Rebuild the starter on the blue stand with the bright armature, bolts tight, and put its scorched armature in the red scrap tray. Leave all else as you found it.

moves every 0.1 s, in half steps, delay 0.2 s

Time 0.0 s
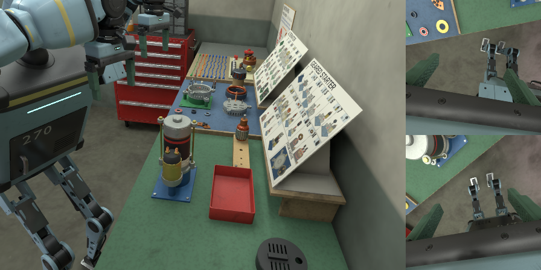C532 R444572419500600500450500414110e401536357 L460566494500600500451500413110e422530558

hold
B502498505
B507494517
B514488533
B521483548
B526479560
B530477567
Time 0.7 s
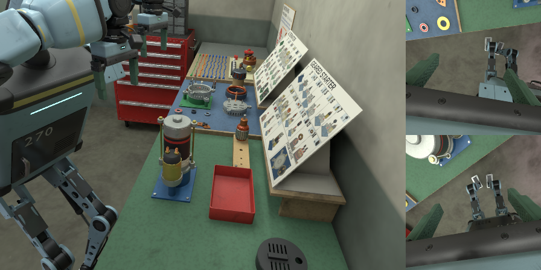C532 R449572420500600500458500409110e412536355 L458566497500600500459500409110e415530557

B531476570
B529478567
B526480561
B522483550
B516487536
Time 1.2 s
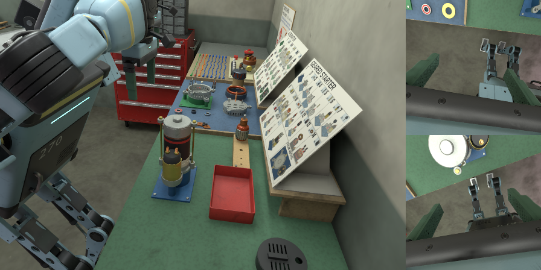C532 R464572425500600500481500402110e443536353 L454566501500600500482500402110e396531550

B508493519
hold
hold
hold
hold
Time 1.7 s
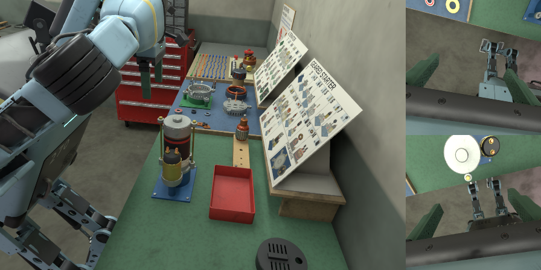C532 R467572427500600500488500401110e452536354 L452566503500600500489500401110e391530547

hold
hold
hold
R498498501 L498498501e508506507
R498488501e526528508 L499488498e544528537
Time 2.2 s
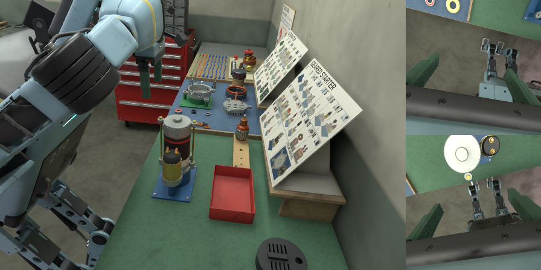C532 R467572427500600500488500401110e452536354 L452566502500600500489500401110e391530547

R500474500499500498500e545548517 L499474498e569536554
R503470500e541542522 L502470503499500498500e562520541
R503476500e528534522 L501476502500500500500e545508524
R502494499501500502500e518528514 L500492497e533508511
Le518510504
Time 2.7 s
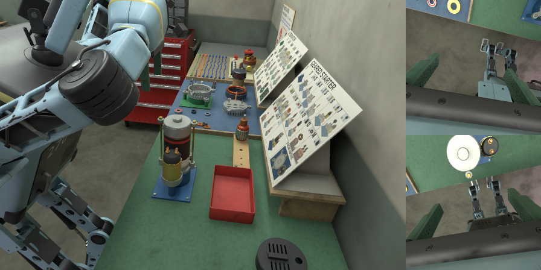C532 R467566428501600500488500401110e459545358 L452560503501600500490500401110e404536556

hold
hold
hold
R500504500498542501460e481462484
R504510502497586500460
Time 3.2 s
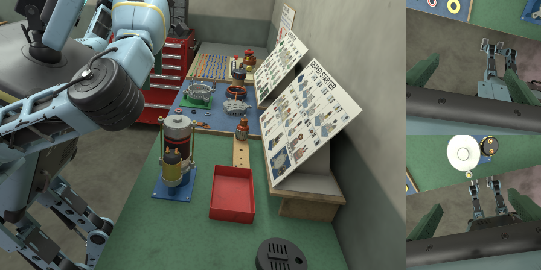C532 R467566427500600501488501401110e460547358 L452560502500600500490500401110e406537556

R506512501499602498460e479462485
R508520504500602500460e487478492
R511524505502602499460e489482491 L501500502
R511530505502602499460
R508528504502602499470
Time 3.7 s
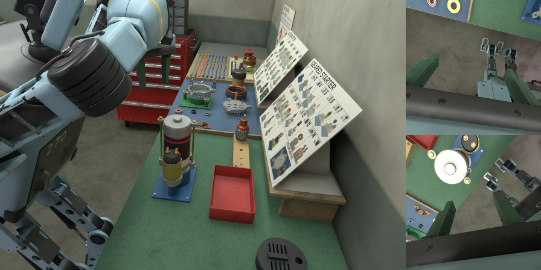C532 R469571428500600499416499446050e456538355 L452560502500600500489500401110e406537556

R505526504500602500500
R504522502500602500500
R504520502499602498500e483476497
R504520502499600498500e480472500
R501520502502602499500
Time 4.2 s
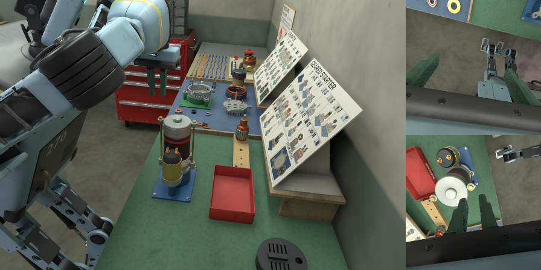C532 R471578429500600499407500537020e453534355 L452560503500600500489500401110e406537556

R501518502502602499500
R503518500500602500500
R501518502500602500500e479472508
R501518502499600498500
R500518500499602498500
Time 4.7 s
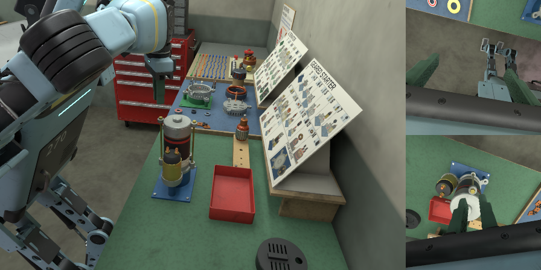C532 R471583429499600500468500595020e449529355 L452560502500600500489500401110e406537556

R500520500500602500500
R500518500502600499500e494494505
R500518500499598498500e501502502
R500516500500600500500e504506499
R500510500500596500500e495494504
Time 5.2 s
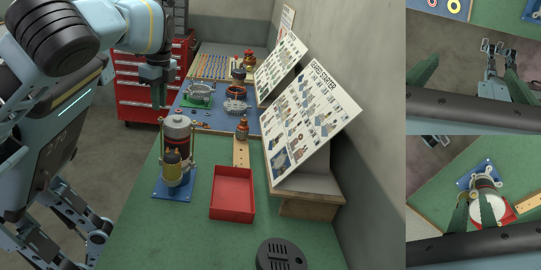C532 R471588429500600499565501576020e445523357 L452560503500600500489500401110e406537556

R500506500500564500500e494492505
R500500500499524498500
R500502500500504500500
hold
hold
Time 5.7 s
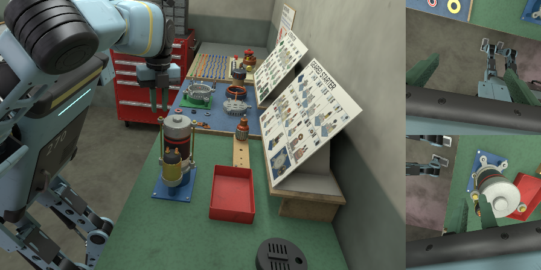C532 R472590429500600499592500538020e444522358 L452560503500600500489500401110e406537556

R502510499
R503522498500498500500e514516492
R503528498e520524490
R503524498500498500500e519522491
R502516499
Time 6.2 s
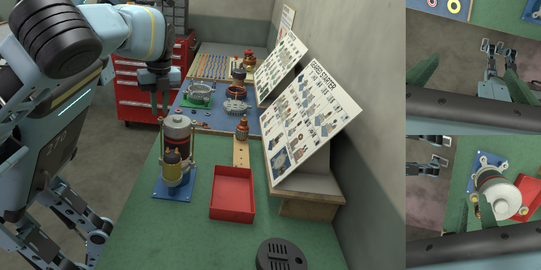C532 R472594429500600500592500539020e446525357 L452560503500600500489500401110e406537556

hold
hold
R500500500500500500480
hold
hold
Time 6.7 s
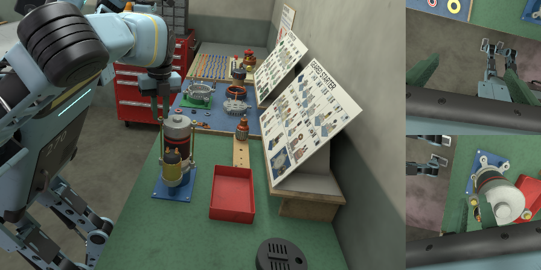C532 R472596429500600500592500540011e448527357 L452560503500600500489500401110e406537556

hold
R500500500500494500500
R500500500500460500500
R500500500500422500500
R502500499500400500500
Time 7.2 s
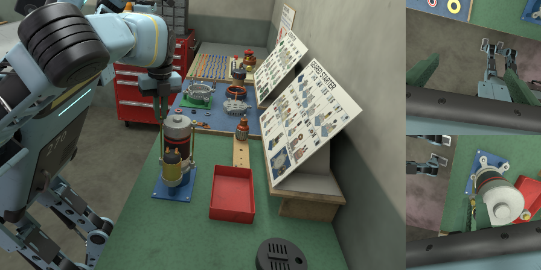C532 R472596429500600500590500544009e448527357 L452560503500600500489500401110e406537556

R502500499500396500500
R502500499501396502500
R502500499501396502500
R502500499500396500500
R502500499500396500500e515526497
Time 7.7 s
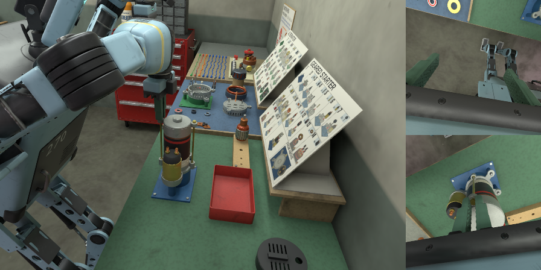C532 R472595429500600500509500600009e455537353 L452560503500600500489500401110e406537556

R502500499500396500500
R502500499500396500500
R502500499500396500500
R502500499500396500500
R502500499500398500500
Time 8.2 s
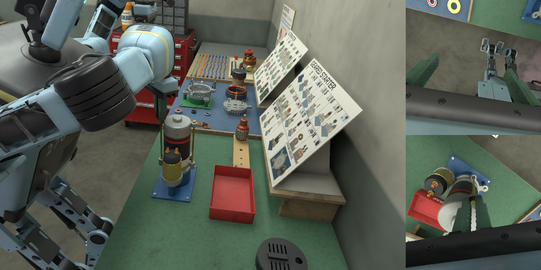C532 R472595429500600500423500564009e459545352 L452560503500600500489500401110e406537556

R502500499500398500500e510524500
R502500499500396500500
R502502499500396500500
R502502499498396501500
R502502499498396501500e506516501
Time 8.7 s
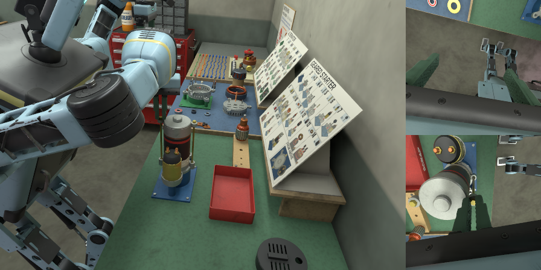C532 R472595429500600500404500473009e462552352 L452560503500600500489500401110e406537556

R502502499500396500500
R502502499500396500500e500500500
R502502499498396501500e500498503
R502502499498396501500
R502502499500396500500e498494501
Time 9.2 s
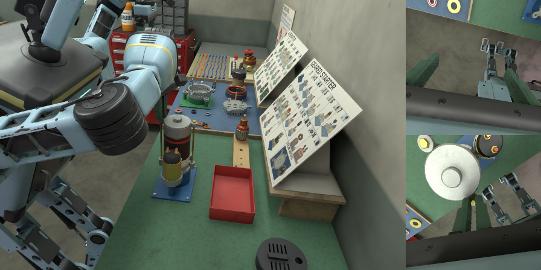C532 R472595429500600500468500405009e463555353 L452560503500600500489500401110e406537556

R502502499500396500500
R502502499500396500500e503508500
R502502499498400501500e497492500
R500502497498436501500
R500502497499474498500
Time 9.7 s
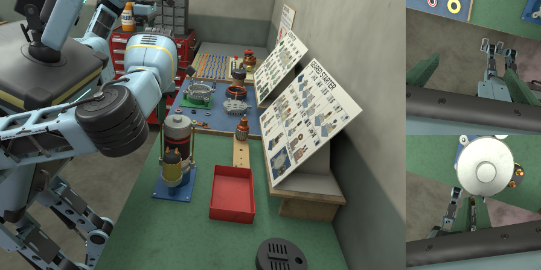C532 R472595429500600500559500419009e463555353 L452560503500600500489500401110e406537556

hold
hold
R500500500500500500500
hold
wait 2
R502500499500500500511
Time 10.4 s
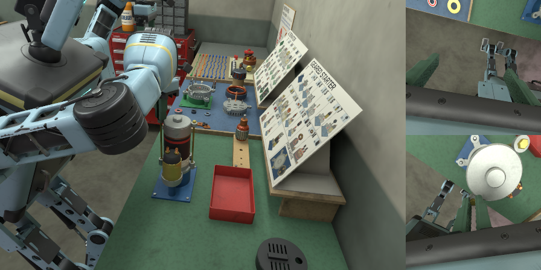C532 R472595429500600500568500427009e463555353 L452560503500600500489500401110e406537556

hold
hold
hold
R498500501500502500500
R497500500500534500500
R499502498500578500500
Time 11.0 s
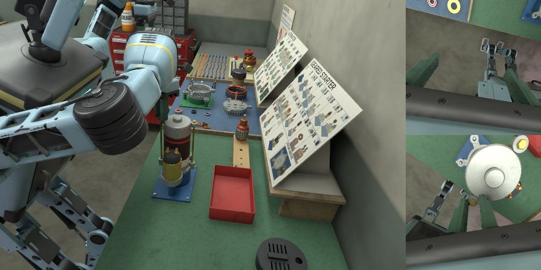C532 R472595429500600500568500427020e463555353 L452560503500600500489500401110e406537556

R502502499500602500500
R500500500500608500500e490472500
R500500500500608500500
R500500500500608500500
R500500500500606500500e487472499
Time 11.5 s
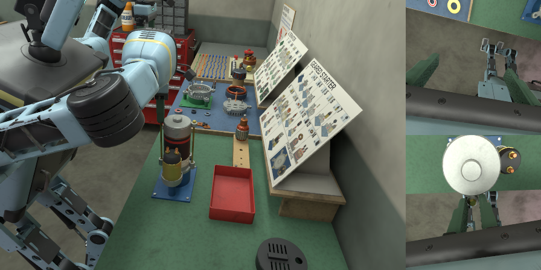C532 R472595429500600500487500401020e461549352 L452560503500600500489500401110e406536556

R500498500502608499500
R500498500502608499500
R500500500500608500500e484468502
R500500500500608500500
R498500501500608500500
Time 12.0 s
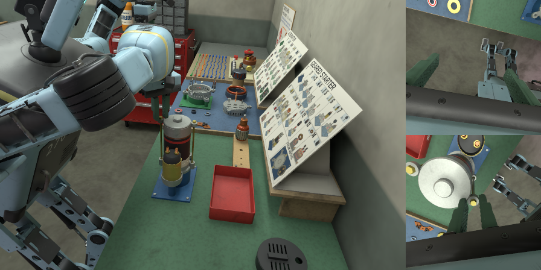C532 R472595428500600500410500457020e457541353 L452560502500600500489500401110e406537556

R498500501500608500500
R500500500500608500500e478464507
R500500500502608499500
R500498500502608499500
R500500500500608500500
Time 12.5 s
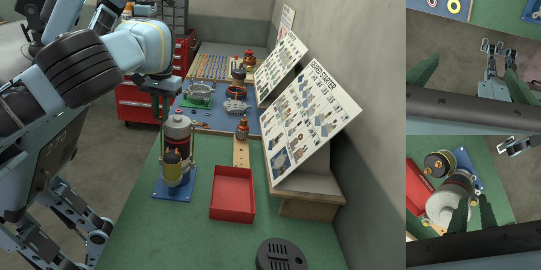C532 R472596428500600500416500554020e452533354 L452560503500600500489500401110e406537556

R500500500500608500500e471462518
R498500501500608500500
R498498501500606500500
R500500500500606500500
R500500500500604500500
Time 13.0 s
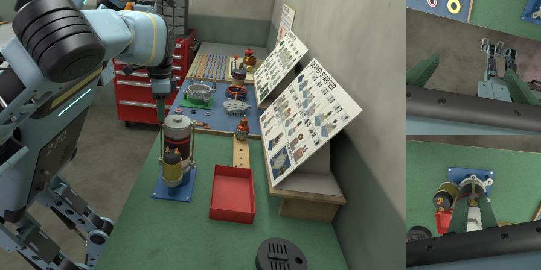C532 R472596429500600500490500600020e446525357 L452560503500600500489500401110e406537556

R500500500498602501500e480480517
R500500500498602501500e488490511
R500500500500602500500e497498502
R500500500499602498500e498498501
R500498500500584500500
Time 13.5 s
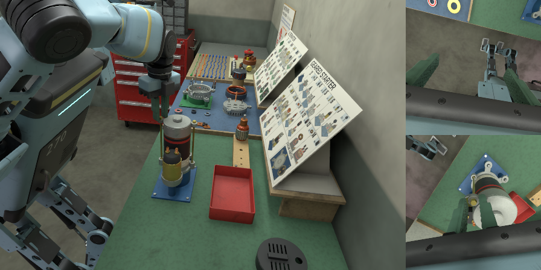C532 R472596429500600500582500557020e440519361 L452560503500600500489500401110e406537556

R500500500500544500500
hold
hold
R500500500500498500480
hold
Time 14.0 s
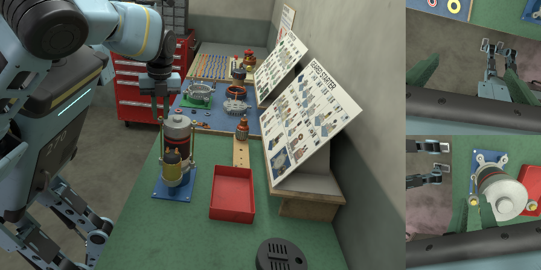C532 R472595428500600500598500521020e439518362 L452560503500600500489500401110e406537556

R500500500500500500500
hold
R499500498500480500500e519518486
R499500498500440500500e555556460
R499500498500408500500e569576455
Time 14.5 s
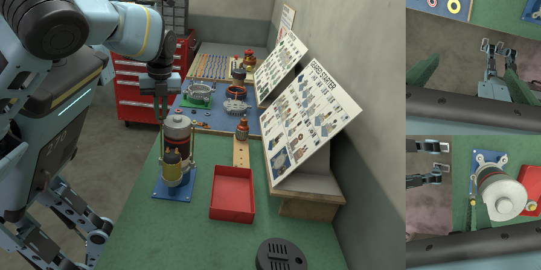C532 R472595428500600500597500523009e439518362 L452560503500600500489500401110e406537556

R500500500501396502500
R500500500501394502500
R500500500500394500500
R502500499500394500500
R500500500500394500500
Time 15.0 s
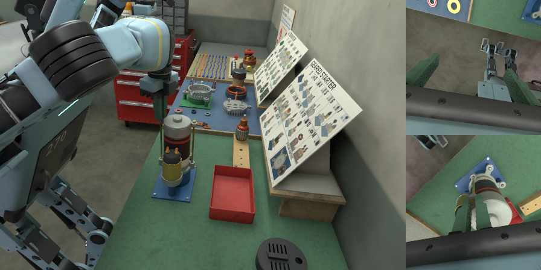C532 R472595429500600500536500593009e453534354 L452560503500600500489500401110e406537556

R500500500500394500500
R500500500500396500500
R500500500498396501500e513526498
R500500500498394501500e508516501
R500500500500394500500
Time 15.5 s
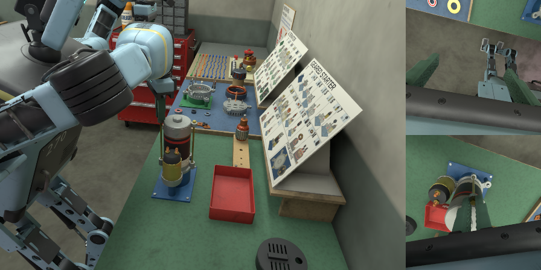C532 R472595429500600500443500582009e458542353 L452560503500600500489500401110e406537556

R500500500501394502500
R500500500501394502500e512526499
R500500500500396500500
R500500500500396500500
R500500500500394500500
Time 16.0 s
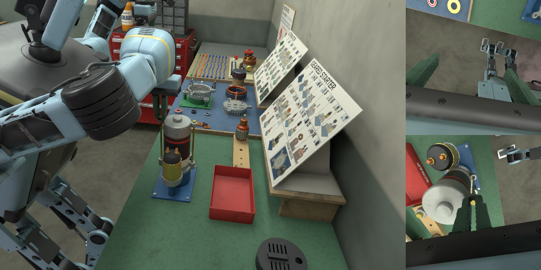C532 R472595429500600500400500498009e461549352 L452560503500600500489500401110e406537556

R500500500498394501500
R500502500498394501500
R500502500500394500500e506516501
R500502500500394500500e500500500
R500502500498394501500e499498498
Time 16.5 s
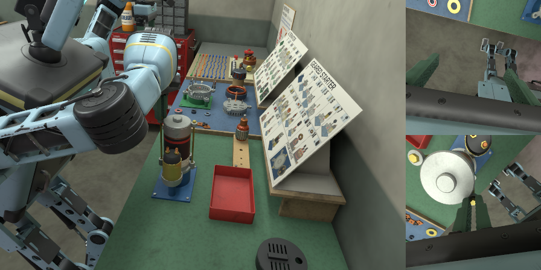C532 R472595429500600500446500416009e463555353 L452560503500600500489500401110e406537556

R500502500498394501500
R500502500498394501500e500500500
R500502500500394503500e498494497
R498502501500396500500
R498502501500394500500
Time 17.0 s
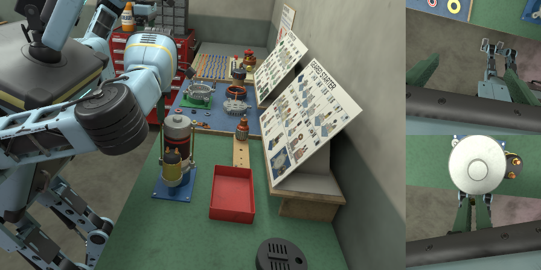C532 R472595429500600500532500405009e463555353 L452560502500600500489500401110e406537556

R498502501498414501500
R500502500498456501500
R500502500500488500500
hold
hold
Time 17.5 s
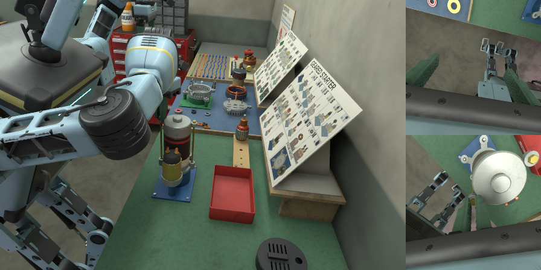C532 R472595429500600500585500447009e464558354 L452560503500600500489500401110e406537556

R498502501500500500511
hold
hold
hold
R499498498500522500500e496490495
R500498497500564500500
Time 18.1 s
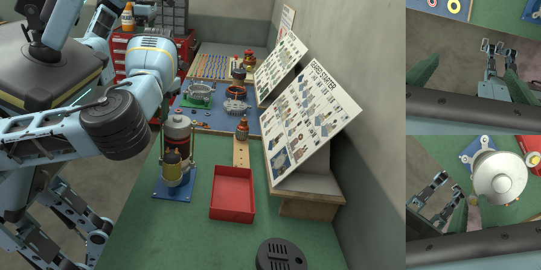C532 R472595429500600500585500447020e464558354 L452560503500600500489500401110e406537556

R500500500500596500500
R501500502500606500500e491474494
R500500500502606499500
R500500500502608499500
R500500500500608500500
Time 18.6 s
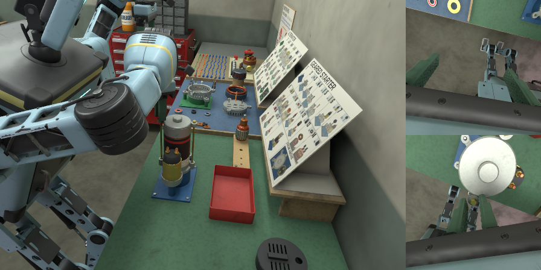C532 R472595429500600500531500405020e462552353 L452560503500600500489500401110e406537556

R502498499500610500500e489474498
R500500500500608500500
R500500500500608500500e486470498
R500498500502608499500
R500500500502608499500
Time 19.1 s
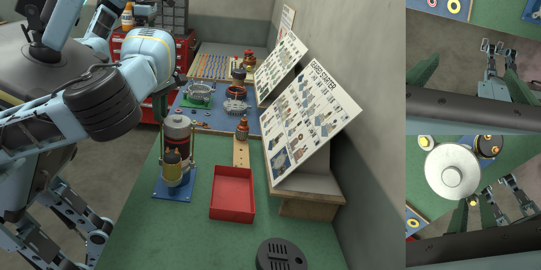C532 R472595429500600500436499423020e459546353 L452560503500600500489500401110e406537556

R500500500500608500500e485470503
R500500500500608500500
R500500500500608500500
R500500500500608500500e479466505
R500500500500608500500
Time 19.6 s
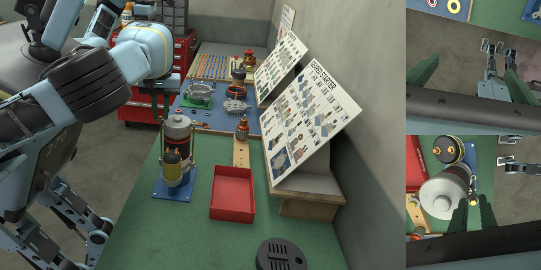C532 R472595429500600500401500514020e455538353 L452560503500600500489500401110e406537556

R500500500499606498500
R500500500500608500500
R500500500502608499500e474464512
R500500500500608500500
R499498498500606500500
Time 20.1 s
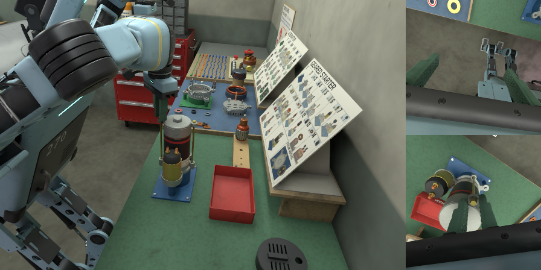C532 R472596429500600500459500591020e449529355 L452560503500600500489500401110e406537556

R500500500500608500500e468464521
R500500500499608498500
R500500500499608498500
R500500500500604500500e484484512
R500500500500586500500e498498501
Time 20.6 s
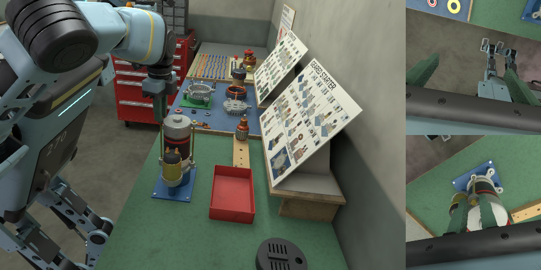C532 R472596428500600500546500589020e442521360 L452560502500600500489500401110e406537556

R500500500500548500500
hold
hold
R500500500500500500480
hold
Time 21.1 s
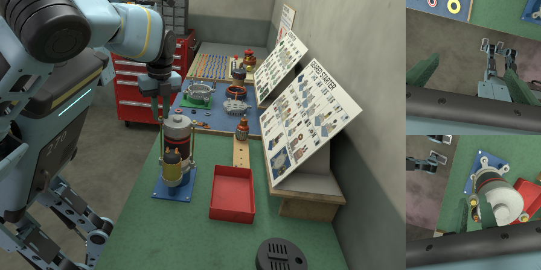C532 R472595428500600500589500546020e440519361 L452560503500600500489500401110e406537556

hold
hold
R499500498500482500500e518516487
R499500498498440501500e553554464
R499500498498406501500e569580459
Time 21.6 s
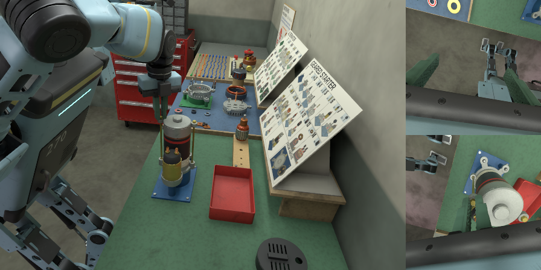C532 R472595429500600500588500548009e442520360 L452560503500600500489500401110e406537556

R500500497501394502500
R502500499501392502500
R502500499500392500500
R502500499500390500500
R502500499501392502500
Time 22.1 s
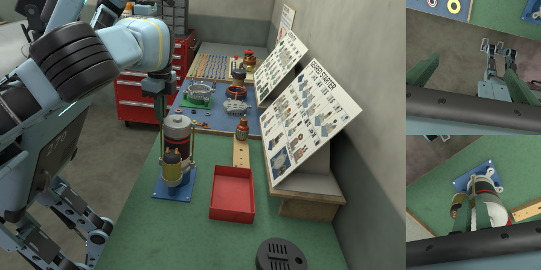C532 R472595429500600500519500598009e454535354 L452560503500600500489500401110e406537556

R502500499501392502500
R502500499500396500500e513524498
R500500500500396500500e506512498
R500500500500394500500
R500500500500392500500
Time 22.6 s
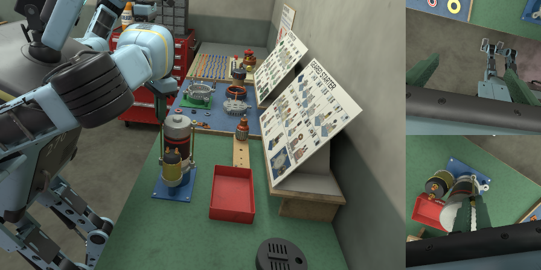C532 R472595429500600500428500570009e458543352 L452560503500600500489500401110e406537556

R500500500500392500500
R500500500500392500500
R500500500500392500500e510522503
R500500500500392500500
R500500500498390501500
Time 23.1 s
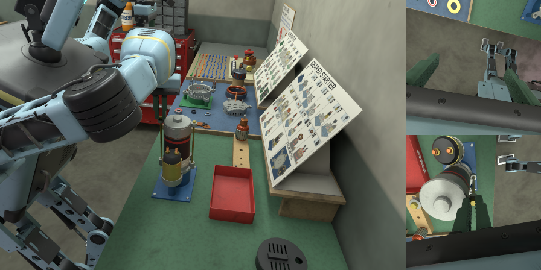C532 R472595429500600500403500477009e461550352 L452560503500600500489500401110e406537556

R500500500498390501500
R500500500500392500500
R499500498500392500500
R499500498500392500500e506518505
R497500500498392501500e498496501
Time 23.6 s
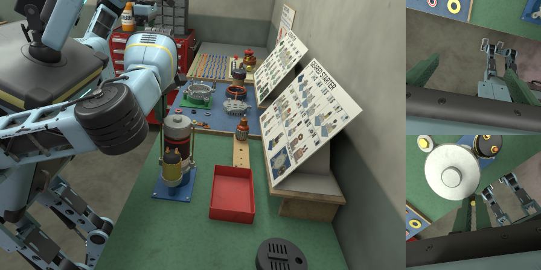C532 R472595429500600500468500405009e464557353 L452560503500600500489500401110e406537556

R497500500498390501500e497490500
R497500500498392501500
R497500500498392501500
R497500500500404503500
R497500500500444503500
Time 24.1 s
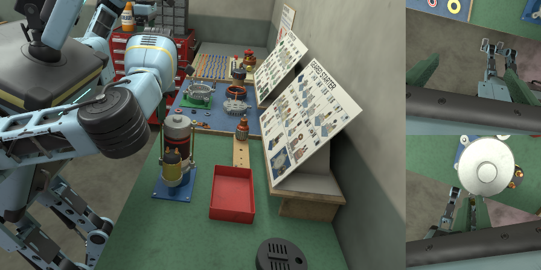C532 R472595429501600500563500423009e464559354 L452560503500600500489500401110e406536557

hold
R497500500500498500500
hold
R497500500500500500511
hold
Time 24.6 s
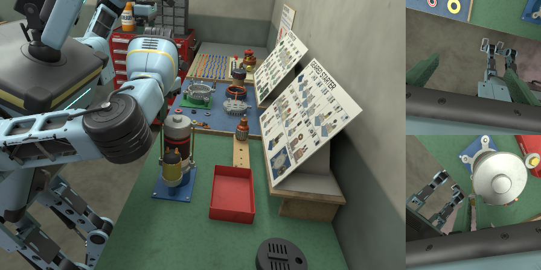C532 R472595429500600500586500449009e465561354 L452560503500600500489500401110e406537557

hold
hold
R501500502500514500500e495478496
R500500500500554500500e487458492
R500500500500590500500
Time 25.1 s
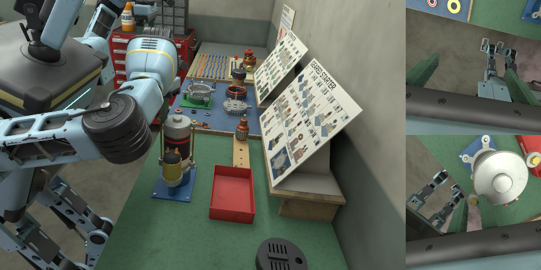C532 R472595429500600500586500448020e464559354 L452560503500600500489500401110e406536557

R502502499500606500500e490472497
R502498499500608500500
R500500500500608500500
R500500500502608499500e489472498
R500500500502608499500
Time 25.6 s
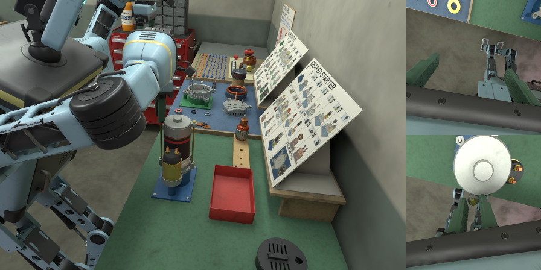C532 R472595429500600500527500404020e462552353 L452560503500600500489500401110e406537556

R499498498500608500500
R500500500500608500500e486470501
R503500500500608500500
R500500500500606500500e490482497
R500500500500604500500
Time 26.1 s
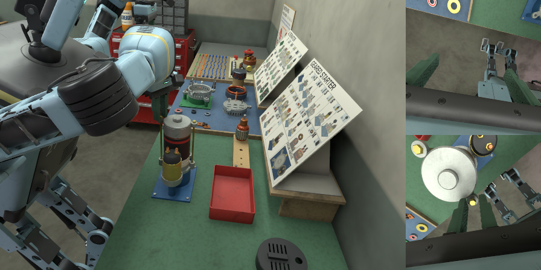C532 R472595429500600500426500433020e458543353 L452560502500600500489500401110e406537556

R500500500500606500500
R500500500500608497500
R500500500499608498500e481466504
R499500498500608500500
R500498500502608499500
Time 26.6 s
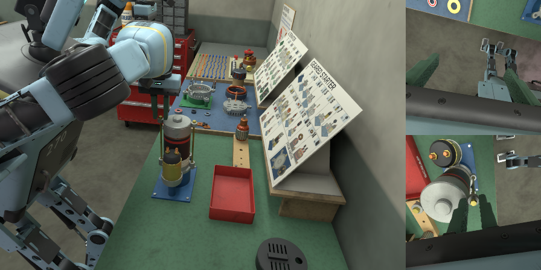C532 R472596428500600500403500525020e455536353 L452560503500600500489500401110e406537556

R500500500500608500500e474464509
R500500500500606500500
R500500500500606500500
R500500500500608500500
R500500500500608500500e470464520
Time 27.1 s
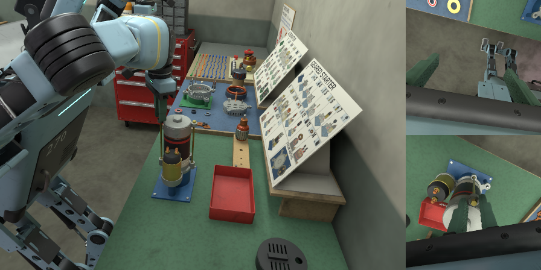C532 R472595428500600500460500592020e449529355 L452560503500600500489500401110e406537556

R500500500500606500500
R500500500499606498500
R500500500500604500500e477480517
R500498500500598500500e491492504
R502500499500562500500
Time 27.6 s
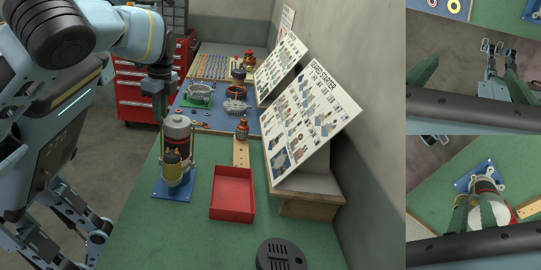C532 R472595428500600500563500577020e441519361 L452560503500600500489500401110e406537556

hold
hold
R498500501500500500480
hold
hold
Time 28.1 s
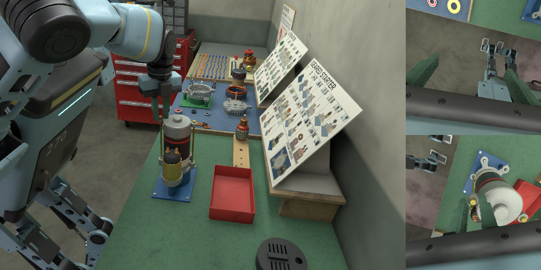C532 R473595428500600500587500549019e440519361 L452560503500600500489500401110e406537556

hold
R499500498500492500500e508508494
R499500498498454501500e542542472
R499500498498414501500e570578457
R499500498501396502500
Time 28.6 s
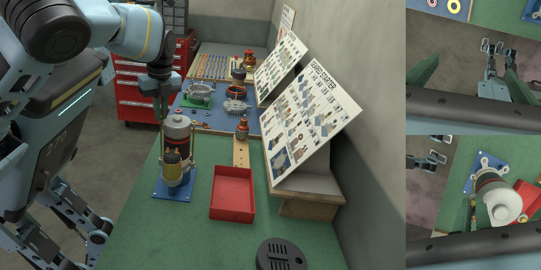C532 R473595428500600500584500554009e444522359 L452560503500600500489500401110e406537556

R499500498501392502500
R499500498500390500500
R499500498500390500500
R499500498501390502500
R499500498500390503500
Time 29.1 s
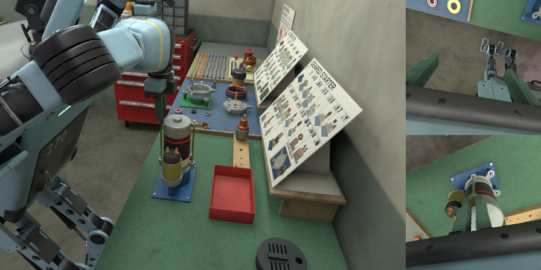C532 R472595429500600500504500600009e454536353 L452560503500600500489500401110e406537556

R499500498498392501500
R500500497500392500500e512524496
R500500497500394500500
R500500497500396500500e509518499
R500500497498394501500
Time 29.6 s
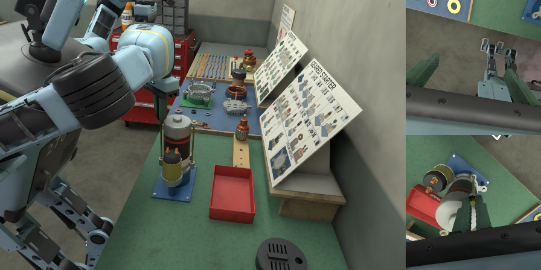C532 R472595429500600500417500556009e459544352 L452560503500600500489500401110e406537556

R500500497498394501500
R500500497500392500500
R500500497500392500500
R500500497500392500500
R500500497498392501500e507518502
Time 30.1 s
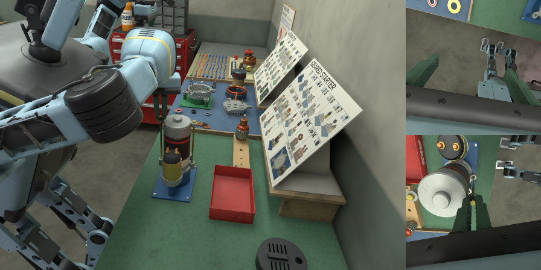C532 R472595429500600500408500461009e462551352 L452560503500600500489500401110e406537556

R500500497498390501500
R500500497500392500500
R500500497500392500500
R502500499498392501500e501502504
R500500500498390501500e497492500
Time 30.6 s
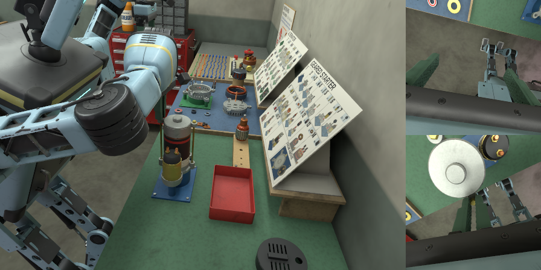C532 R472595429500600500474500403009e464556353 L452560503500600500489500401110e406537556

R500500500500392500500
R500500500500392500500
R500500500500396500500
R500500500500432500500
R500500500500474500500
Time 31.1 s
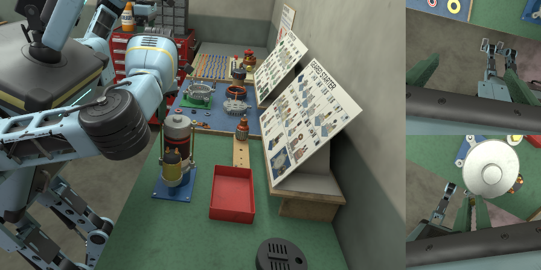C532 R472595429500600500568500426009e464559354 L452560503500600500489500401110e406537556

hold
hold
R498500501500500500511
hold
R500500500
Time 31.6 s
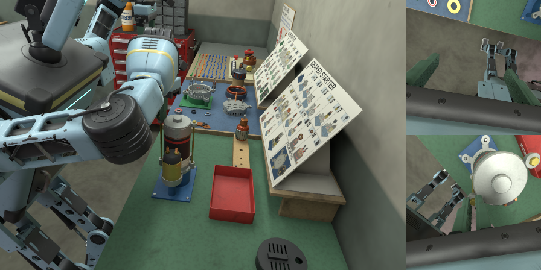C532 R472595429500600500587500450011e465561354 L452560503500600500489500401110e406537556

hold
R500500500500506500500e498488497
R500500500500540500500e488460494
R500500500500582500500
R500500500500604500500e488466494
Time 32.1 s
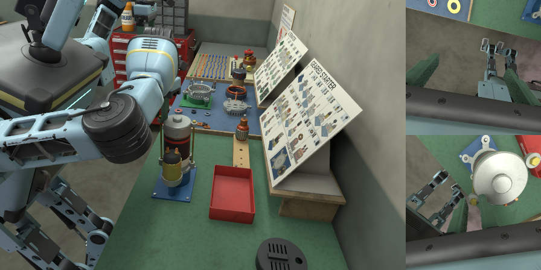C532 R472595429500600500584500446020e464557354 L452560503500600500489500401110e406537556

R500500500500608500500
R502498499502608499500
R500498500502608499500
R500500500500608500500e489472498
R500500500500608500500
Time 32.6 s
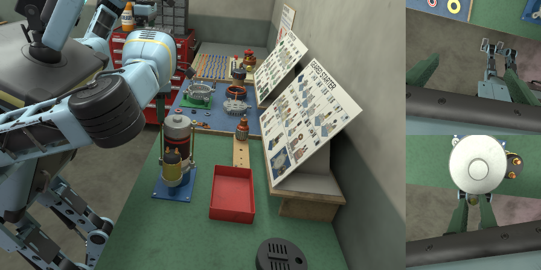C532 R472595429500600500514500401020e462551352 L452560503500600500489500401110e406537556

R500500500500606500500
R502502499500606500500
R502500499500606500500
R500500500500604500500
R500500500500604500500
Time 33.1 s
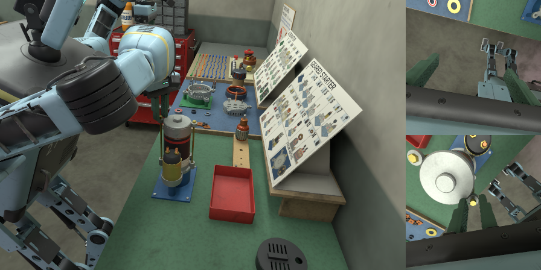C532 R472595428500600500418500443020e458543352 L452560503500600500489500401110e406537557

R500500500500608500500
R500500500499608498500e479466505
R500500500500608497500
R498498501502608499500
R500498500500608500500e477464509
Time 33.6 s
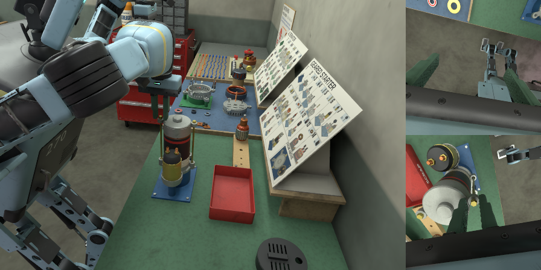C532 R472595428500600500404500528020e455537353 L452560502500600500490500401110e406537556

R500500500500608500500
R500500500500608500500
R499502498500608500500e472466516
R500500500500606500500
R500498500500608500500
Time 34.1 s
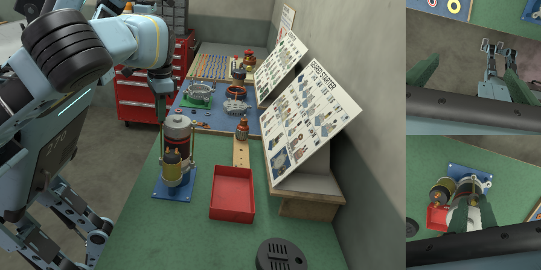C532 R472595428500600500482500598020e447526357 L452560503500600500489500401110e406537556

R500498500500606500500
R500500500500606500500
R500502500500602500500e485486511
R500500500500574500500e497498502
R500500500500532500500
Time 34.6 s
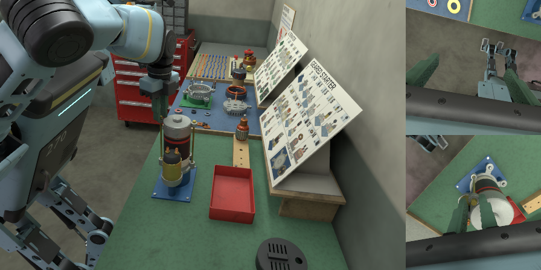C532 R473595428500600500573500569020e440519361 L452560503500600500489500401110e406537556

hold
R500500500500500500480
hold
hold
hold
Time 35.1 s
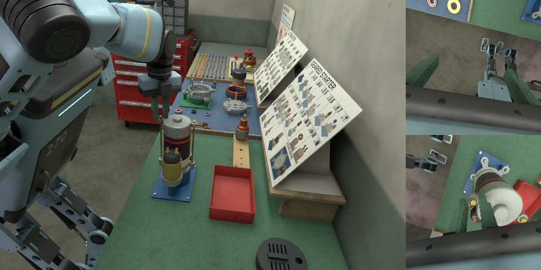C532 R473595428500600500587500550009e440519361 L452560503500600500489500401110e406537556

R499500498500498500500
R499502498498466501500e530528480
R499502498498424501500e567570459
R499500498500400500500e567580459
R499500498501392502500
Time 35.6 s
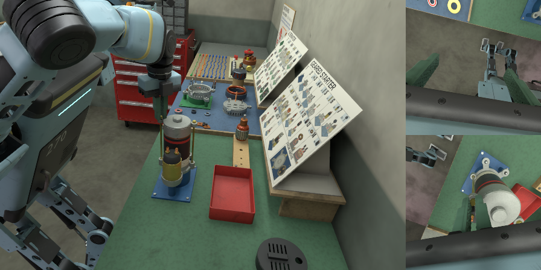C532 R472595428500600499577500564009e442521360 L452560503500600500489500401110e406537556

R499500498501390502500
R499500498500392500500
R499500498500392500500
R499500498498390501500
R499500498498392501500e515528494
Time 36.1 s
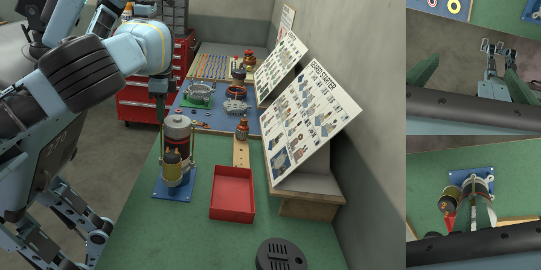C532 R472595429501600500479500598009e455538353 L452560503500600500489500401110e406537556

R500500497498394501500
R499500496498396501500e509516499
R499500496500392503500
R499500496500392500500
R500500497500392500500
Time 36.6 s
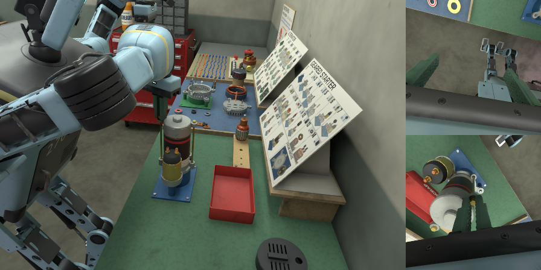C532 R472595429500600500406500535009e459545352 L452560503500600500489500401110e406537556

R500500497498392501500e511524505
R500500497498392501500
R500500497498392501500
R500500497498392501500
R500500497500392500500
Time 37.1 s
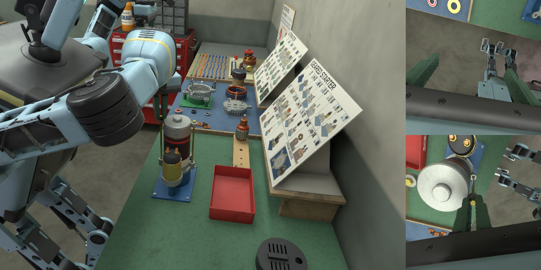C532 R472595429500600500420500440009e462552353 L452560503500600500489500401110e406537556

R500500497500392500500e507520502
R500500497498392501500
R500500497498392501500e500500500
R502500499500392500500e497490500
R500500500500392500500
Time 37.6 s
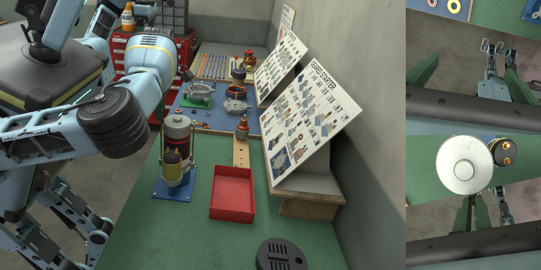C532 R472595429500600500508500400009e464557353 L452560503500600500489500401110e406537556

R500500500500394500500
R500500500500392500500e498496501
R500500500500420500500
R500500500500462500500
hold
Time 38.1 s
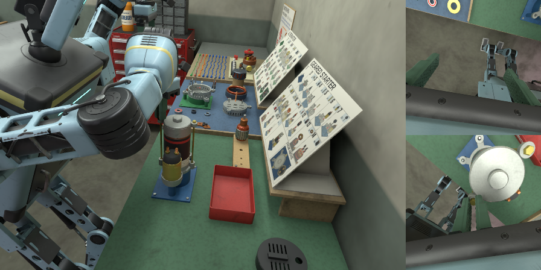C532 R472595429500600500584500446009e464557353 L452560502500600500489500401110e406537556

hold
R500500500500500500511
hold
hold
hold
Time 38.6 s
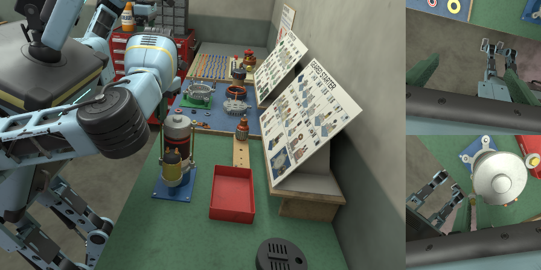C532 R472595429500600500587500450017e464557353 L452560503500600500489500401110e406537556

hold
R500500500500528500500
R500500500500572500500e494482499
R500500500500600500500
R500500500500608500500
R500500500500608500500e489472495
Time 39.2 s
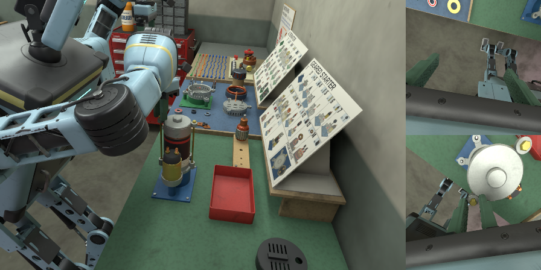C532 R472595429500600500557500418020e463554353 L452560503500600500489500401110e406537556

R500500500500608500500
R500498500500608500500
R500500500500608500500
R502500499500608500500e485468496
R500500500500608500500
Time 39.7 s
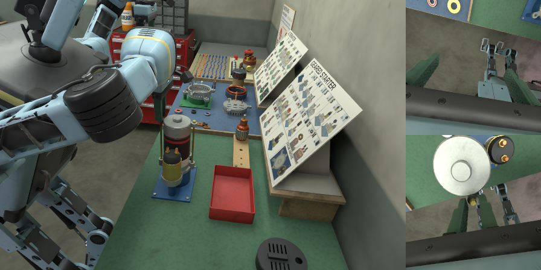C532 R472595429500600500461500408020e460547352 L452560503500600500489500401110e406537556

R500498500502608499500
R500500500502608499500
R499500498500608500500e482466503
R500500500500608500500
R501500502500608500500
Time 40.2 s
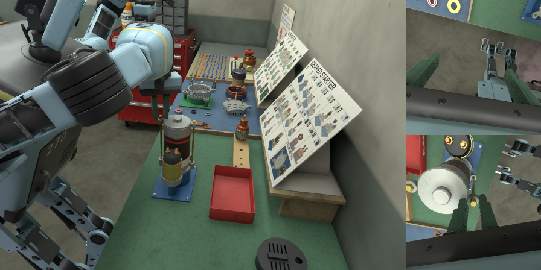C532 R472595428500600500401500484020e456539352 L452560502500600500489500401110e406537556

R500502500500606500500e479468508
R500500500500606500500
R499498498500608500500
R500498500500608500500
R500500500500608500500e471462518
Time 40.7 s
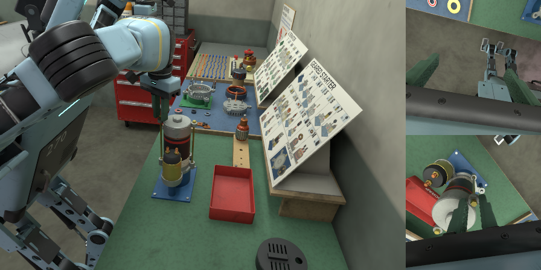C532 R472595428500600500434500575020e450530355 L452560503500600500489500401110e406537556

R500500500499608498500
R498500501499606498500
R498502501500606500500
R500500500500604500500
R502500499500602500500e484484512
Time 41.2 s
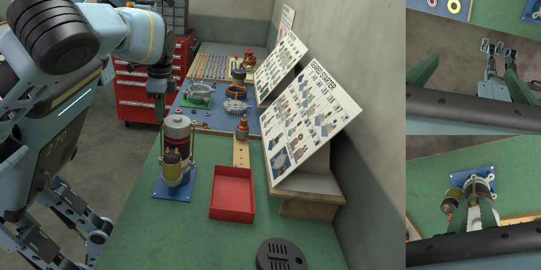C532 R472596428500600500528500596020e443521360 L452560503500600500489500401110e406537556

R502500499500602500500e497496502
R500500500500584500500
R500500500500544500500
hold
hold
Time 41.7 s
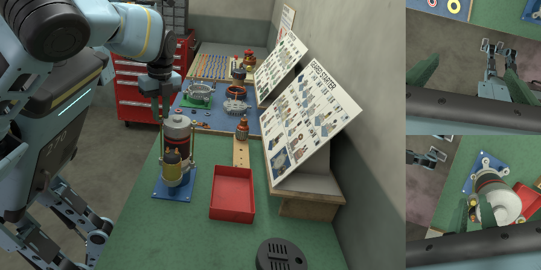C532 R473595428500600500586500550020e439518362 L452560502500600500489500401110e406537556

R500500500500500500480
hold
hold
hold
R499500498500478500500e517516485
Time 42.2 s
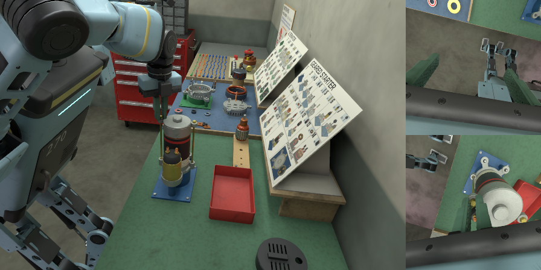C532 R473595428500600500587500549009e439518362 L452560503500600500489500401110e406537556

R499500498500434500500
R499500498500400500500
R499498498500390500500
R499498498500388500500
R499498498500388500500
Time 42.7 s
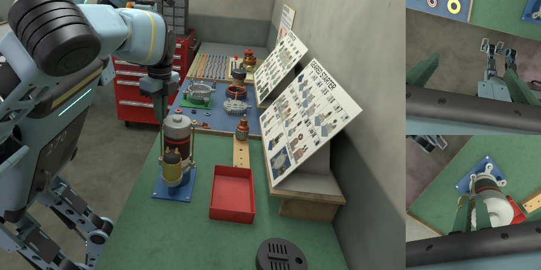C532 R473595428500600500541500591009e446525357 L452560503500600500489500401110e406537556

R499498498498386501500
R499498498498388501500e525534490
R499498498500388500500
R498498497500388500500
R498498497498388501500
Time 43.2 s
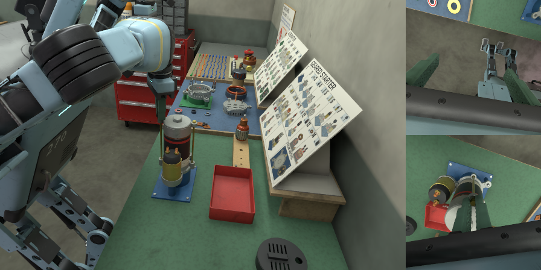C532 R472595429501600500442500581009e454535353 L452560503500600500489500401110e406537556

R499498496498388501500e516530495
R500498497500388503500
R500498497498390501500
R500498497500388500500
R500498497500388500500e510524497
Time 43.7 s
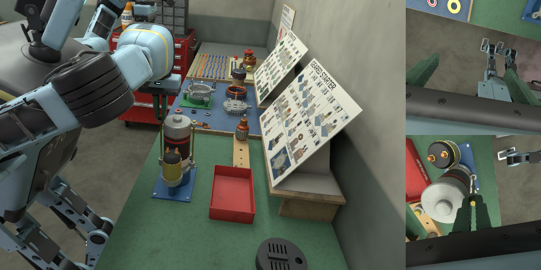C532 R472595429500600500400500491009e459544352 L452560503500600500489500401110e406537556

R500498497498390501500
R500496497498388501500
R500496497500388500500
R500496497500388500500
R500496497500388500500e508520504
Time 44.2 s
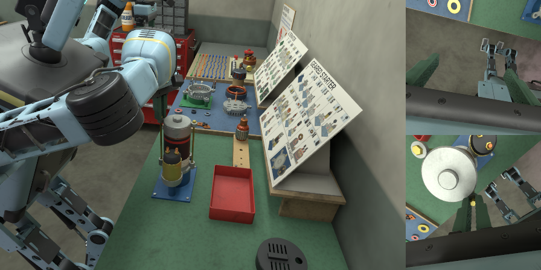C532 R472595429500600500458500409009e462552353 L452560503500600500489500401110e406537556

R500496497500388500500
R502496499500388500500
R500496500500388500500
R500496500500388500500
R500496500500388500500e504510505
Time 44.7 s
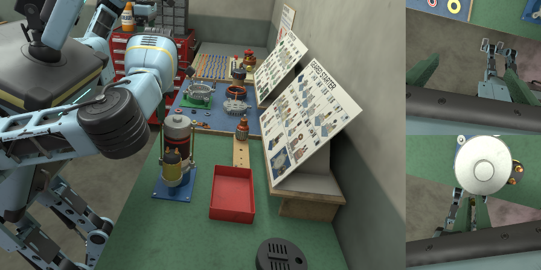C532 R472595429500600500557500418009e464559353 L452560503500600500489500401110e406537556

R500496500500408500500
R500496500500452500500
hold
hold
R500500500500500500511
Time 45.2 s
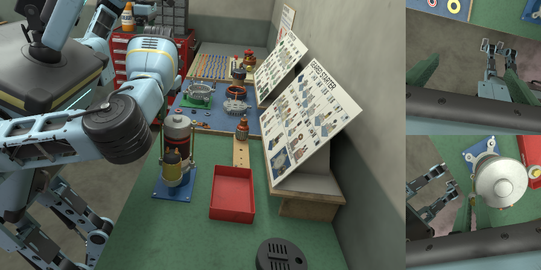C532 R472594429500600500594500467009e465561354 L452560503500600500489500401110e406537556

hold
hold
hold
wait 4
R500500500500506500500
R498498501500540500500e491468494 Le500498500
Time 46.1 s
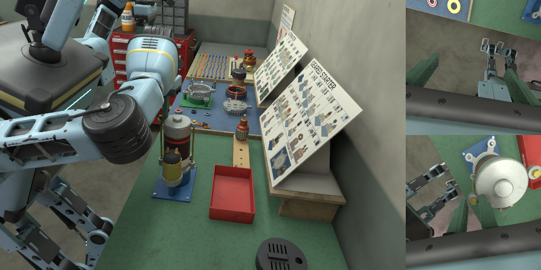C532 R472594429500600500594500467020e465561354 L452560503500600500489500401110e406537556

R498494501500580500500
R500488500499602498500e485456493
R502488499500606500500
R506486498500606500500
R509490499500606500500
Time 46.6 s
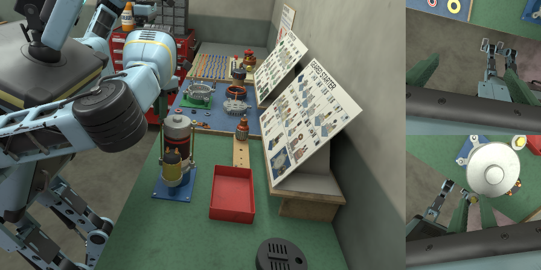C532 R472593429500600500551500414020e462552353 L452560503500600500489500401110e406537556

R514494499500608500500
R519496499500606500500e488474497
R522498496502606499500e488472501
R522498496502606499500e488474501
R523500498500606500500e490478503
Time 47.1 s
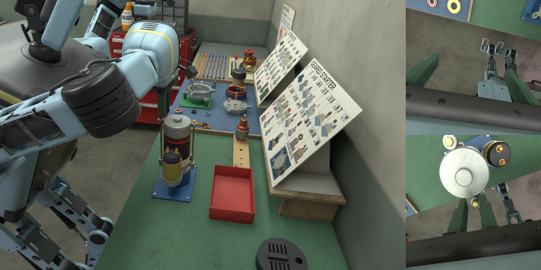C532 R476591428500600500457500410020e459545353 L452560503500600500489500401110e406537556

R523502498500606500500e489478505
R523500498499606498500e494488505
R522500496499606498500e495492504
R522500496500606500500e493486508
R523498498502606499500e489478508
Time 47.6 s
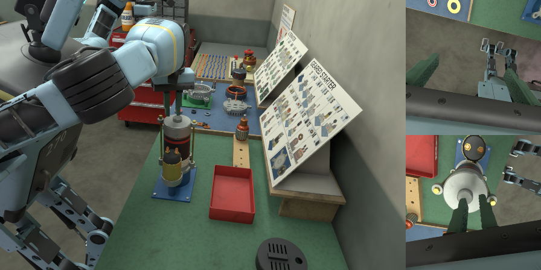C532 R482591427500600500401500487020e457541354 L452560503500600500489500401110e406537556

R523500498500606500500
R523500498500606500500
R523502498499606498500
R524498495499606498500
R522500496500606500500e489480518
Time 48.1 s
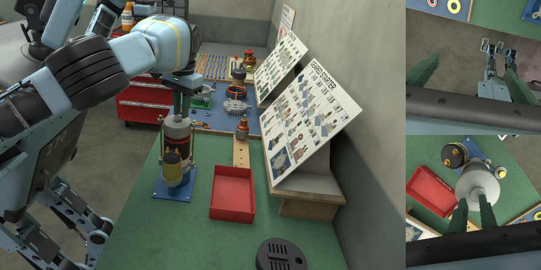C532 R489591427500600500435500576020e455536357 L452560503500600500489500401110e406537556

R523500498500606500500e484478519
R522500499499606498500
R519500499499606498500
R516498498500604500500
R513500498500606500500
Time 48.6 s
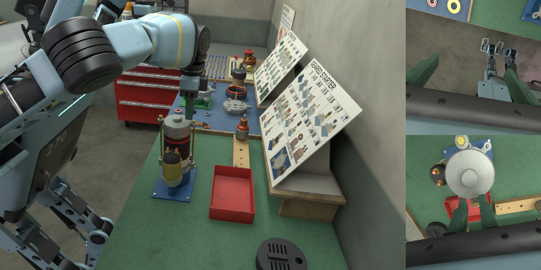C532 R495591426500600500528500596020e451531362 L452560503500600500489500401110e406537556

R509500499499606498500
R507500500499602498500e481478521
R504498499500566500500
R503500500500526500500
R500502500
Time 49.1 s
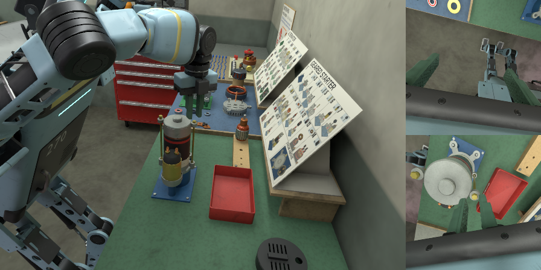C532 R497591426500600500592500540020e448527367 L452560503500600500489500401110e406537556

hold
hold
R500508500500498500500
R500516500e510510493
R502520499500498500500e515516489
R503518500500496500500e513516491
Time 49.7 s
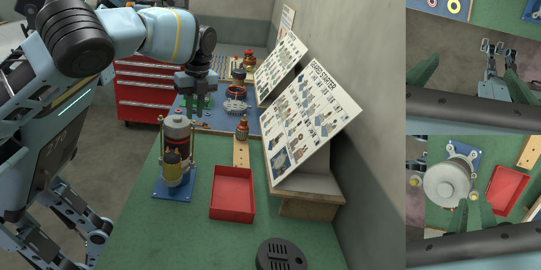C532 R497592426500600500592500539020e448528367 L452560503500600500489500401110e406537556

R501512502
hold
hold
R500500500500500500480
hold
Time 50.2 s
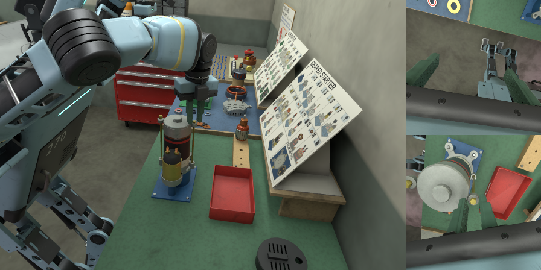C532 R498595426500600500591500541020e450530366 L452560503500600500489500401110e406537556

hold
hold
R500500500500480500500
R500500500500440500500
R500500500501408502500
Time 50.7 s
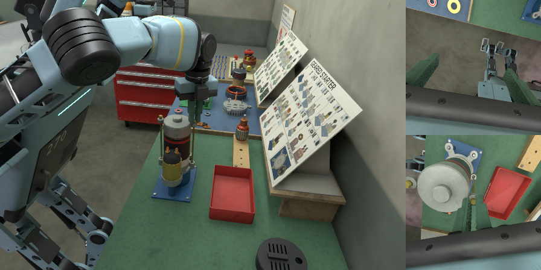C532 R498595426500600500591500542009e451530365 L452560503500600500489500401110e406537556

R499500498501396502500
R499500498500396500500
R499500498500396500500
R499500498501396502500
R499500498501394502500e510518490
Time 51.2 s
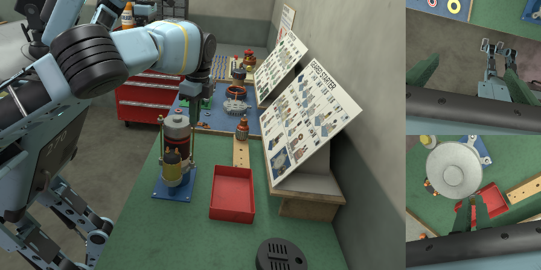C532 R498595426500600499527500596009e455536361 L452560503500600500489500401110e406537556

R499500498500394500500
R499500498500396500500
R499500498500394500500
R499500498500396500500
R499500498500396503500
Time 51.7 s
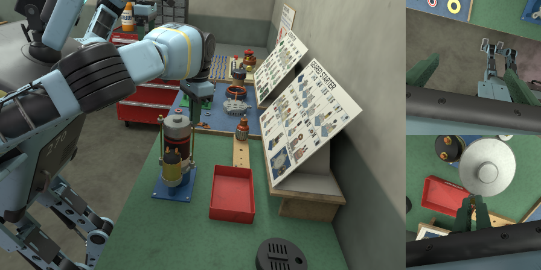C532 R497595426501600500435500576009e458542359 L452560503500600500489500401110e406537556

R499500498498396501500
R499500498500394500500e509516499
R499502498501394502500
R499502498501396502500
R500502497498396501500
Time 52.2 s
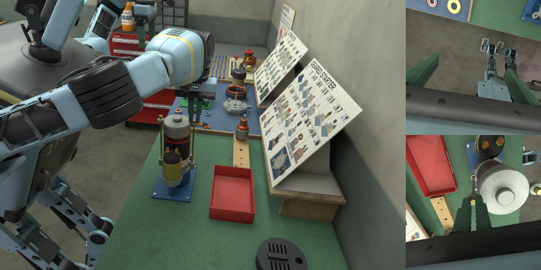C532 R497595426501600500401501489009e461547358 L452560503500600500489500401110e406537556

R499502498498394501500e503512498
R499502498500394500500
R499502498500394500500
R499502498498394501500
R499502498498394501500
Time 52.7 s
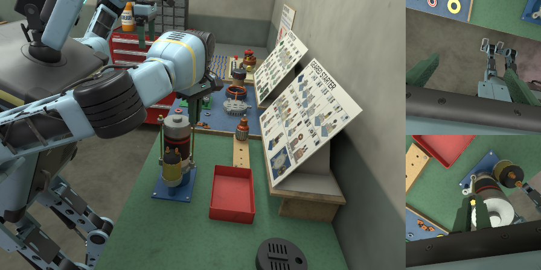C532 R497595426501600500445501416009e462551358 L452560503500600500489500401110e406537556

R499502498498394501500
R499502498498414501500
R499502498498456501500
hold
hold
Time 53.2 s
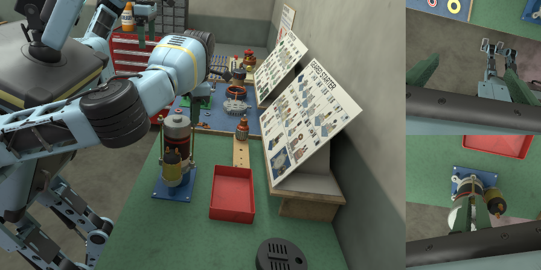C532 R497595426501600500534500406009e463555358 L452560503500600500489500401110e406537556

R499502498500500500511
hold
hold
hold
R501500502500506500500
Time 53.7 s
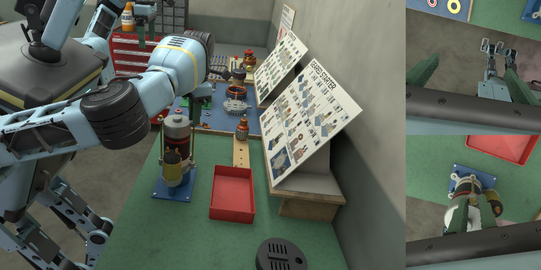C532 R497595426501600500540500408020e464555357 L452560502500600500489500401110e406537556

R501500502500542500500
R500500500500582500500e496486501
R500498500500604500500
R500498500500608500500
R500500500500608500500e494482502
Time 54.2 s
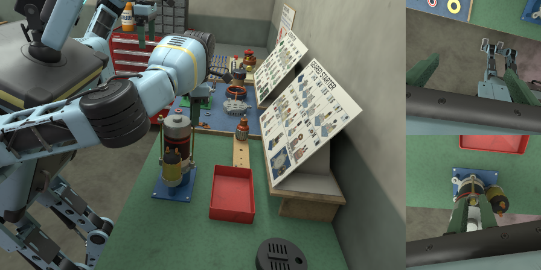C532 R497595426500600500500500400020e463553358 L452560503500600500489500401110e406537556

R500500500502608499500
R500500500500608500500
R500500500500608500500
R500500500500608500500e490478500
R500500500500608500500
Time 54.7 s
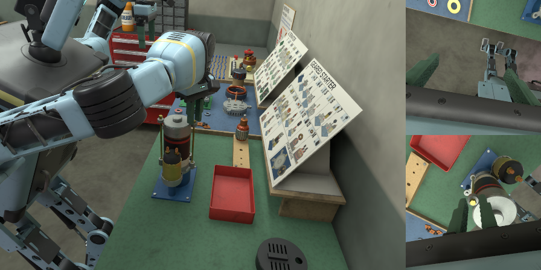C532 R497595426500600500416500446020e461549358 L452560502500600500489500401110e406537556

R500500500499610498500
R500500500499608498500
R500500500502608499500
R500500500502608499500
R500500500500608500500e488476507
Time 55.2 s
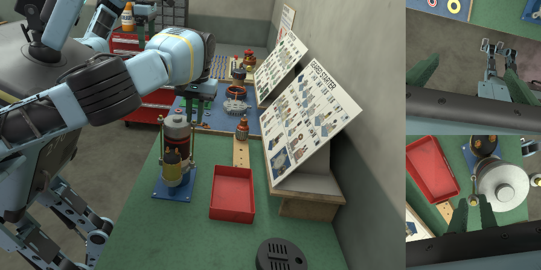C532 R497595426500600500410500543020e459544359 L452560503500600500489500401110e406537556

R500500500500608500500
R500500500500608500500
R500500500500606500500
R500500500500608500500e485474513
R500500500500608500500
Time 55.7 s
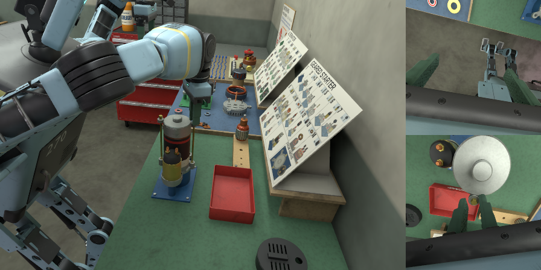C532 R497595426500600500488500599020e456538360 L452560503500600500489500401110e406537556

R500500500500608500500
R500500500500608500500
R500500500500608500500
R500500500498606501500
R500500500500608500500e478472524
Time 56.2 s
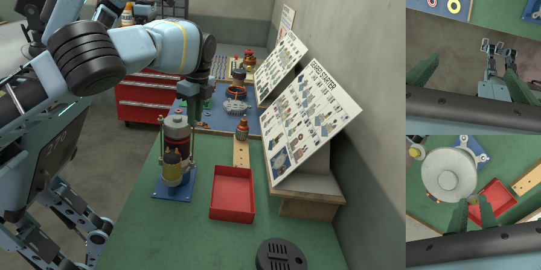C532 R498595426500600500571500570020e452533363 L452560503500600500489500401110e406537556

R500498500500604500500
R500498500500568500500
R500500500500526500500
hold
R500500500500500500480
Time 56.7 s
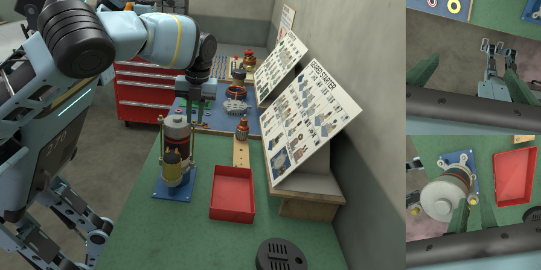C532 R498595426500600500599500488020e448527368 L452560503500600500489500401110e406537556

hold
hold
hold
R500500500500494500500
R500500500500460500500e519520481
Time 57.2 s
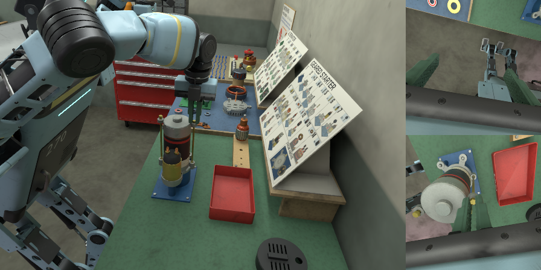C532 R498595425500600500599500488009e448527368 L452560503500600500489500401110e406537556

R500500500500420500500
R500500500500400500500
R500500500500394500500
R500500500500394500500
R498500501501394502500
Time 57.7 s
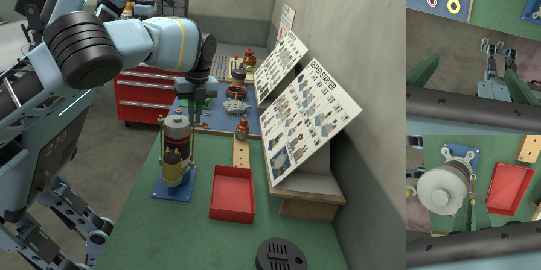C532 R498595426500600500589500545009e452533363 L452560503500600500489500401110e406537556

R498500501501394502500
R497500500500396500500
R497500500500396500500
R497500500500394503500
R497500500500394503500
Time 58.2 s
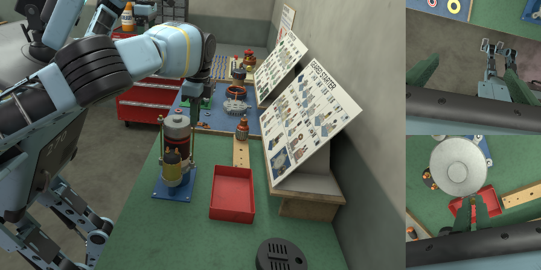C532 R498595426501600500512500599009e457539360 L452560503500600500489500401110e406537556

R496500498500396500500e508514494
R498500497500394500500
R498500497498396501500e503508498
R498500497498394501500
R498500497498394501500
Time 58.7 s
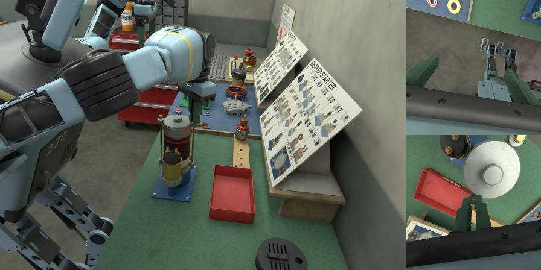C532 R498595426501600500424500565009e459544359 L452560503500600500489500401110e406537556

R498500497498394501500
R498500497498394501500
R499500496498394501500
R499500496498396501500e504510499
R499500496498394501500
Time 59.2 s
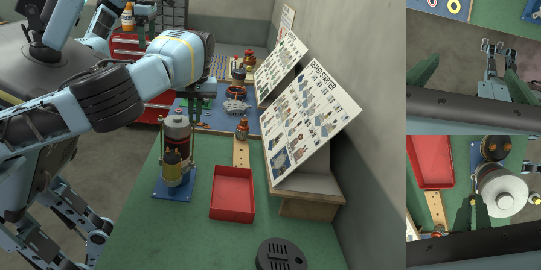C532 R497595426501600500404501472009e461549358 L452560503500600500489500401110e406537556

R500500497498394501500
R500498497498396501500
R500498497498396501500
R500498497500394500500
R500498500500394500500
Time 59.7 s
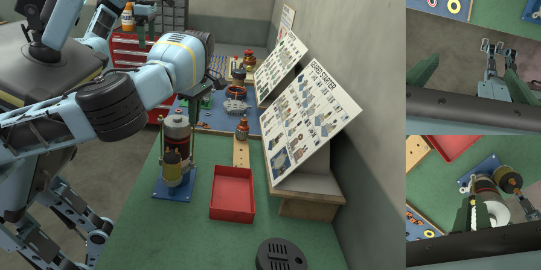C532 R497595426500600500460500408009e462552358 L452560503500600500489500401110e406537556

R500498500500394500500
R500498500500400500500e502504503
R500498500500434500500
R500498500500474500500
hold
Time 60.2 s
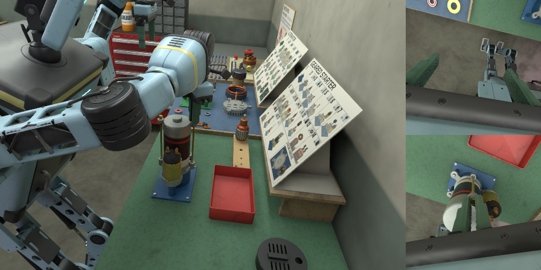C532 R497595426500600500559500419009e464556358 L452560502500600500489500401110e406537556

hold
R500500500500500500511
hold
hold
hold
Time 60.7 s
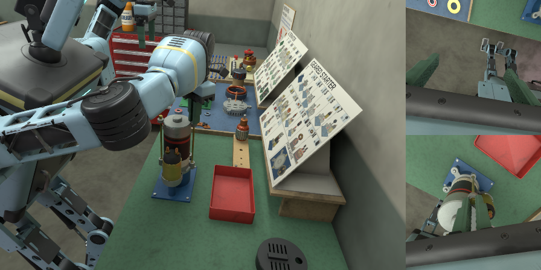C532 R497595426500600500563500422014e464556358 L452560503500600500489500401110e406537556

R498500501498506501500
R498500501500540500500
R500500500500582500500
R502500499500604500500
R502500499500608500500
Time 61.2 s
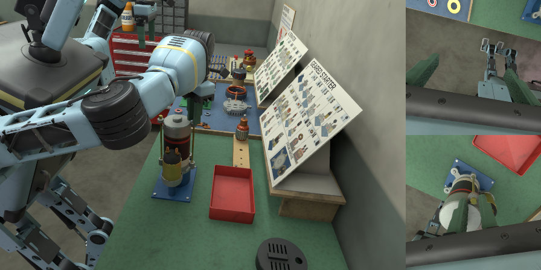C532 R497595426500600500553500415020e464556358 L452560503500600500489500401110e406537556

R500500500500608500500
R500500500500608500500e494480502
R500500500499608498500
R500498500500608497500
R500500500502608499500
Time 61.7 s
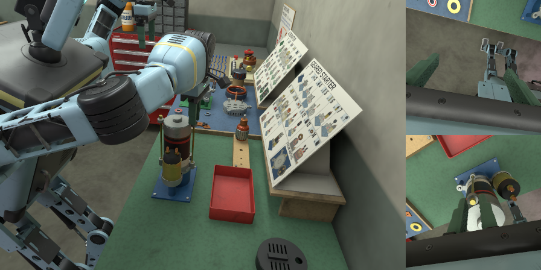C532 R497595426500600500449500414020e462551358 L452560503500600500489500401110e406537556

R502500499500608500500
R500500500500608500500e491480501
R500500503500608500500
R501500502500608500500
R500500500500608500500
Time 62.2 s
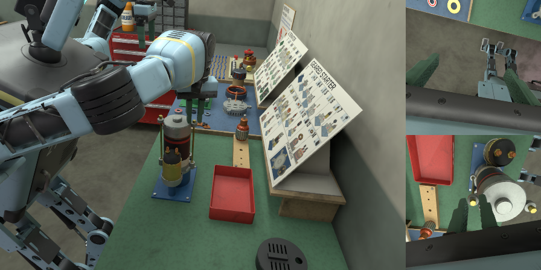C532 R497595426500600500400500496020e460547358 L452560503500600500489500401110e406537556

R502500499502608499500e490476503
R500500500500608500500
R500500500499608498500
R500500500499608498500
R500500500500608500500
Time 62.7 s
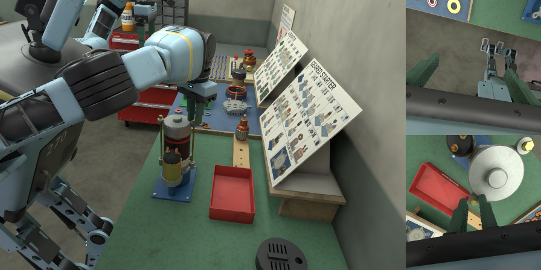C532 R497595426500600500443500582020e458541360 L452560502500600500489500401110e406537556

R500500500500608500500e485474511
R500500500500608500500
R500500500500608500500
R500500500500608500500
R500500500499608498500
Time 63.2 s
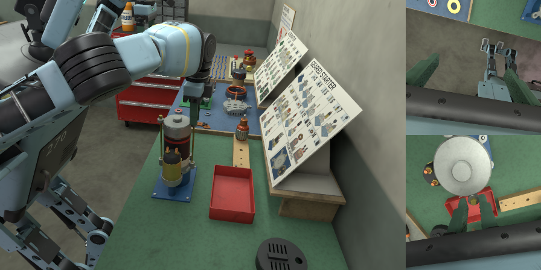C532 R497595426500600500540500592020e454535362 L452560503500600500489500401110e406537556

R500500500500608500500
R500500500500604500500e481476519
R500498500500568500500
R500500500500526500500
hold
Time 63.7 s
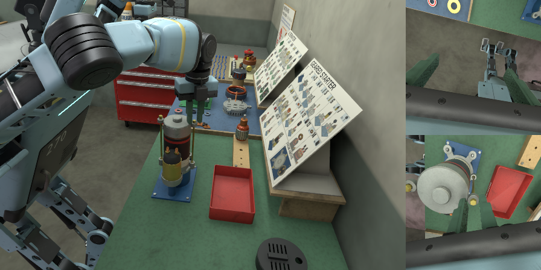C532 R498595426500600500598500520020e450530366 L452560503500600500489500401110e406537556

R500500500500500500480
hold
hold
hold
R500500500500494500500
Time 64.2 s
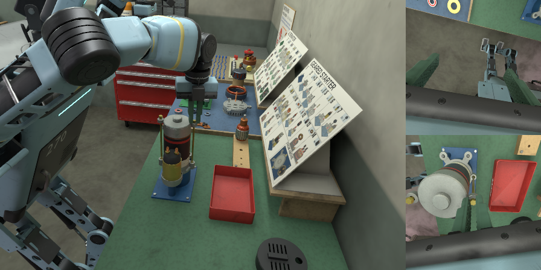C532 R498595426500600500599500515009e450530366 L452560502500600500489500401110e406537556

R500500500500458500500
R500500500500418500500
R500500500500398500500
R500500500500392500500
R500500500500392500500
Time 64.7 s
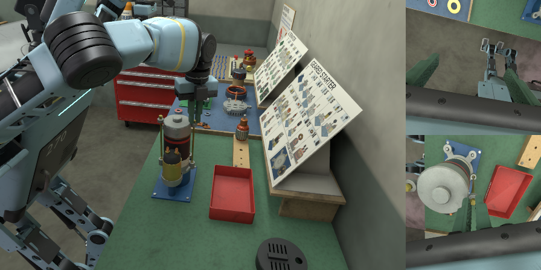C532 R498595426500600500585500553009e453533363 L452560503500600500489500401110e406537556

R500500500501392502500
R500500500501392502500e511518492
R500500500500392500500
R499500498500392500500
R499500498500392500500
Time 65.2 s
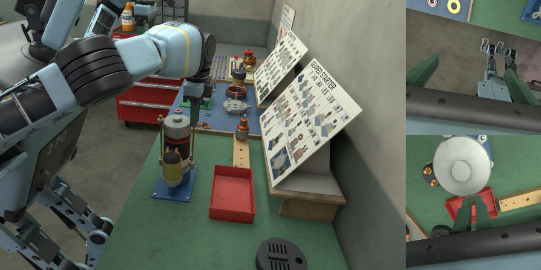C532 R498595426500600500500500600009e456539360 L452560503500600500489500401110e406537556

R499500498500392500500
R499500498500392500500
R499500498498392501500
R499500498498390501500
R499500498498390501500e506514498
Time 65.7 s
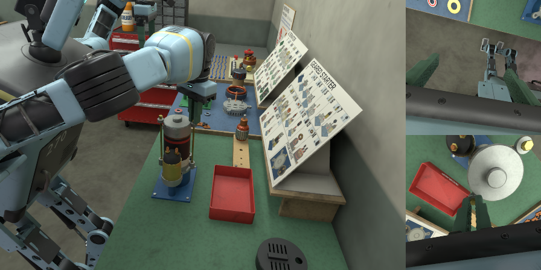C532 R498595426501600500416501554009e460545358 L452560503500600500489500401110e406537556

R499500498501392502500
R499500498501392502500
R499500498498392501500
R499500498498392501500
R500500497500394500500
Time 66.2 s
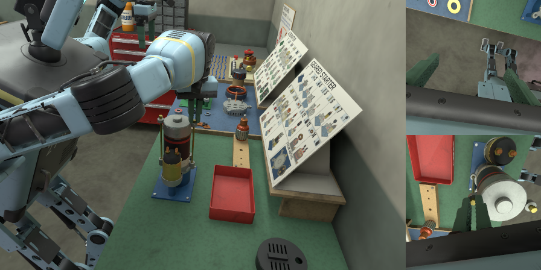C532 R497595426500600500410500457009e462550358 L452560503500600500489500401110e406537556

R500500497500392500500
R499500498498390501500e503510500
R500500500498392501500
R500500500498394501500
R500500500500392500500
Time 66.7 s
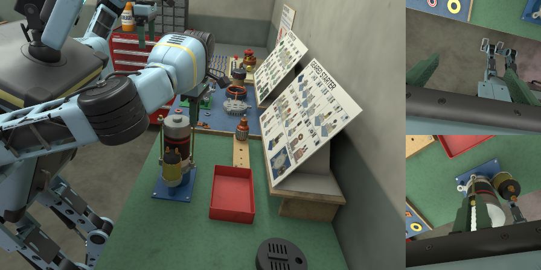C532 R497595426500600500488500401009e463554358 L452560503500600500489500401110e406537556

R500500500500396500500
R500500500500432500500
R500500500500472500500
hold
hold
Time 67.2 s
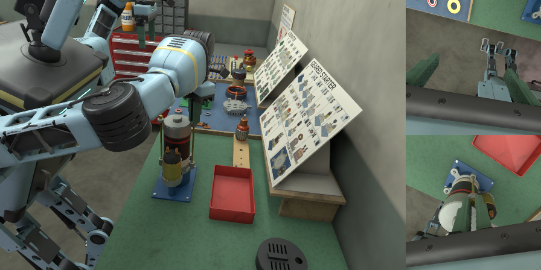C532 R497595426501600500563500422009e464557358 L452560503500600500489500401110e406537556

R500500500500502500511
hold
hold
hold
R500500500500504500500
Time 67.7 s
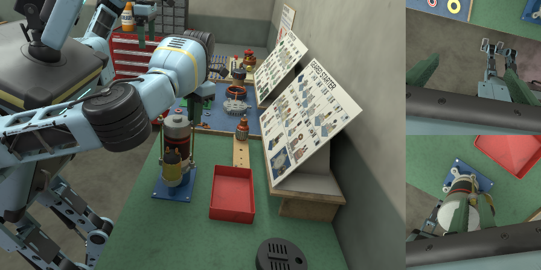C532 R497595426501600500563500422020e464557358 L452560503500600500489500401110e406537556

R500500500500540500500
R500500500500582500500e497486502
R500500500500602500500
R500500500500608500500
R500500500500610500500
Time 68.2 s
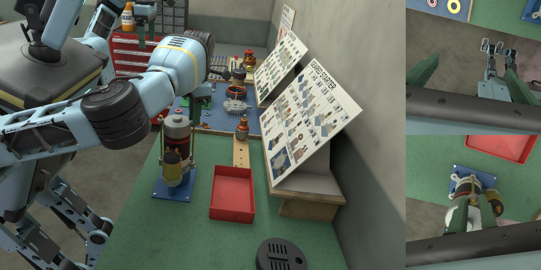C532 R497595426500600500519500402020e463555358 L452560503500600500489500401110e406537556

R500500500500608500500e493480500
R500500500500608500500
R500498500502608499500
R500500500502608499500
R502500499500608500500
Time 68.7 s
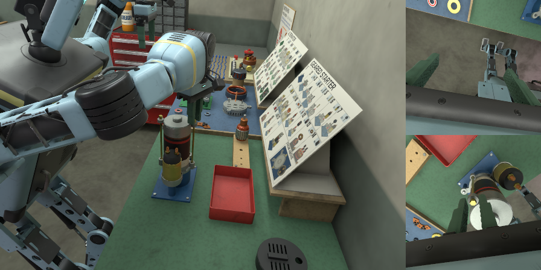C532 R497595426500600500434500425020e462551358 L452560503500600500489500401110e406537556

R500500500500608500500
R498500501500608500500e491480501
R500500500499608498500
R500500500499608498500
R500500500500608500500
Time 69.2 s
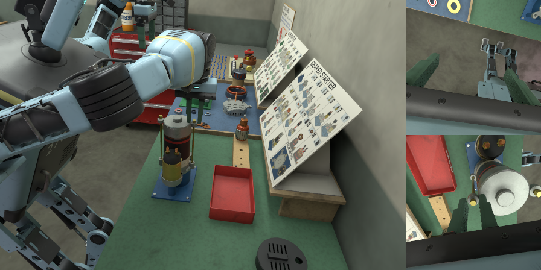C532 R497595426500600500403500525020e460546358 L452560503500600500489500401110e406537556

R500500500500608500500e488478504
R500500500500608500500
R500500500500610500500
R500500500500608500500
R500500500499608498500
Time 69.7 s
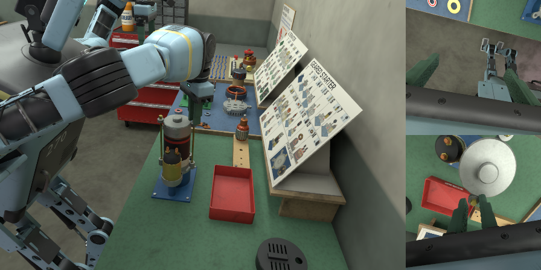C532 R497595426500600500470500595020e457541360 L452560503500600500489500401110e406537556

R501500502499608498500e484472512
R500500500500608500500
R500498500502608499500
R500502500500608500500
R500500500500608500500
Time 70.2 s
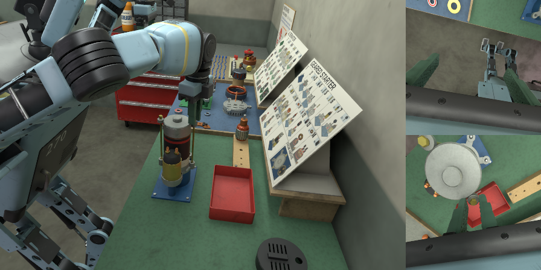C532 R498595426500600500565500576020e454535362 L452560503500600500489500401110e406537556

R500500500500602500500e481476519
R500500500500568500500
R500500500500526500500
hold
R500500500500500500480
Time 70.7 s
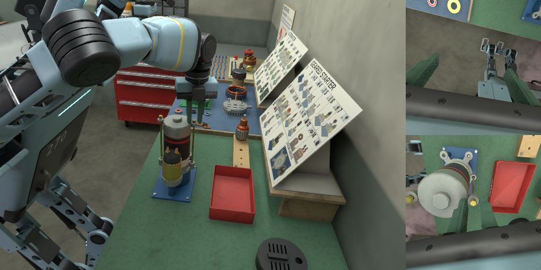C532 R498595426500600500599500516020e450530365 L452560503500600500489500401110e406537556

hold
hold
hold
R500500500500494500500
R500500500500458500500
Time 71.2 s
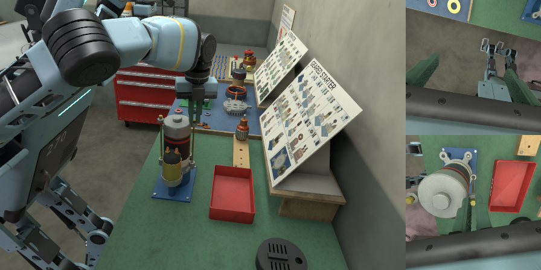C532 R498595426500600500599500516009e450530365 L452560502500600500489500401110e406537556

R500500500500418500500
R500500500500398500500
R500500500500392500500
R500500500500392500500
R500500500500394500500
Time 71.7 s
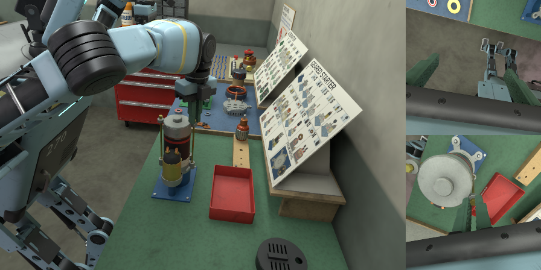C532 R498595426500600500564500577009e454535362 L452560503500600500489500401110e406537556

R500500500500392500500e513520491
R500500500500392500500
R499500498498392501500
R499500498498390501500
R499500498501392502500
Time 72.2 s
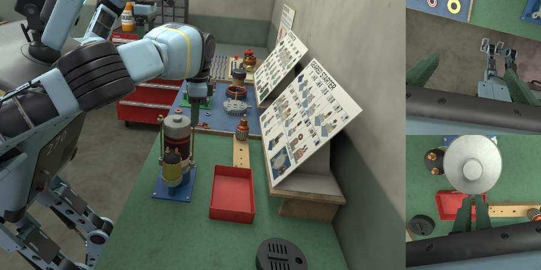C532 R498595426501600500480500598009e457540360 L452560503500600500489500401110e406537556

R499500498501392502500e508514497
R499500498498392501500
R499500498500392500500
R499500498500392500500
R499500498500392500500
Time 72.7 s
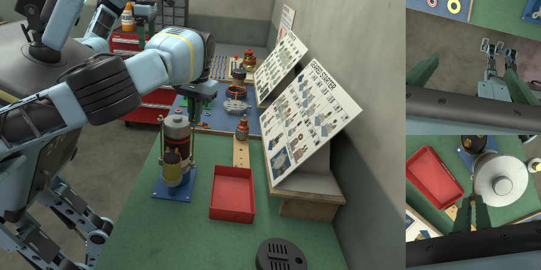C532 R497595426500600500403500526009e460546358 L452560503500600500489500401110e406537556

R499500498498394501500
R499500498498392501500
R499500498498392501500
R499500498500392500500
R499500498501392502500e504510499
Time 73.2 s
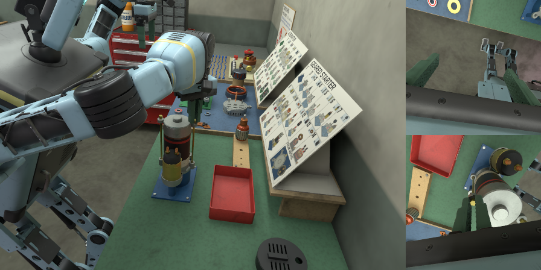C532 R497595426501600500427500432009e462551358 L452560503500600500489500401110e406537556

R499500498500392503500
R499500498498392501500
R499500498500392500500
R499500498500392500500
R499498498498396501500
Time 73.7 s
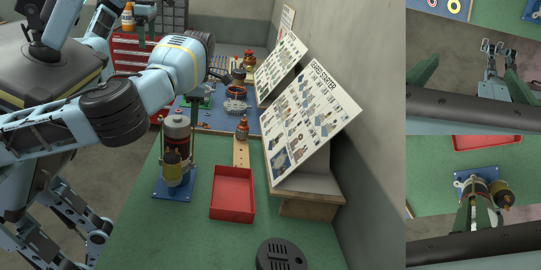C532 R497595426500600500518500402009e464555358 L452560503500600500489500401110e406537556

R500500500498432501500
R500500500500472500500
hold
hold
R500500500500502500511
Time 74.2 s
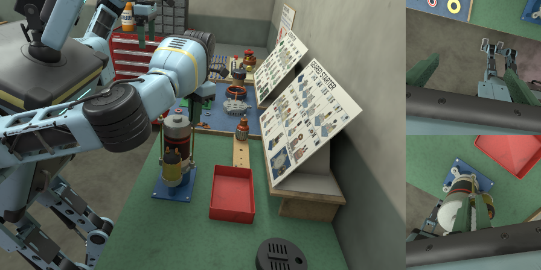C532 R497595426500600500564500423009e464557358 L452560503500600500489500401110e406537556

hold
hold
hold
R500498500500504500500
R500498500500540500500
R500500500500582500500e496488498
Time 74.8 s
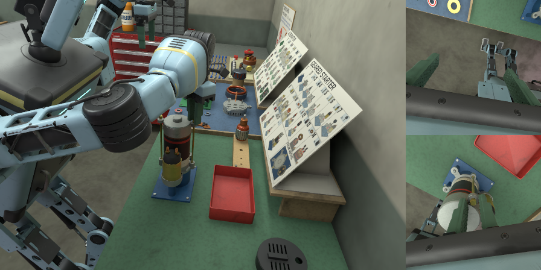C532 R497595426500600500563500422020e464557358 L452560503500600500489500401110e406537556

R500502500500604500500
R500500500500608500500
R500502500500608500500
R500500500499608498500e493480500
R500500500500608500500
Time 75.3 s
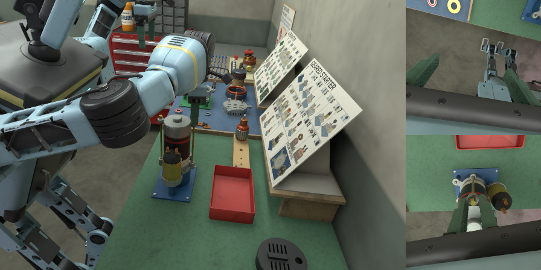C532 R497595426500600500498500400020e463555358 L452560503500600500489500401110e406536557

R500500500500608500500
R500498500500608500500
R500500500500608500500
R500500500499608498500e490478500
R500500500499608498500
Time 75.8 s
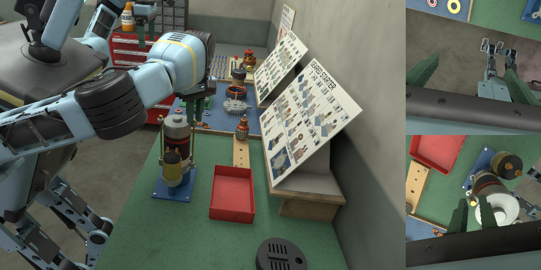C532 R497595426500600500410500457020e462550358 L452560503500600500489500401110e406537556

R500500500502608499500
R500500500502608499500
R502500499500608500500
R500500500500608500500e490478507
R500500500500608500500
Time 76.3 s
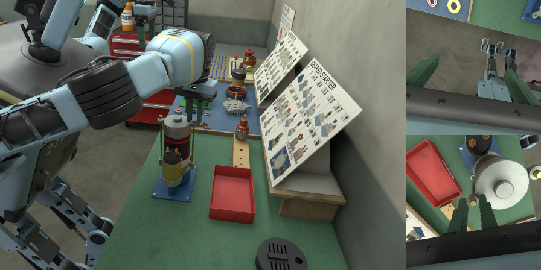C532 R497595426500600500415500553020e459545358 L452560502500600500489500401110e406537556

R500498500500608500500
R500500500500608500500
R500500500499608498500e485474511
R500500503499608498500
R500500503500608500500
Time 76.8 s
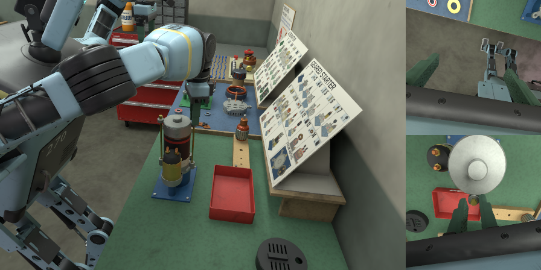C532 R498595426500600500490500599020e457540360 L452560503500600500489500401110e406537556

R500500500500608500500
R500500497500608500500e481472511
R500500500500608500500
R500500500500604500500
R500500500500566500500
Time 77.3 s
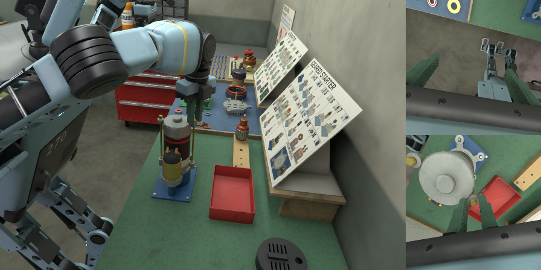C532 R498595426500600500578500562020e453534363 L452560502500600500489500401110e406537556

R500500500500524500500
R500500500500504500500
R500500500500500500480
hold
hold
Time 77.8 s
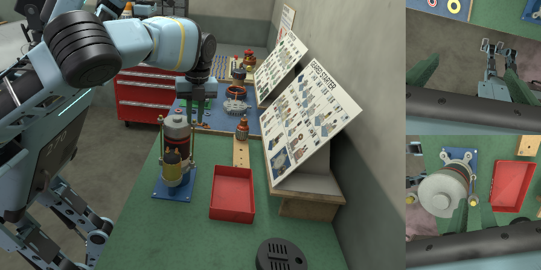C532 R498595426500600500599500516020e451531365 L452560502500600500489500401110e406537556

hold
R500500500500494500500
R500500500500460500500
R500500500500418500500
R500500500500398500500
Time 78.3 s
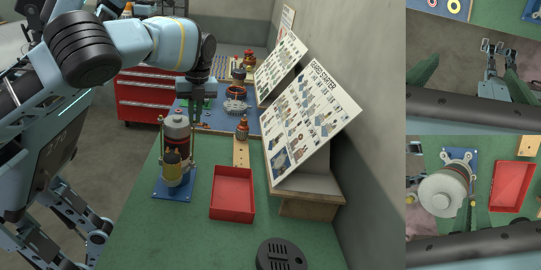C532 R498595426500600500598500521009e451531364 L452560503500600500489500401110e406537556

R500500500500394500500
R500500500500392500500
R500500500500392500500e513520491
R500500500501392502500
R500500500501392502500
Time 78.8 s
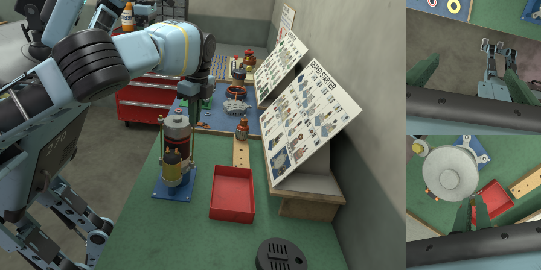C532 R497595426500600500539500592009e456538361 L452560503500600500489500401110e406537556

R500500500500392500500
R500500500500392500500
R500500500500392500500e509518496
R500500500500390500500
R500500500500392500500
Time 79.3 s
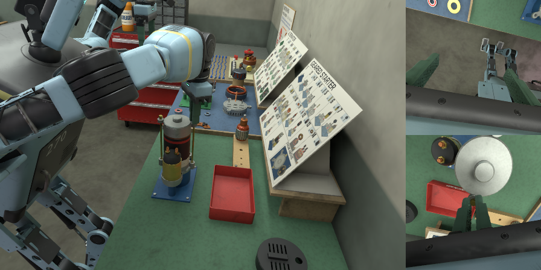C532 R497595426500600500443500582009e459544359 L452560503500600500489500401110e406537556

R500500500500394500500
R500500500498394501500
R500500500498392501500e506514501
R500500500501392502500
R500500500501392502500
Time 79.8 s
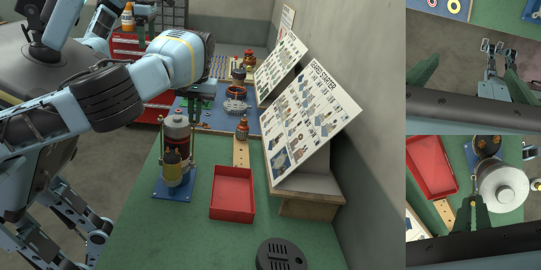C532 R497595426500600500400500496009e461549358 L452560503500600500489500401110e406537556

R500500500500392500500
R500500500500392500500
R500500500498390501500
R500500500498390501500e502510499
R500500500500392500500
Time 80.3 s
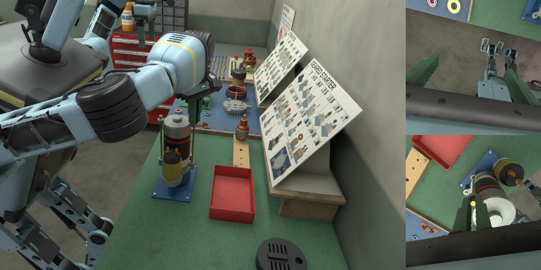C532 R497595426500600500450500414009e463554358 L452560503500600500489500401110e406537556

R499500498500392500500
R499500498498392501500
R499500498498398501500
R499500498501432502500
R499500498500472500500
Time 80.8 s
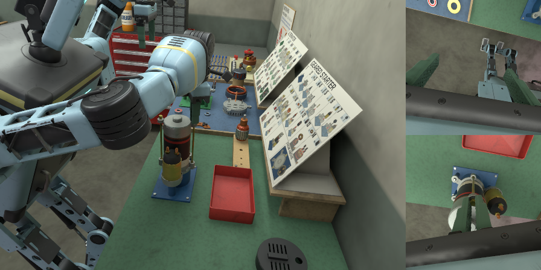C532 R497595426501600500546500411009e464557358 L452560503500600500489500401110e406537556

hold
hold
R499500498498502501511
hold
hold
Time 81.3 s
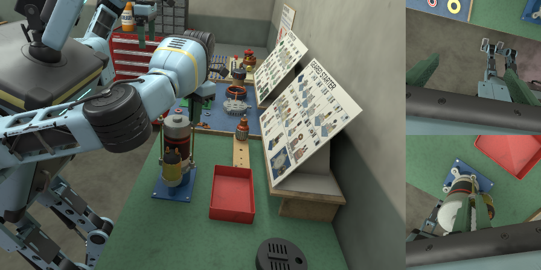C532 R497595426501600500564500423010e464557358 L452560503500600500489500401110e406537556

hold
R501500502500506500500
R501500502500540500500
R500500500500582500500
R500500500502604499500e495482496
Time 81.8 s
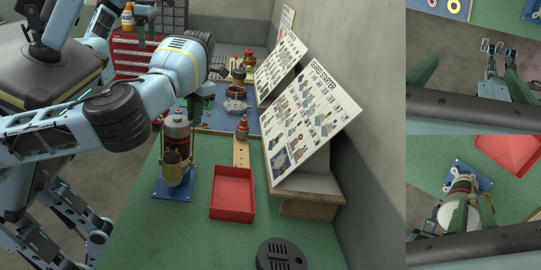C532 R497595426500600500559500419020e464557358 L452560503500600500489500401110e406537556

R500500500502608499500
R500500500500608500500
R500500500500608500500
R500500500500608500500
R500500500500608500500
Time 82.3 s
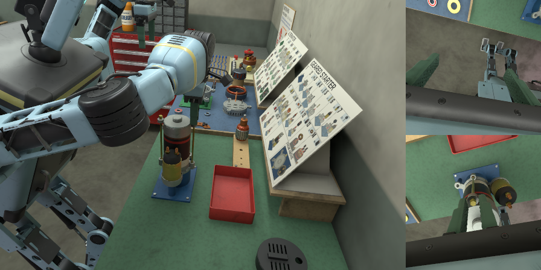C532 R497595426500600500468500405020e463553358 L452560502500600500489500401110e406537556

R500500500500610500500e492480499
R500500500500610500500
R500500500500608500500
R500500500500608500500
R502500499499608498500
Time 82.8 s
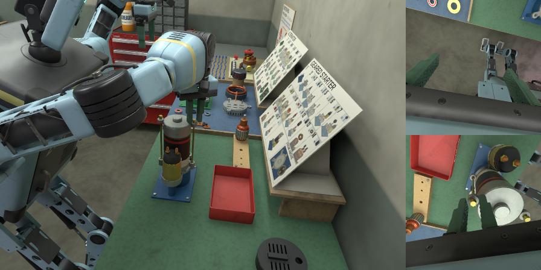C532 R497595426500600500403500477020e461549358 L452560503500600500489500401110e406537556

R500500500499608498500e490478503
R500500500500608500500
R500498500502608499500
R500500500500608500500
R500500500500608500500e488476507
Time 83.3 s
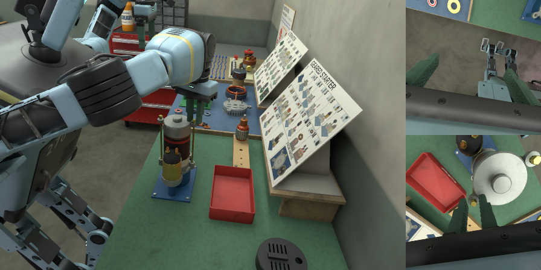C532 R498595426500600500428500569020e459544359 L452560503500600500489500401110e406537556

R500500500500608500500
R500500500499608498500
R498500501500606500500
R498500501500606500500
R500500500500608500500e485474513
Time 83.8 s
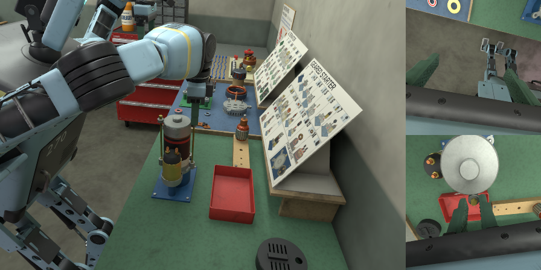C532 R498595426500600500520500598020e456538361 L452560503500600500489500401110e406537556

R500500500500608500500
R500500500500608500500
R500502500500604500500
R500500500500568500500
R500498500500526500500
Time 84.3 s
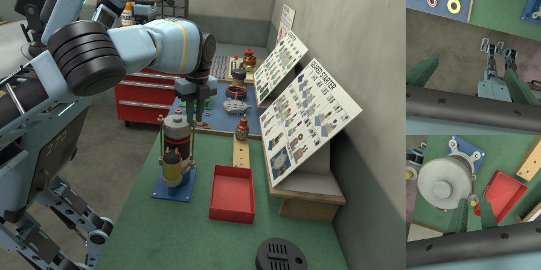C532 R497596426500600500593500536020e452532364 L452560503500600500489500401110e406537556

hold
R502500499500500500480
hold
R500500500
hold
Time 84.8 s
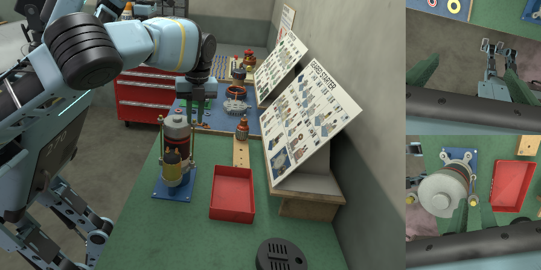C532 R498595426500600500599500515016e451531364 L452560503500600500489500401110e406537556

R500500500500494500500
R500500500500458500500
R500500500500418500500
R500500500500398500500
R500500500500392500500e512518489
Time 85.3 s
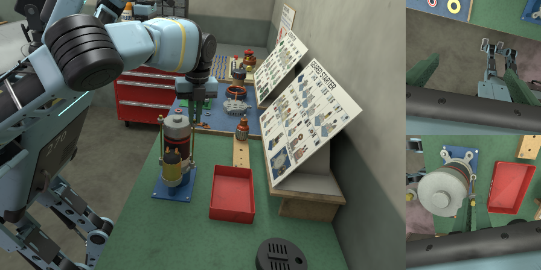C532 R498595426500600500596500528009e452532364 L452560503500600500489500401110e406537556

R500500500500392500500
R500500500500392500500
R500500500500392500500
R500500500500392500500
R499500498500392500500
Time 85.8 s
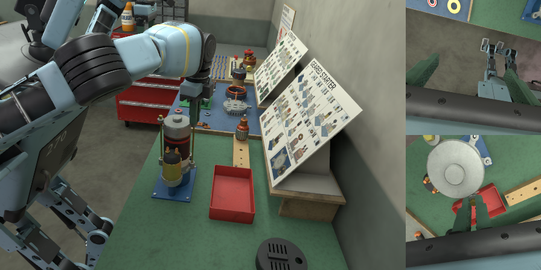C532 R498595426500600500530500595009e456538361 L452560503500600500489500401110e406537556

R499500498500392500500
R499500498498392501500
R499500498498392501500e509518499
R499500498500392503500
R499500498501392502500
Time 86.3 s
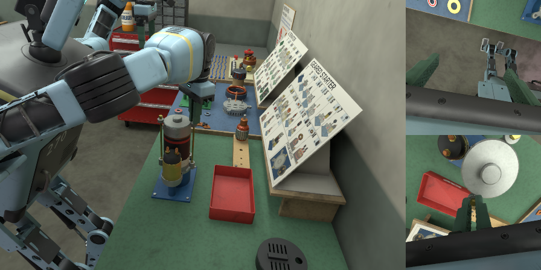C532 R498595426501600500428501569009e460545359 L452560503500600500489500401110e406537556

R499500498500392500500
R499500498500392500500e506514498
R499500498498392501500
R499500498498392501500
R499500498500392500500
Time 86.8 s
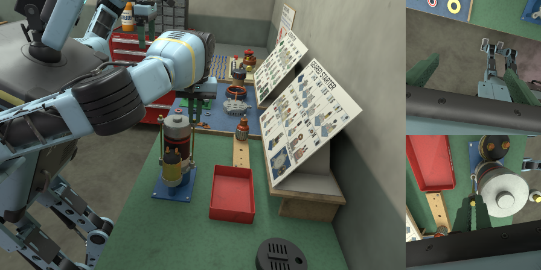C532 R497595426500600500403501476009e462550358 L452560503500600500489500401110e406537556

R499500498501392502500
R499500498498392501500
R499500498498392501500e502506503
R499500498498392501500
R500500500500392500500
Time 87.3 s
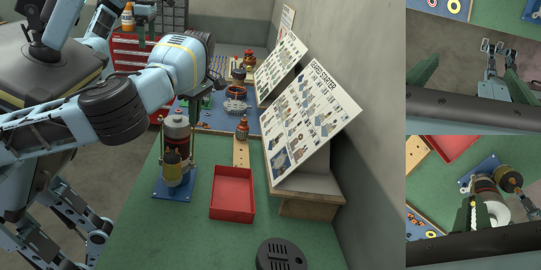C532 R497595426501600500468500405009e463554358 L452560503500600500489500401110e406537556

R500500500501390502500
R500498500498396501500
R500500500500434500500
R500500500500474500500
hold
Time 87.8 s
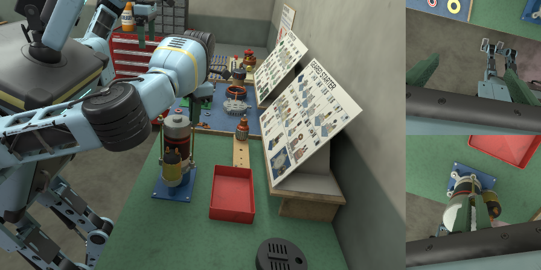C532 R497595426500600500554500416009e464557358 L452560502500600500489500401110e406537556

hold
R500500500500500500511
hold
hold
hold
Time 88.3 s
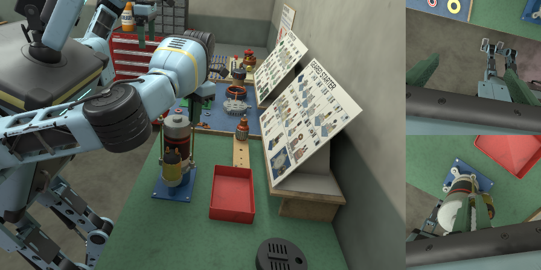C532 R497595426500600500563500423012e464557358 L452560503500600500489500401110e406537556

R500500500500504500500
R500500500500536500500
R500500500500572500500
R500500500500590500500
R500500500500592500500e496484501
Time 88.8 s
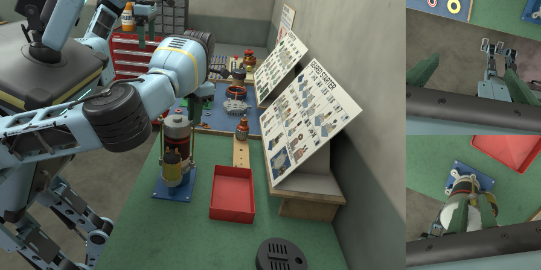C532 R497595426500600500541500409020e464557358 L452560503500600500489500401110e406537556

R500500500500592500500
R500500500500590500500
R500500500500560500500
hold
R500500500500504500500
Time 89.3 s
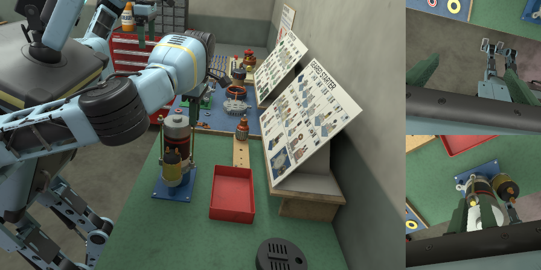C532 R497595426500600500468500405020e463554358 L452560503500600500489500401110e406537556

R500500500500500500480
hold
hold
hold
R500500500500496500500
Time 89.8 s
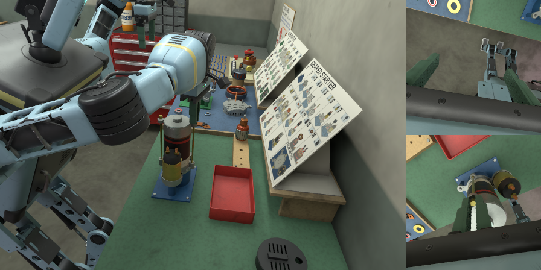C532 R497595426500600500464500407009e463554358 L452560503500600500489500401110e406537556

R500500500500472500500
R500498500500444500500
R500498500500430500500
R500498500500430500500
R500496500500454500500
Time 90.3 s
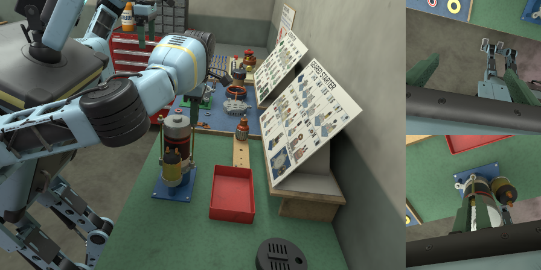C532 R497595426500600500498500400009e463555358 L452560503500600500489500401110e406537556

R500498500500482500500
hold
hold
R500500500500502500513
hold
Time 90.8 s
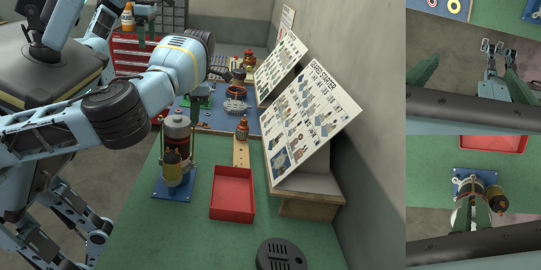C532 R497595426500600500519500402009e464556358 L452560503500600500489500401110e406537556

R500500500500500500500
hold
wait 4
R498494501500516500540
R497480500500548500540
R488474501500574500540e490470500
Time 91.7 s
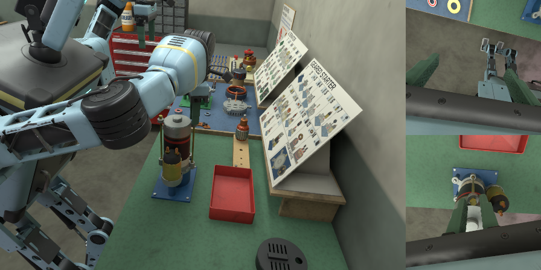C532 R497595426500600500517500402022e464555358 L452560503500600500489500401110e406537556

R472482503500582500540
R461492504500582500540
R455500503500584500540
R458508503502584499540
R468526504500584500540
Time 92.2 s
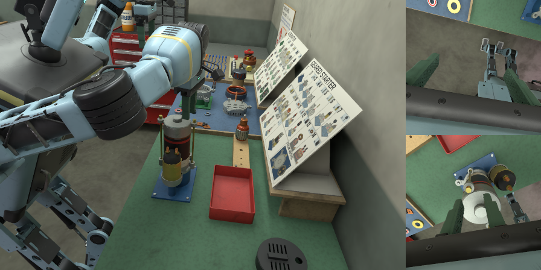C532 R491590427500600500451500413048e461549356 L452560503500600500489500401110e406537556

R481542501500568500530
R491556501500536500500e504512492
R498564501e508522494
R500564500e511530495
R500558500e509526496
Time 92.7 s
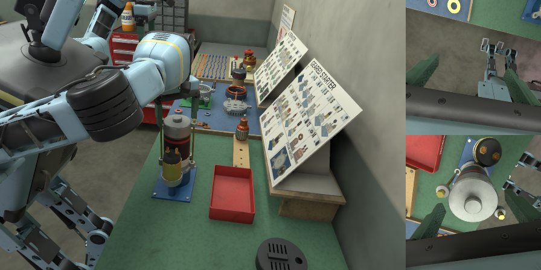C532 R485601427500600500413500452100e462551353 L452560503500600500489500401110e406537556

R500546500
R500532500
R500516500
hold
hold
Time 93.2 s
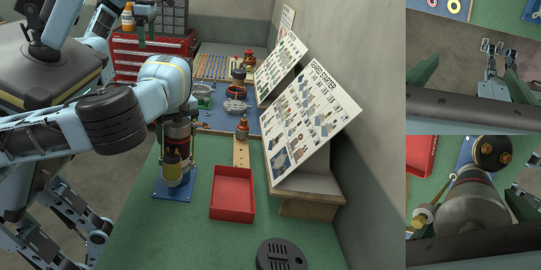C532 R485613427500600500413500451100e463556353 L452560503500600500489500401110e406537556

R500500500500500500460
R500500500500500500460
R500500500500500500460
R500500500500500500490
R500498500500500500490
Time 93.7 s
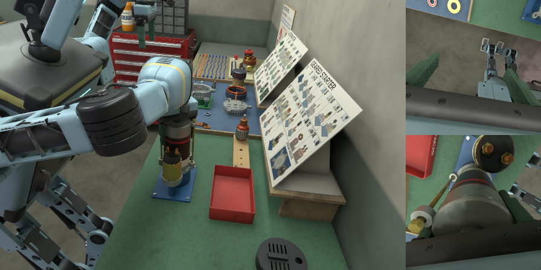C532 R485613427500600500413500451083e463556353 L452560503500600500489500401110e406537557

R500494500500500500490
R500488500
R500480500
R500476500
R498480501
R497480500
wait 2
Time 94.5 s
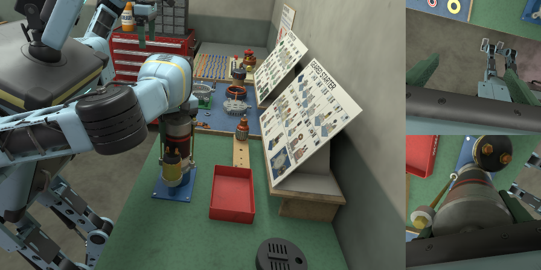C532 R485611427500600500413500451083e463555353 L452560503500600500489500401110e406537556

R500492500
R500484500
R498470501
R498456501
R498448501
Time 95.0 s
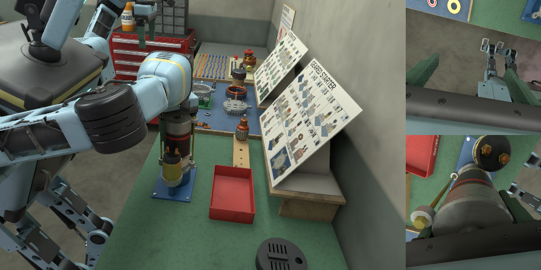C532 R485609427500600500413500451083e463554353 L452560503500600500489500401110e406537556

R500440500
R498426501
R499412498
R497406500
R497410492
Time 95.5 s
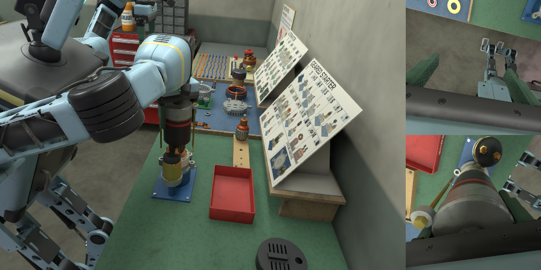C532 R485594427500600500413500451083e460547354 L452560503500600500489500401110e406537556

R496416478
R496436451e480474463
R495466419e481486430
R493488399e480502405
R493492391e478510402
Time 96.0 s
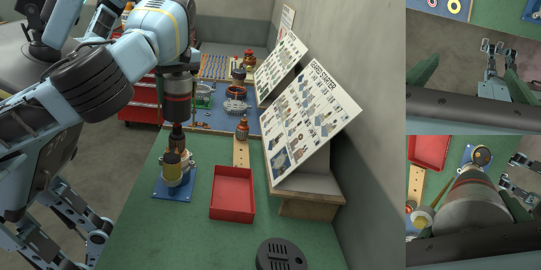C532 R484575420500600500413500451083e456540348 L452561503500600500489500401110e406537556

R492492394e473510408
R492492394e467510410
R492492394e458504415
R492494394e448496419
R492492394e446502423
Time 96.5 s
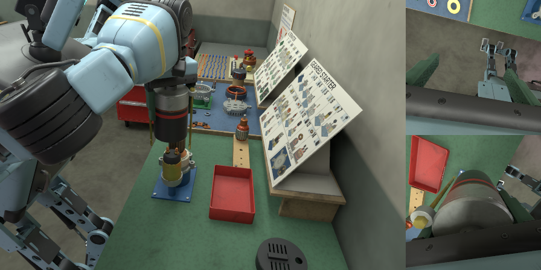C532 R483575394500600500413500451083e450542327 L452560502500600500489500401110e406537556

R491492395e450514428
R492492394e452520434
R493492396e451522439
R492492397e453524445
R491492403e455524451
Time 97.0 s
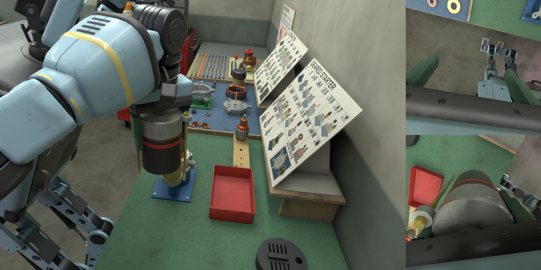C532 R481575362500600500413500451083e434547303 L452560502500600500489500401110e406537556

R494492420e461516464
R496492444e470510475
R498492470e483504487
R499490488e492498496
hold
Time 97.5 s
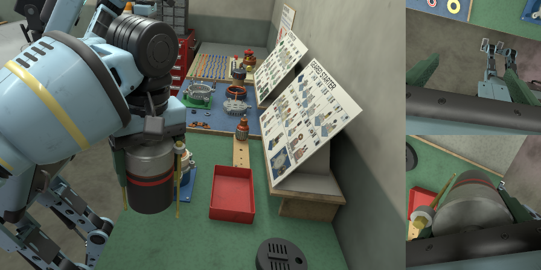C532 R480576341501600500413501451083e425551294 L452560502500600500489500401110e406537556

hold
hold
hold
hold
hold
R498490504
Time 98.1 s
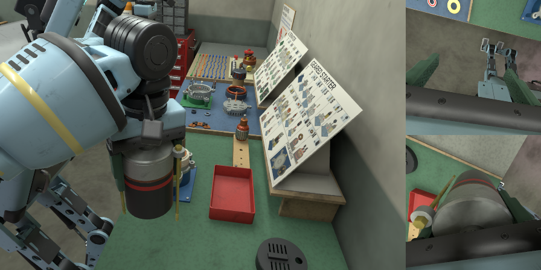C532 R480576340500600500413500451083e425551294 L452560502500600500489500401110e406537556

hold
R498490501
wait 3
L498502504498496501500
L499504508497492500500
L501506512494488499500
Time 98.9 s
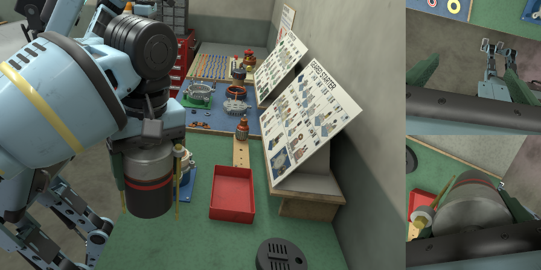C532 R480575340500600500413500451083e425551294 L452560502500600500490500401110e406537556

L502508516492484499500e491518511
L503510520490480500500e488524514
L503514520490476500500e489530515
L505518521488474501500e491538519
L505520521486472501500e493542520
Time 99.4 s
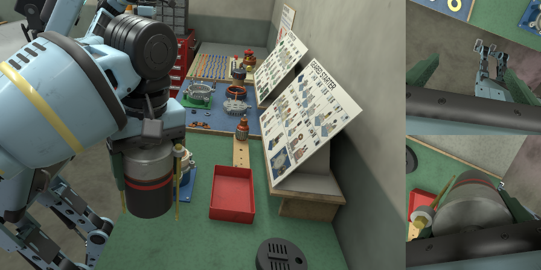C532 R480576340500600500413500451083e425551294 L453563507501600492507492401110e404543560

L507522520484468502500e495548521
L510526517484468505500e500552520
L512530513482468506500e506556518
L514532509480468507500e510560517
L517536503480468510500e518564514
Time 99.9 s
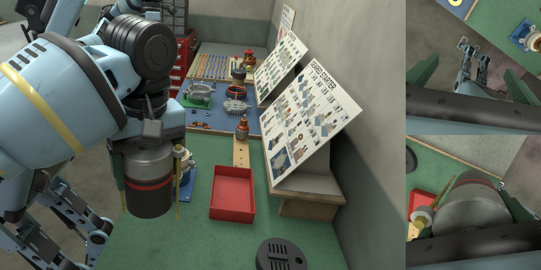C532 R480575340500600500413500451083e425551294 L456570511502597478535478409110e404557566

L521538495482468513500e527562510
L522538486483470515500e532560506
L523536478483472515500e540556503
L526534468486476515500e546558499
L527532458487478517500e557552493
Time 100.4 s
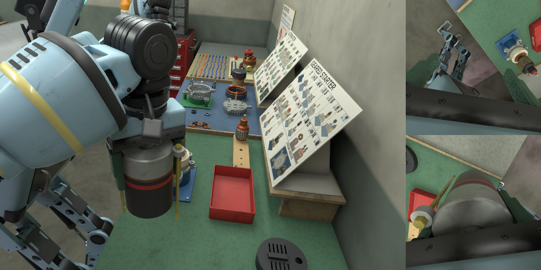C532 R480575340500600500413500451083e425551294 L461579510500593463560470426110e409570568

L526530451491480519500e562540487
L526526444496482518500e567532480
L524520438497484517500e573526474
L519516431500486517500e575514467
L517514431506486515500e572506467
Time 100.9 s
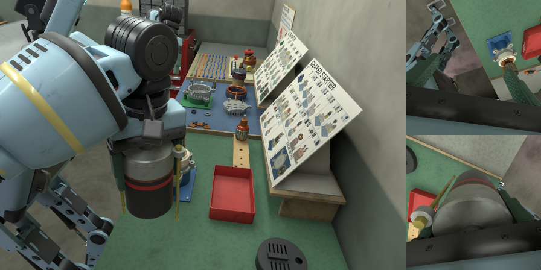C532 R480575340500600500413500451083e425551294 L469587495492589455579478443110e428584563

L514510431509488513500e570492464
L509512431513488511500e568486460
L505506432515488507500e562478460
L503506436516486505500e559470455
L500506443520486503500e553466457
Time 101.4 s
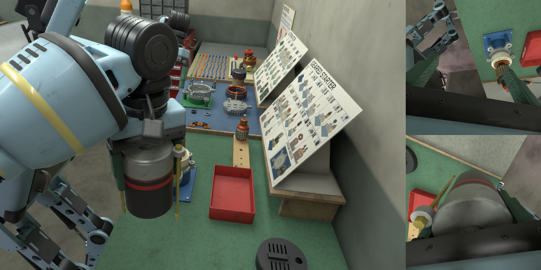C532 R480575340500600500413500451083e425551294 L473590476487592463587493451110e448582553

L499506448521486502500e547458456
L497506452522488499500e541456458
L498506460520486497500e534454458
L495506466519486496500e526454461
L497506472518486494500e521456465
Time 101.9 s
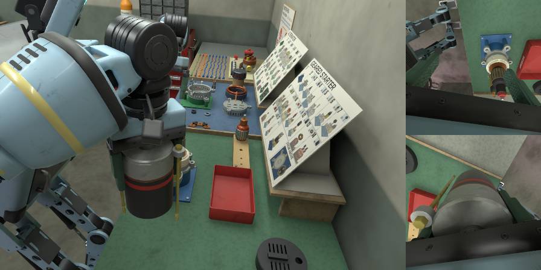C532 R480575340500600500413500451083e425551294 L473592463489597478592502461110e459573543

L498504477517488493500e515460469
L500506483514490492500e512464469
L501504487514490492500e510468473
L499504491512490493500e508474477
L498502494508492494500e503476483
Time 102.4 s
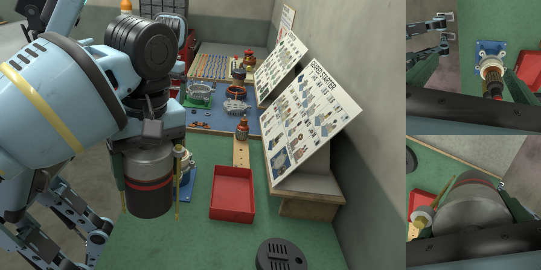C532 R480576340500600500413500451083e425551294 L473594455497600495596502474110e465560532

L499502496505496496500
L499500498503498498500
hold
hold
hold
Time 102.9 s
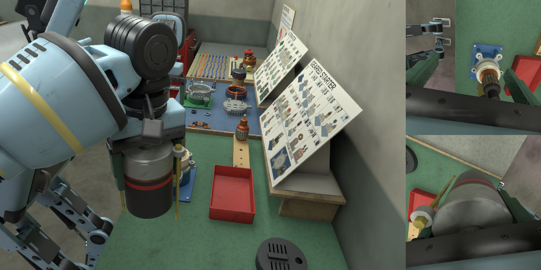C532 R480575340500600500413500451083e425551294 L473594454500600500597500478110e465557529

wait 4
L500498497502514499460
L502498493502530499460
L507496485500538500460
L510494480500538500460e512498479
L513492473500536500460e513492473
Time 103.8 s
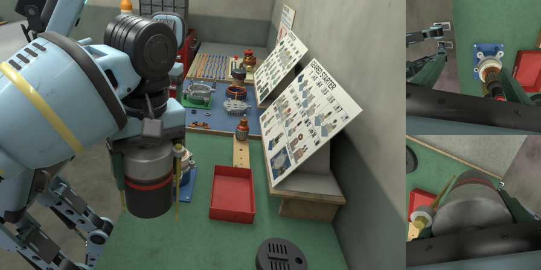C532 R480575340500600500413500451083e425551294 L473594452500600500592500461076e467558527

L515490469500536500471
L516490464500538500500e514488462
L518490460500538500500e512480459
L519488459500538500500e511480460
L521486457500536500500
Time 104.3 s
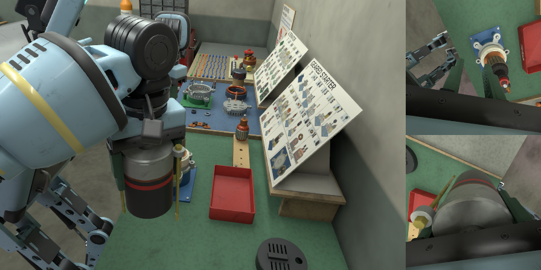C532 R480575340500600500413500451083e425551294 L478592443500600500573501432032e471555518

L519490459500536500500
L519488461499538498500e509488459
L517490465499536498500e501476467
L515490469499536498500e502482469
L511492475500536500500
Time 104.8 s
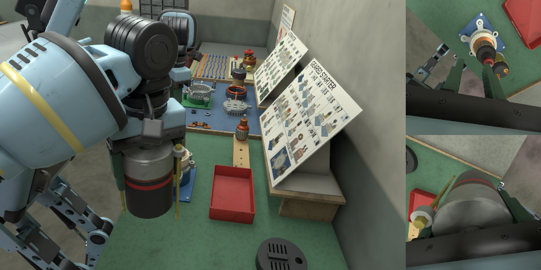C532 R480575340500600500413500451083e425551294 L483589433500600500548500412032e473552509

L510494480500538500500
L508496487500538500500e501494484
L504496492500534500500e494482492
L499496496499520498500e495486496
L499500498
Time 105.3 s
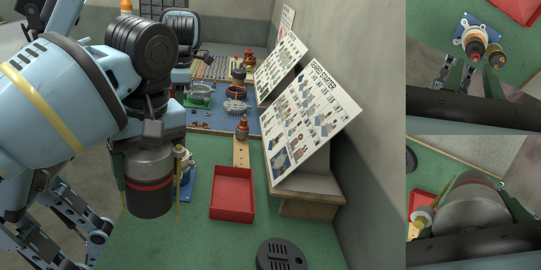C532 R480576340500600500413500451083e425551294 L486587427500600501512501401032e474549502

hold
L500500503500500500500
hold
L498500501
L497512500
L496526498
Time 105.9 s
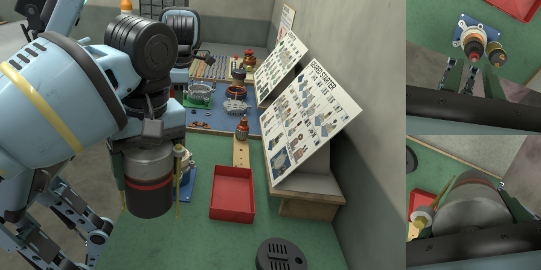C532 R480575340500600500413500451083e425551294 L486587427500600500509500400032e474549502

L496534498
L496536498
L497530500
L497524500
L498520501
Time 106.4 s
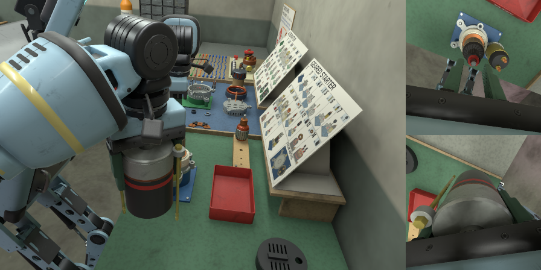C532 R480575340500600500413500451083e425551294 L485595426500600500509500400032e475553502

L498518501
L500510500e500500500
L500504500e498496501
L498500501
L498500501500500500468
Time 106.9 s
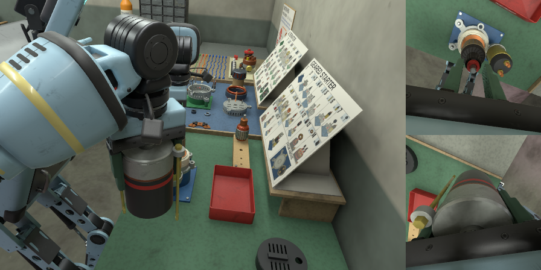C532 R480575340500600500413500451083e425551294 L486599426500600500509500400032e475554502

hold
hold
hold
hold
hold
hold
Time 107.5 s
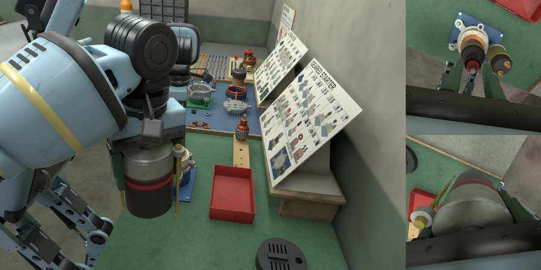C532 R480575340500600500413500451083e425551294 L486599426500600500509500400021e475554502

hold
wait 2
L498484501
L498470501
L500460503
L504462505
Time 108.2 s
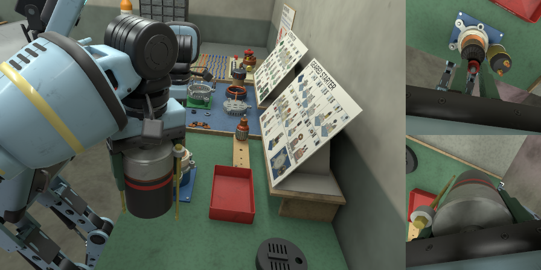C532 R480575340500600500413500451083e425551294 L486596426500600500509500400019e475552502

L517470517
L534482532
L553496553
L569506564
L576508571e492512540
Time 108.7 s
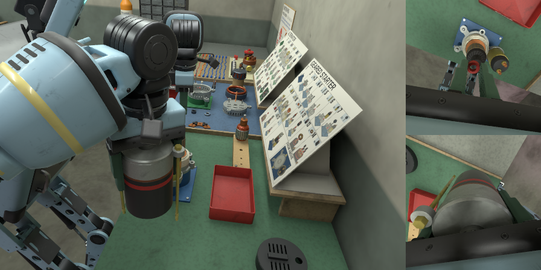C532 R480575340500600500413500451083e425551294 L493590433500600500509500400019e474552506

L576508571
L575508569
L575510569
L576506571
L577506572
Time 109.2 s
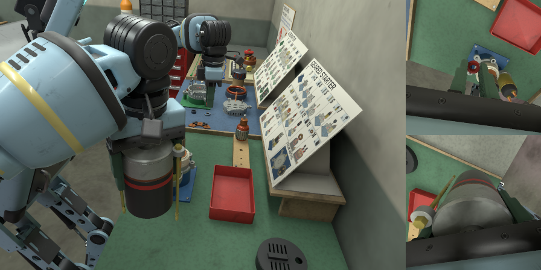C532 R480575340500600500413500451083e425551294 L513592452499600500509500400019e473556515

L576508571
L576508571
L576508571
L575510569
L572518564
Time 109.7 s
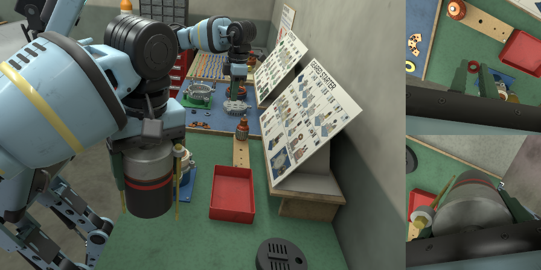C532 R480575340500600500413500451083e425551294 L534595471499600500509500400019e474559515

L562526554
L544540540
L528550524
L513546511
L504538502500500497500
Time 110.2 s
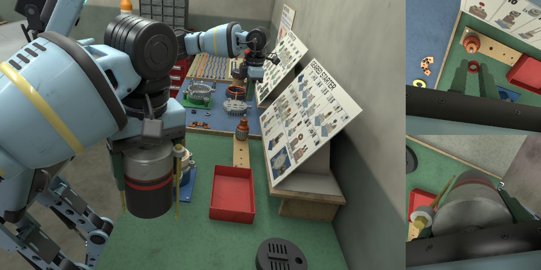C532 R480575340500600500413500451083e425551294 L548604484499600500509500400019e477564509

L500520500
hold
hold
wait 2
L493514500
L488526501
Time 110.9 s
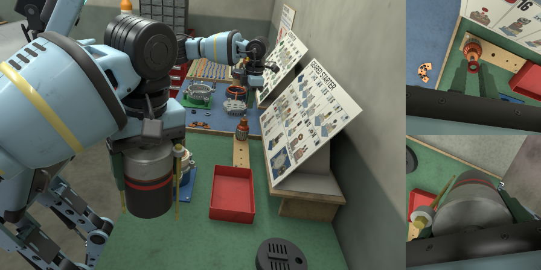C532 R480575340500600500413500451083e425551294 L549609484500600500509500400019e477566510

L490532503
L491528501
L493526500
L496522501
L498520501
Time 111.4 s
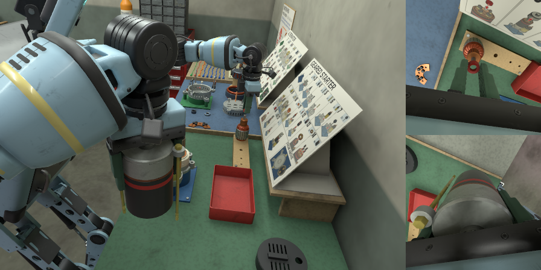C532 R480575340500600500413500451083e425551294 L547616484500600500509500400019e476570515

L498518501e501502502
L498518501e501504502
L498516501e501502502
L498512501e501506502
Le502500499
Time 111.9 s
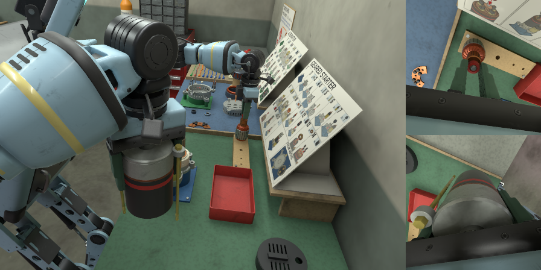C532 R480575340500600500413500451083e425551294 L547621484500600500510500400019e476571515

hold
hold
hold
hold
hold
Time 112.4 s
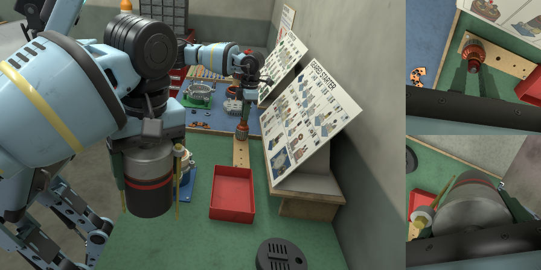C532 R480575340500600500413500451083e425551294 L546622484500600500510500400019e476572515

L500496500
hold
hold
L500500503
hold
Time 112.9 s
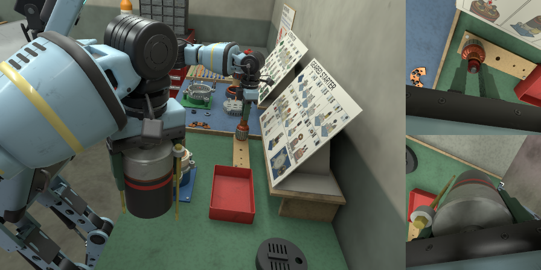C532 R480575340500600500413500451083e425551294 L547622484500600500509500400019e476571515

L498500501500500500515
hold
hold
hold
L498490501500500500540
L498474501
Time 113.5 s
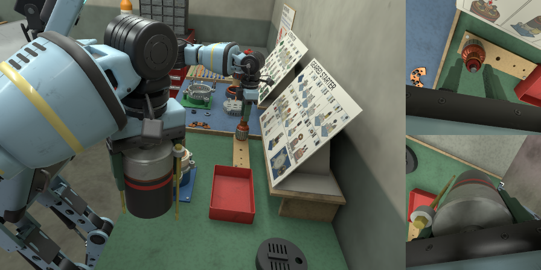C532 R480575340500600500413500451083e425551294 L547622484500600500509500400034e476571515

L490458493500498500500
L476452480500490500500
L458448463500482500500
L442452448498476501500
L432454438498474501500
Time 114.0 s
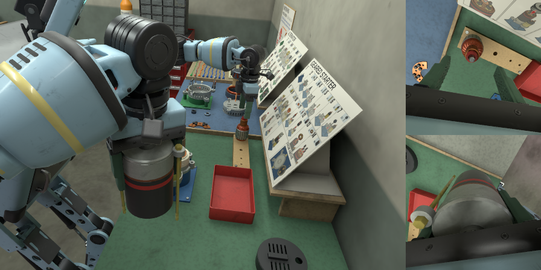C532 R480575340500600500413500451083e425551294 L543613481500600501515501401074e474567517

L428456436500472500500
L428456436500470500500
L428456436498470501500
L428456436498470501500
L427458434498470501500e497464482
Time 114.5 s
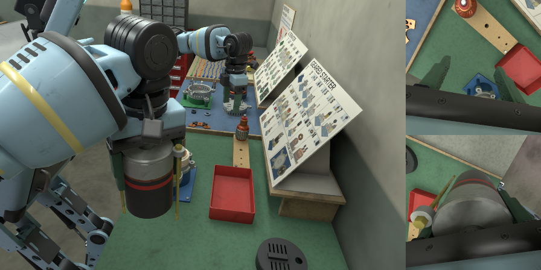C532 R480575340500600500413500451083e425551294 L526600465501600501539500408074e472560518

L427462434498470501500
L426470433498470501500
L425478431498472501500
L424488429498470501500
L422496431500470500500
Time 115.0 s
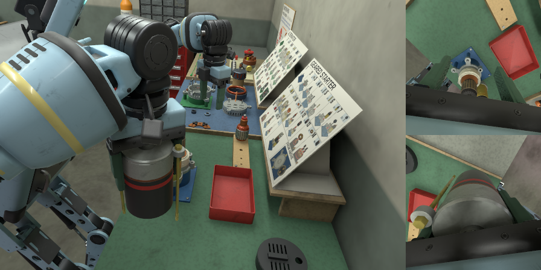C532 R480575340500600500413500451083e425551294 L507591446501600500563500422074e472552513

L422504431501470502500
L434520440498474501500
L452544458498482501500e507502475
L473566477498490501500e509516491
L490576493
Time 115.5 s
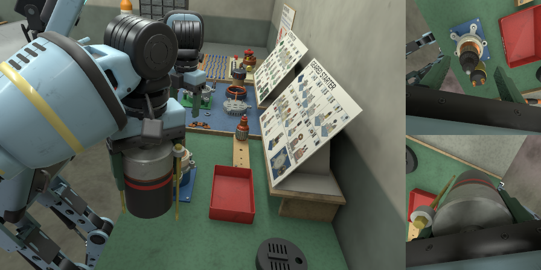C532 R480575340500600500413500451083e425551294 L489591429500600501580500439074e473549504

L497572500
L500560503
L498546501
L498536501
L498526501
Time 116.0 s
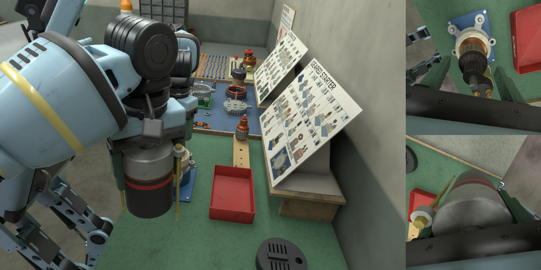C532 R480575340500600500413500451083e425551294 L486611426500600500582500443074e476557503

hold
hold
hold
L500498500
L500500497500500500460
L500500497500500500460
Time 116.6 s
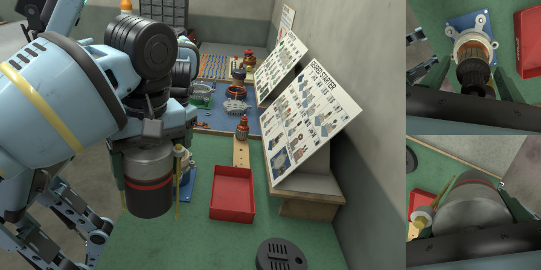C532 R480575340500600500413500451083e425551294 L485615426500600500582500443074e477559504

L500500500500500500460
L498498501500500500460
L500498500500500500490
L500498500500500500490
L498496501500500500490
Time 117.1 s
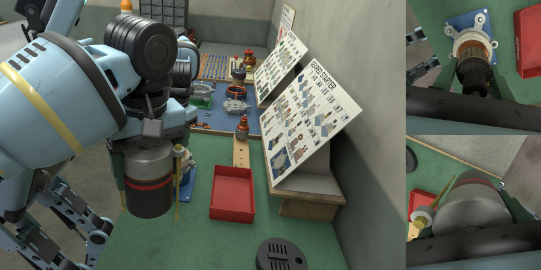C532 R480575340500600500413500451083e425551294 L486615426500600500582500443052e477559503

L498484501
L498468501
L500454500
L500444500
L500434500e489464495
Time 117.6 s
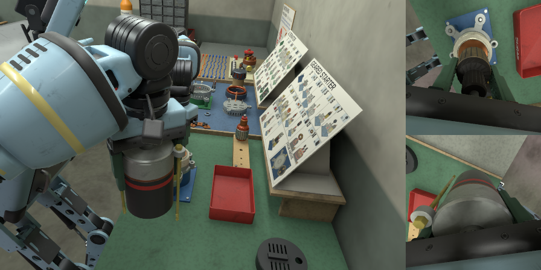C532 R480575340500600500413500451083e425551294 L486611426499600500582501443051e476557503

L505434496499500498500
L528452484490492503500
L553478471480484507500
L572496463474480509500
L575506460471480508500
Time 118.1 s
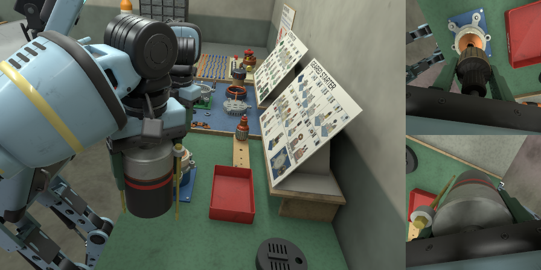C532 R479575340500600500413500451083e425551294 L490598424498600495584499446051e476553501

L574514459471478508500
L572522460471478508500
L569532462471478508500
L566540464471478508500e512548486
L560546466473478510500e509548489
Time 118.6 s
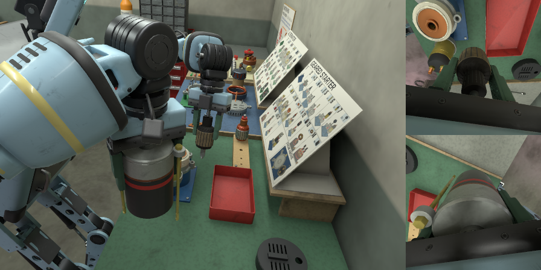C532 R480575340500600500413500451083e425551294 L508602414493596472593496463051e479562498

L556550469471478508500e509554489
L555550470471480508500e506554488
L549546472474482509500
L535536480480486507500
L524518485487490502500
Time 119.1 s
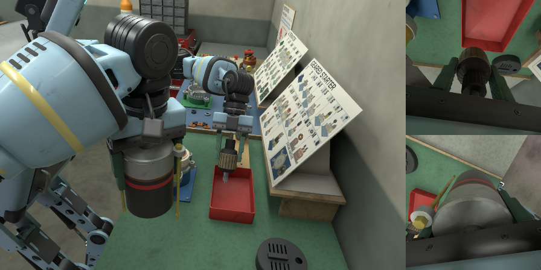C532 R480575340500600500413500451083e425551294 L526618404492584446599499484051e481579493

L510504493493496500500
hold
hold
hold
hold
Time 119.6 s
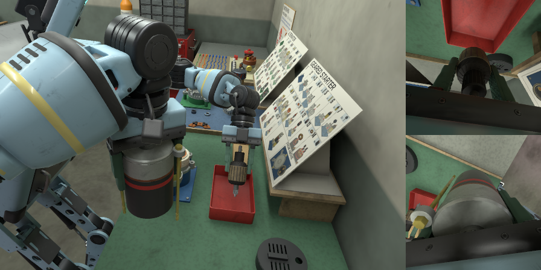C532 R480575340500600500413500451083e425551294 L531623402494579439599500490051e481582492

hold
hold
L497494502
L497494502497500500500
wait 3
L496512501500500500506
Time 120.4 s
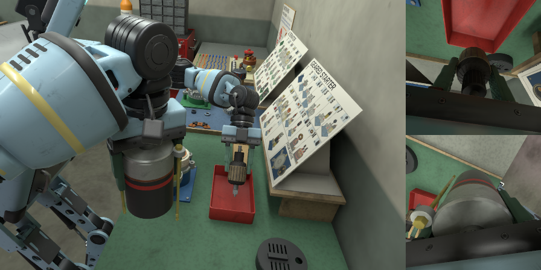C532 R480575340500600500413500451083e425551294 L531623402494579439599500490051e481583492

L494530502
L492542503
L494542502
L494538502
L497528502
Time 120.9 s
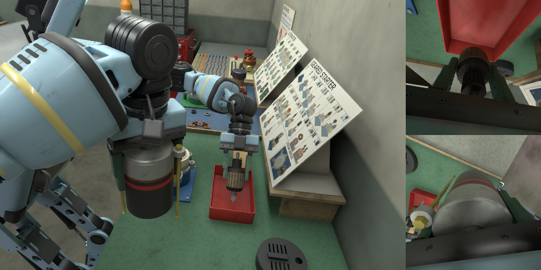C532 R480575340500600500413500451083e425551294 L530632402494579439600500490051e481587493

L498524504
L499524506
L499522513
L500516520
L499516523
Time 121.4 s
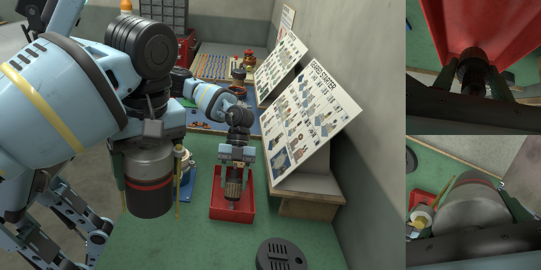C532 R480575340500600500413500451083e425551294 L530640402494579439599500490051e481591493

L500516520
L500514517
L499512516500500500506
L500510517
L500510520
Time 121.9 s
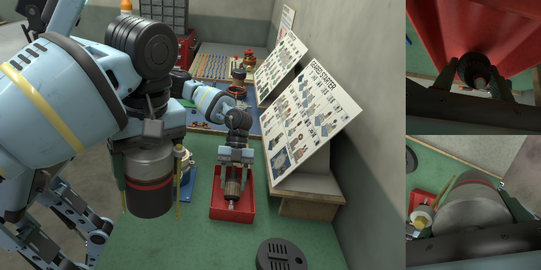C532 R480576340500600500413500451083e425551294 L530645407494579439600500490051e480595497

L500510520
L500510517
L498508511
hold
hold
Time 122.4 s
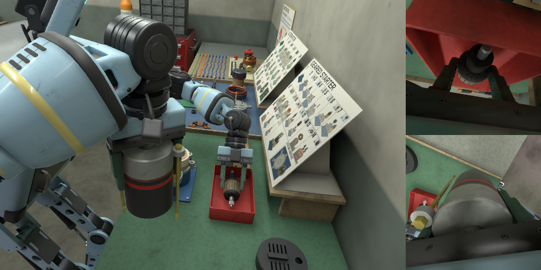C532 R480575340500600500413500451083e425551294 L531648412494579438600500490051e479596500

hold
L498494501
L498494501498500501500
hold
hold
L498494501
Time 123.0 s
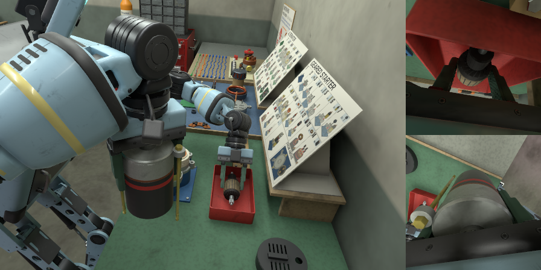C532 R480575340500600500413500451083e425551294 L531648412494578438600500491051e479597500

hold
hold
hold
L498498501500500500512
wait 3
L498500504
L499486508
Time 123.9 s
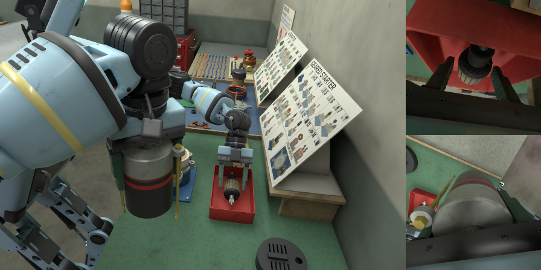C532 R480575340500600500413500451083e425551294 L531648412494578438600500490063e479596500

L499468516502500499500
L500450524
L501444532500502500512
L500446534502504499500
L497452537505510496500
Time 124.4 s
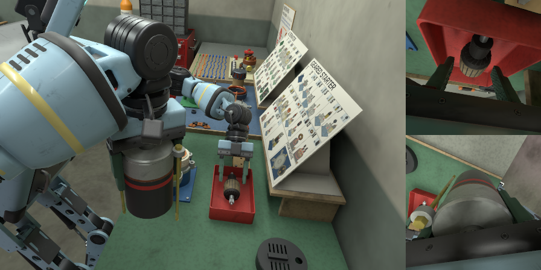C532 R480575340500600500413500451083e425551294 L531642415494579439600500491063e479593503

L496454542507520492500
L495456548510528490500
L495456551513532488500
L493458552513534488500
L493458555513534488500
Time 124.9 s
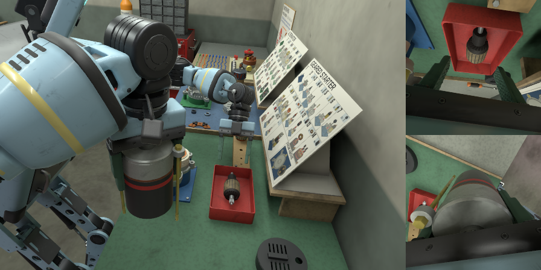C532 R480575340500600500413500451083e425551294 L530628427490583445596495474075e478584509

L494458554513532488500
L494458554513532488500
L497462554513534488500
L501466556512534486500
L504470556513532488500
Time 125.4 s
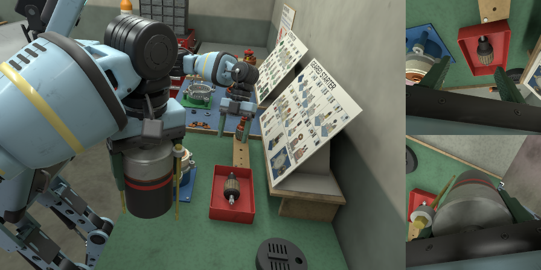C532 R480575340500600500413500451083e425551294 L529617440485590458584489447075e478578511

L510476557513532488500
L512482558513534488500
L518488559513534488500
L521492556513532488500
L525498558512532486500e498480501
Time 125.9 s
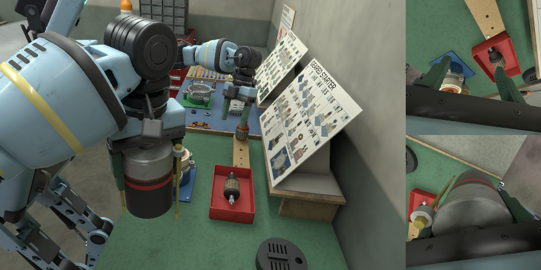C532 R480575340500600500413500451083e425551294 L531610456486596475560488421075e476571513

L529502560512534486500e498482501
L532506561512532486500e501494502
L534512560515532487500
L534510557515532487500
L532514551512532486500
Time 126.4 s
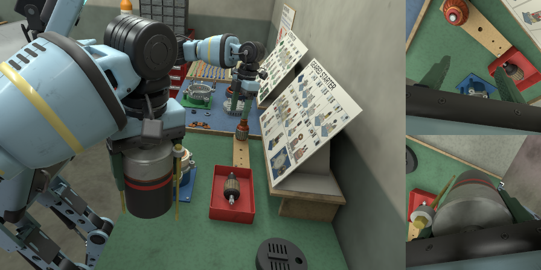C532 R480576340500600500413500451083e426552294 L539611472492599490532493405075e476569514

L526536543510526490500
L519554533507516492500
L511572519502508496500
L503578508
L498572501500500500500
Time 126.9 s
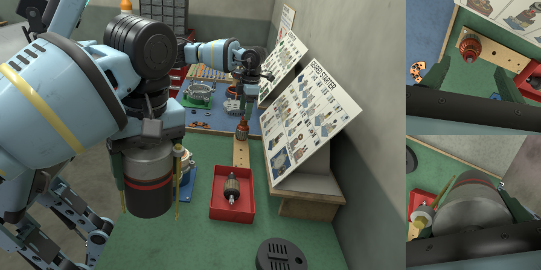C532 R480575340500600500413500451083e426552294 L546620483500600500509500400075e476573516

L498556501
L498544501
L500534500
L498518501
hold
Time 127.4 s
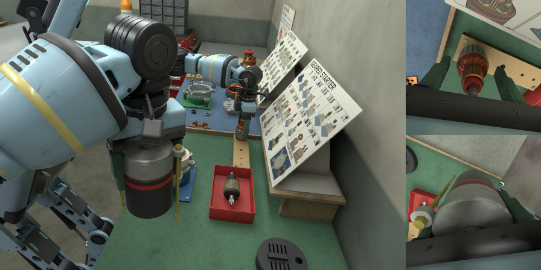C532 R480575340500600500413500451083e426552294 L546636484500600500509500400075e476580516

hold
hold
L500500500500500500460
L500500500500500500460
L498500501500500500460
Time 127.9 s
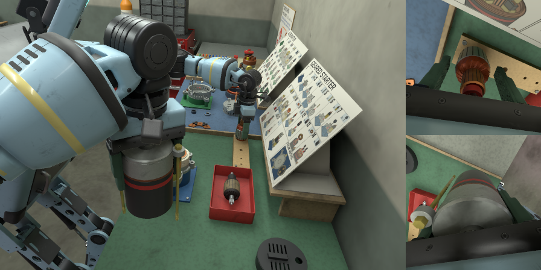C532 R480575340500600500413500451083e426552294 L546638484500600500509500400065e476581516

L498498501500500500460
L498496501500500500490
L498482501500500500490
L498466501500500500490
L499448498
L496432495
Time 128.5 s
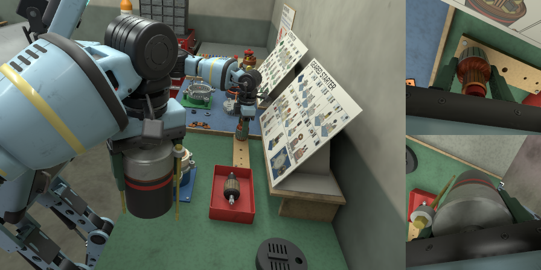C532 R480576340500600500413500451083e426552294 L546637484499600500509500400051e476580516

L489422491499496498500
L477420482499492498500
L455434461500482500500
L435448441500474500500e491468514
L424456429500470500500
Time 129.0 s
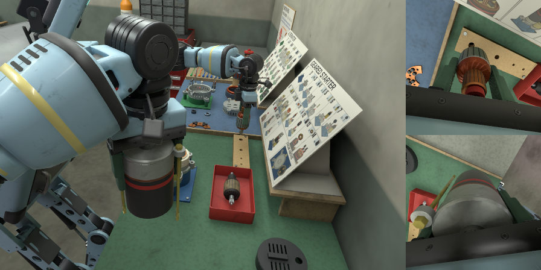C532 R480575340500600500413500451083e426552294 L543620481500600500513500401051e475572518

L421456429498468501500
L419462430498468501500
L422460431500468500500
L424458429498468501500
L424460429498470501500
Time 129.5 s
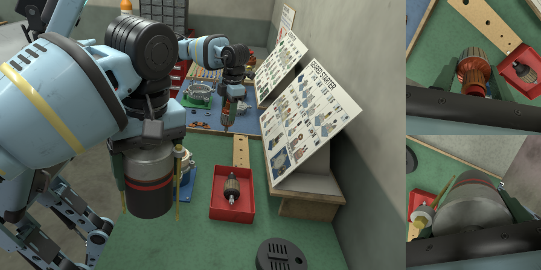C532 R480576340500600500413500451083e425551294 L524609462500600500541500409051e473566520

L423464428500470500500
L420472427500468500500e505474469
L419480426498468501500e506472464
L420488427498468501500e506476464
L425498431500470500500e508482457
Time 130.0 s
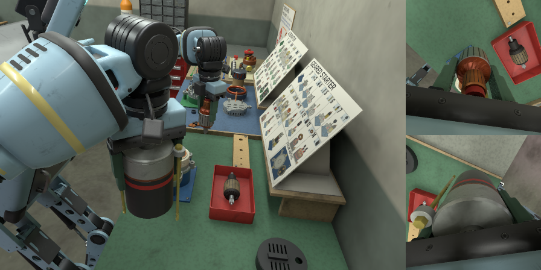C532 R480575340500600500413500451083e425551294 L504601443500600500565500424051e474560513

L431502436500474500500e508486457
L449504453500480500500e506488464
L466498470498486501500e502490476
L483496487
hold
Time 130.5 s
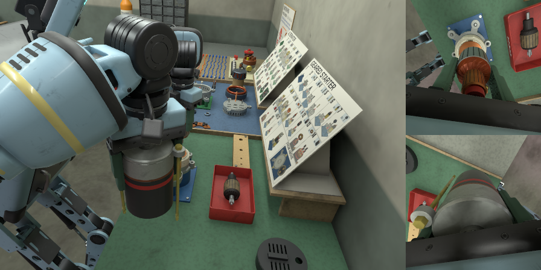C532 R480575340500600500413500451083e425551294 L487602427500600500581500441051e476556503

hold
hold
L498508501
L498520504
L498522504
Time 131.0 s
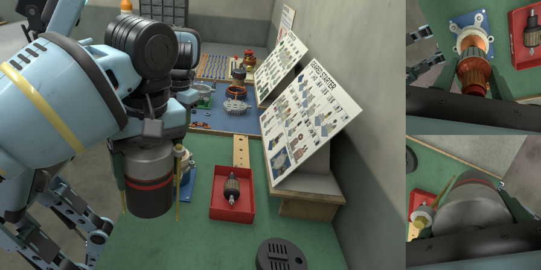C532 R480575340500600500413500451083e425551294 L486603426500600500582500443051e476557502

L497516502
L497514502
L498514501
L498512501
L498512501
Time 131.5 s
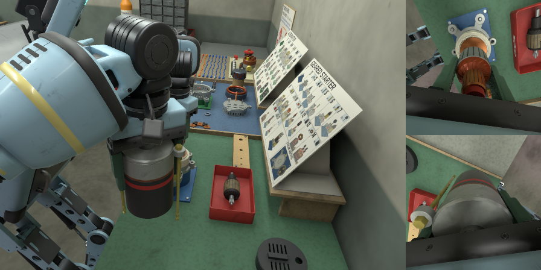C532 R480575340500600500413500451083e425551294 L486609426500600500582500443051e477560503

L498512501
L497514500
L497514500
L498512501
L498504501
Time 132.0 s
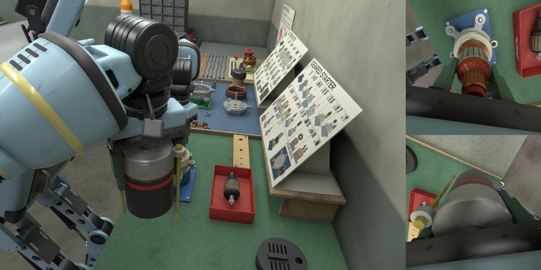C532 R480575340500600500413500451083e425551294 L486614426500600500582500443051e478563503

hold
hold
L500494500
hold
hold
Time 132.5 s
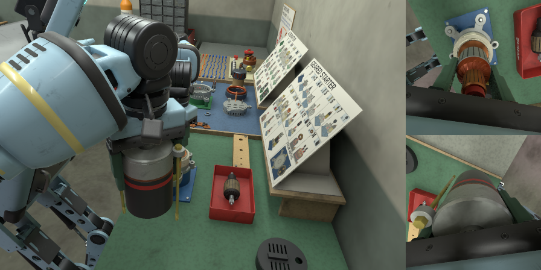C532 R480575340500600500413500451083e425551294 L485615426500600500582500443051e478563503

hold
L498500501499500498519
hold
hold
hold
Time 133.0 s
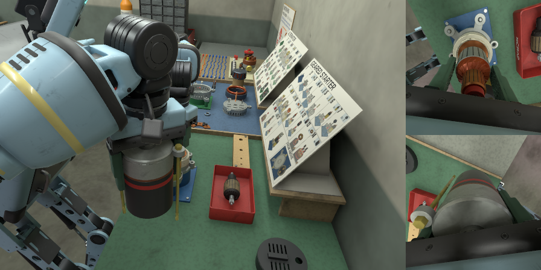C532 R480575340500600500413500451083e425551294 L486615426500600499582500443070e478563504

hold
L498490501
L498476501
R499490516 L498450501
R500490537 L498428501
R504490566 L498416504
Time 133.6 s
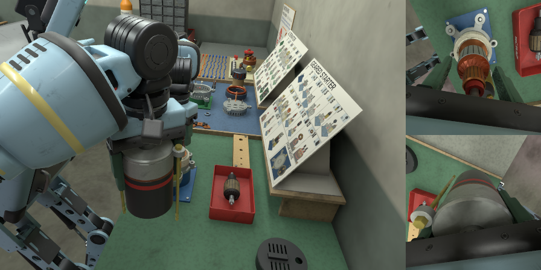C532 R480575341500600500413500451083e426551295 L486609426500600500582500443070e477561503

R506490590 L500416510
R505490605e545472551 L506432535
R506490610e546470560 L514454567e481478551
R505490612e548470566 L520474589e475494570
R507490614e546470573 L521486601
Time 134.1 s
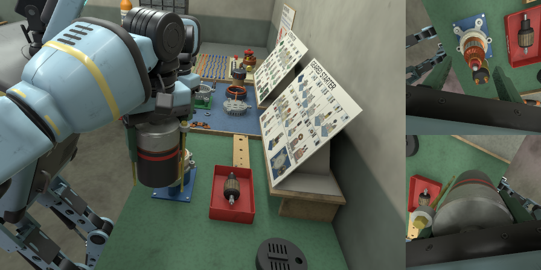C532 R481575364500600500413500451083e437546306 L487591433500600500582500443070e473552508

R507492611e544474577 L522496605e467510581
R507490611e540476582 L524496604e459498579
R505490612e536478587 L521494603e457502573
R504490611e532480591 L521494603e460514567
R506490610e527484594 L522496605e460520561
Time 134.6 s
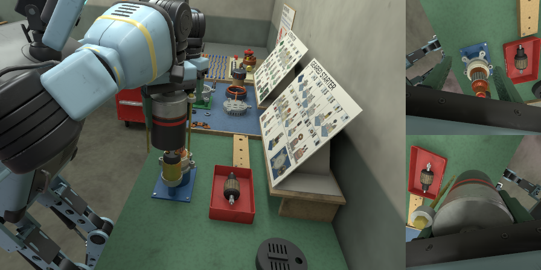C532 R483575395500600500413500451083e449539328 L493588461500600499582500443070e464554530

R507490611e522486598 L523496602e461518555
R505494605e518492596 L523496602e461518551
R504500594e514498587 L524494604502500499500e456508545
R503520562e510508555 L522496598e458502538
R502540530e511514522 L520494589e465508530
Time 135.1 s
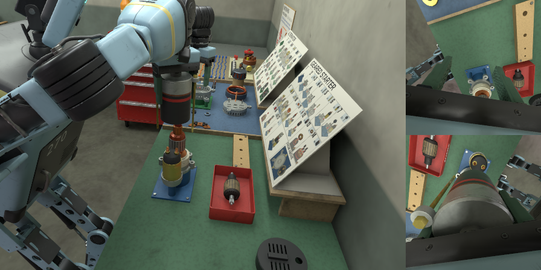C532 R484576423500600500413500451083e455537353 L500588489500600499582500443070e452558545

R502552506e512520496 L515496568e477510519
R502554499e512524489 L510496547
R500550497e510522490 L506498525
R499544498e509518491
R499534498e506514495
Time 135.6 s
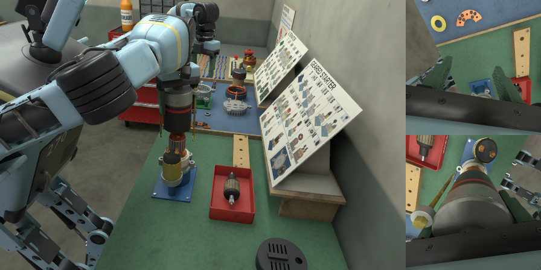C532 R485591428500600500413500451083e458543355 L504587506500600500582500443070e447560550

R499526498e505510496
R499528498e505512496 L497500500
R498524501e505512496
R498524501e506512501 L498500501
R498520501e504510499
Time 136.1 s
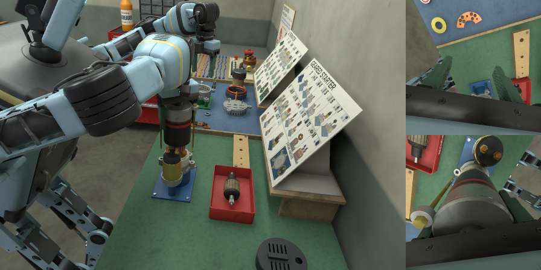C532 R485602427500600500413500451083e461548354 L504587506500600500582500443070e447560550

R497518500e503508498
R499514498e503506500
R499512498e503506500
R498512501e502506499
R498510501e500504497
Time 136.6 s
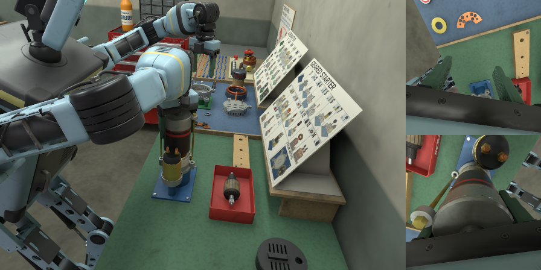C532 R485608427500600500413500451083e462550354 L504587506500600500582500443070e446560551

R497510500e500504497
R500510500e502504499
R500512500e503506500
R498504501e500500500
Re500502500
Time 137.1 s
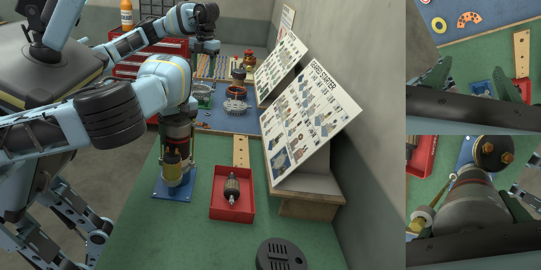C532 R485613427500600500413500451083e463553353 L504586506500600500582500443070e446559551

hold
hold
hold
hold
L500500500
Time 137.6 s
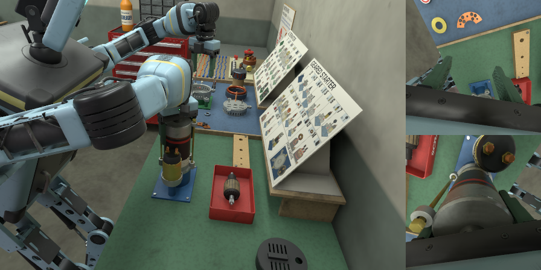C532 R485613427500600500413500451083e463553353 L503587506500600500582500443070e447560550

L502500499
hold
L500500500
hold
hold
R500492500
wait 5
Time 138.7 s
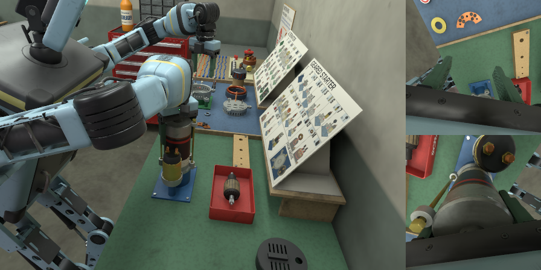C532 R485613427500600500413500451083e463553353 L504587506500600500582500443070e447560550

hold
hold
R500500500500500500517
hold
hold
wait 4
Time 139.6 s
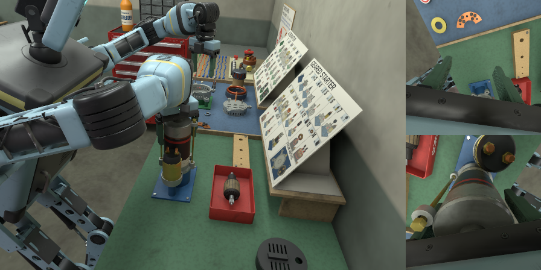C532 R485613427500600500413500451100e463553353 L504587506500600500582500443070e447560550

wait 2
R497496500
R497488500
R500470500
R500454500
R500444500
R500440500
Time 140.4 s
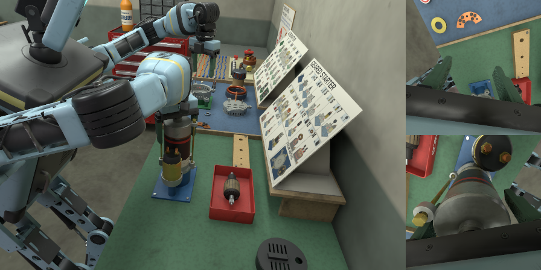C532 R485609427500600500413500451100e462551353 L504587506500600500582500443070e447560550

R500438500
R500440500500496500460
R500456500500462500460
R498474501500422500460e501500504
R493486500498402501460
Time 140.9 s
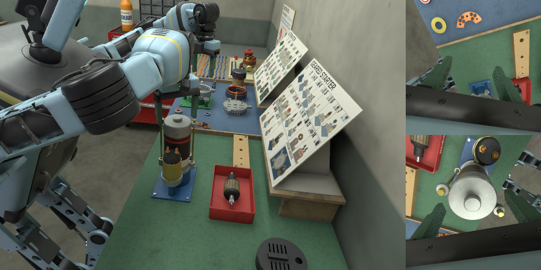C532 R485593427500600500415500448093e459545354 L504587506500600500582500443070e447560550

R486484501500398500460
R478490504500398500463
R475496503500398500500
R474500504498396501500
R472500503498398501500e506514501
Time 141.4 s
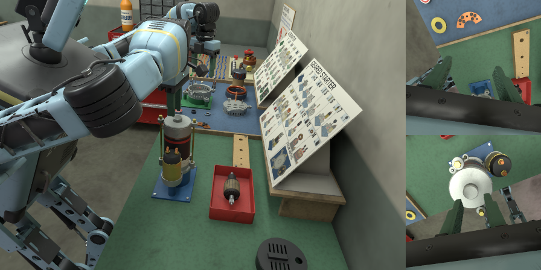C532 R481589428500600500489500401021e461549354 L504587506500600500582500443070e447560550

R472502503500398500500e498494497
R475500503500398500500e496490498
R480498503500396500500e502504503
R484500502498402501500e508520504
R493502500498436501500e506516501
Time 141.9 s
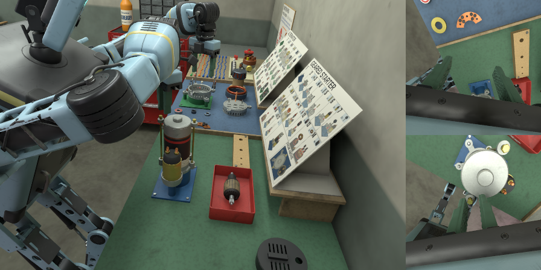C532 R475589429501600500568500427020e461549354 L504587506500600500582500443070e447560550

hold
R500500500500496500500
hold
hold
R500510500500502500500
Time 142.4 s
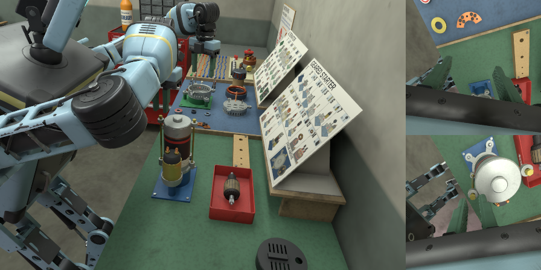C532 R472589429500600500595500467020e462552354 L504587506500600500582500443070e447560550

R497520500500504500500
R497524500500506500500
R497524500
R500516500500502500500
hold
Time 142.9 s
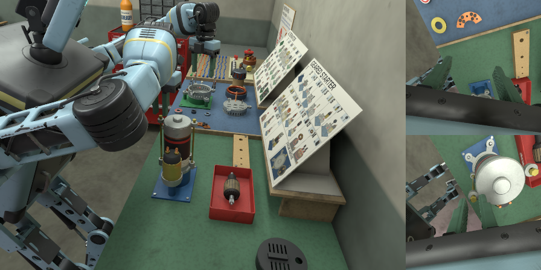C532 R472593429500600500593500464020e463555353 L504587506500600500582500443070e447560550

R500500500
R498500501500500500480
R500500500
hold
hold
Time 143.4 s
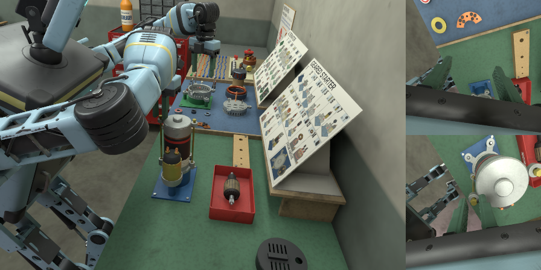C532 R472595429500600500593499464009e463555353 L504587506500600500582500443070e447560550

R498500501500506500500
R498500501500540500500
R498500501502578499500e492478496
R500500500502600499500
R500500500501602502500
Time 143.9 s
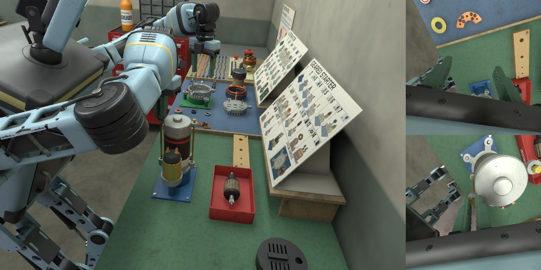C532 R472595429500600500584499446009e462553353 L504587506500600500582500443070e447560550

R500500500501604502500e489472498
R500500500500604500500
R500500500502604499500
R500500500502604499500
R500500500500604500500e484470499
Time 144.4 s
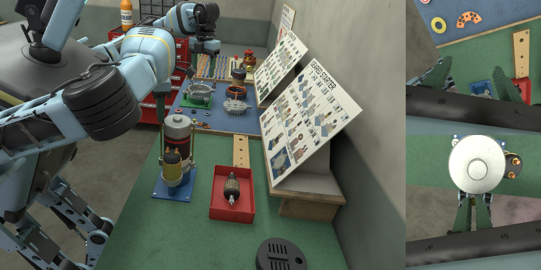C532 R472595429500600500504500400009e460546352 L504587506500600500582500443070e447560550

R500500500500604500500
R500500500500602500500
R500500500500604500500e484470505
R500500500500604500500
R500500500500604500500
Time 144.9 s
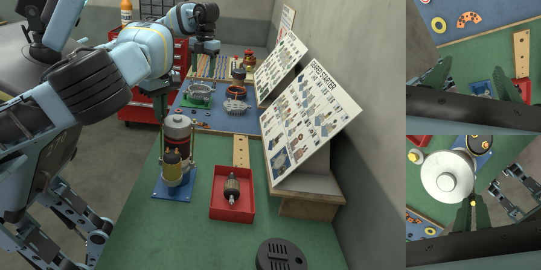C532 R472595429500600500420500440009e455538353 L504587506500600500582500443070e447560550

R500500500500604500500e477466509
R500500500499604498500
R500500500499602498500
R500500500500602500500e475466513
R500502500500602500500
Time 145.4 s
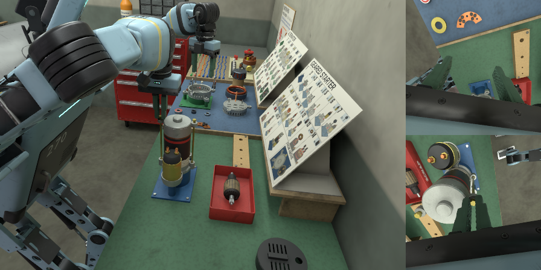C532 R472595428500600500406500533009e450530355 L504587506500600500582500443070e447560550

R500502500500602500500
R500502500500600500500e494492505
R500502500499598498500e504504499
R502502499500598500500e508508497
R502502499500598500500e500500500
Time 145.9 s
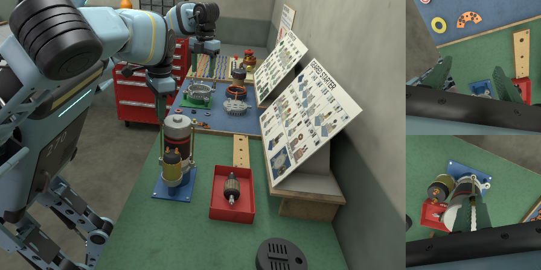C532 R472595428500600500471500596009e446525357 L504587506500600500582500443070e447560550

R502502499500600500500e498500501
R502502499500600500500
R502502499500600500500e497496502
R502502499499598498500e506506498
R502502499500580500500
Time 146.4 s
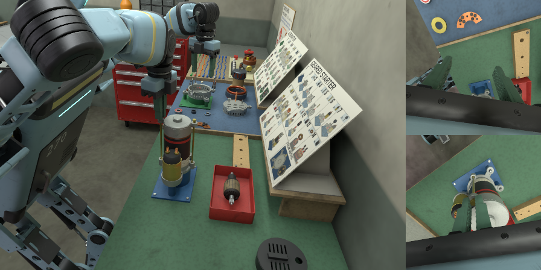C532 R472595429500600500551500586009e445524358 L504587506500600500582500443070e447560550

R502502499500542500500
hold
hold
hold
R502502499500500500511
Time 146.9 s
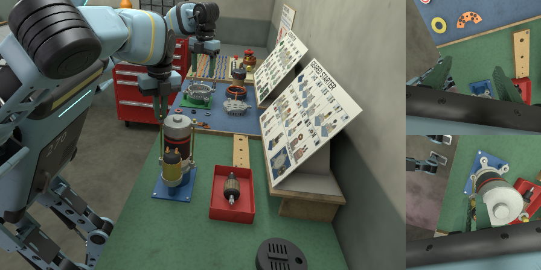C532 R472595429500600500589500546009e445524358 L504587506500600500582500443070e447560550

hold
hold
hold
R500500500500478500500e519520489
R500500500500436500500e535542480
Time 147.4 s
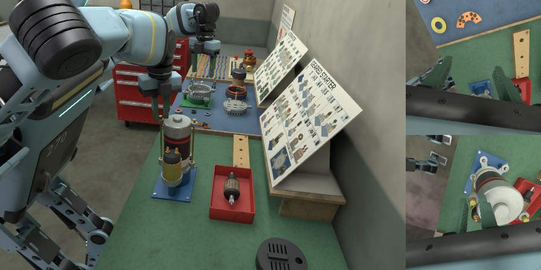C532 R473595428500600500589500546020e445524358 L504587506500600500582500443070e447560550

R502500499500406500500
R502500499499394498500
R500498500499392498500
R498500501500392500500
R500500500500392500500
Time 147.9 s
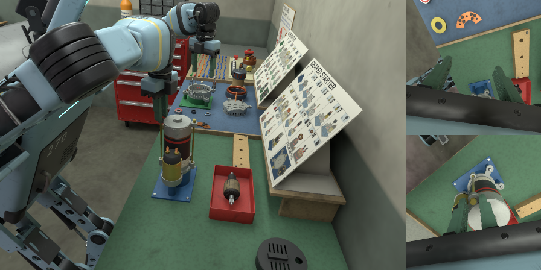C532 R472595428501600500528500596020e453534354 L504587506500600500582500443070e447560550

R502502499500390500500
R500502500498392501500
R498500501498394501500e510520497
R498500501500396500500e505510496
R500500500500394500500
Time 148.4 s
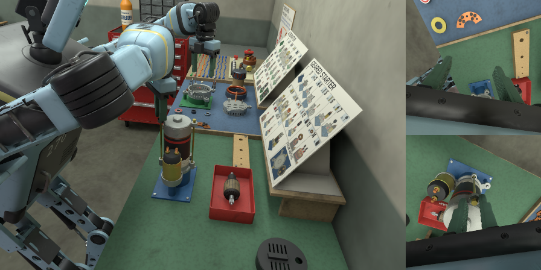C532 R472595428500600500435500576020e458543352 L504587506500600500582500443070e447560550

R500502500500392500500
R500500500500392500500
R500500500500392500500
R498500501500392500500e510522503
R498500501500392500500
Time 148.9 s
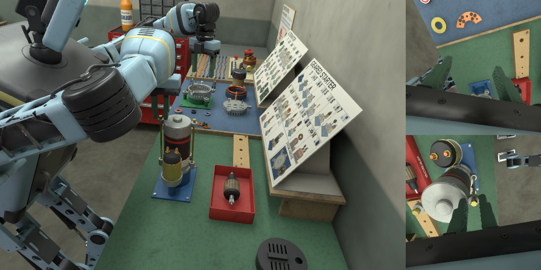C532 R472595428500600500401500486020e461550352 L504587506500600500582500443070e447560550

R500500500500392500500
R500502500498394501500
R500502500498392501500
R500500500500392500500e506518501
R500500500500392500500e502506499
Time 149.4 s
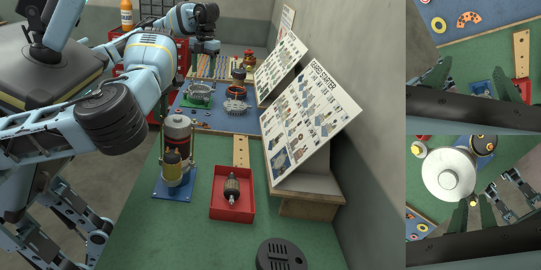C532 R472595429500600500459500409020e464556353 L504587506500600500582500443070e447560550

R500500500500392500500
R498500501500392500500e498494501
R498500501500392500500e496488498
R500498500499392498500
R499502498500408500500
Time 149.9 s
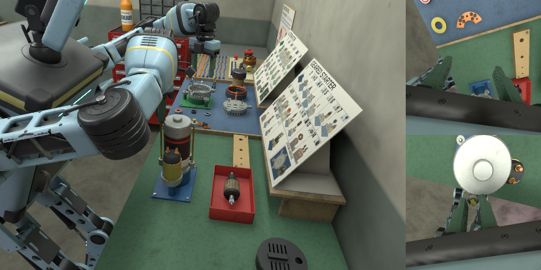C532 R472595429500600500554500416020e464556353 L504587506500600500582500443070e447560550

R500500500500450500500
hold
R500500500
R500500500500500500480
hold
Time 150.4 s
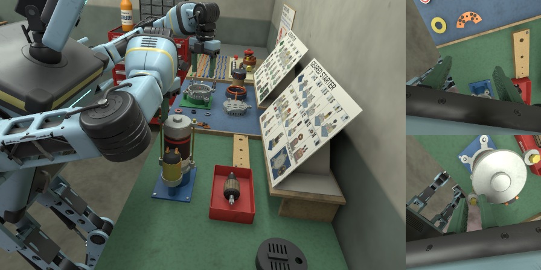C532 R472595429500600500584500446020e464559354 L504587506500600500582500443070e447560550

hold
hold
R498500501500516500500e493478498
R500500500500556500500e486458495
R500500500500590500500
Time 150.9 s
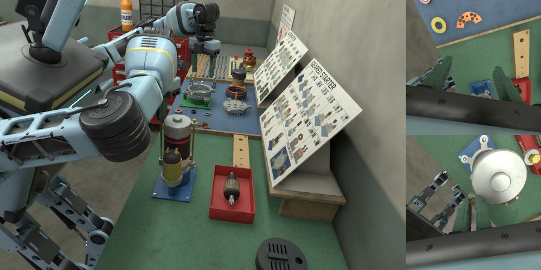C532 R472595429500600500582500443009e464557353 L504587506500600500582500443070e447560550

R500500500500604500500
R500500500500606500500e490476497
R500500500500606500500
R500500500500606500500e486470495
R500500500500606500500
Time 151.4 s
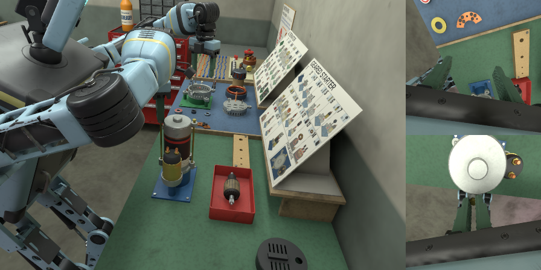C532 R472595429500600500505500400009e461549352 L504587506500600500582500443070e447560550

R502500499500606500500
R502500499502604499500
R502500499502604499500
R502500499500606500500
R500500497500606500500
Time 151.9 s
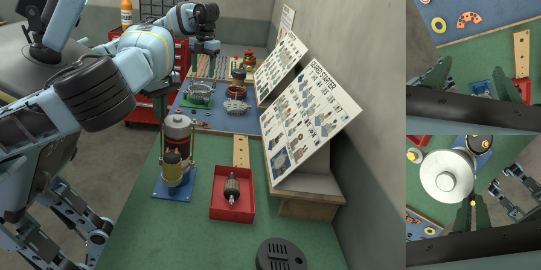C532 R472595429500600501420500441009e458542352 L504587506500600500582500443070e447560550

R500500497499604498500
R500500497499606498500
R499500498500606500500e479464508
R499500498500604500500
R499500498498604501500
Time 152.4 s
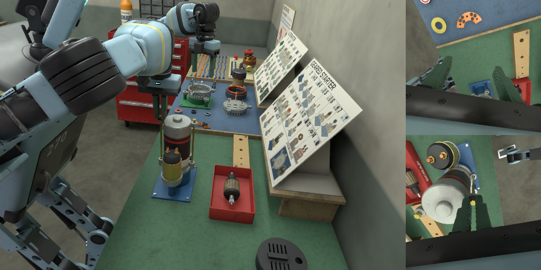C532 R472595429500600501406500534009e453535353 L504587506500600500582500443070e447560550

R499500498498606501500e475466513
R499500498500606500500
R497500500500604500500
R497500500500602500500
R497500500500600500500
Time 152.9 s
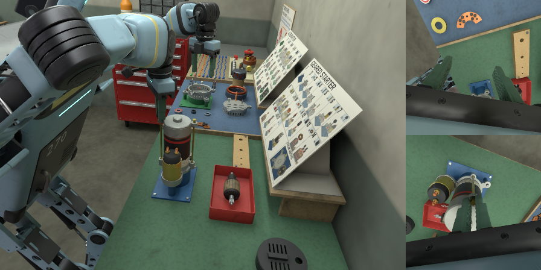C532 R473595429500600501476500597009e447526356 L504587506500600500582500443070e447560550

R497500500498598501500e490490507
R497500500498598501500e501502502
R498500501500600500500e497498502
R498498501500600500500e497496502
R498500501500602500500
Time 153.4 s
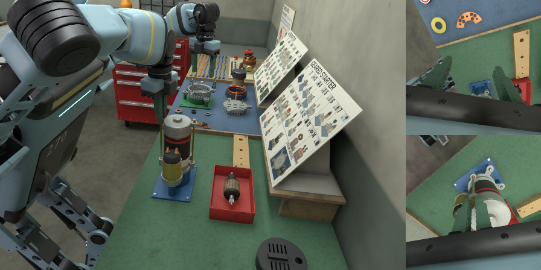C532 R473595428500600500564500577009e444523359 L504587506500600500582500443070e447560550

R498500501500598500500
R498500501500562500500
hold
hold
hold
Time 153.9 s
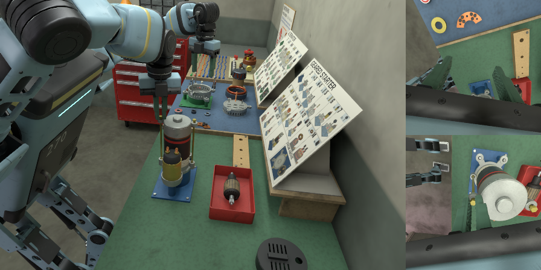C532 R472595428500600500598500522009e441519361 L504587506500600500582500443070e447560550

R498498501500500500511
hold
hold
hold
R502502499500474500500e526526481
R502502499500432500500e562568460
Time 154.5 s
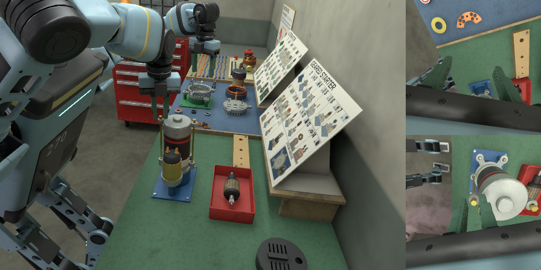C532 R472595428500600500598500521020e440519361 L504587506500600500582500443070e447560550

R503502498500404500500e569582459
R503500498500394500500
R500498500500392500500
R498500501500392500500
R500500500500394500500
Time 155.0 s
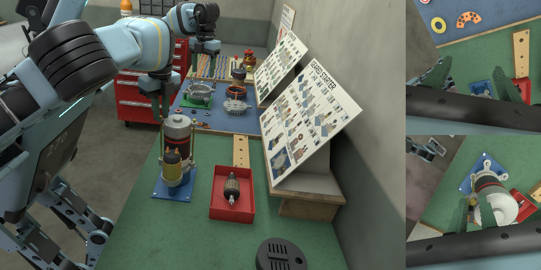C532 R472595428500600500558500581020e453535353 L504587506500600500582500443070e447560550

R500502500500392500500
R500500500500392500500
R500500500498396501500e511520502
R500500500500396500500
R498502501500394500500e510520500
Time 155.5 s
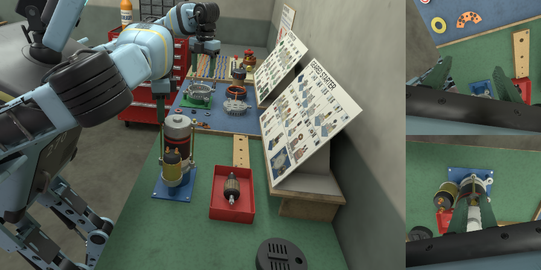C532 R472595428500600500463500593020e458543352 L504587506500600500582500443070e447560550

R500502500500392500500
R500500500500392500500
R500500500500392500500
R498500501500392500500
R498500501500392500500e509522506
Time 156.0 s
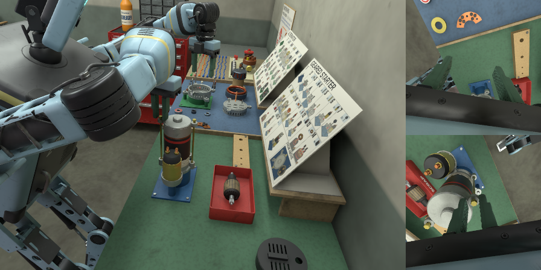C532 R472595428500600501402500520020e461550352 L504587506500600500582500443070e447560550

R500500500499392498500
R500500500499392498500
R500500500498392501500
R500500500498390501500e506518505
R500500500500390500500e498494497
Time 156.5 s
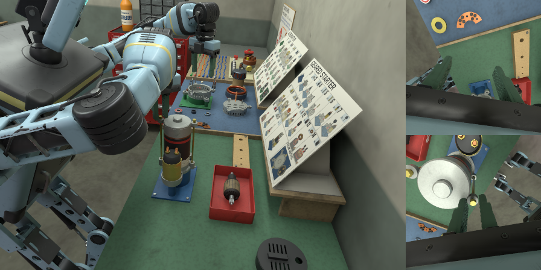C532 R472595429501600500430501428020e464557353 L504587506500600500582500443070e447560550

R500500500500392500500
R499500498500392500500
R500500500498392501500e500498503
R500500500498392501500e496488498
R498500501500412500500
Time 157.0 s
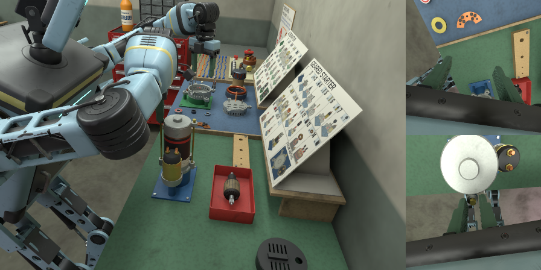C532 R472595428500600501524501403020e464557353 L504587506500600500582500443070e447560550

R498502501500454500500
hold
hold
R500498500500500500480
hold
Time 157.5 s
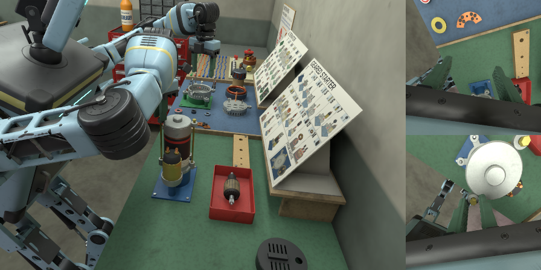C532 R472595429500600500568500426020e464558353 L504587506500600500582500443070e447560550

hold
R500500500
R500500500500520500500e492476496
R500500500500564500500e485458493
R500500500502596499500
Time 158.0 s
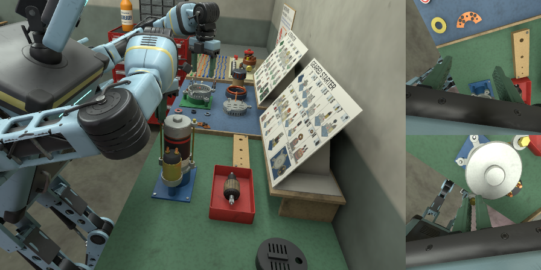C532 R472595429500600500567500425009e463556353 L504587506500600500582500443070e447560550

R500500500500608500500e488470497
R500500500500610500500
R500500500500608500500
R502500499500608500500e486470498
R502500499500608500500
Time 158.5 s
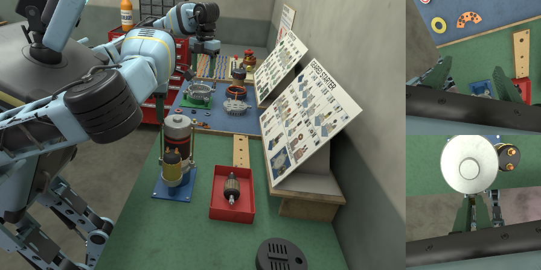C532 R472595429500600500483500401009e460547352 L504587506500600500582500443070e447560550

R500500497499606498500e490480500
R500500497499606498500
R500498497500610500500
R500498497500610500500
R500498497500610500500e479464505
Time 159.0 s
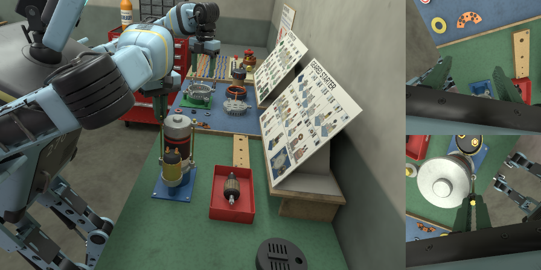C532 R472595429500600500408500461009e457541353 L504587506500600500582500443070e447560550

R500498497499610498500
R499498498499610498500
R499498498500610500500e475464510
R498498497500610500500
R499498498500608500500
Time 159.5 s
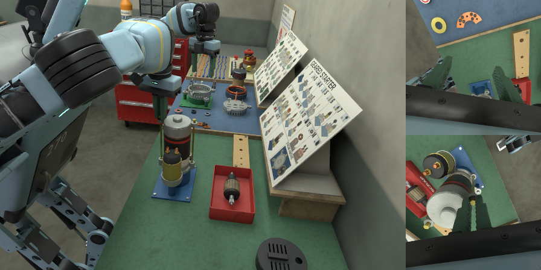C532 R472595429500600500419500559009e451532354 L504587506500600500582500443070e447560550

R499498498498610501500e471462518
R497498500498610501500
R497498500500608500500
R497498500500608500500
R497498500498608501500
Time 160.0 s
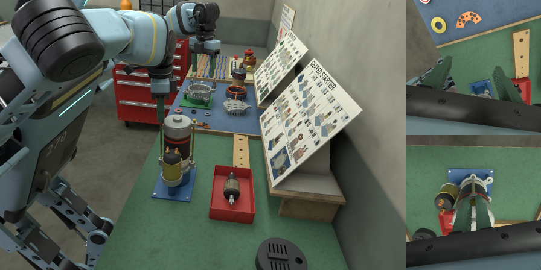C532 R473595428500600501508499600009e444522358 L504587506500600500582500443070e447560550

R497498500498608501500e477480519
R498498501500604500500e492494506
R498498501500604500500e495496504
R498498501500594500500
R498498501500556500500
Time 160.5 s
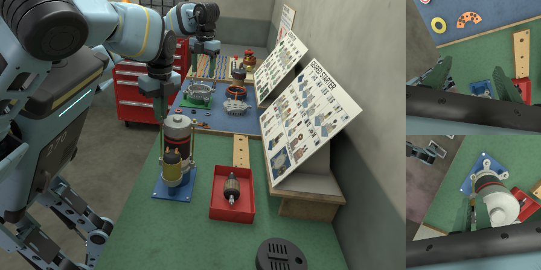C532 R473595428500600500588500548009e439518362 L504587506500600500582500443070e447560550

R498498501500520500500
hold
hold
R498498501500498500511
hold
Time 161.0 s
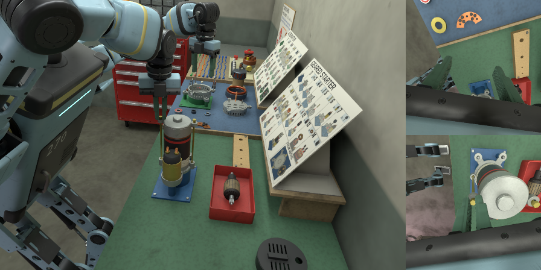C532 R473595428500600500599500514009e437516364 L504587506500600500582500443070e447560550

R498498501500500500500
hold
R502502499500490500500e511510492
R500502500500450500500e548544465
R500500500500412500500e579580445
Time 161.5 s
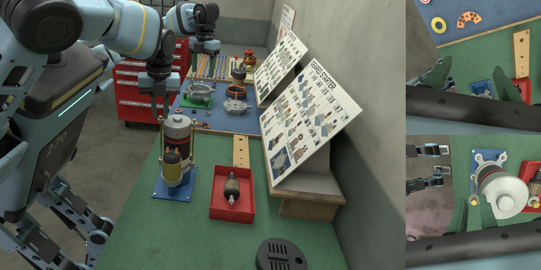C532 R472595428501600500599499515020e438517363 L504587506500600500582500443070e447560550

R503500498500396500500e575586453
R505500496500394500500
R500500500500394500500
R498500501500392500500
R500502500500392500500
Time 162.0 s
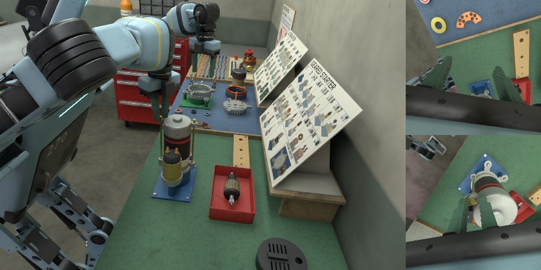C532 R473595428500600500555500584020e453534353 L504587506500600500582500443070e447560550

R502502499500394500500
R500500500499392498500
R498500501499392498500e513522501
R498500501498394501500e507514500
R500500500498394501500
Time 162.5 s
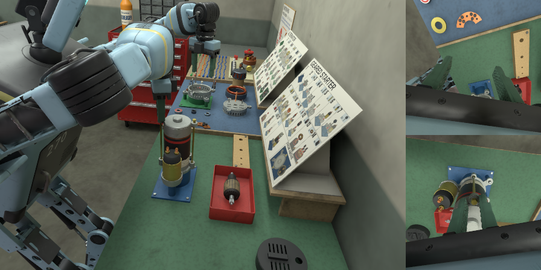C532 R472595428501600500459500591020e458543352 L504587506500600500582500443070e447560550

R500502500500394500500
R500500500500394500500
R500500500500394500500
R498500501500392500500
R500500500500390500500e510524503
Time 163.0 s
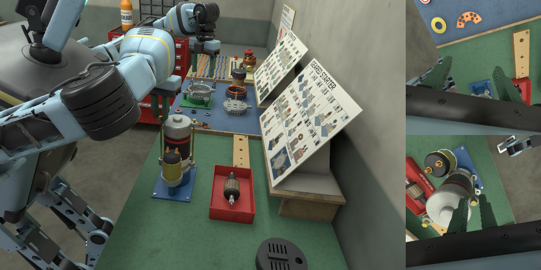C532 R472595428500600500401500516020e461550352 L504587506500600500582500443070e447560550

R500500500498392501500
R500500500498394501500
R500500500500392500500
R500502500500392500500e504514499
R497500500500392500500e498494497
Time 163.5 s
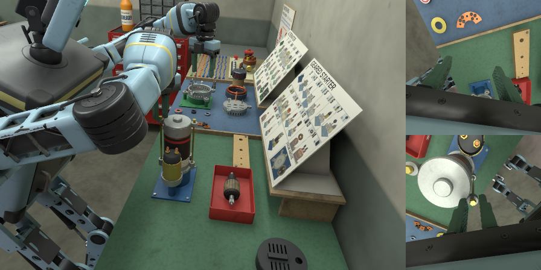C532 R472595429500600500434500425020e464557353 L504587506500600500582500443070e447560550

R500500500500392500500
R500500500498392501500e504510505
R500500500498392501500e500498503
R500500500500400500500e497490500
R500500500500436500500
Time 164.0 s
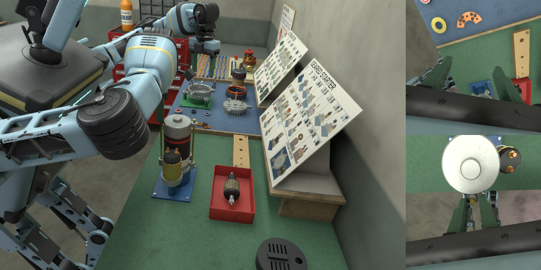C532 R472595429500600500528500404020e464557353 L504587506500600500582500443070e447560550

hold
R500502500500496500500
R500500500500500500480
hold
hold
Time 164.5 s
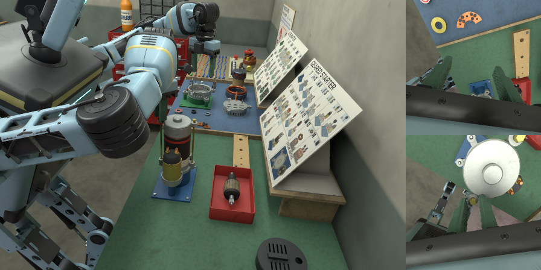C532 R472595429500600500563500422020e464557353 L504587506500600500582500443070e447560550

hold
R500500500500508500500
R500500500500546500500
R500500500500586500500
R500500500500606500500e489470495
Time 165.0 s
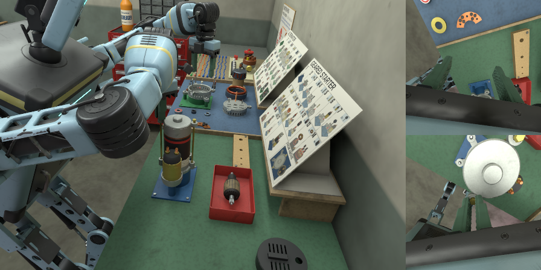C532 R472595429500600500557500418009e463556353 L504587506500600500582500443070e447560550

R502500499500608500500
R502500499499608498500
R502500499499610498500
R502500499500610500500
R500500497502610499500e485468496
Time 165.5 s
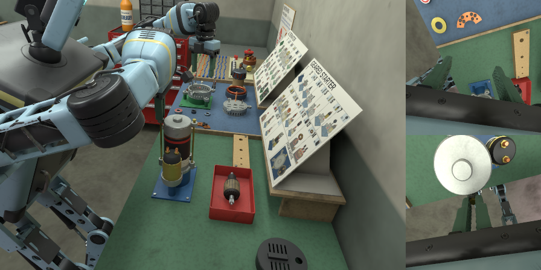C532 R472595429500600500465500406009e461549353 L504587506500600500582500443070e447560550

R500500497499610498500
R500500497499610498500
R500500497500610500500
R500500497500610500500e481466501
R499500496500608500500
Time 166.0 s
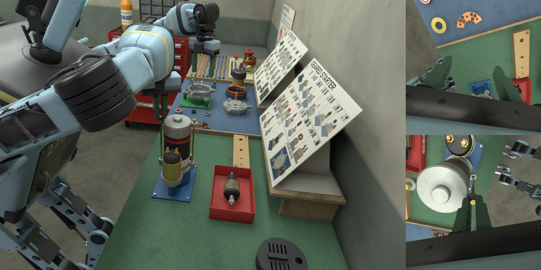C532 R472595429500600500402500482009e457542352 L504587506500600500582500443070e447560550

R499500496498608501500
R499500496498610501500e477462509
R498500497498610501500
R498500497497608500500
R498500497498610501500
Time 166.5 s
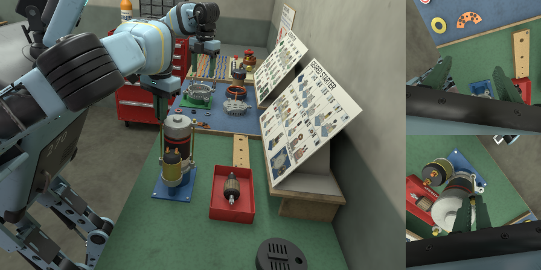C532 R472595429500600501433499574009e452532354 L504587506500600500582500443070e447560550

R498500497498610501500e470462517
R497498500498610501500
R497498500498608501500
R497498500500608500500
R497498500500608500500
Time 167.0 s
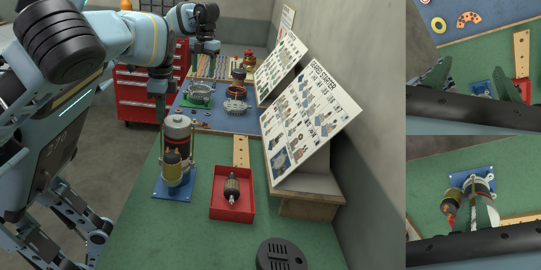C532 R473595428500600500528500596009e444523358 L504587506500600500582500443070e447560550

R497498500500604500500e475478520
R498498501498606501500
R498498501498604501500e477480522
R498498501500568500500
R498498501500526500500
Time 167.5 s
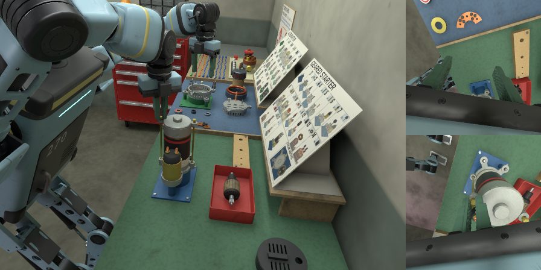C532 R473595428500600500596500528009e437517364 L504587506500600500582500443070e447560550

hold
hold
R498498501500498500511
hold
hold
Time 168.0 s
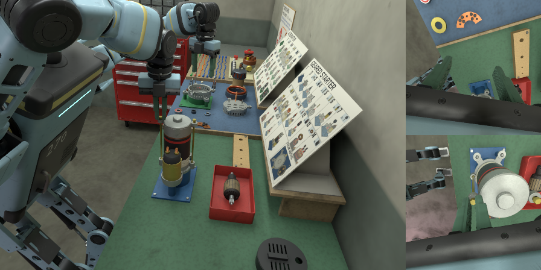C532 R473595428500600500600500508009e436516364 L504587506500600500582500443070e447560550

hold
R502502499500496500500
R500502500500460500500e539534469
R500502500500418500500e578574443
R505500496500398500500e582590445
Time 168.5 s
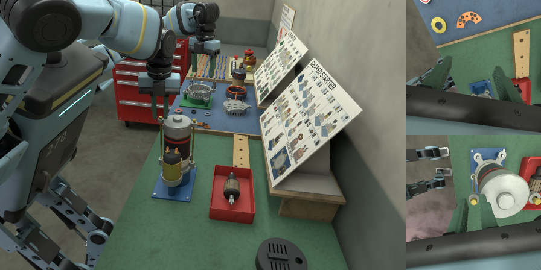C532 R472595428500600500600500509020e436516364 L504587506500600500582500443070e447560550

R505500496500394500500
R500500500500392500500
R498498504500392500500
R498500501500392500500
R502502499500392500500
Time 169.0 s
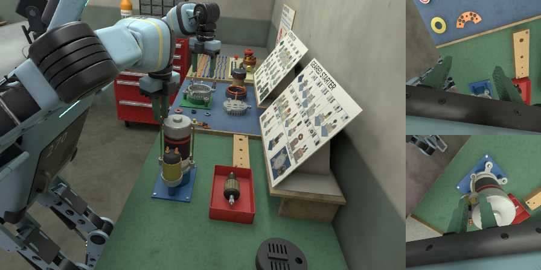C532 R472595428500600500546500589020e453535353 L504587506500600500582500443070e447560550

R500502500500392500500
R498500501500392500500
R498500501500394500500e509516499
R500500500500396500500
R500500500500396500500
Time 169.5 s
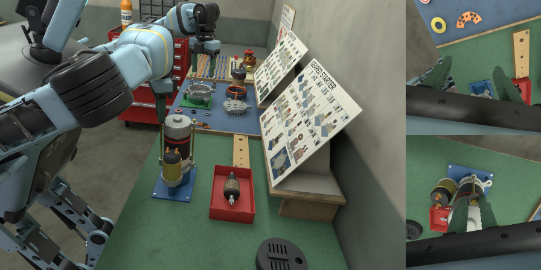C532 R472595429500600500450500587020e458543352 L504587506500600500582500443070e447560550

R500502500500394500500
R500500500500392500500e510522500
R500500500500394500500
R498500501500392500500
R500502500499392498500
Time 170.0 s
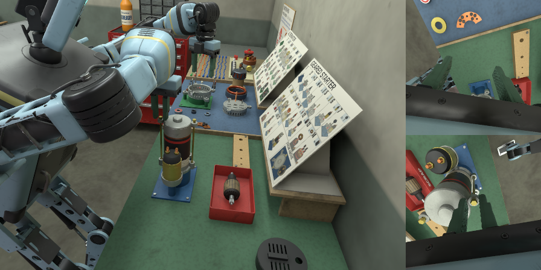C532 R472595428500600500400500506020e461549352 L504587506500600500582500443070e447560550

R500500500499392498500
R499500498498392501500
R500500500498392501500
R500500500500392500500e502506503
R500500500500392500500e496488498
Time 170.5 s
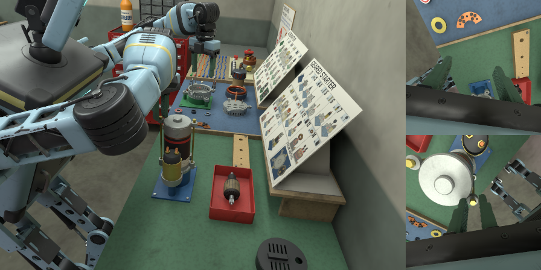C532 R472595428500600500441500419020e464557353 L504587506500600500582500443070e447560550

R500500500500392500500
R500500500498392501500
R500500500498394501500e500498503
R500500500500428500500
R498498501500470500500
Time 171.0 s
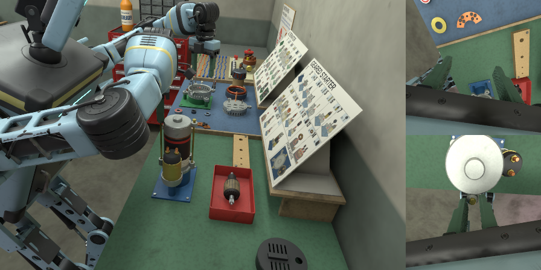C532 R472595429500600500537500407020e464557353 L504587506500600500582500443070e447560550

R498500501500494500500
R500500500500500500480
hold
hold
hold
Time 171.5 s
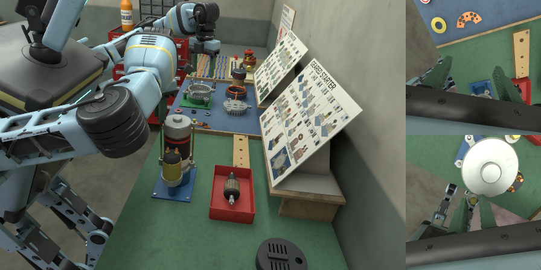C532 R472595429500600500557500418009e464557353 L504587506500600500582500443070e447560550

R500500500500504500500
R500500500500538500500e496488498
R500500500500580500500
R500500500500602500500
R502500499500608500500e489472495
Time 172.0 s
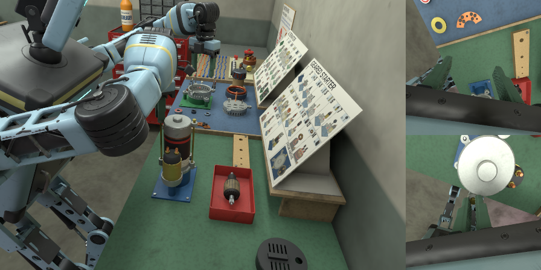C532 R472595429500600500531500405009e463555353 L504587506500600500582500443070e447560550

R502500499500608500500
R502500499499608498500
R502500499499610498500e487470499
R500500497502610499500
R500500497502608499500
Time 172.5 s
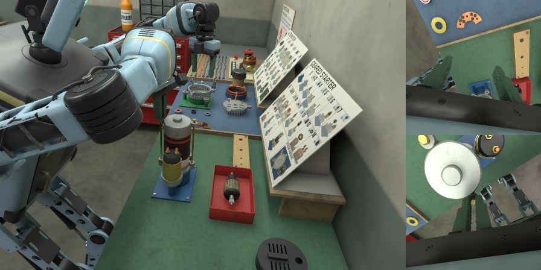C532 R472595429500600500436500423009e460547353 L504587506500600500582500443070e447560550

R500500497500606500500e483466500
R500500497498608501500
R500500497497610500500
R500500497497610500500
R499500496500608500500e479464505
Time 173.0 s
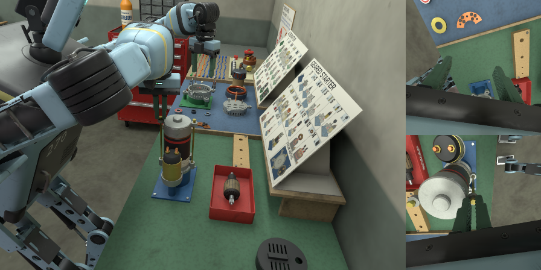C532 R472595429500600501400500502009e457541352 L504587506500600500582500443070e447560550

R498500497500608500500
R498500497498608501500
R498500497498608501500
R498500497498608501500e472462516
R499500498498608501500
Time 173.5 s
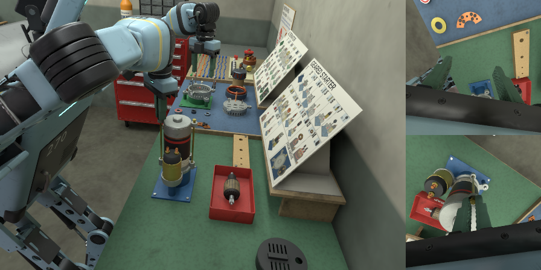C532 R472595429500600501458499591009e451531354 L504587506500600500582500443070e447560550

R497500500498608501500
R497500500500606500500
R497500500500606500500e465464523
R497500500498606501500
R497500500498606501500e480482517
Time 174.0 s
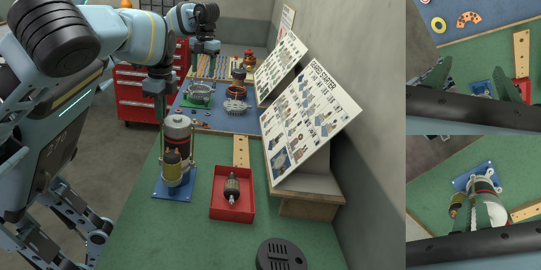C532 R473595428500600501554499584009e442521359 L504587506500600500582500443070e447560550

R498498501498604501500e496496505
R498498501500602500500
R498498501500576500500
R498498501500534500500
R498498501500508500500
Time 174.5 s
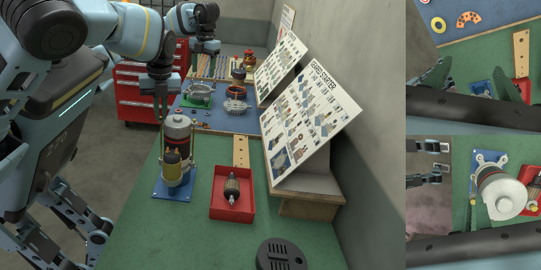C532 R473595428500600500599500510009e438517363 L504587506500600500582500443070e447560550

hold
R498498501500500500511
hold
R500500500
hold
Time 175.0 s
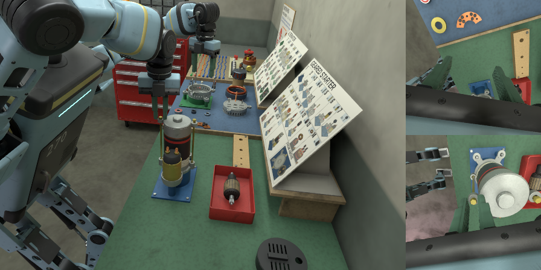C532 R472595428500600500600500506020e437517363 L504587506500600500582500443070e447560550

R502500499500498500500
R500500500500470500500e531528475
R500500500500428500500e568566450
R503502498500402500500e572578453
R503500498500394500500
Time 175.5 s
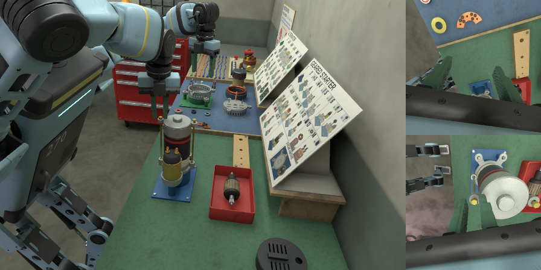C532 R472595429500600500595500531020e444523358 L503587506500600500582500443070e447560550

R500500500500394500500
R498500501500392500500
R500502500500392500500
R502502499500392500500
R500500500500392500500
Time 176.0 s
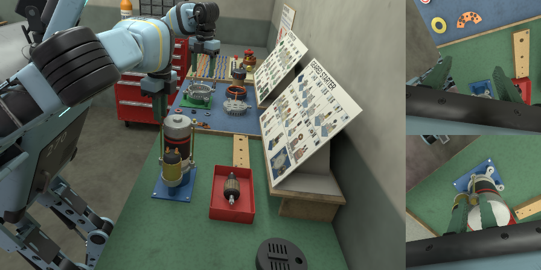C532 R472595428500600500525500597020e454536353 L504587506500600500582500443070e447560550

R498500501500392500500
R498500501500394500500e513524498
R500500500500394500500e507512500
R500500500499396498500
R500502500500396500500
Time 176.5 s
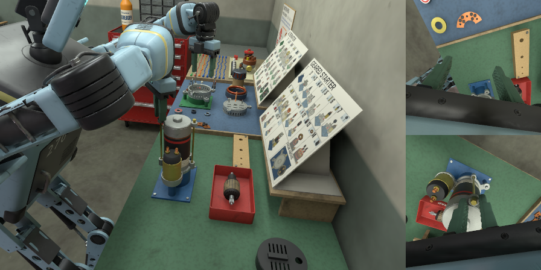C532 R472595428500600500432500574020e458543352 L504587506500600500582500443070e447560550

R500502500500392500500
R500500500500392500500
R500500500498392501500e510522503
R500500500498392501500
R498500501500394500500
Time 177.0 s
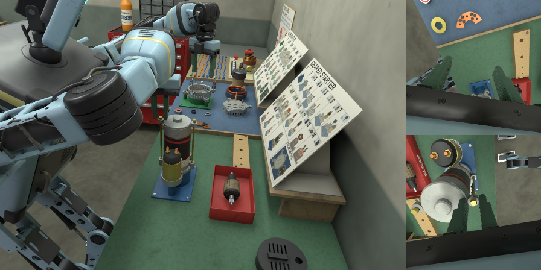C532 R472595428500600500401500483020e461550352 L504587506500600500582500443070e447560550

R500502500500392500500
R500500500500392500500
R500500500500392500500
R500500500500392500500e505516504
R500500500500392500500e498494501
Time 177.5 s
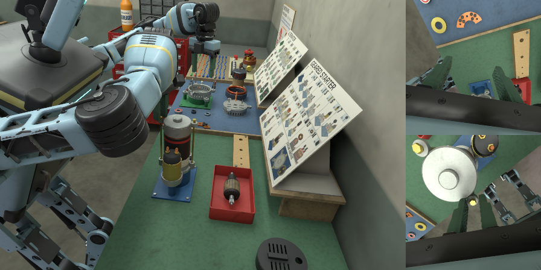C532 R472595428500600500461500408020e464557353 L504587506500600500582500443070e447560550

R498500501500392500500e498494501
R500500500500392500500
R500500500500416500500e499498498
R500498500500458500500
hold
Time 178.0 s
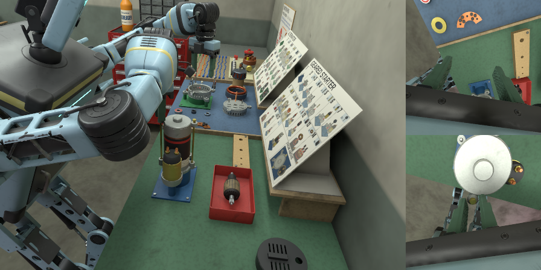C532 R472595429500600501551501414020e464558353 L504587506500600500582500443070e447560550

hold
R500502500500500500480
hold
hold
hold
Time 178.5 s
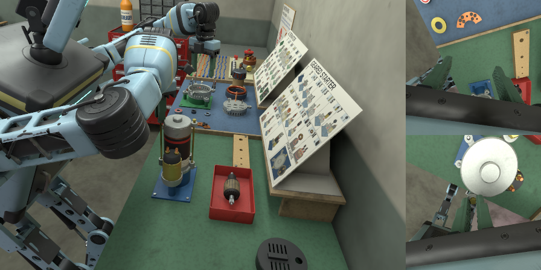C532 R472595429500600501556500417009e464557353 L504587506500600500582500443070e447560550

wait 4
R500502497
hold
hold
hold
R500502497498546501500e489466498
R502502499500590500500
R500502497499610498500e485460496
R502502496499610498500
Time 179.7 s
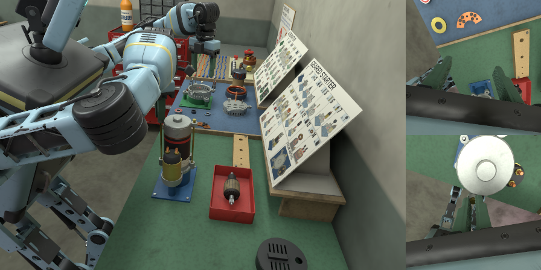C532 R472595429500600501527501404009e462552352 L504587506500600500582500443070e447560550

R502502496500610500500
R502502496500604500500e487472499
R502502496498580501500
R502502496498552501500
R502502496499540498500
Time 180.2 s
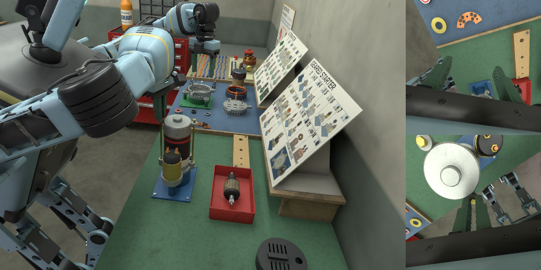C532 R472595429500600501440501420009e459545352 L504587506500600500582500443070e447560550

R501502494499536498500
R501502494499536498500
R501502494498536501500
R501502494498558501500
R501502494498586501500
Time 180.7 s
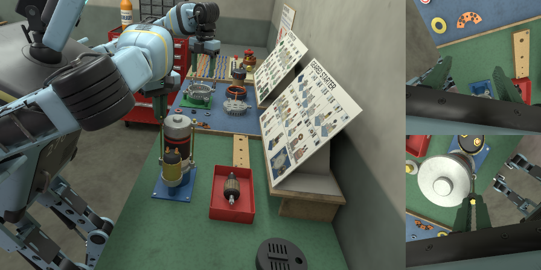C532 R472595429500600501417501445009e458543352 L504587506500600500582500443070e447560550

R501502494497604500500
R501502494497610500500
R501502494498610501500
R499502496498610501500
R498502494497610500500e474462509
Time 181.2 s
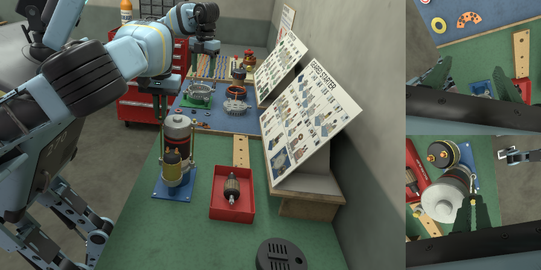C532 R472595429500600501405500532009e454537353 L504587506500600500582500443070e447560550

R498500494497610500500
R498500494498610501500
R499500496498612501500e470462517
R498500497498612501500
R498500497497610500500
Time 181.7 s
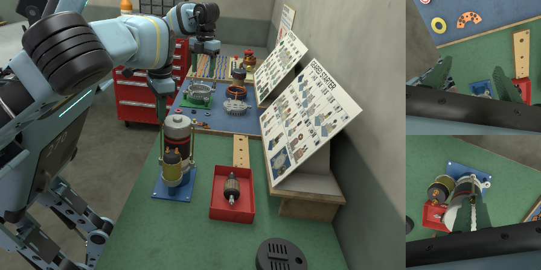C532 R473595429500600501467499595009e449529355 L504587506500600500582500443070e447560550

R498500497497608500500
R498500497498606501500
R498500497498604501500
R499500498500606500500e485484513
R499500498500584500500
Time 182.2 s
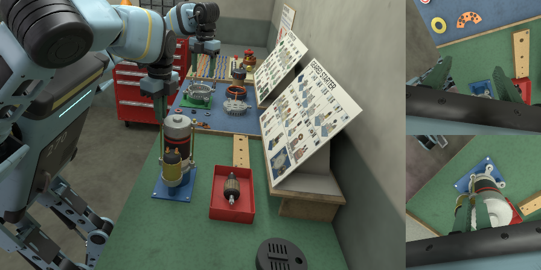C532 R473595428500600501569499572009e440519361 L504587506500600500582500443070e447560550

R499500498500542500500
hold
hold
hold
R499500498498500501511
hold
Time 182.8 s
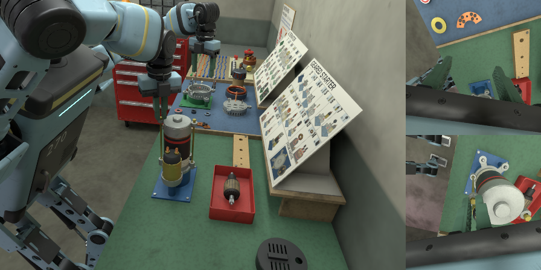C532 R473595428500600501591499542009e438518362 L504587506500600500582500443070e447560550

hold
hold
hold
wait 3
R500498500500476500500e523522481
R500494500500432500500e560560456
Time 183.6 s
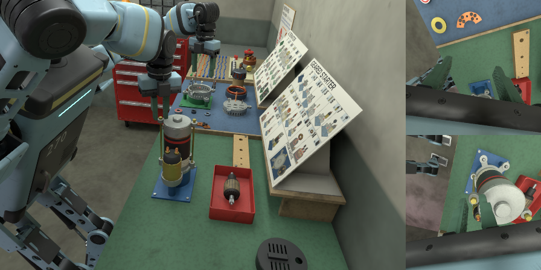C532 R472595428500600500591500542020e438518362 L504587506500600500582500443070e447560550

R503488498500402500500e567574453
R504482499500392500500e546556469
R503480500500392500500
R501480502500392500500
R509484499500392500500
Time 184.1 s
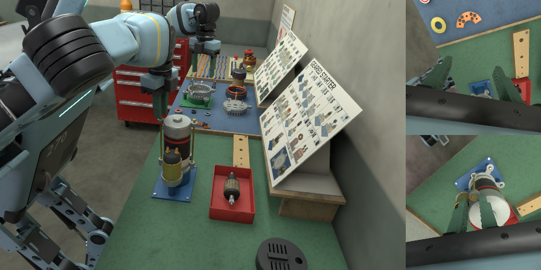C532 R473592428500600500530500595020e451531354 L504587506500600500582500443070e447560550

R518490497500390500500
R525496497500394500500
R528500497500400500500e515526504
R529502499500404500500e509516506
R530500498500398500500e514524505
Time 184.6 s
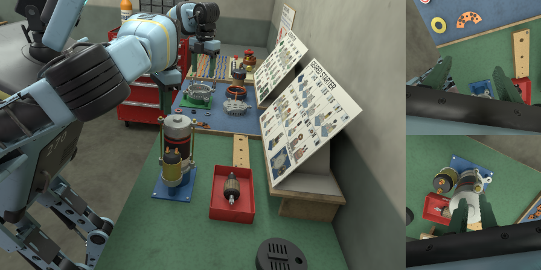C532 R477589428500600500437500578020e457540353 L504587506500600500582500443070e447560550

R532500496500392500500e515528504
R534502495500392500500
R533502498500392500500
R533500498500390500500
R533500498500392500500
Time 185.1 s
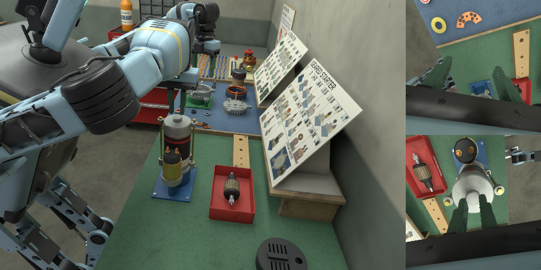C532 R485589427500600500400500501020e460546354 L504587506500600500582500443070e447560550

R532500496500394500500
R529500496500394500500
R526500498500394500500
R523500498500392500500
R519502499500390500500e503510508
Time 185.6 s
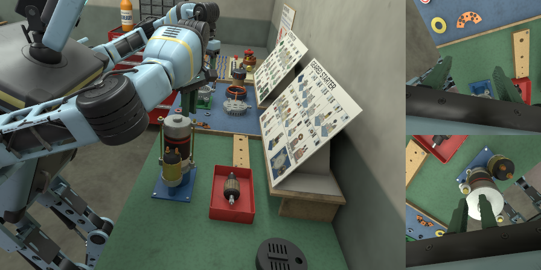C532 R494589426500600500453500412020e463554358 L504587506500600500582500443070e447560550

R512502499500400500500e501504504
R504500499499440498500
hold
hold
hold
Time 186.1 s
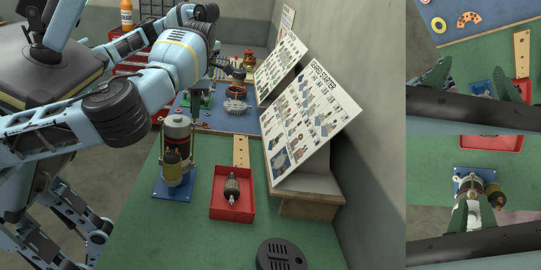C532 R497589426500600500519500402020e464555359 L504587506500600500582500443070e447560550

R501512502
R501522502501502502500e501504494
R501526502e499500491
R500522500500502500500e499496496
R500514500e499500496
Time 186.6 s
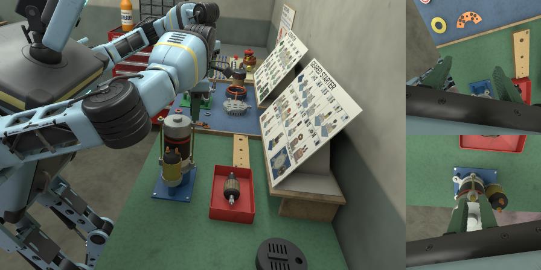C532 R497593426500600500518500402020e464556359 L504587506500600500582500443070e447560550

R500504500
hold
R500500500500500500480
hold
hold
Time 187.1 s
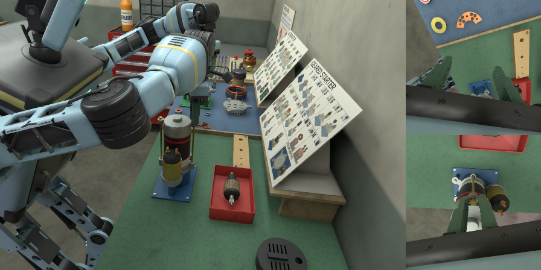C532 R497595426500600500517500402014e464556358 L504587506500600500582500443070e447560550

R500500500
R500500500500508500500
R500500500500544500500
R500500500500582500500
R500500500500602500500
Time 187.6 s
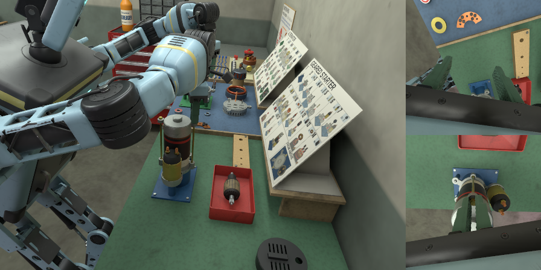C532 R497595426500600500511500401009e464556358 L504587506500600500582500443070e447560550

R500500500500606500500
R500500500499606498500e490478497
R502500499499606498500
R502500499500606500500
R502500499500606500500
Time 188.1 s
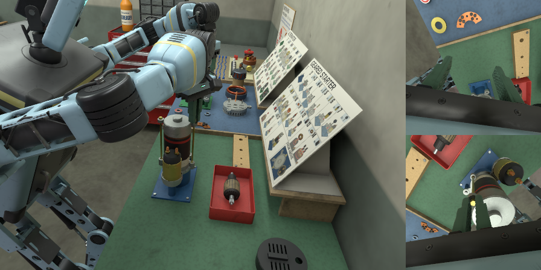C532 R497595426500600500420500440009e462551358 L504587506500600500582500443070e447560550

R502500499499606498500
R500500500499606498500
R500500500500606500500
R500500500500606500500e488476501
R502500499500606500500
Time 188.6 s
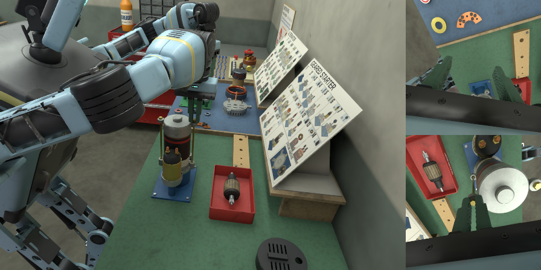C532 R497595426500600500406500534009e461548358 L504587506500600500582500443070e447560550

R502500499499606498500
R502500499499606498500
R500500500500604500500
R500500500500606500500
R500500500500606500500e484472509
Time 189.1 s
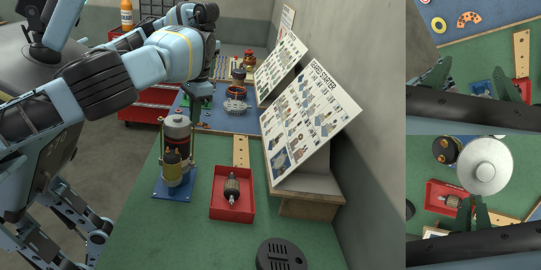C532 R497595426500600500476500597009e458542359 L504587506500600500582500443070e447560550

R500500500498606501500
R500500500498606501500
R501500502500606500500
R501500502499606498500
R501502502500606500500
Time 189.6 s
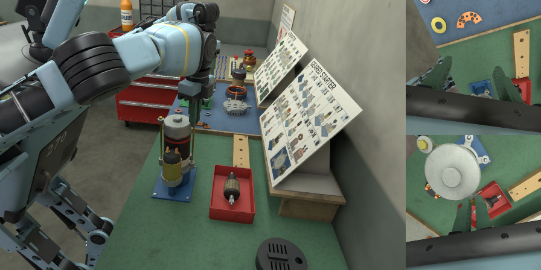C532 R498595426500600500568500573009e454536362 L504587506500600500582500443070e447560550

R501502502500598500500
R501500502500560500500
R501500502500522500500
hold
hold
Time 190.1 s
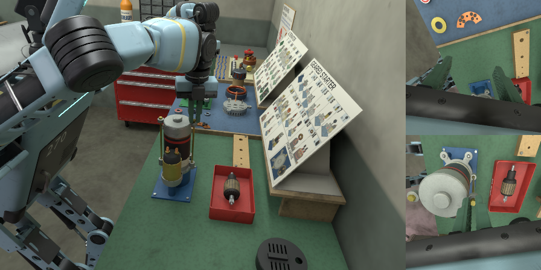C532 R498595426500600500599500515009e452532364 L504587506500600500582500443070e447560550

R501500502500498500511
hold
hold
hold
R499500498500492500500
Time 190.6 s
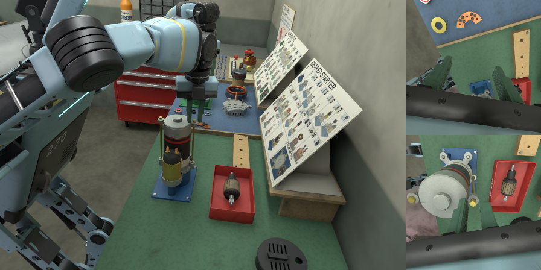C532 R498595426500600500599500515020e452532364 L504587506500600500582500443070e447560550

R499500498500456500500
R500500500500416500500
R502502499500396500500e515520489
R502500499500392500500
R500500500500390500500
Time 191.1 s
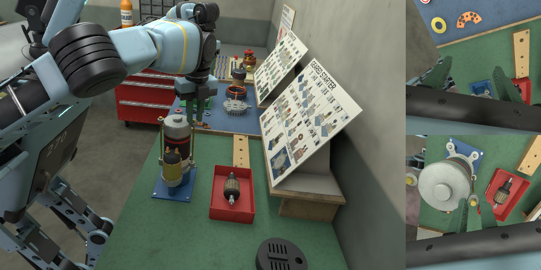C532 R498595426500600500579500562020e454535362 L504587506500600500582500443070e447560550

R500500500500392500500
R500500500500392500500
R500500500500392500500
R500502500500392500500
R500502500500392500500e508516494
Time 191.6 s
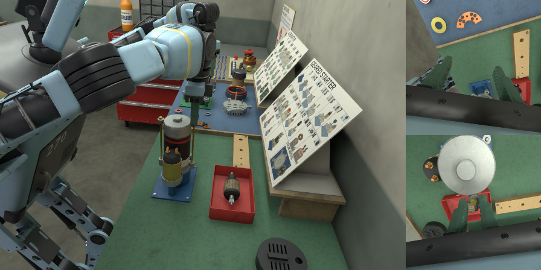C532 R498595426500600500499500600020e457540360 L504587506500600500582500443070e447560550

R500500500500392500500
R498500501500392500500
R500502500501392502500
R500500500501394502500
R500500500500392500500
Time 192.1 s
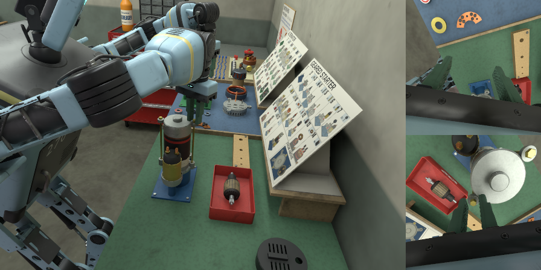C532 R497595426500600500410500544020e460547358 L504587506500600500582500443070e447560550

R500500500500392500500
R500500500500392500500e504512499
R500500500500392500500
R500500500500390500500
R500500500500392500500
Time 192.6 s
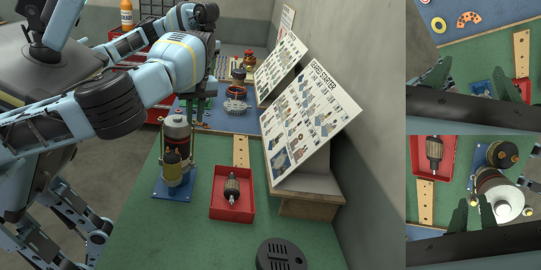C532 R497595426500600500415500448020e462551358 L504587506500600500582500443070e447560550

R500502500500392500500
R500500500500392500500
R498500501498392501500
R498500501498392501500
R500500500500392500500e500506497
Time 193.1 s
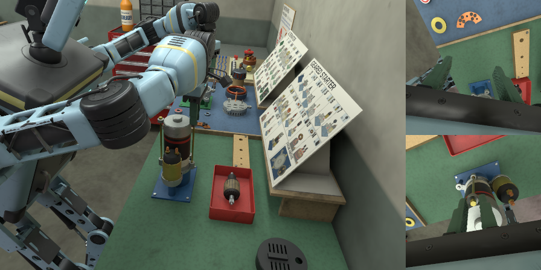C532 R497595426500600500499500400020e464556358 L504587506500600500582500443070e447560550

R500502500500400500500
R499500498500436500500
R500498500500476500500
R500500500
R500502500500500500480
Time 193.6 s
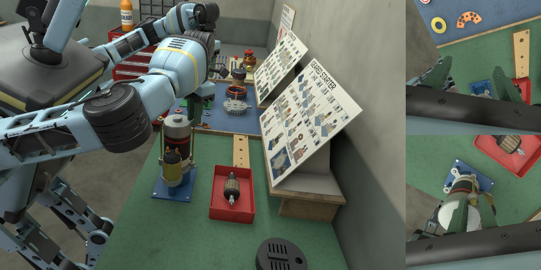C532 R497595426500600500562500422020e464557358 L504587506500600500582500443070e447560550

hold
R500500500
hold
R500500500500508500500
R500500500500544500500
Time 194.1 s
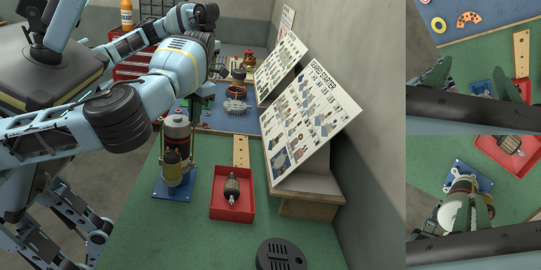C532 R497595426500600500563500422009e464558358 L504587506500600500582500443070e447560550

R500500500500582500500
R500500500500600500500
R500500500500604500500
R500500500500604500500
R500500500500604500500e496484501
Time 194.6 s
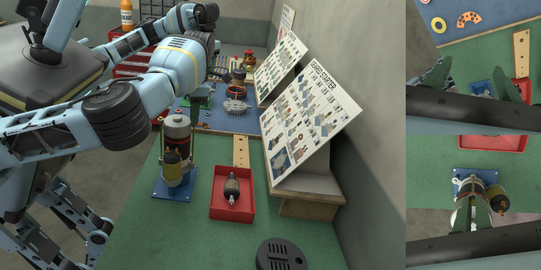C532 R497595426500600500498500400009e464556358 L504587506500600500582500443070e447560550

R502500499500604500500
R502500499500606500500
R502500499500606500500
R502500499499604498500e492480499
R500500497499604498500
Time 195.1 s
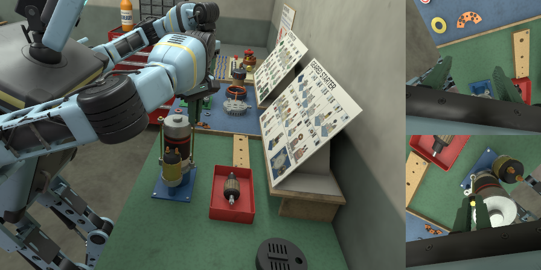C532 R497595426500600500416500446009e462552358 L504587506500600500582500443070e447560550

R500500497500604500500
R500500497500604500500
R500500497500604500500
R500500497497604500500e489476505
R500500497497604500500
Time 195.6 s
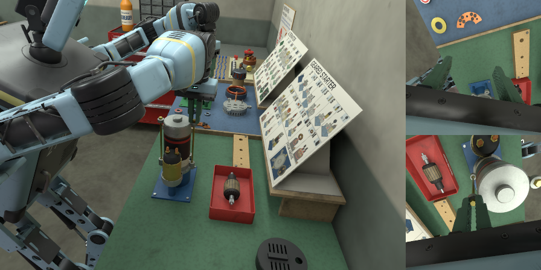C532 R497595426500600501408500538009e461548358 L504587506500600500582500443070e447560550

R500500497500606500500
R499500498500604500500
R499500498498604501500
R499500498498604501500e488476511
R499500498497604500500
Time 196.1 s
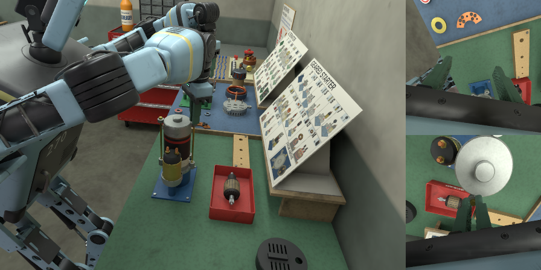C532 R498595426500600501479499598009e458543359 L504587506500600500582500443070e447560550

R499500498499604498500
R499500498500604500500
R499500498498604501500
R500500500498604501500
R500500500500604500500e482472516
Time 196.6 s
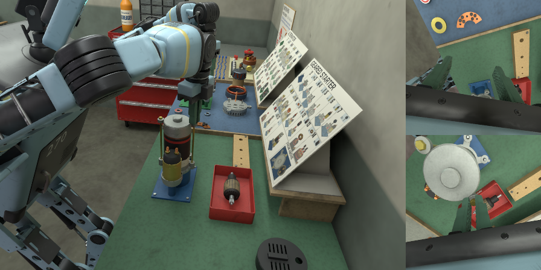C532 R498596426500600500569500572009e455537361 L504587506500600500582500443070e447560550

R500500500500604500500
R500500500498596501500
R500500500498560501500
R500500500499524498500
hold
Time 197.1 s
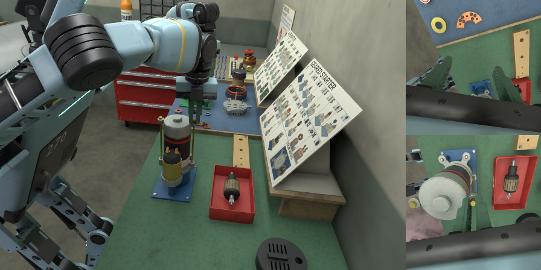C532 R498596426500600500600500497009e451531365 L504587506500600500582500443070e447560550

hold
R500500500500498500511
hold
hold
hold
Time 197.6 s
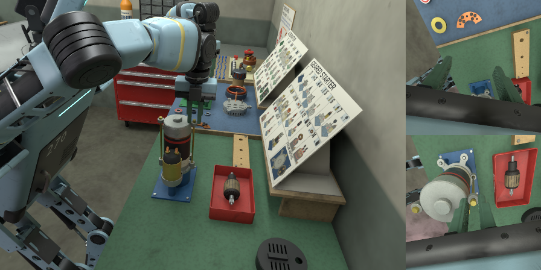C532 R498596426500600500600500495020e451531365 L504587506500600500582500443070e447560550

R500500500500494500500
R500500500500456500500
R500500500500414500500
R502498499500396500500
R502500499500394500500
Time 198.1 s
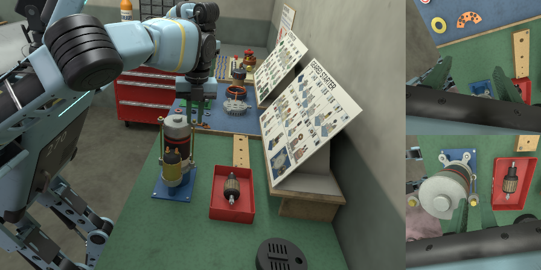C532 R497595426500600500596500527020e452533363 L504587506500600500582500443070e447560550

R500500500500392500500
R498500501500392500500
R500500500500392500500
R500500500500392500500e511518495
R500500500500392500500
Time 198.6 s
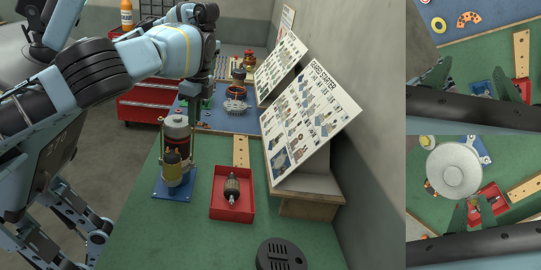C532 R497595426500600500529500596020e457540360 L504587506500600500582500443070e447560550

R500500500500392500500
R500500500500392500500
R500500500500392500500
R500500500500392500500
R500500500500392500500
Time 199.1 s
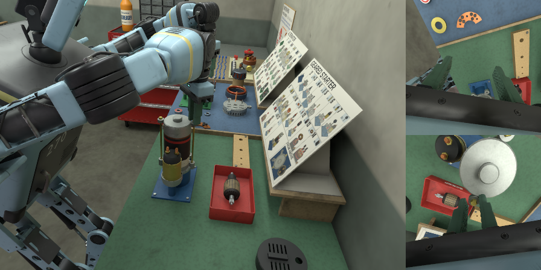C532 R497595426500600500442500582020e459544359 L504587506500600500582500443070e447560550

R500502500500392500500e506514498
R500500500498392501500
R498500501498392501500
R498500501500392500500
R500500500501392502500
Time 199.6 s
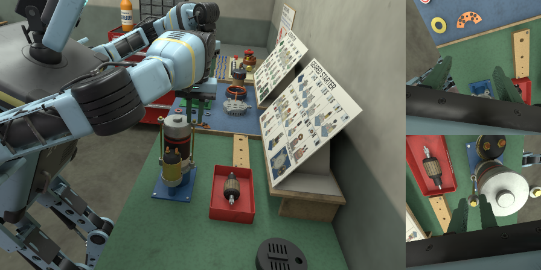C532 R497595426500600500401500485020e462550358 L504587506500600500582500443070e447560550

R502500499501392502500
R500500500500392500500
R500500500500392500500e503508500
R500500500500392500500
R498500501500392500500
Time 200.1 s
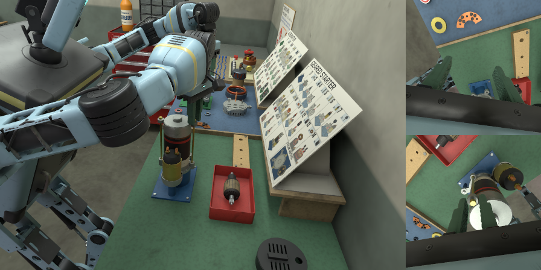C532 R497595426500600500460500408020e463554358 L504587506500600500582500443070e447560550

R498502501500392500500
R500500500500398500500
R500500500500438500500
R500500500500478500500
hold
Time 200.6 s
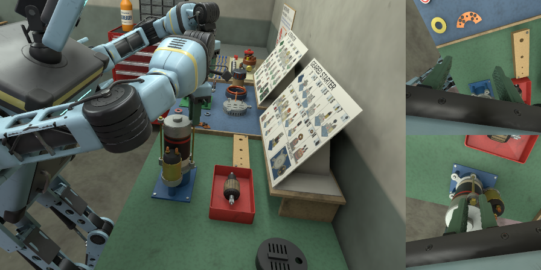C532 R497595426500600500544500410020e464558358 L504587506500600500582500443070e447560550

R500500500500500500480
hold
hold
hold
R500500500500508500500
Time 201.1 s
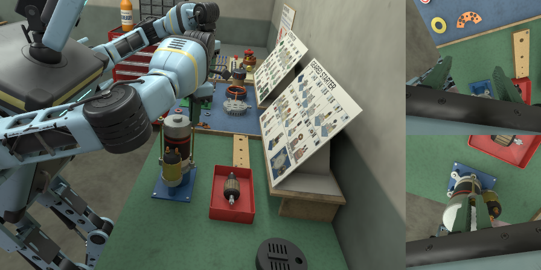C532 R497595426500600500546500411009e464558358 L504587506500600500582500443070e447560550

R500500500500544500500
R500500500500584500500
R500500500500604500500e494482499
R500500500500608500500
R502500499500610500500
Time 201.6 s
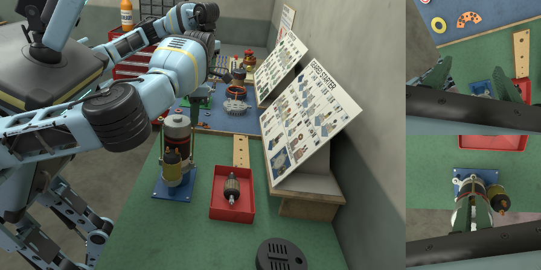C532 R497595426500600501496501400009e464556358 L504587506500600500582500443070e447560550

R502500499500610500500
R502500499500608500500
R500500497500608500500
R500500497500608500500e493478500
R500500497498608501500
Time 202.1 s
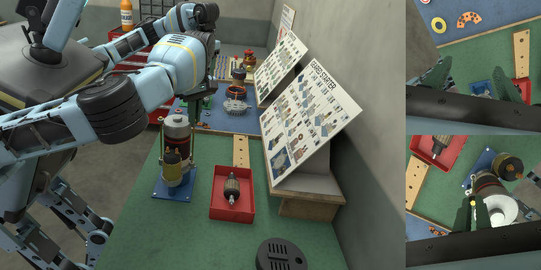C532 R497595426500600501413500451009e462552358 L504587506500600500582500443070e447560550

R500500497498608501500
R500500497497608500500
R500500497497610500500
R500500497500608500500
R500500497500608500500e490476503
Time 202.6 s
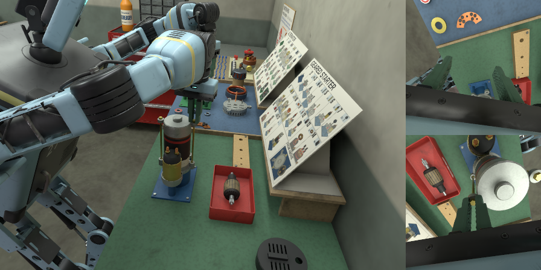C532 R497595426500600500408500538009e461548358 L504587506500600500582500443070e447560550

R499500498498608501500
R499500498497608500500
R499500498497608500500
R499502498500610500500
R499502498500608500500
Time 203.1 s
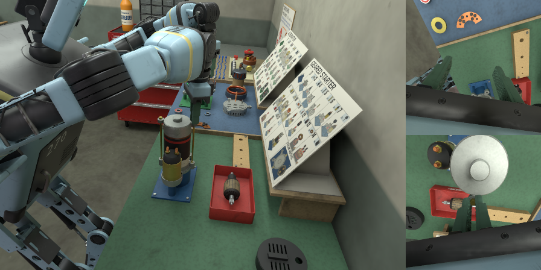C532 R498595426500600500494500600009e458542359 L504587506500600500582500443070e447560550

R499502498498606501500e484474512
R499502498498608501500
R499502498498608501500
R500502500498608501500
R500502500498608501500
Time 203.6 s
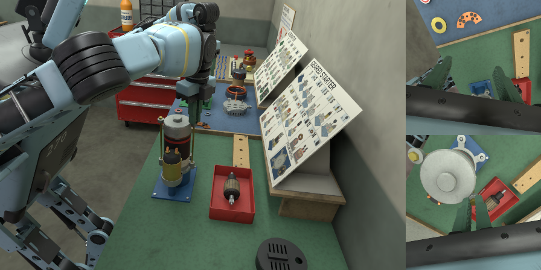C532 R498595426500600501581500559009e454536362 L504587506500600500582500443070e447560550

R500502500499600498500
R500502500499562498500
R500502500500524500500
hold
hold
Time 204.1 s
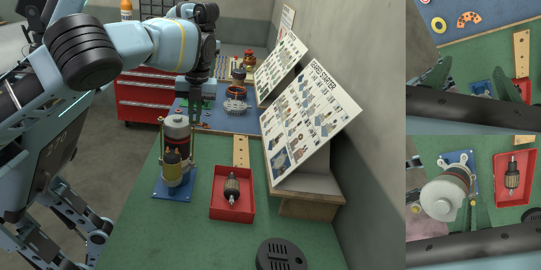C532 R498595426500600500600500493009e451531364 L504587506500600500582500443070e447560550

R500502500500498500511
hold
hold
hold
R500500500500492500500
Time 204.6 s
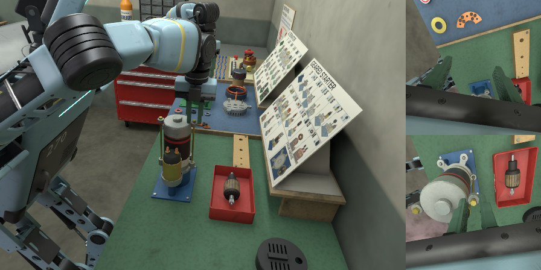C532 R498596426500600500600500493020e451532364 L504587506500600500582500443070e447560550

R500500500500454500500
R500498500500414500500
R500500500500396500500
R500500500500394500500e513518491
R500500500500392500500
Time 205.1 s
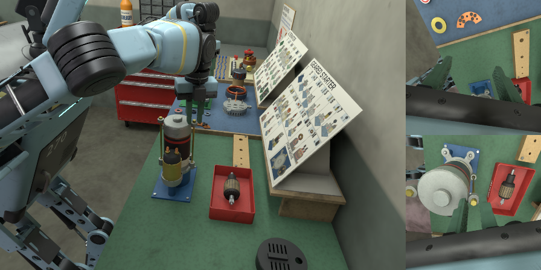C532 R497595426500600500590500544020e454535362 L504587506500600500582500443070e447560550

R501498502500392500500
R500502500500392500500
R500500500500392500500
R500500500500392500500
R500500500500392500500
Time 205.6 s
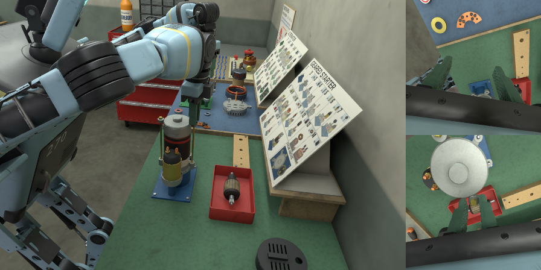C532 R497596426500600500521500598020e457540360 L504587506500600500582500443070e447560550

R500500500500390500500
R500500500500390500500e508516497
R500500500500392500500
R500500500500394500500
R500500500500392500500
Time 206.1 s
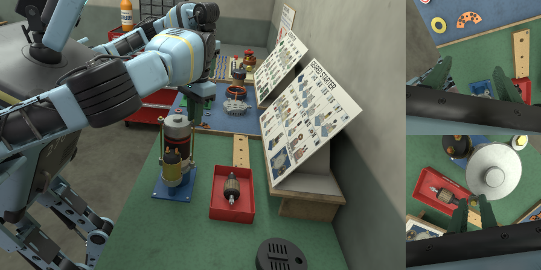C532 R497595426500600500421500562020e460546358 L504587506500600500582500443070e447560550

R500500500500392500500
R500500500500392500500
R500500500498392501500
R500502500498392501500e503510500
R498500501500392500500
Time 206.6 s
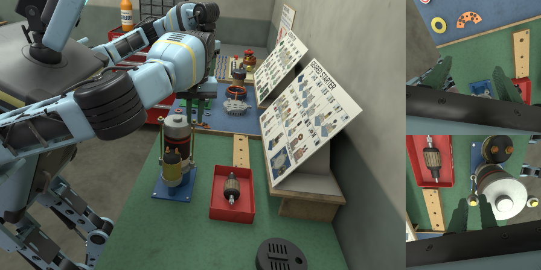C532 R497595426500600500406500467020e462552358 L504587506500600500582500443070e447560550

R500500500500392500500
R500500500501392502500
R500500500500392500500
R500500500500392500500
R500500500498392501500
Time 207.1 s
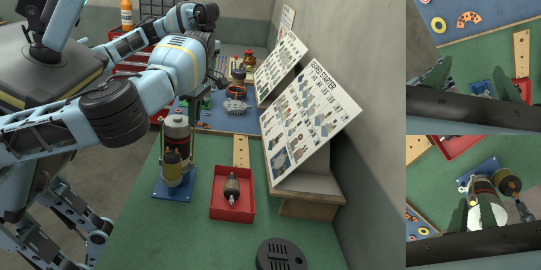C532 R497595426500600500478500403020e464555358 L504587506500600500582500443070e447560550

R500500500498400501500
R500500500500436500500
R500500500
hold
R500500500500500500480
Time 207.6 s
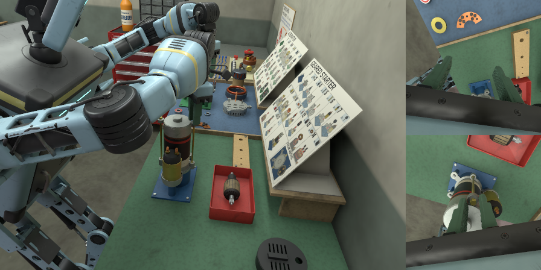C532 R497595426500600500545500411020e464558358 L504587506500600500582500443070e447560550

hold
hold
R500500500
R500500500500508500500
R500500500500546500500
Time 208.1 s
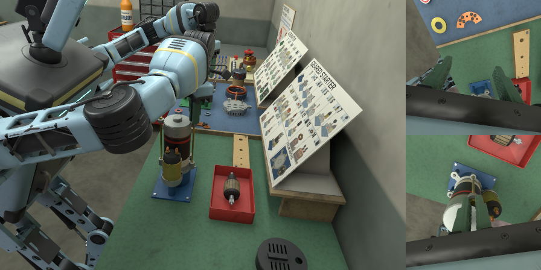C532 R497595426500600500545500411009e464558358 L504587506500600500582500443070e447560550

R500500500500584500500e496482501
R500500500500602500500
R500500500500608500500
R500500500500610500500
R500500500500608500500
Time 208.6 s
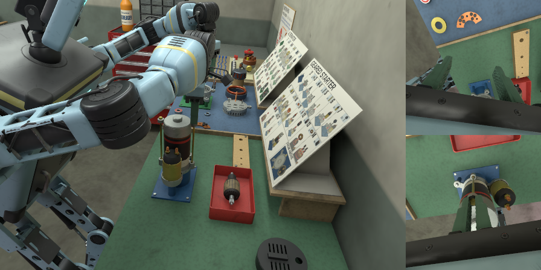C532 R497595426500600500474500403009e463555358 L504587506500600500582500443070e447560550

R502500499500608500500
R502500499500608500500
R500500497499608498500e493480500
R500500497499608498500
R500500497500608500500
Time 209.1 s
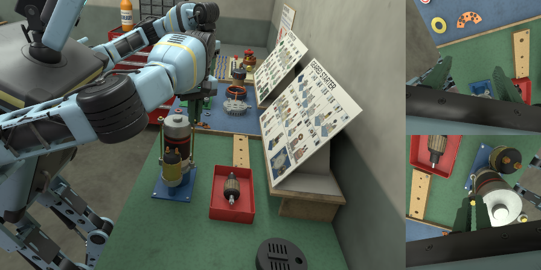C532 R497595426500600500405500470009e462551358 L504587506500600500582500443070e447560550

R500500497500606500500
R500500497498608501500e491478504
R499500498498608501500
R499500498497608500500
R499500498499606498500
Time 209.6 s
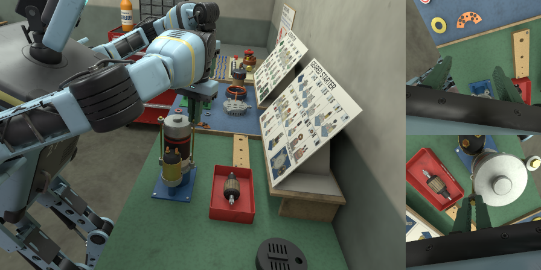C532 R497595426500600501424499565009e460546358 L504587506500600500582500443070e447560550

R499500498500608500500
R499500498500608500500
R499500498498608501500e485472511
R499500498498608501500
R499500498498606501500
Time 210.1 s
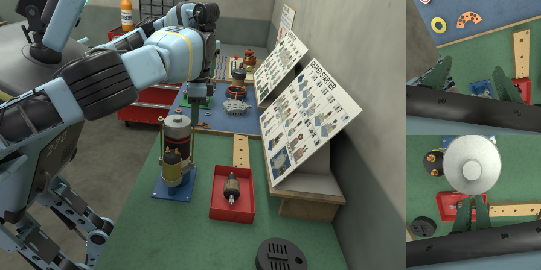C532 R498595426500600501514499599009e457541359 L504587506500600500582500443070e447560550

R499500498498608501500
R499500498498608501500
R499502498497608500500
R499502498497606500500
R500502500500600500500
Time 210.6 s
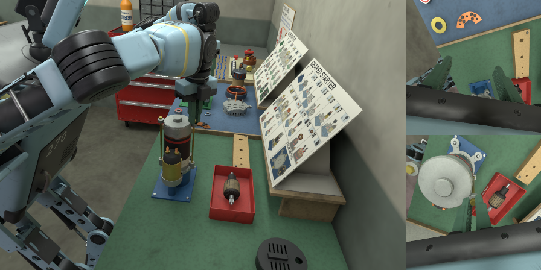C532 R498595426500600500591500542009e454535362 L504587506500600500582500443070e447560550

R500502500500564500500
hold
hold
hold
R500500500500500500511
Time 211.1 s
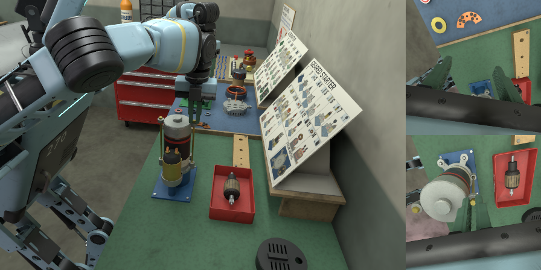C532 R498595426500600500600500495009e452532364 L504587506500600500582500443070e447560550

hold
hold
R500500500
R500500500500474500500
R500500500500432500500
R502500499500402500500e513518491
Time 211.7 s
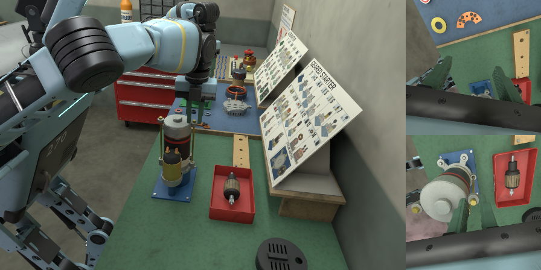C532 R498596426500600500600500497020e452533363 L504587506500600500582500443070e447560550

R502500499500394500500
R500500500500392500500
R500500500500392500500
R500500500500392500500
R500500500500392500500
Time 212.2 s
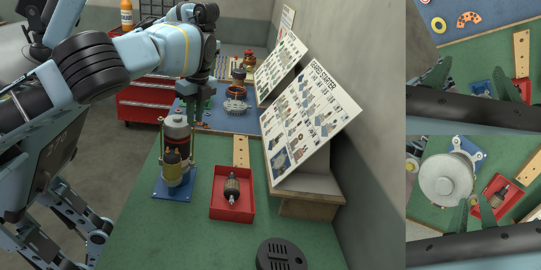C532 R498595426500600500571500570020e455537361 L504587506500600500582500443070e447560550

R500500500500392500500
R498502501500392500500
R498500501500392500500e506514495
R500500500500392500500
R500500500500392500500
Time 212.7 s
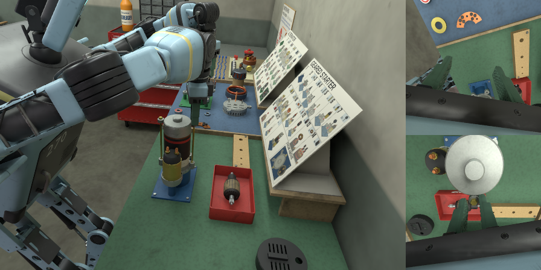C532 R497595426500600500479500598020e459544359 L504587506500600500582500443070e447560550

R500500500500392500500
R500500500500394500500
R500500500500392500500
R500500500500392500500
R500500500500392500500
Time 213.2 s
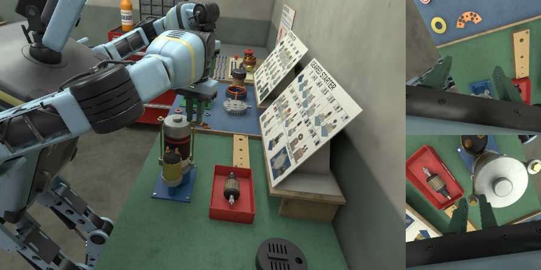C532 R497595426500600500403500525020e461550358 L504587506500600500582500443070e447560550

R500502500498392501500e505512504
R500500500498392501500
R500500500500392500500
R498500501501392502500
R500500500500392500500
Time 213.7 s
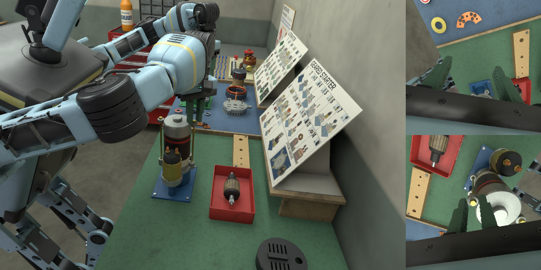C532 R497595426500600500427500432020e463554358 L504587506500600500582500443070e447560550

R500500500500390500500
R500500500500392500500
R500500500498392501500
R500500500498416501500e500500503
R498500501500460500500
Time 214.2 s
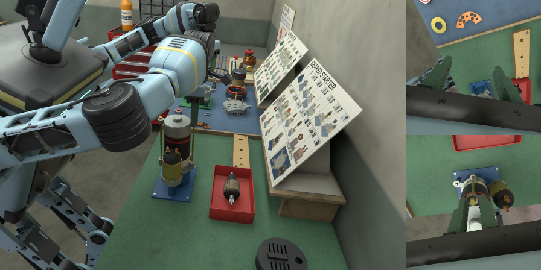C532 R497595426500600500509500400020e464557358 L504587506500600500582500443070e447560550

R500500500500490500500
hold
R500500500500500500480
hold
R500498500
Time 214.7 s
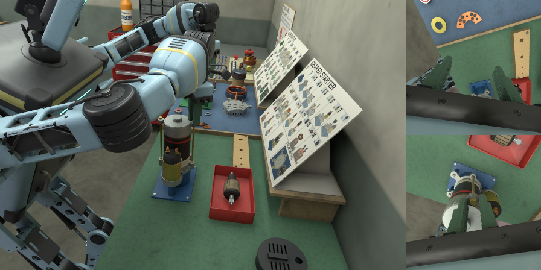C532 R497595426500600500546500411020e464557358 L504587506500600500582500443070e447560550

hold
R500498500500524500500
R500498500500568500500
R500498500500598500500
R500498500500606500500
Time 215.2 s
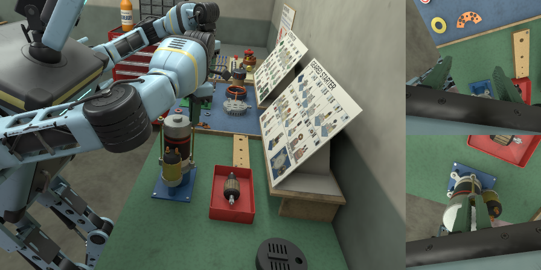C532 R497595426500600500533500406009e464557358 L504587506500600500582500443070e447560550

R502498499500608500500
R502498499499608498500
R502498499499608498500
R500498497499608498500e493482498
R500498497500608500500
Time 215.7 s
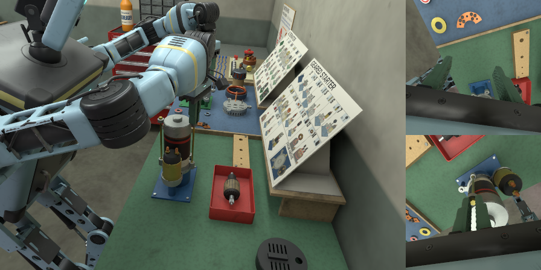C532 R497595426500600500439500420009e463554358 L504587506500600500582500443070e447560550

R500498497500608500500
R500500497499608498500e492478503
R500500497499608498500
R500500497499608498500
R499498496500608500500
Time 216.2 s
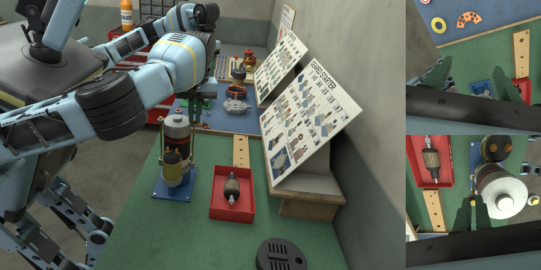C532 R497595426500600500400500499009e462550358 L504587506500600500582500443070e447560550

R499498496500608500500
R498500497498608501500
R499500498498608501500e489474508
R499500498498608501500
R499500498498608501500
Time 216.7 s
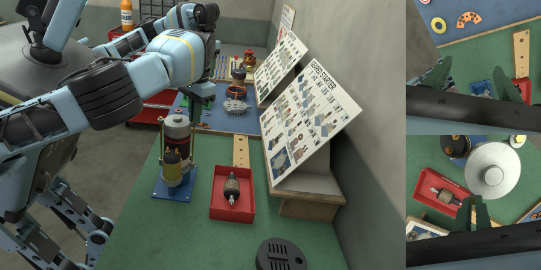C532 R498596426500600501454499589009e459544358 L504587506500600500582500443070e447560550

R499500498498608501500
R499500498498606501500
R499500498498608501500
R499500498498608501500e482472513
R499500498497608500500
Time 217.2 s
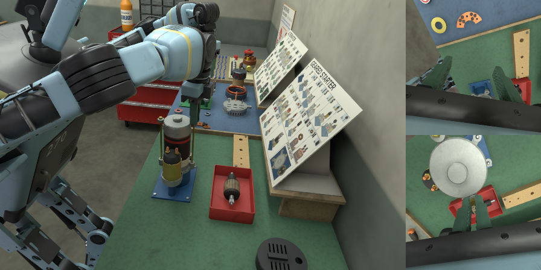C532 R498596426500600501550499587009e456539360 L504587506500600500582500443070e447560550

R499500498497608500500
R500500500500608500500
R500500500500582500500
R500500500500542500500
hold
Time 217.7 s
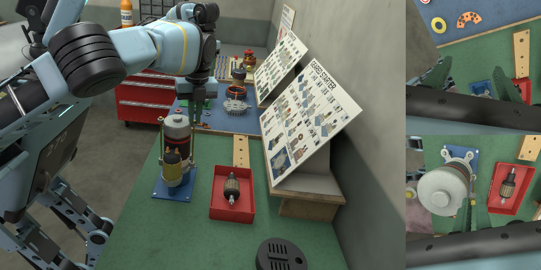C532 R498596426500600500600500505009e452533363 L504587506500600500582500443070e447560550

hold
R500500500500498500511
hold
hold
hold
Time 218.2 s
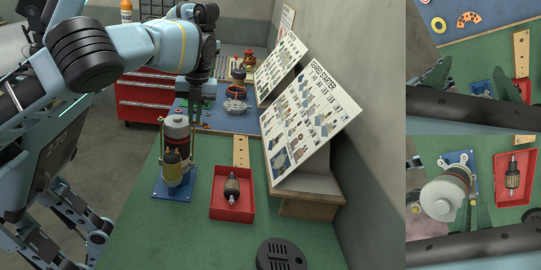C532 R498596426500600500600500496020e452532364 L504587506500600500582500443070e447560550

R500500500500494500500
R500500500500456500500
R500500500500414500500
R502500499500396500500
R500500500500394500500
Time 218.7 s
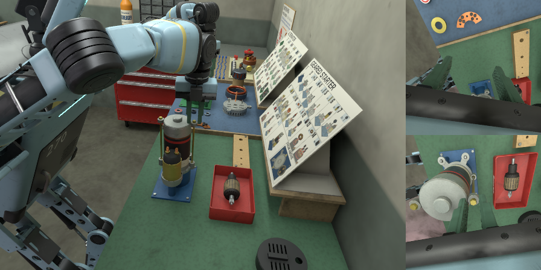C532 R497596426500600500598500518020e453535362 L504587506500600500582500443070e447560550

R500500500500392500500
R500500500500392500500
R500500500500392500500e510518493
R500500500500392500500
R500500500500392500500
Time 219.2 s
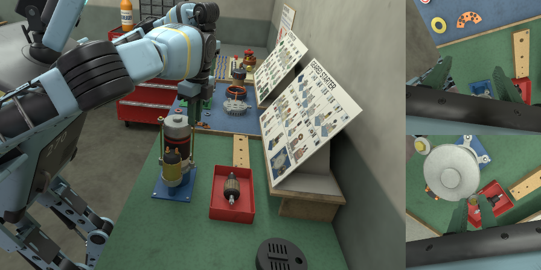C532 R497595426500600500538500593020e457541360 L504587506500600500582500443070e447560550

R500500500500392500500
R500500500500392500500
R500500500500394500500
R500500500500392500500
R500500500501392502500e506514498
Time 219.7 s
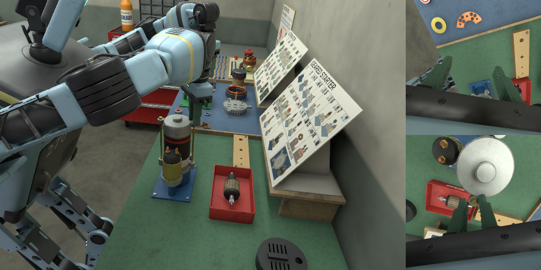C532 R497595426500600500442500581020e460547358 L504587506500600500582500443070e447560550

R500500500500392500500
R498500501500392500500
R498500501500392500500
R500500500500392500500
R500500500500392500500
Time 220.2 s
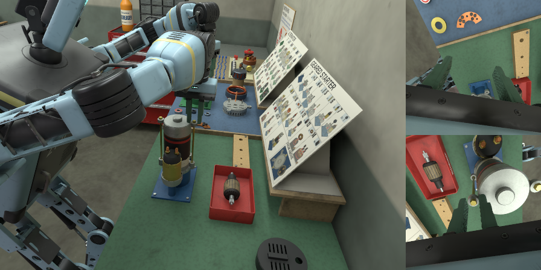C532 R497595426500600500400500504020e462550358 L504587506500600500582500443070e447560550

R500500500500392500500
R501500502498392501500
R500500500498392501500e502508503
R498500501501392502500
R500500500500392500500
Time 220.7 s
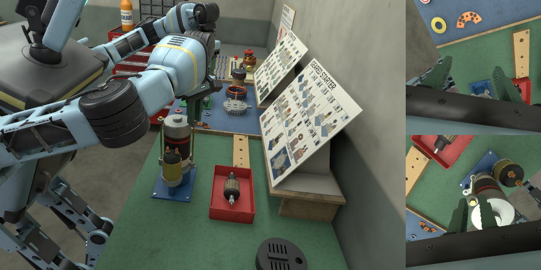C532 R497595426500600500451500413020e463555358 L504587506500600500582500443070e447560550

R500500500500392500500
R500500500500398500500
R500500500500436500500
R500500500500476500500
hold
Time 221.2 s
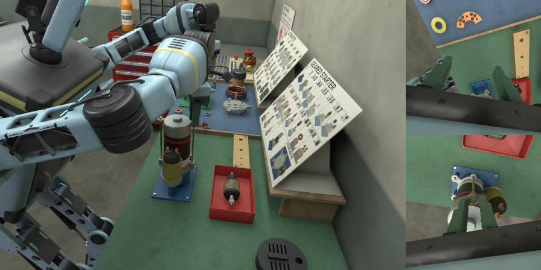C532 R497595426500600500542500409020e464558358 L504587506500600500582500443070e447560550

R500500500500500500480
hold
R500500500
hold
hold
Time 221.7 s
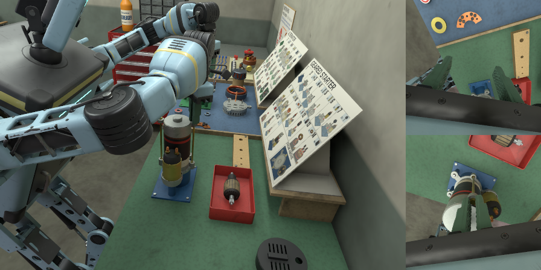C532 R497595426500600500546500411009e464558358 L504587506500600500582500443070e447560550

hold
R500500500500546500500
R500500500500590500500
R500500500500606500500e494480499
R500500500500606500500
R500500500500608500500
R500500500500608500500
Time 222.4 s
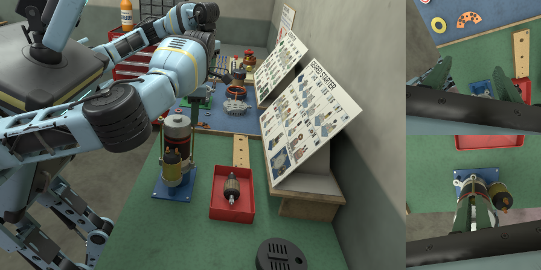C532 R497595426500600500486500401009e463555358 L504587506500600500582500443070e447560550

R502500499500608500500
R502500499500608500500
R502500499500608500500
R500502497500608500500
R500502497500608500500e492478499
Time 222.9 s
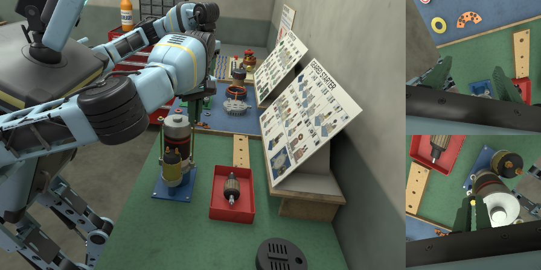C532 R497595426500600500413500450009e463553358 L504587506500600500582500443070e447560550

R500502497498608501500
R499502498497608500500
R499502498497608500500
R499502498500608500500
R499502498500608500500
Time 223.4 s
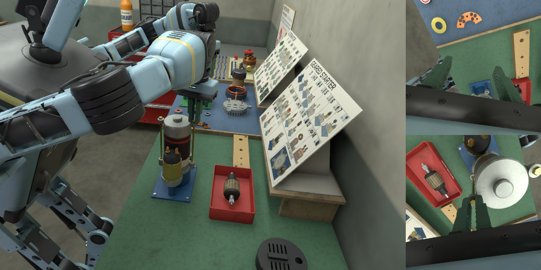C532 R497595426500600500417500555009e460547358 L504587506500600500582500443070e447560550

R499502498498608501500
R499502498498608501500e489476508
R499502498498608501500
R499502498498608501500
R499502498498608501500
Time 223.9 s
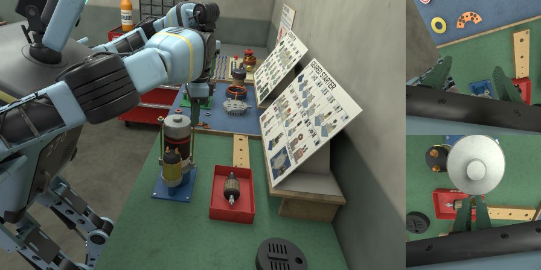C532 R498595426500600501502499600009e458542359 L504587506500600500582500443070e447560550

R500502500497608500500
R500502500497608500500e481472511
R500502500500608500500
R500502500500608500500
R500502500500600500500
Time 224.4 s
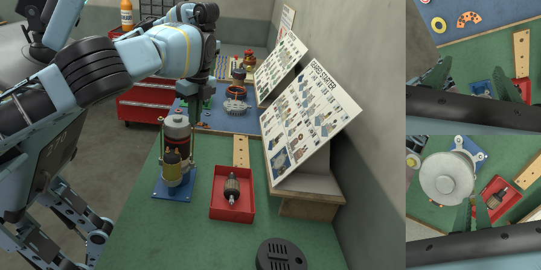C532 R498595426500600500586500551009e454536362 L504587506500600500582500443070e447560550

R500502500500562500500
R500502500500524500500
hold
hold
R500502500498498501511
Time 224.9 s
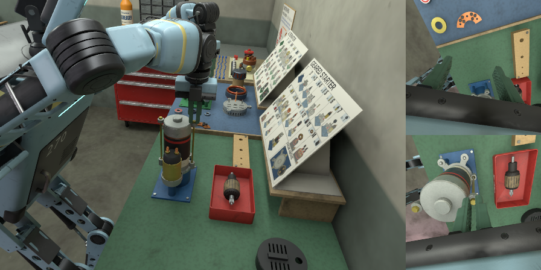C532 R498595426500600501600500495009e452533363 L504587506500600500582500443070e447560550

hold
hold
hold
R500500500502494499500
R500500500502462499500
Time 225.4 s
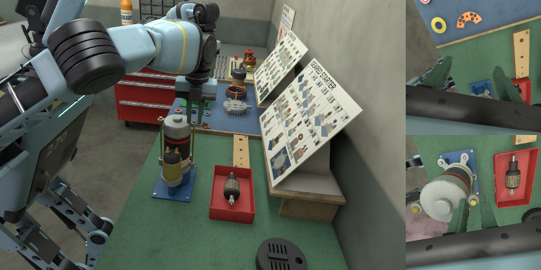C532 R497596426499600500600501495020e452533364 L504587506500600500582500443070e447560550

R500500500500426500500
R500500500500408500500
R500500500500406500500
R500500500500406500500
R500500500500406500500
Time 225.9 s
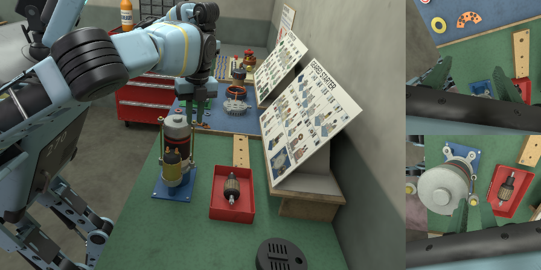C532 R497596426500600500588500548020e455537361 L504587506500600500582500443070e447560550

R500500500500408500500
R500500500500408500500e506512495
R500500500500406500500
R500498500500406500500
R500500500500406500500
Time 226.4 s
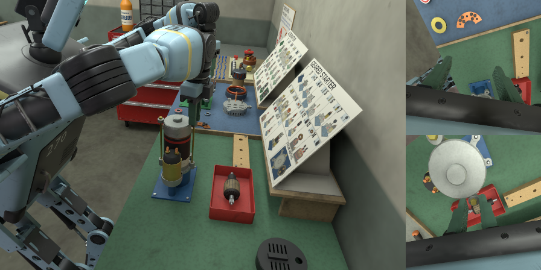C532 R497596426500600500529500596020e458541360 L504587506500600500582500443070e447560550

R500500500500414500500
R500500500500446500500
R500500500500480500500
hold
R500500500500500500480
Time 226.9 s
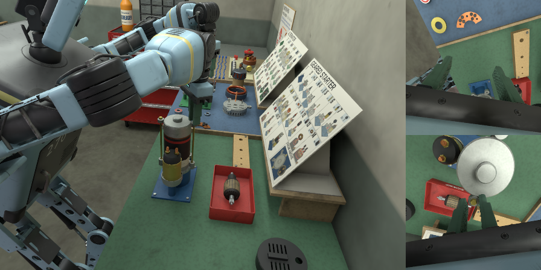C532 R497595426500600500454500589020e460545358 L504587506500600500582500443070e447560550

hold
hold
hold
hold
hold
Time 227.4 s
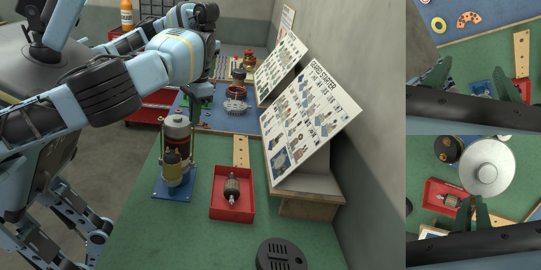C532 R497595426500600500453500588009e460545358 L504587506500600500582500443070e447560550

R500500500500542500500
R500500500500580500500
R502500499500578500500
R502500499500558500500
R502500499500546500500
R502500499500542500500e492486503
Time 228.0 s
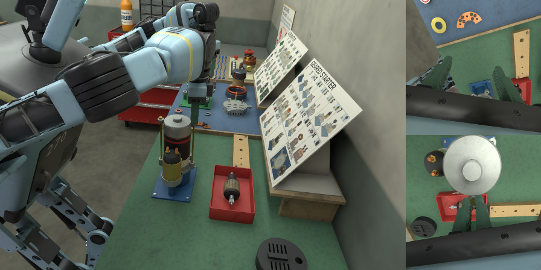C532 R497595426500600500498500600009e459544359 L504587506500600500582500443070e447560550

R502500499499532498500
R502500499499522498500
R502500499500514500500
R502500499500514500500
R502500499500516500500
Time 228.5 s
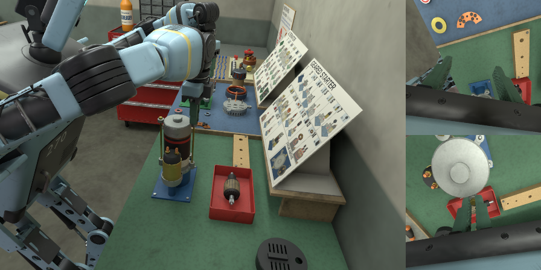C532 R497595426500600500529500596009e457541359 L504587506500600500582500443070e447560550

R502500499500516500500
R502500499500514500500
R500500500500498500500
hold
hold
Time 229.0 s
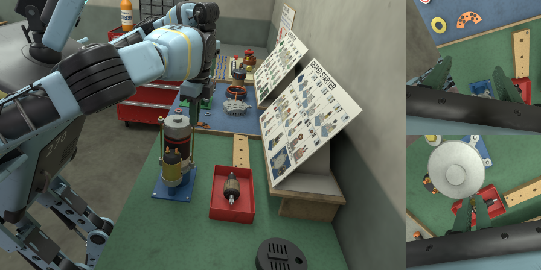C532 R497595426500600501538500593009e457541360 L504587506500600500582500443070e447560550

R500500500500498500500
hold
R500500500500502500500
R500500500500512500500
R500500500499524498500
R500500500497528500500
R500500500498526501500
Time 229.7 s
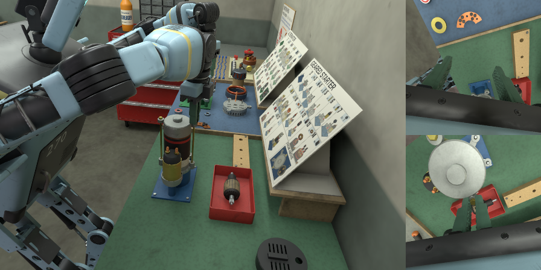C532 R497595426500600501541499591009e457540360 L504587506500600500582500443070e447560550

R500500500500516500500
hold
hold
R500500500500502500511
hold
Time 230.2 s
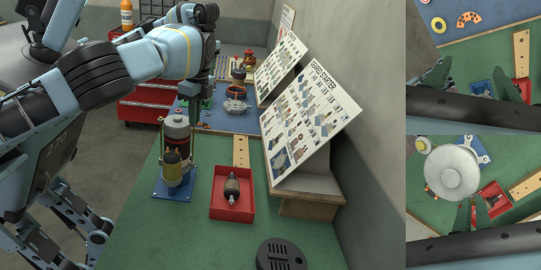C532 R497595426500600500554500584009e457540360 L504587506500600500582500443070e447560550

hold
hold
R500496500500498500500
R500484500500488500500
R493474500500478500500
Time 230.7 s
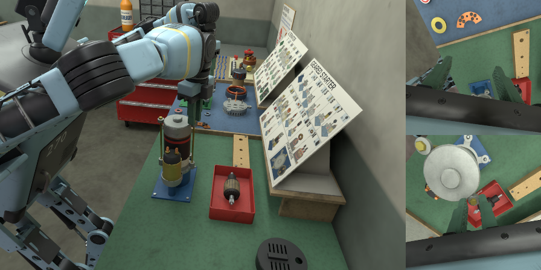C532 R497595426500600500554500584020e457539360 L504587506500600500582500443070e447560550

R472478503500474500500
R452486505500474500500
R439494508500474500500
R434498508500474500500
R433500510500474500500
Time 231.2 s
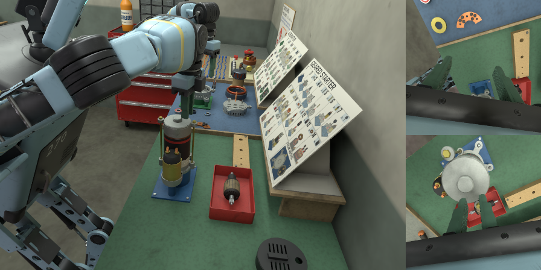C532 R489591427500600500534500594020e455536357 L504587506500600500582500443070e447560550

R434500508501474502500
R446500507501474502500
R462500506500476500500
R480500503
R493500500498496501500
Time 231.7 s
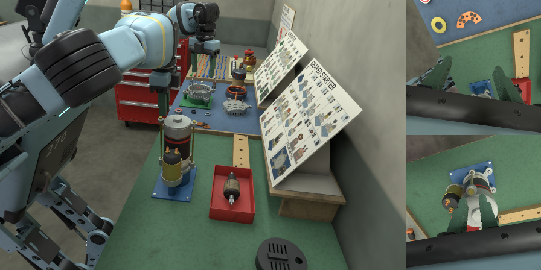C532 R473591429501600500510500599020e453534354 L504587506500600500582500443070e447560550

R500500500
hold
R500502500
R499510498
R500518497501500502500
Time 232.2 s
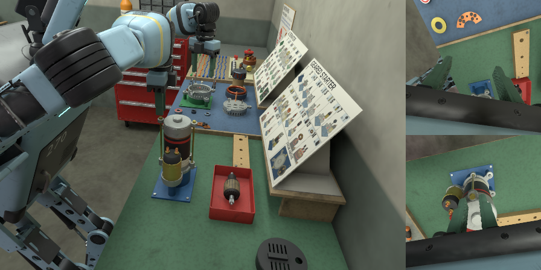C532 R472591429500600499508500600020e453534354 L504587506500600500582500443070e447560550

R500522497
R500520497500498500500e500502497
hold
R500502500
R500500500500500500480
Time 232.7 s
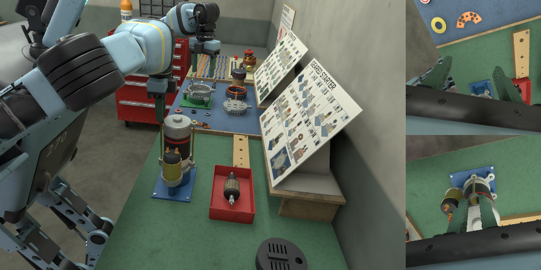C532 R472595428500600500508500600020e454535353 L504587506500600500582500443070e447560550

hold
R500500500
hold
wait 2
R500500500500520500500
R500500500500540500500
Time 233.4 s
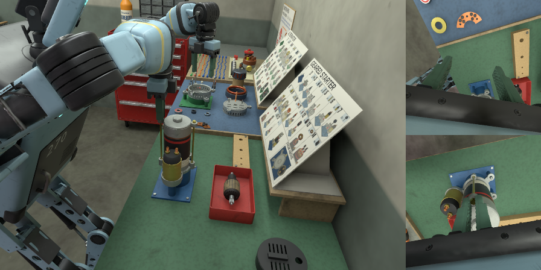C532 R472595429500600500508500600009e454535354 L504587506500600500582500443070e447560550

R500500500500546500500
R500500500500544500500
R500500500500534500500
R500500500500496500500
hold
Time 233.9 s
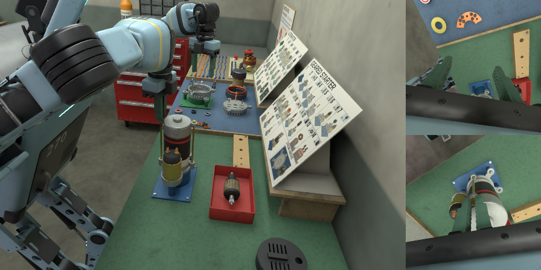C532 R472595429500600500542500591009e452533354 L504587506500600500582500443070e447560550

hold
hold
hold
R500500500500512500500
R500500500500522500500
R500500500499528498500
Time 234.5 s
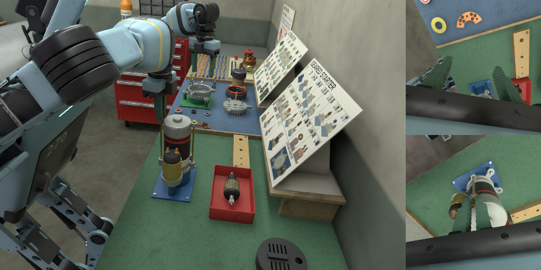C532 R472595429500600500538500592009e452533354 L504587506500600500582500443070e447560550

R500500500499528498500
R500500500500518500500
hold
hold
R500500500500502500521
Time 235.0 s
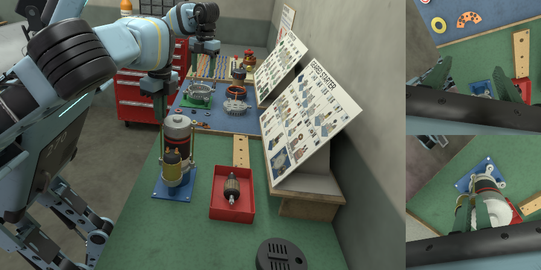C532 R472595428500600500554500584009e451531355 L504587506500600500582500443070e447560550

hold
hold
hold
R500496500500500500530
R500480500
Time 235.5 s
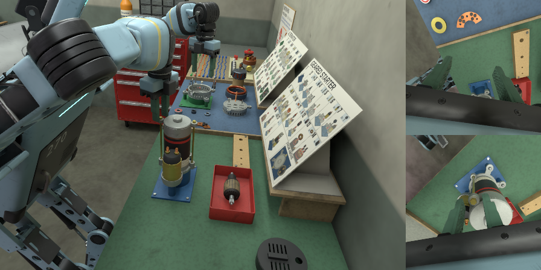C532 R472595428500600500554500584030e451531355 L504587506500600500582500443070e447560550

R501462494
R502450472e492494471
R506446444e494504445
R509458414
R511472396
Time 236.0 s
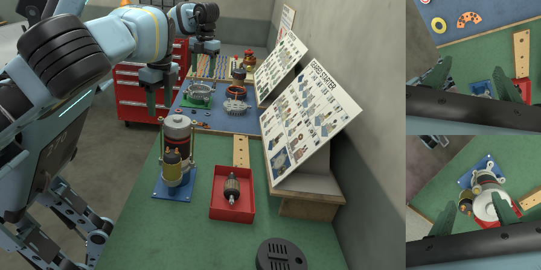C532 R473585423500600500554500584060e449530348 L504587506500600500582500443070e447560550

R509478390
R509480390
R511480390
R513480392
R511480396
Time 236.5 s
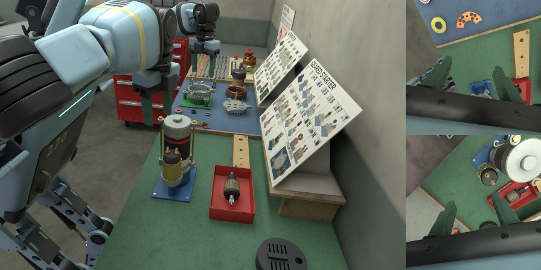C532 R476579394500600501554499584060e442533324 L504587506500600500582500443070e447560550

R508482402e462512441
R506486426e469508458
R505490452e480504475
R502496476e492504489
hold
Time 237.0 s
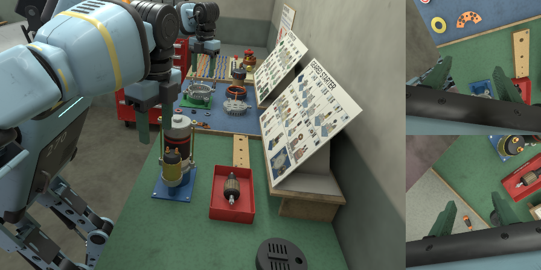C532 R478574371500600501554499584060e434537310 L504587506500600500582500443070e447560550

hold
hold
hold
hold
hold
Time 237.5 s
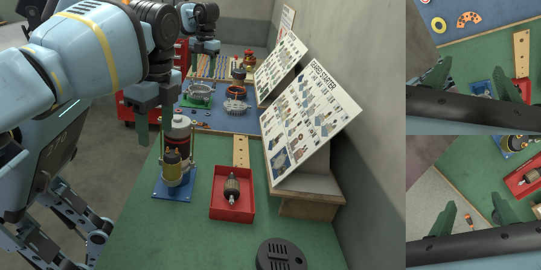C532 R478574371500600500554500584060e433537310 L504587506500600500582500443070e447560550

hold
hold
hold
hold
hold
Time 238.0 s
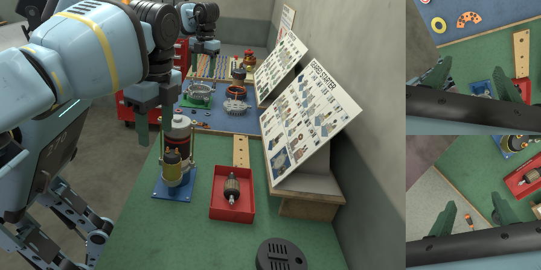C532 R478574371500600500554500584060e433537310 L504587506500600500582500443070e447560550

done
